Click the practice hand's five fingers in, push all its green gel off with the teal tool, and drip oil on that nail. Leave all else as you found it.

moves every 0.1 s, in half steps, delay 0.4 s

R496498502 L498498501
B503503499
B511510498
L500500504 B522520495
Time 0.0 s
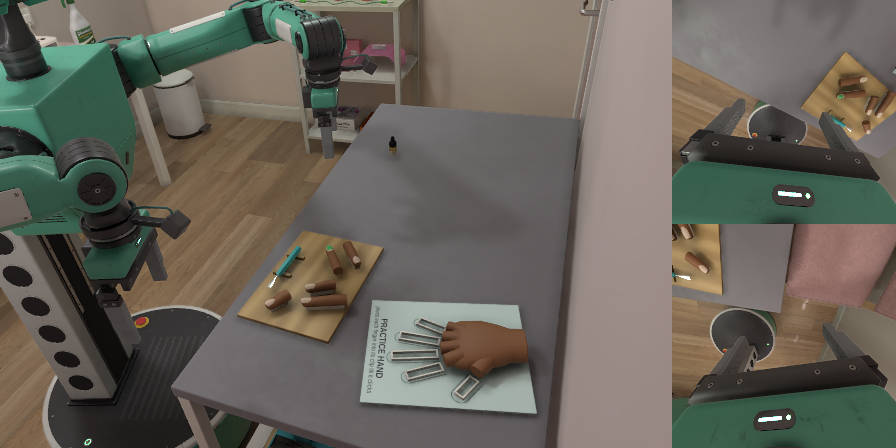C537 R420632385499600501495501400110e337570343 L484637502499600501494501400110e449593587

B532529493
R506498506 B539535492
B542538492
B543539491
B541537491
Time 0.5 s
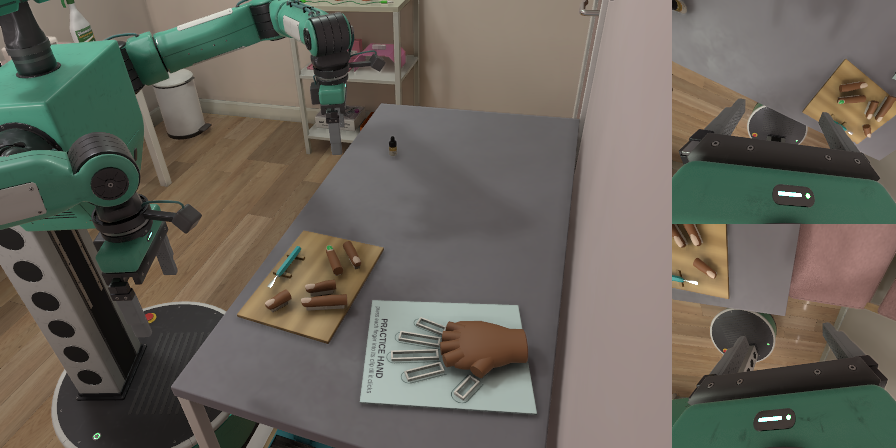C537 R425632389499600501494501400110e341570347 L491637506500600501493501400110e455593591

B536533492
B528526494
B518517496
B508507499
hold
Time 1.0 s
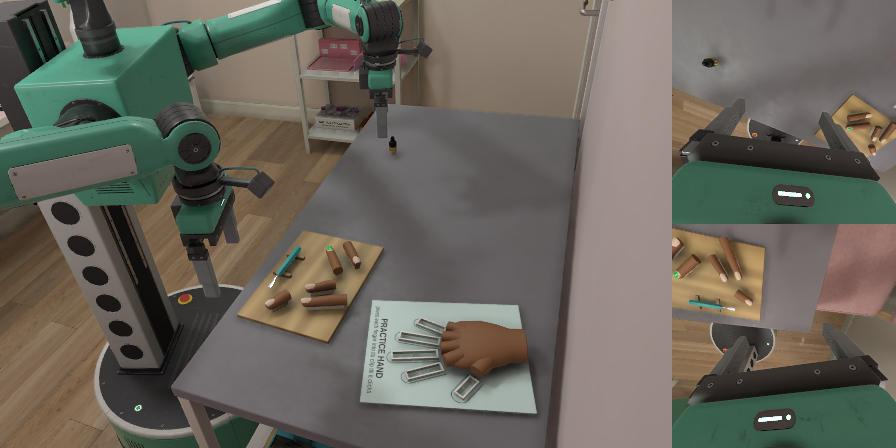C537 R446632405499600501491501400110e359570366 L515637520499600501490501401110e481593605

hold
hold
hold
hold
hold
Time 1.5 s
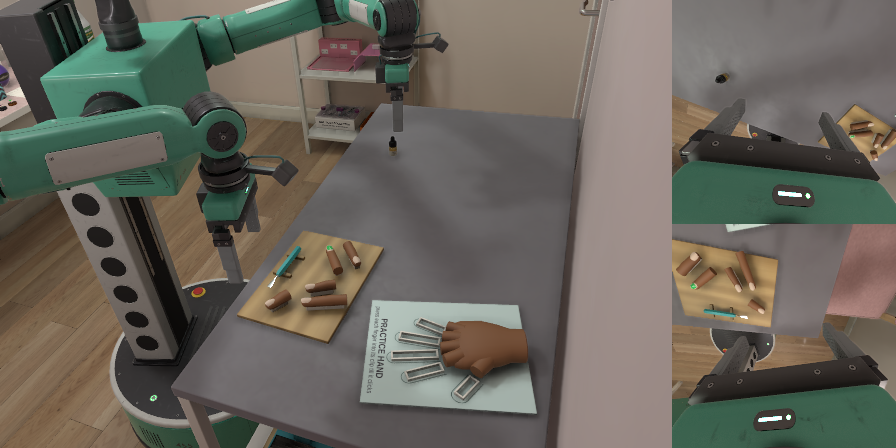C537 R451632410499600501490501401110e366570373 L521637524500600501489501401110e491593611

hold
hold
R498500501500502500500
R498502501502504499500
R499504498504508498500e501518493
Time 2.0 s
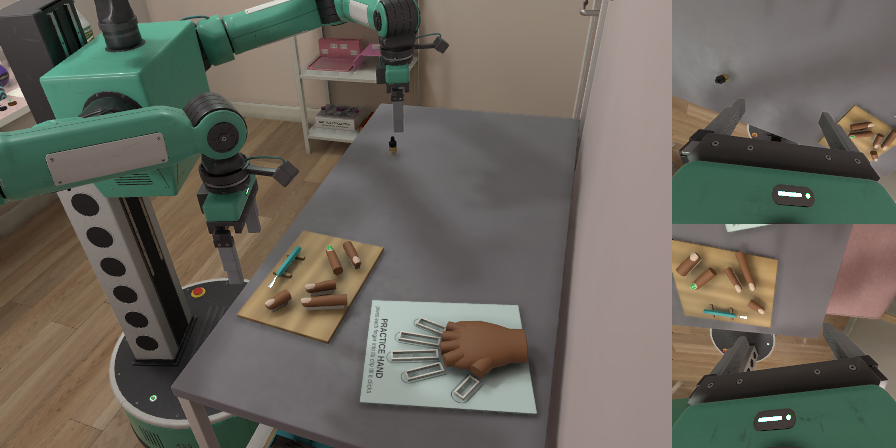C537 R452632410499600501490501401110e367570373 L522637524499600501489501401110e491593611

R500508496505514497500e499530489
R500514496506520499500e500536487
R502518495509524500500e499544485
R505524497511526499500e502554483
R507528501511528499500e504562482
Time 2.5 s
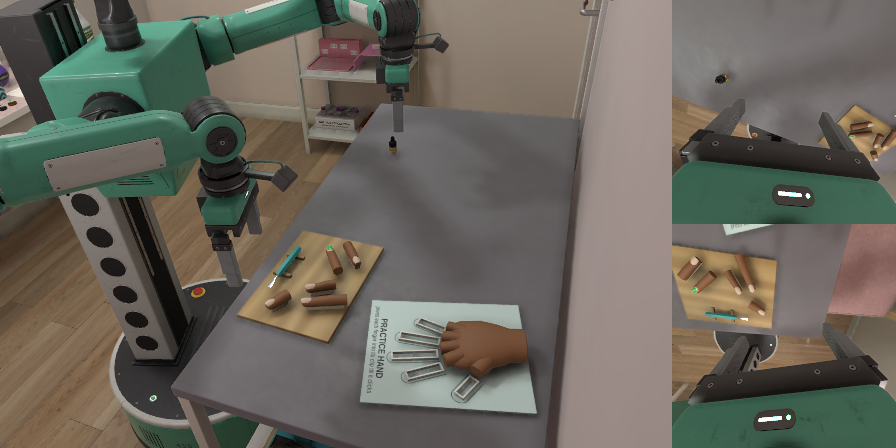C537 R452633409500600503485503401110e366572372 L522637524499600501489501401110e491593611

R510530506512530501500e511566483
R515534510514532501500e518574483
R521538518515534503500e527582483
R527538526514532506500e540580486
R532540535513530507500e552576488
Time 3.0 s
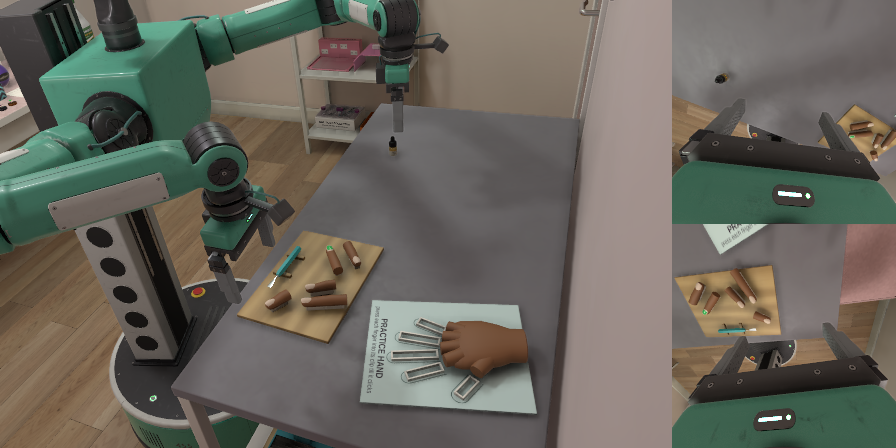C537 R453639408502599511465511407110e365584369 L522637524499600501489501401110e491593611

R536538542511530508500e558576494
R541532551509528509500e569568497 Le499500498
R543528556507526510500e578556502
R550524569506526511500e591548506
R550520569501522511500e594536511
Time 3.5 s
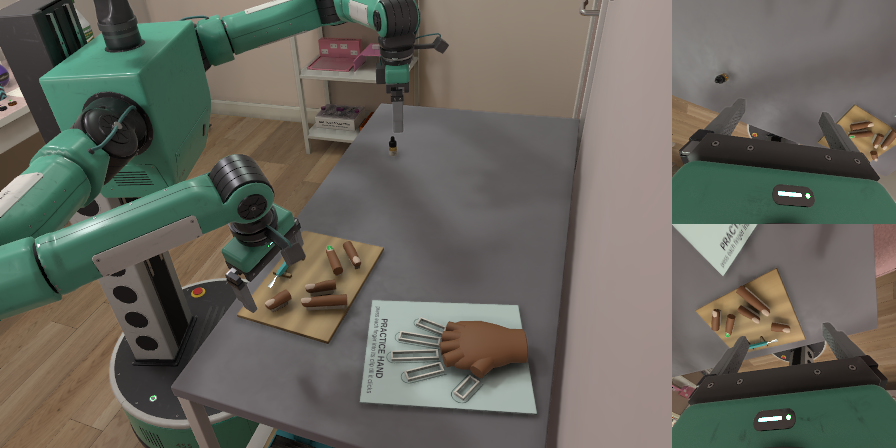C537 R461651415503597524436520426110e373603365 L522637524499600501489501401110e491593611

R545514567497520511500e592526515
R542510566493518508500e594512520
R540506563490518507500e592504524
R538500559489518506500e586490525
R534496556487516505500e582482527
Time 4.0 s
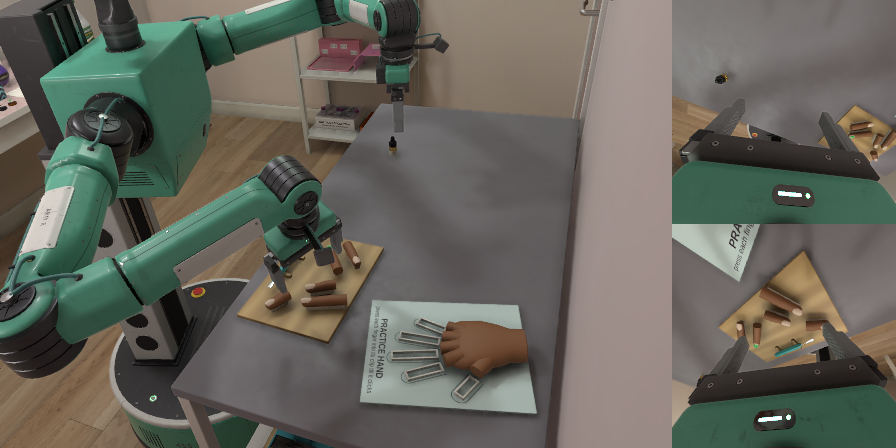C537 R474658430499596528419516443110e394617365 L522637524499600501489501401110e491593611

R530494548485514501500e573476527
R527494542484514499500e567470528
R523492535484514499500e561472529
R520490530486512499500e551472527 Le501498497
R517492523487510498500e542474523
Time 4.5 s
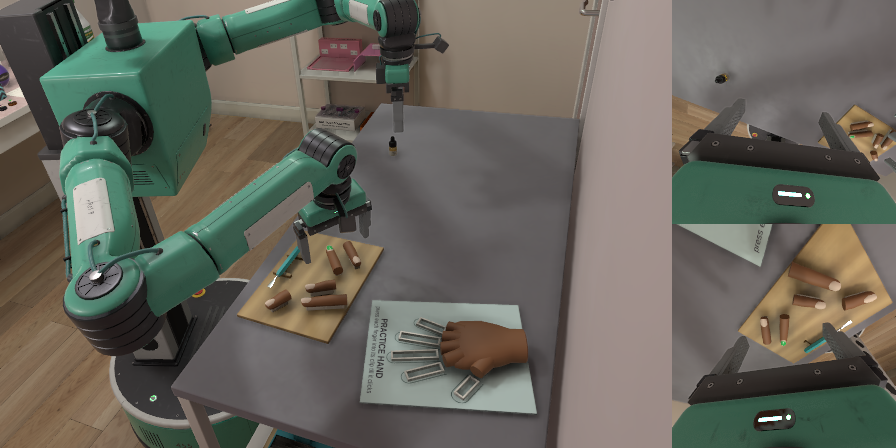C537 R484659445496598519411506455110e418617371 L522637524499600501489501401110e491592611

R514492518489508497500e535476520
R509492513492506498500e525480518
R506494511494504497500e517486511
hold
hold
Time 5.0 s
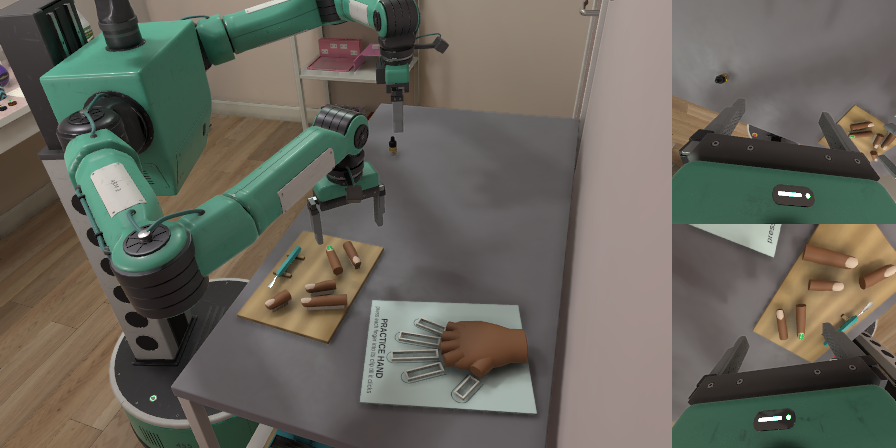C537 R491657453499600504406500466110e432609378 L522637524499600501489501401110e491592611

hold
hold
R499498503
R497496504498502501500
R497496504
R497498504500500500500
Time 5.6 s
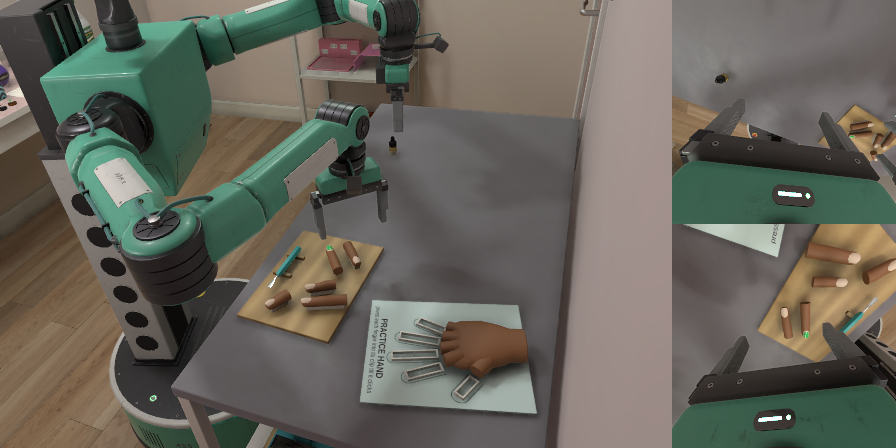C537 R492657455500600500405500469110e436605380 L522637524499600501489501401110e491592611

hold
hold
R498498501500500500460
R498506501500500500460
R498518501500500500460
R498532501500500500460
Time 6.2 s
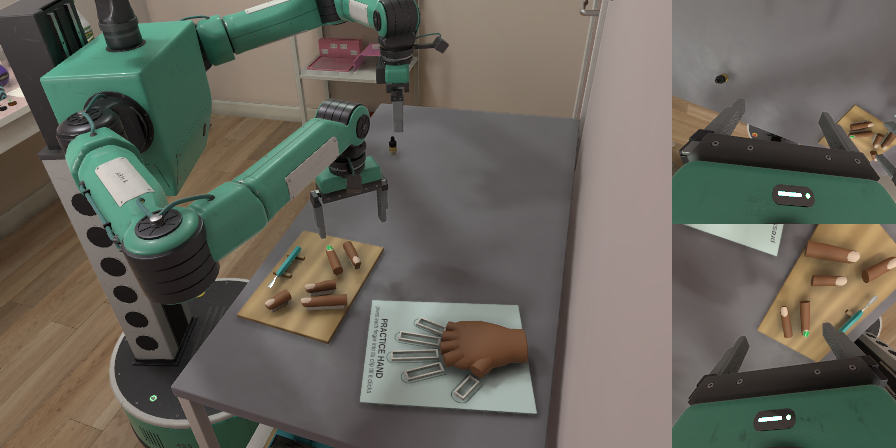C537 R492657455500600500405500469110e436605381 L522637524499600501489501401110e491592611

R498540501500500500468
R498544501
R498540501
R498530501
R499518503
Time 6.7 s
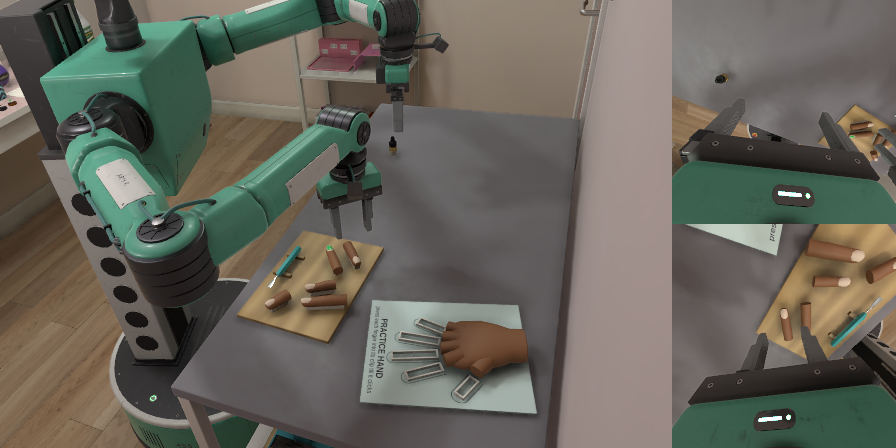C537 R492660455500600500405500469049e436607381 L522637524499600501489501401110e491592611

hold
R498500501
hold
hold
R497502499
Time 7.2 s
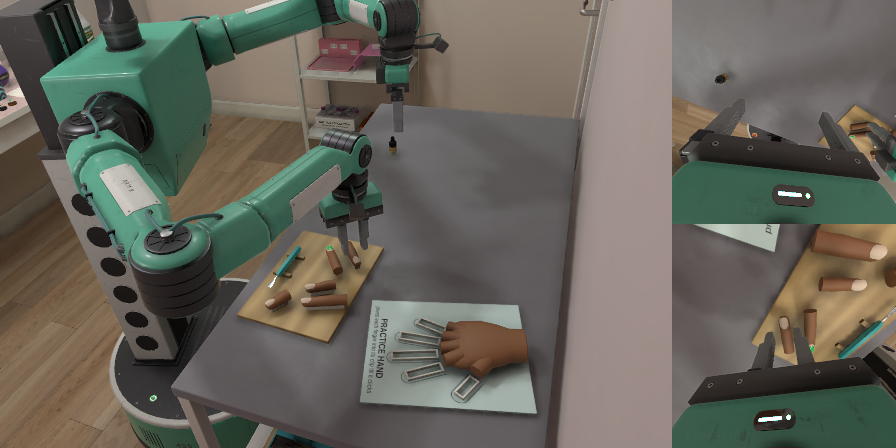C537 R492670455500600500405500469028e436611381 L522637524499600501489501401110e491592611

R497506495
R497518495
R497528495
R497526499
R498518501
hold
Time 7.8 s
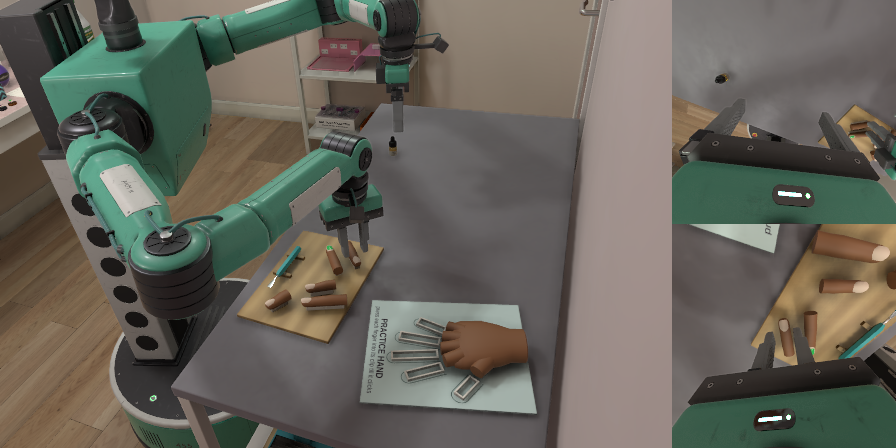C537 R492671455500600500405500469028e435612380 L522637524499600501489501401110e491592611

R498500501499500498487
hold
hold
hold
R499496503500500500497
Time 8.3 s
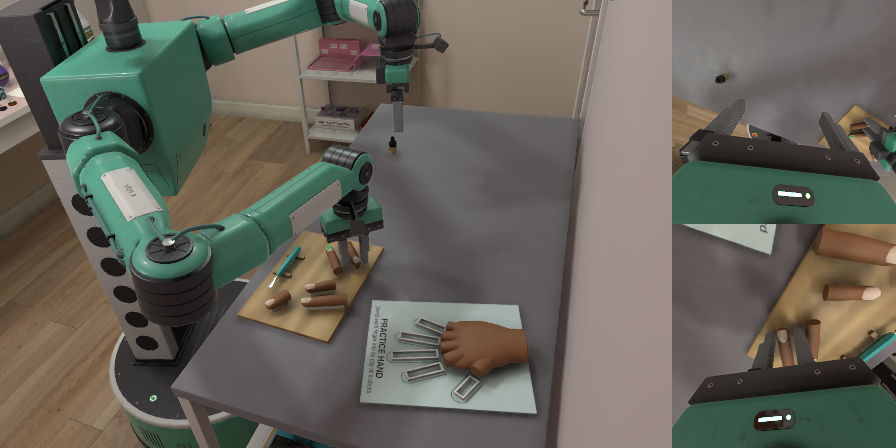C537 R492678454500600500405500469028e435614380 L522637524499600501489501401110e491592611

R499488503
R498476501
R499458498500504500500e503476501
R502444490500510500500
R506442469500522500500
R514452445500538500500
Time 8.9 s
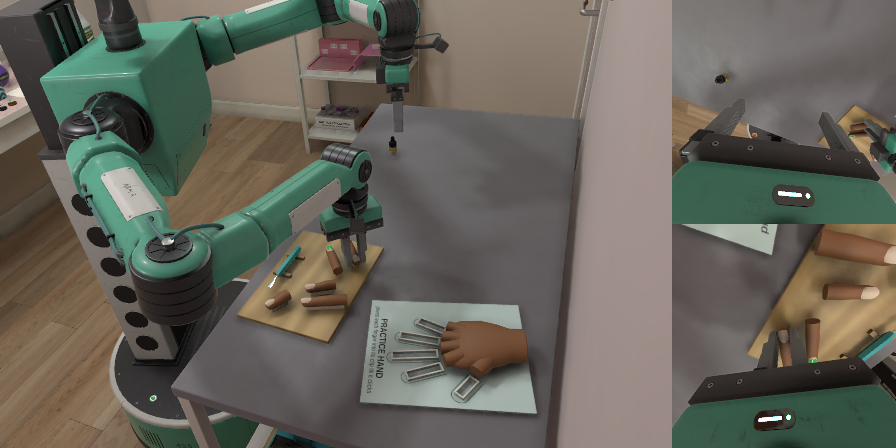C537 R492677454500600500405500469017e435614380 L522637524499600501489501401110e491592611

R523470420498558501500
R528486399498574501500
R530494387500580500500
R533498383500582500500
R531498384500582500500e473498487
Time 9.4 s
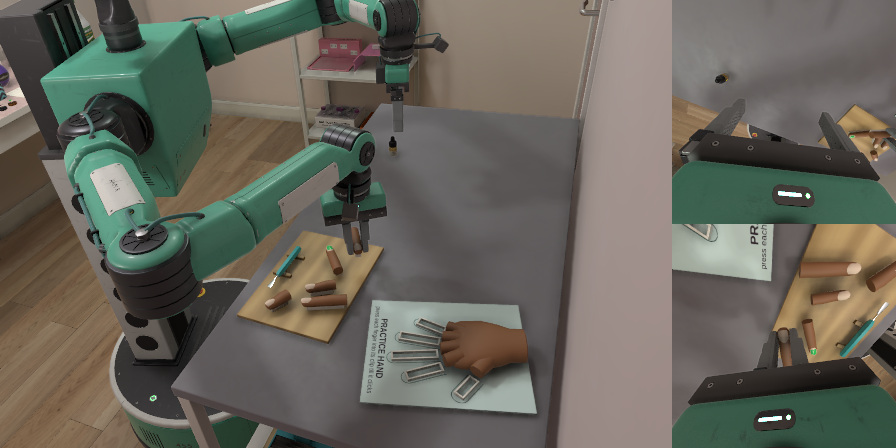C537 R494664447500600500401500485017e431608377 L522637524499600501489501401110e491592611

R532498386499584498500e479496491
R531498384499584498500e488498495
R530502389498578501500e498500496
R525508407498566501500
R520514431497552499491
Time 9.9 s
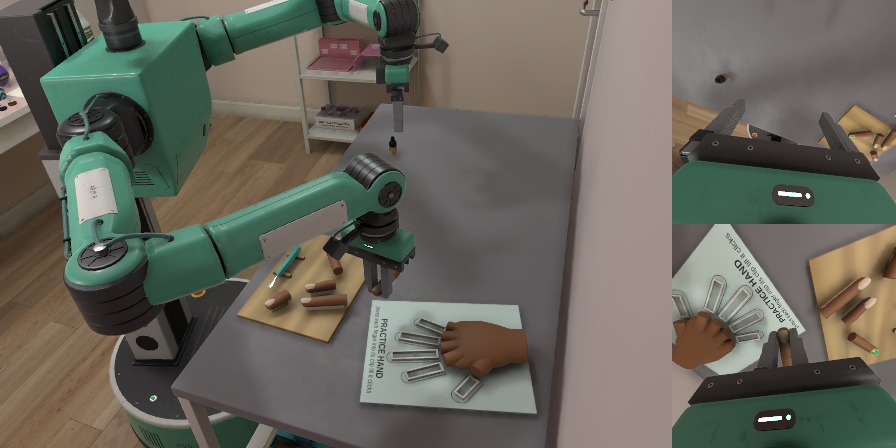C537 R503663417499600501417499556017e420608372 L522637524499600501489501401110e491592611

R512518455499534498491
R507518478499518498492
R502512495
hold
hold
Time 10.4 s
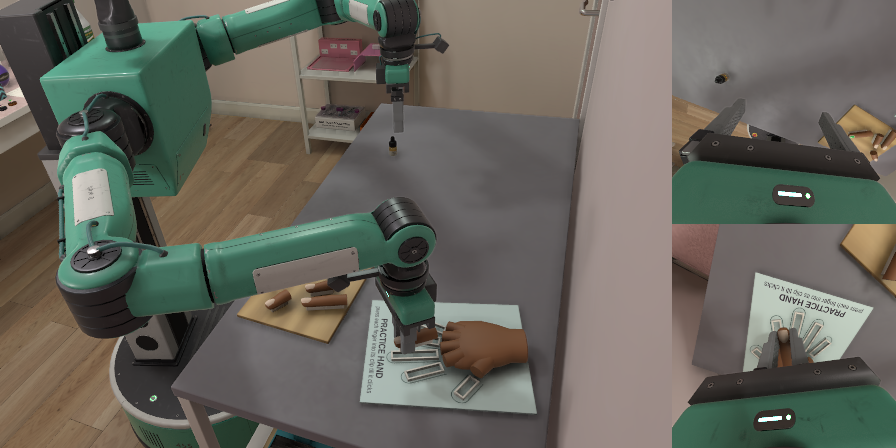C537 R511666388499600500473499596017e418608371 L522637524499600501489501401110e491592611

hold
R498498501
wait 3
R499502503
R502510504
R504516503
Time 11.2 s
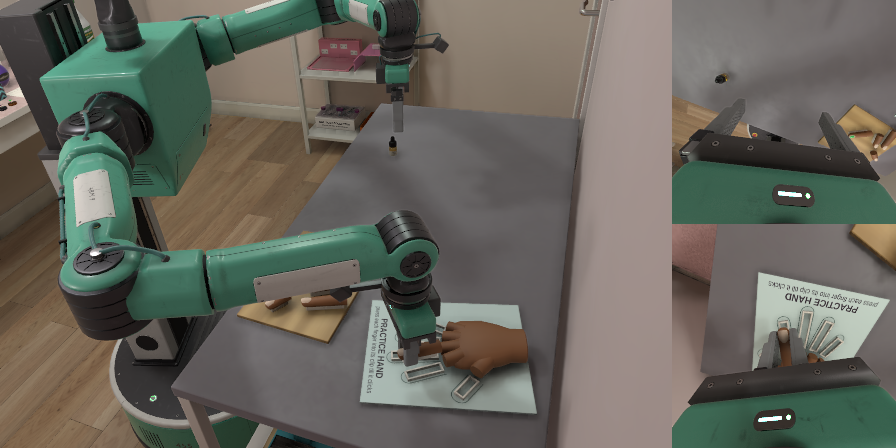C537 R511668386500600500478500598017e419609371 L522637524499600501489501401110e491592611

R504516503
R501510502
hold
hold
hold
hold
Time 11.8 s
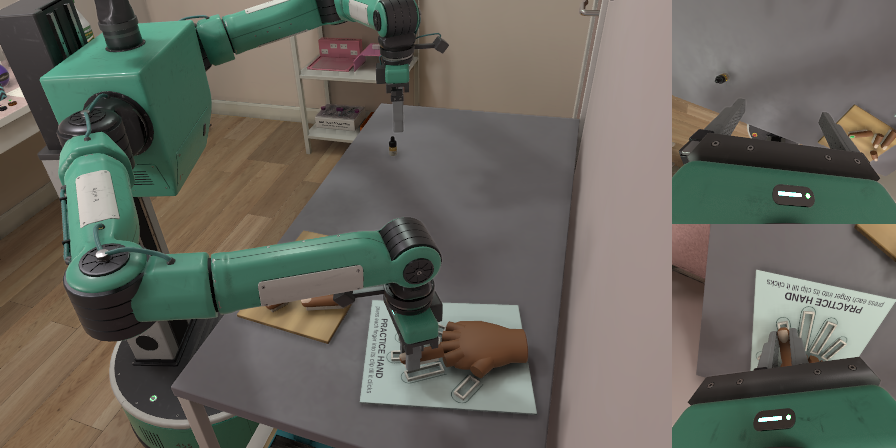C537 R512672386500600500478500598017e420610372 L522637524499600501489501401110e491592611

R499504503
R499510503499498498500
R504514503
R506512503
R505510504
R499508503
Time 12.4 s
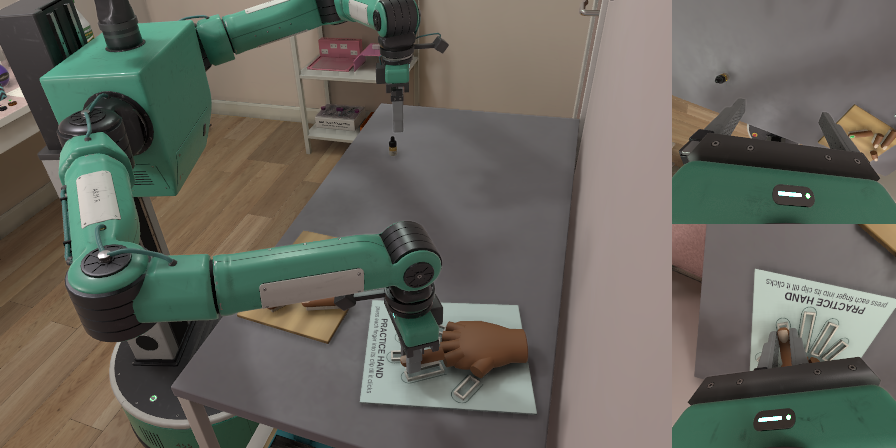C537 R512673386500600500478500597017e420611372 L522637524499600501489501401110e491592611

R496504502500500500500
R496502500
R494504501
hold
R495506503
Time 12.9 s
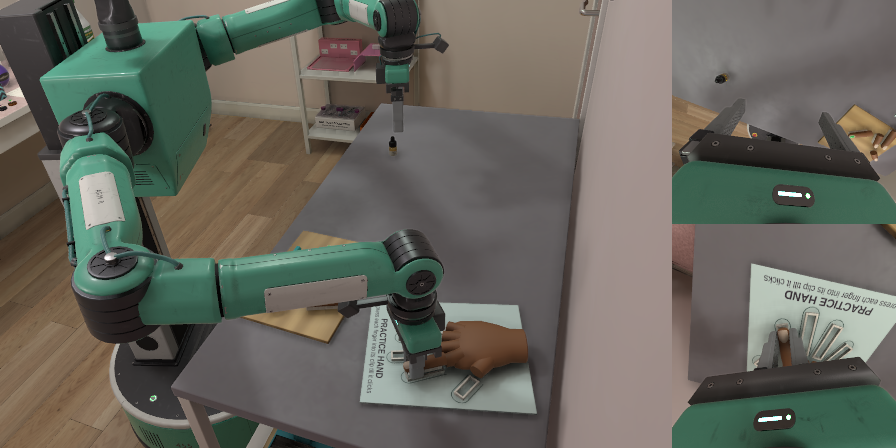C537 R513677387500600500477500597017e421612372 L522637524499600501489501401110e491592611

R497510504
hold
hold
hold
hold
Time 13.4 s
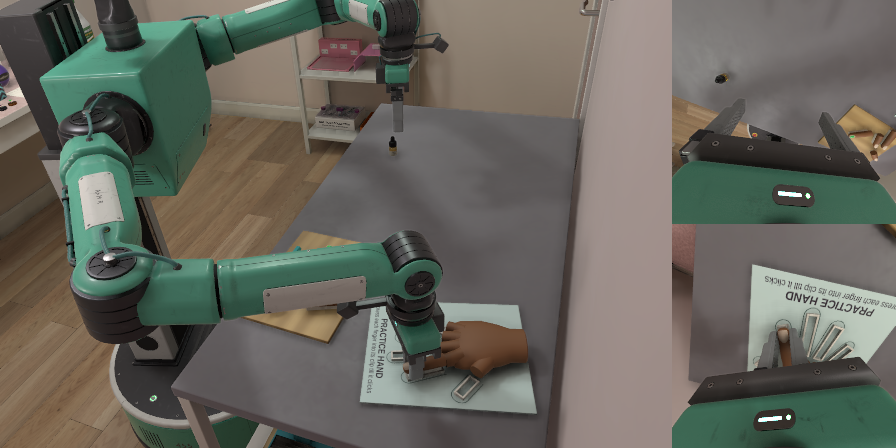C537 R513677386501600500477500597017e420612372 L522637524499600501489501401110e491592611

hold
R497508504
R497504504
R496500502
R496502502500500500500
hold
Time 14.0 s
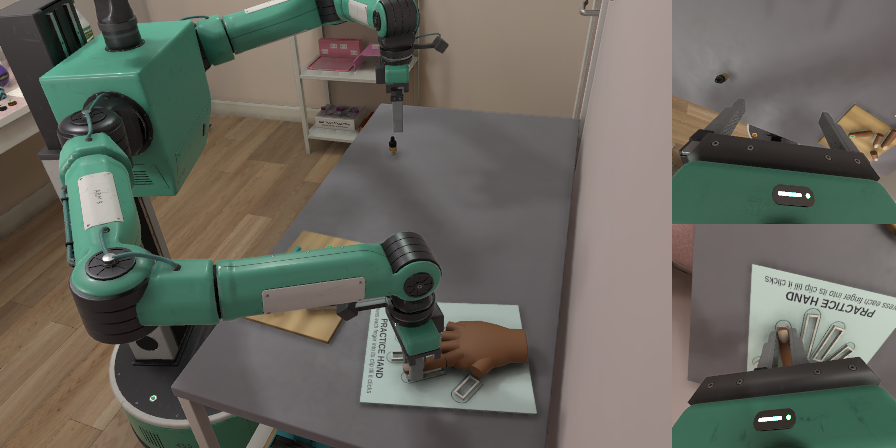C537 R513677386501600500476501597017e420612372 L522637524499600501489501401110e491592611

R498504501
hold
R498506501
R496506502499500503500
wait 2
R498504501
hold
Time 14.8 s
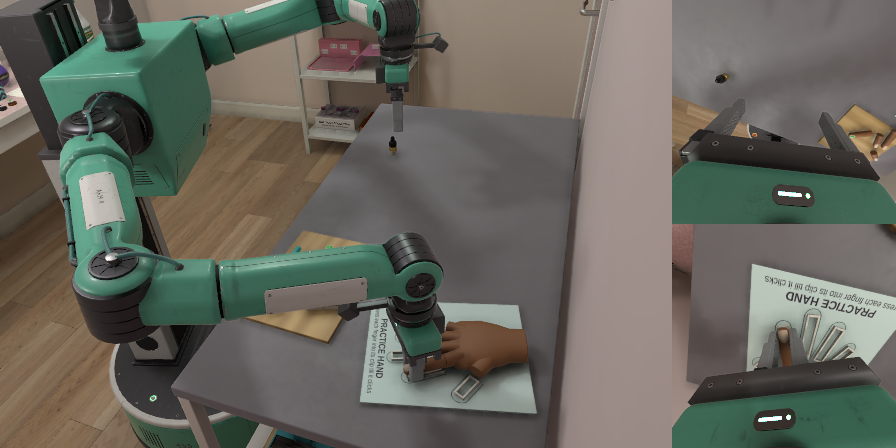C537 R513678386500600500476500597017e421613372 L522637524499600501489501401110e491592611

R496504500500502500500
hold
R494506501
R495506503
R495504503
R497504504
hold
R497506504
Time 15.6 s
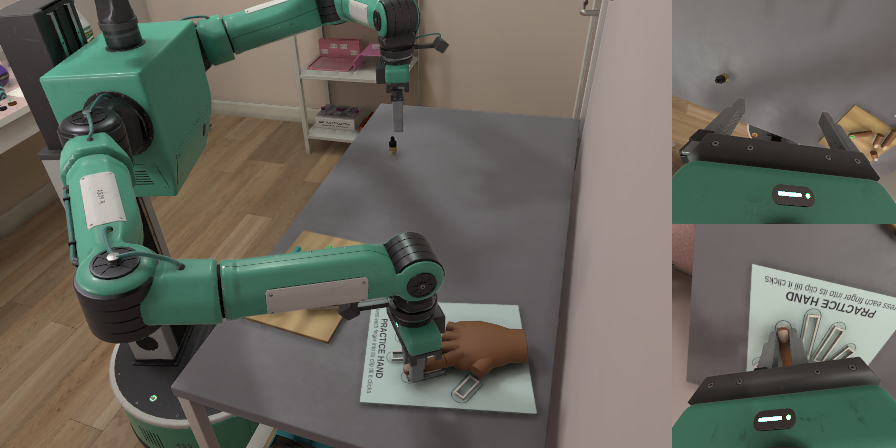C537 R513678386500600499476501597017e421613373 L522637524499600501489501401110e491592611

R499506503
R500504500
hold
R499506498
hold
R498504496
R495504496
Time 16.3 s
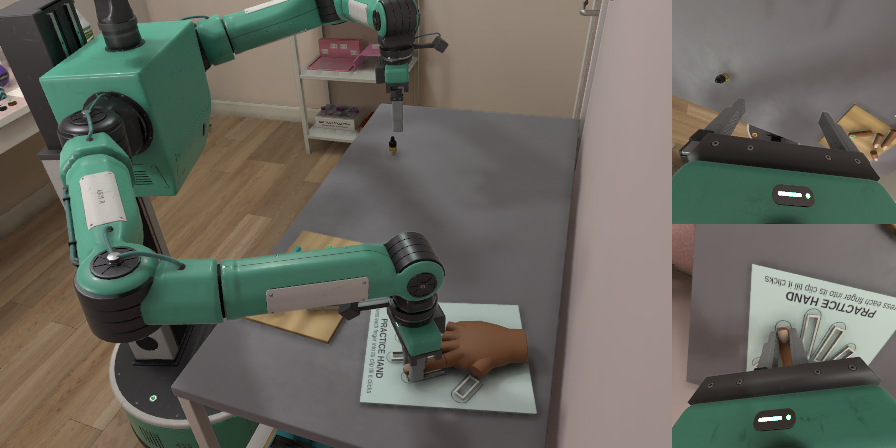C537 R513678386499600499476500597017e421613373 L522637524500600501489501401110e491592611

hold
R494506497
hold
R491504496
R490504498
R491506500
hold
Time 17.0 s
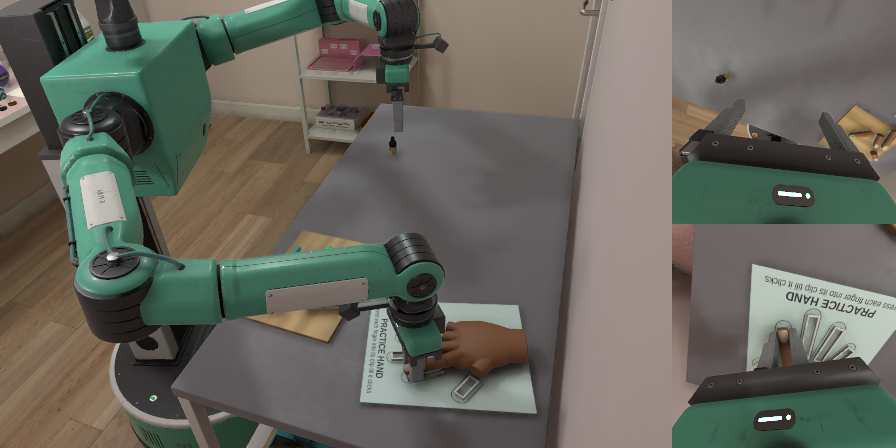C537 R513678386500600500476500597017e421613373 L522637524499600501489501401110e491592611

R489506501
R488506504
R498496501500500500500
hold
hold
R496498502
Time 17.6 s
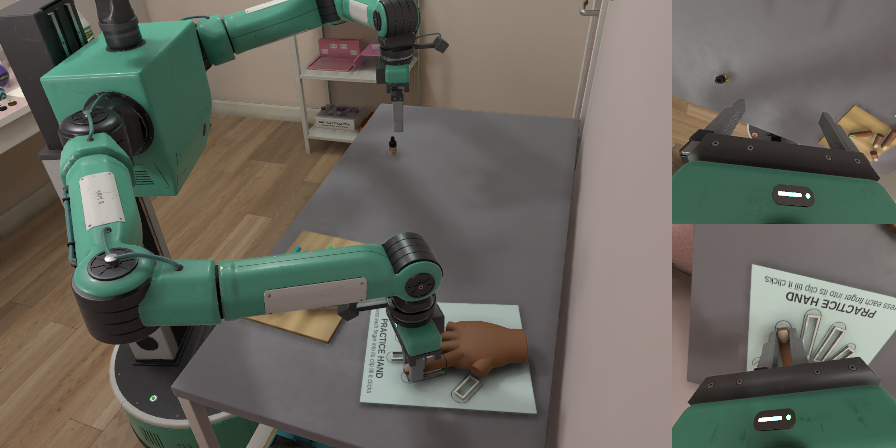C537 R513678386501600499476501597017e420613372 L522637524499600501489501401110e491592611

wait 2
R496506502
R498518501
R498532501
R498546501
R498550501
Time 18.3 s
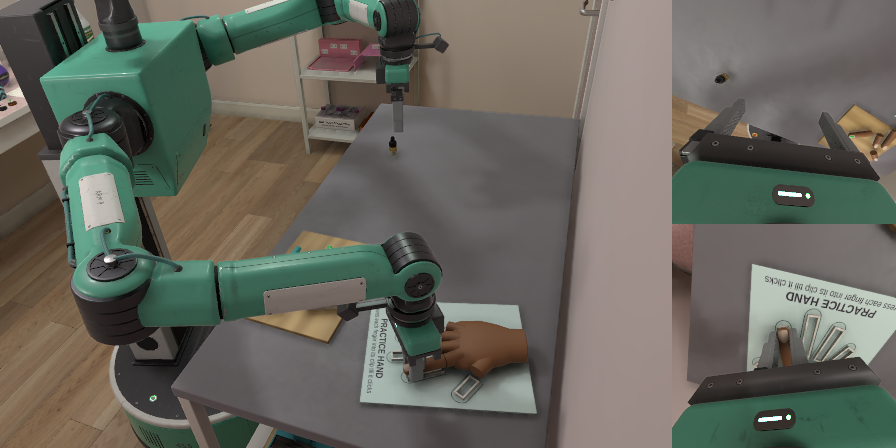C537 R513678386501600499476501597017e420613372 L522637524499600501489501401110e491592611

R497550499
R497542499
R497528499
R497514499
R497500499
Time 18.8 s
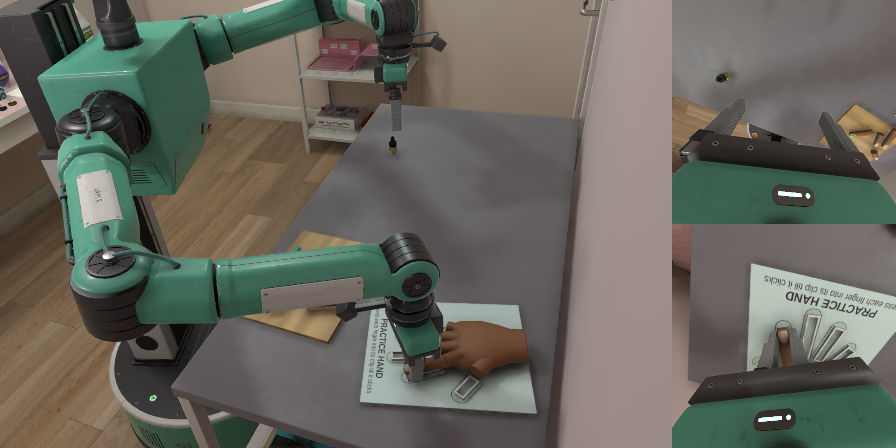C537 R513678386503600499477502597017e421613372 L521636524500600500489500401110e491592611

R496494502
R496492502
hold
hold
hold
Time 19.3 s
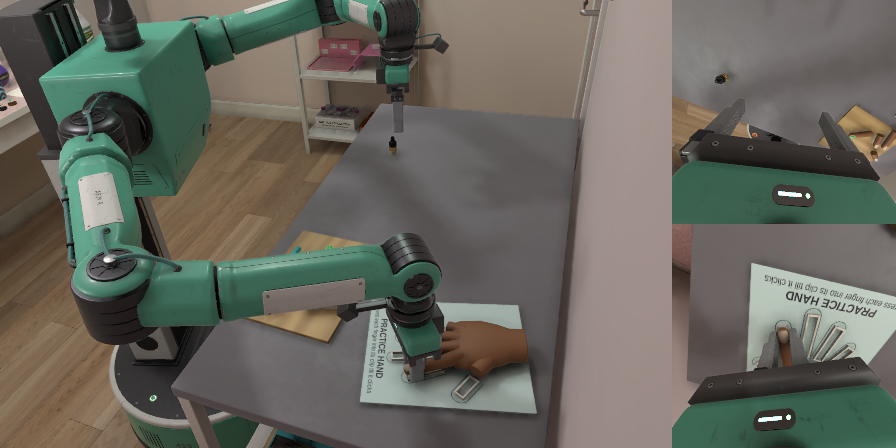C537 R513678386502600500476501597017e420613372 L522637524499600501489501401110e491593611

hold
R498498501
hold
R497496499
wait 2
R498496501500500500510
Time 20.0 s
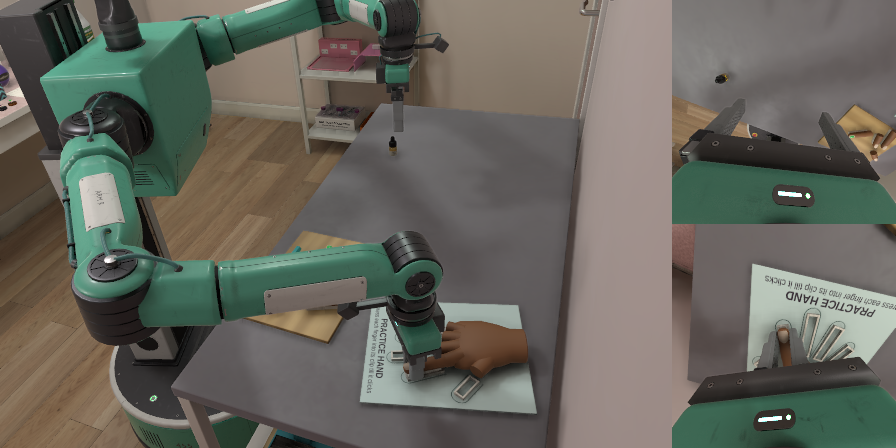C537 R513677386501600500476501597017e420613372 L522637524499600501489501401110e491592611

R498496501500500500507
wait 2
R499496503499500498500
R505488504502500490500
R510478506505500484500
R513474507506500481500
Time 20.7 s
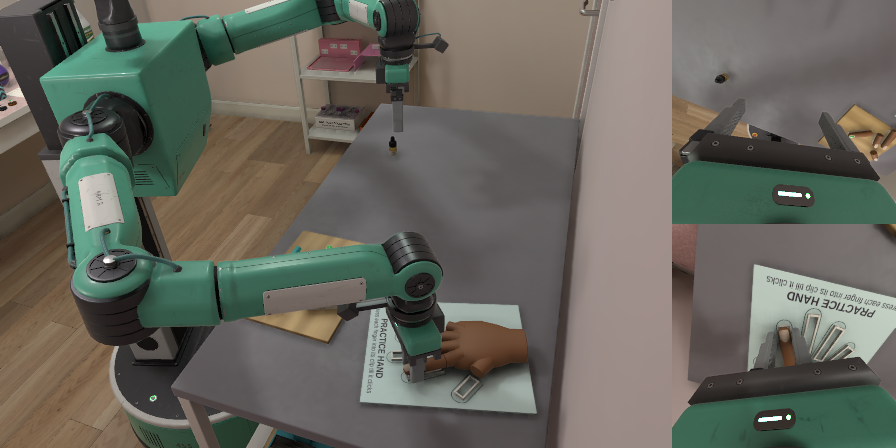C537 R513677386501600500476500597024e420613372 L522637524499600501489501401110e491592611

R513476507504500482500
R506484503
R501492502501500497500
R499496503500500500477
hold
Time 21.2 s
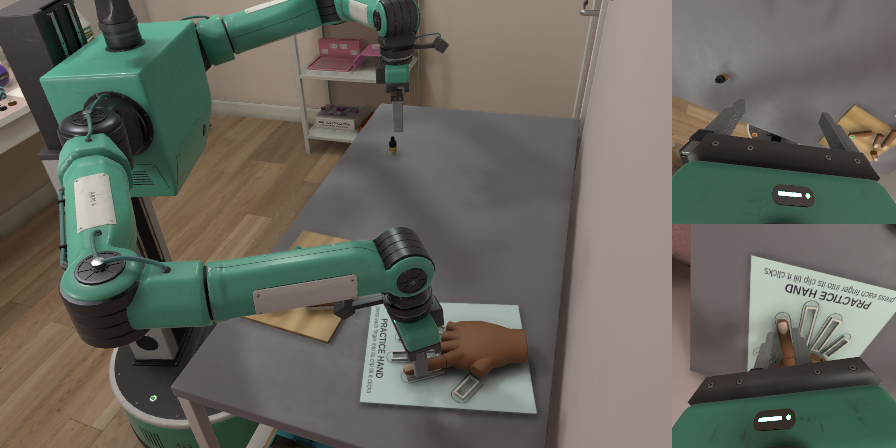C537 R515674387510599503476500597024e417612371 L522637524499600501489501401110e491592611

hold
hold
hold
R499500503
R499504503
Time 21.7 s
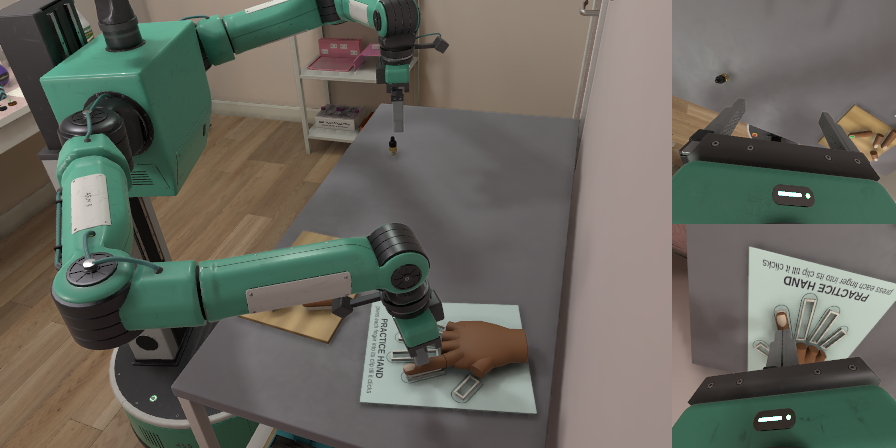C537 R516672387515599503476500597000e416612370 L522637524499600501489501401110e491592611

R498512501
R498520501
R496522502
R496532502500500500500
R496544502
R496554502
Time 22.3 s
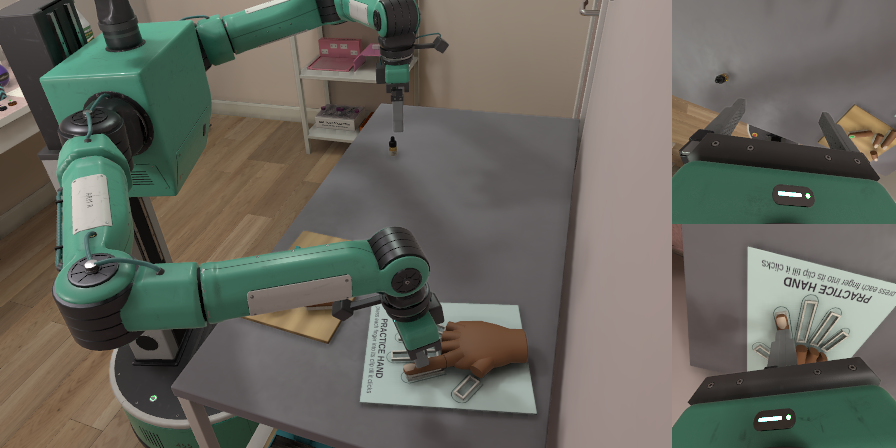C537 R516674387515599503476500597000e416613370 L522637524499600501489501401110e491592611

R496560502
hold
R496548502
R496530502
R496510502
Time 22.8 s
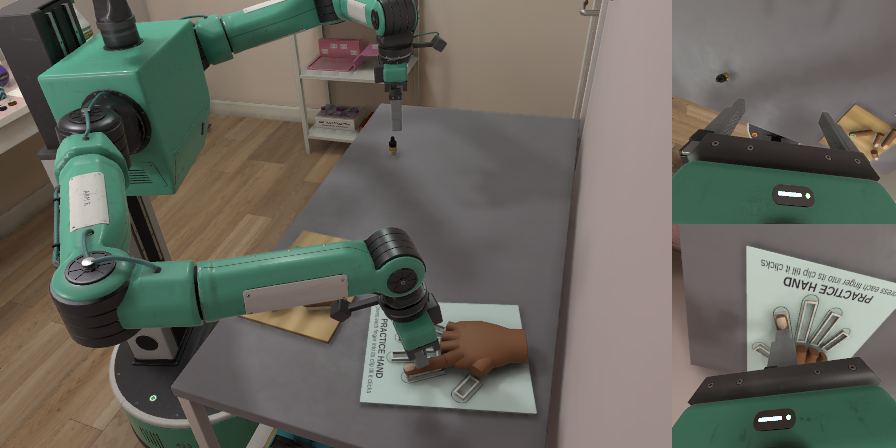C537 R516674387517599503476501597000e416613371 L521637525500600500489500401110e491592611

R496492502
R497484504
R497484504
Re503492501
hold
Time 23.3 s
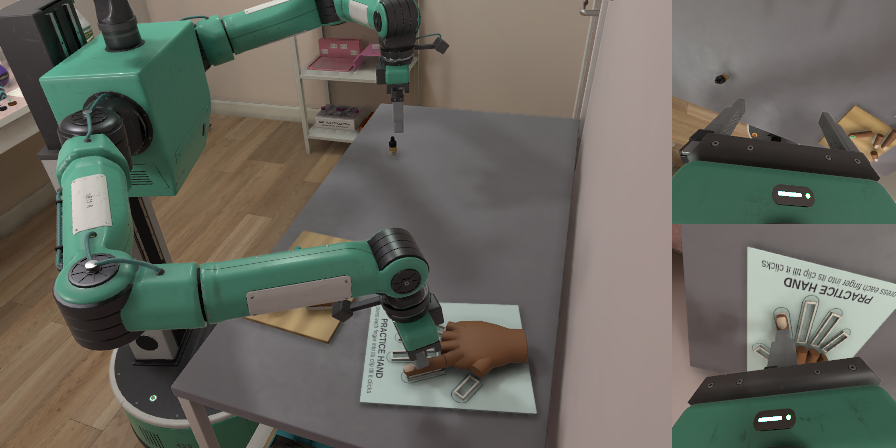C537 R516674387515599503476501597000e416613371 L522637524499600501489501401110e491593610

hold
hold
hold
R499496503500500500510
R499496503500500500509
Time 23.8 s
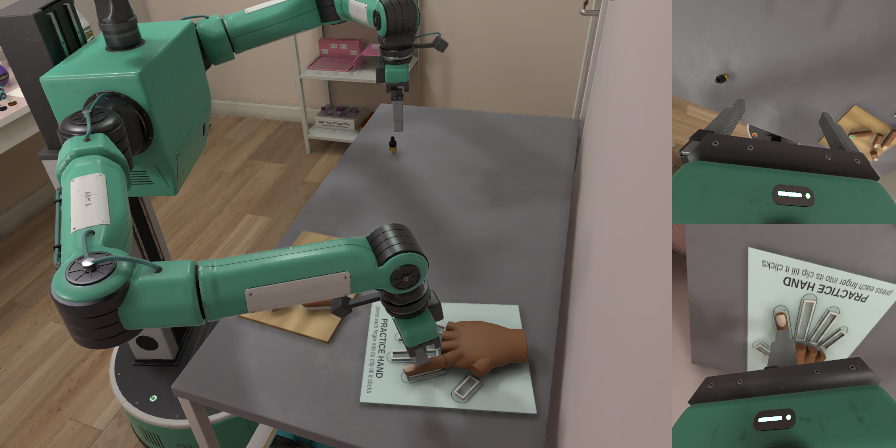C537 R516672387515599503476500597000e415612370 L522637524499600501489501401110e491592611

hold
hold
R498496501
R498486501
R496476505
R485466515500502500500
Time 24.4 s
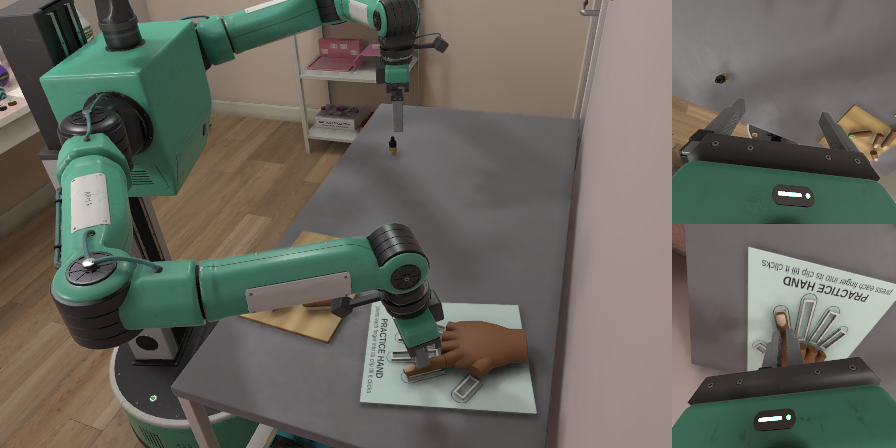C537 R516672387515599504476500597008e416612370 L522637524499600501489501401110e491592611

R468460526499506503517
R448464543498510505500
R429472563499512507500
R411486576498514510500
R400494585498516510500
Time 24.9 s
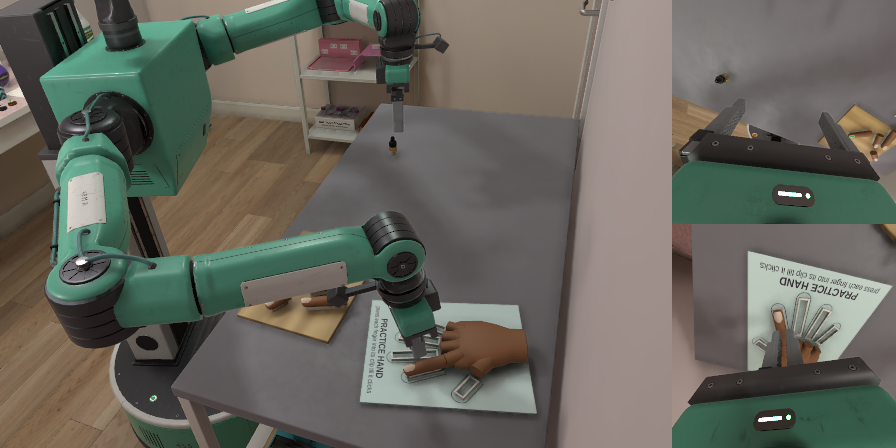C537 R514667389515599503477500597009e414611370 L522637524499600501489501401110e491592611

R396498589498516510500
R397502588501516511500e476496493
R407508581501516511500e485496497
R419514570500514509500e492500498
R440524552502510508500
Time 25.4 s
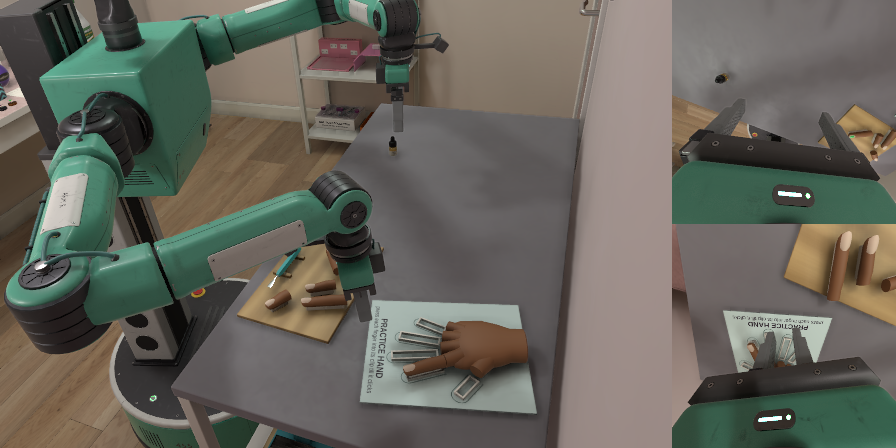C537 R493662408508600500490501600025e405609367 L522637524499600501489501401110e491592611

R463528533501506506500
R482526517
R492518506
R496508502
hold
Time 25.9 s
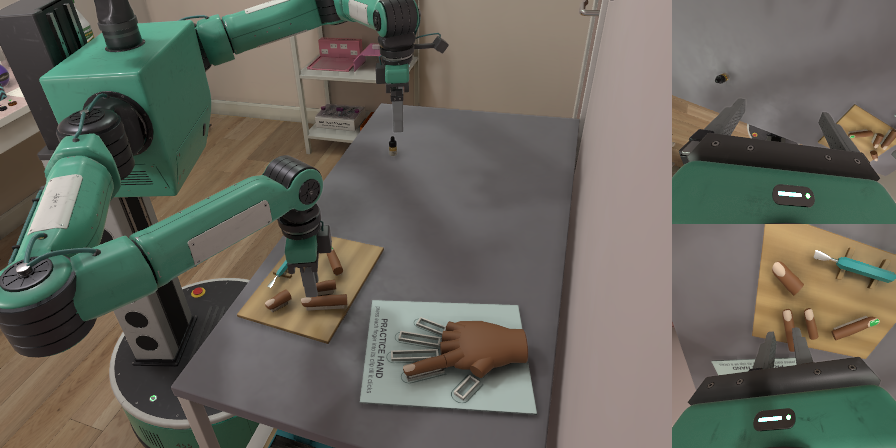C537 R473665425501600500501500600025e400609366 L522637524499600501489501401110e491592611

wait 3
R501498502
hold
hold
R499500503
R497506504
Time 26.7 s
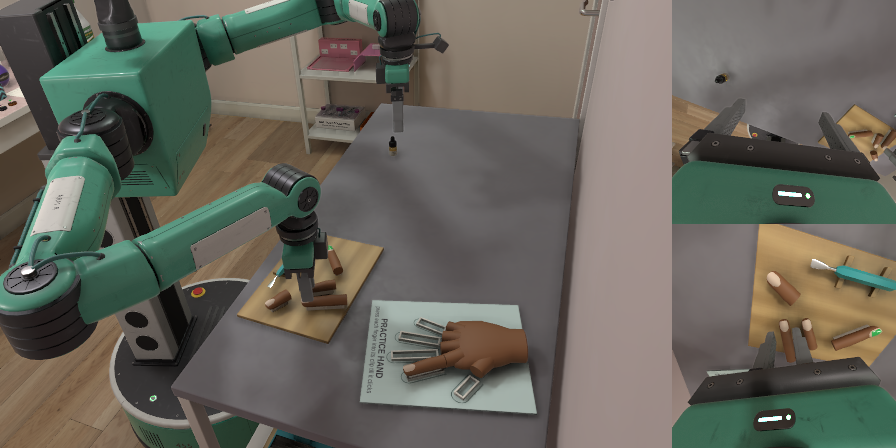C537 R471670426499600500502500600025e400610366 L522637524499600501489501401110e491592611

R497512504500498500500
R497522504
R497530504501498497500
R499528503
R499518503
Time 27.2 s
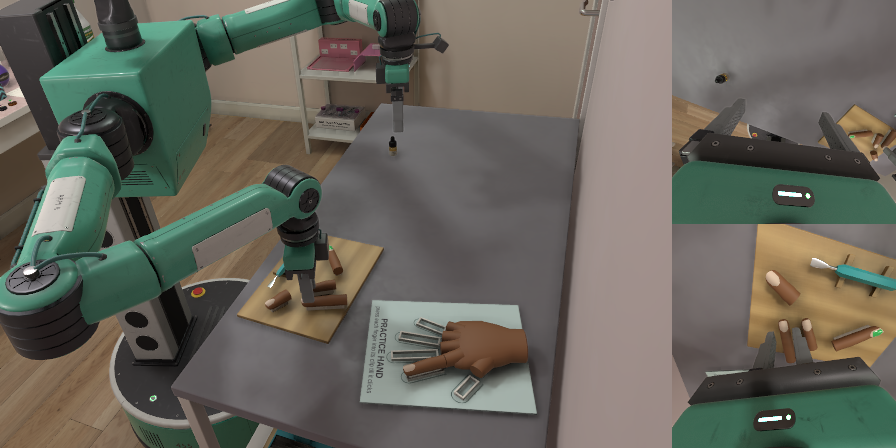C537 R471671427499600500502500600025e400610366 L522637524499600501489501401110e491592611

R498508501
R498500501500500500489
hold
hold
hold
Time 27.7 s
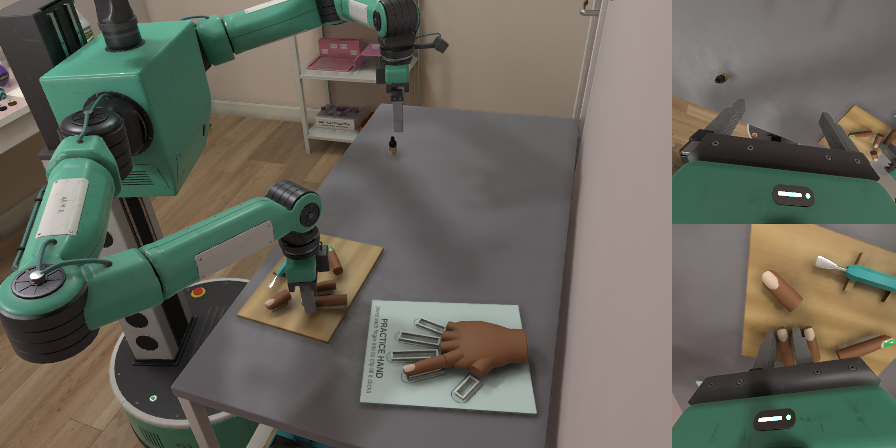C537 R471677427500600500501500600025e400612366 L522637524499600501489501401110e491592611

hold
R497488504
R499476503
R502460499
R504448495
R520444483
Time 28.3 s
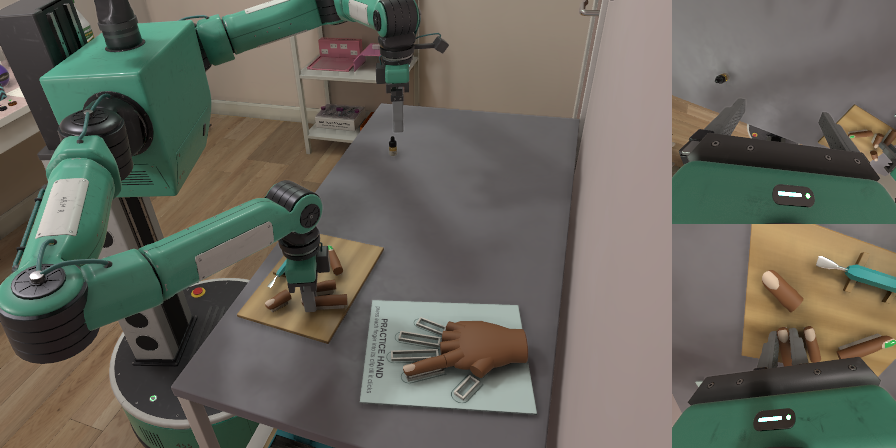C537 R471677427500600500501500600017e400612366 L522637524499600501489501401110e491592611

R539450468
R561466449
R579484435498502501500e538492507
R591492424
R593498423500502500500
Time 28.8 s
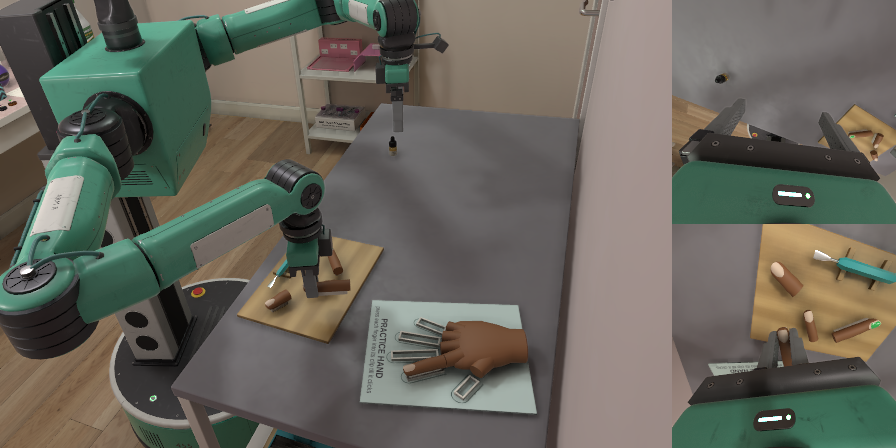C537 R474666424500600500501500600017e400610366 L522637524499600501489501401110e491592611

R583508431
R570516440499502498500
R552526457
R532534474499500498492
R512534489497500499492
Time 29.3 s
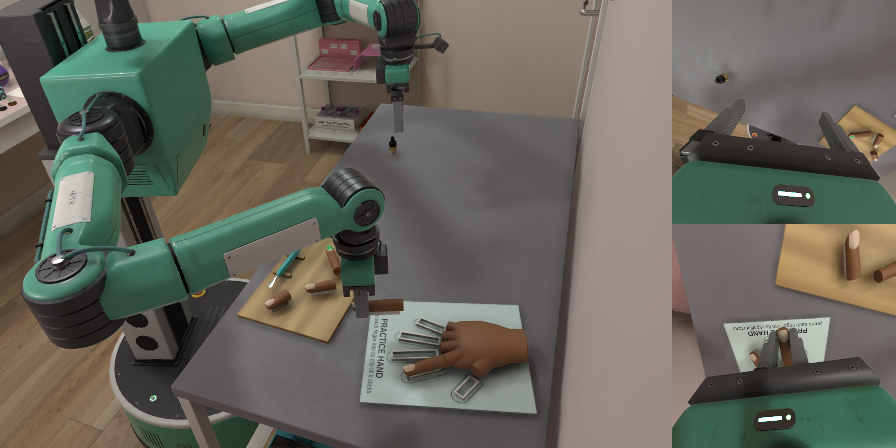C537 R495663407499600501502499600017e409609368 L522637524499600501489501401110e491592611

R504526498497500499492
R499514503499500498500
hold
R498500501
hold
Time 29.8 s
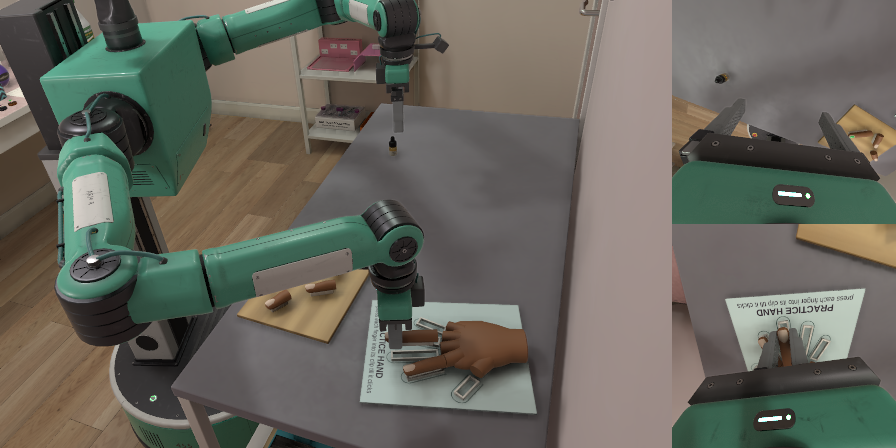C537 R507671396499600500503500600017e417611371 L522637524499600501489501401110e491592611

hold
hold
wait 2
R499502503
R499508503
R503512501
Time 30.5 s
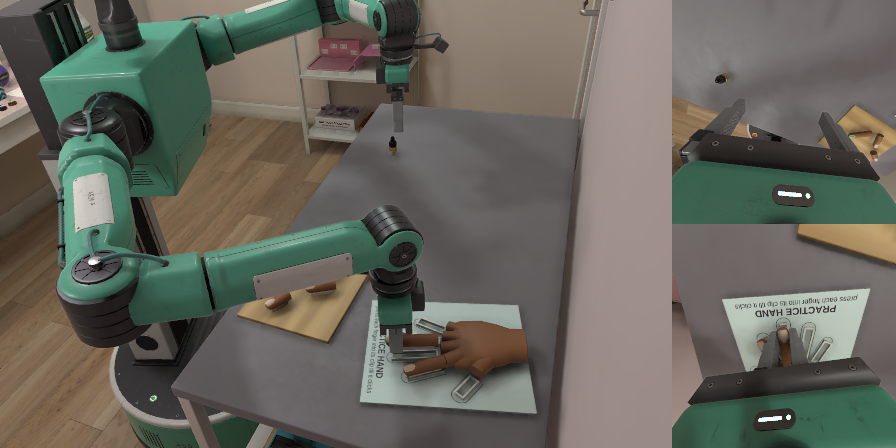C537 R507673396500600500503500600017e417612371 L522637524499600501489501401110e491592611

R505510502
R504510503
R501508502
R496506502
R494504501
hold
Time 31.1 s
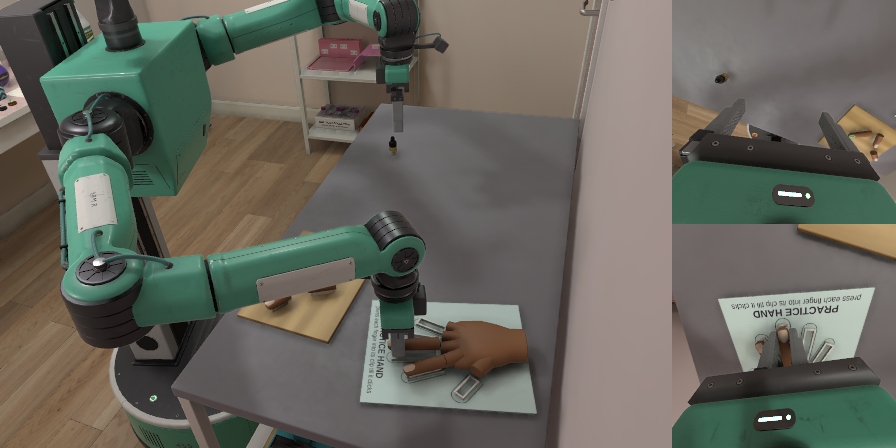C537 R508675396500600501503499600017e418613371 L522637524499600501489501401110e491592611

R495502503
R496502502
R497504504
R497502504
hold
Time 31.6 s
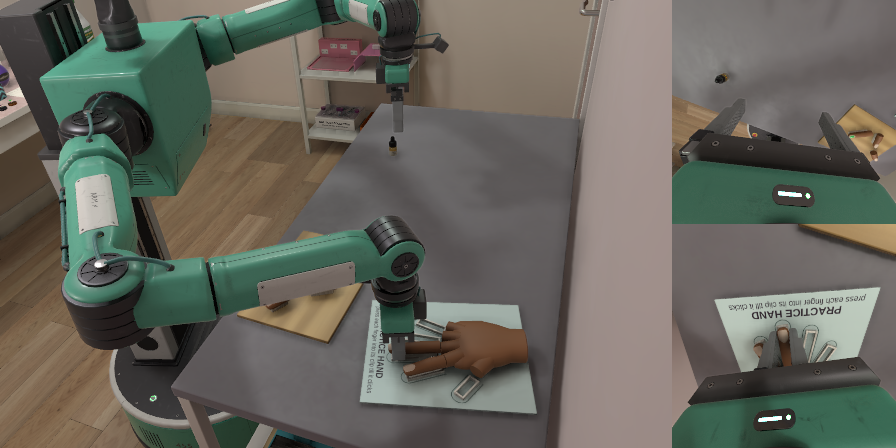C537 R508677396500600500503500600017e418613371 L522637524499600501489501401110e491592611

hold
R498498501500500500500
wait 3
R499498503500500500510
R499498503500500500507
hold
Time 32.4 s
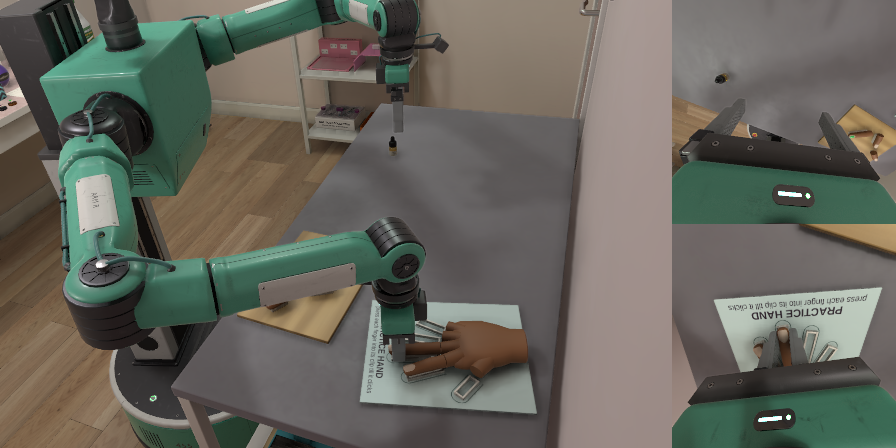C537 R508678396500600500503500600017e418614371 L522637524499600501489501401110e491592611

hold
R498496501499500498500
R501492502499500494500
R505486502499500489500
R511476503499500485500
R514470501500500482500
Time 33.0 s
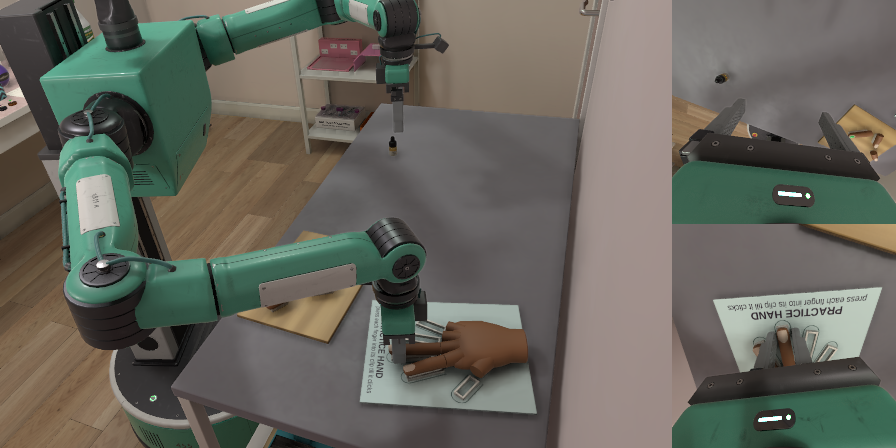C537 R508678396500600501503499600024e418614371 L522637524499600501489501401110e491592611

R512474501499500485500
R505484502499500489500
R501492502
R499496503
R499498503500500500477
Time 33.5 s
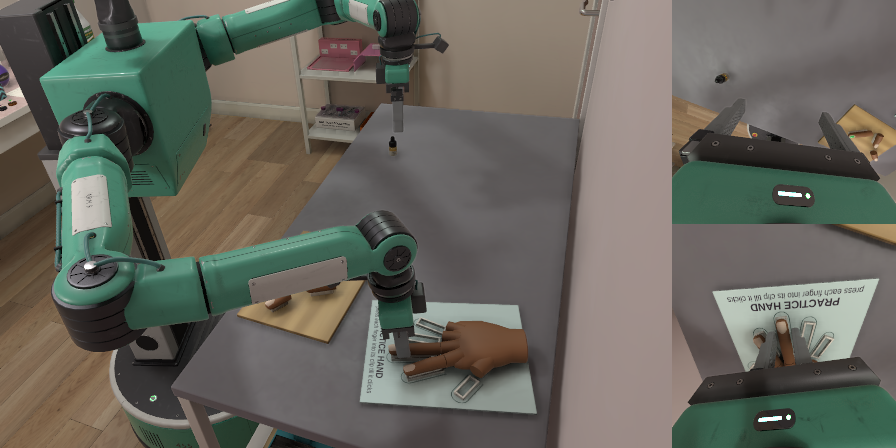C537 R510675396509600500503500600024e415613370 L522637524499600501489501401110e491592611

hold
hold
hold
hold
R498500501
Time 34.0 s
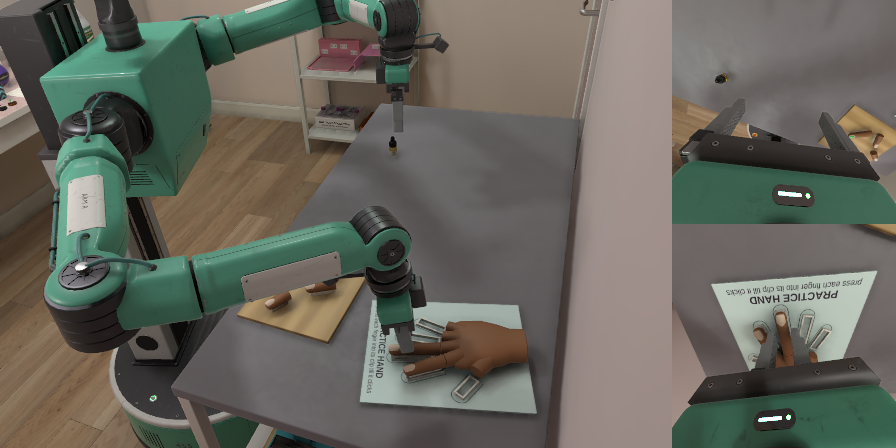C537 R512672396515599499503500600011e413612370 L522637524499600501489501401110e491592611

R498504501
R499512503
R499520503
R498524501
R496536502
R496546502
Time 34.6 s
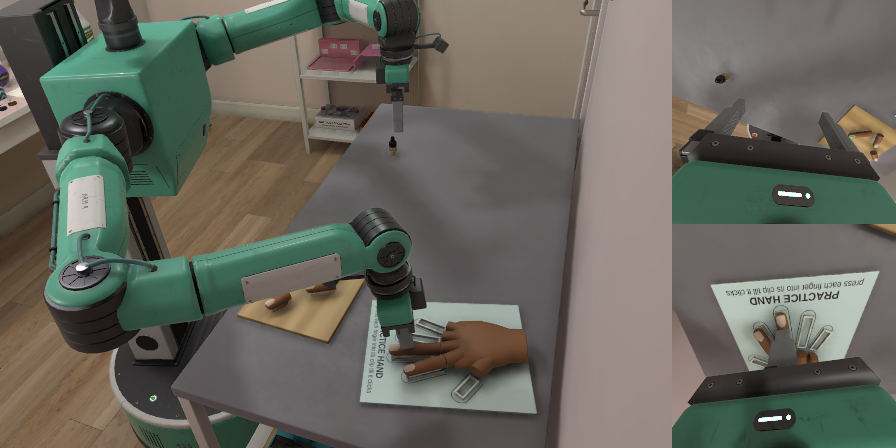C537 R512673396515599499503500600000e413613370 L522637524499600501489501401110e491592611

R496556502
R496560500
R496558502
R496544502
R496526502
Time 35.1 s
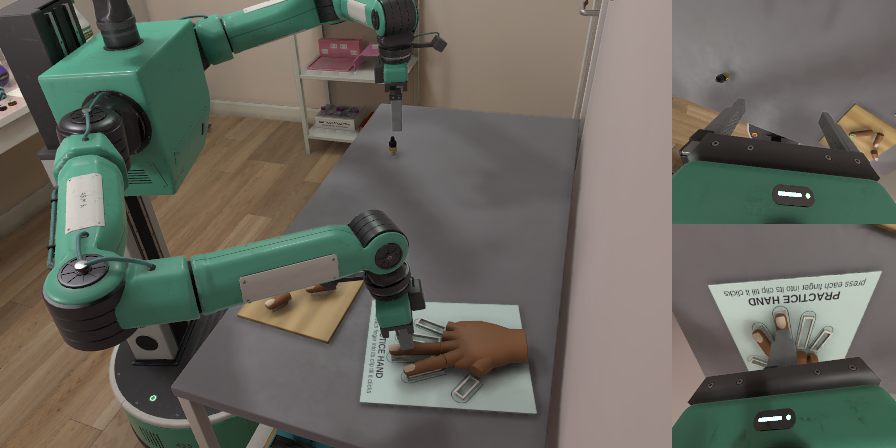C537 R512674396517599499503501600000e414613370 L521637524500600501489500401110e491592611

R496506502
R497488504
R497484504
R497484504
hold
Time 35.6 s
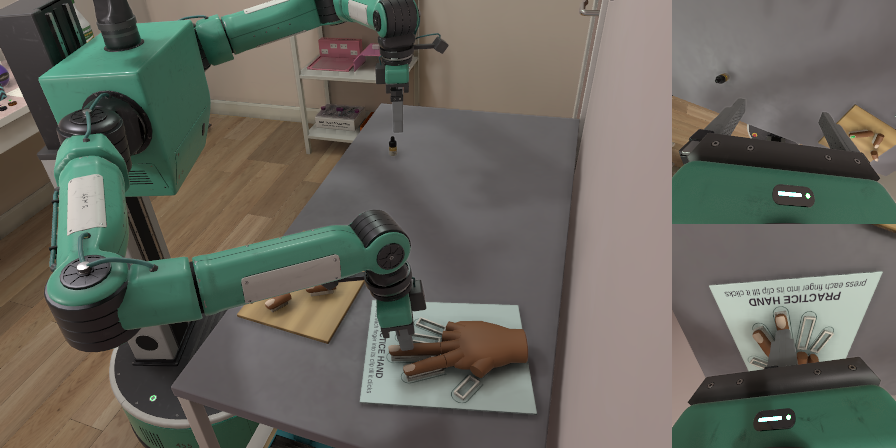C537 R512674396515599499503501600000e414614370 L522637524499600501489501401110e491593610

hold
R498498501500500500510
R498498501500500500509
hold
hold
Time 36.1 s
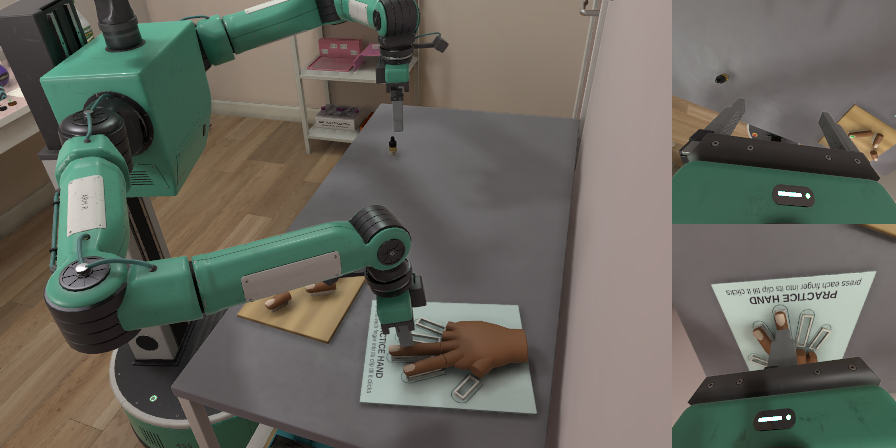C537 R512672396515599499503500600000e414613370 L522637524500600501489501401110e491592611

hold
R499492503
R499482503
R490470507500498500500
R477462512500494500532
R456462523499486503500
R436468536500480504500
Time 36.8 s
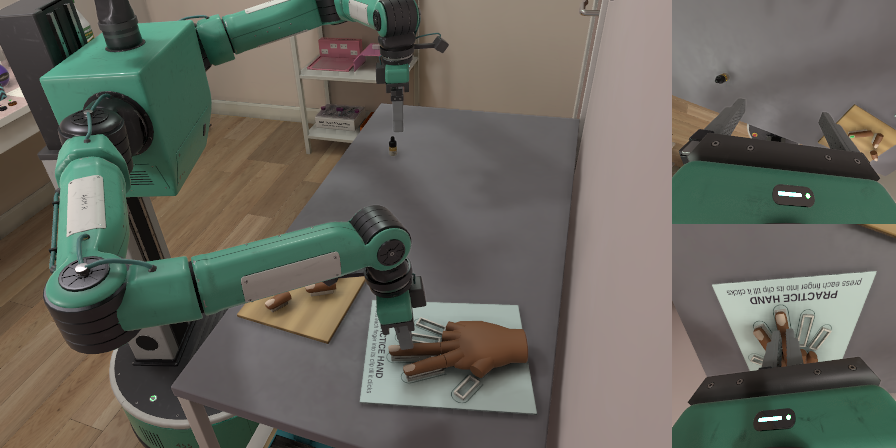C537 R512672396515599499503500600008e413613370 L522637524499600501489501401110e491592611

R415480549499474507500e459488488
R398490559498468510500e450488486
R391496563498464510500
R388500562498464510500
R386500563498464510500
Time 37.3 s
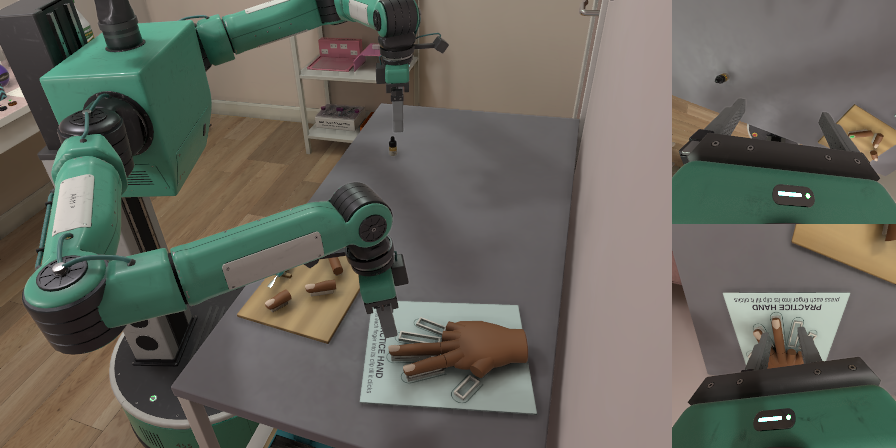C537 R503663401514599501494500600040e408611368 L522637524499600501489501401110e491592611

R386500563498464508500
R398506556498468508500
R414514548498472508500
R437524536498478505500
R458528522499486503500
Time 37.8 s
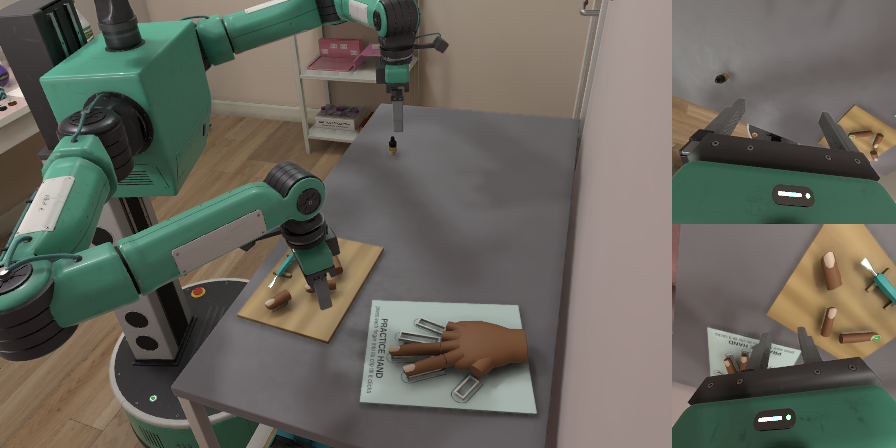C537 R475662417506600502463501593040e393609365 L522637524499600501489501401110e491592611

R477524512499494503500
R491518505
R499510503
hold
hold
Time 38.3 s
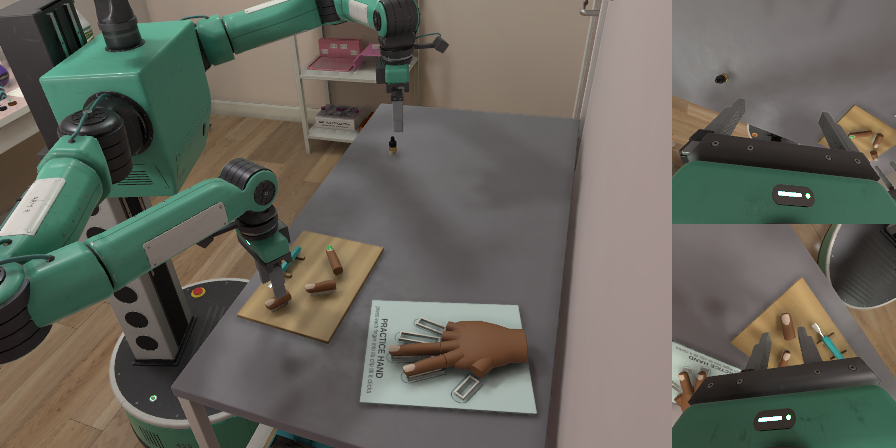C537 R455667428501600500442500582040e386609364 L522637524499600501489501401110e491592611

R498504501
R498512501
R498524501500498500500
R498530501
R498526501
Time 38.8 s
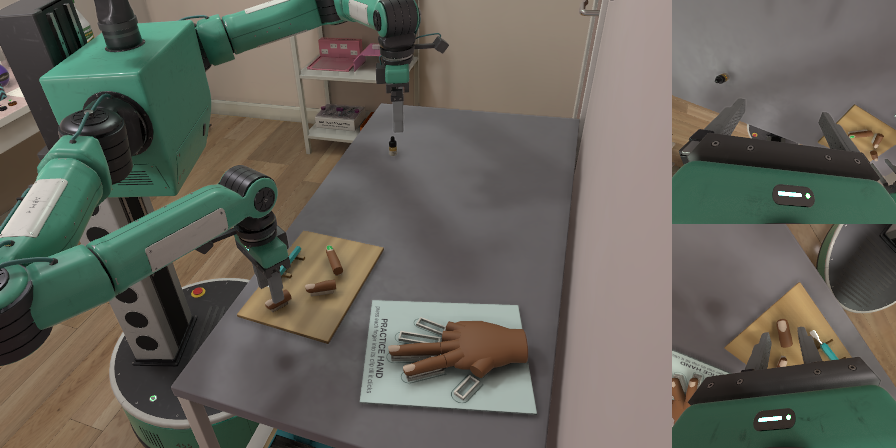C537 R454670428500600500442500581040e386610364 L522637524499600501489501401110e491592611

R498518501
R498508501
R498500501500500500477
hold
hold
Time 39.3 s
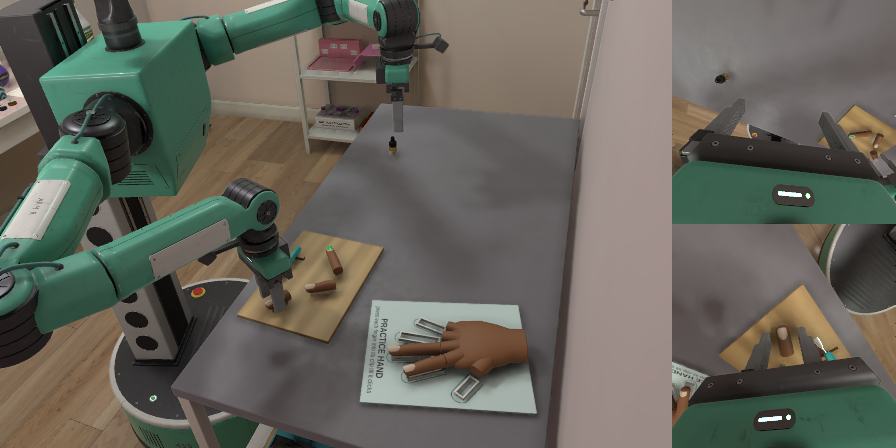C537 R454676428500600500441500581040e386611364 L522637524499600501489501401110e491592611

hold
hold
R499488503
R499476503
R502458499
R507446496
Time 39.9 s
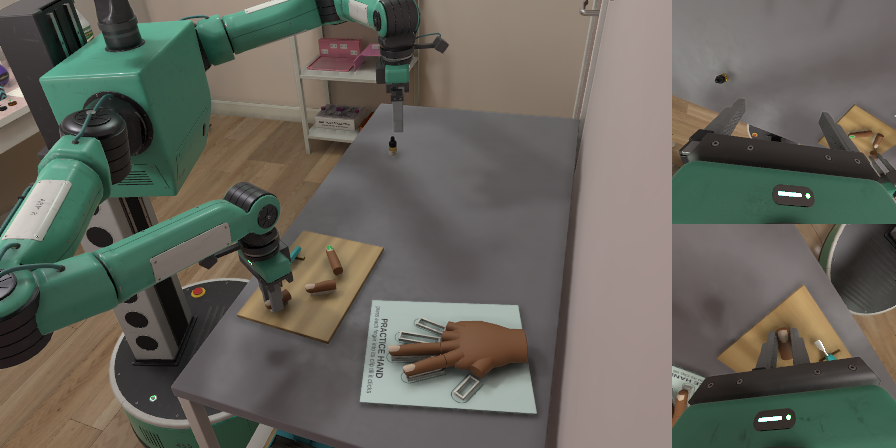C537 R454677428500600500441500581020e386611364 L522637524499600501489501401110e491592611

R524446485500498500500
R546452471
R570468454500496500500e534494500
R589484441500494500500e545494503
R601494435499494498500
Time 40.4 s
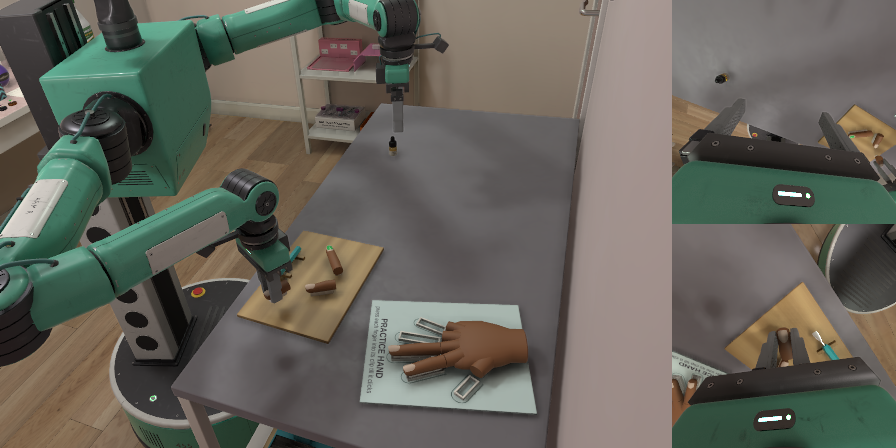C537 R454669427500600500441500581020e386610364 L522637524499600501489501401110e491592611

R606498430499496498500
R605498429499496498500
R607498428497494499500
R607498429497494499500e579502521
R607500429499494498500e581498525
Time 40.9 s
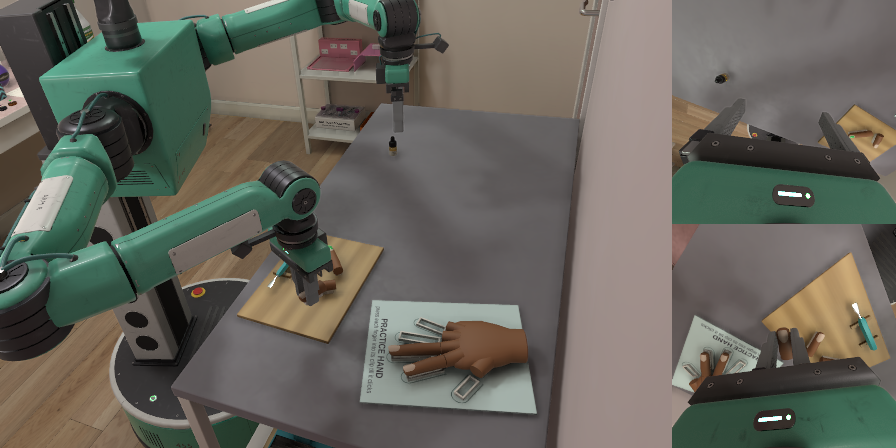C537 R475662414500600501438499578020e395609365 L522637524499600501489501401110e491592611

R607500429499494498500
R606500430497494499500
R596506438
R580514446499496498500
R556526461499496498500
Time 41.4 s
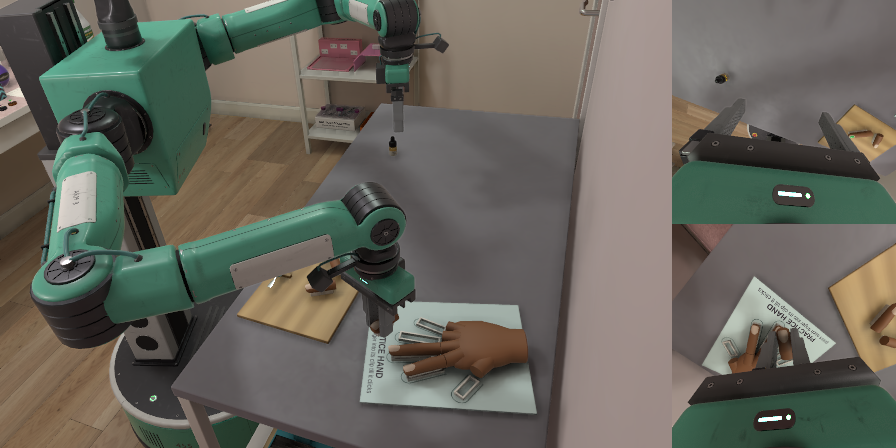C537 R501662396499600501435499576020e414609370 L522637524499600501489501401110e491592611

R535536477496498497490
R515536490496498497490
R504528498497500499490
R500516500
R499506503500500500500
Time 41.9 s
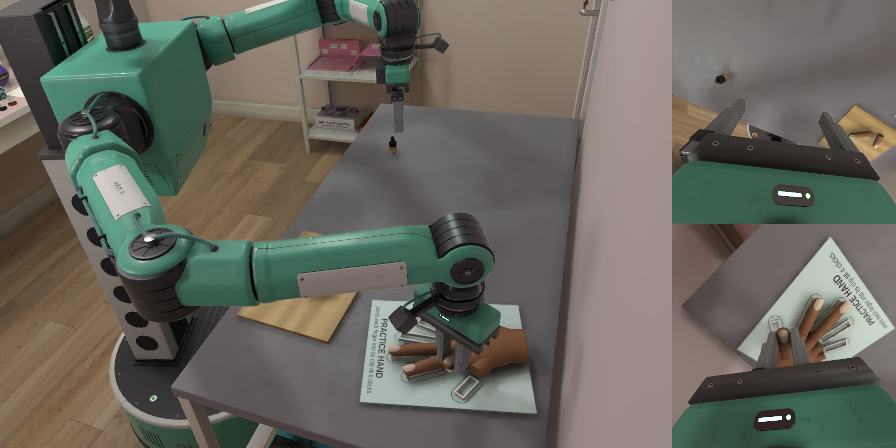C537 R528666378499600502431498572020e434611379 L522637524499600501489501401110e491592611

hold
hold
hold
hold
hold
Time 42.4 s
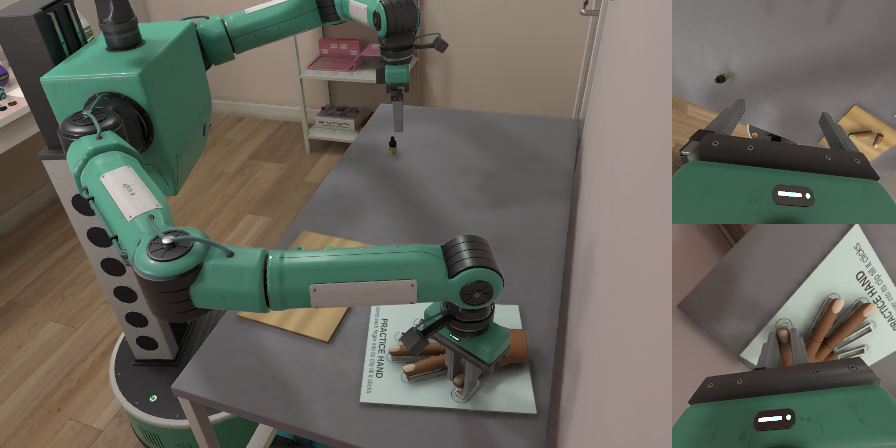C537 R530672376500600500431500572019e436613381 L522637524499600501489501401110e491592611

R496496502
hold
R496496502
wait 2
R499504503
R500510504
R503512505
R504510507
R503510505
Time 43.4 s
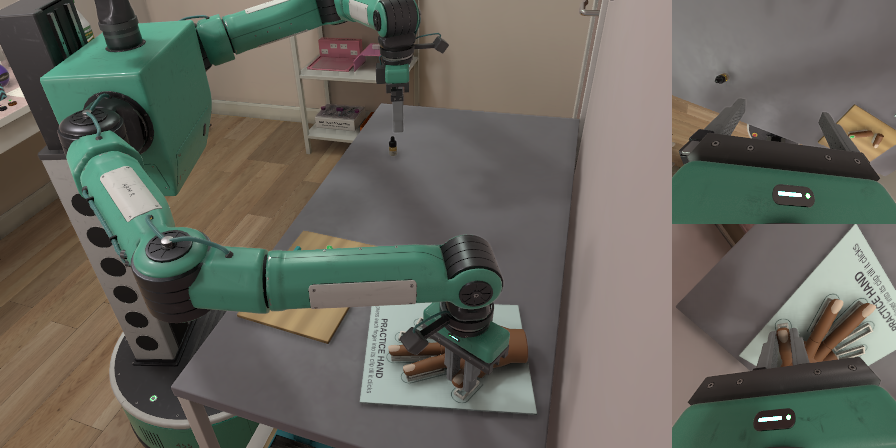C537 R530672376500600500431500572019e436613381 L522637524499600501489501401110e491592611

R499508503
R496504502
R496504500
R495504498
R496504500
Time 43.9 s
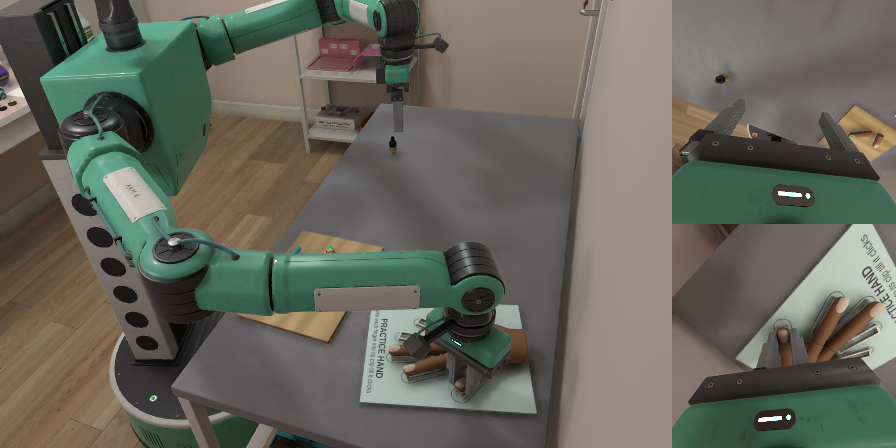C537 R531676377500600500431500572019e437615382 L522637524499600501489501401110e491592611

R496502500
R496504502
R496506502
hold
hold
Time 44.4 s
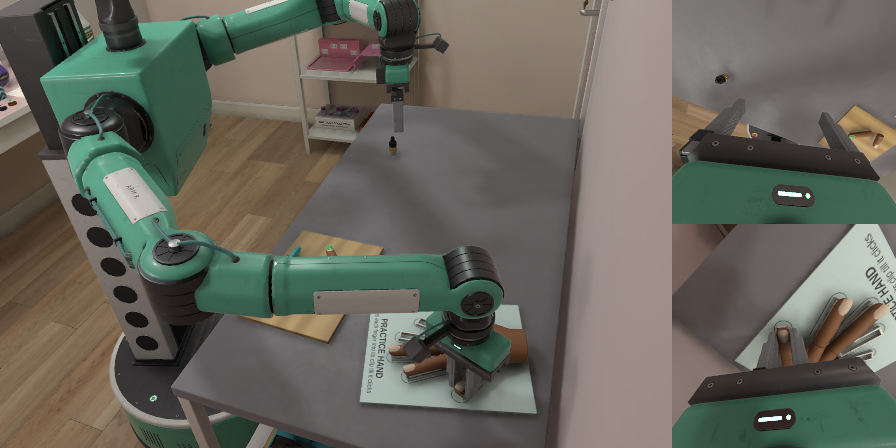C537 R531677377500600500431500572019e437615382 L522637524499600501489501401110e491592611

hold
R496498502
R498492501
R498490501
hold
hold
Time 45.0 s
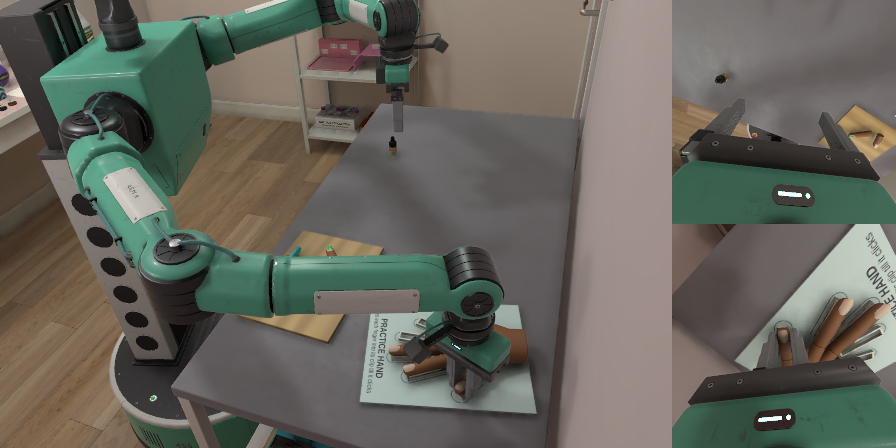C537 R531678377500600500431500572019e437616382 L522637524499600501489501401110e491592611

R497496504
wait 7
R498496501500500500510
R499496503500500500508
hold
hold
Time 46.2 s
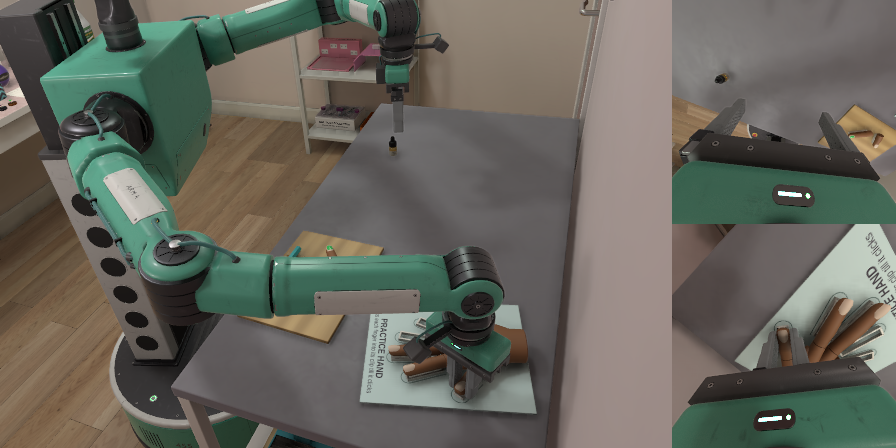C537 R531678377500600500431500572019e437616382 L522637524499600501489501401110e491592611

R496494502
R496482502
R496468502
R496452505499498498500
R490442515500494500514
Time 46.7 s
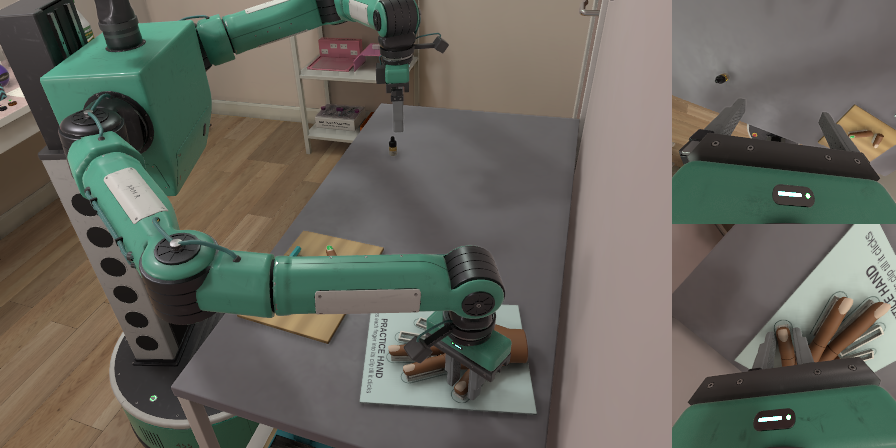C537 R531678377500600500431500572027e438616382 L522637524499600501489501401110e491592611

R477442537500486500500
R463454563500478500500
R448472586500470500500
R436488606500464500500
R430496616500460500500
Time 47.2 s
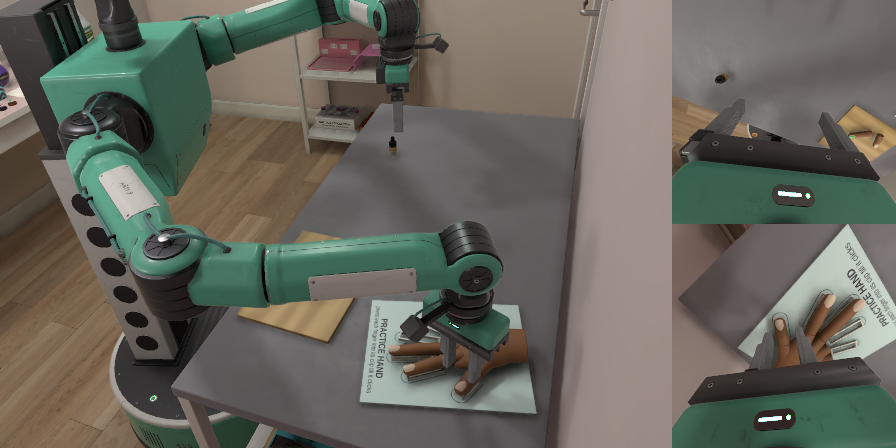C537 R530667379500600500428500570040e436612381 L522637524499600501489501401110e491592611

R429498617501458502500
R428498620501458502500
R427498623501458502500e496496497
R428498620501458502500
R428498620501458502500
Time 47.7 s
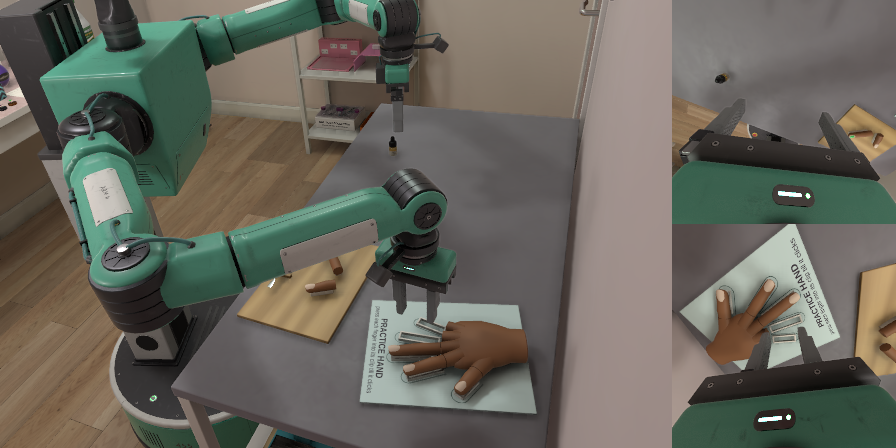C537 R516662402501600500412501548041e426611375 L522637524499600501489501401110e491592611

R427498623503458501500
R430500619503460501500
R434508610501462502500
R442516596501466502500
R459524572501476502500
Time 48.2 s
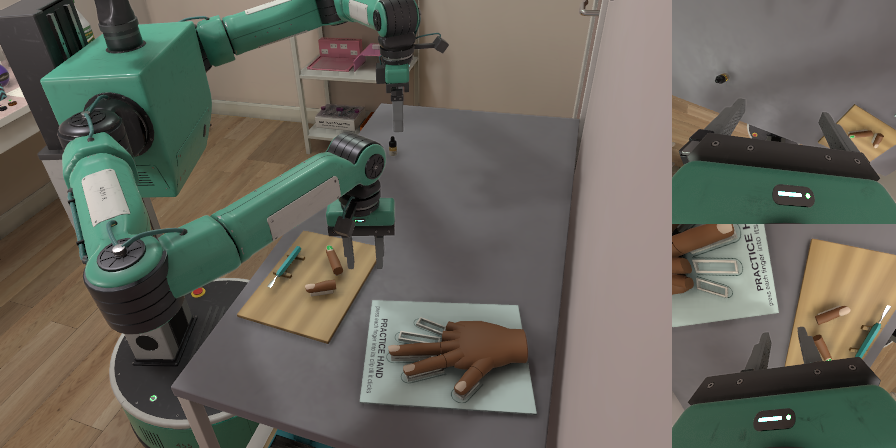C537 R497662433500600499401500510041e425610374 L522637524499600501489501401110e491593611

R472528546500486500500e523508513
R485526524500492500500
R495518507
R498510501
hold
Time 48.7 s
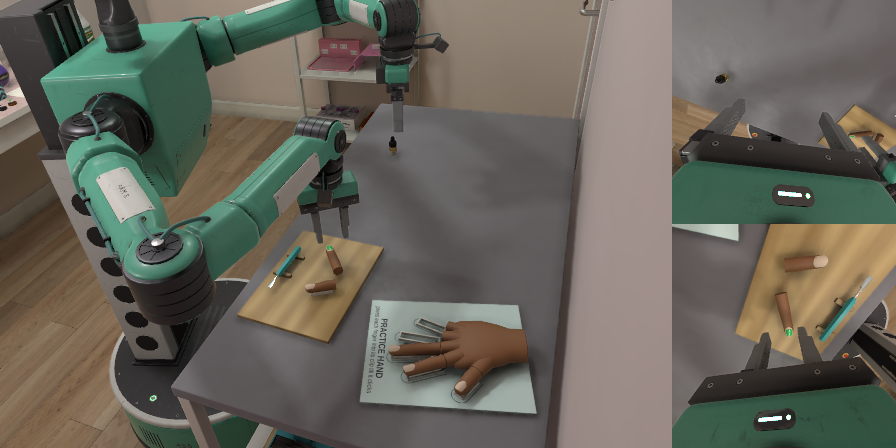C537 R481666460500600500403500478041e434613379 L522637524499600501489501401110e491593611

hold
hold
R498504501
R497514499
R496524497
R495530496502500499500
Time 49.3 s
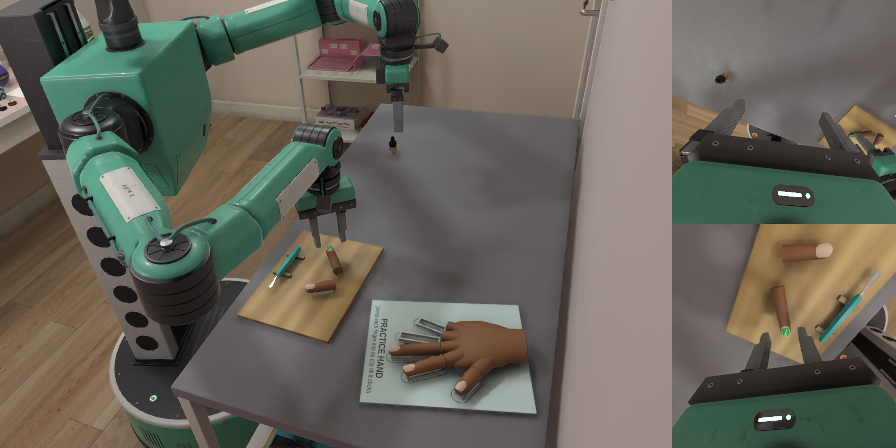C537 R480670462500600500403500475041e435614380 L522637524499600501489501401110e491592611

R498526496
R499516498
R497508499
R498502501500500500474
hold
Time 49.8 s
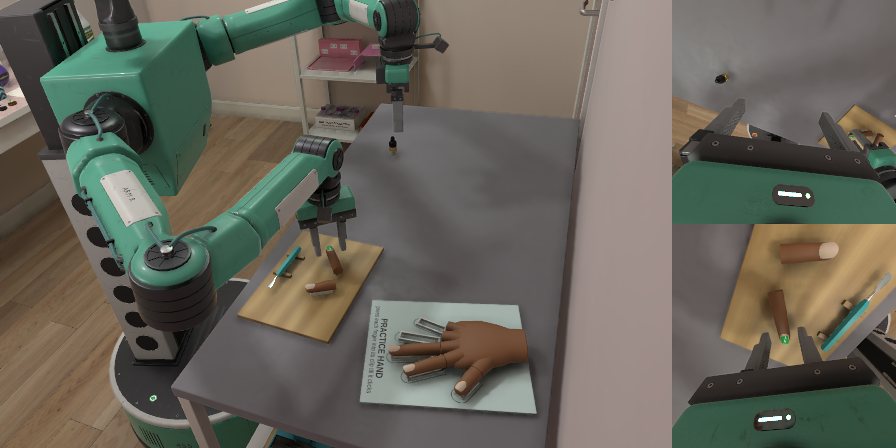C537 R480676461500600501403500475041e434616380 L522637524499600501489501401110e491592611

hold
hold
R498496501
R498488501
R498476501
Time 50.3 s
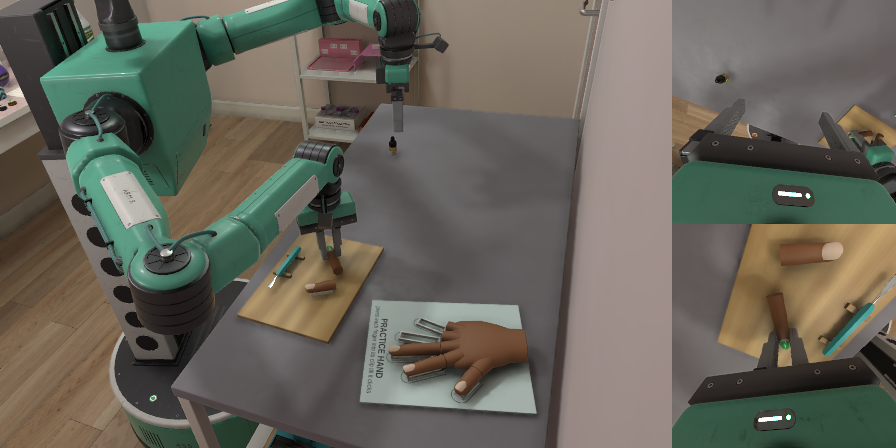C537 R480677461500600501403500475017e433618379 L522637524499600501489501401110e491592611

R499460498500498500500
R503446494500494500500
R515442476500486500500
R526452455498476501500
R541468428500462500500
R552484407500448500500
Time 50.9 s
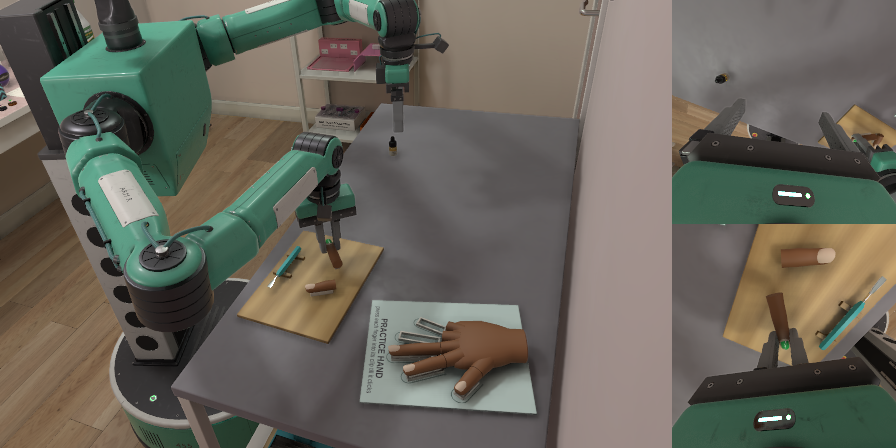C537 R480673460500600501403500475017e433616379 L522637524499600501489501401110e491592611

R558492397499442498500e468492483
R563496392497440499500e478492489
R564498389497438499500e487492493
R562502390497440499500
R558506399499446498500
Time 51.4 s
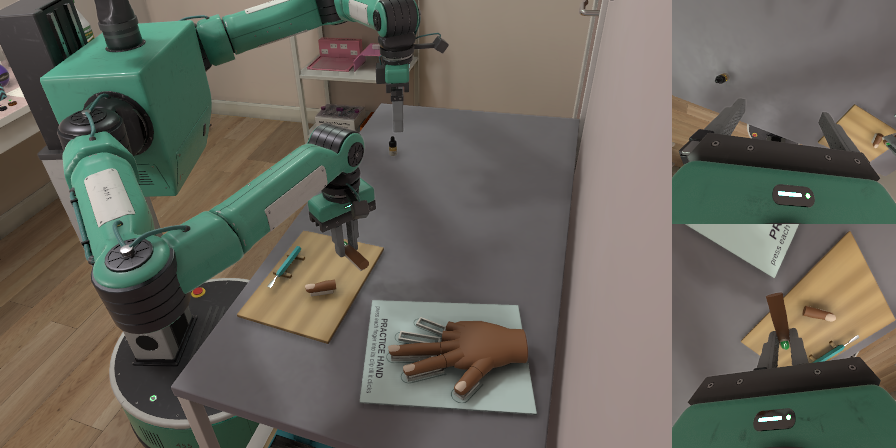C537 R489663445499600501414500448017e427612375 L522637524499600501489501401110e491592611

R548512416499452498500
R534526441497464499500
R521534466497478499492
R510534485497490499492
R503528496499498498492
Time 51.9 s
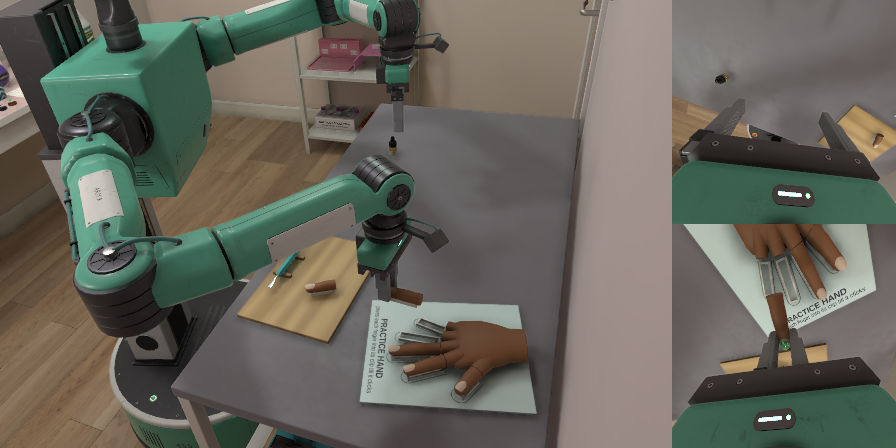C537 R506663416499600501453501411017e422610373 L522637524499600501489501401110e491593611

R498516501
R496504502500500500500
R497498504
hold
hold
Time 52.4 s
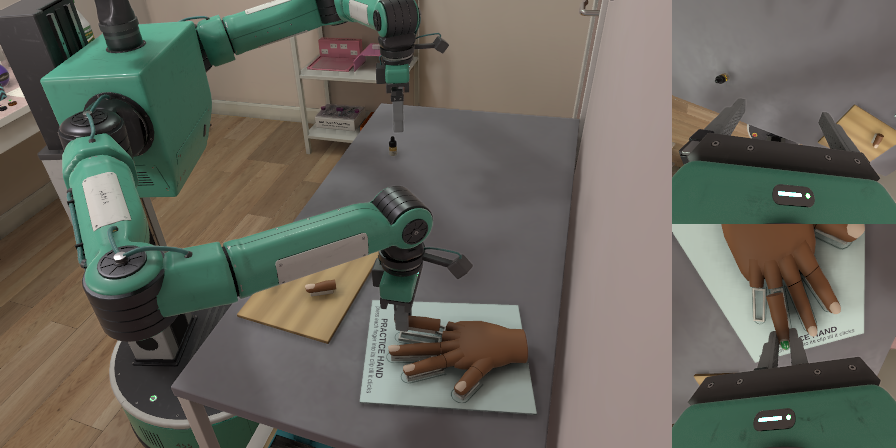C537 R511671406500600500471500404017e424613374 L522637524499600501489501401110e491592611

hold
R498502501
R500508500
R504512498
R506512499499500498500
R504512503
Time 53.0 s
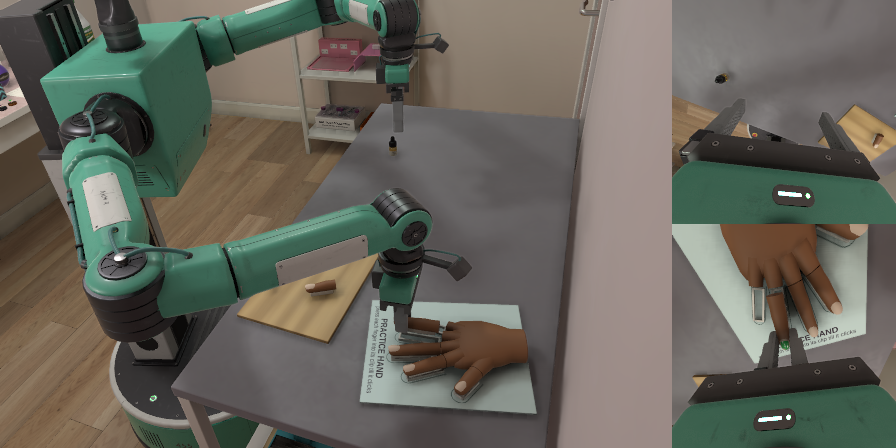C537 R511672406500600501471500404016e423613374 L522637524499600501489501401110e491592611

R499508503
R496506502
R495504503
R495502503
R495500503
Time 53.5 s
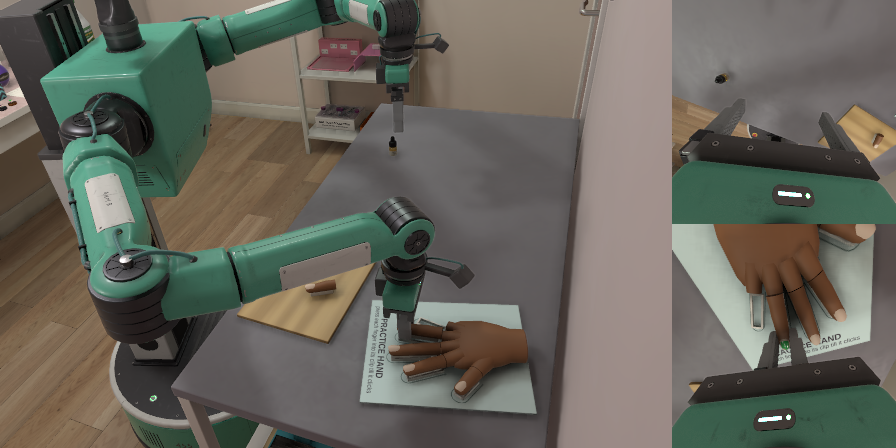C537 R512676406500600500471500404016e424614374 L522637524499600501489501401110e491592611

R496502502
R496504502
hold
hold
R498498501500500500500
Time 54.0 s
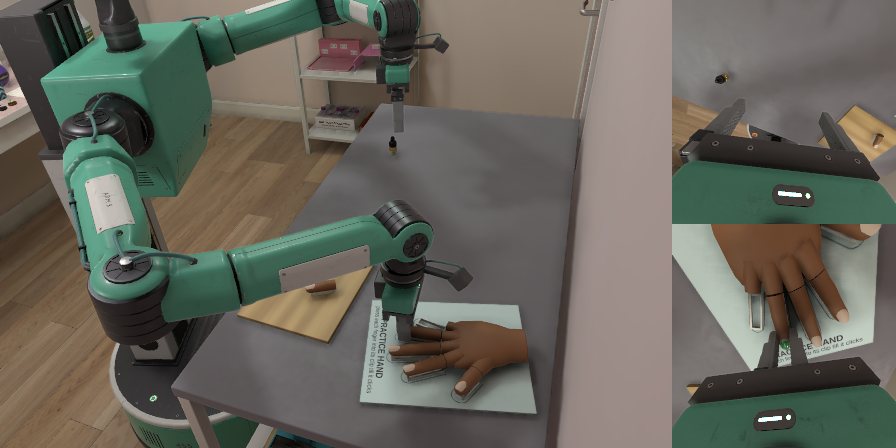C537 R512677406501600500471500404016e424615374 L522637524499600501489501401110e491592611

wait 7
R498498501500500500510
R498498501500500500507
hold
R499494503499500498500
R503492501497500495500
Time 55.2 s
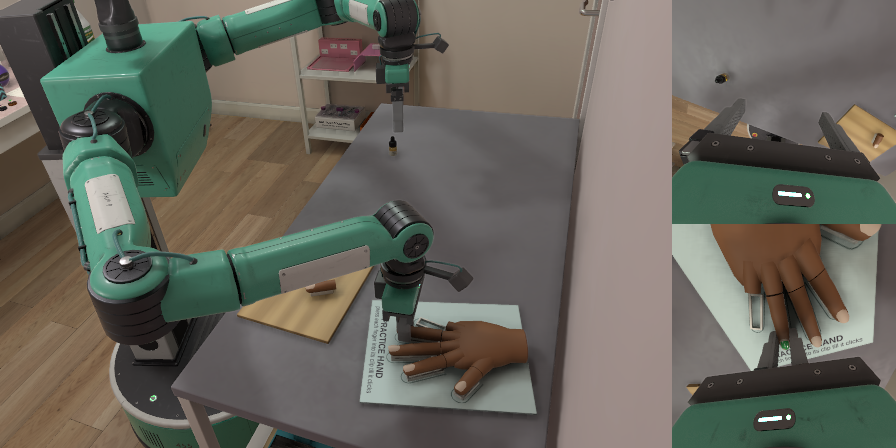C537 R512678406500600500471501404016e424615374 L522637524499600501489501401110e491592611

R507484501496500488500
R512474498493500483500
R512472496493500483500
R508478498495500487500
R504486500498500492500
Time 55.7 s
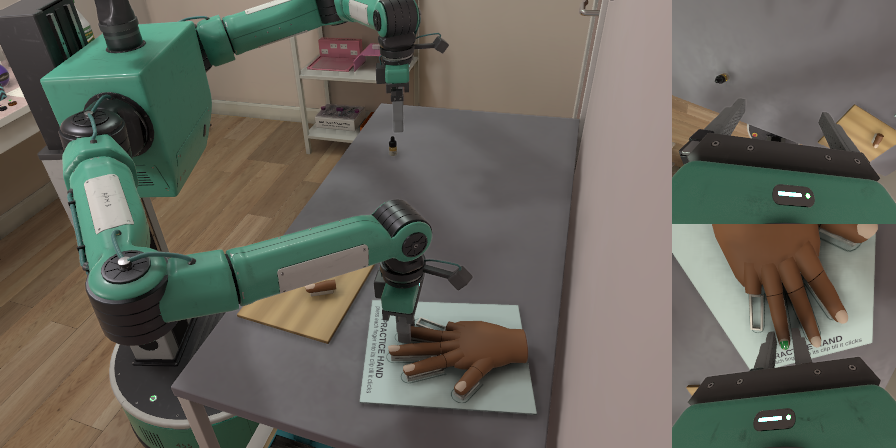C537 R513677406503600499471500404023e423615374 L522637524499600501489501401110e491592611

hold
hold
R498498501500500500477
hold
hold
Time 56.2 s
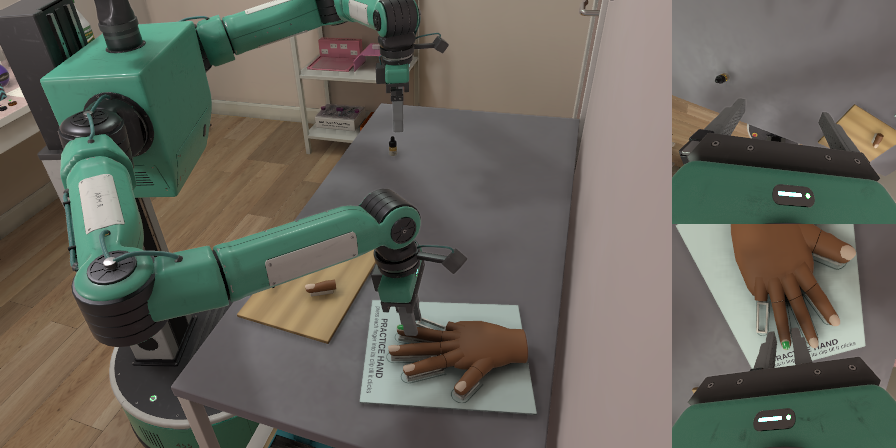C537 R515672405514599496471500404023e421614372 L522637524499600501489501401110e491592611

hold
hold
R499502503
R499506503
R497514504
R496520502
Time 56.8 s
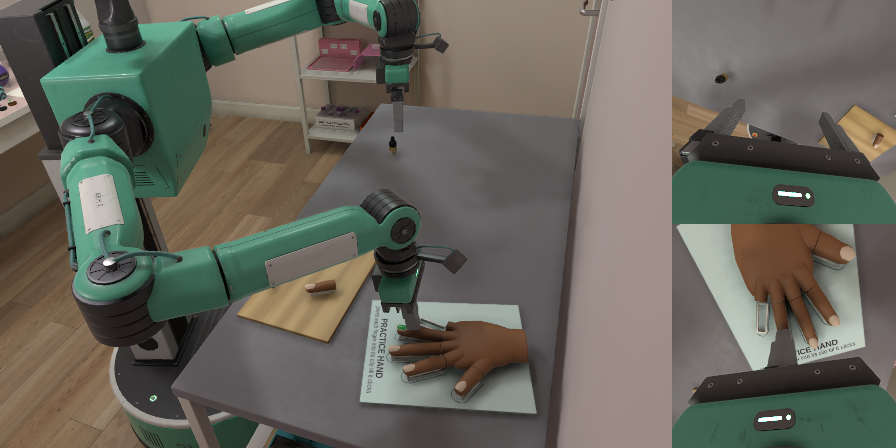C537 R515672405514599496471500404000e420614372 L522637524499600501489501401110e491593611

R496528502
R498538501
R498550501
R497558499
R497560499
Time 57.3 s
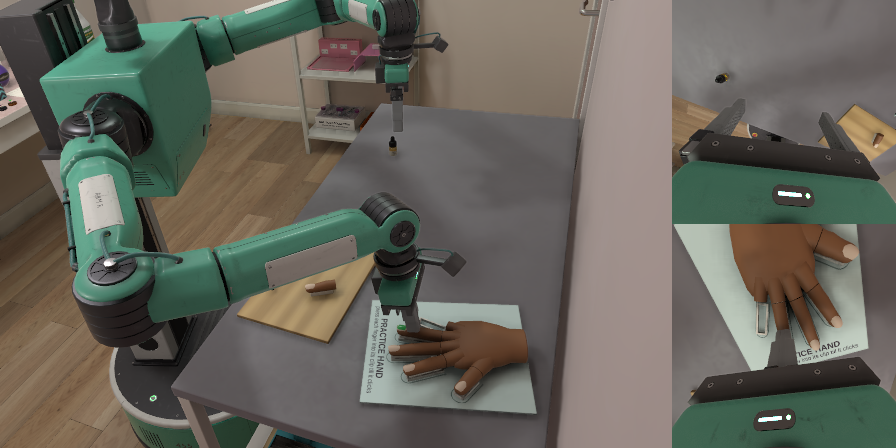C537 R516674405515599496471500404000e421614372 L522637524500600501489501401110e491592611

R496554500
R496538502
R496520502
R496502502
R496486502
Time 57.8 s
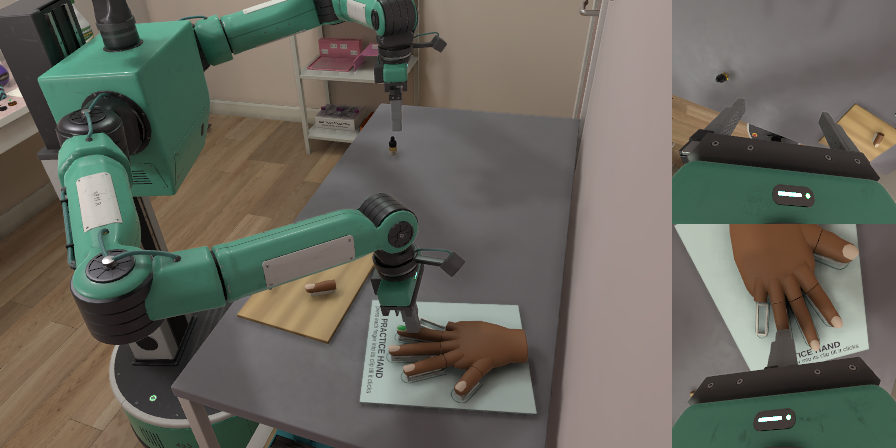C537 R516674405516599495471500404000e421615373 L521637524500600500489500401110e491593610

R496484502
R497486504
R497494504499500498500
hold
R498498501500500500510
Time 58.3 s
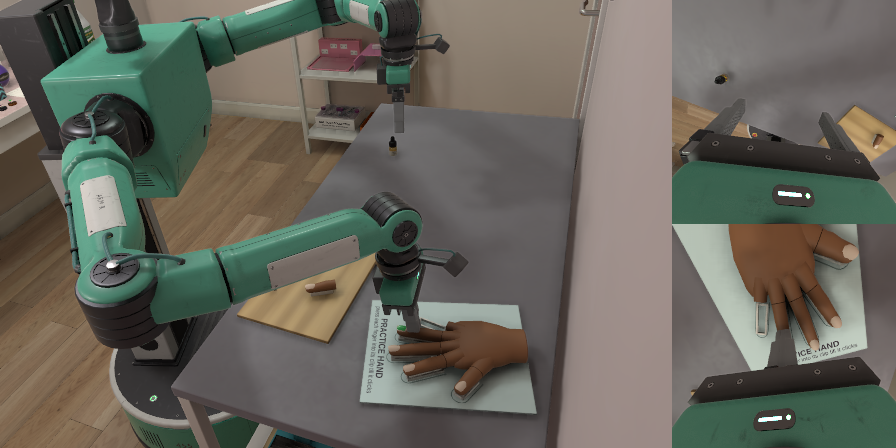C537 R516673405514599496471500404000e421615373 L522637524499600501489501401110e491593611

R498498501500500500509
hold
hold
R498496501
R498488501
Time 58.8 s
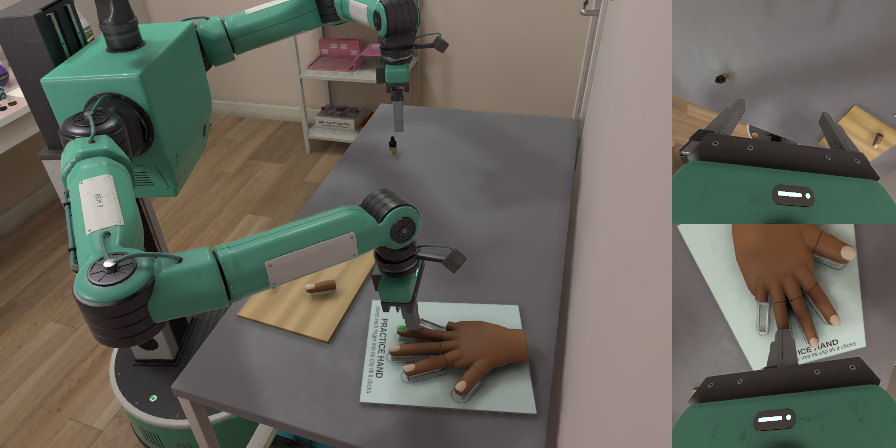C537 R515672405515599496471500404009e420614372 L522637524499600501489501401110e491592611

R497478504
R488468511500498500500
R474462519501494502532
R453462534500488504500
R433470549501482506500
R414482564503478510500e471490488
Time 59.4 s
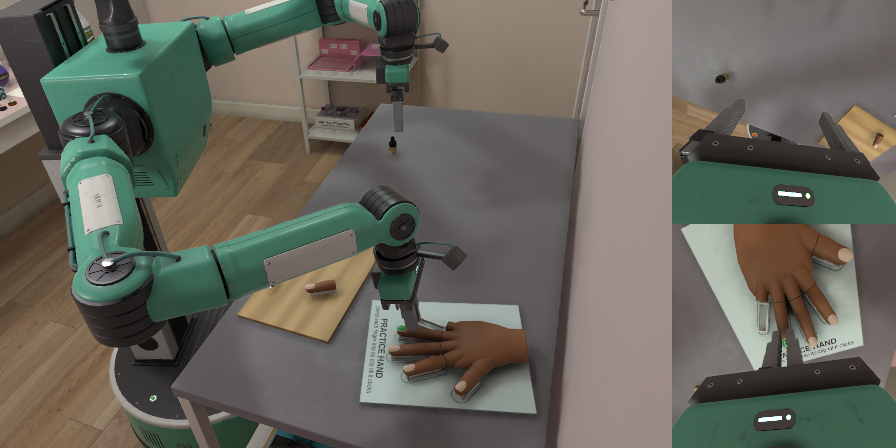C537 R515670405515599496471500404008e420614372 L522637524499600501489501401110e491592611

R401494573502474512500e475492491
R397498575501474511500e478496493
R398502572501474511500
R408510565501476511500
R424518554500480509500
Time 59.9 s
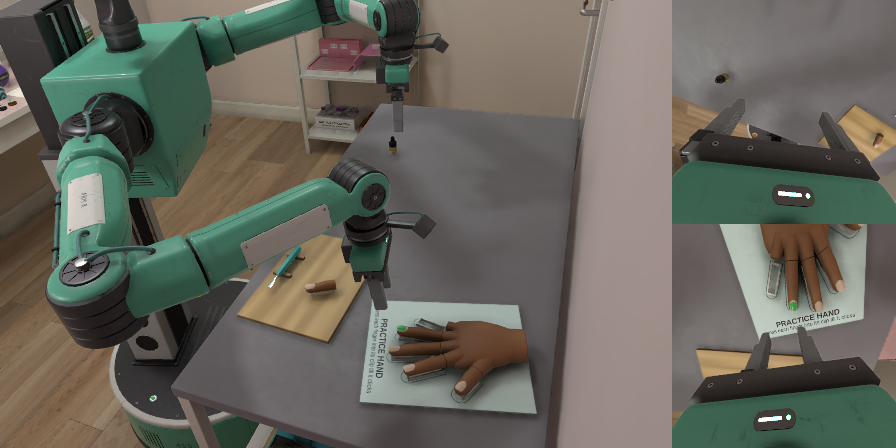C537 R504662413512599498481500402040e414611370 L522637524499600501489501401110e491592611

R445524538499486507500
R467526524500492504500
R484524513
R494516506
R498506501
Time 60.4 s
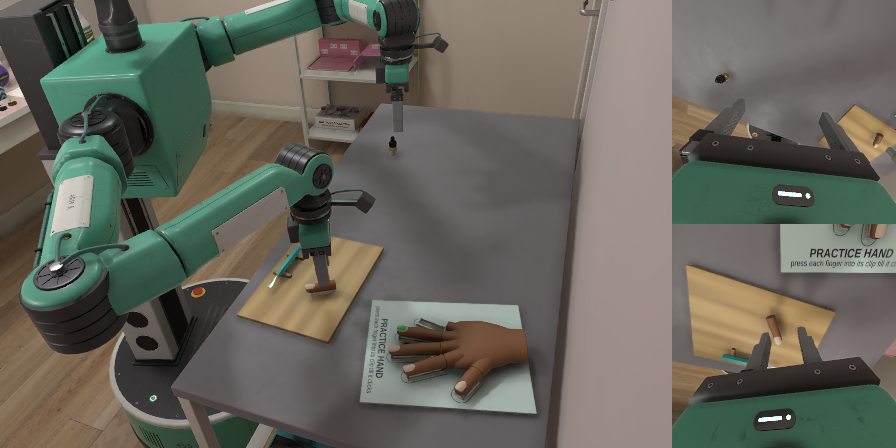C537 R478664432503600500504500400040e408611368 L522637524499600501489501401110e491593611

hold
hold
hold
hold
R499500503
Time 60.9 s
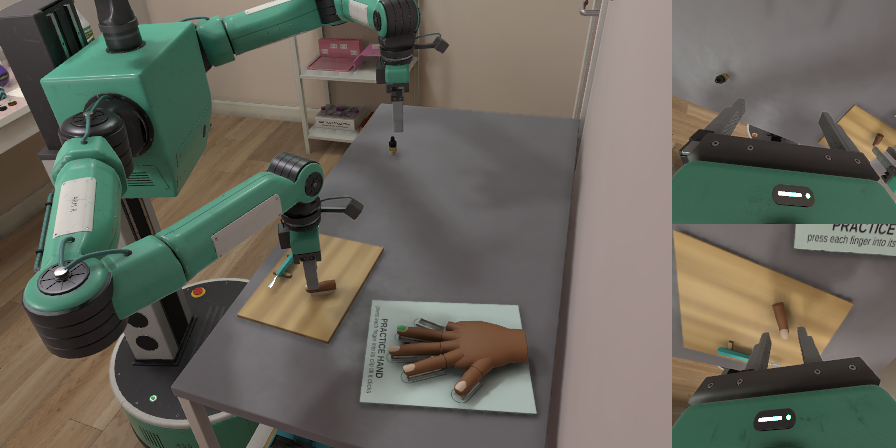C537 R472670436500600500509500400040e408613368 L522637524499600501489501401110e491593611

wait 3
R498504501
R498512501500498500500
R499524503500496500500
R497530504498496501500
R496526502
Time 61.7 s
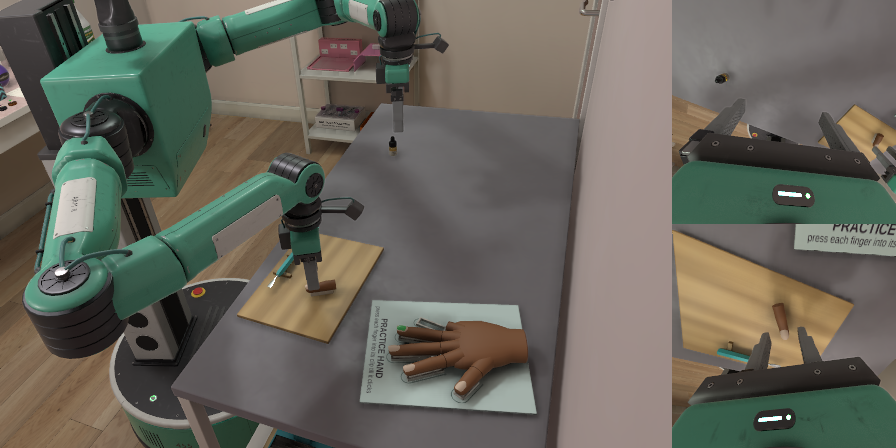C537 R472670436500600500509500400040e408613368 L522637524499600501489501401110e491593611

R498516501500498500500
R498506501
R496500502500500500473
hold
R499498503
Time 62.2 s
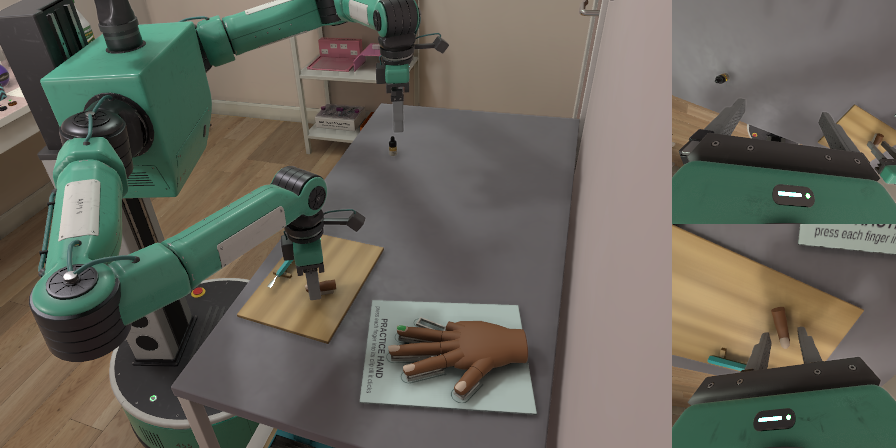C537 R472677436499600500512500401040e409615368 L522637524499600501489501401110e491593611

hold
R499496503
R498488501
R498476501
R503458501
R510444497500504500500e507480501
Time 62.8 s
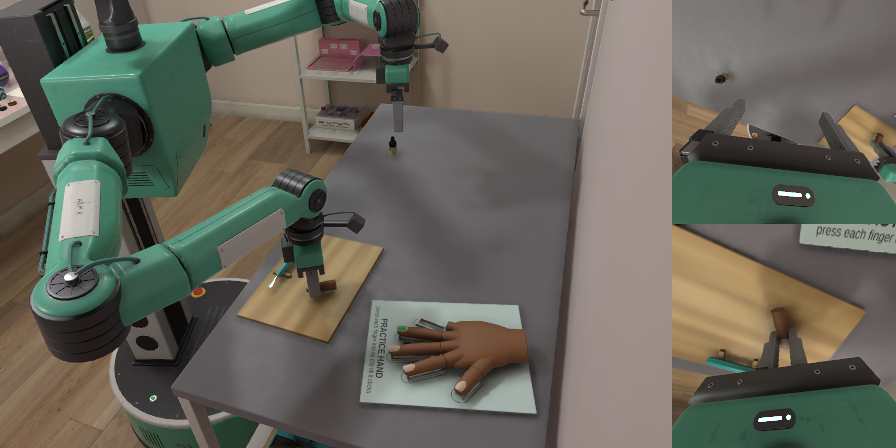C537 R472677436499600500512500401015e409615368 L522637524499600501489501401110e491593611

R529444487500514500500
R553450476500524500500
R581470464500534500500
R604486454500542500500
R615494448500548500500
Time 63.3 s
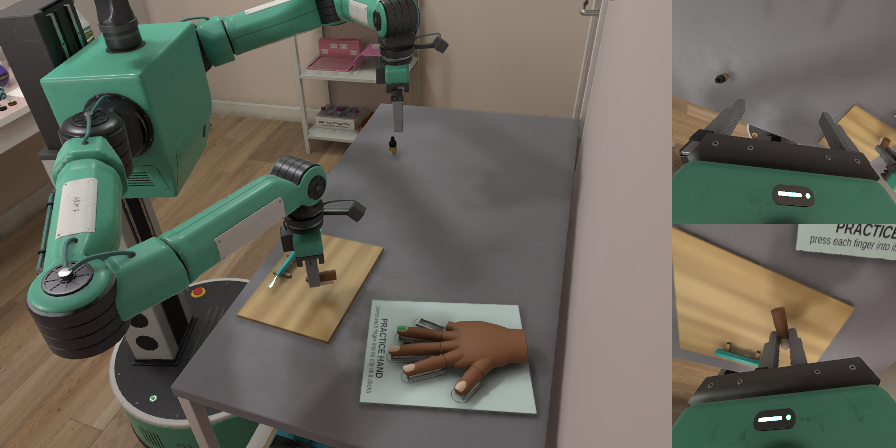C537 R473669435499600500511500401015e409612368 L522637524499600501489501401110e491593611

R617498447499550498500e568498530
R608506452499548498500e561498529
R595512457499542498500
R569526468497530499500
R543536479497520499493
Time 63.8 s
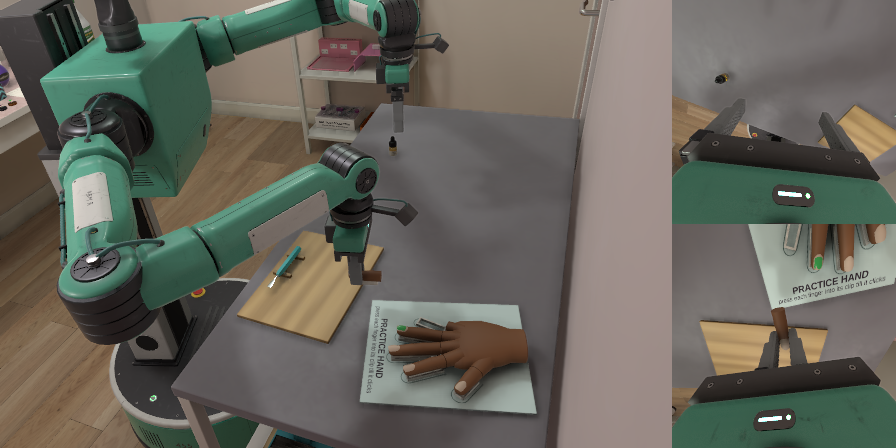C537 R497662424499600501478500403015e420611372 L522637524499600501489501401110e491593611

R520536491499510498493
R505530497499502498493
R498518501
R499506503499500498500
hold
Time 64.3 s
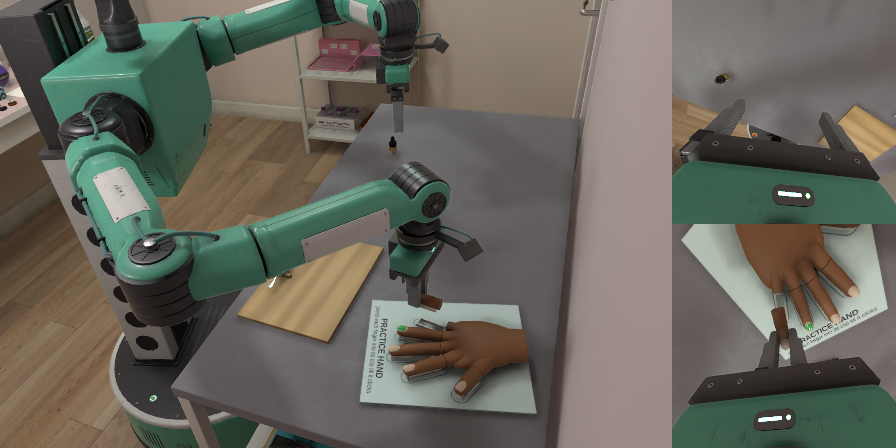C537 R519668414498600501447500415015e433612378 L522637524499600501489501401110e491592611

hold
hold
hold
hold
R498502501
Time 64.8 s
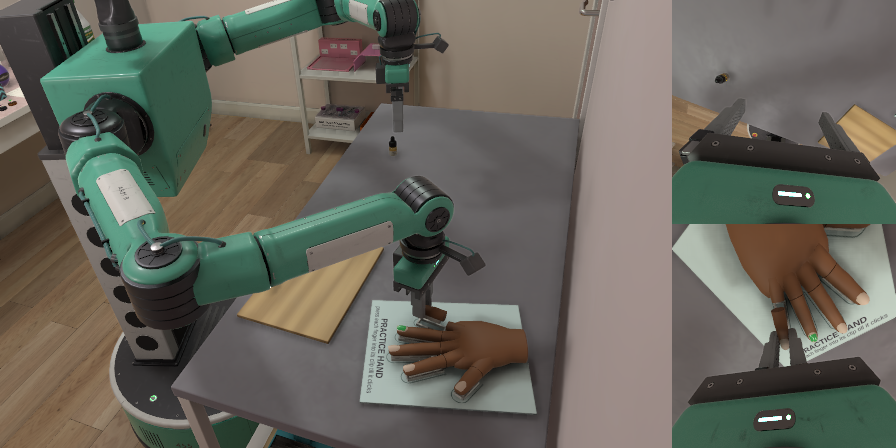C537 R520672413500600500446500416014e433614379 L522637524499600501489501401110e491592611

R498508501
R502512499
R504512498
R502512499
R500510500
R496506502
R495502503
R493500504
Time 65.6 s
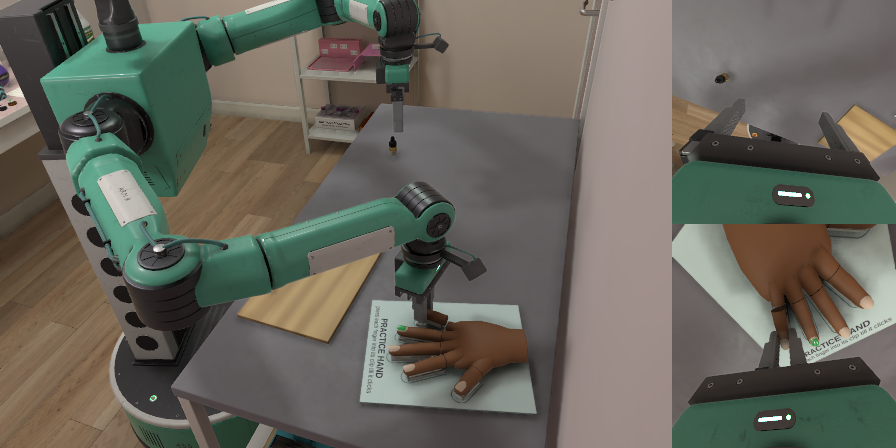C537 R521675413500600500446500416014e433615379 L522637524499600501489501401110e491592611

R494502506
R496504505
R495506503
R495504503
hold
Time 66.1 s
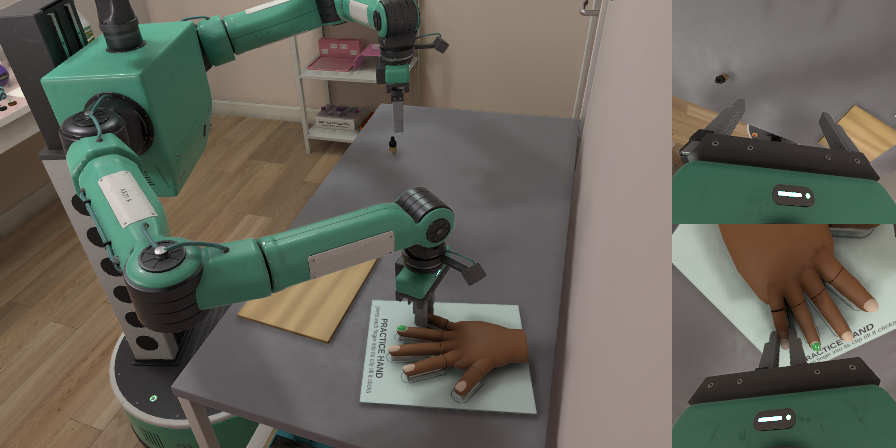C537 R521677413500600500446500416014e433616379 L522637524499600501489501401110e491592611

hold
R498498501500500500500
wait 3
R498498501500500500510
R498498501500500500507
hold
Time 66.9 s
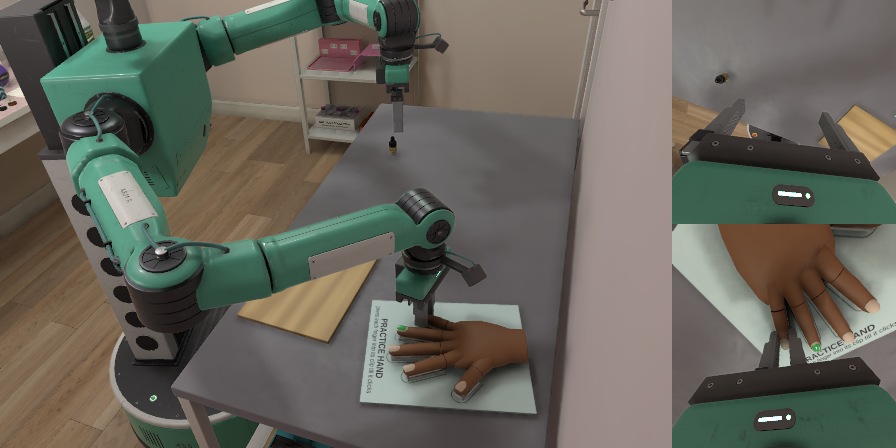C537 R521677413500600500446500416014e433616379 L522637524499600501489501401110e491592611

hold
R499496503499500498500
R501494502495500496500
R502486499494500492500
R507476496491500487500
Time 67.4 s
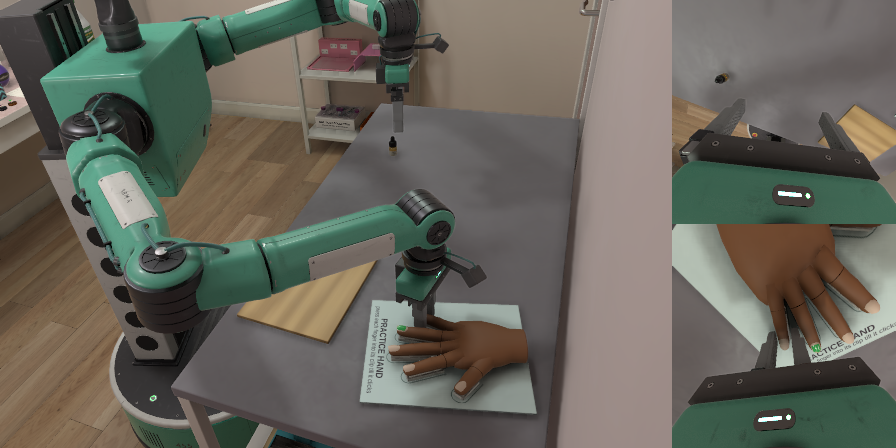C537 R521678413500600500446500416021e433616379 L522637524499600501489501401110e491592611

R511472494490500485500
R509476495493500486500
R505482497495500491500
hold
hold
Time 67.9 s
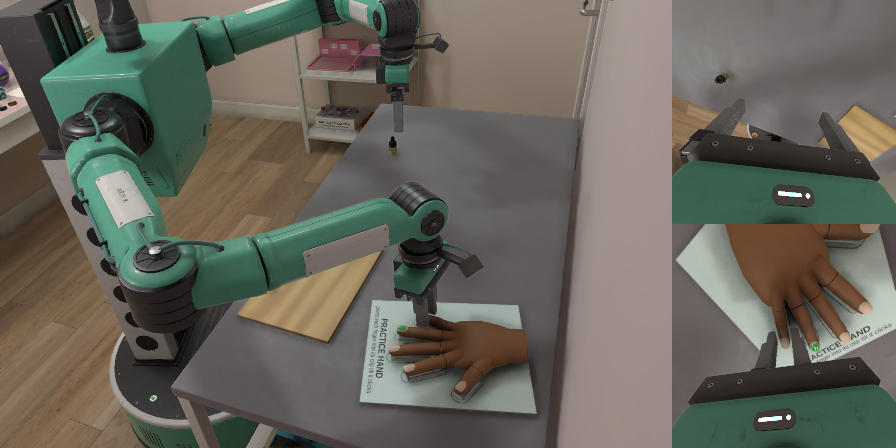C537 R522674412508600495445500416021e432615378 L522637524499600501489501401110e491592611

R499498503500500500479
hold
hold
hold
hold
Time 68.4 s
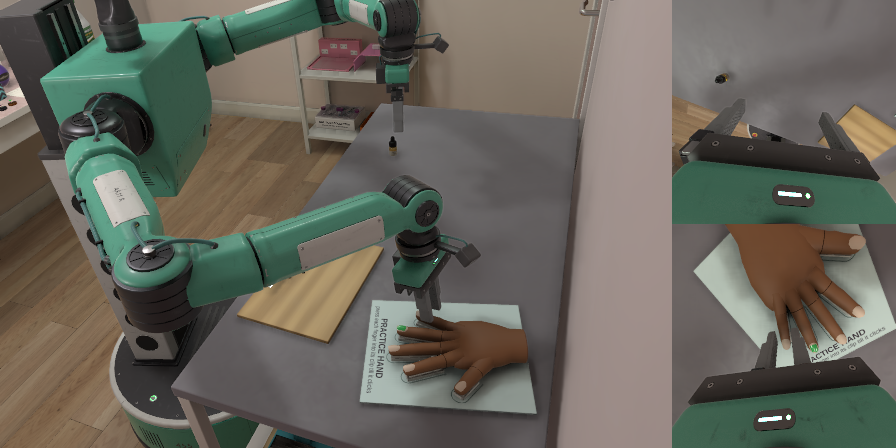C537 R524672411513599492445500416021e431614377 L522637524499600501489501401110e491592611

R496500502
R496504502
R498512501
R498520501
R498524501
R498536501
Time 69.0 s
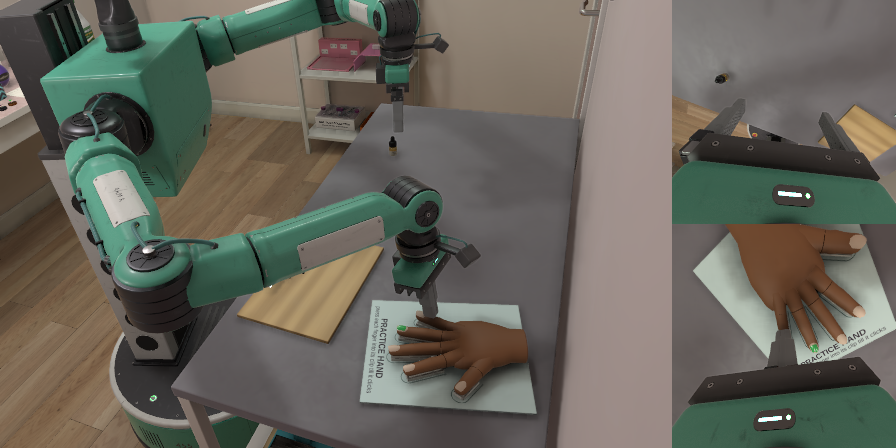C537 R524672411513599492445500416000e431614377 L522637524499600501489501401110e491592611

R498546501
R497556499
R498558501
hold
R498544501
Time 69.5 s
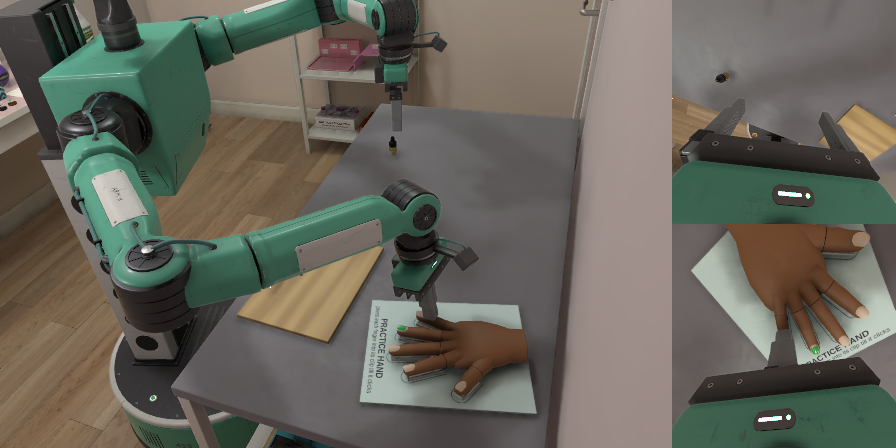C537 R524674411514599492445501416000e431615378 L521637524500600501489501401110e491592611

R498526501
R498506501
R498488501
R498484501
R496486502
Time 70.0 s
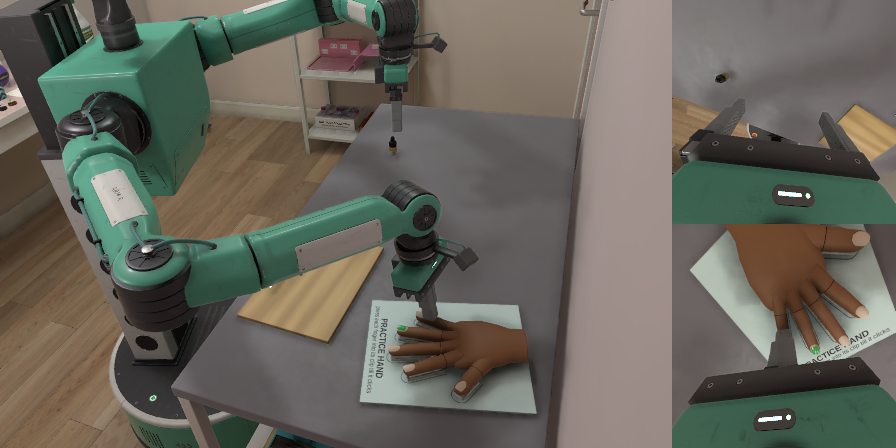C537 R523674411513599492445500416000e431615378 L522637524500600501489501401110e491593610

R496492502499500498500
hold
R499498503500500500510
R499498503500500500509
hold
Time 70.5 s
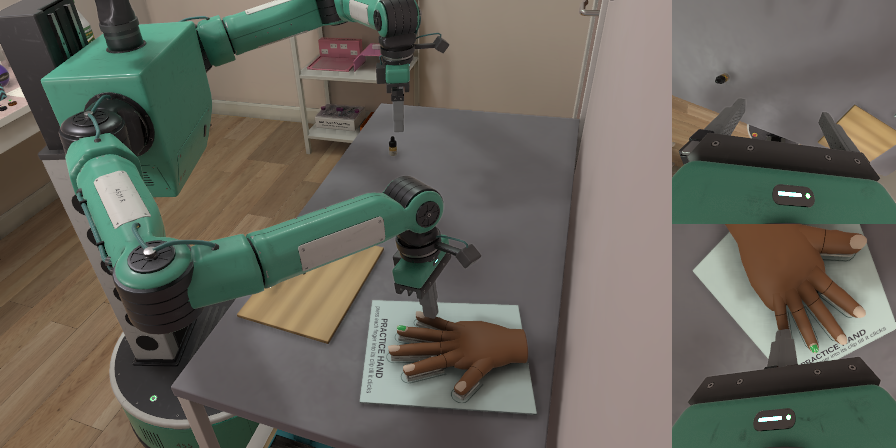C537 R524672411512599492446500416000e431615378 L522637524499600501489501401110e491593611

R496488502
R496480502
R489468508500492500500
R477462517502482504526
R455462531504468507500
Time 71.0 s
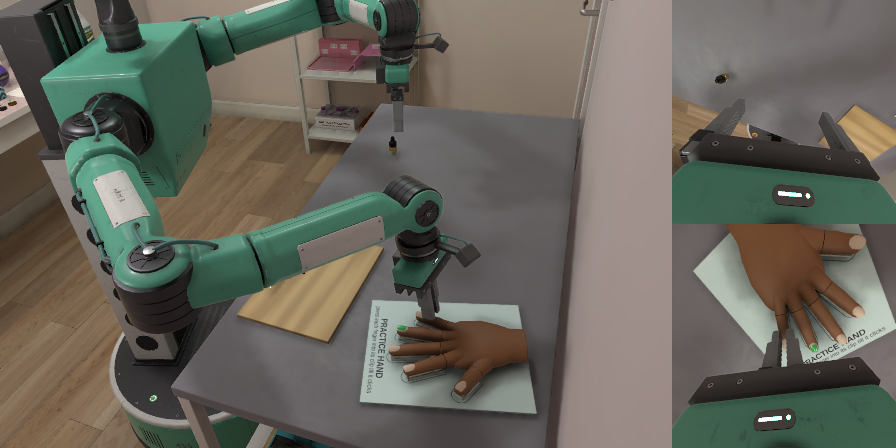C537 R524672411513599492446500416008e431615377 L522637524499600501489501401110e491592611

R431470546504454512500
R411480559503438514500
R398492568503426519500e475490486
R390498570501422520500
R387498569500422521500
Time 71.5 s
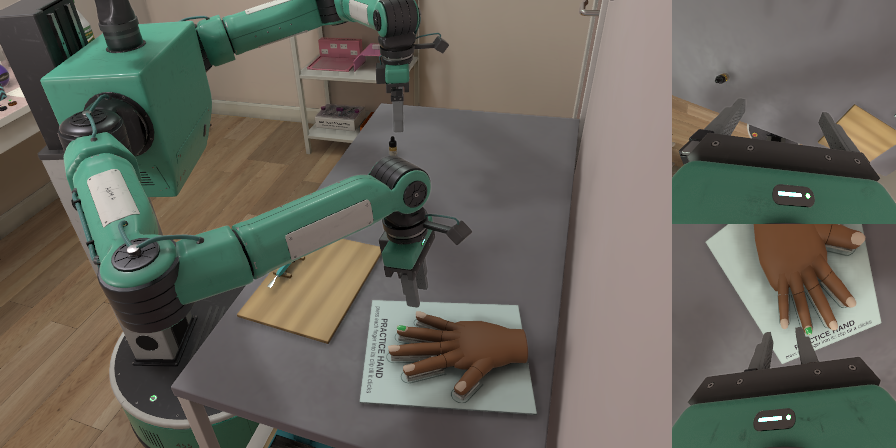C537 R516664416510599496461500408034e428612376 L522637524499600501489501401110e491592611

R387498569495420521500
R389498568492420520500
R389500568489420517500
R392500564488422516500e530496514
R406508557487430514500e540498520
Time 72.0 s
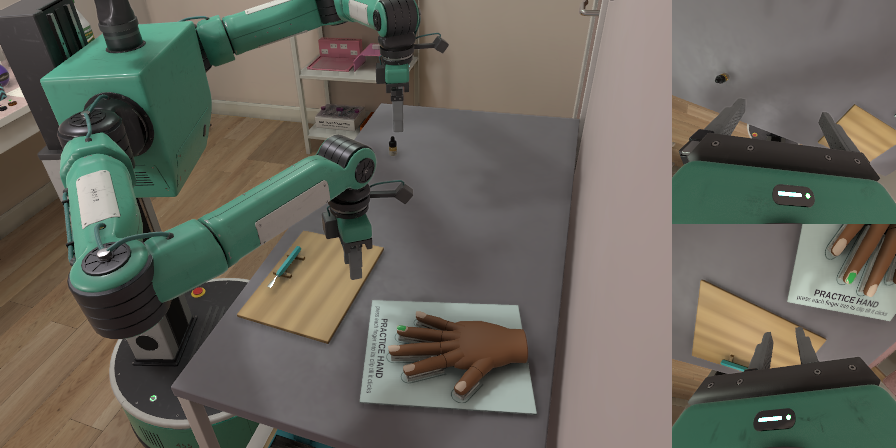C537 R489662433495600498529500404034e421610372 L522637524499600501489501401110e491593611

R424518545488444511500e540508520
R445530534492460506500e533514519
R467534520496478505500
R485530510499490503500
R496522505
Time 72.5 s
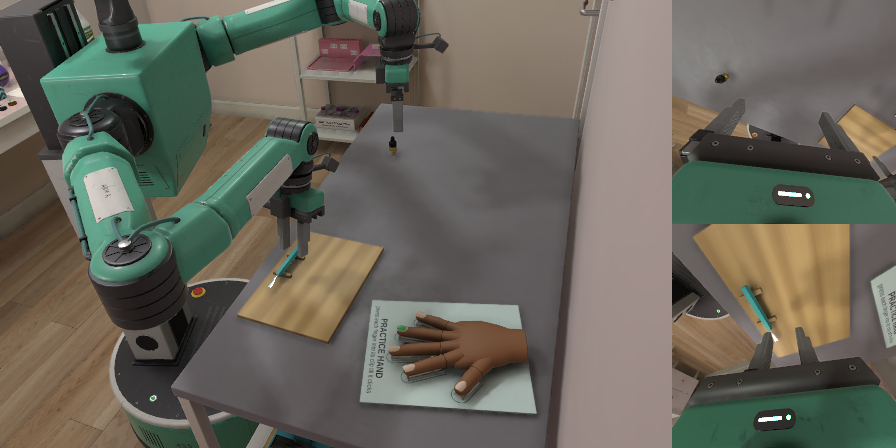C537 R462663449488597481584499445034e426610375 L522637524499600501489501401110e491593611

R498512501500500500500
hold
hold
R499504503
R499512503
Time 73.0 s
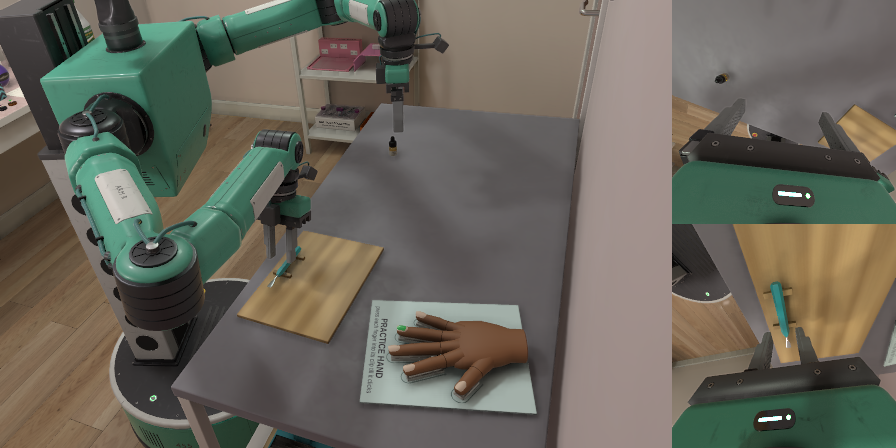C537 R456671452489597477591500459034e431613378 L522637524499600501489501401110e491593611

R498520501
R500524500
R500522500499500498500
R499516503
R499506503
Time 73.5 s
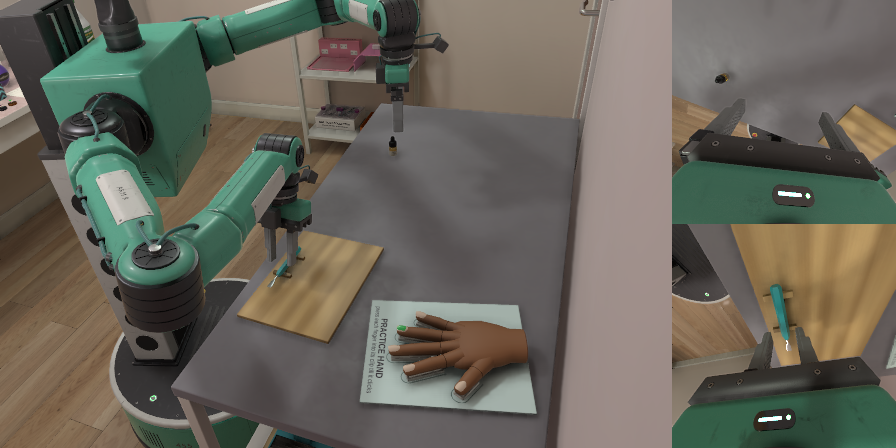C537 R456673452489597477591500458034e431614378 L522637524499600501489501401110e491592611

R499500503500500500466
R498498501
hold
hold
R498496501
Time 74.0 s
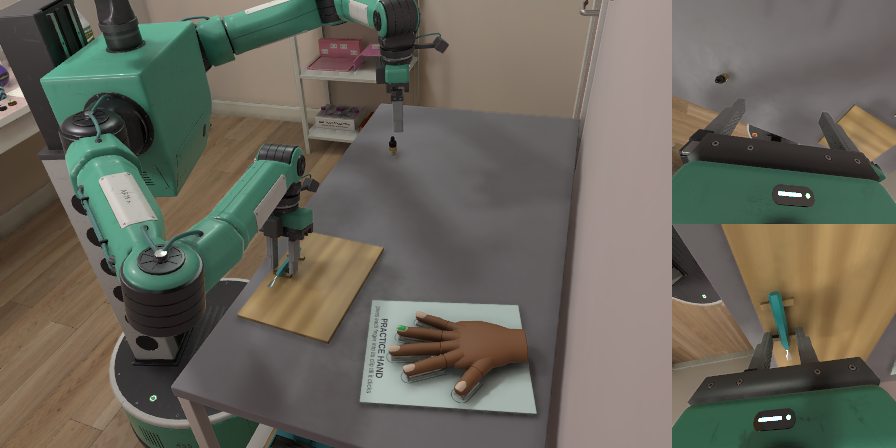C537 R456678452489597476591500458034e431617378 L522637524499600501489501401110e491593611

R498488501
R499478503
R501462502500502500500
R504448498502504499500
R515444485507514501500
R531448472513528500500
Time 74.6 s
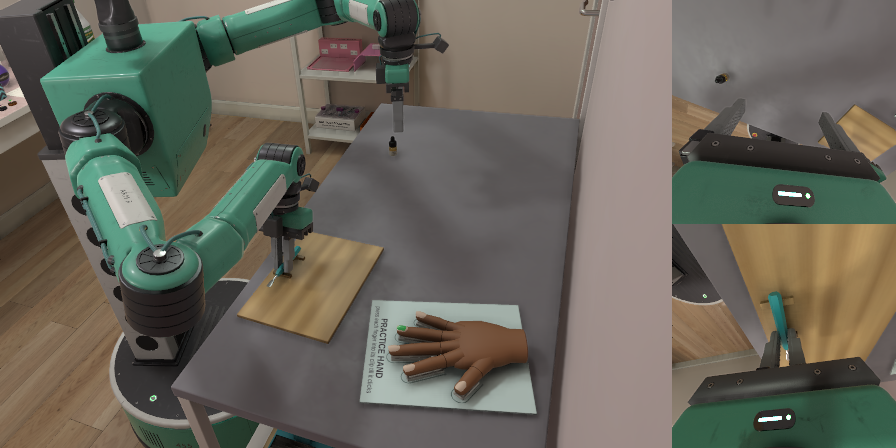C537 R456677452489597476591500458012e431617378 L522637524499600501489501401110e491593611

R554460456522546499500
R575474440528558497500
R587486429532566492500e430492471
R596490424532572488500
R601488422531574481500
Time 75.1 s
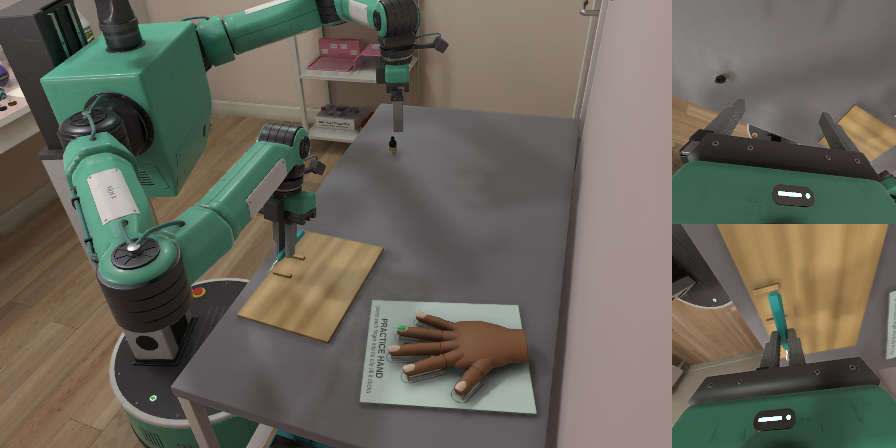C537 R460665449487598483586503449012e426611375 L522637524499600501489501401110e491593611

R605488420529572478500
R605488417524570473500
R605488417520568469500
R604488415516568467500
R603488416513564466500
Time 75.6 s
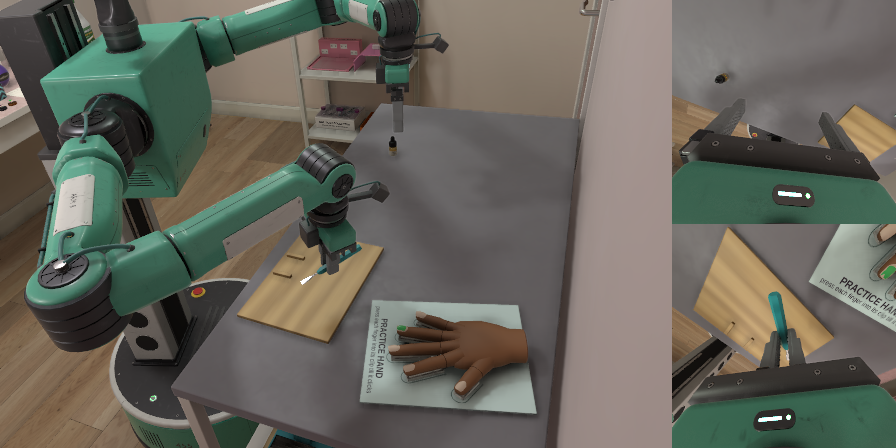C537 R484660430496598519541519411012e408610368 L522637524499600501489501401110e491593611

R585498430507552471500e500502500
R565512447504540478500
R539522468501526484500
R518530486498512492500
R506526499498504496500
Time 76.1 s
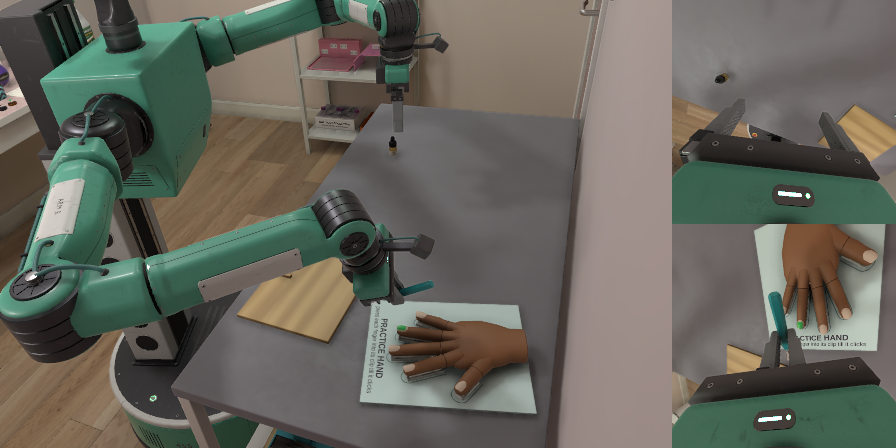C537 R513657406538589527488534407012e402612366 L522637524499600501489501401110e491593611

R500518504
R497508504
hold
R499500503
R499498503
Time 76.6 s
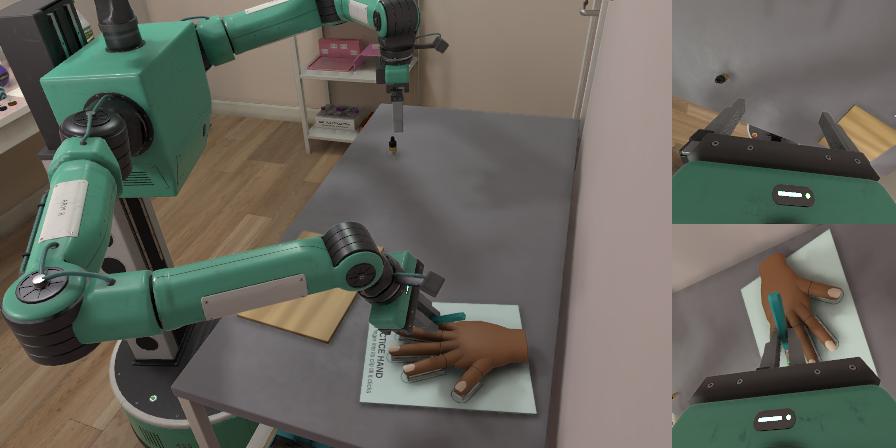C537 R523663398553583519473537411012e402613367 L522637524499600501489501401110e491592611

hold
hold
hold
R494504506
R491508509
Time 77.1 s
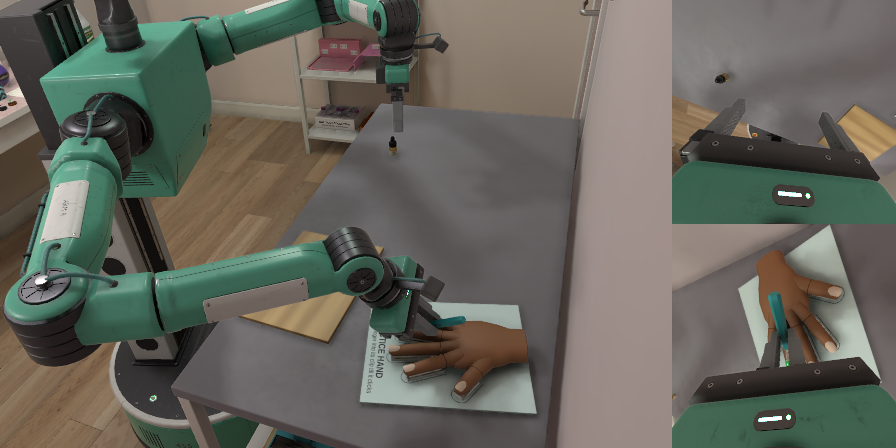C537 R523665398553583519473537411012e402614367 L522637524499600501489501401110e491592611

R492506506
R496500505
hold
hold
R495498503499502498500
R491498505500502496500
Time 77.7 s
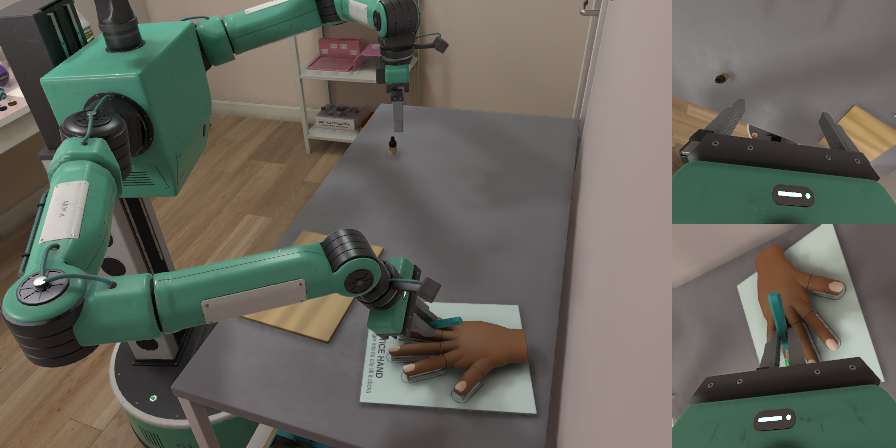C537 R522666399553583519473537411012e402614367 L522637524499600501489501401110e491592611

R491500505
R493500504
R503496501
R512492496
R509496500
R497504506
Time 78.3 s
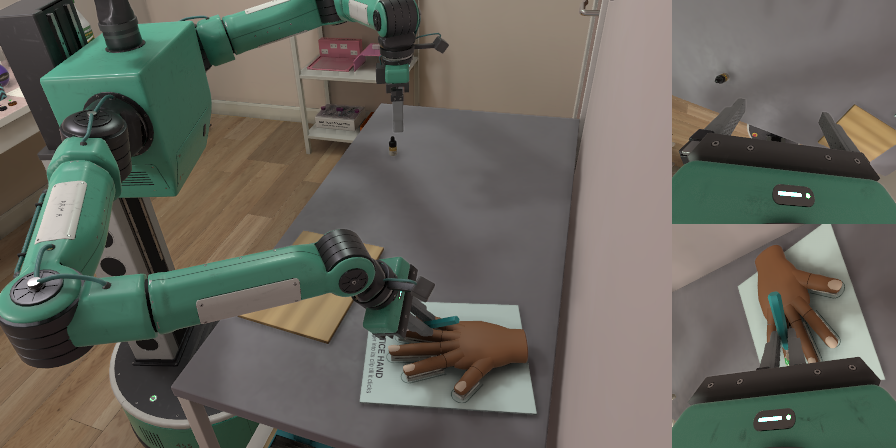C537 R521666399555582518473538412012e400614366 L522637524499600501489501401110e491592611

R490504507
R489500506
R489500506
R491500505498500501500
R502496499
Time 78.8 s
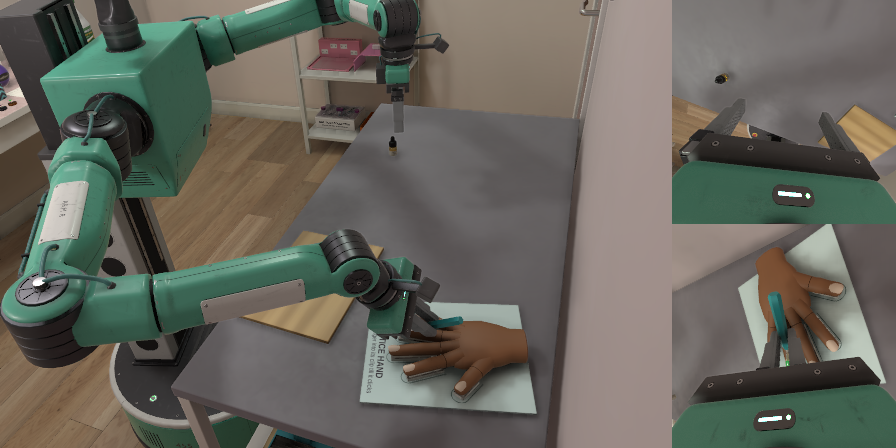C537 R522666399554582518473538412012e401614366 L522637524499600501489501401110e491592611

R512492496
R509496500
R497504506
R488504507
R488500504
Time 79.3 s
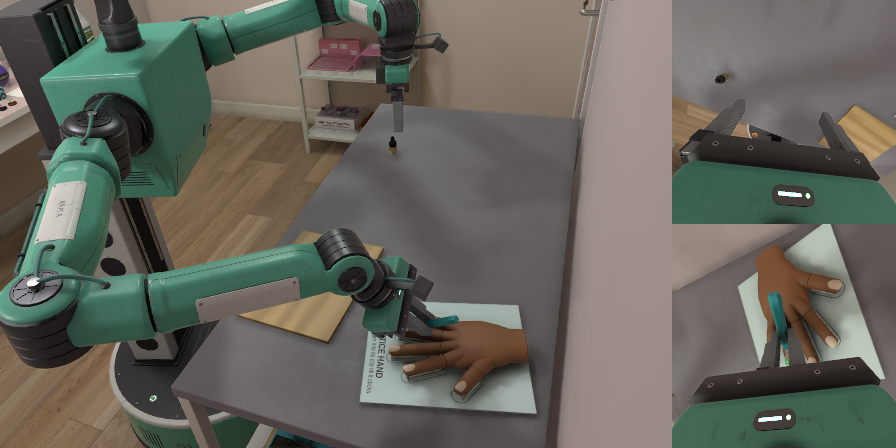C537 R521666399555582517473537411012e400614366 L522637524499600501489501401110e491592611

R489502506
R491500505
R503496501
R512492496
R508496498
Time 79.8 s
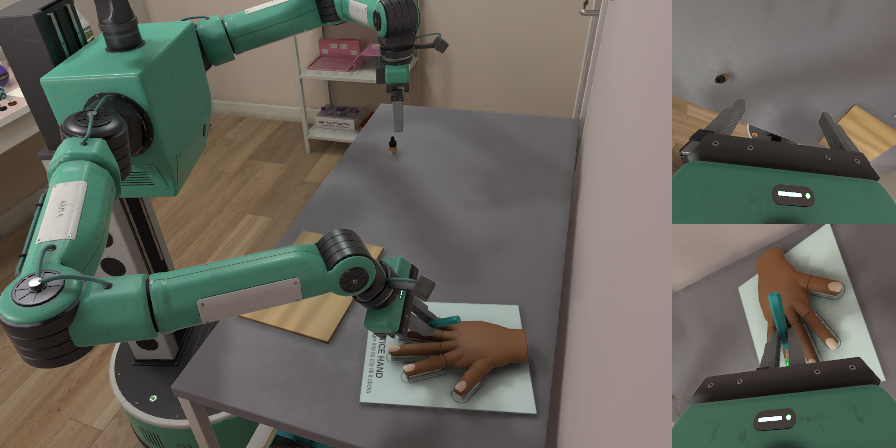C537 R521666399555581517473537411012e400614366 L522637524499600501489501401110e491592611

R496504505
R489504508
R489500506
R489500506
hold
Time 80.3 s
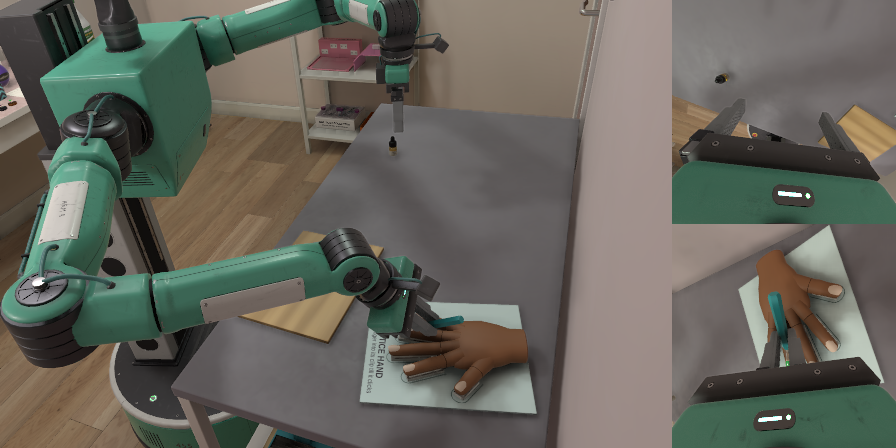C537 R522666398555582517473537411012e401614366 L522637524499600501489501401110e491592611

R503496501
R512492496
R506496499
R496504505
R490502507499502498500
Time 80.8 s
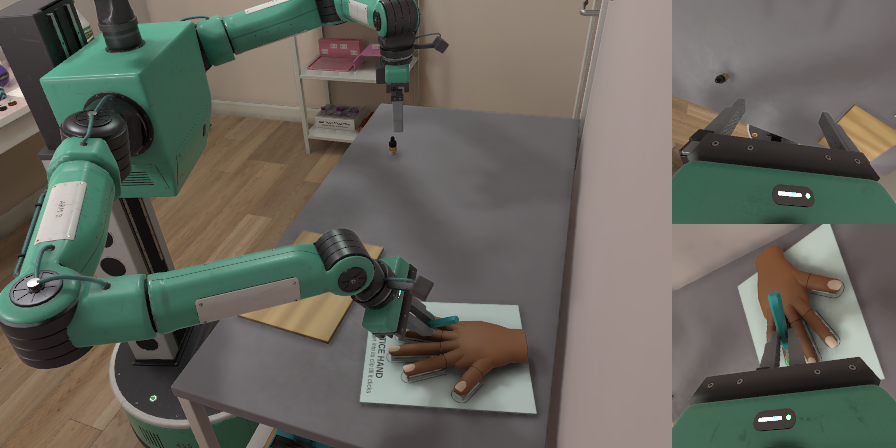C537 R521666399555582517473537411012e400614366 L522637524499600501489501401110e491592611

R488498507501502497500
R488500507
R489500506500500500500
R489500506
hold
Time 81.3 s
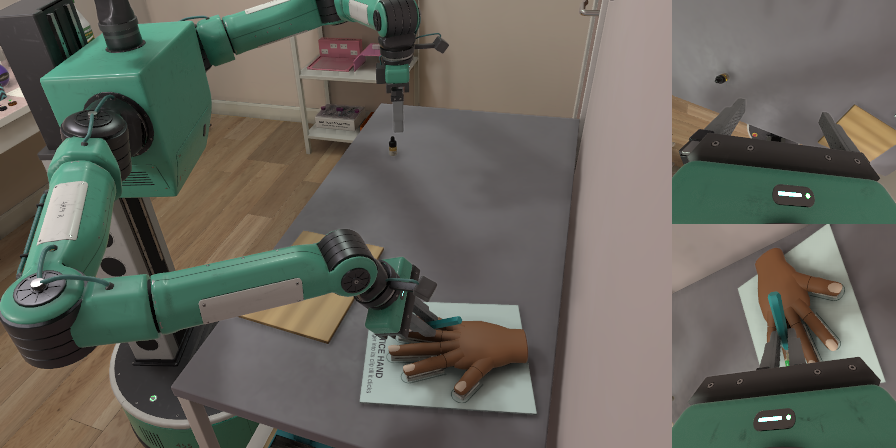C537 R522666399556581517472537411012e400614366 L522637524499600501489501401110e491592611

R506496499501498502500
R520494494500498504500
R512498498
R498504505
R491502505
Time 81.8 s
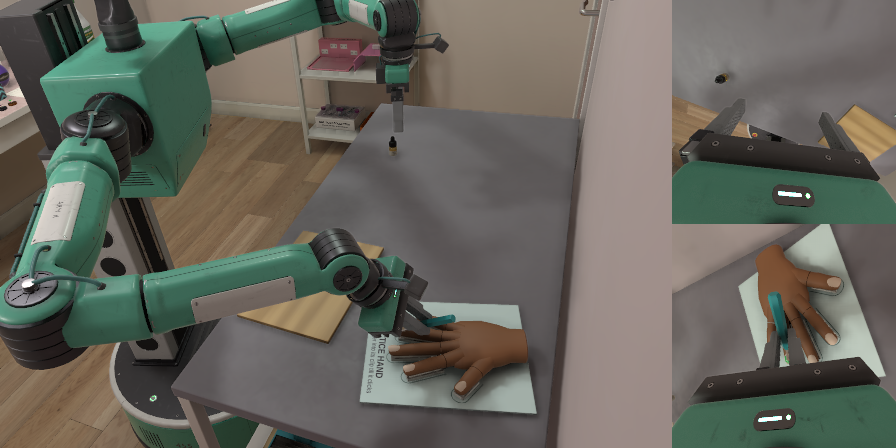C537 R520666399557581517472538412012e398614366 L522637524499600501489501401110e491592611

hold
hold
R497502504
hold
R496502505499500498500
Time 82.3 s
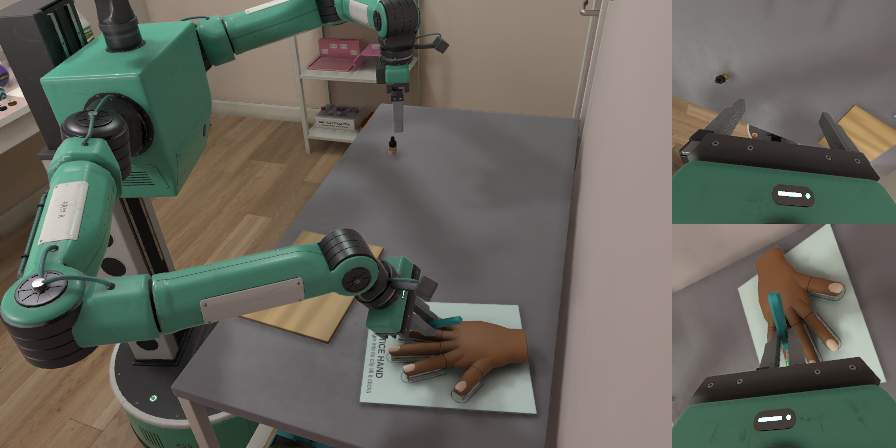C537 R522666399555582517472537411012e401614366 L522637524499600501489501401110e491592611

R491500505
R489502506
R491502505
R503496501
R512492496
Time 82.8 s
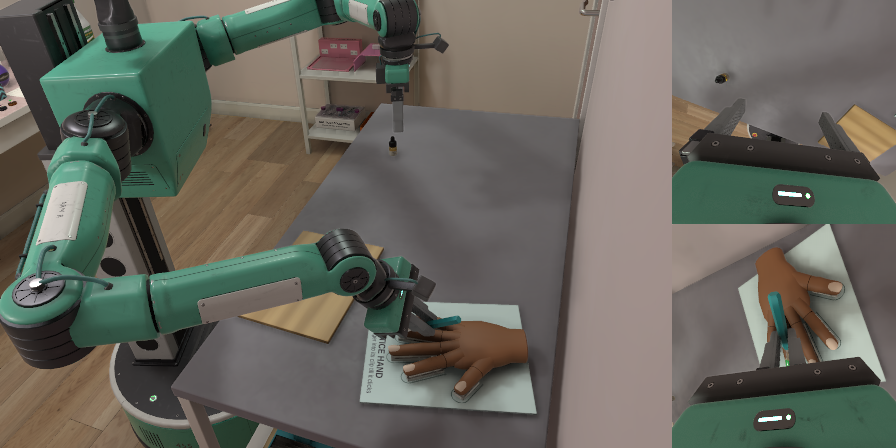C537 R522666399556581517472537411012e400614366 L522637524499600501489501401110e491592611

R507496501
R495504507
R488504507499502498500
R488500504500502496500
R489500506499500498500
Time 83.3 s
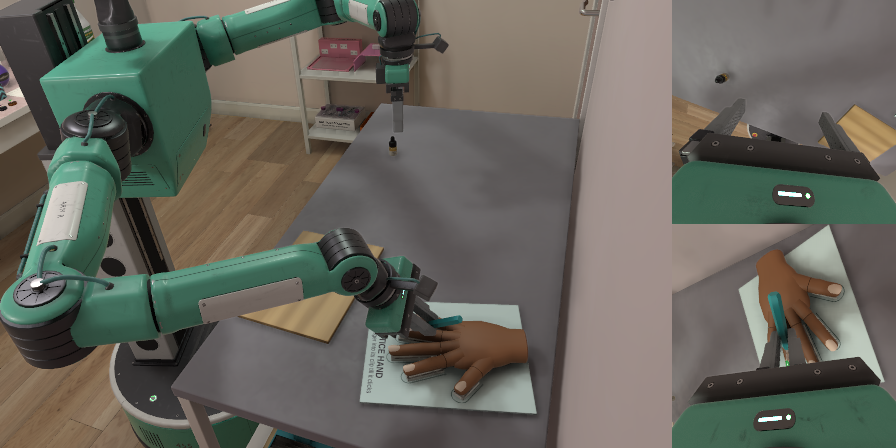C537 R522665398555581517473537411012e401614366 L522637524499600501489501401110e491592611

R488502507
R488502507
hold
R504498500502498504500
R518494495e528498506
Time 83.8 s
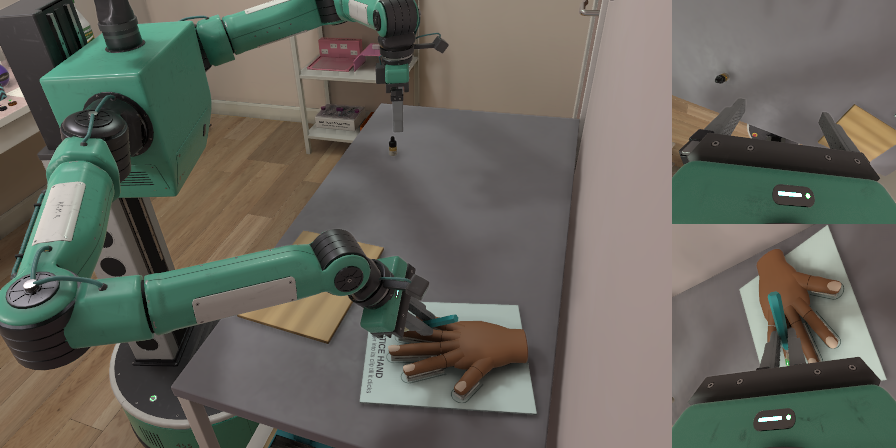C537 R521666399558580516472538412012e399614366 L522637524499600501489501401110e491592611

R512498498e522494504
R498506505e507496501
R492504506500500500500e503502501
Re505504502
hold
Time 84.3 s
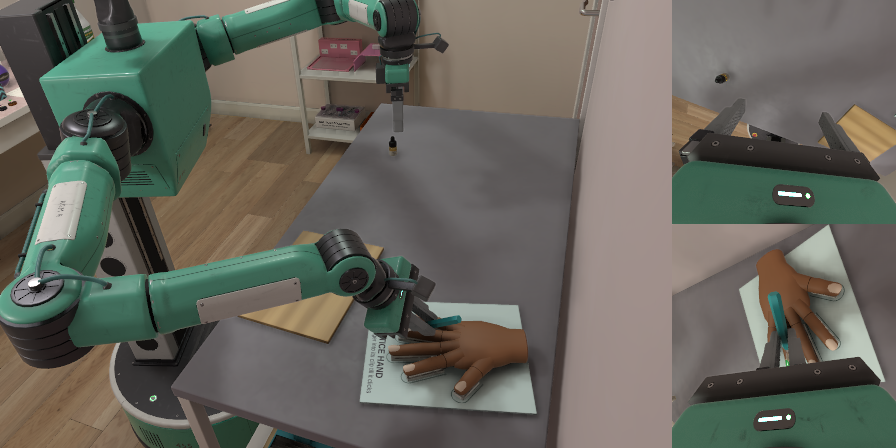C537 R522665398556581517473538412012e400614366 L522637524499600501489501401110e491592611

hold
R494500506499500498500
R489500506498502496500
R488500507
R488502507
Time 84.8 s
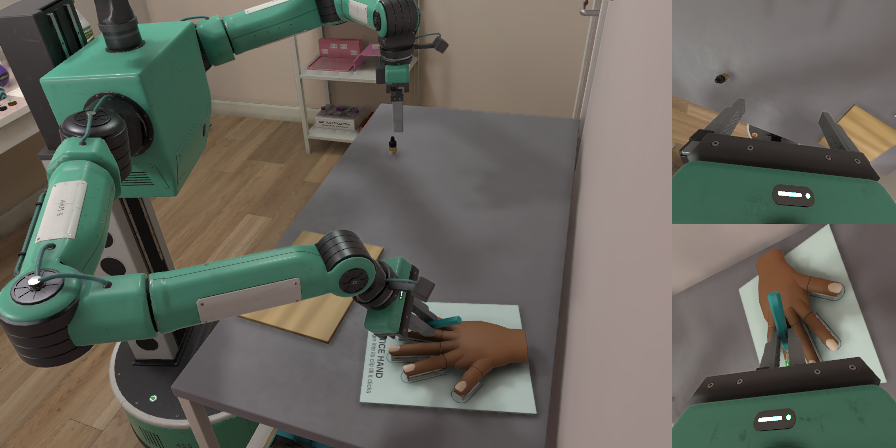C537 R522666399556581517472538412012e400613366 L522637524499600501489501401110e491592611

R488502507
hold
R503498501
R512494496
R509496500
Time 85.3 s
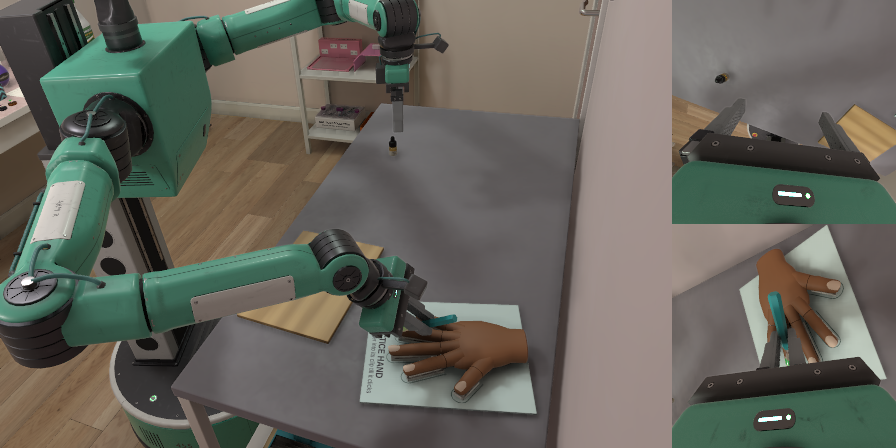C537 R520666399558580516472538412012e398613366 L522637524499600501489501401110e491592611

R496502505
R489504508
R488502507
R488502507
hold
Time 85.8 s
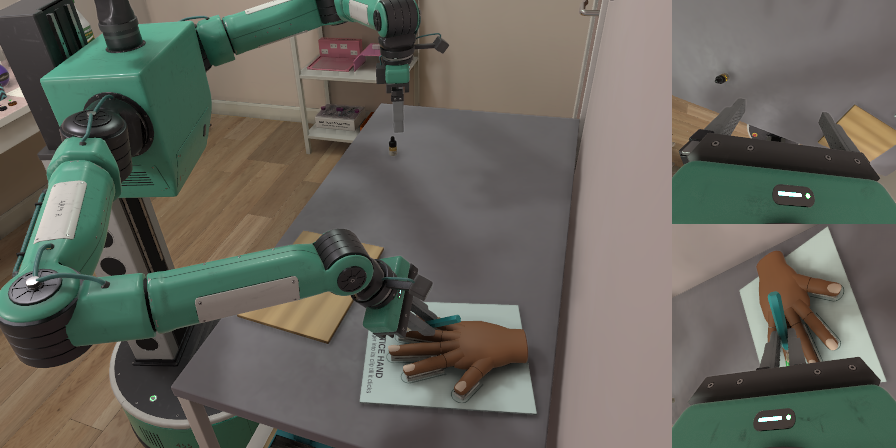C537 R522666399557580516472538412012e399613366 L522637524499600501489501401110e491592611

R503498501
R512494496
R508498498
R496504505
R489502508
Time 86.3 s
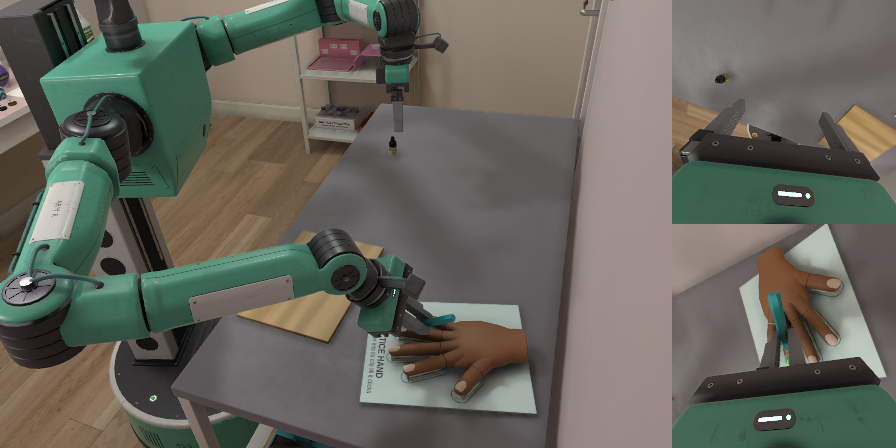C537 R520666399558580516472538412012e398613366 L522637524499600501489501401110e491592611

R488502507
R488502507
R489502506
R501498502
R512494496
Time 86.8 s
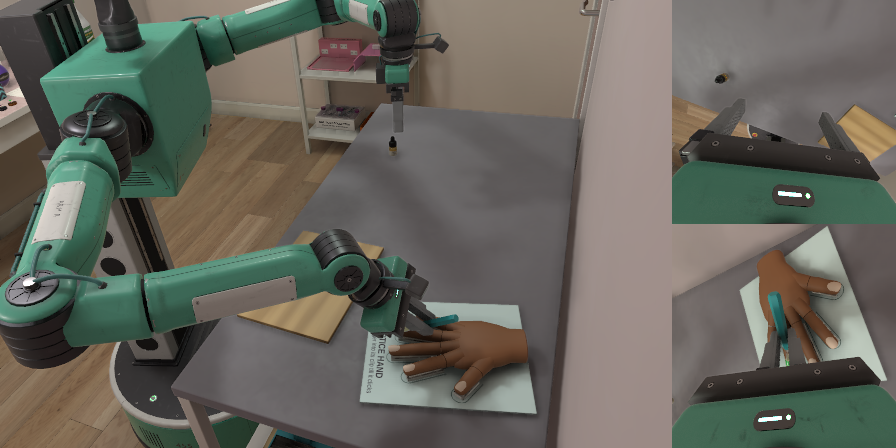C537 R521666399558580516472538412012e399614366 L522637524499600501489501401110e491592611

R511496499
R496504505
R489504508
R488502507
R486502507
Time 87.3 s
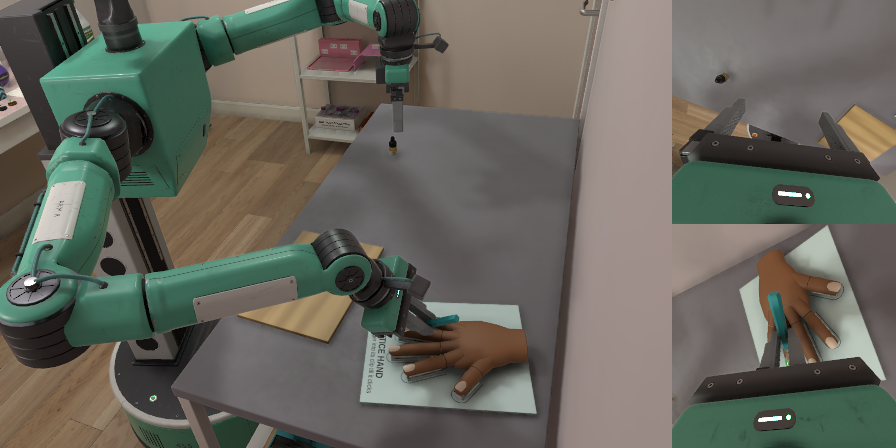C537 R521665399557580516472538412012e399614366 L522637524499600501489501401110e491592611

hold
R503498501
R513494495
R509496500
R496502505
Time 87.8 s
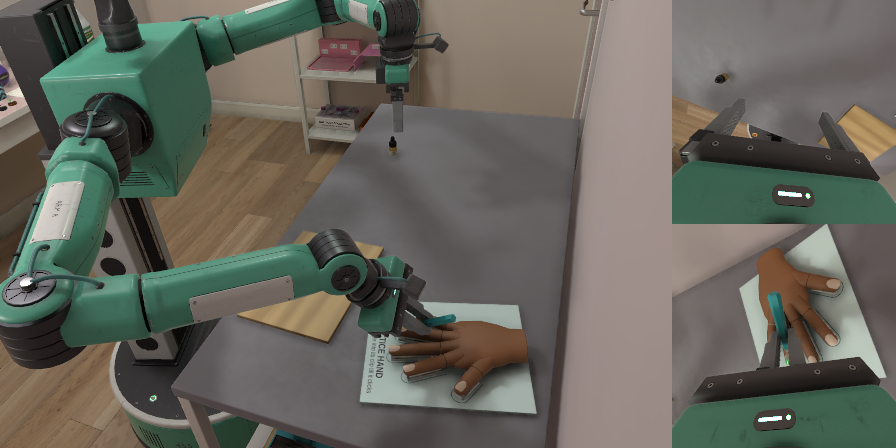C537 R520666399558580516472538412012e398613366 L522637524499600501489501401110e491592611

R488502507498502496500
R485500506497502495500
R483500507498500496500
R488502507
R488502507
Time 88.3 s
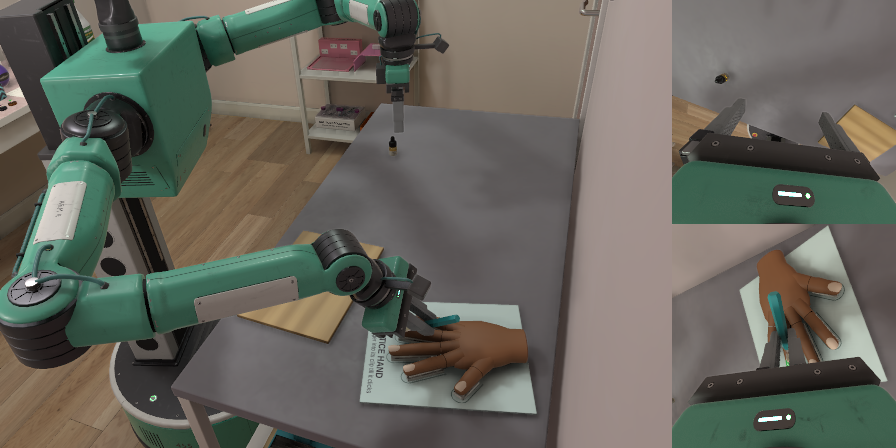C537 R521666399558580516472538412012e399614366 L522637524499600501489501401110e491592611

hold
R507498501500498504500
R522496495502498508500
R517498498
R498504505
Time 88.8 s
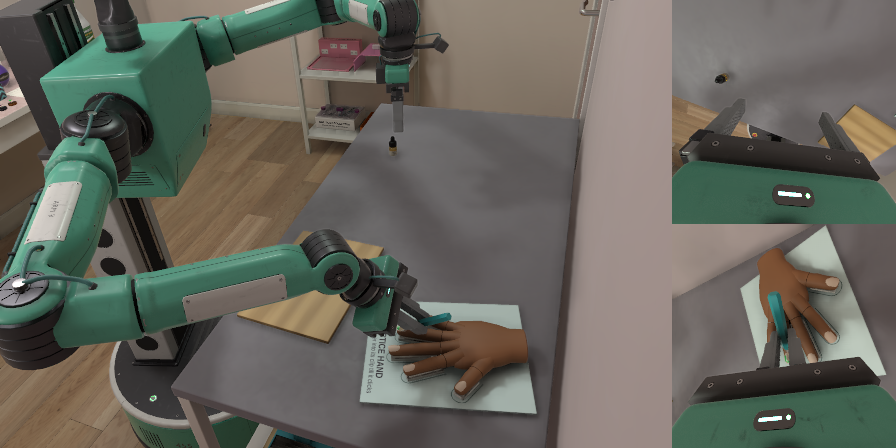C537 R519665399561578514473538411012e396613365 L522637524499600501489501401110e491592611

R491502505
hold
hold
hold
R491502505499500498500
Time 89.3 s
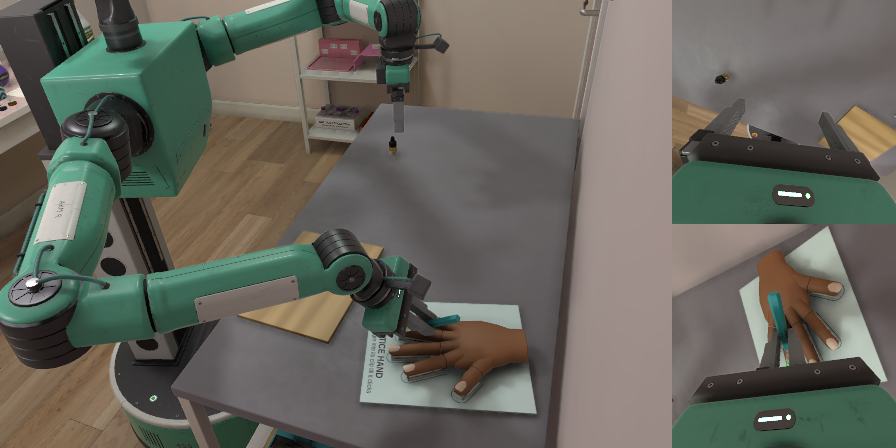C537 R521666399558580515472537412012e399614366 L522637524499600501489501401110e491592611

R487500505497502495500
R485500506
R486502507499500498500
R489502508
hold
R503498501
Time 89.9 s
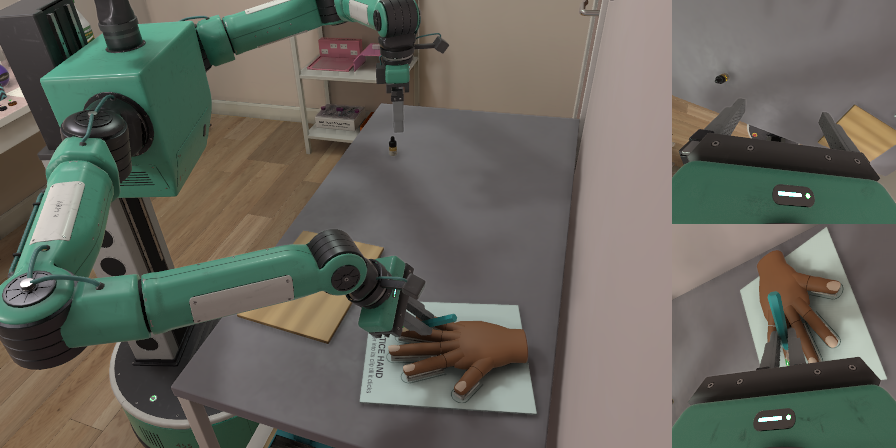C537 R521665399559579515472538412012e397614366 L522637524499600501489501401110e491592611

R512494496
R508496498500500500500
R496502505
R490504507
R488502507
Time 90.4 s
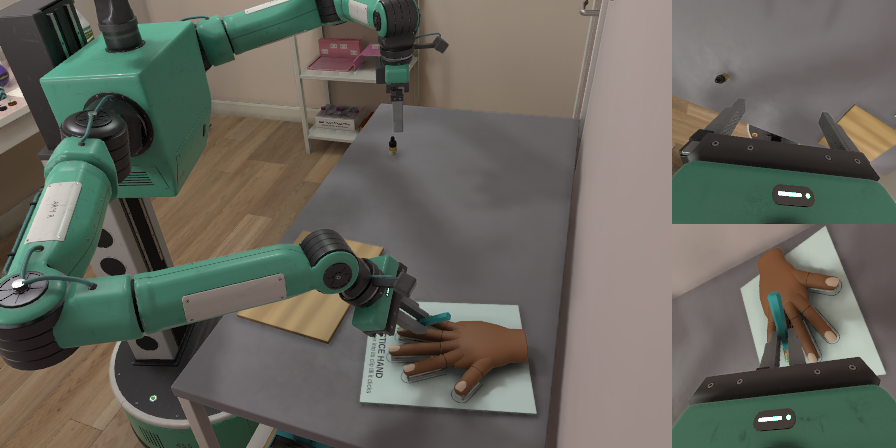C537 R519665399560578514472537411012e396614366 L522637524499600501489501401110e491592611

R488502507
R491502505
R503498501
R513492495
R510496497
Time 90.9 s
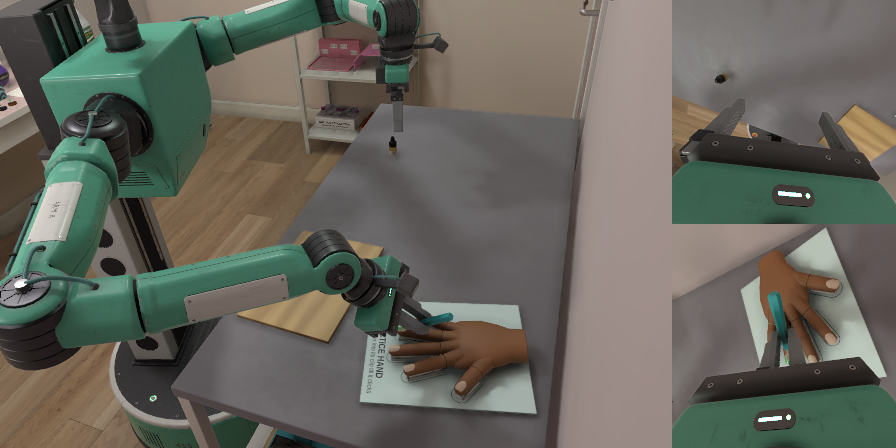C537 R519665399561578514473537411012e396614366 L522637524499600501489501401110e491592611

R496504505
R489504508
R488502507
R488502507
hold
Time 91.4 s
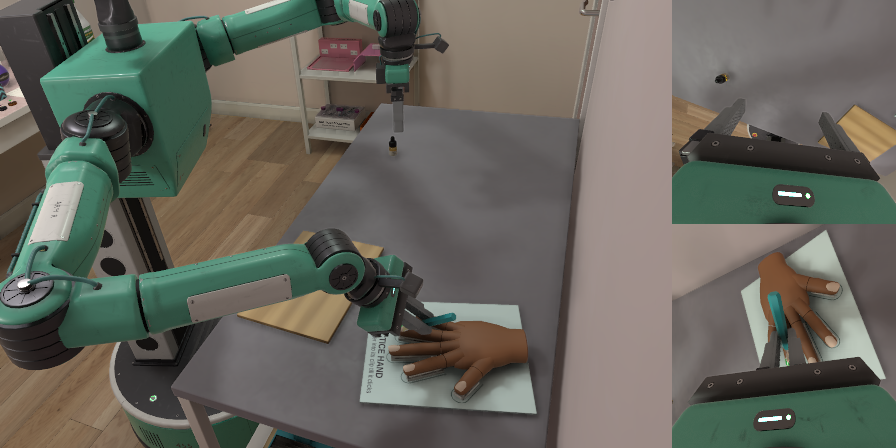C537 R520665399560578514473537411012e397614366 L522637524499600501489501401110e491592611

R503498501
R513492495
R510496497
R496504505
R489504508
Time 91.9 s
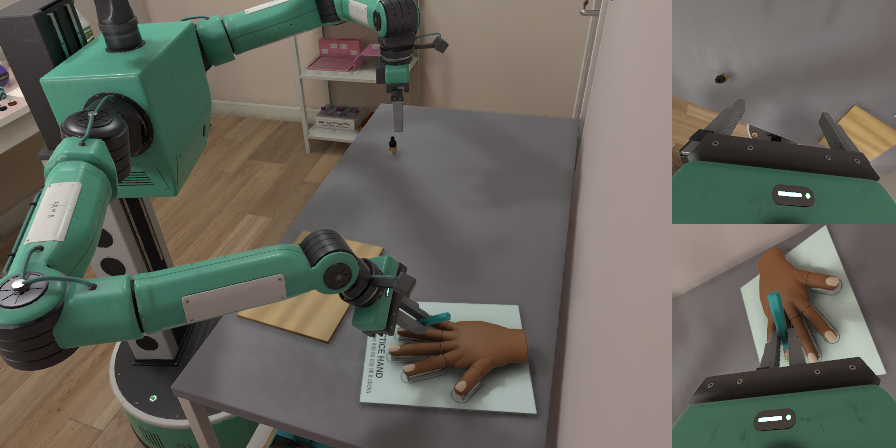C537 R518665400561578514473537411012e395614365 L522637524499600501489501401110e491592611

R488502507
R488502507
R491502505
R503496501
R513492495
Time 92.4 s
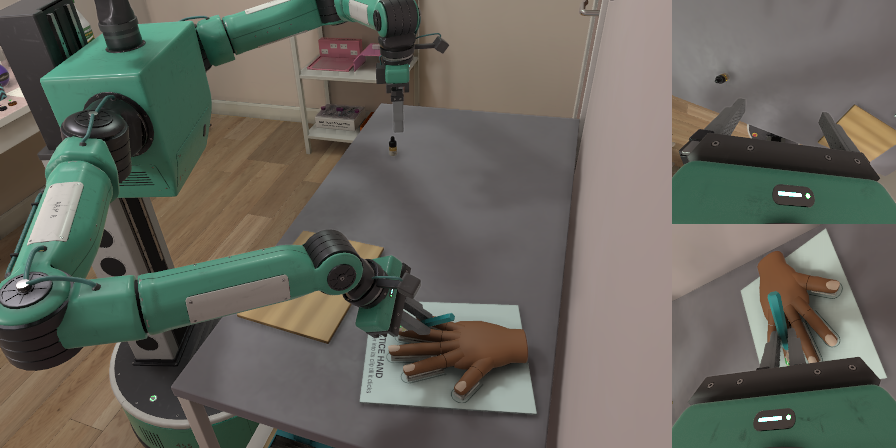C537 R520665399561578514472538412012e396614366 L522637524499600501489501401110e491592611

R510496497
R496504505
R488502507499502498500
R488500507499500498500
R488500507499500498500
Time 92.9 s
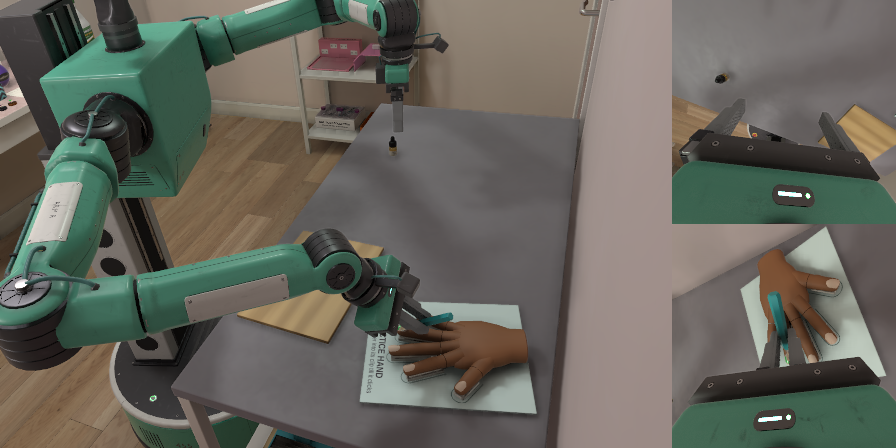C537 R520665399560579514472537411012e397614366 L522637524499600501489501401110e491593611

R489502506
R491502505
hold
R507496501501498502500
R518492495502498504500
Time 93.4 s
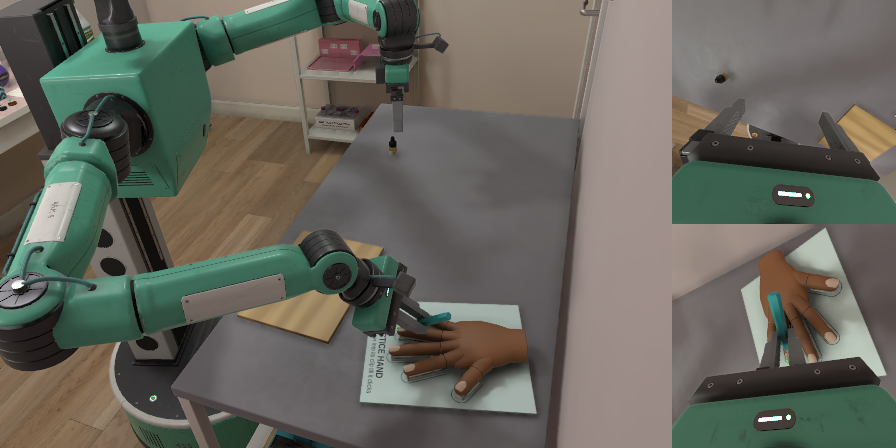C537 R519665399562578514473537411012e395614365 L522637524499600501489501401110e491592611

R512496498
R497502504
R492502506
hold
R496502505
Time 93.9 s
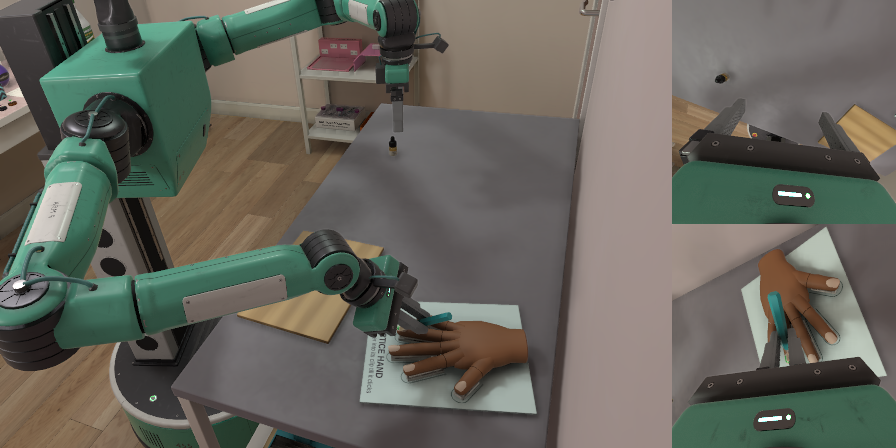C537 R520665399561578515473538412012e396614366 L522637524499600501489501401110e491593611

hold
hold
R494500506497500499500
R489500506498502496500
R488500507
R489502506
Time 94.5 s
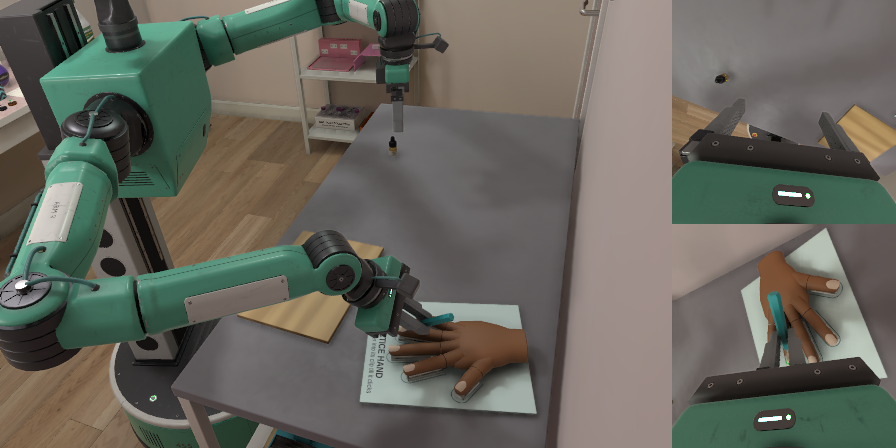C537 R520665399561578514473538412012e396614366 L522637524499600501489501401110e491592611

R492502506
R494502506
R503496501
R512492496
R506496499
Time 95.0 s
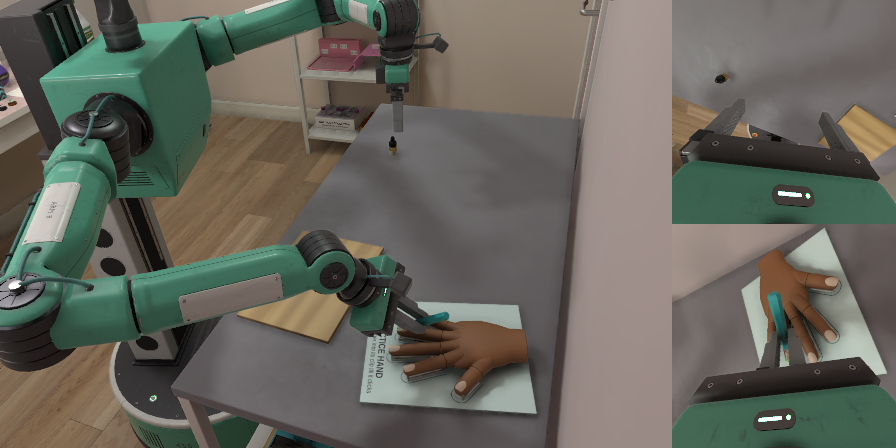C537 R518665399563577513472538412012e394614365 L522637524499600501489501401110e491592611

R494502506
R489502506
R489502506
R491502505
hold
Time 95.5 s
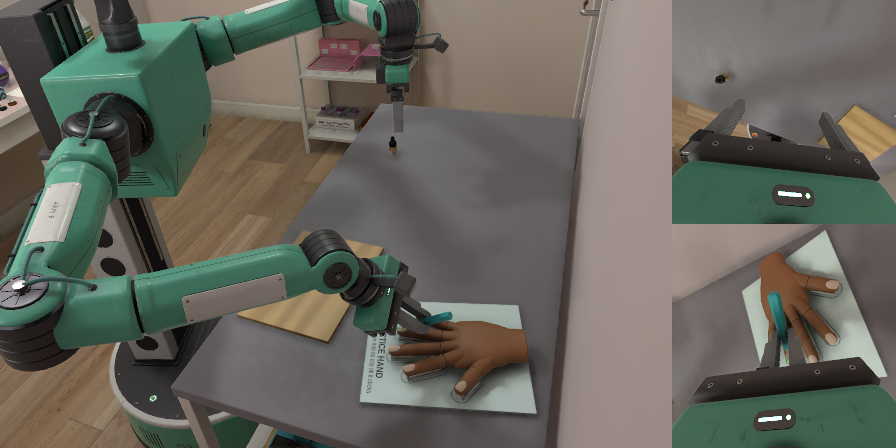C537 R519665399562577514472538412012e395614365 L522637524499600501489501401110e491593611

R504496500
R512492496e517498502
R506494499e514492501
R496502505e505500502
R490502507e500502500
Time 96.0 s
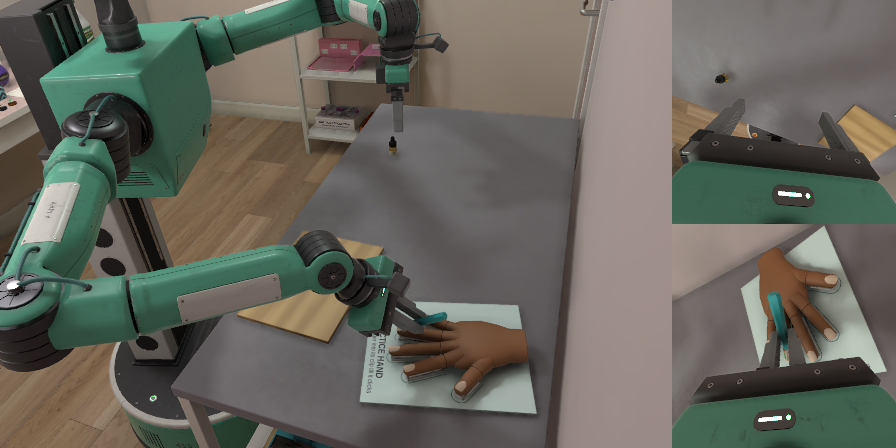C537 R518665400562577513472538412012e394614365 L522637524499600501489501401110e491592611

R489502506
R492502506
hold
R503496501
R510492497
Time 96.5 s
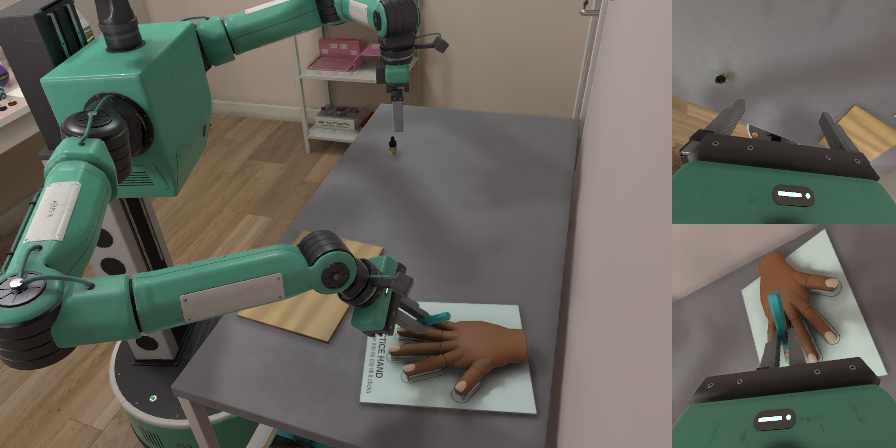C537 R519665399563577513472538412012e395613365 L522637524499600501489501401110e491592611

R506496499
R496502505
R489502506
R489502506
R491502505
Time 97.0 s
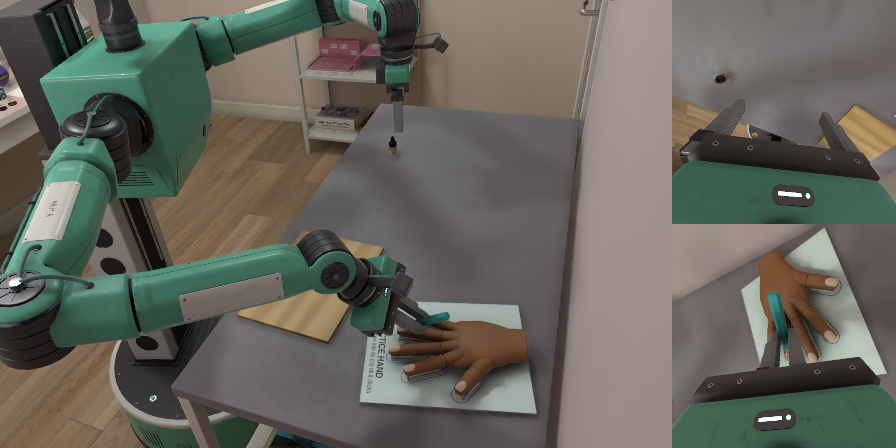C537 R519665399562577513472538412012e395613365 L522637524499600501489501401110e491593611

hold
R504496500
R512492496
R506494499
R496502505
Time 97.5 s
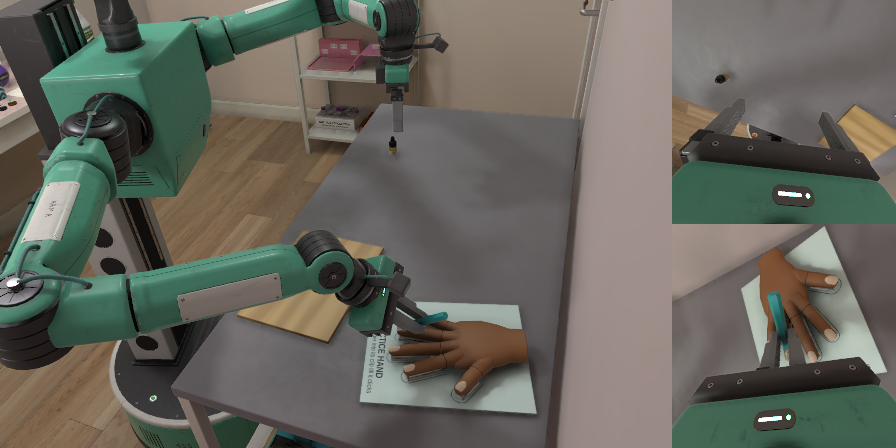C537 R518665400563577513472538412012e394613365 L522637524499600501489501401110e491592611

R489504506
R489502506
R492502506
R496500505
R504496500
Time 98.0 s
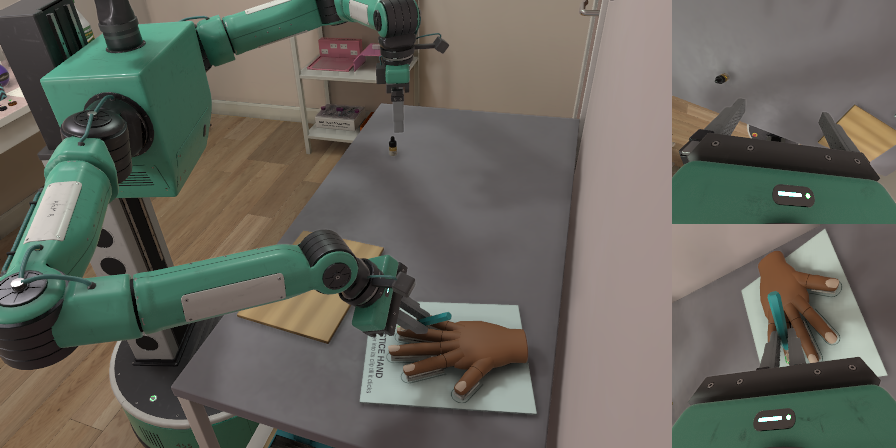C537 R519665399562577513472538412012e395613365 L522637524499600501489501401110e491593611

R512490496
R512490496
hold
hold
hold
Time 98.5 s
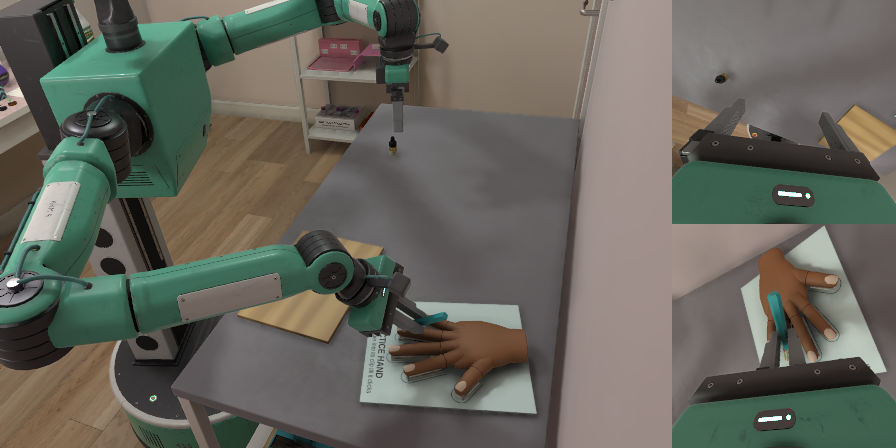C537 R518665400562577513472538412012e394613365 L522637524499600501489501401110e491593611

R502496508483500507500
R506494515469498514500
R510492519463500515500
R510492519460500514500
R509496518461500516500
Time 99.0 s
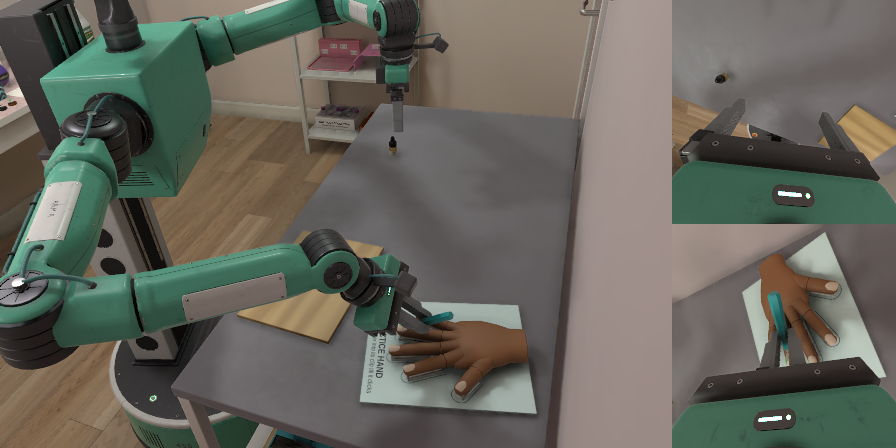C537 R520664399562577513472538412012e396613365 L522637524499600501489501401110e491592611

R509496518461500516500
R509500518463500515500
R508502519463502515500
R508504519463502515500e571496532
R507504517465500514500e568494534
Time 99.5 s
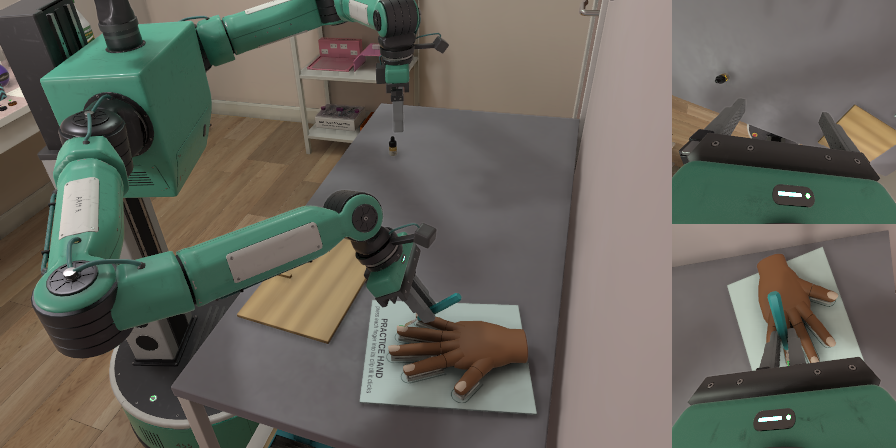C537 R522664403551585487470503405012e410613369 L522637524499600501489501401110e491592611

R503500510477500508500e544498524
Re519500510
R498498501
R498496501500500500500
hold
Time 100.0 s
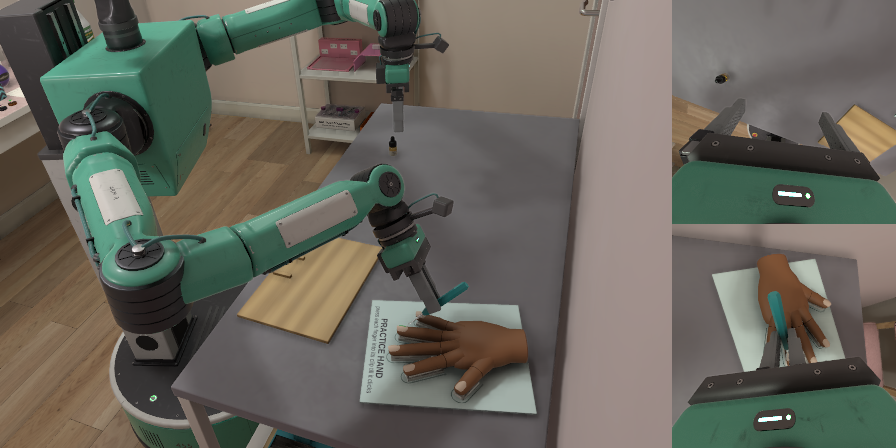C537 R525665407538581456473464411012e428613376 L522637524499600501489501401110e491592611

hold
R494502501
R489506501
R491506500
hold
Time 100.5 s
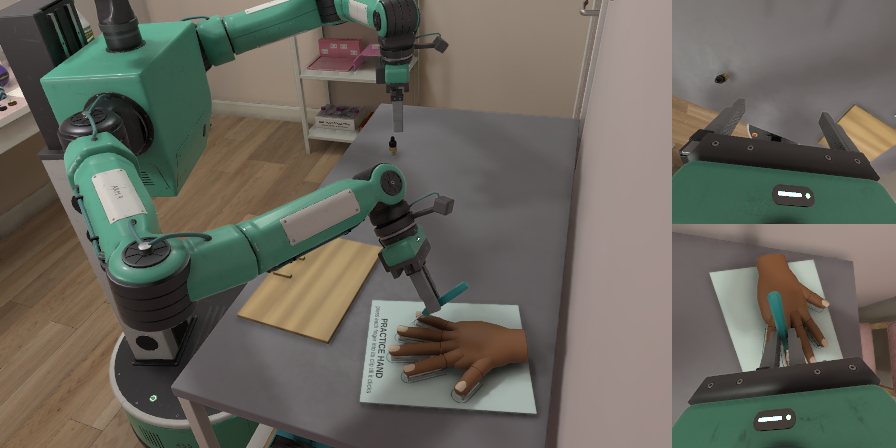C537 R525665407537581454472462412012e429613377 L522637524499600501489501401110e491592611

hold
R494502501
R492502502
R488502504501500502500
hold
R503496501
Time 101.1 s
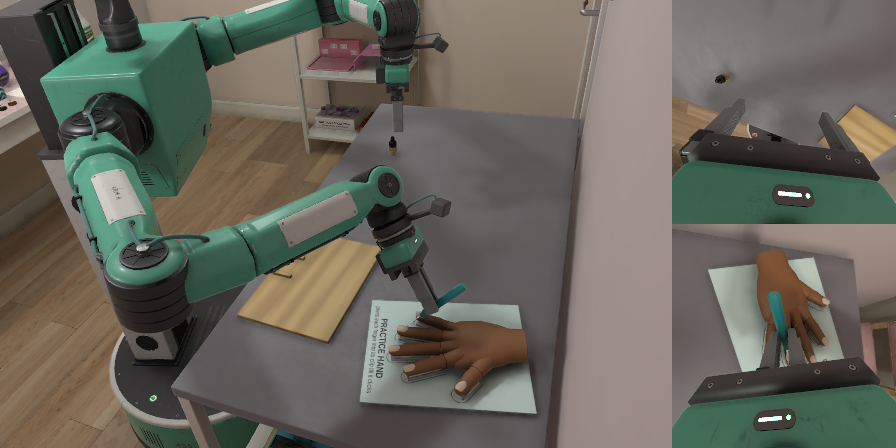C537 R524666407538580454472462411012e429613376 L522637524499600501489501401110e491592611

R512492498
R506496499
R494504501
R488504502
R488500504
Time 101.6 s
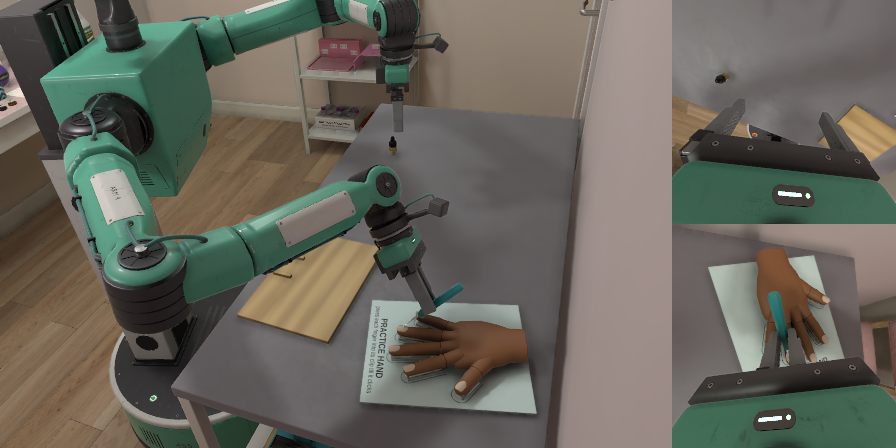C537 R524666407537581454473463411012e429613376 L522637524499600501489501401110e491592611

R488502504
R492500502
R503496501
R513492500
R509496500
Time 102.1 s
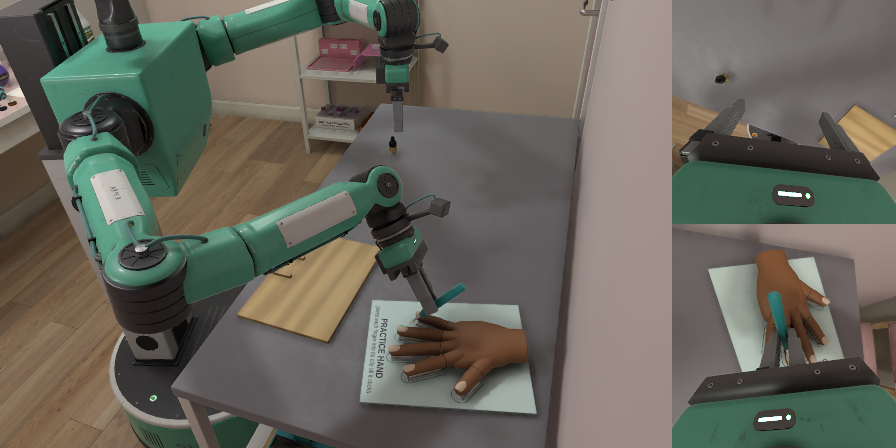C537 R524666407538581455473463411012e428613376 L522637524499600501489501401110e491592611

R494504501
R488504502
R488500502
R488502502
R492500502
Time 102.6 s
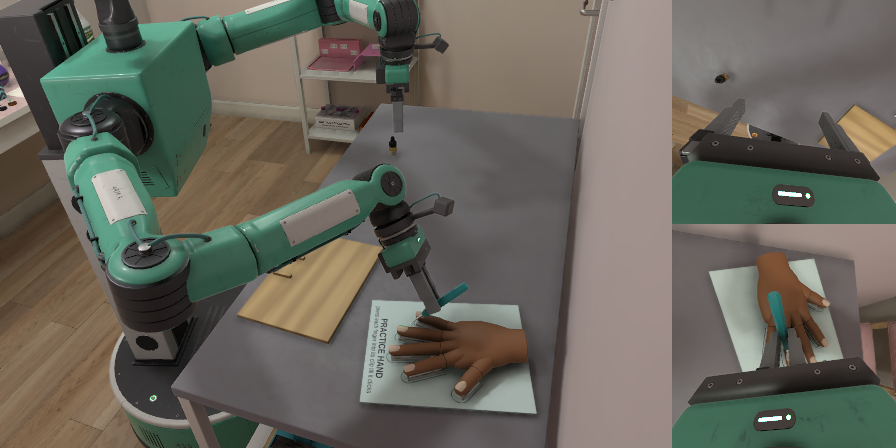C537 R525665407537581455473463411012e429613377 L522637524499600501489501401110e491592611

R503496501
R513492500
R507496501
R494504501
R488504502
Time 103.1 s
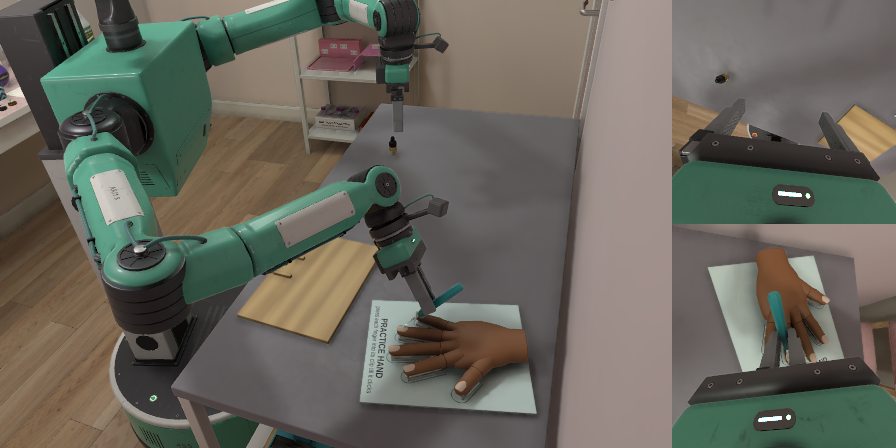C537 R523666407538581455473463411012e428613376 L522637524499600501489501401110e491592611

R489500501
R490500503
R492500502
R503496501
R513492500
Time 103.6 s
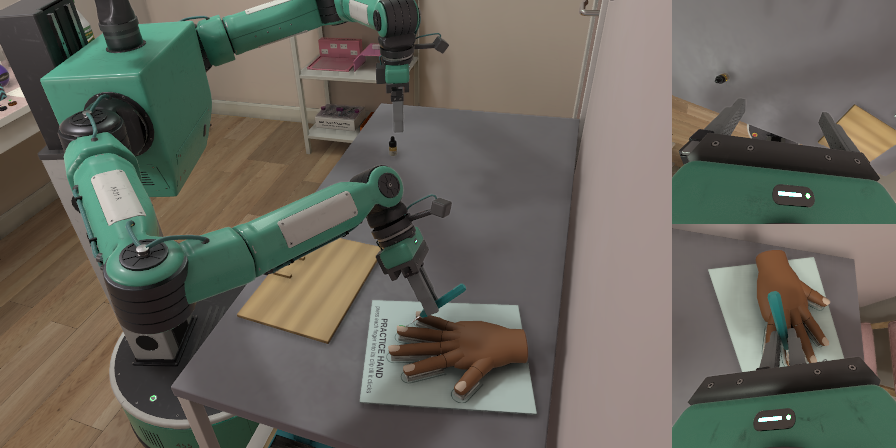C537 R524666407538581455473463411012e428613376 L522637524499600501489501401110e491592611

R507496501
R494504501
R488504502499500498500
R488498504498498496500
R488500504
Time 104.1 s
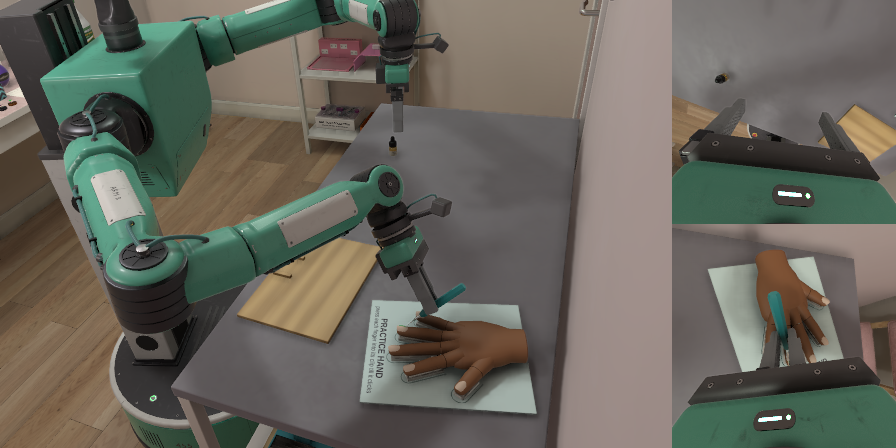C537 R525665407537581455473463411012e429613376 L522637524499600501489501401110e491592611

R488500504
R488500504
hold
R507496501501502502500
R519494497502502504500
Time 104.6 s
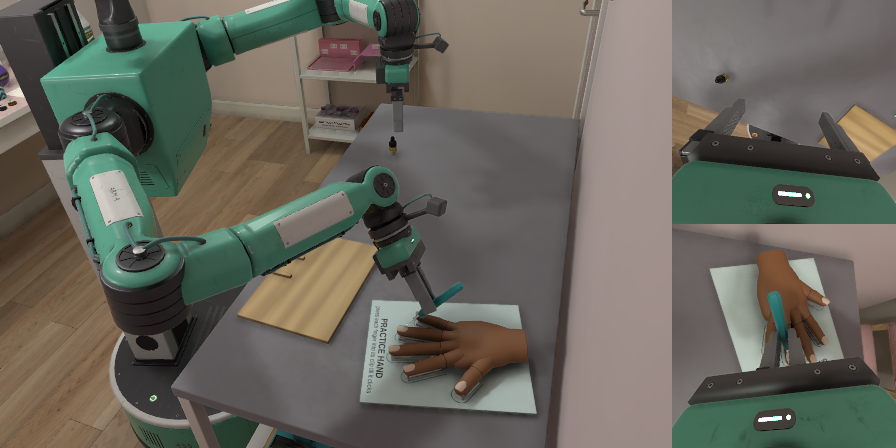C537 R523666407539580454473463411012e427613376 L522637524499600501489501401110e491592611

R512498498
R497504499
R491504500
hold
hold
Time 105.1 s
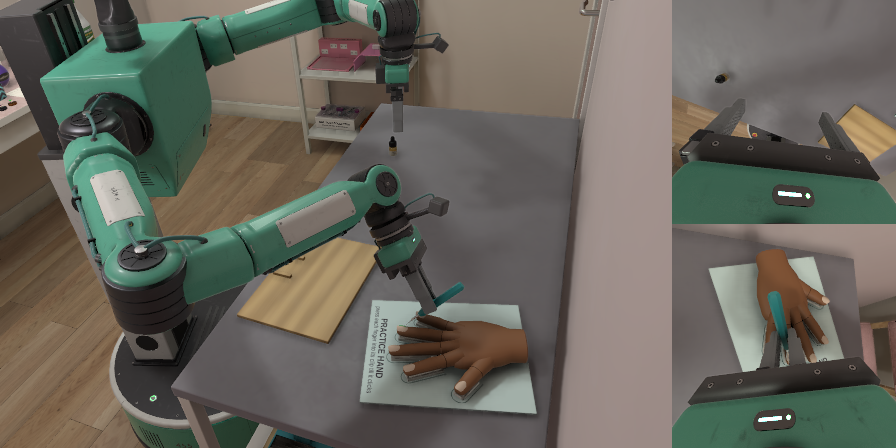C537 R524665407537581455473463411012e429613376 L522637524499600501489501401110e491592611

R492502502
R490500503
R488500502
hold
R503496501
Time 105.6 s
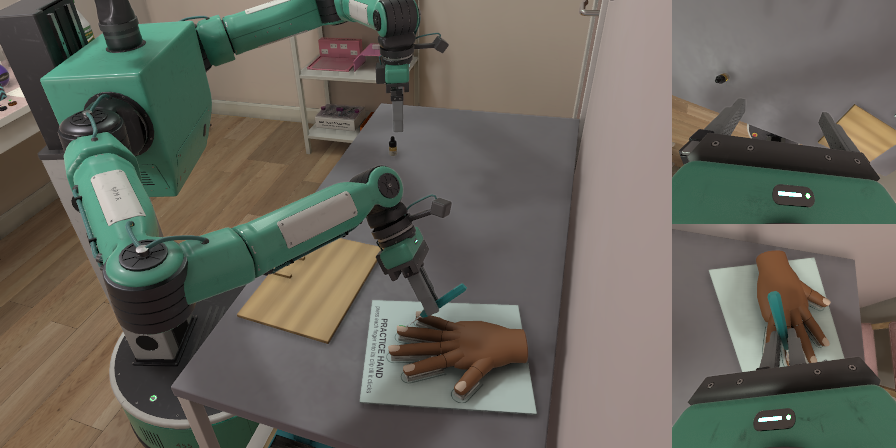C537 R524666407538581455473463411012e428613376 L522637524499600501489501401110e491592611

R513492500
R507496501
R494504501
R488504502499500498500
R488498504498500496500
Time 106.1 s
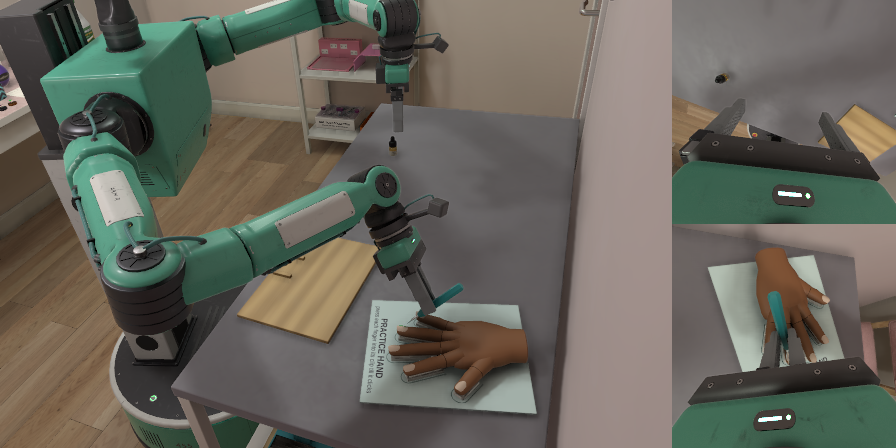C537 R523666407538581455473463411012e428613376 L522637524499600501489501401110e491592611

R488500504
R490500503
R490500503
hold
R507496501501500502500
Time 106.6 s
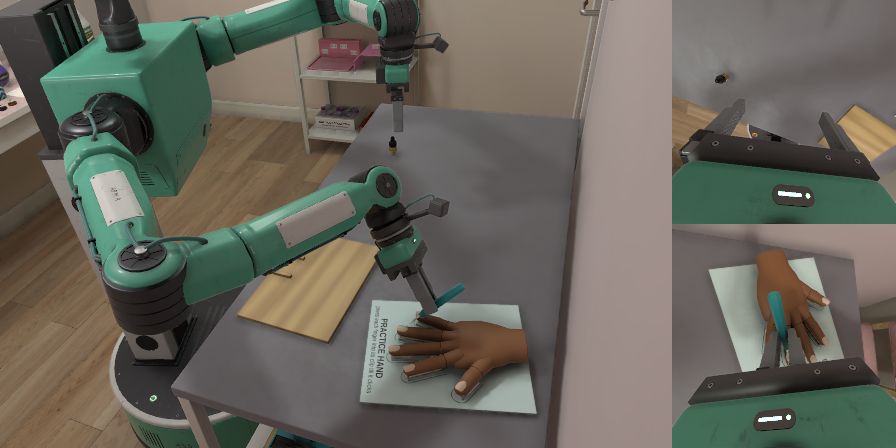C537 R524666407538580454472463411012e428613376 L522637524499600501489501401110e491592611

R519494497500500504500
R512498498
R496504500
R489504501
hold
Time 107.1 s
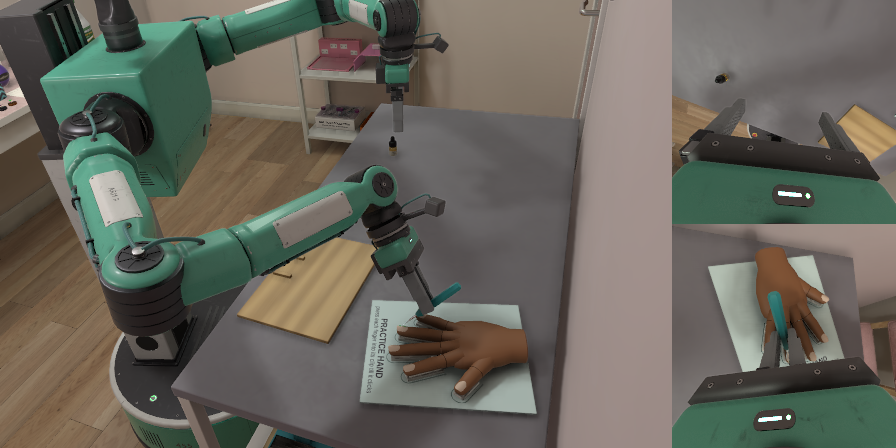C537 R523666407538580454472463411012e428613376 L522637524499600501489501401110e491592611

hold
hold
R494502501
R490500503
R488500504
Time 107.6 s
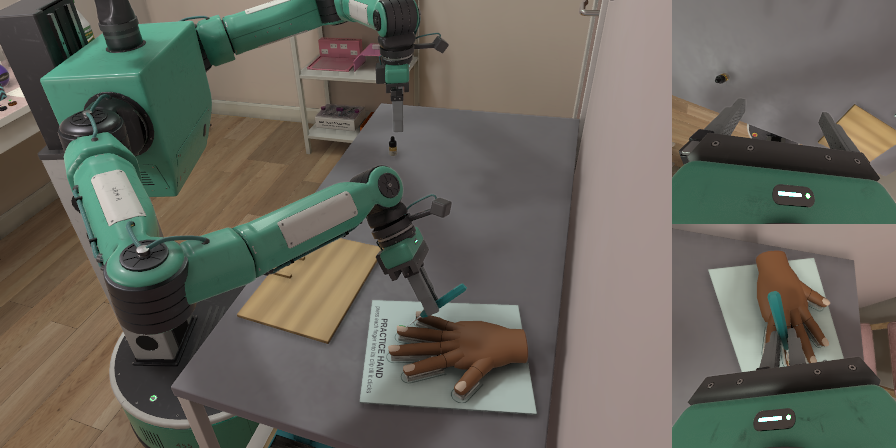C537 R524666407538580454473462411012e429613376 L522637524499600501489501401110e491592611

R490500503
R503496501
R513492500
R507496501
R494504501
R488504502501500497500
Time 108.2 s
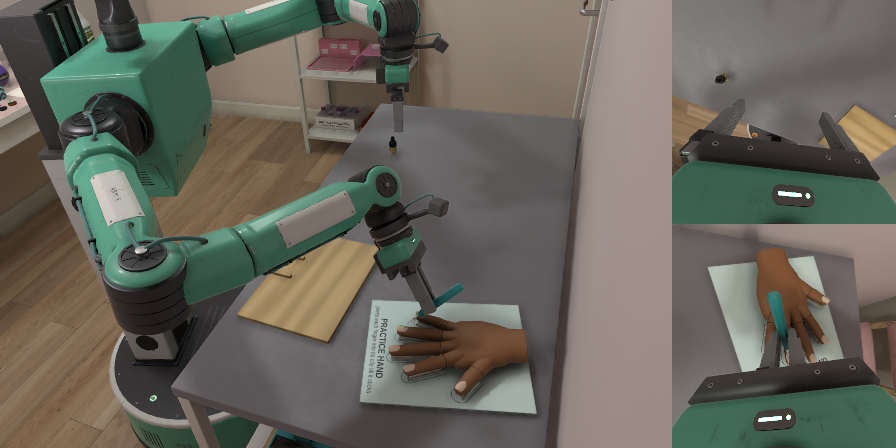C537 R523666407538581454473462411012e428613376 L522637524499600501489501401110e491592611

R488498502500500496500
R488500504
R488500504
R488500504
hold
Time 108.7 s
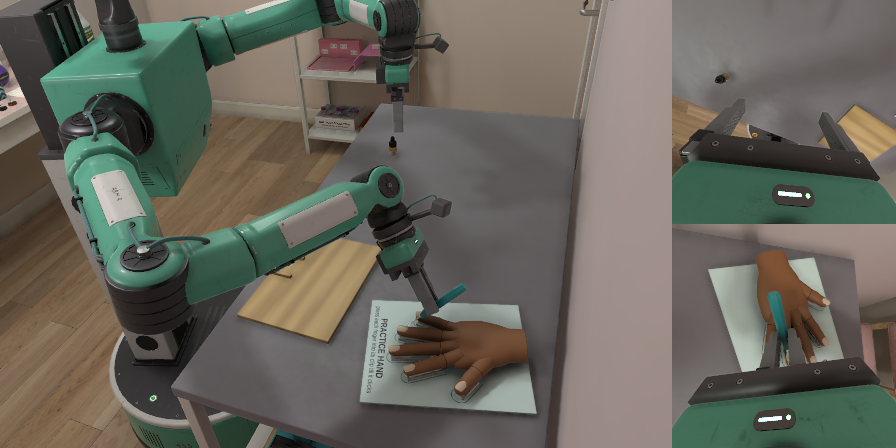C537 R524666407538580454473463411012e428614376 L522637524499600501489501401110e491592611

R507496501499500503500
R521494498500500504500
R512498498
R496504500
hold
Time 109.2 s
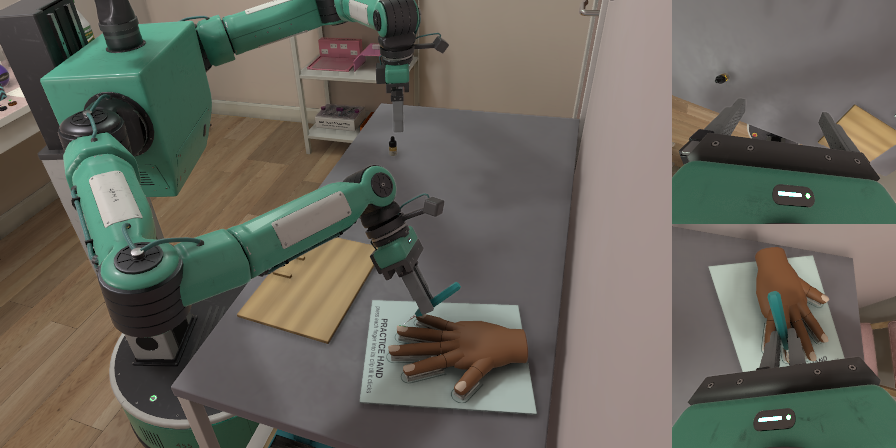C537 R522666408539580454472463411012e427614375 L522637524499600501489501401110e491592611

R494500501
hold
hold
R494500501
R490500503
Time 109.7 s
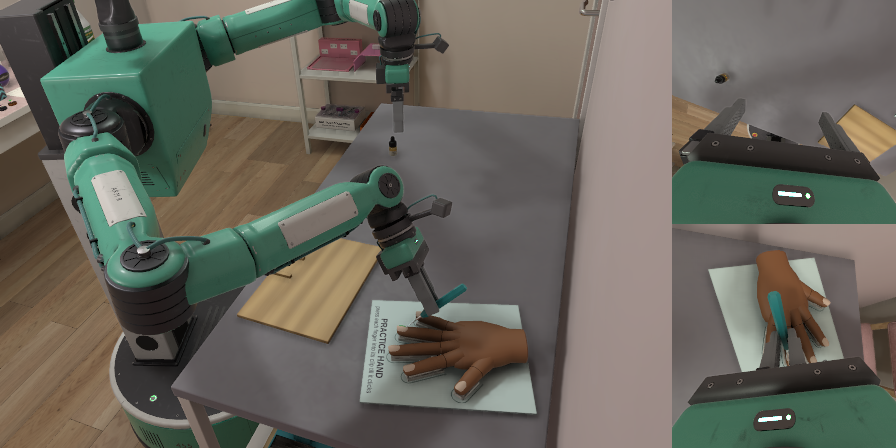C537 R524666407538581454473463411012e429614376 L522637524499600501489501401110e491592611

R488500504
hold
R503496501e509490504
R513492500e515490508
R509496500e510502506
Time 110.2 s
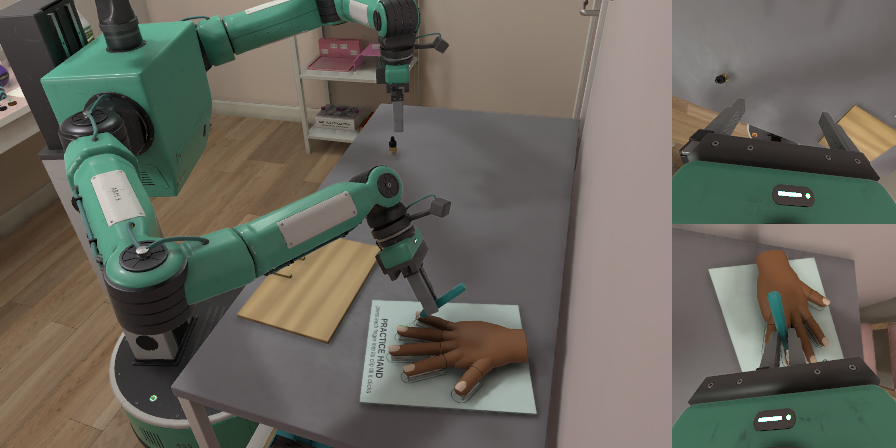C537 R524666407538581454473462411012e428614376 L522637524499600501489501401110e491592611

R494504501e500504500
R487502500499500498500e494504497
R488498502498500496500e494506497
R488500504499500498500e496498497
R488500504
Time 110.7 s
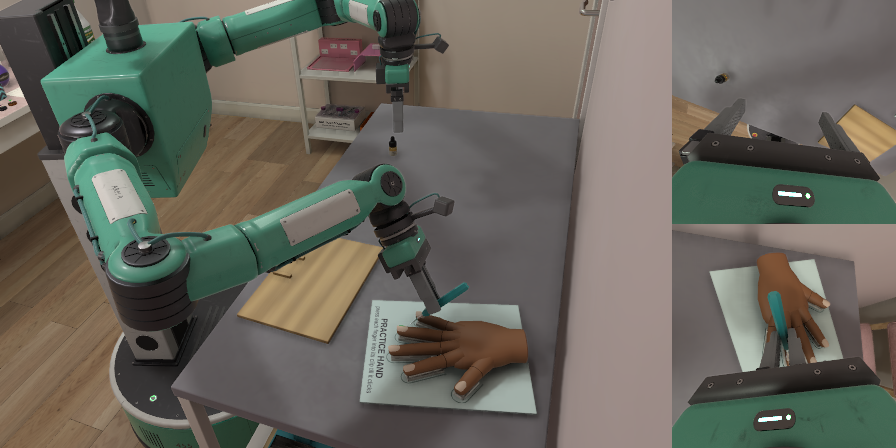C537 R525666407537581454473462411012e429613377 L522637524499600501489501401110e491592611

R488500504
hold
R507496501501500502500
R520492499502502504500
R512498498
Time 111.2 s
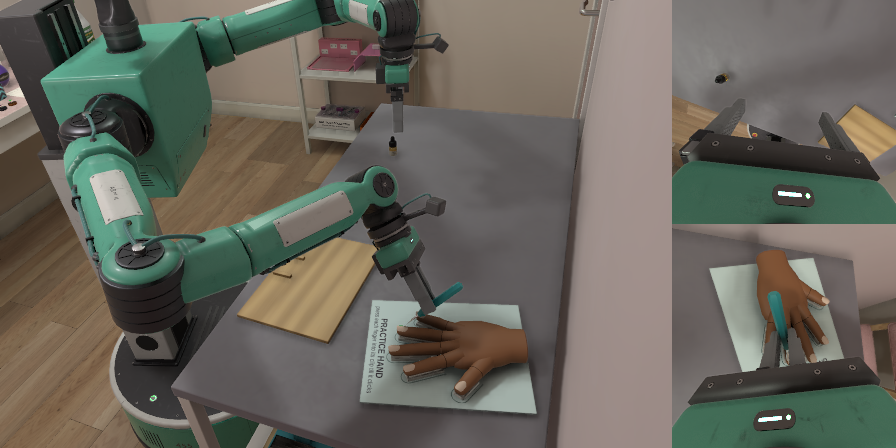C537 R523666407540580454473462411012e427612376 L522637524499600501489501401110e491593611

R496504500
R491504500
hold
hold
hold
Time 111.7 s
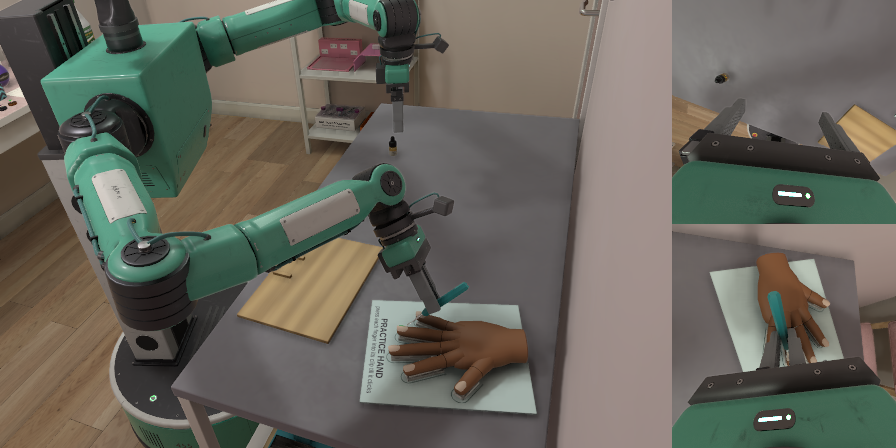C537 R525666407537581455472463411012e429612377 L522637524499600501489501401110e491593611

R492500502499498498500
R490498503498498496500
R488500502
R488500504
R488502504
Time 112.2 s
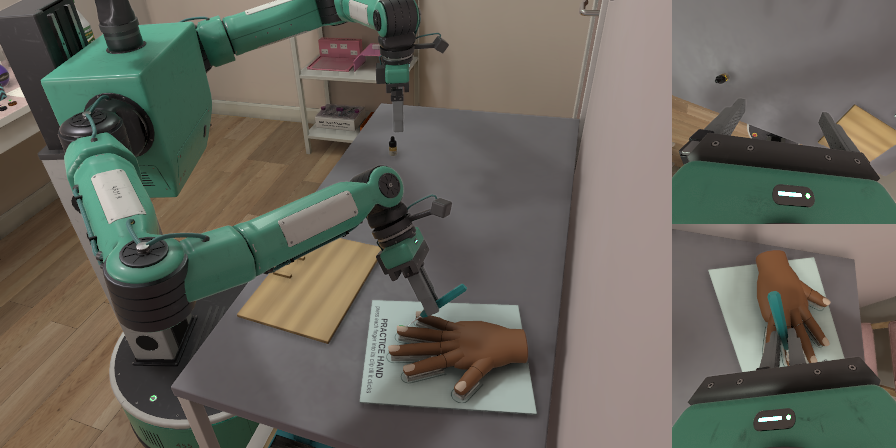C537 R524666407538581454473463411012e429612376 L522637524499600501489501401110e491593611

hold
R504496500
R515492499
R509496500
R494504501
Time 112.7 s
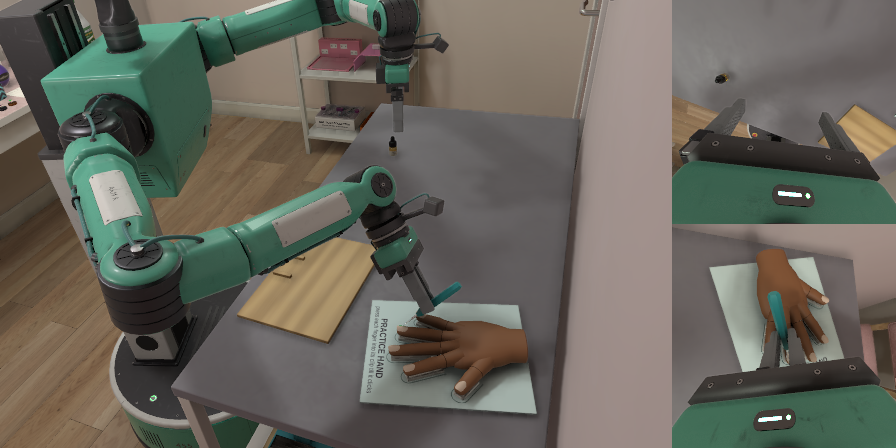C537 R522666408540580454473463411012e427612375 L522637524499600501489501401110e491593611

R488504502
R488500502
R488502504
R490500503
R503496501
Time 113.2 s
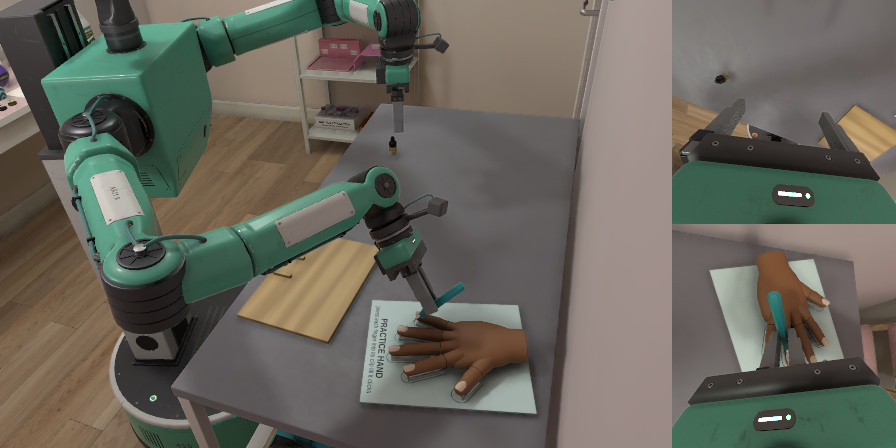C537 R524666407540580454473463411012e428613376 L522637524499600501489501401110e491593611

R515492499
R509496500
R494504501
R488504502
R488500504
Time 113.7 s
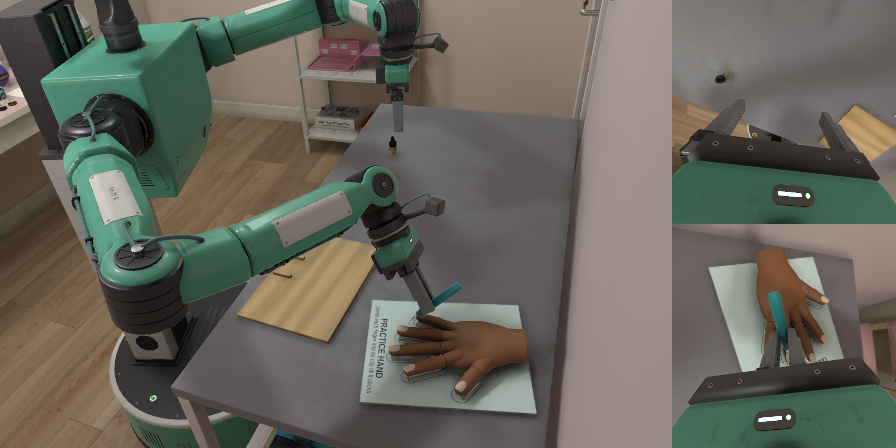C537 R523665407539580454473463411012e427613375 L522637524499600501489501401110e491593611

R488502504
R490500503
R503496501
R515492499
R509496500
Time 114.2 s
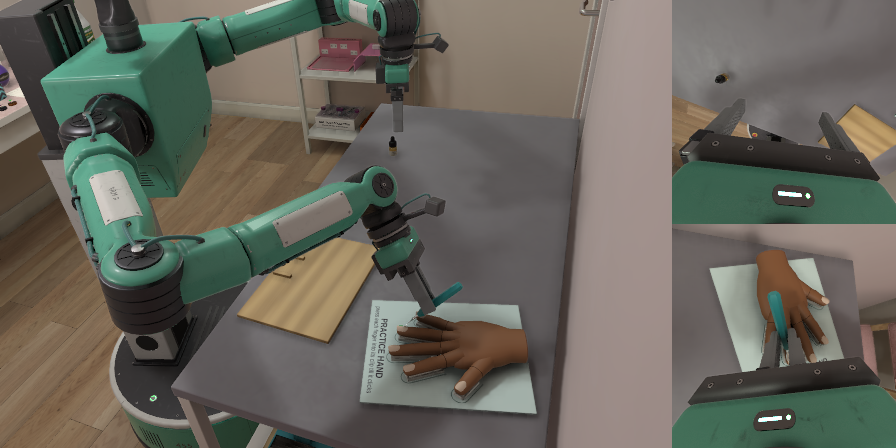C537 R523666407540579454473463411012e427613375 L522637524499600501489501401110e491593611

R494502501
R488504502
R488500504
R488502504
R492500502
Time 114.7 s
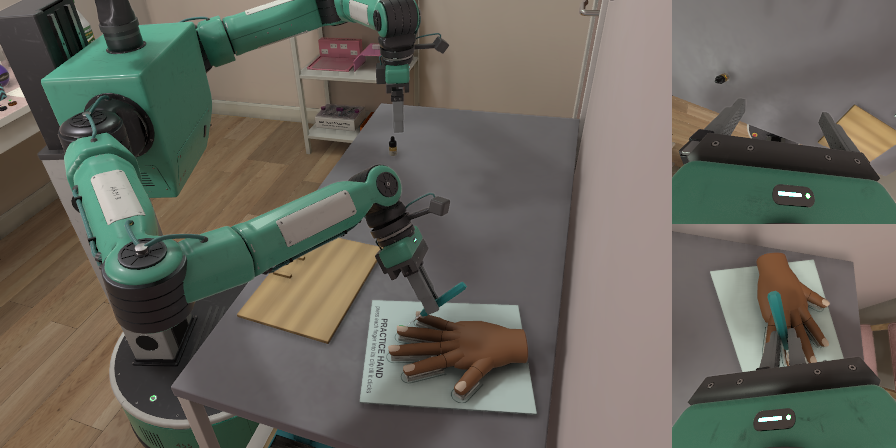C537 R524665407539580454473463411012e428613376 L522637524499600501489501401110e491593611

R503496501
R515492499
R509496500
R494504501
R488504502
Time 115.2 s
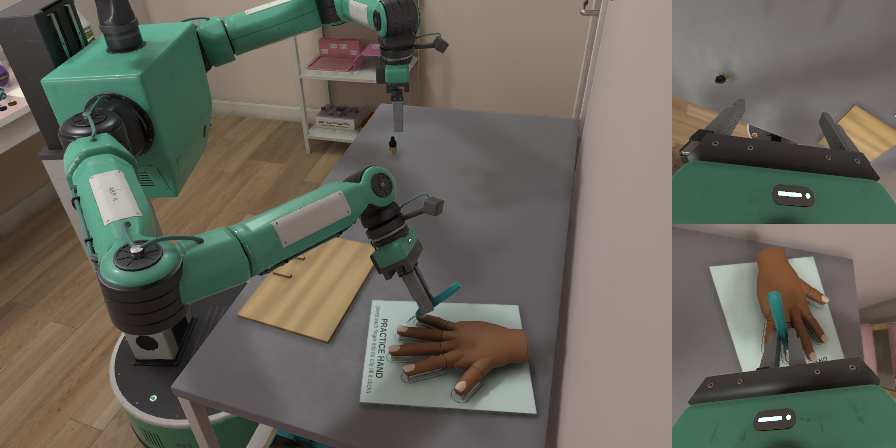C537 R522666407539580454473463411012e427613375 L522637524499600501489501401110e491593611

R488500502
R488500504
hold
R504496500
R515492499
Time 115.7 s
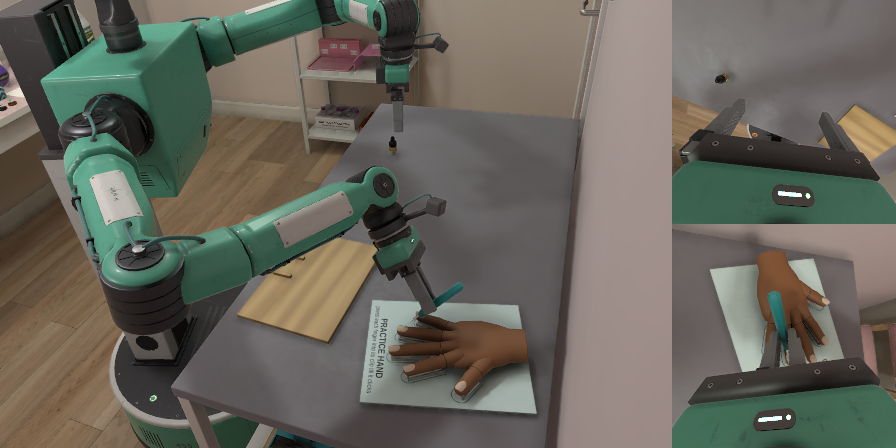C537 R523666407540579454473463411012e428613376 L522637524499600501489501401110e491593611

R509496500
R494502501
R486502503498498496500
R485498506499498494500
R487498505498498496500
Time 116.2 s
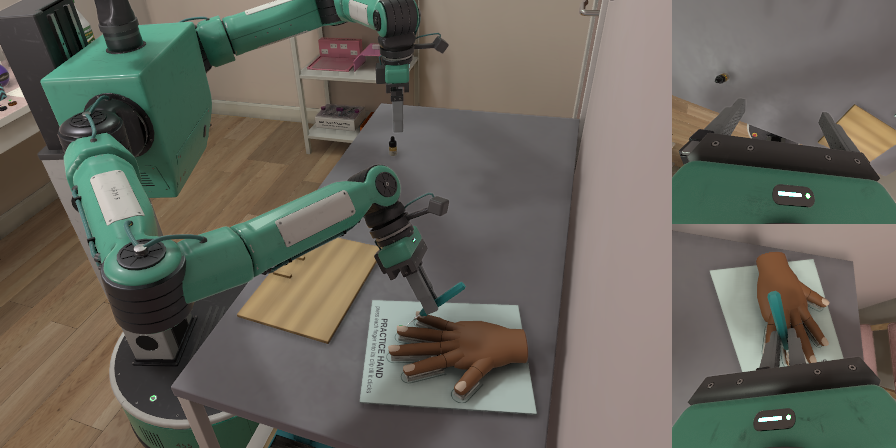C537 R524665407539580454473463411012e428613376 L522637524499600501489501401110e491593611

R490500503
R490500503500500500500
hold
R509496500502502504500
R523492497501504506500
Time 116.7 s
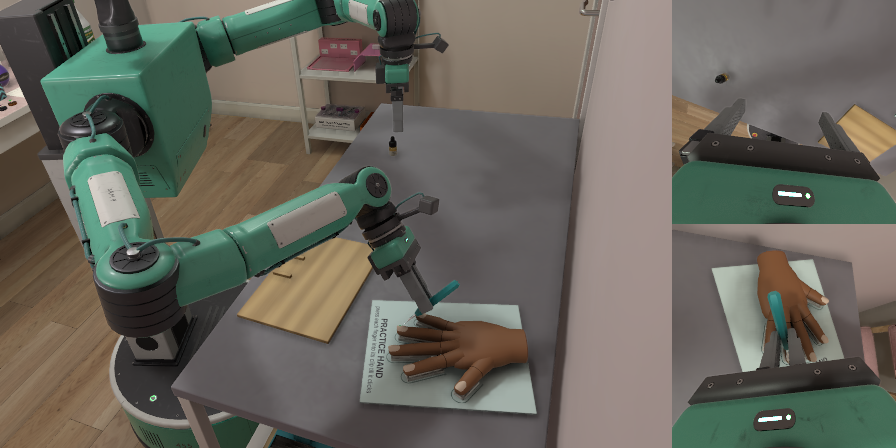C537 R522665408542578454473463411012e426613375 L522637524499600501489501401110e491593611

R516498496500502504500
R497504499
R489504501
hold
hold
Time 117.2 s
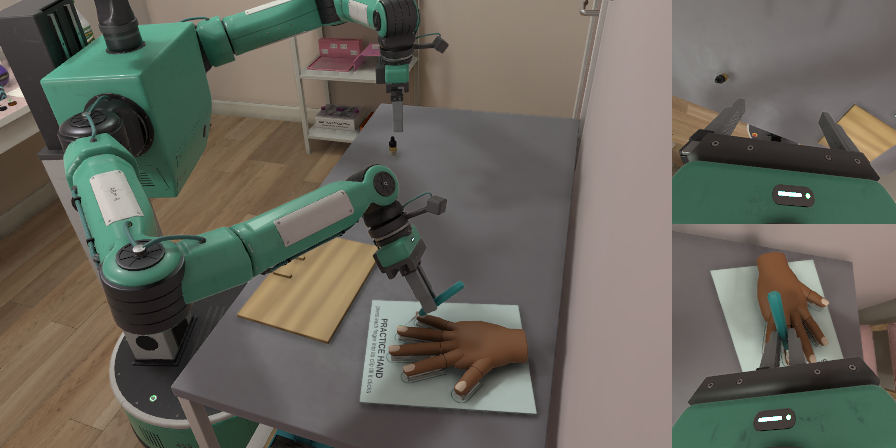C537 R524665407539580454473462412012e428613376 L522637524499600501489501401110e491593611

hold
R492500502500498496500
R488498504498498492500
R487500505
R488502504500500500500
R488502504
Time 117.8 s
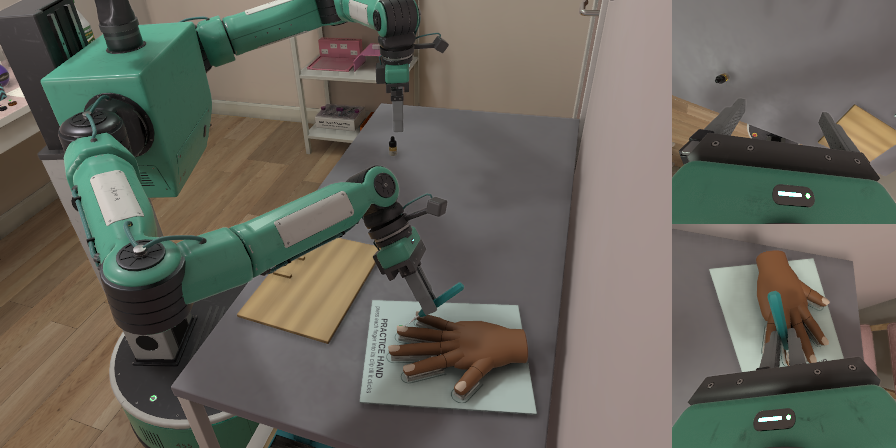C537 R524666407539580454473462411012e428613376 L522637524499600501489501401110e491593611

R490500503
R503496501
R515490499
R509494500
R494504501
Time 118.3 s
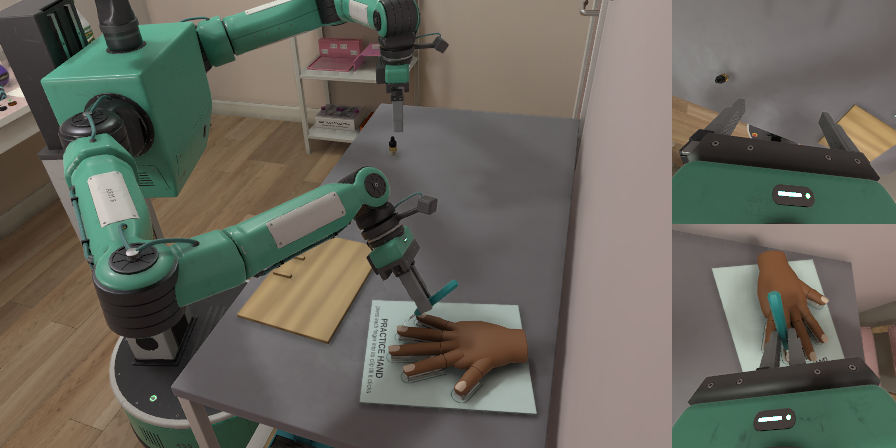C537 R522665408543578454473463411012e426613375 L522637524499600501489501401110e491593611

R488504502
R488500502
R490502503
R492500502
R504496503
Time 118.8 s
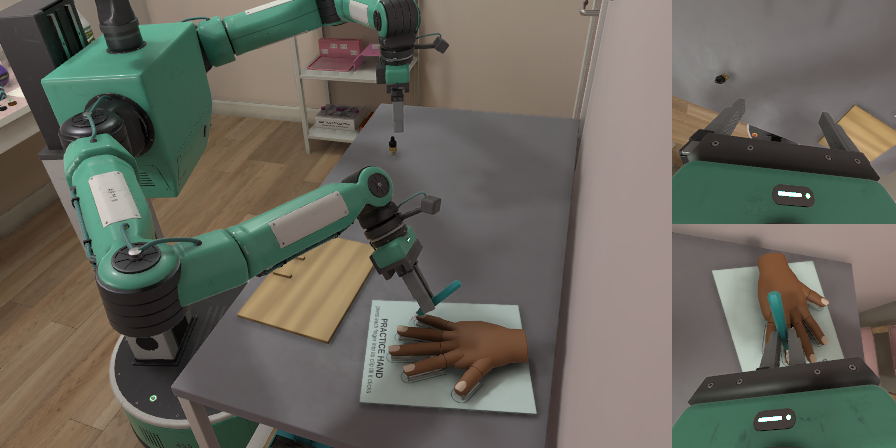C537 R523665408542578454473463411012e426613375 L522637524499600501489501401110e491593611

R516490501
R511494499
R494502501
R488504502
R488500502
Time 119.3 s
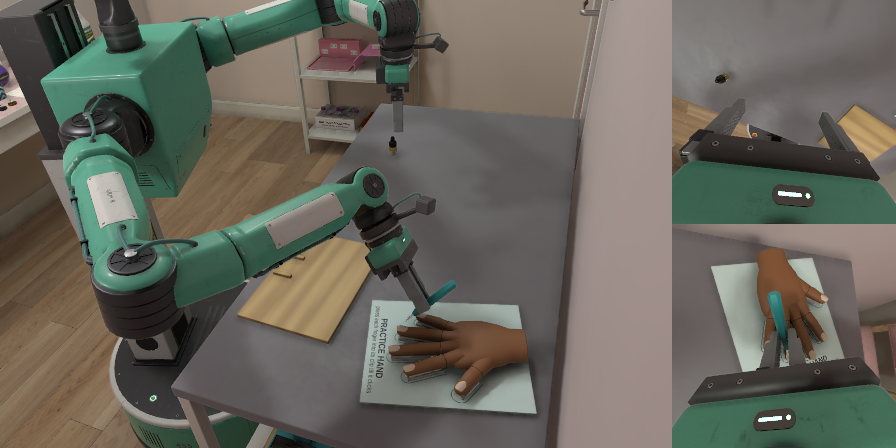C537 R521665408543578454473463411012e426613375 L522637524499600501489501401110e491593611

R490502503
R493500504
R505496502
R515490499
R509494500
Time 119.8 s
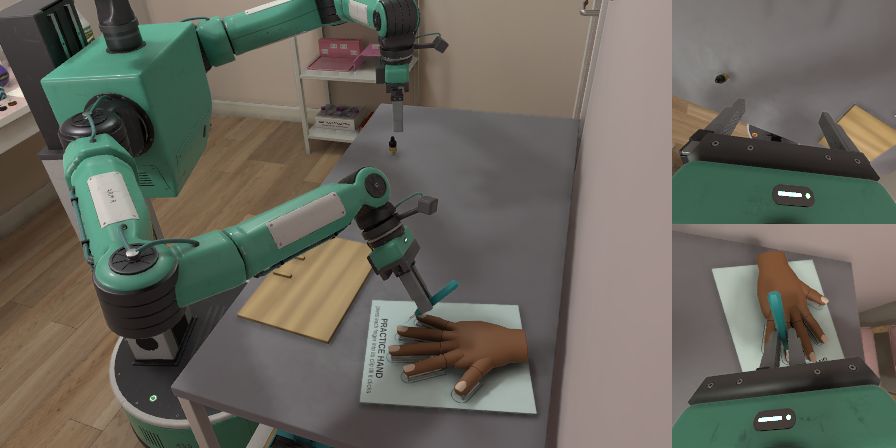C537 R522665408543578454472463411012e425613375 L522637524499600501489501401110e491593611

R494502501
R488504502
R488500504
R488502504
R492500502
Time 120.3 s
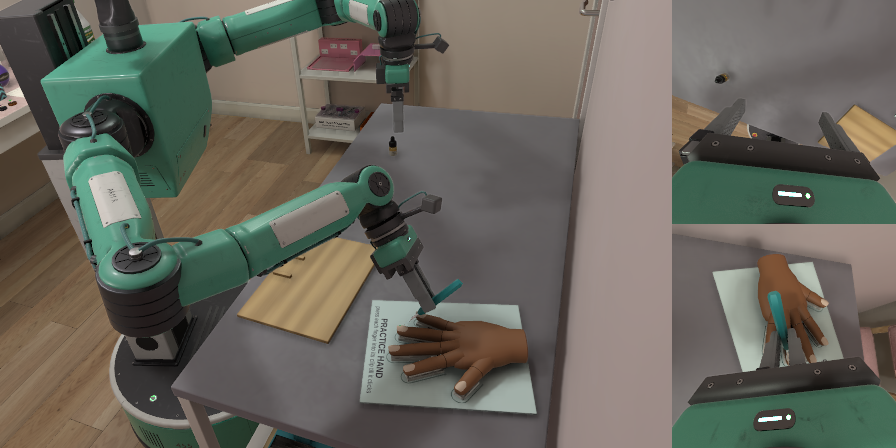C537 R523665408542578454473463411012e427613375 L522637524499600501489501401110e491593611

R504494500
R516490501
R510494502
R496502500
R487504500
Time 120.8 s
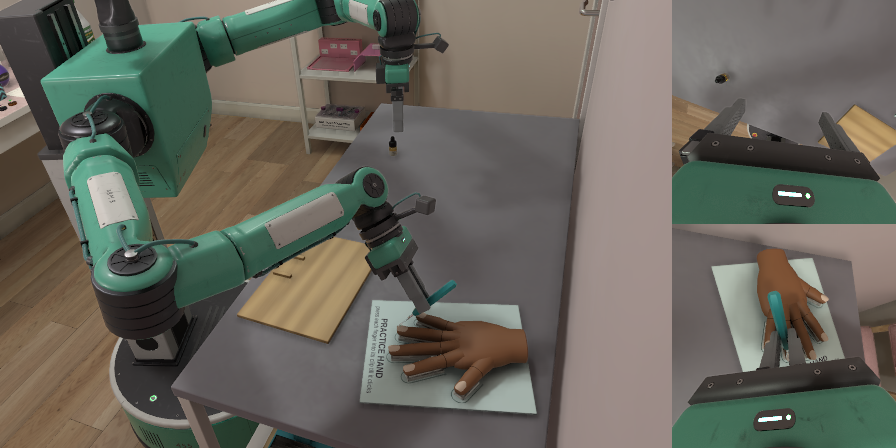C537 R521665408543578454473463411012e425613374 L522637524499600501489501401110e491593611

R488500502
R490500503
R493500504
R505494502
R516490501
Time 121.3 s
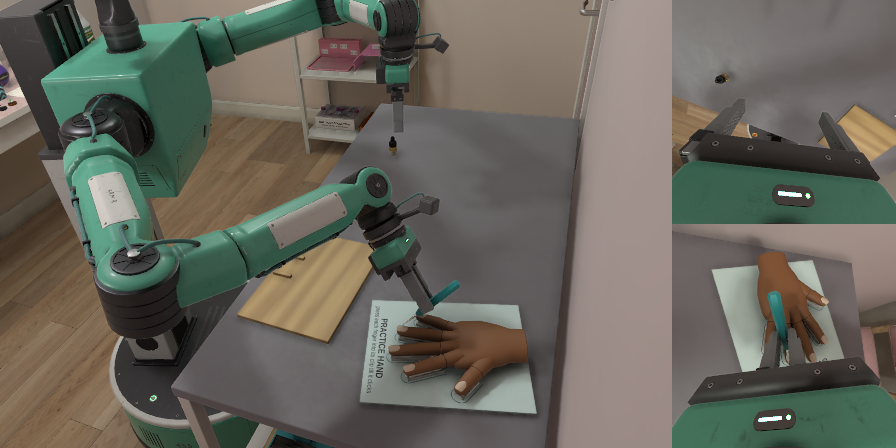C537 R522665408543578454472463411012e426613375 L522637524499600501489501401110e491593611

R509494500
R494502501
R488502502499498498500
R488498504498498496500
R490500503
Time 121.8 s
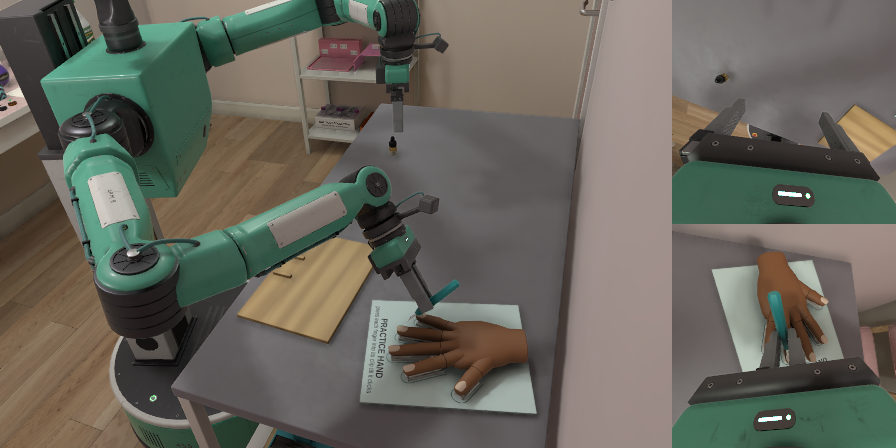C537 R523665408542578454473463411012e426613375 L522637524499600501489501401110e491593611

R493500504
R493500504
hold
R507494501501500502500
R520490499501502502500
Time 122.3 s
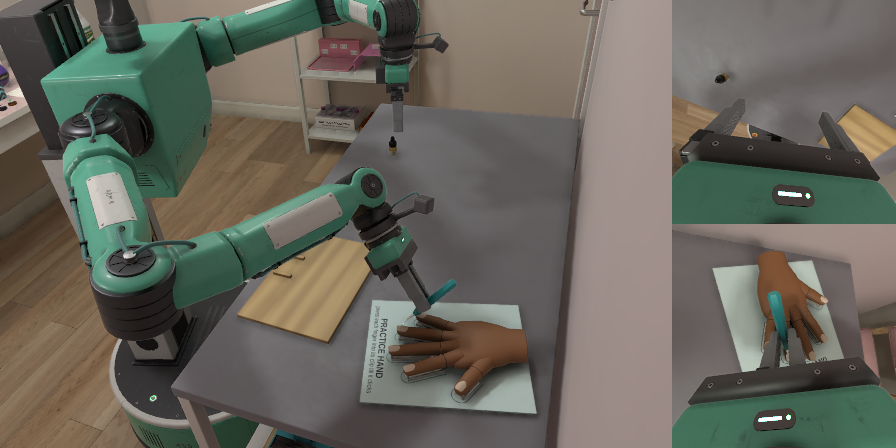C537 R521665408544577454473462411012e425614374 L522637524499600501489501401110e491593611

R512494498501502502500
R496504500
hold
hold
hold
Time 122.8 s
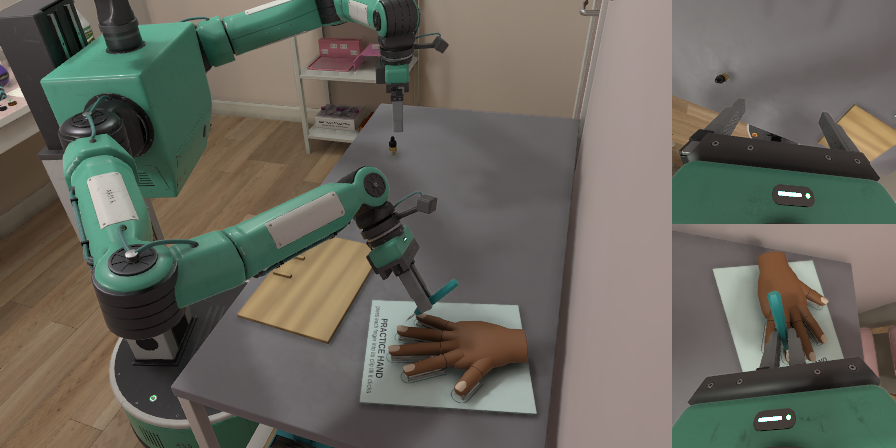C537 R523665408543578454473463411012e426613375 L522637524499600501489501401110e491593611

hold
R495500503499498498500
R490498503497498495500
R490500503
R490500503
R490502503
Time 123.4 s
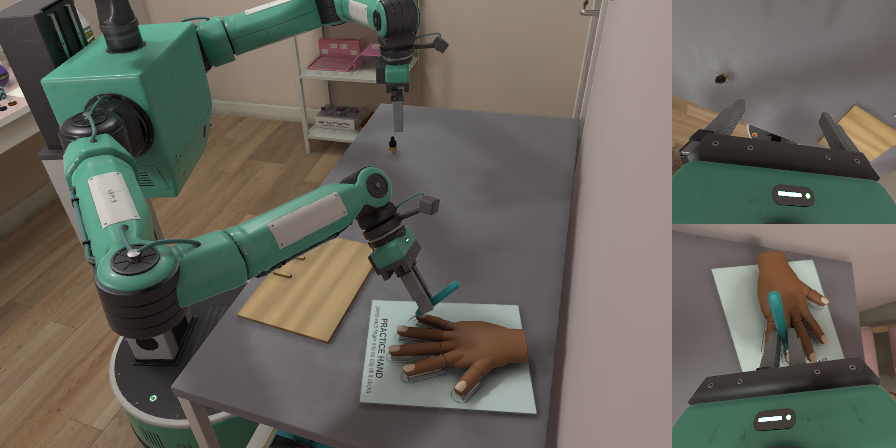C537 R522665408542578454473463411012e426614375 L522637524499600501489501401110e491593611

hold
R504494503
R512490501
R507494501
R494502501
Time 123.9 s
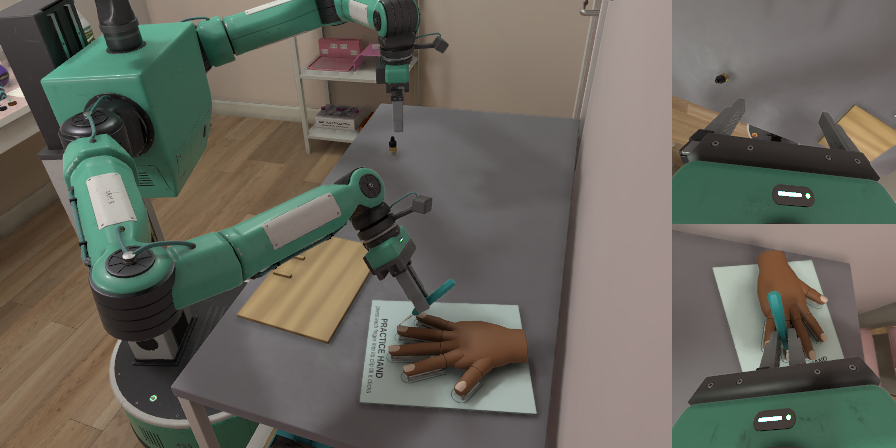C537 R521665408545576453473462412012e424614374 L522637524499600501489501401110e491593611

R489504501
R490500503
R492502502
R495500503
R505494502
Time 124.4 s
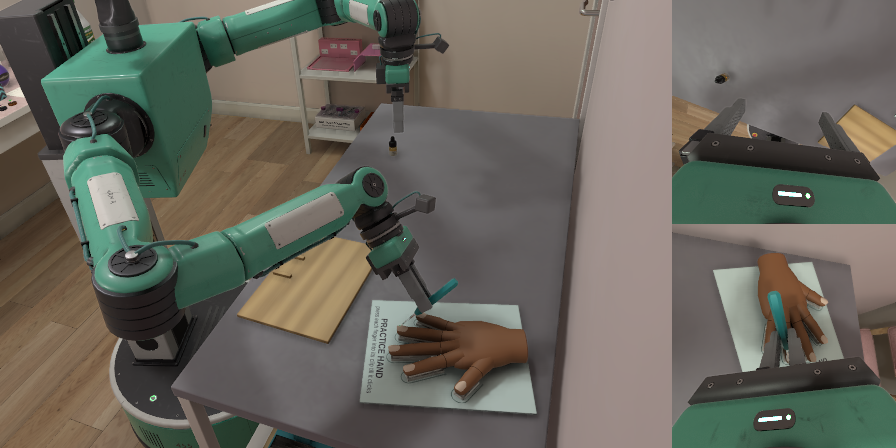C537 R522665408544577453473462412012e425614374 L522637524499600501489501401110e491593611

R514490501
R507494501
R494502501e500498500
R488504502e496494497
R490500503
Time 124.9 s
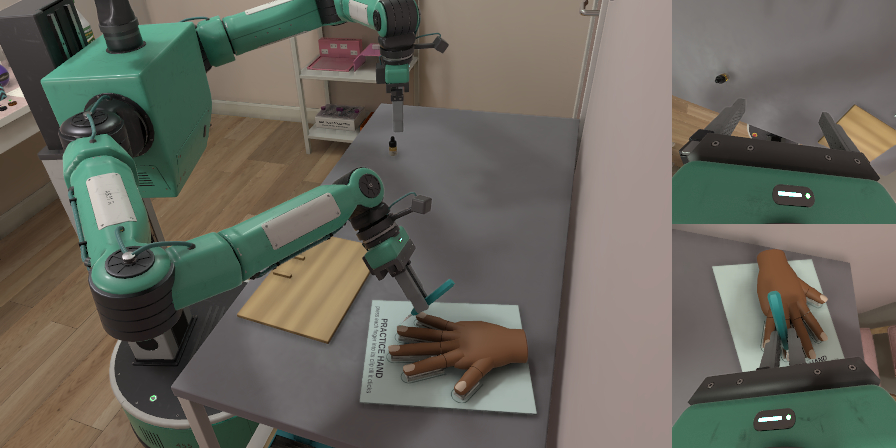C537 R521665408544577453473462412012e425614374 L522637524499600501489501401110e491593611

R492502502
R495500503
R504494503
R513490500
R507494501
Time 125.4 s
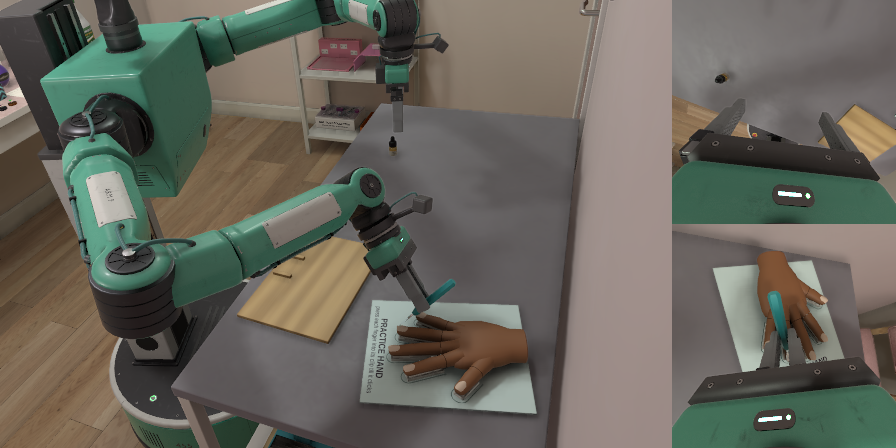C537 R521665408545576453472462412012e425613374 L522637524499600501489501401110e491593611

R494502501
R489504501
R490500503
R490502503
R494500501
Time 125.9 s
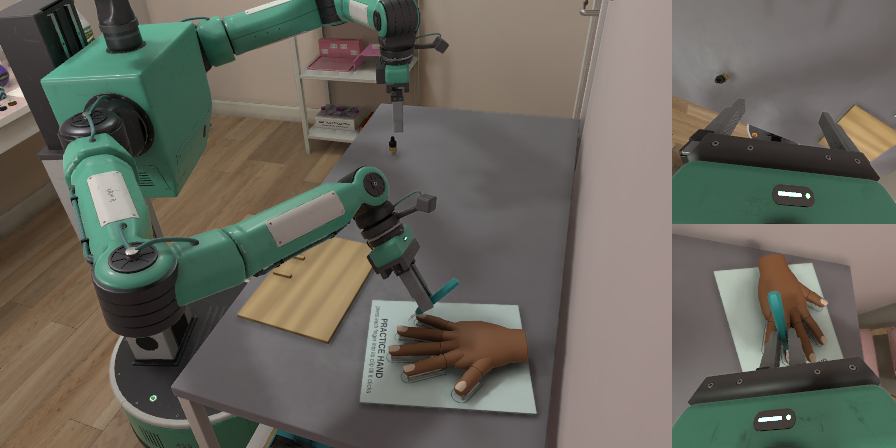C537 R522665408544577454473462412012e426613375 L522637524499600501489501401110e491593611

R505494502
R514490501
R507494501
R493502499
R487504500
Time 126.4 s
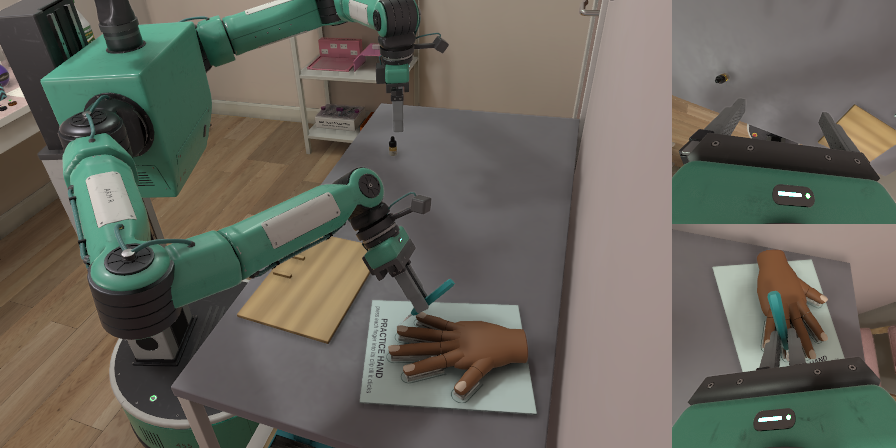C537 R520665408545576453472462412012e424613374 L522637524499600501489501401110e491593611

R490500503
R493502504
R495500503
R504494503
R514490501
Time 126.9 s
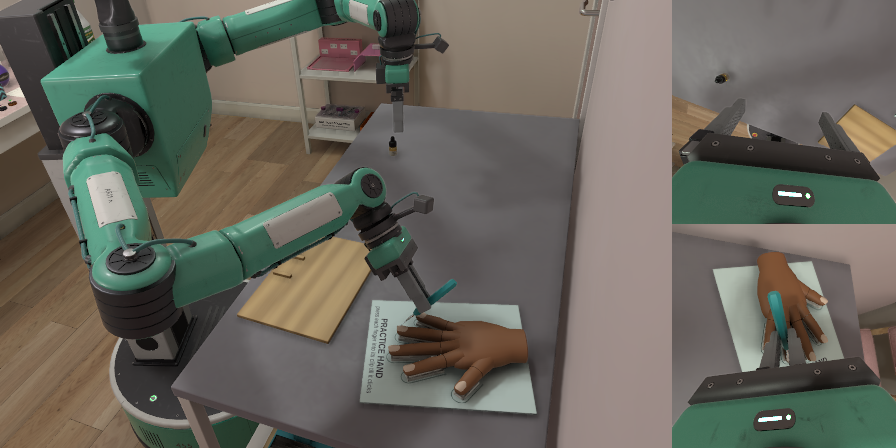C537 R521665408545576454473462412012e425613374 L522637524499600501489501401110e491593611

R507494501
R494502501
R488504502
R490500503
R492500502
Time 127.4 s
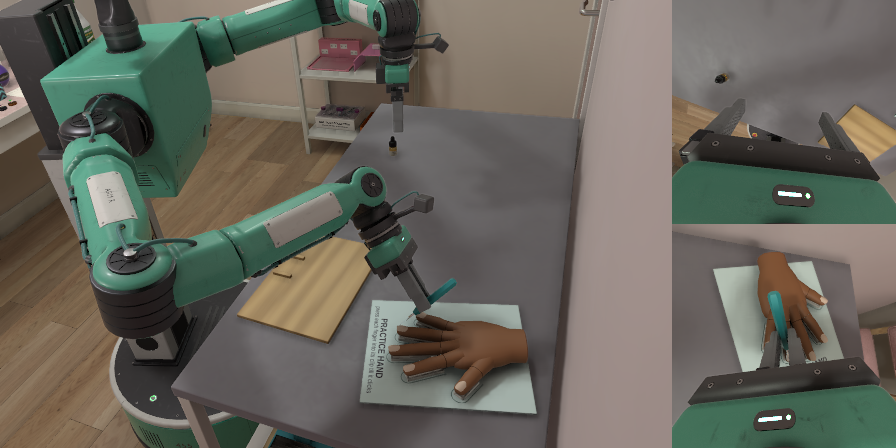C537 R522665408544577454473462412012e426613375 L522637524499600501489501401110e491593611

hold
R505494502
R514490501
R507494501
R494502501
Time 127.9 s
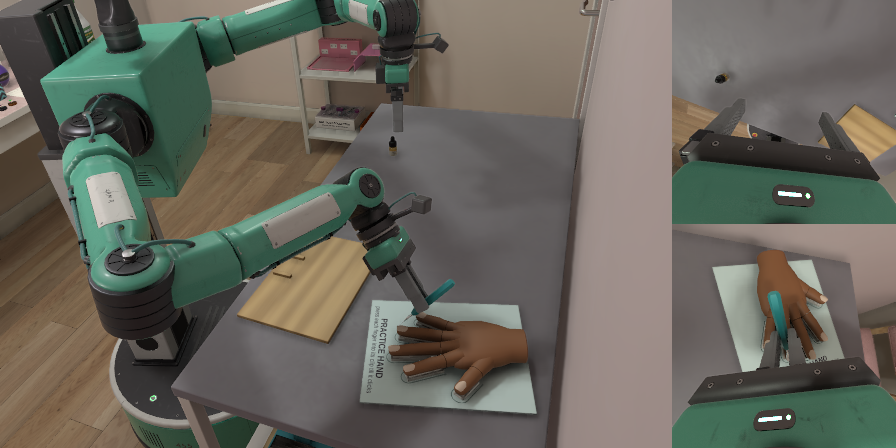C537 R520665408545576453472462412012e424613374 L522637524499600501489501401110e491593611

R488504502
R490500503
R492500502
hold
R505494502
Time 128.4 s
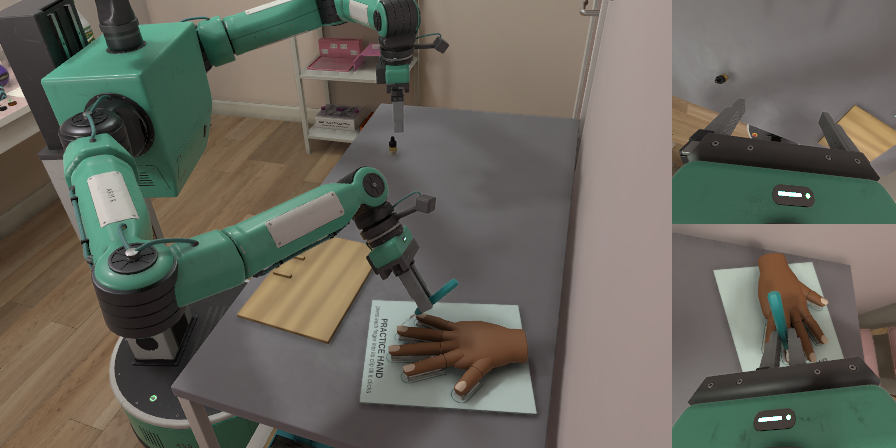C537 R522665408544577453473462412012e425613374 L522637524499600501489501401110e491593611

R514488501
R513488502
hold
hold
R498496501
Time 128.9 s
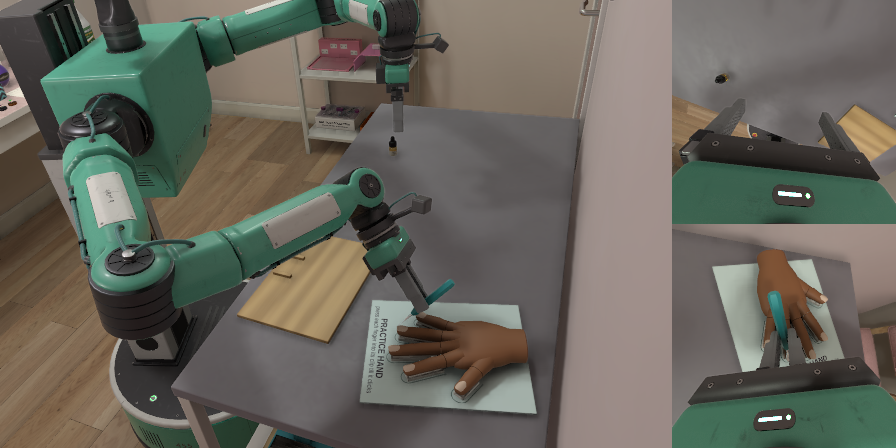C537 R521665408544577453473462412012e425613374 L522637524499600501489501401110e491593611

hold
hold
R498488501
R496480505501498502500
R484472513503490505500
R469472523505482509500
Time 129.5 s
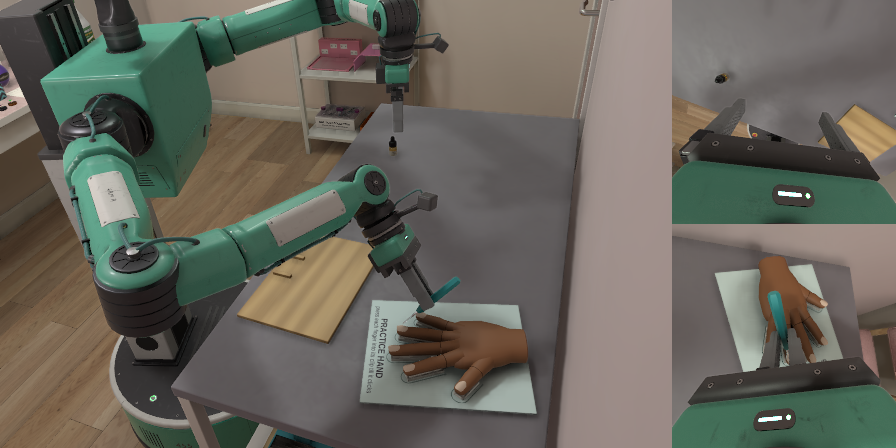C537 R523664408544577453473462412012e426613375 L522637524499600501489501401110e491593611

R446476542509468518500
R424486558512454527500
R404498571510444536500
R393508580508438541500
R386510583506436545500
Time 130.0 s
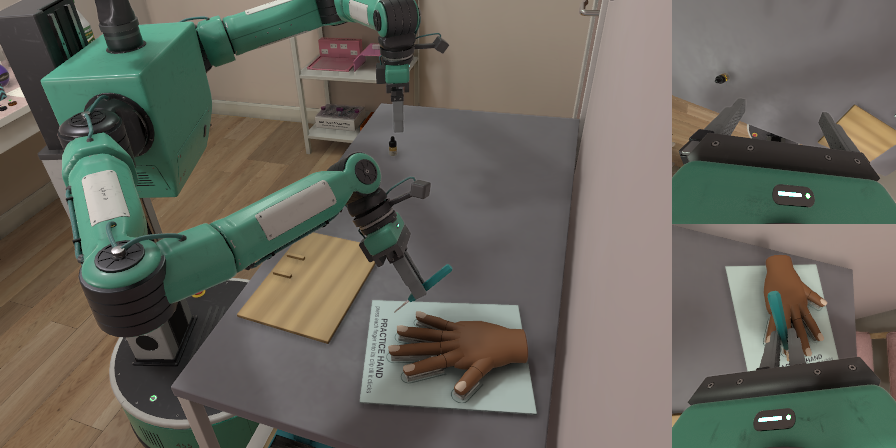C537 R520659410545579458480463409012e423611373 L522637524499600501489501401110e491593611

R384510580504438546500e499490498
R381510579498438547500e516488505 Le501498497
R382510576492440545500e533492512
R386512572489444542500e552500522
R396516564487450539500e562502528
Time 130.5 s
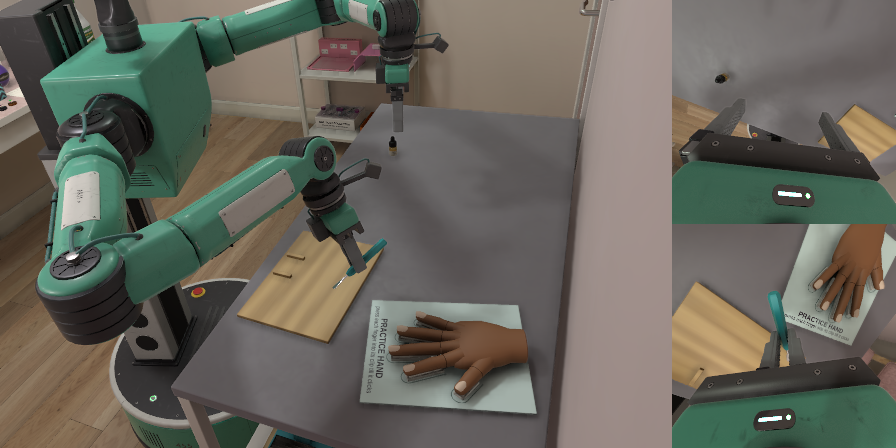C537 R491660431527595487545476414012e413609370 L522637524499600501489501401110e491593611

R417528549486462530500e560510527
R441540534488474520500e552512525
R464548521493484513500e534520518 Le501502497
R485550510
R495542503
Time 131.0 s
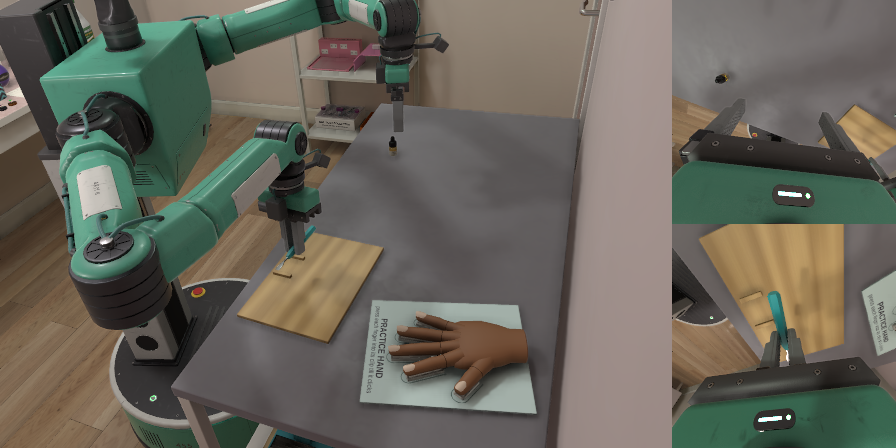C537 R462663449496599485586495449012e422607373 L522637524499600501489501401110e491592611

R498530501
R499516503
R499506503
hold
R498498501
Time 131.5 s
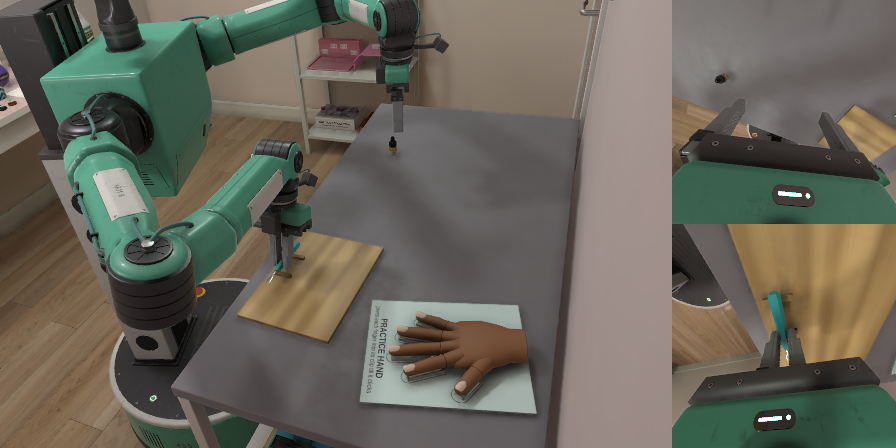C537 R456675453490598480591500458012e429612377 L522637524499600501489501401110e491592611

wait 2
R498498501500498500510 L498502508499510494460
R498496501500498500508 L499506514500524487460
R499488503 L497510524503542476460
R499476503 L496516531505560466462
R497458504 L494520540507576458500
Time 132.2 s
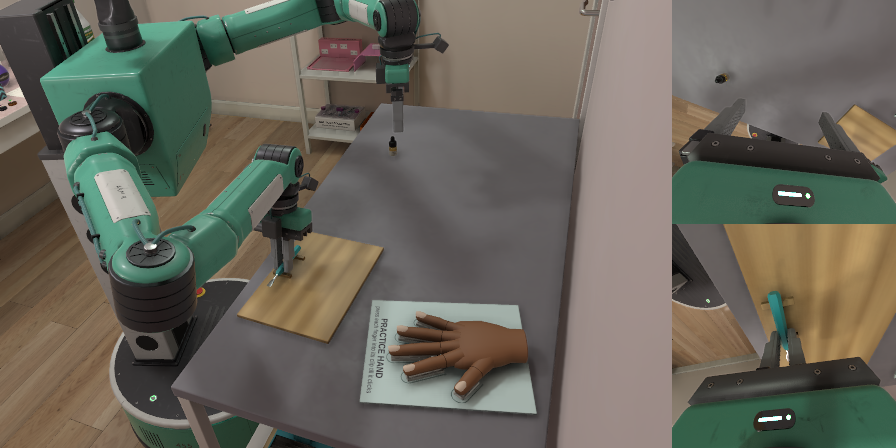C537 R456677453491598480591500458014e429613377 L522637524500600501488501401110e491592611

R497442504500504500500 L492522545513586452500
R501436511500514500500 L493522547519588451500e466502577
R509440520500528500508e523472513 L492522545527588452500
R517454536502548499500e538478525 L490522546532584454500
R523472551502568499500e547484529 L489522547535580454500e458514570
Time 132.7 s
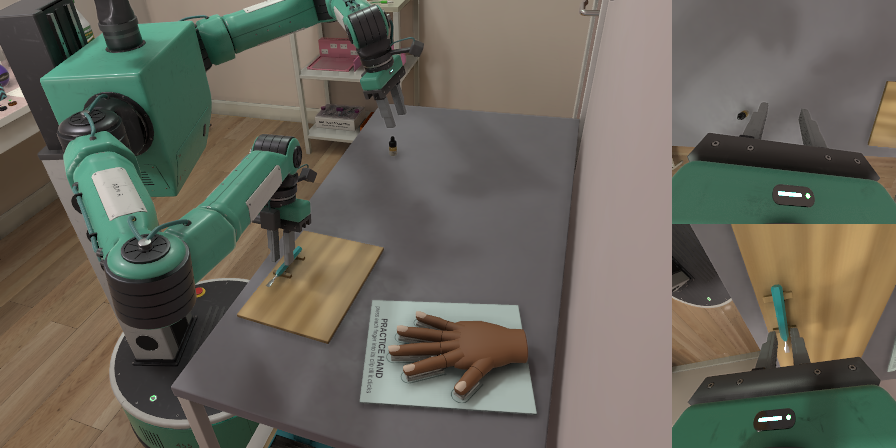C537 R456672453491598480591500458020e429611376 L522641530525597498447511416046e488594622

R528488565502586499500e553496535 L489524547540576456500
R534496573503598496500e549500537 L488522545543572457500
R538500575503602496500e547500536 L487518543545568456500e452510559
R535502574501602497500e544502536 L485522544547564457500e451508558
R537500573500604496500e542500537 L485522544552562457500
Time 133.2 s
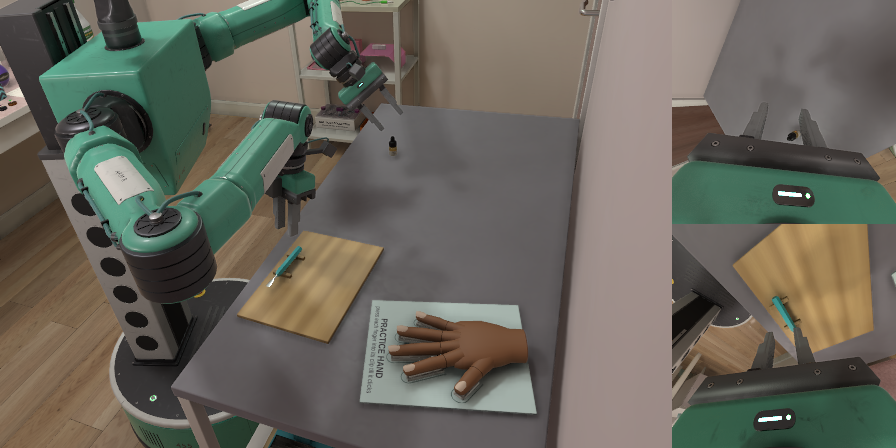C537 R460659462484598487564500424028e436605380 L519649544560578483420560492046e478595643

R537504573500604496500e538502534 L483526545554558458500
R541500573500604496500e539494540 L483522545556556457500
R540502571500604496500e540492545 L483524545558554456500
R540502571498604496500 L483526545560552455500e442524544
R540498571498604496500 L482520543562550454500e435534548
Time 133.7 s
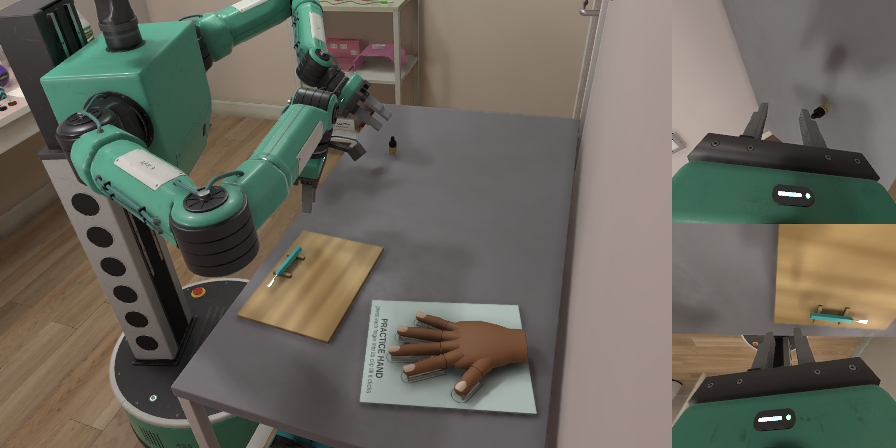C537 R471659482483599504475499403028e449605390 L516655556574560471467572561046e465598660

R539500570496604497500 L483522541557542458500e436542545
R539500570497604499500 L487518534549534465500e447532533
R540500567497604499500 L490512524536524474500e462522522
R539502565497604499500 L494506514523516483500e474514516
R539502565498602501500 L497502506511508492500e489506506
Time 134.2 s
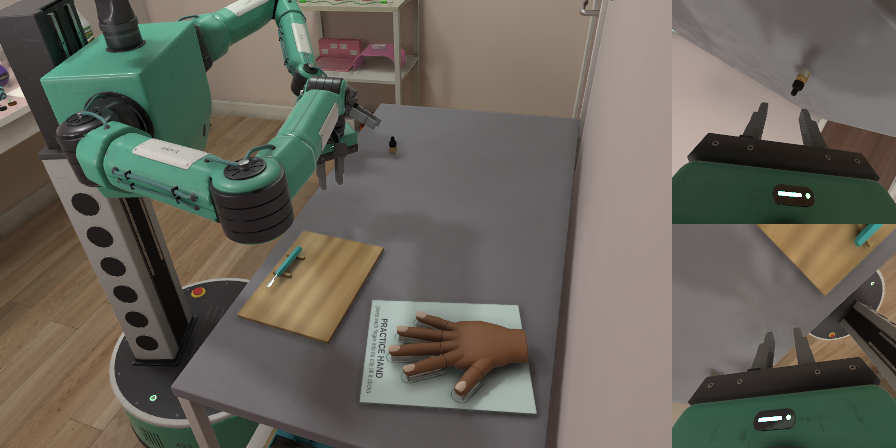C537 R483660501495599512406499466028e460602403 L512661568580546461529529591046e449603673

R537500566498602501500
R537500566497604504500
R536500564497604504500
R536500564499604503500
R535500565499604503500
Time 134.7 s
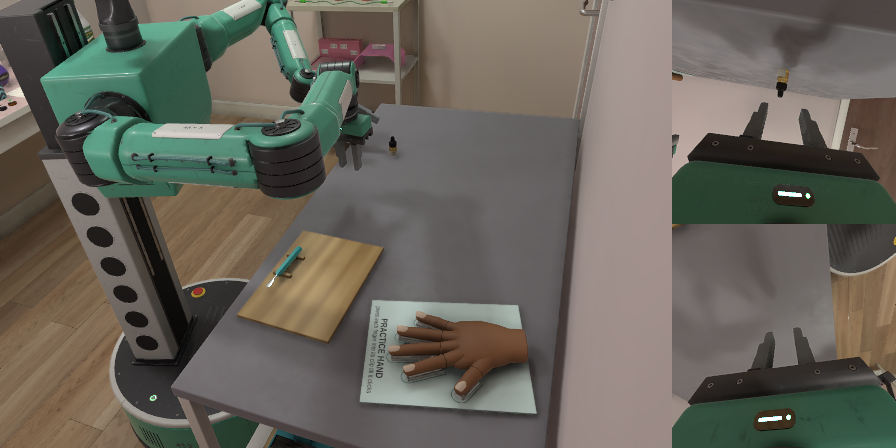C537 R494661520505600508419500558028e472598422 L510664573581541457547500588046e439608679

R534500564499602503500
R535500565502604504500
R535500565504604503500e507498587
R535500565504602503500
R533498566504602503500
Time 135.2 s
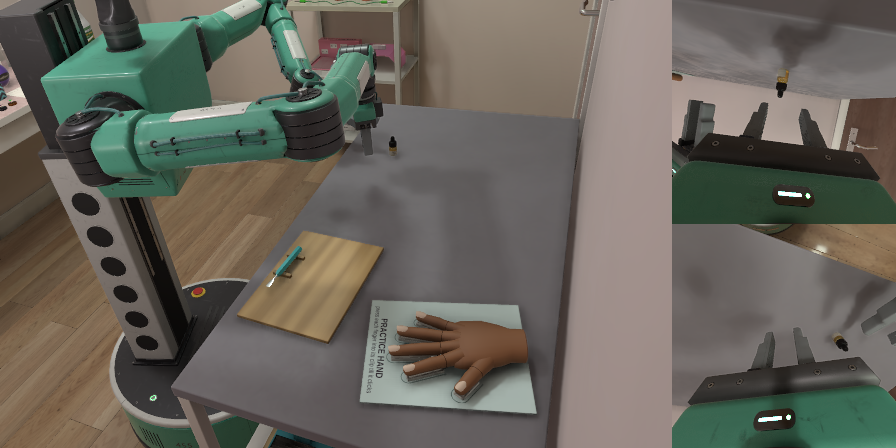C537 R505661538505600499503501600028e479597445 L510664573581541457547500588046e439608679

R533500566504600503500
R531500558503590501500
R525500548502576499500
R516500535502556499500
R509498522502534499500
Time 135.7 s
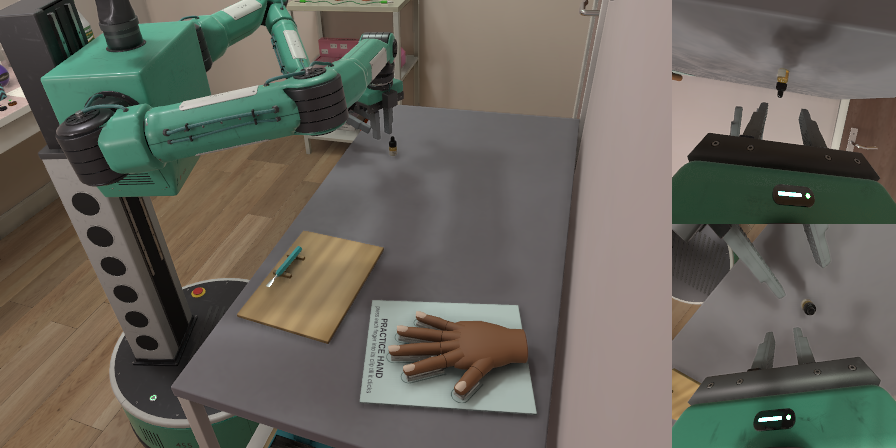C537 R515662557500600498584501554028e481597468 L510664573581541457547500588046e439608678

R505498509502516499500
hold
hold
hold
hold
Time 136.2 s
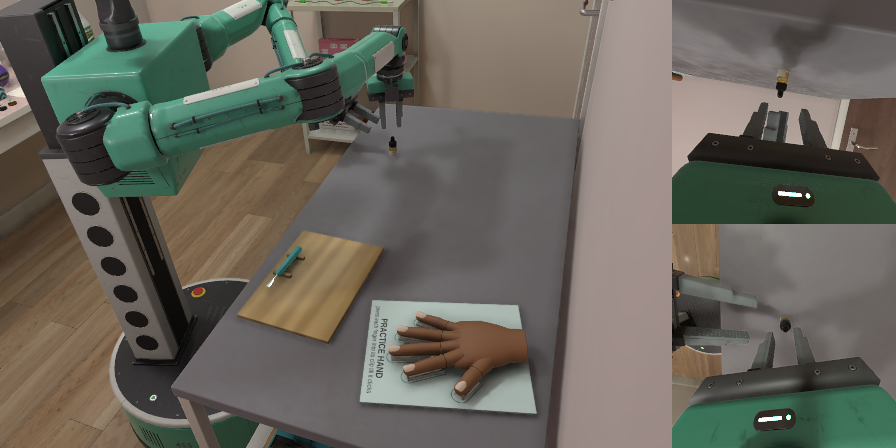C537 R520662567500600499600500505028e479599483 L510664573581541457547500588046e439608678

hold
R498498496 L496496497
R497498495
hold
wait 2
R498502496 L503506494
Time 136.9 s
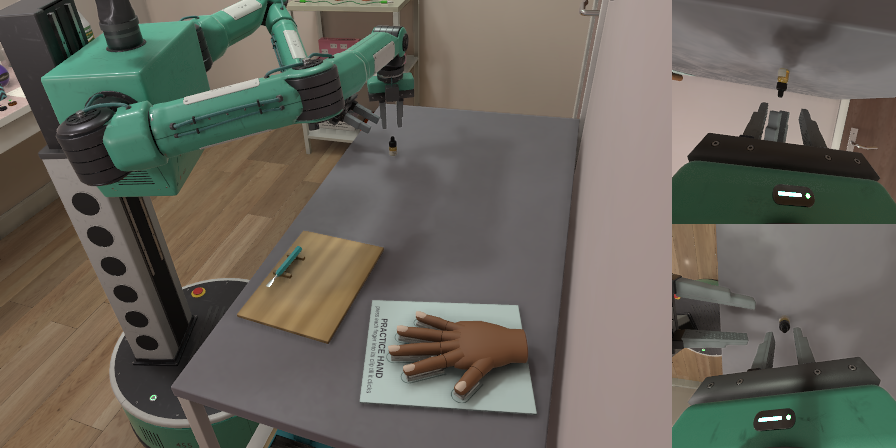C537 R521662567500600500600500503028e479599483 L510664573581541457547500588046e439608678

R497506495 L510516488
R498508492 L520532483
R498510492 L526542477
R499510494 L530546475
R499506494 L529542478
R498502496 L525534480
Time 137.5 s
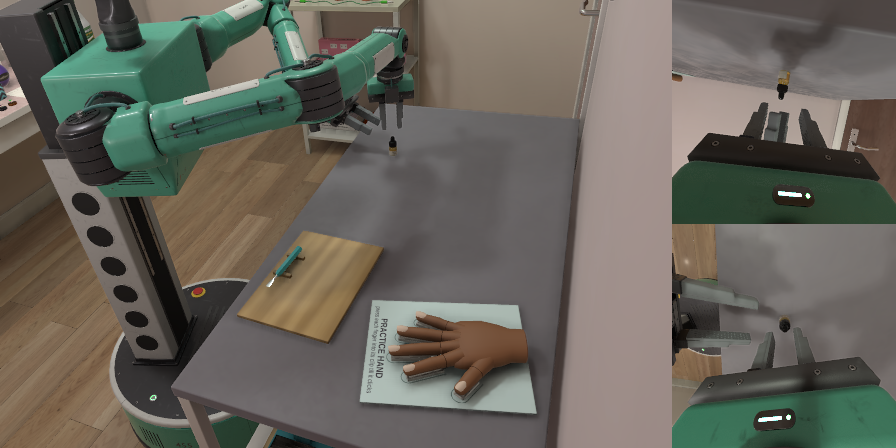C537 R521663566500600500600500503028e480599482 L511666571581541457547500588046e442609677

L521524484
L513516491
L506512494
L503508496
L501506497
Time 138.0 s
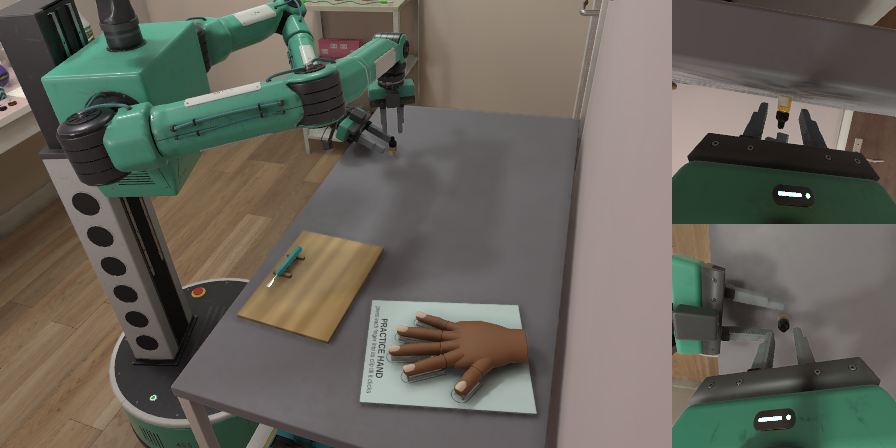C537 R521666565500600500600500503028e480600481 L519677566581541457547500588046e453614670

hold
hold
hold
hold
hold
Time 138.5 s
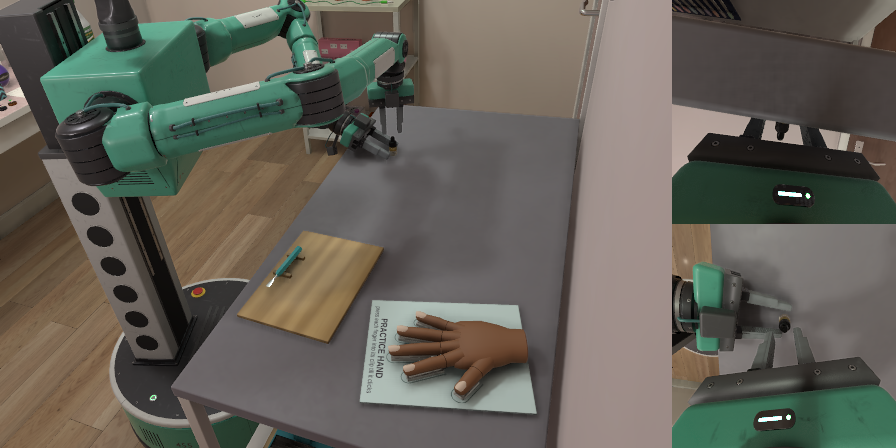C537 R520665565500600500600500503028e480600481 L521680565581540457547500588046e455616668

R501498497
hold
hold
L503506496
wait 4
R499502498501498502472 L503502496
R497504499 L504498498500500500460
R497506499502500499500 L504496498500500500460
R497506499 L503496496500500500460
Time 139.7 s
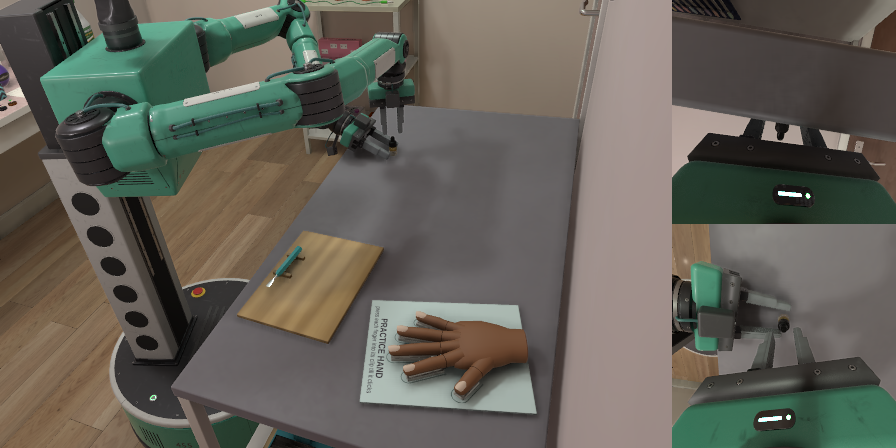C537 R521666565500600500600500503028e480601482 L521680565581540457547500588046e455616668

R496510497
R496514497
R497512499
R499508498 L497498499
R499504498
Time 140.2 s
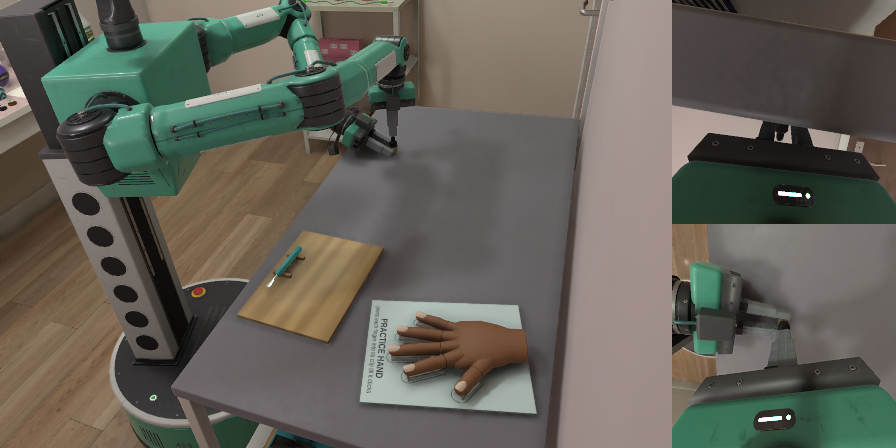C537 R521667565500600501600500503000e480601481 L522680564581540457547500588020e456616668

hold
hold
R499494498
R497486499500500500528
R497486499
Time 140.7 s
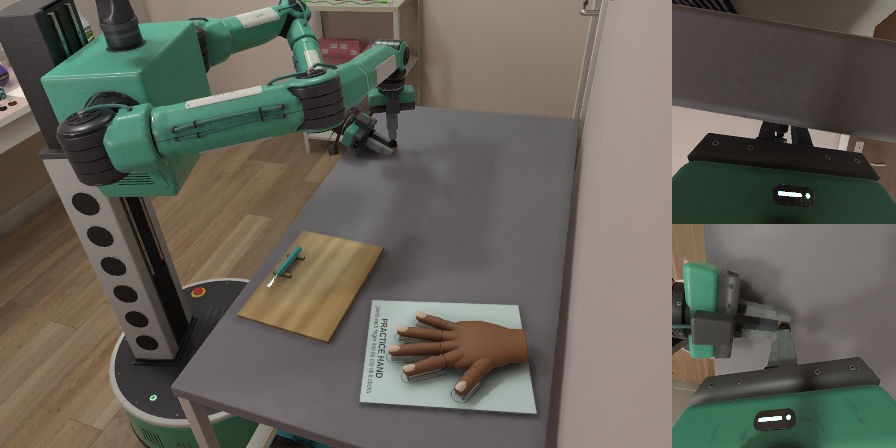C537 R521670565500600501600500504000e480603481 L522680564581541457547500588020e456616668

hold
hold
hold
R498504496
R498510496
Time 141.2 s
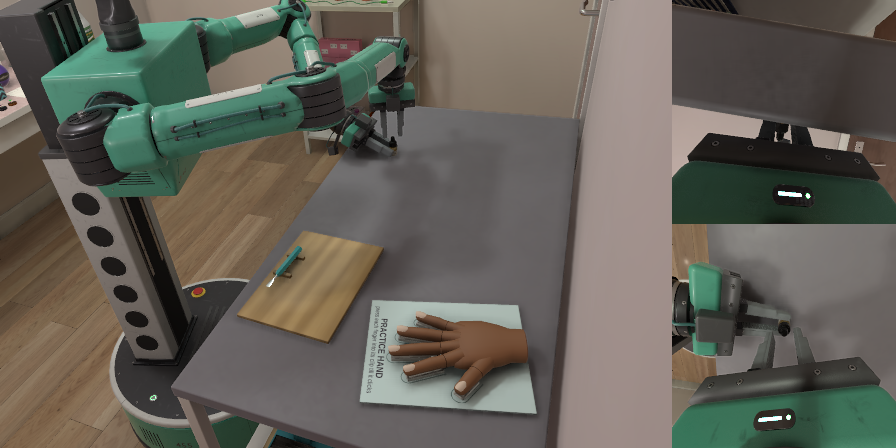C537 R521668565500600501600500504028e480602481 L522680564581540457547500588020e456616668

R497518499
R497524499
R497522499
R499512498
R499504498
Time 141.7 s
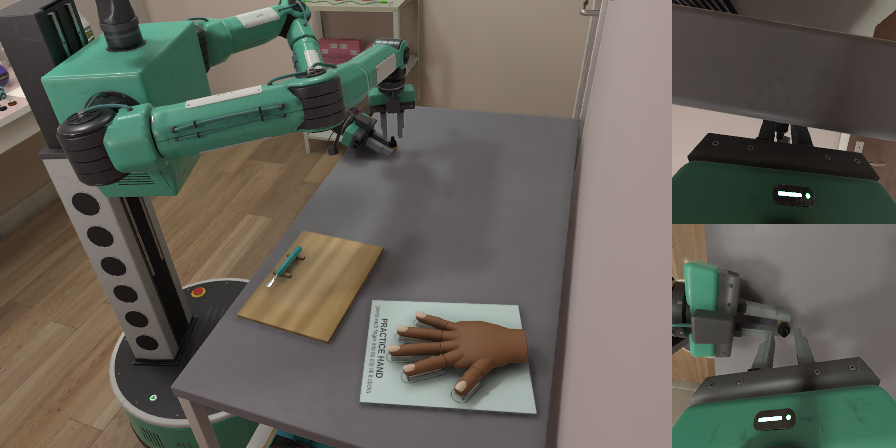C537 R521669565500600501600500504028e480602481 L522680564581540457547500588020e456616668

R499500498500500500472
hold
R496498497
hold
R497498499500496500500
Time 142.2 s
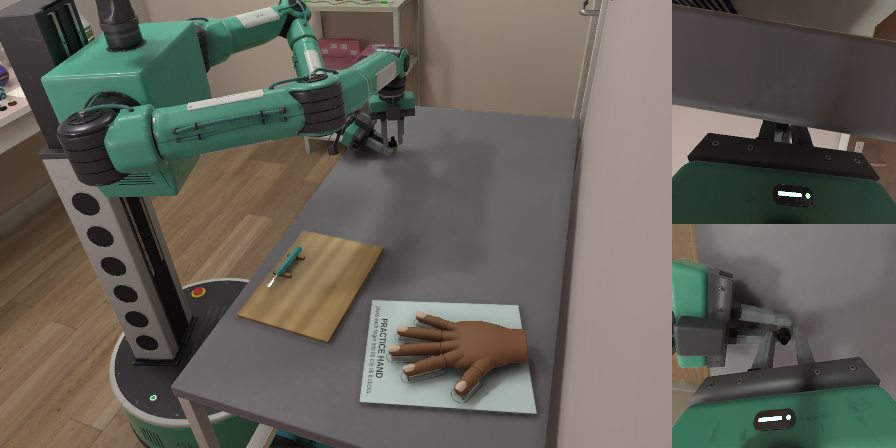C537 R521674565500600501600500504026e480605482 L522680564581540457547500588020e456616668

R497498499500478500500
R496498497500454500500
R496498497500422500500
R498498496500400500500
R497498499499390498500
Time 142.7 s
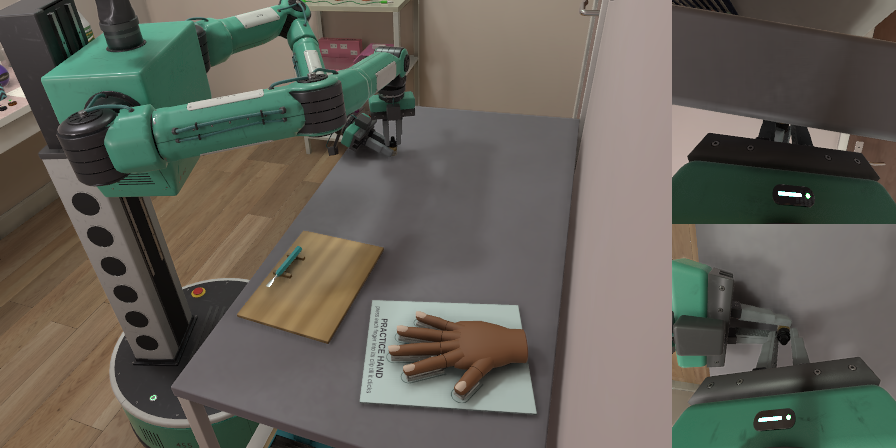C537 R521674565499600501600500504019e480605482 L522680564581540457546500589020e456616668

R497498499501388497500
R496498497502388499500
R498498496500388500500
R498498496499390498500
R497498499501388497500 L498498501500500500500
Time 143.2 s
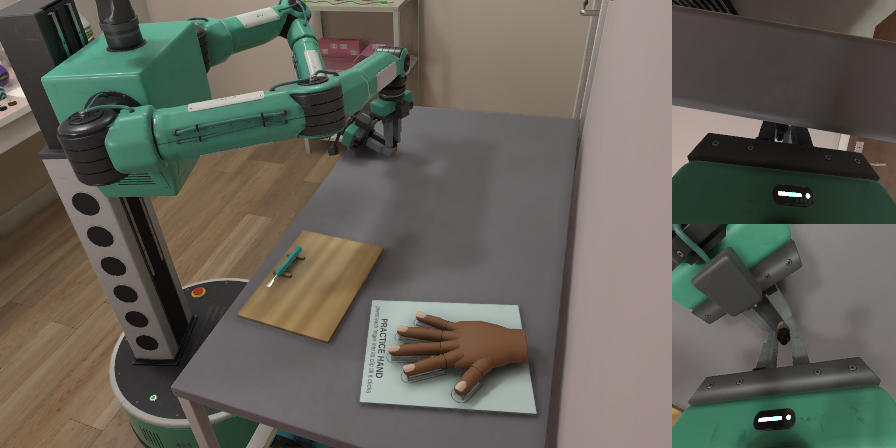C537 R521674565499600500564500577019e480606482 L522680564581540457547500588020e456616668

R497498499502388499500
R498498496500388500500 L499496498
R498498496500388500500
R498498496502390499500
R496498497502388499500
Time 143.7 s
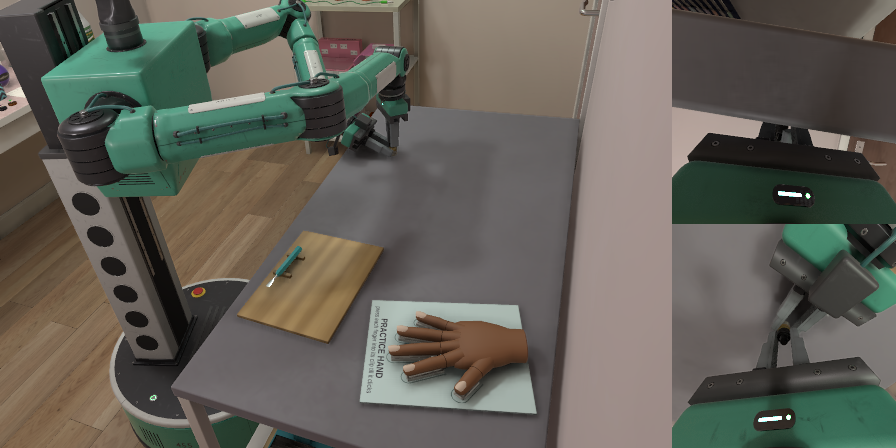C537 R521674565499600500475500597019e480607482 L522680564581540457547500588020e456616668

R496498497499394498500
R497498499500414500500
R497498499500438500500 L498498501
R499500498502466499500
R498498496502488499510
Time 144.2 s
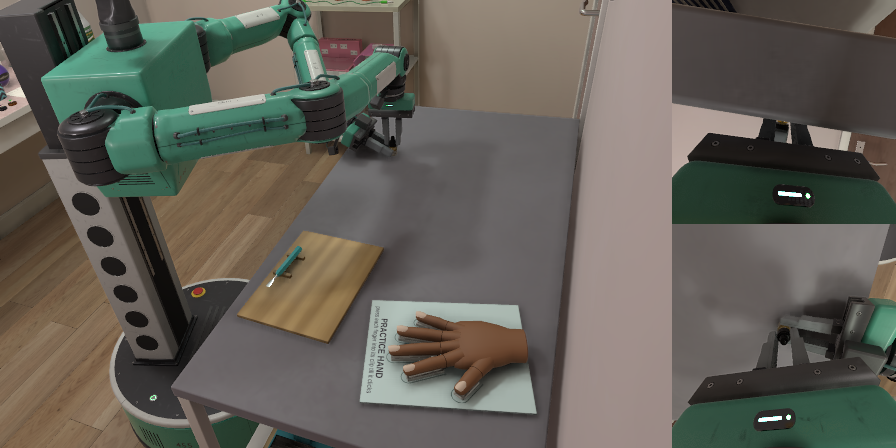C537 R521673565500600500404500527019e480608482 L522680564581541457547500588020e456616668

R498498496500498500507
R497498499500504500500
R497498499500524500500
R497498499500548500500
R499498498500576500500
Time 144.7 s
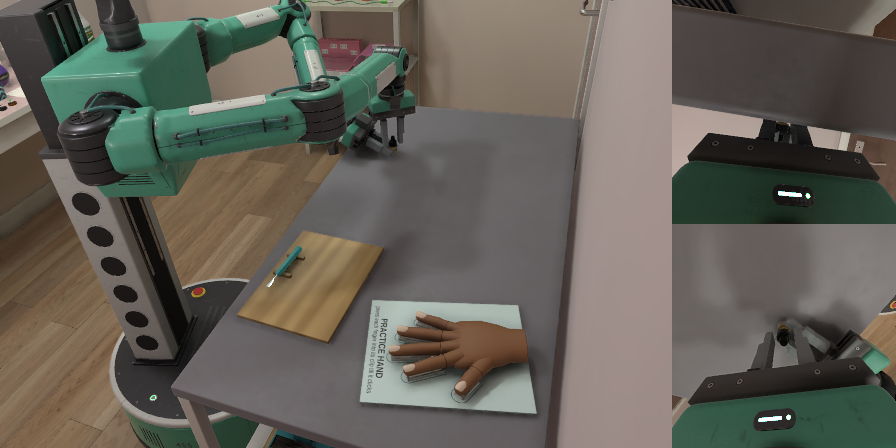C537 R521673565500600500402500478029e480609481 L522680564581541457547500588020e456616668

R497498499500598500500
R496496497500608500500
R496496497500612500500
R499498498500612500500
R499498498500612500500
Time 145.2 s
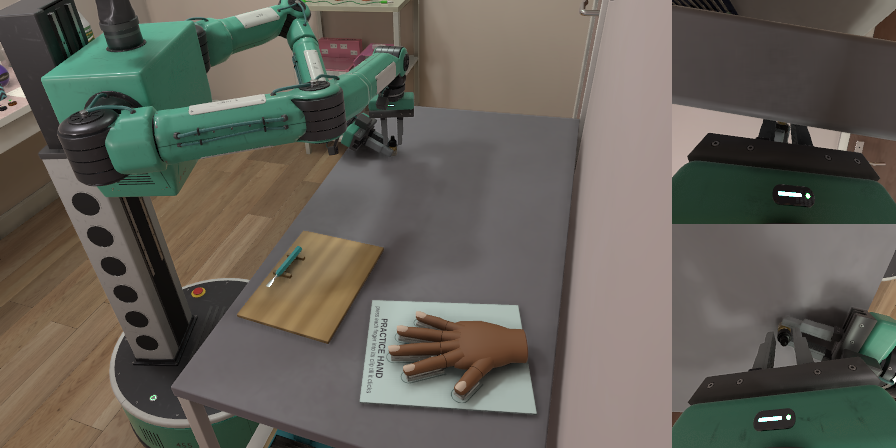C537 R521674565500600499401500513026e480608482 L522680564581540457547500588020e456616668

R497498499500610500500
R497498499500610500500
R497498499500612500500
R499496498500612500500
R498496496500610500500
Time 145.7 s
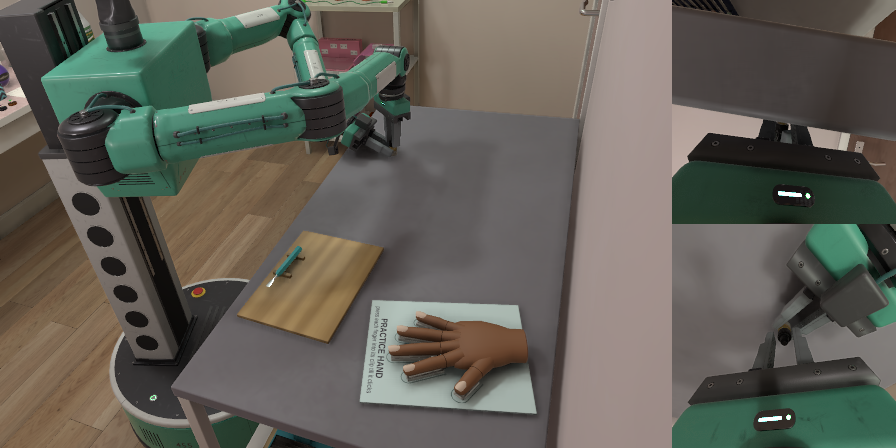C537 R521673565499600499469500595026e480608482 L522680564581541457547500588020e456616668

R498498496500610500500
R497498499500610500500
R497498499500608500500
R497498499500586500500
R499498498500562500500
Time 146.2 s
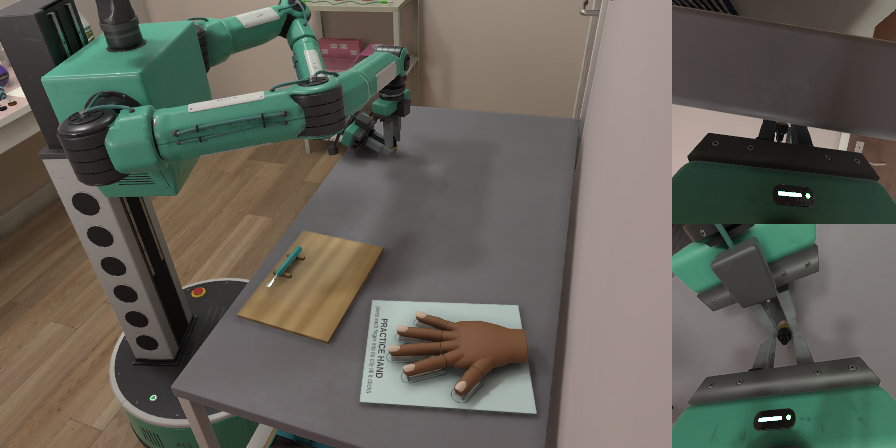C537 R521673565499600500567501574026e480607482 L522680564581541457547500588020e456616668

R499498498500534500500
R497498499500510500474
hold
hold
hold
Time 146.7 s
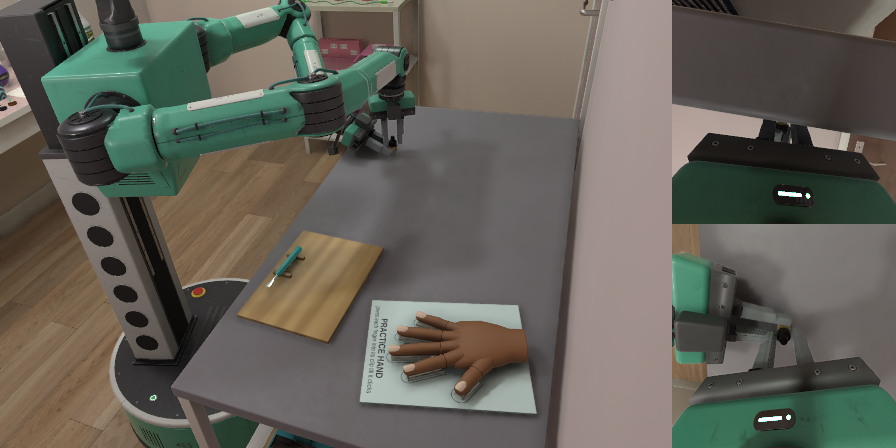C537 R521674565500600500600500505026e480605482 L522680564581541457547500588020e456616668

R496498497502496499500
R496498497502478499500
R499496498500454500500
R497498499500424500500
R497498499500402500500
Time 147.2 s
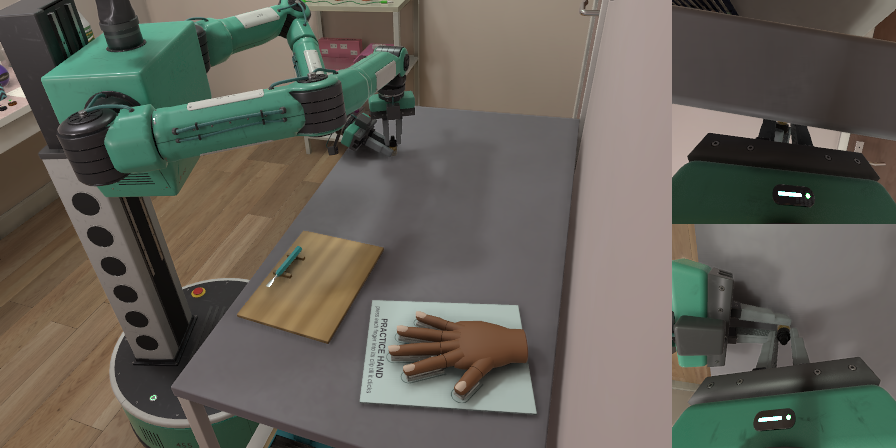C537 R521674565500600500600500504019e480605482 L522680564581541457547500588020e456616668

R496498497500392500500
R498496496500390500500
R498496496500388500500
R496498497500390500500
R496498497500390500500
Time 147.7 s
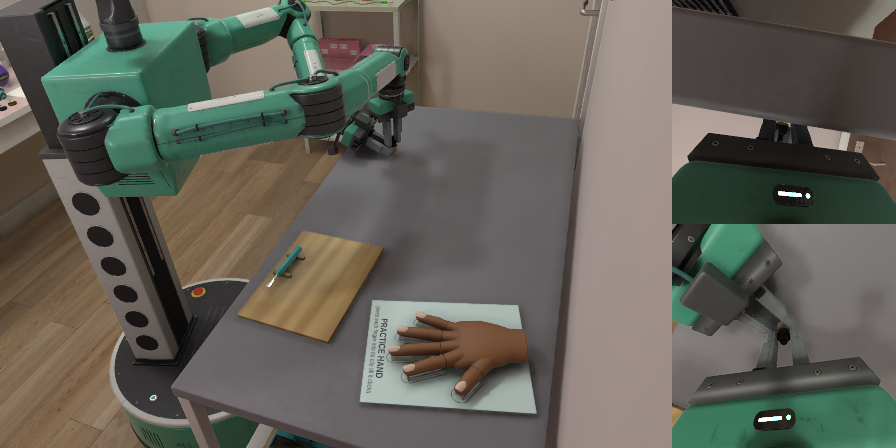C537 R521673565499600500578500562019e480606482 L521680564581541457547500588020e456616668

R496498497500388500500
R496498497500388500500
R498498496500390500500
R498498496500388500500
R498498496499388498500
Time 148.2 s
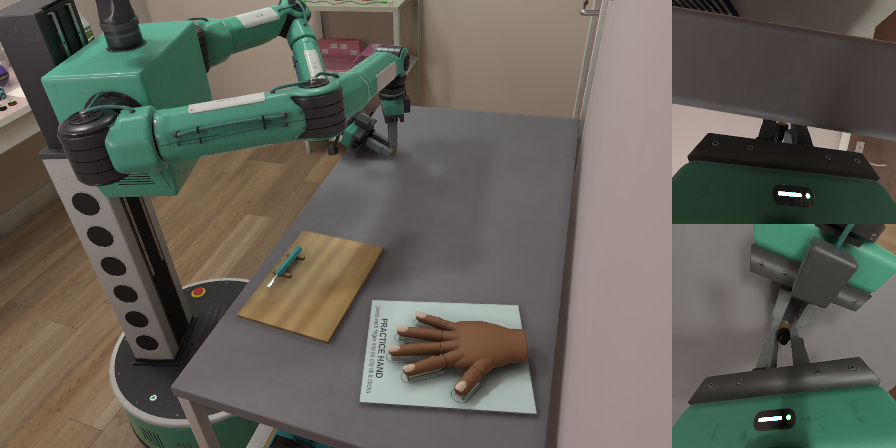C537 R521673565499600500485500599019e480607482 L521680564581541457547500588020e456616668

R498498496501390497500
R498498496500392500500
R498498496500412500500
R498496496500440500500
R498492496500468500500
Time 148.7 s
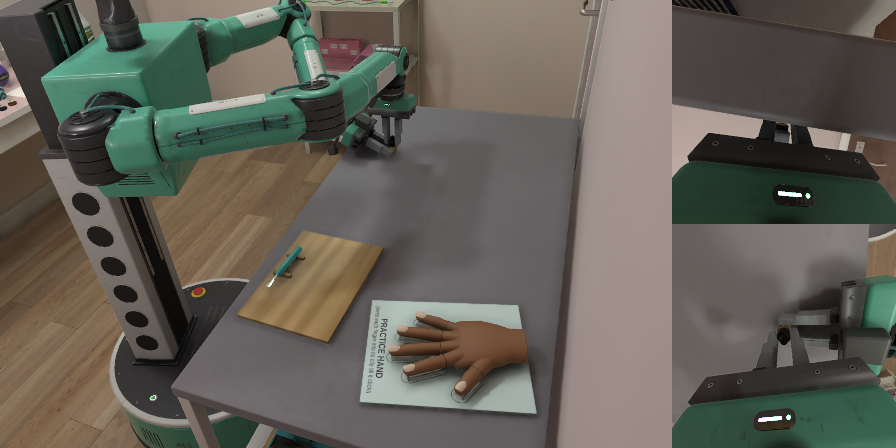C537 R521673565500600499407500537019e480608482 L522680564581540457547500588020e456616668

R498490496
R498492496
R498496496499500498500
hold
hold
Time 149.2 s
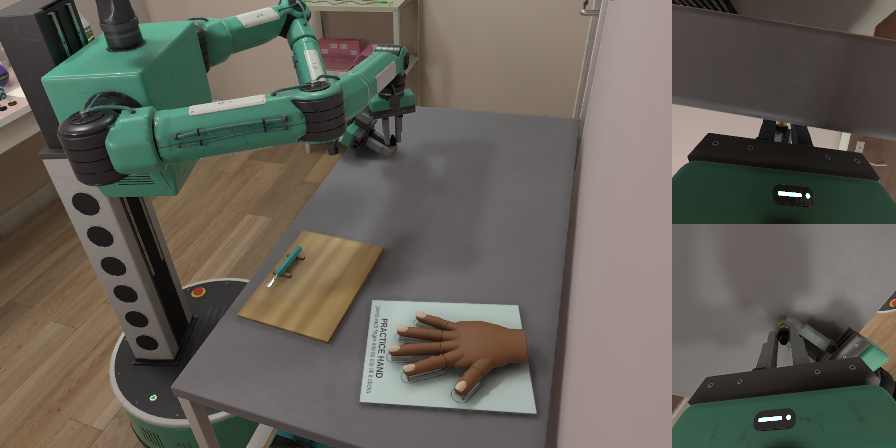C537 R521672565500600500402500479019e480608481 L522680564581540457547500588020e456616668

R499492498
R499484498
R498474496
R496468497
R497464499
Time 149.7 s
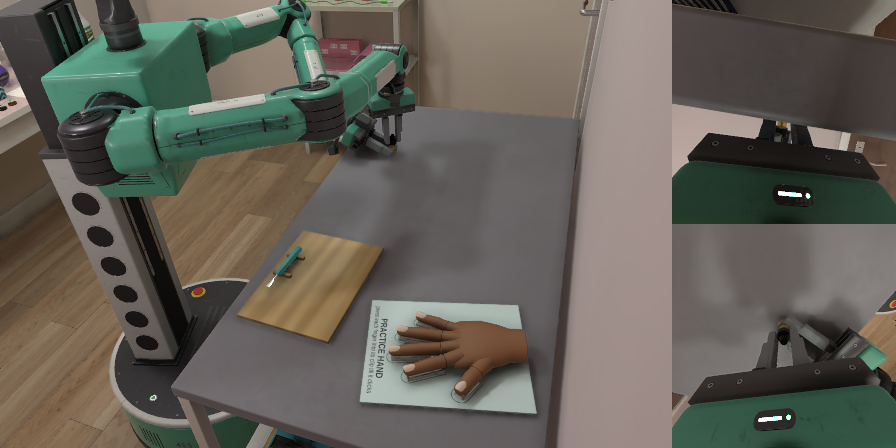C537 R521672565500600500402500479019e480608481 L522680564581540457547500588020e456616668

R497464499 L499498498500500500525
R497472499
R497480495500502500500 L496496497
R496490480500510500500 L489494501
R496496459500522500500 L481488508
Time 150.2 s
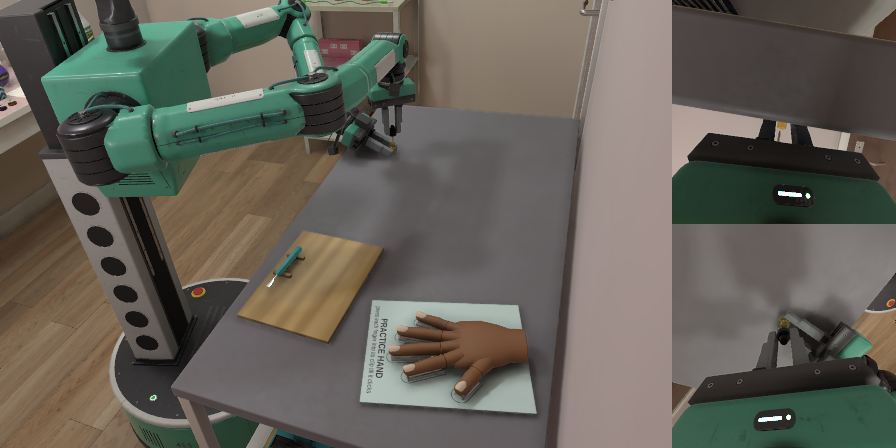C537 R521665565500600500402500479019e480604481 L522680564581541457547500588024e456616668

R495498426501540502500 L471470513
R492496396501556502500 L463452515
R491496376500564500500 L465434507502502499500
R491498369500568500500 L471424493e481464515
R491498367501570502500 L482436457499508498500e518470488
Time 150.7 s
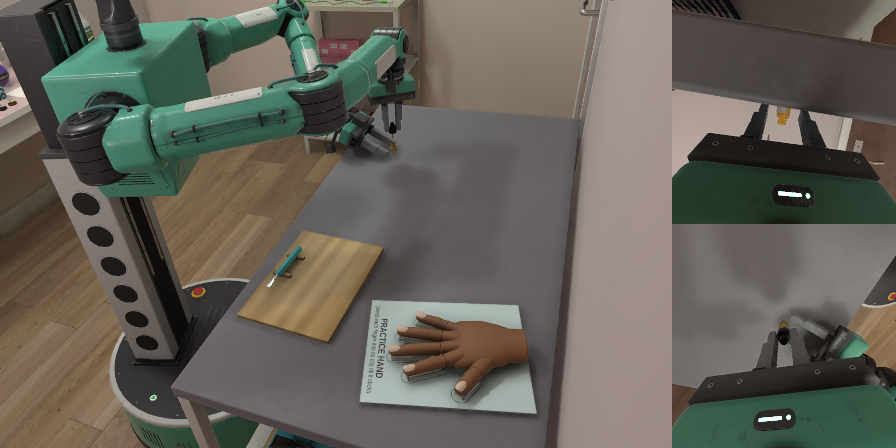C537 R520662559500600499400500491019e481602476 L519678566581541457547500588045e454615669

R491496369499570503500 L493458418499512498500e561482461
R493498368498570501500 L499476387498516496500e593492432
R492498366498572501500 L501488366498518496500e609500411
R490496370501570502500 L503492360498518496500e607502398
R490496370501570502500 L500492360496518497500e595506393
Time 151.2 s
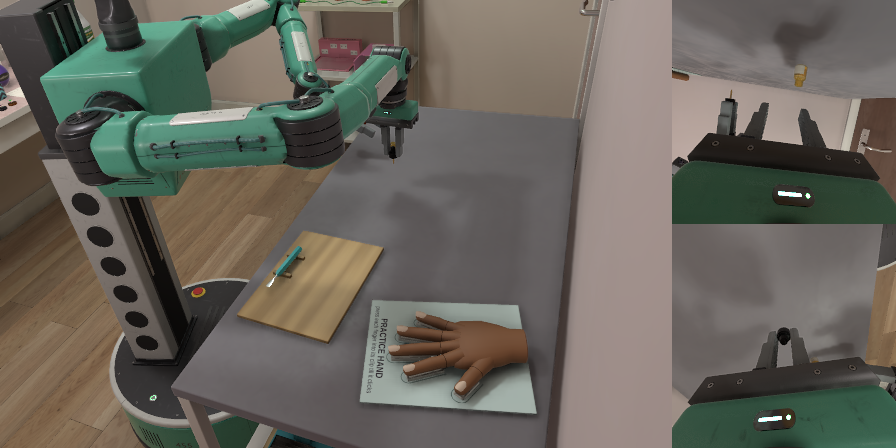C537 R518661529500600500411500545019e479600444 L512663564580540455549500587045e449608673

R490496370500570500500 L501490361496520497500e582504393
R491498371498570501500 L500492364498520496500e571506390
R492496370498570501500 L502490363497520495500e563504388
R491500369498570501500 L501492361496520497500
R491498371500570500500 L500490364496518497500
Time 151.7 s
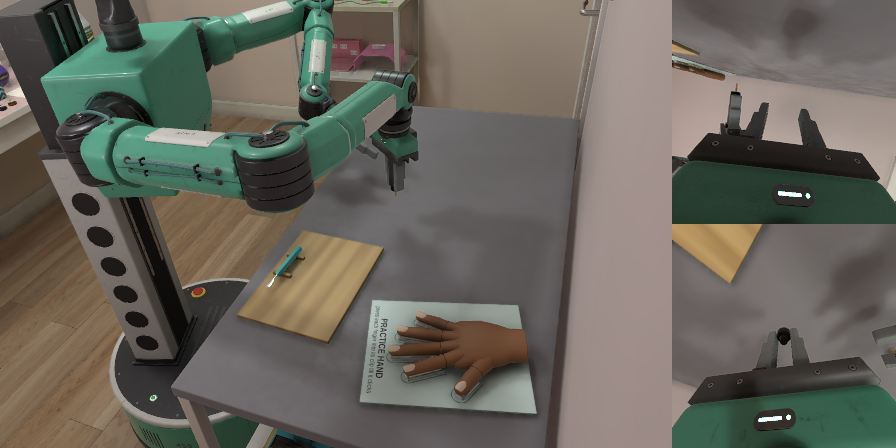C537 R516661490499600501463499593019e468598414 L513660526571537441564500577045e475607649

R489496372500570500500e432500436 L499490367496518497500
R490496370498570501500e434498444 L501492366496520497500
R492496373498568501500e435502451 L502492368496520497500
R492498373498570501500e438508456 L504492367496520497500
R492498373500568500500e438508460 L502490368496518497500
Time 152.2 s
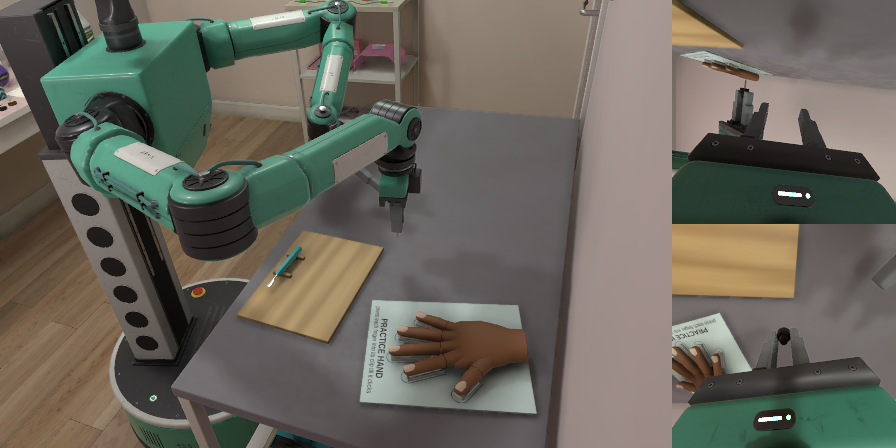C537 R514661455499600501529500596019e449599391 L513658488561533428577500564045e490608618

R492500382500564500500e447504469 L500490368496518497500
R490502396498558501500 L501492370496520497500
R494506429498540501500 L504492371496520497500
R497514461498522501500 L504492380495518498500
R499514485497510499500 L506492400496512497500
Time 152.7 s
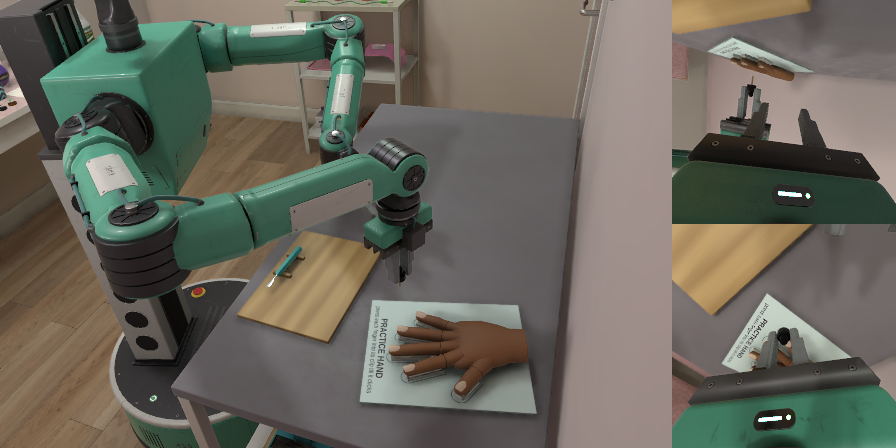C537 R512661423499600501577500563019e430599377 L513656455549530418586500551045e495610588

R499508498 L506494426497508499500
R497502504 L505494459
L508496485499502498500
L506498499
hold
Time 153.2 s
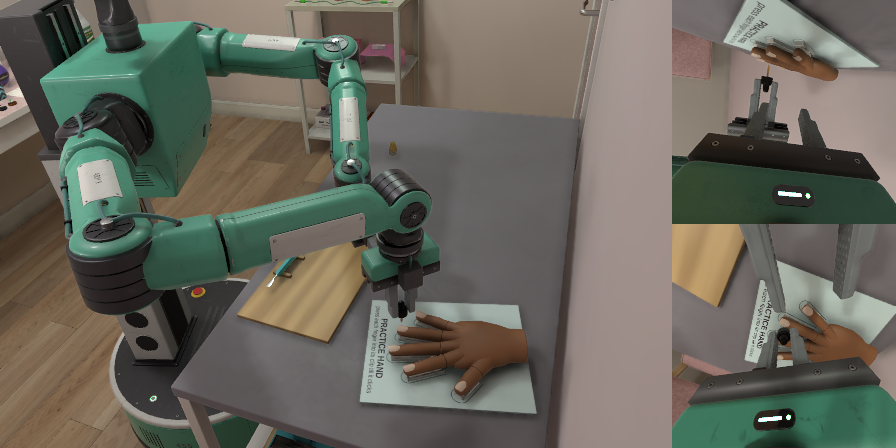C537 R511664406499600501594501535019e423601374 L514655420535527410593500536045e490613559

R498498501
hold
hold
hold
R497496504
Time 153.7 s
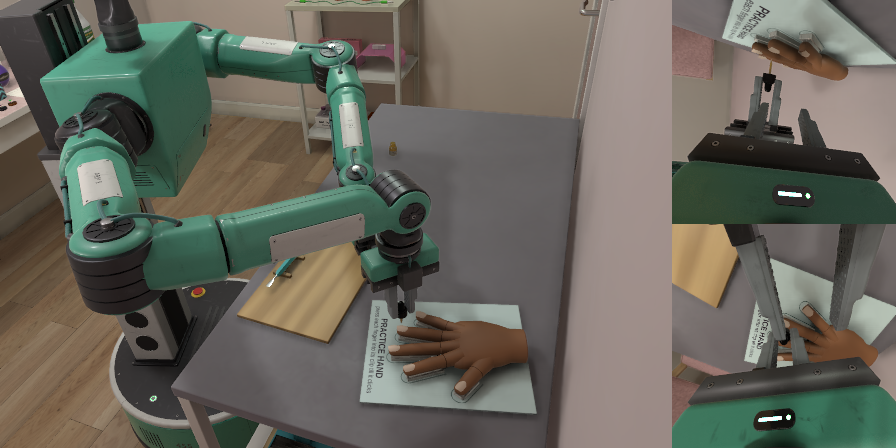C537 R511665406499600500594500535019e423601374 L515655414533526409594500534045e488614553

R497496506 L498496505
hold
hold
hold
R501496502 L499500494
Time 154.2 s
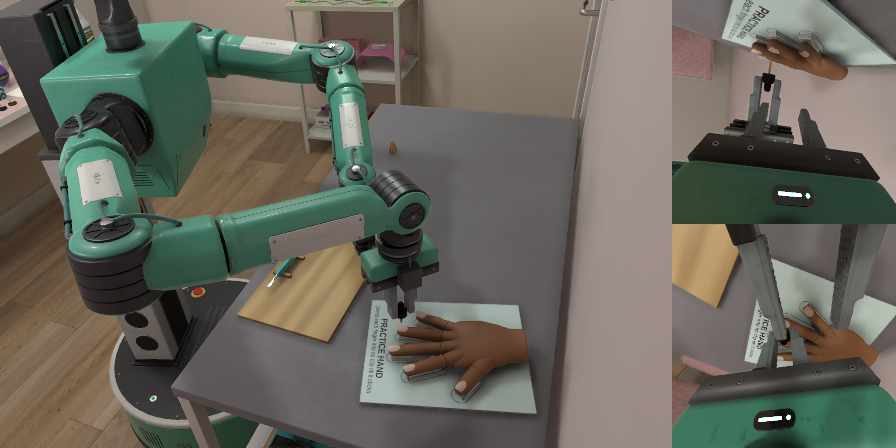C537 R510665406499600500594500535019e423601374 L515655414533526409594500534045e488614553

R503496501 L501500486
R502496499 L505502475501500502500
L506502469
L507502471
L507502478
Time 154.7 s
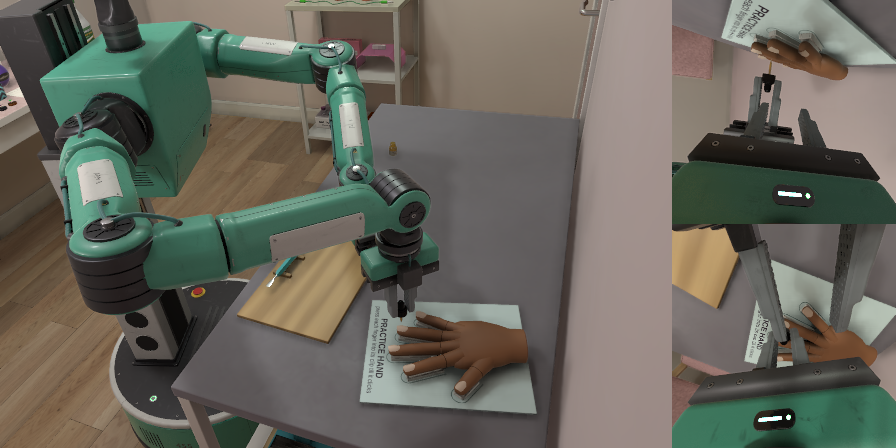C537 R511664406499600500594500535019e423601374 L515655413533526409594500534045e488614553

L503506489
L501510497
L498512501
L496510502
L497508504
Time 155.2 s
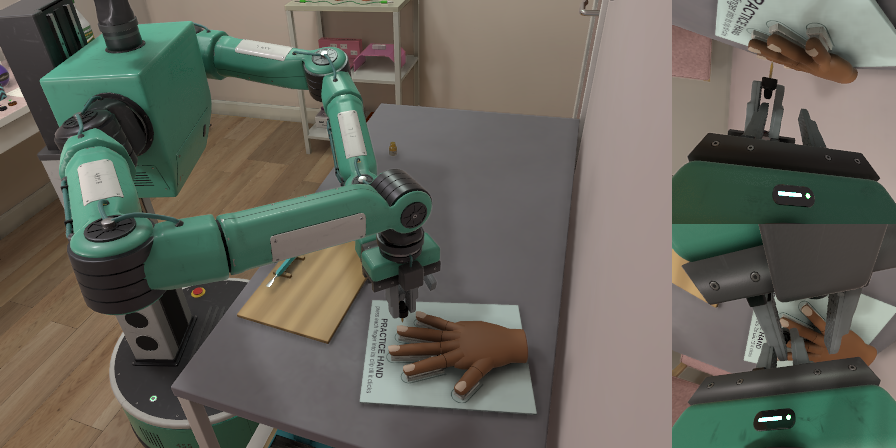C537 R511664406499600500594500535019e423601374 L517656406533527409594500534045e484615545

hold
L499496503
L499488503
L496482502
L496480502
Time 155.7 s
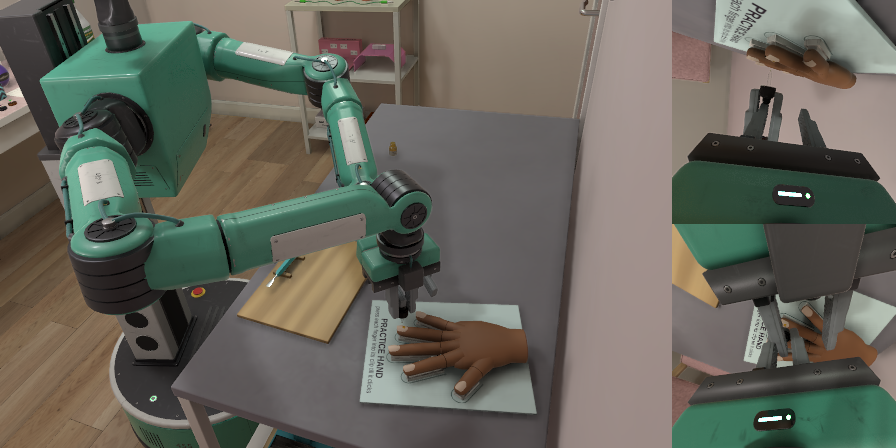C537 R511665406499600500594501535019e424601374 L517659405533526409594501534045e484618544

hold
L499494503
hold
hold
L491496521
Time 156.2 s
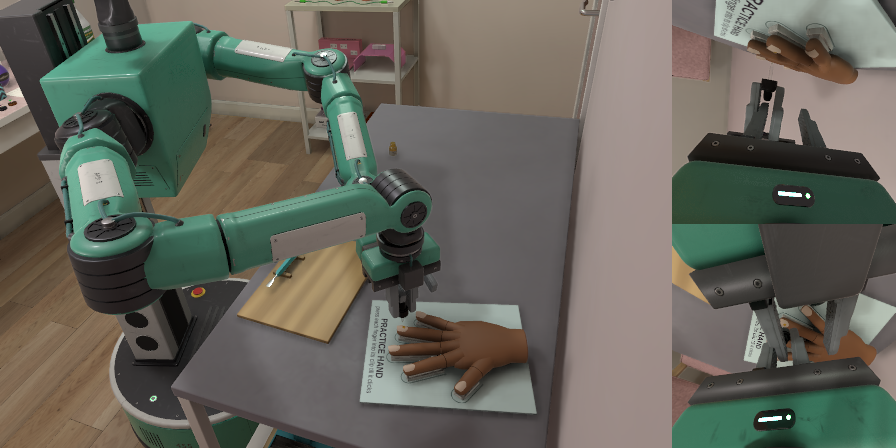C537 R511664406499600500594500535019e423601374 L517656405533526409594500534045e484615544

L484496538
L482496548
R497496504 L483498545
R498492505500498500500 L489498542500498500500
R499486514500496500500 L494500548500494500500
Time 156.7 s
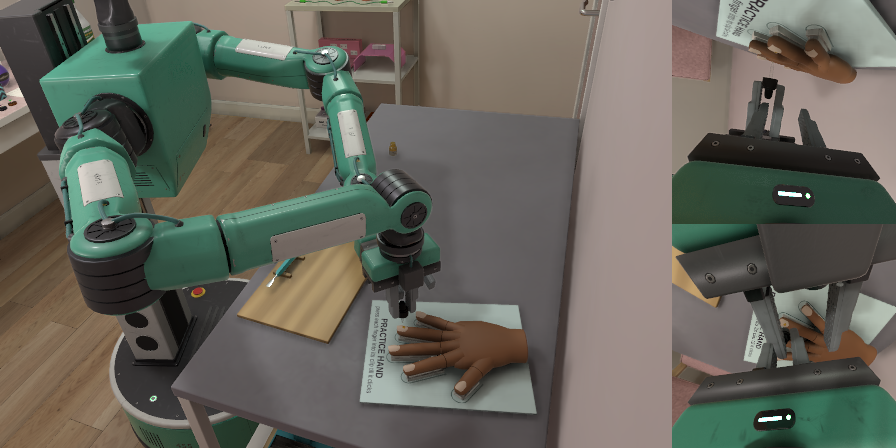C537 R511664406499600500594500535019e423601374 L516656408533527409594500534045e485615545

R501484540500486500500 L496500574500490500500
R503484573500476500500 L497502601503486501500
R504488606500464500500 L497502622504484503500
R506492626500456500500e560488536 L496504629504484503500
R507498637500454500500 L495504632503482501500
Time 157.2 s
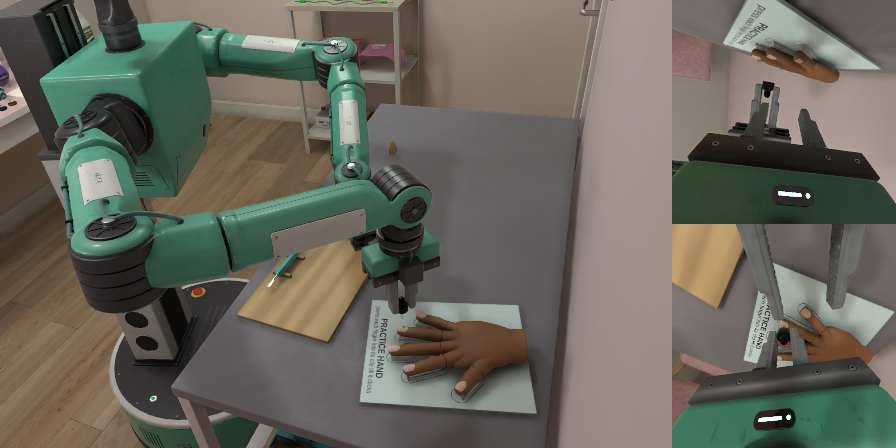C537 R511663407499600500593500536019e424601374 L514656419535527410593500536045e490614558

R505498638502454499500 L495504632503482501500
R504498636502452499500 L496506629504484503500
R504498636502452499500 L497506631504482503500
R507496637500454500500e574494572 L494504630504482503500
R507496637500454500500e574494581 L494504630504482503500
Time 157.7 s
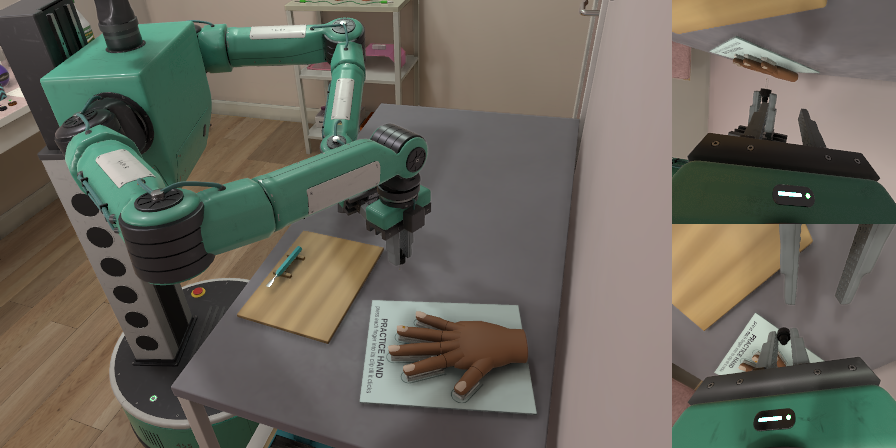C537 R513661439499600500573501568019e437598382 L513657454549529418586500551045e495611584

R506496635502454499500e570498585 L495506632504482503500
R505498633502454499500 L497506631504482503500
R505498633501454497500 L496506629504482503500
R505498633499454498500 L494506630502482504500
R504498636500452500500 L495506632502482504500
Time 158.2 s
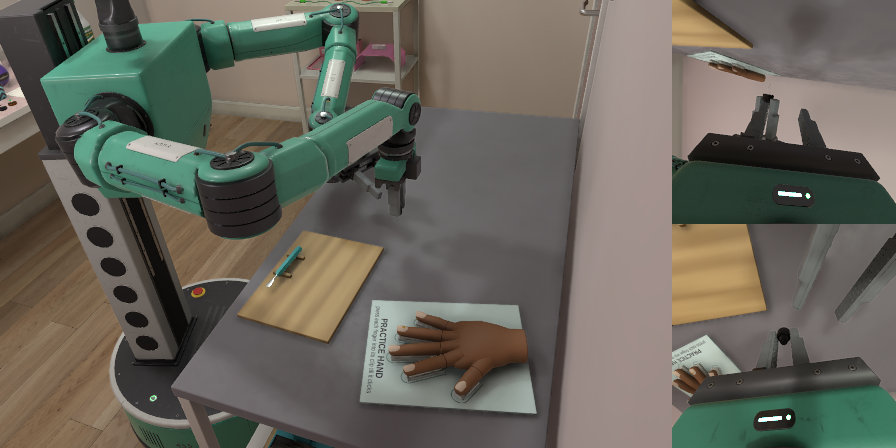C537 R515661472499600500540501591019e457597399 L513659485560533427578500563045e492609613

R504498636502452499500 L495506632504482503500
R505498633502454499500 L494504630503482501500
R507498632502454499500 L494504630503482501500e413494601
R505498633501454497500 L494506630502482504500e405490594
R505500629501454497500 L494506625502484504500
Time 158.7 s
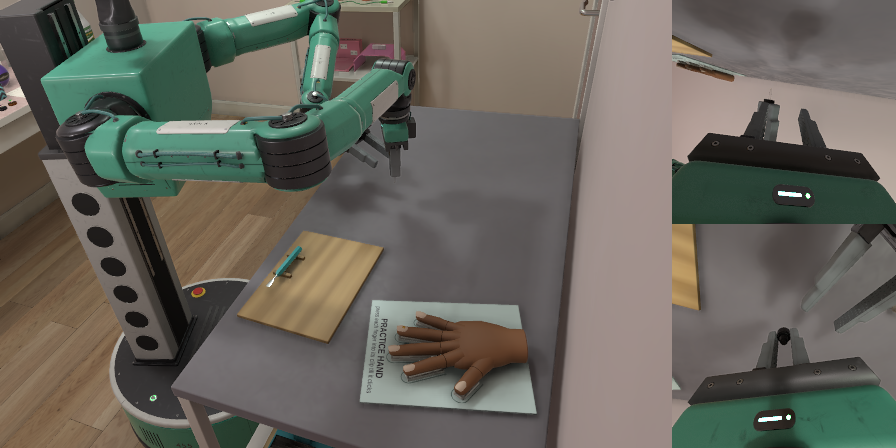C537 R517661508499600500497500600019e474598426 L512660521570536438566501575045e480609642

R506500626502454499500 L496514611502484504500
R505500615502458499500 L500526586504488503500
R505500586501468497500 L510544549503492501500
R503502553501480497500 L517556518
R502504521 L520554496500498500500
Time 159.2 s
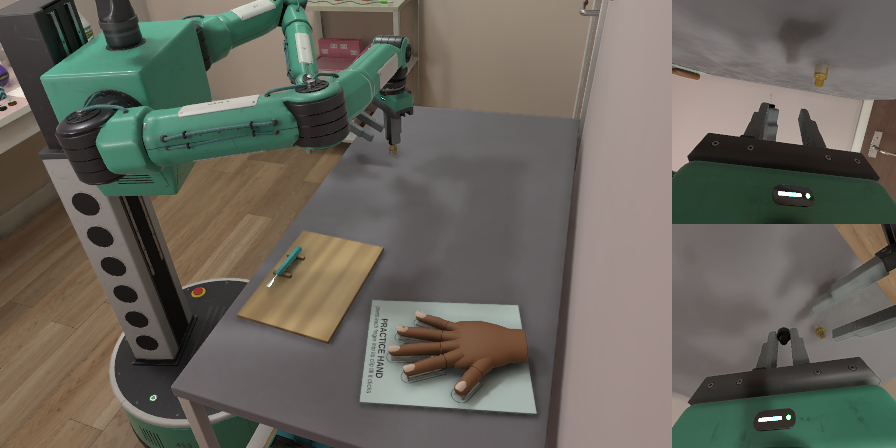C537 R520661548499600500450500587019e481600460 L511662560579539452552501586045e454608669

R500504504 L521542489
L517526489
L510512493
hold
hold
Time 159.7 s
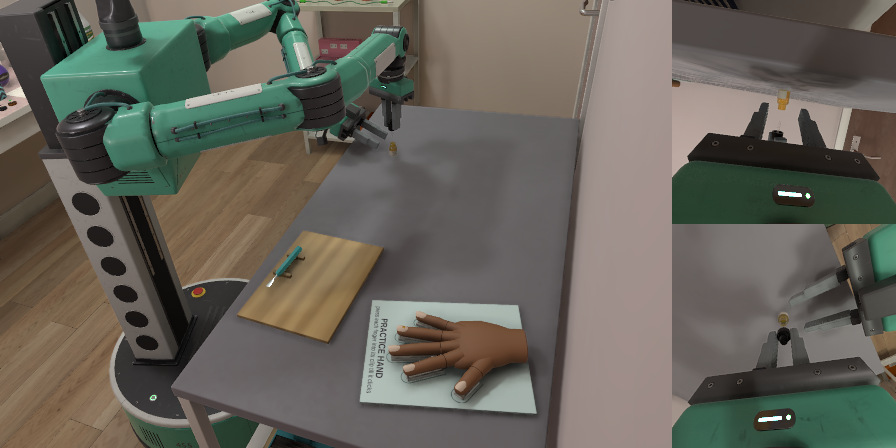C537 R521662566500600500433500574019e480602481 L515674569581541457547501588045e447613674

hold
L499498498
Le507494496
R497498495 L499498494
hold
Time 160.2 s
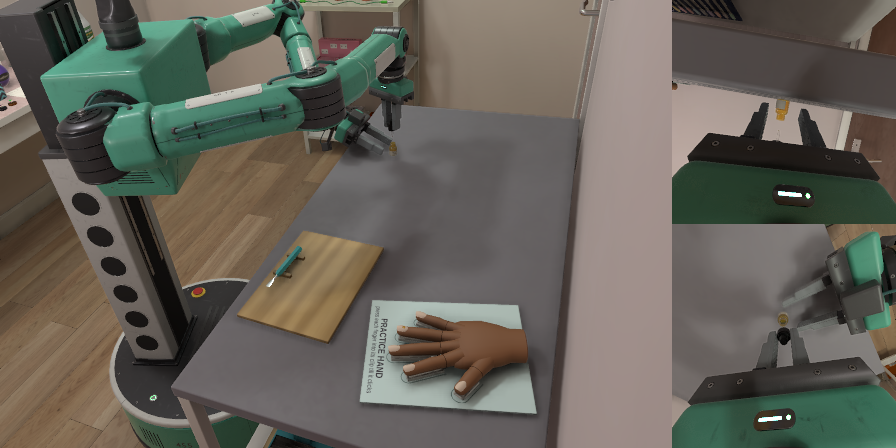C537 R521662566500600500433500575019e480602482 L517678567581540457547501588045e451615672

hold
L496498497
hold
R498498496
L499498498
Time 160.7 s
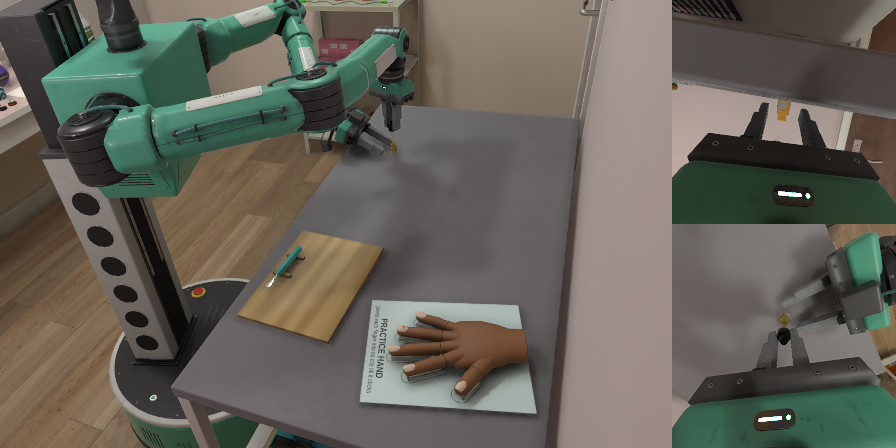C537 R521662565500600500433500575019e480602481 L517678567581541457547501588045e452615671

hold
hold
hold
hold
R497500499 L503500496
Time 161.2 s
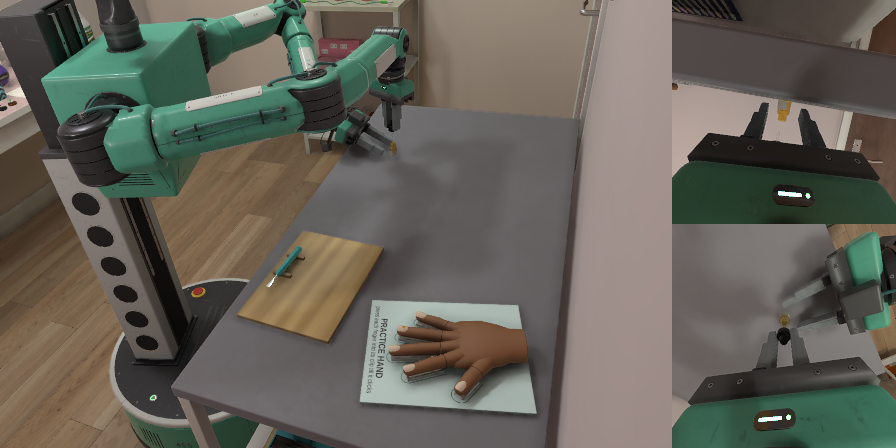C537 R521662565500600500433500575019e480602481 L517678567581541457547501588045e452615671

L506502494
R499502498 L513504491
R499502498 L517504489503500501500
R499504498500498500500 L515504490
R497504499 L508502494
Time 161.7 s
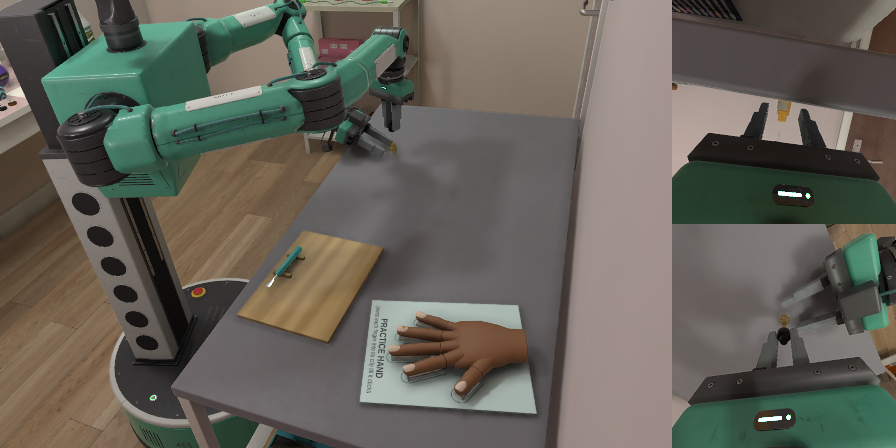C537 R521662565500600500433500575019e480603481 L518678566581541457547501588045e452615670

R498506501 L503500496
R498510501 L499498498500500500460
R497518499 L499498498500500500460
R498524496 L499498498500500500466
R498526496502494499500
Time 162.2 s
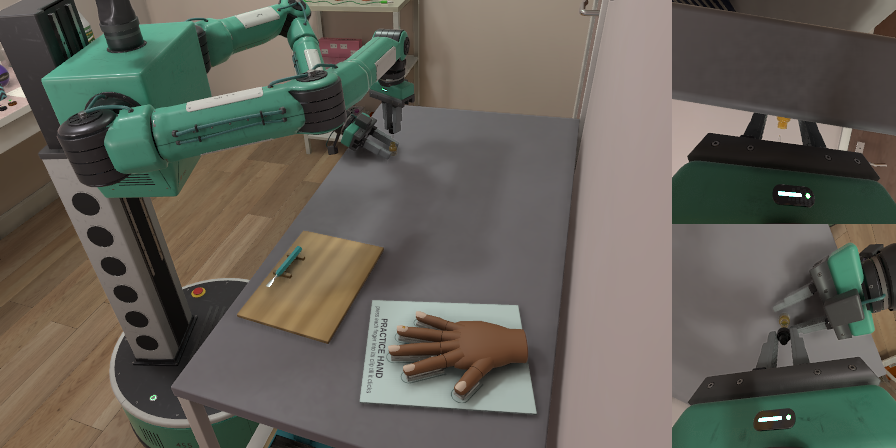C537 R521664565500600500433500574019e480603481 L521680564580541457547500588045e456615668

R499524498502484499500 L497498499
R497516499500464500500
R497508499500442500500
R497504499500428500500
R496504497500424500500
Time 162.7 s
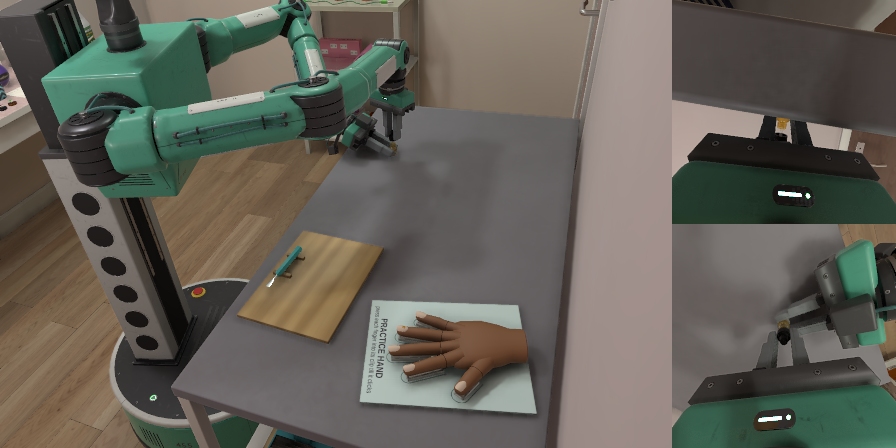C537 R521670566500600501430499572019e480606481 L522680564580541457547500588020e456615668

R496506497501422497500
R497508499502424499500
R497504499500440500500
R497498499500456500500
R497500499502472499500
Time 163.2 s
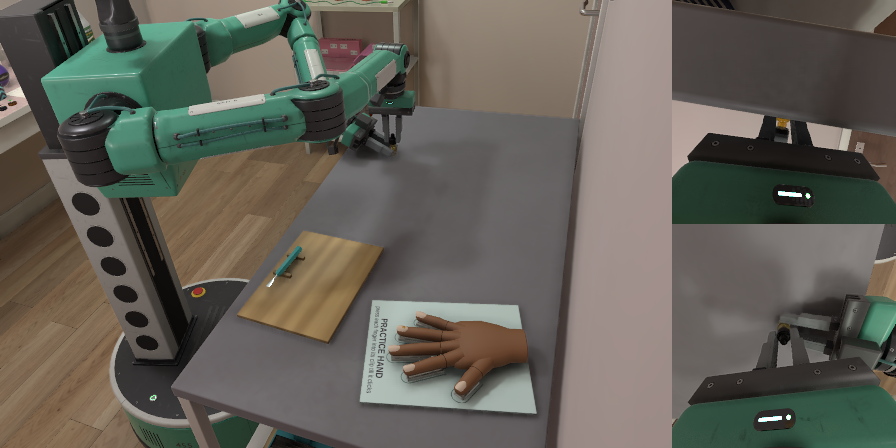C537 R521672566500600500402500521019e480608482 L522680564580541457547500588020e456615668

hold
R497500499500494500500
hold
hold
R497500499502518499500
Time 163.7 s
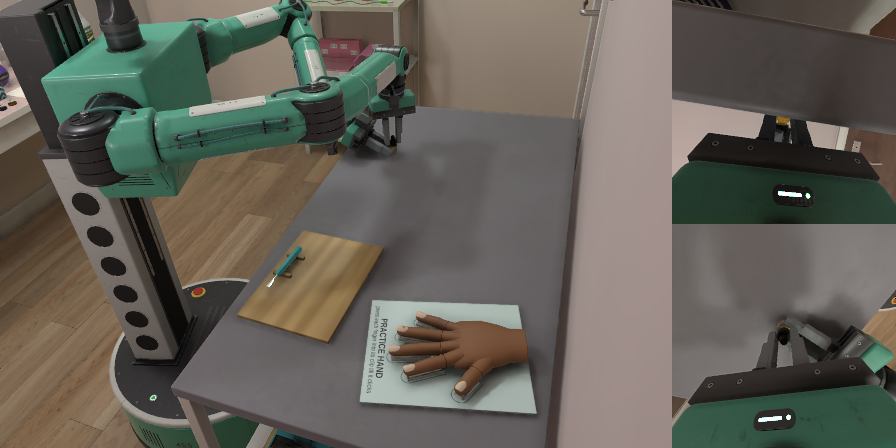C537 R521673566500600500402500481019e480609482 L522680565581542459545500589020e457615667

R497500499502544499500
R497500499501574502500
R497500499501598502500
R497500499500610500500
R496498497500614500500
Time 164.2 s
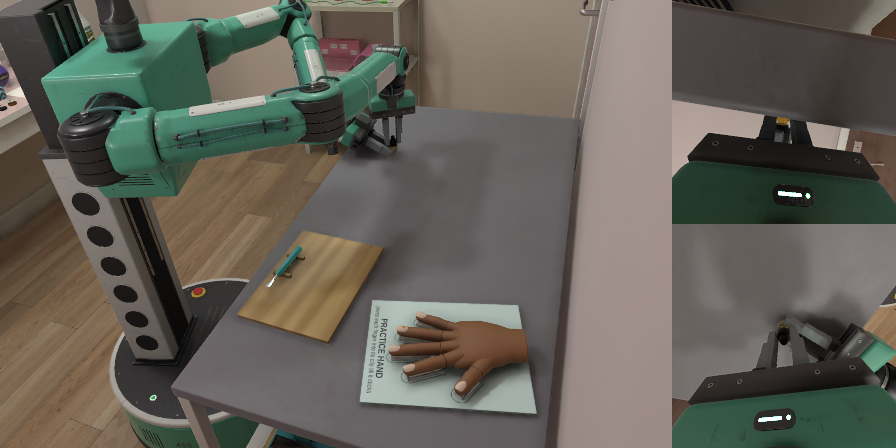C537 R521673566500600500400500491019e480609482 L522680565581541458546500589019e456615668

R496498497503616501500
R497498499503612501500
R497498499501610502500
R496498500500612500500
R496498500500610500500
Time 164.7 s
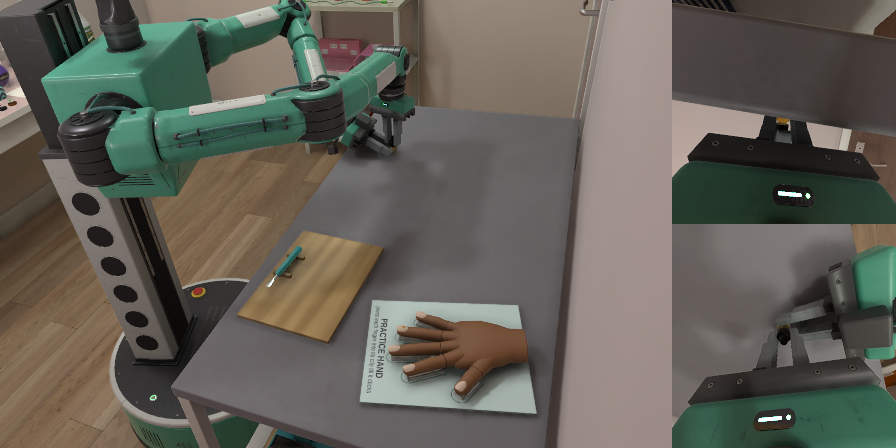C537 R521673565500600500434500575019e480609482 L521680564580541457547500588019e456615668

R496498500501610502500e498494505
R497498499501612502500
R497498499501612502500
R496498497501612502500
R496498497500606500500
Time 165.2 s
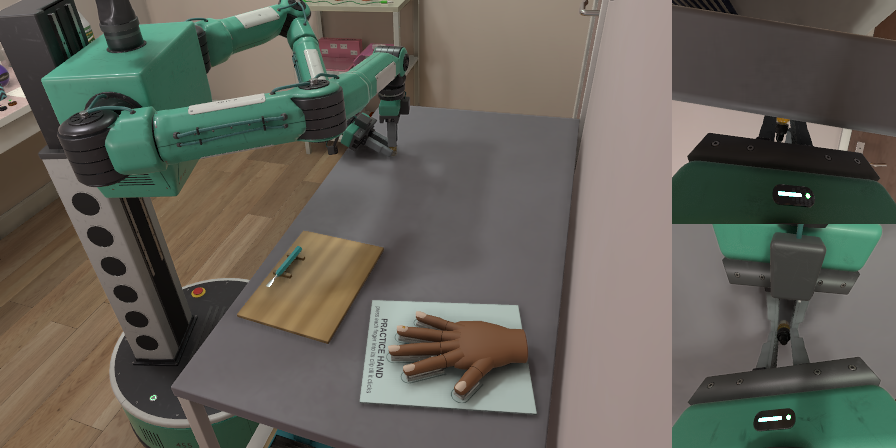C537 R521673565500600500521500598019e480608481 L521680564580541457547500588019e456615668

R497498499500586500500
R496498500501562502500
R496498500503534501500
R497496499502512499510
R497496499500500500507
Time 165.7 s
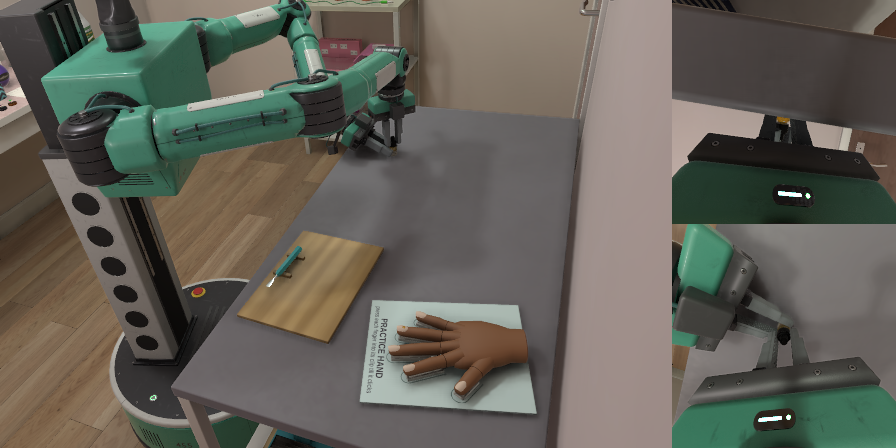C537 R521674565500600500597500525019e480606482 L521680564580541457547500588019e456615668

R497498499500494500500
R497498499500478500500
R498498496500454500500
R498498496500424500500
R499498498500402500500
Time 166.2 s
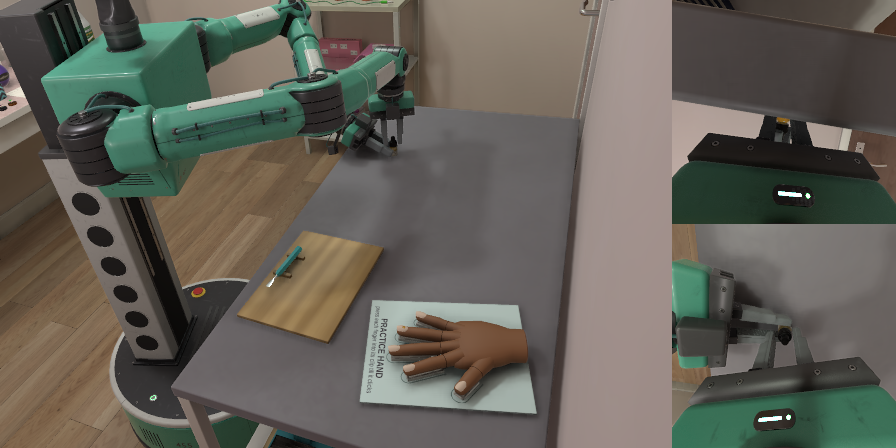C537 R521673565500600500600500504026e480605482 L522680564580541457547500588019e456615668

R499498498502392499500
R497498499502390499500
R499498498499388498500
R497498499499388498500
R497496499502388499500
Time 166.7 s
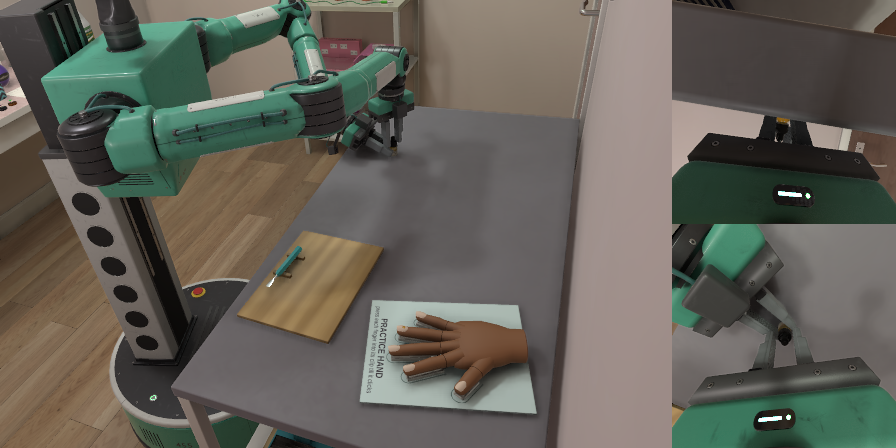C537 R521673565500600500584500554026e480606482 L522680564580541457547500588019e456615668

R499496498502388499500
R499498498499390498500
R497498499499390498500
R497498499502390499500
R499498498502388499500
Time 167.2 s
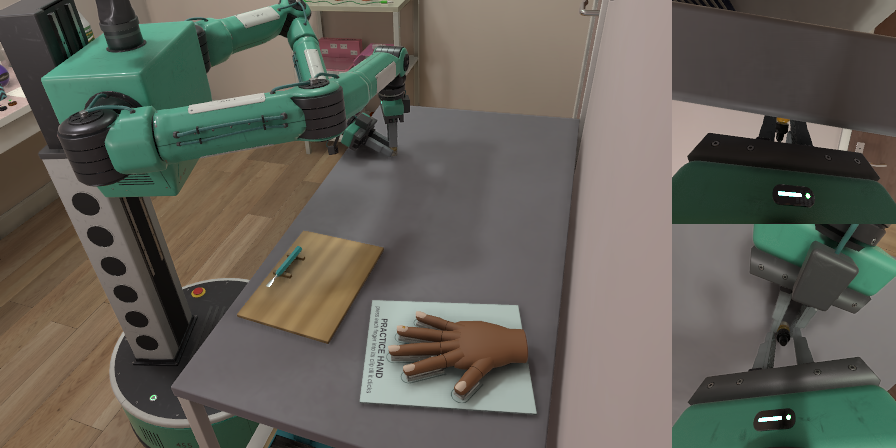C537 R521673566499600500495500600026e480607481 L522680564580541457547500588019e456615668

R499498498500388500500
R497498499500394500500
R497498499500414500500
R497498499501438497500
R497498499502468499500
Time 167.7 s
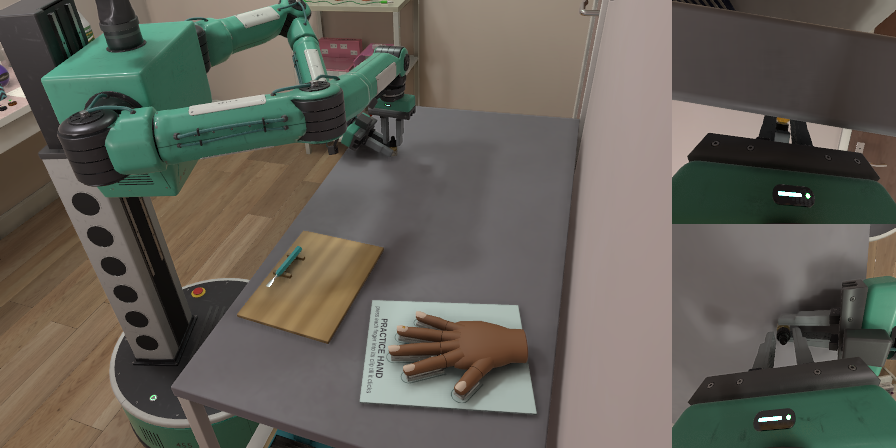C537 R521673566500600500411499546026e480608481 L522680564580541457547500588019e456615668

R499498498500490500474
hold
hold
hold
R497498499500504500500
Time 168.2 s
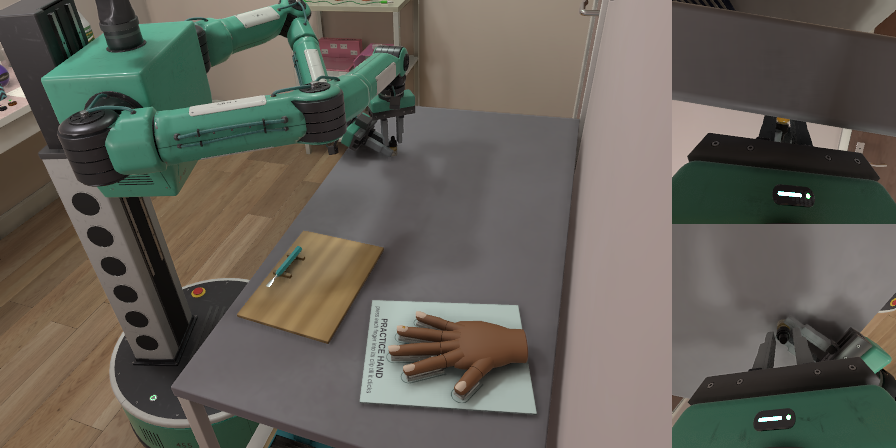C537 R521673566500600500402500479022e480609482 L522680564580541457547500588019e456615668

R496498497500524500500
R496498497500550500500
R498498496500580500500
R499498498500602500500
R497498499500612500500
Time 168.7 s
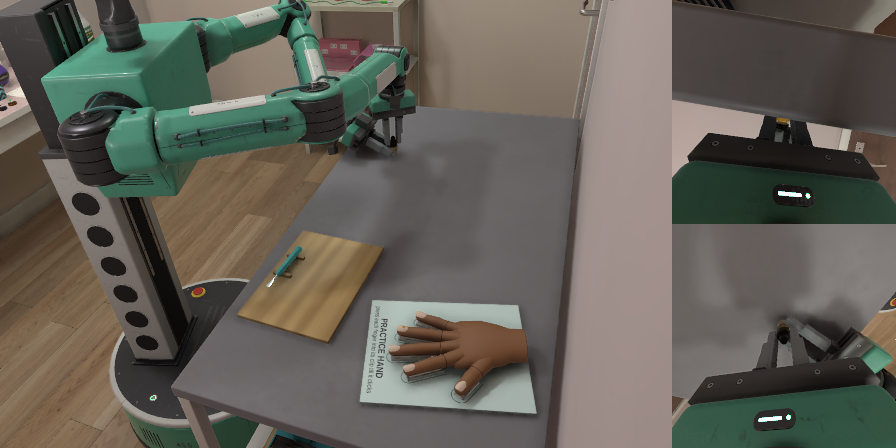C537 R521673566500600500402500480019e480609482 L522680564580541457547500588019e456615668

R496498497501616502500
R496498497501616502500
R496498497501616502500
R496498497501616502500
R495498498499616503500
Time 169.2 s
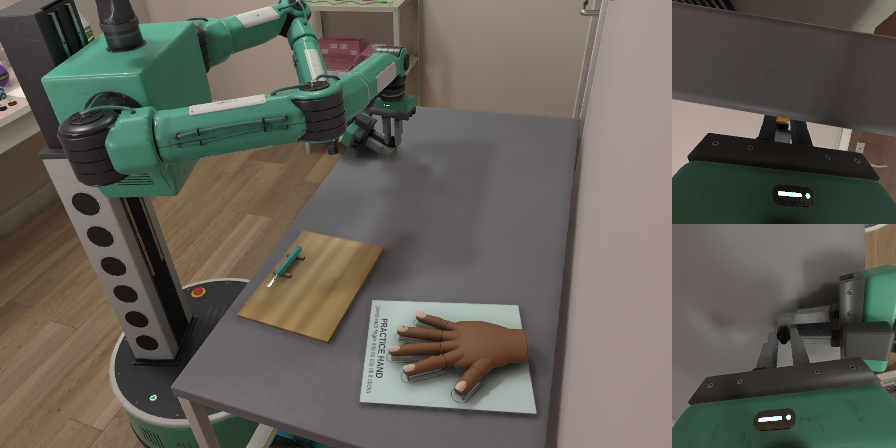C537 R521674566500600500422500563019e480608482 L521680564580541457547500588019e456615668

R495498498499614503500
R496498500501614502500
R496498500501610502500
R496498500501602502500
R496498500501576502500
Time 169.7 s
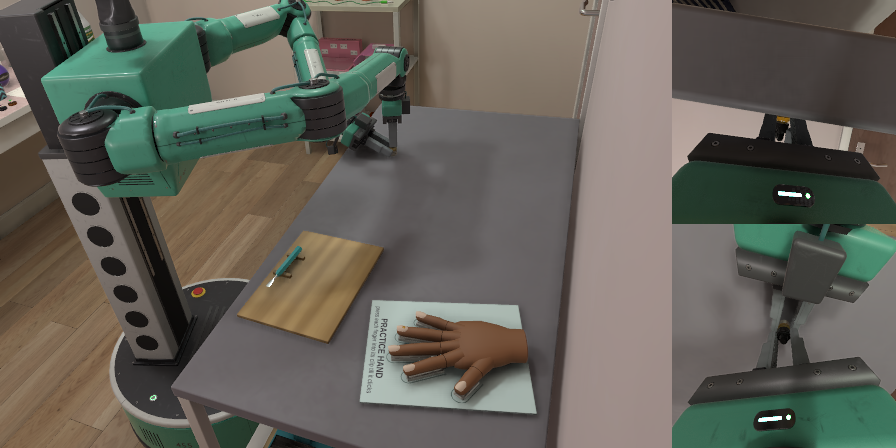C537 R521674565500600500508500600019e480607481 L521680564580542457547500588019e456615668

R496498500503550501500
R497496499503536501500
R497496499501528502500
R497498499500520500500
R496498500502514499500
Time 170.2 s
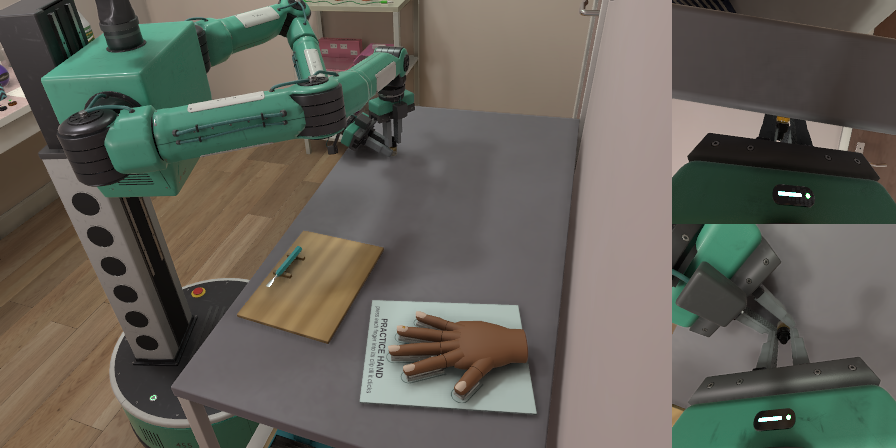C537 R521674565500600500587500550019e480606482 L521680564580542457547500588019e456615668

R496496500503512501500
R497496499501510502500
R498498501501510502500
R496498502502510499500
R496496500502510499500
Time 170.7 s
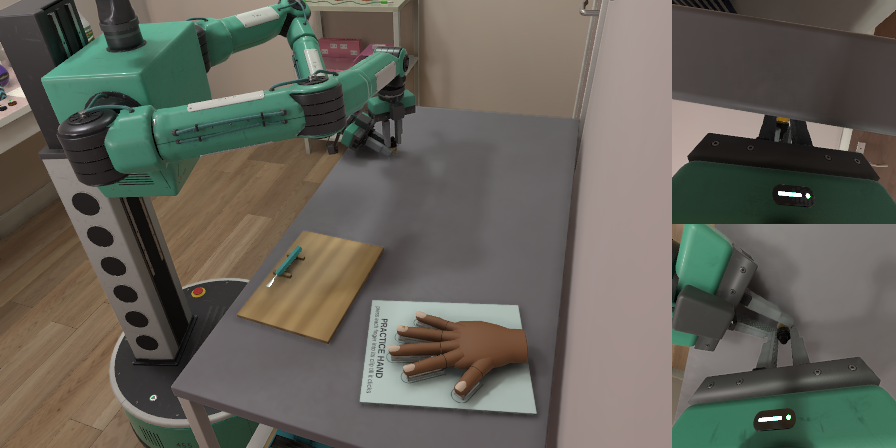C537 R521674565500600500595500531019e480606481 L521680564580541457548500588019e456615668

R497496499503510501500
R497498499500500500500 L499498498500500500500
R497498499
hold
L499498498
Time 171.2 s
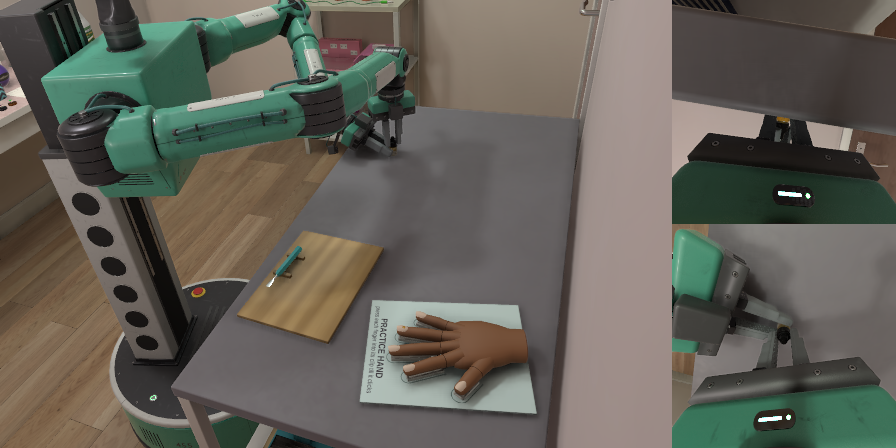C537 R521674565500600500597500523019e480606482 L521680564580541456548500588019e456615668

hold
R499498498500500500526
hold
hold
hold
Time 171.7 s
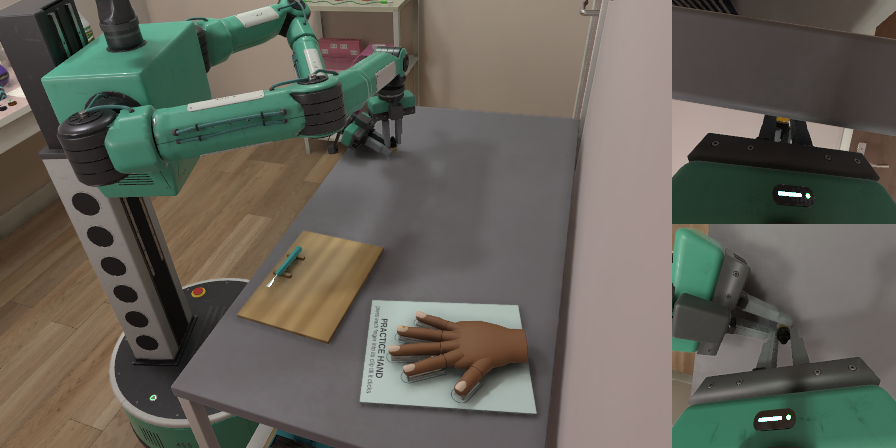C537 R521674565500600499597500524019e480606482 L521680564580541456548500588019e455615668

L503498501500500500535
R493492499
R495482498
R497466495
R496452493
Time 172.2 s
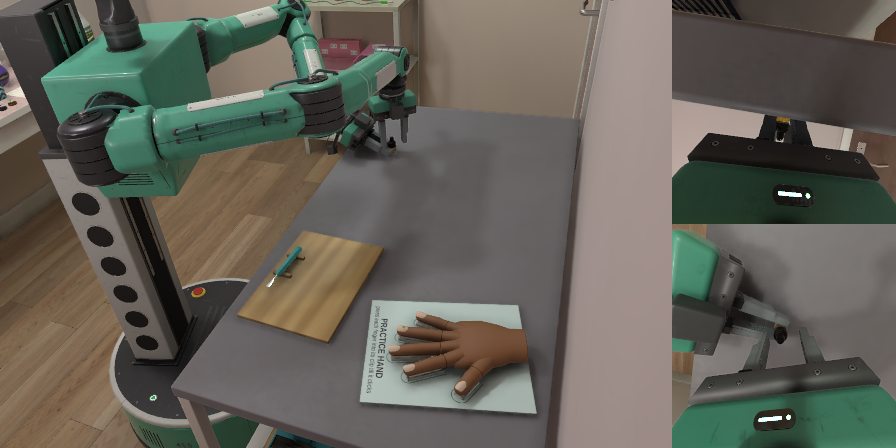C537 R521674565501600499597500524045e480606482 L521680564580541456548500588023e455615668

R489440483 L492494502
R481434469 L487490505
R474436446 L477482508
R465444430 L470472511
R463456427 L462456518
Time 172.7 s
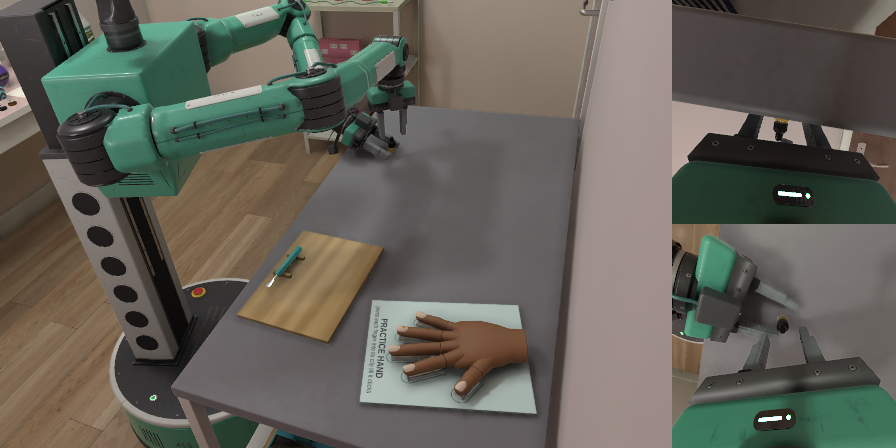C537 R521666564500600499597500524045e480602481 L521680564580541456548500588054e455615668

R465466430 L455442522
R474476446500500500500 L457436521
R482484466 L465440516
R492492484 L478454509
L485468506
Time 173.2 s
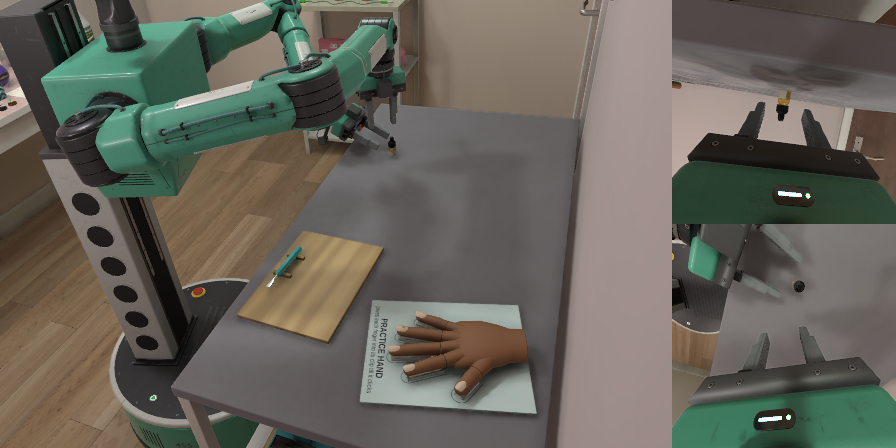C537 R513652549501600499597500524045e480592463 L514672568580541456548500588054e449612673

L492482502
hold
hold
hold
hold
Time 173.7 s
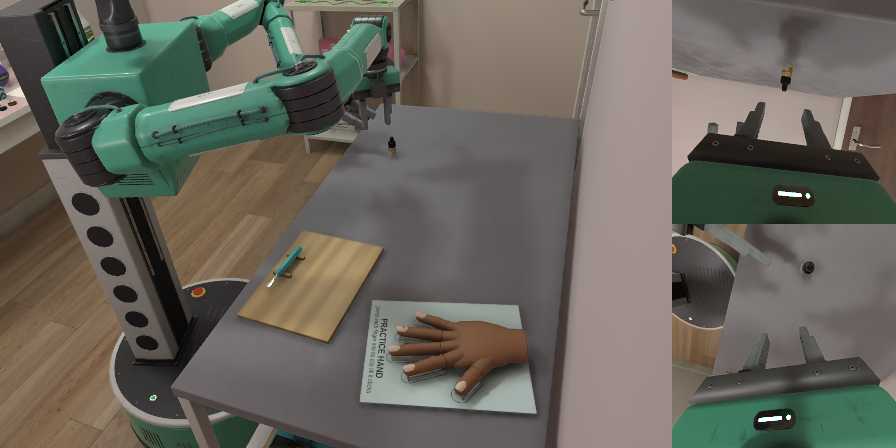C537 R510649543501600499597499524045e479590454 L507660572580541456548500588054e437608680

hold
hold
hold
hold
hold
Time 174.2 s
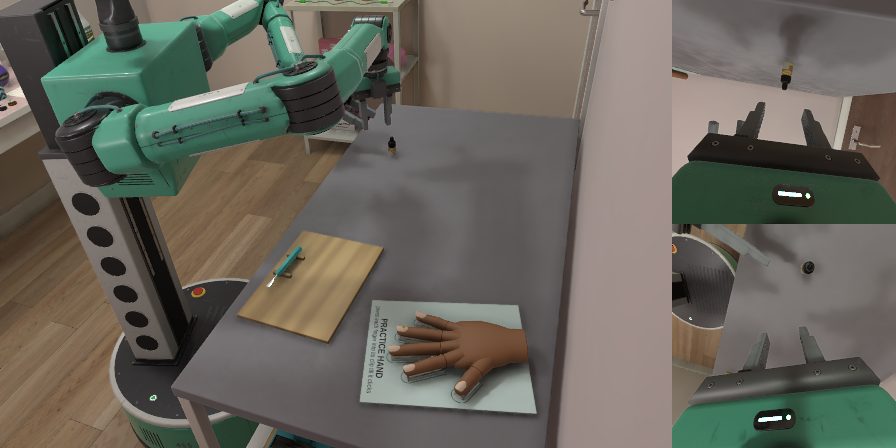C537 R510649543501600499597500524045e479590454 L507660572580541456548500588054e436608680

hold
hold
hold
hold
hold
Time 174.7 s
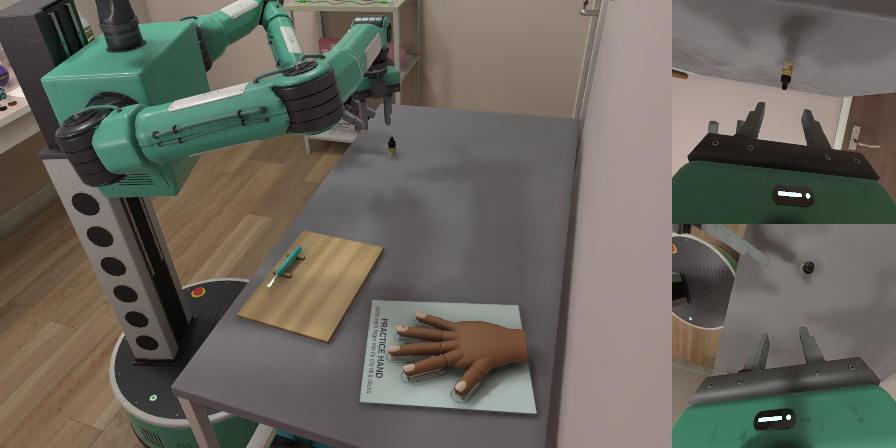C537 R510649543501600499597500524045e479590454 L507660572580541456548500588054e436608680

hold
hold
hold
hold
hold
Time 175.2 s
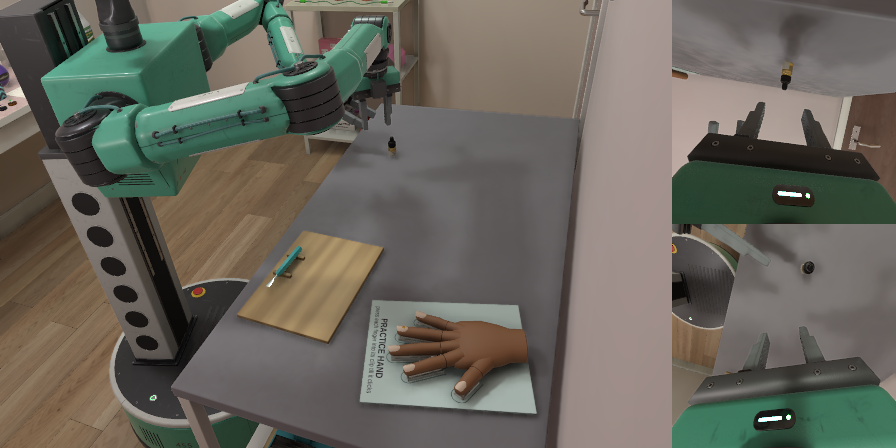C537 R510649543501600499597500524045e479590454 L507660572580541456548500588054e436608680

done
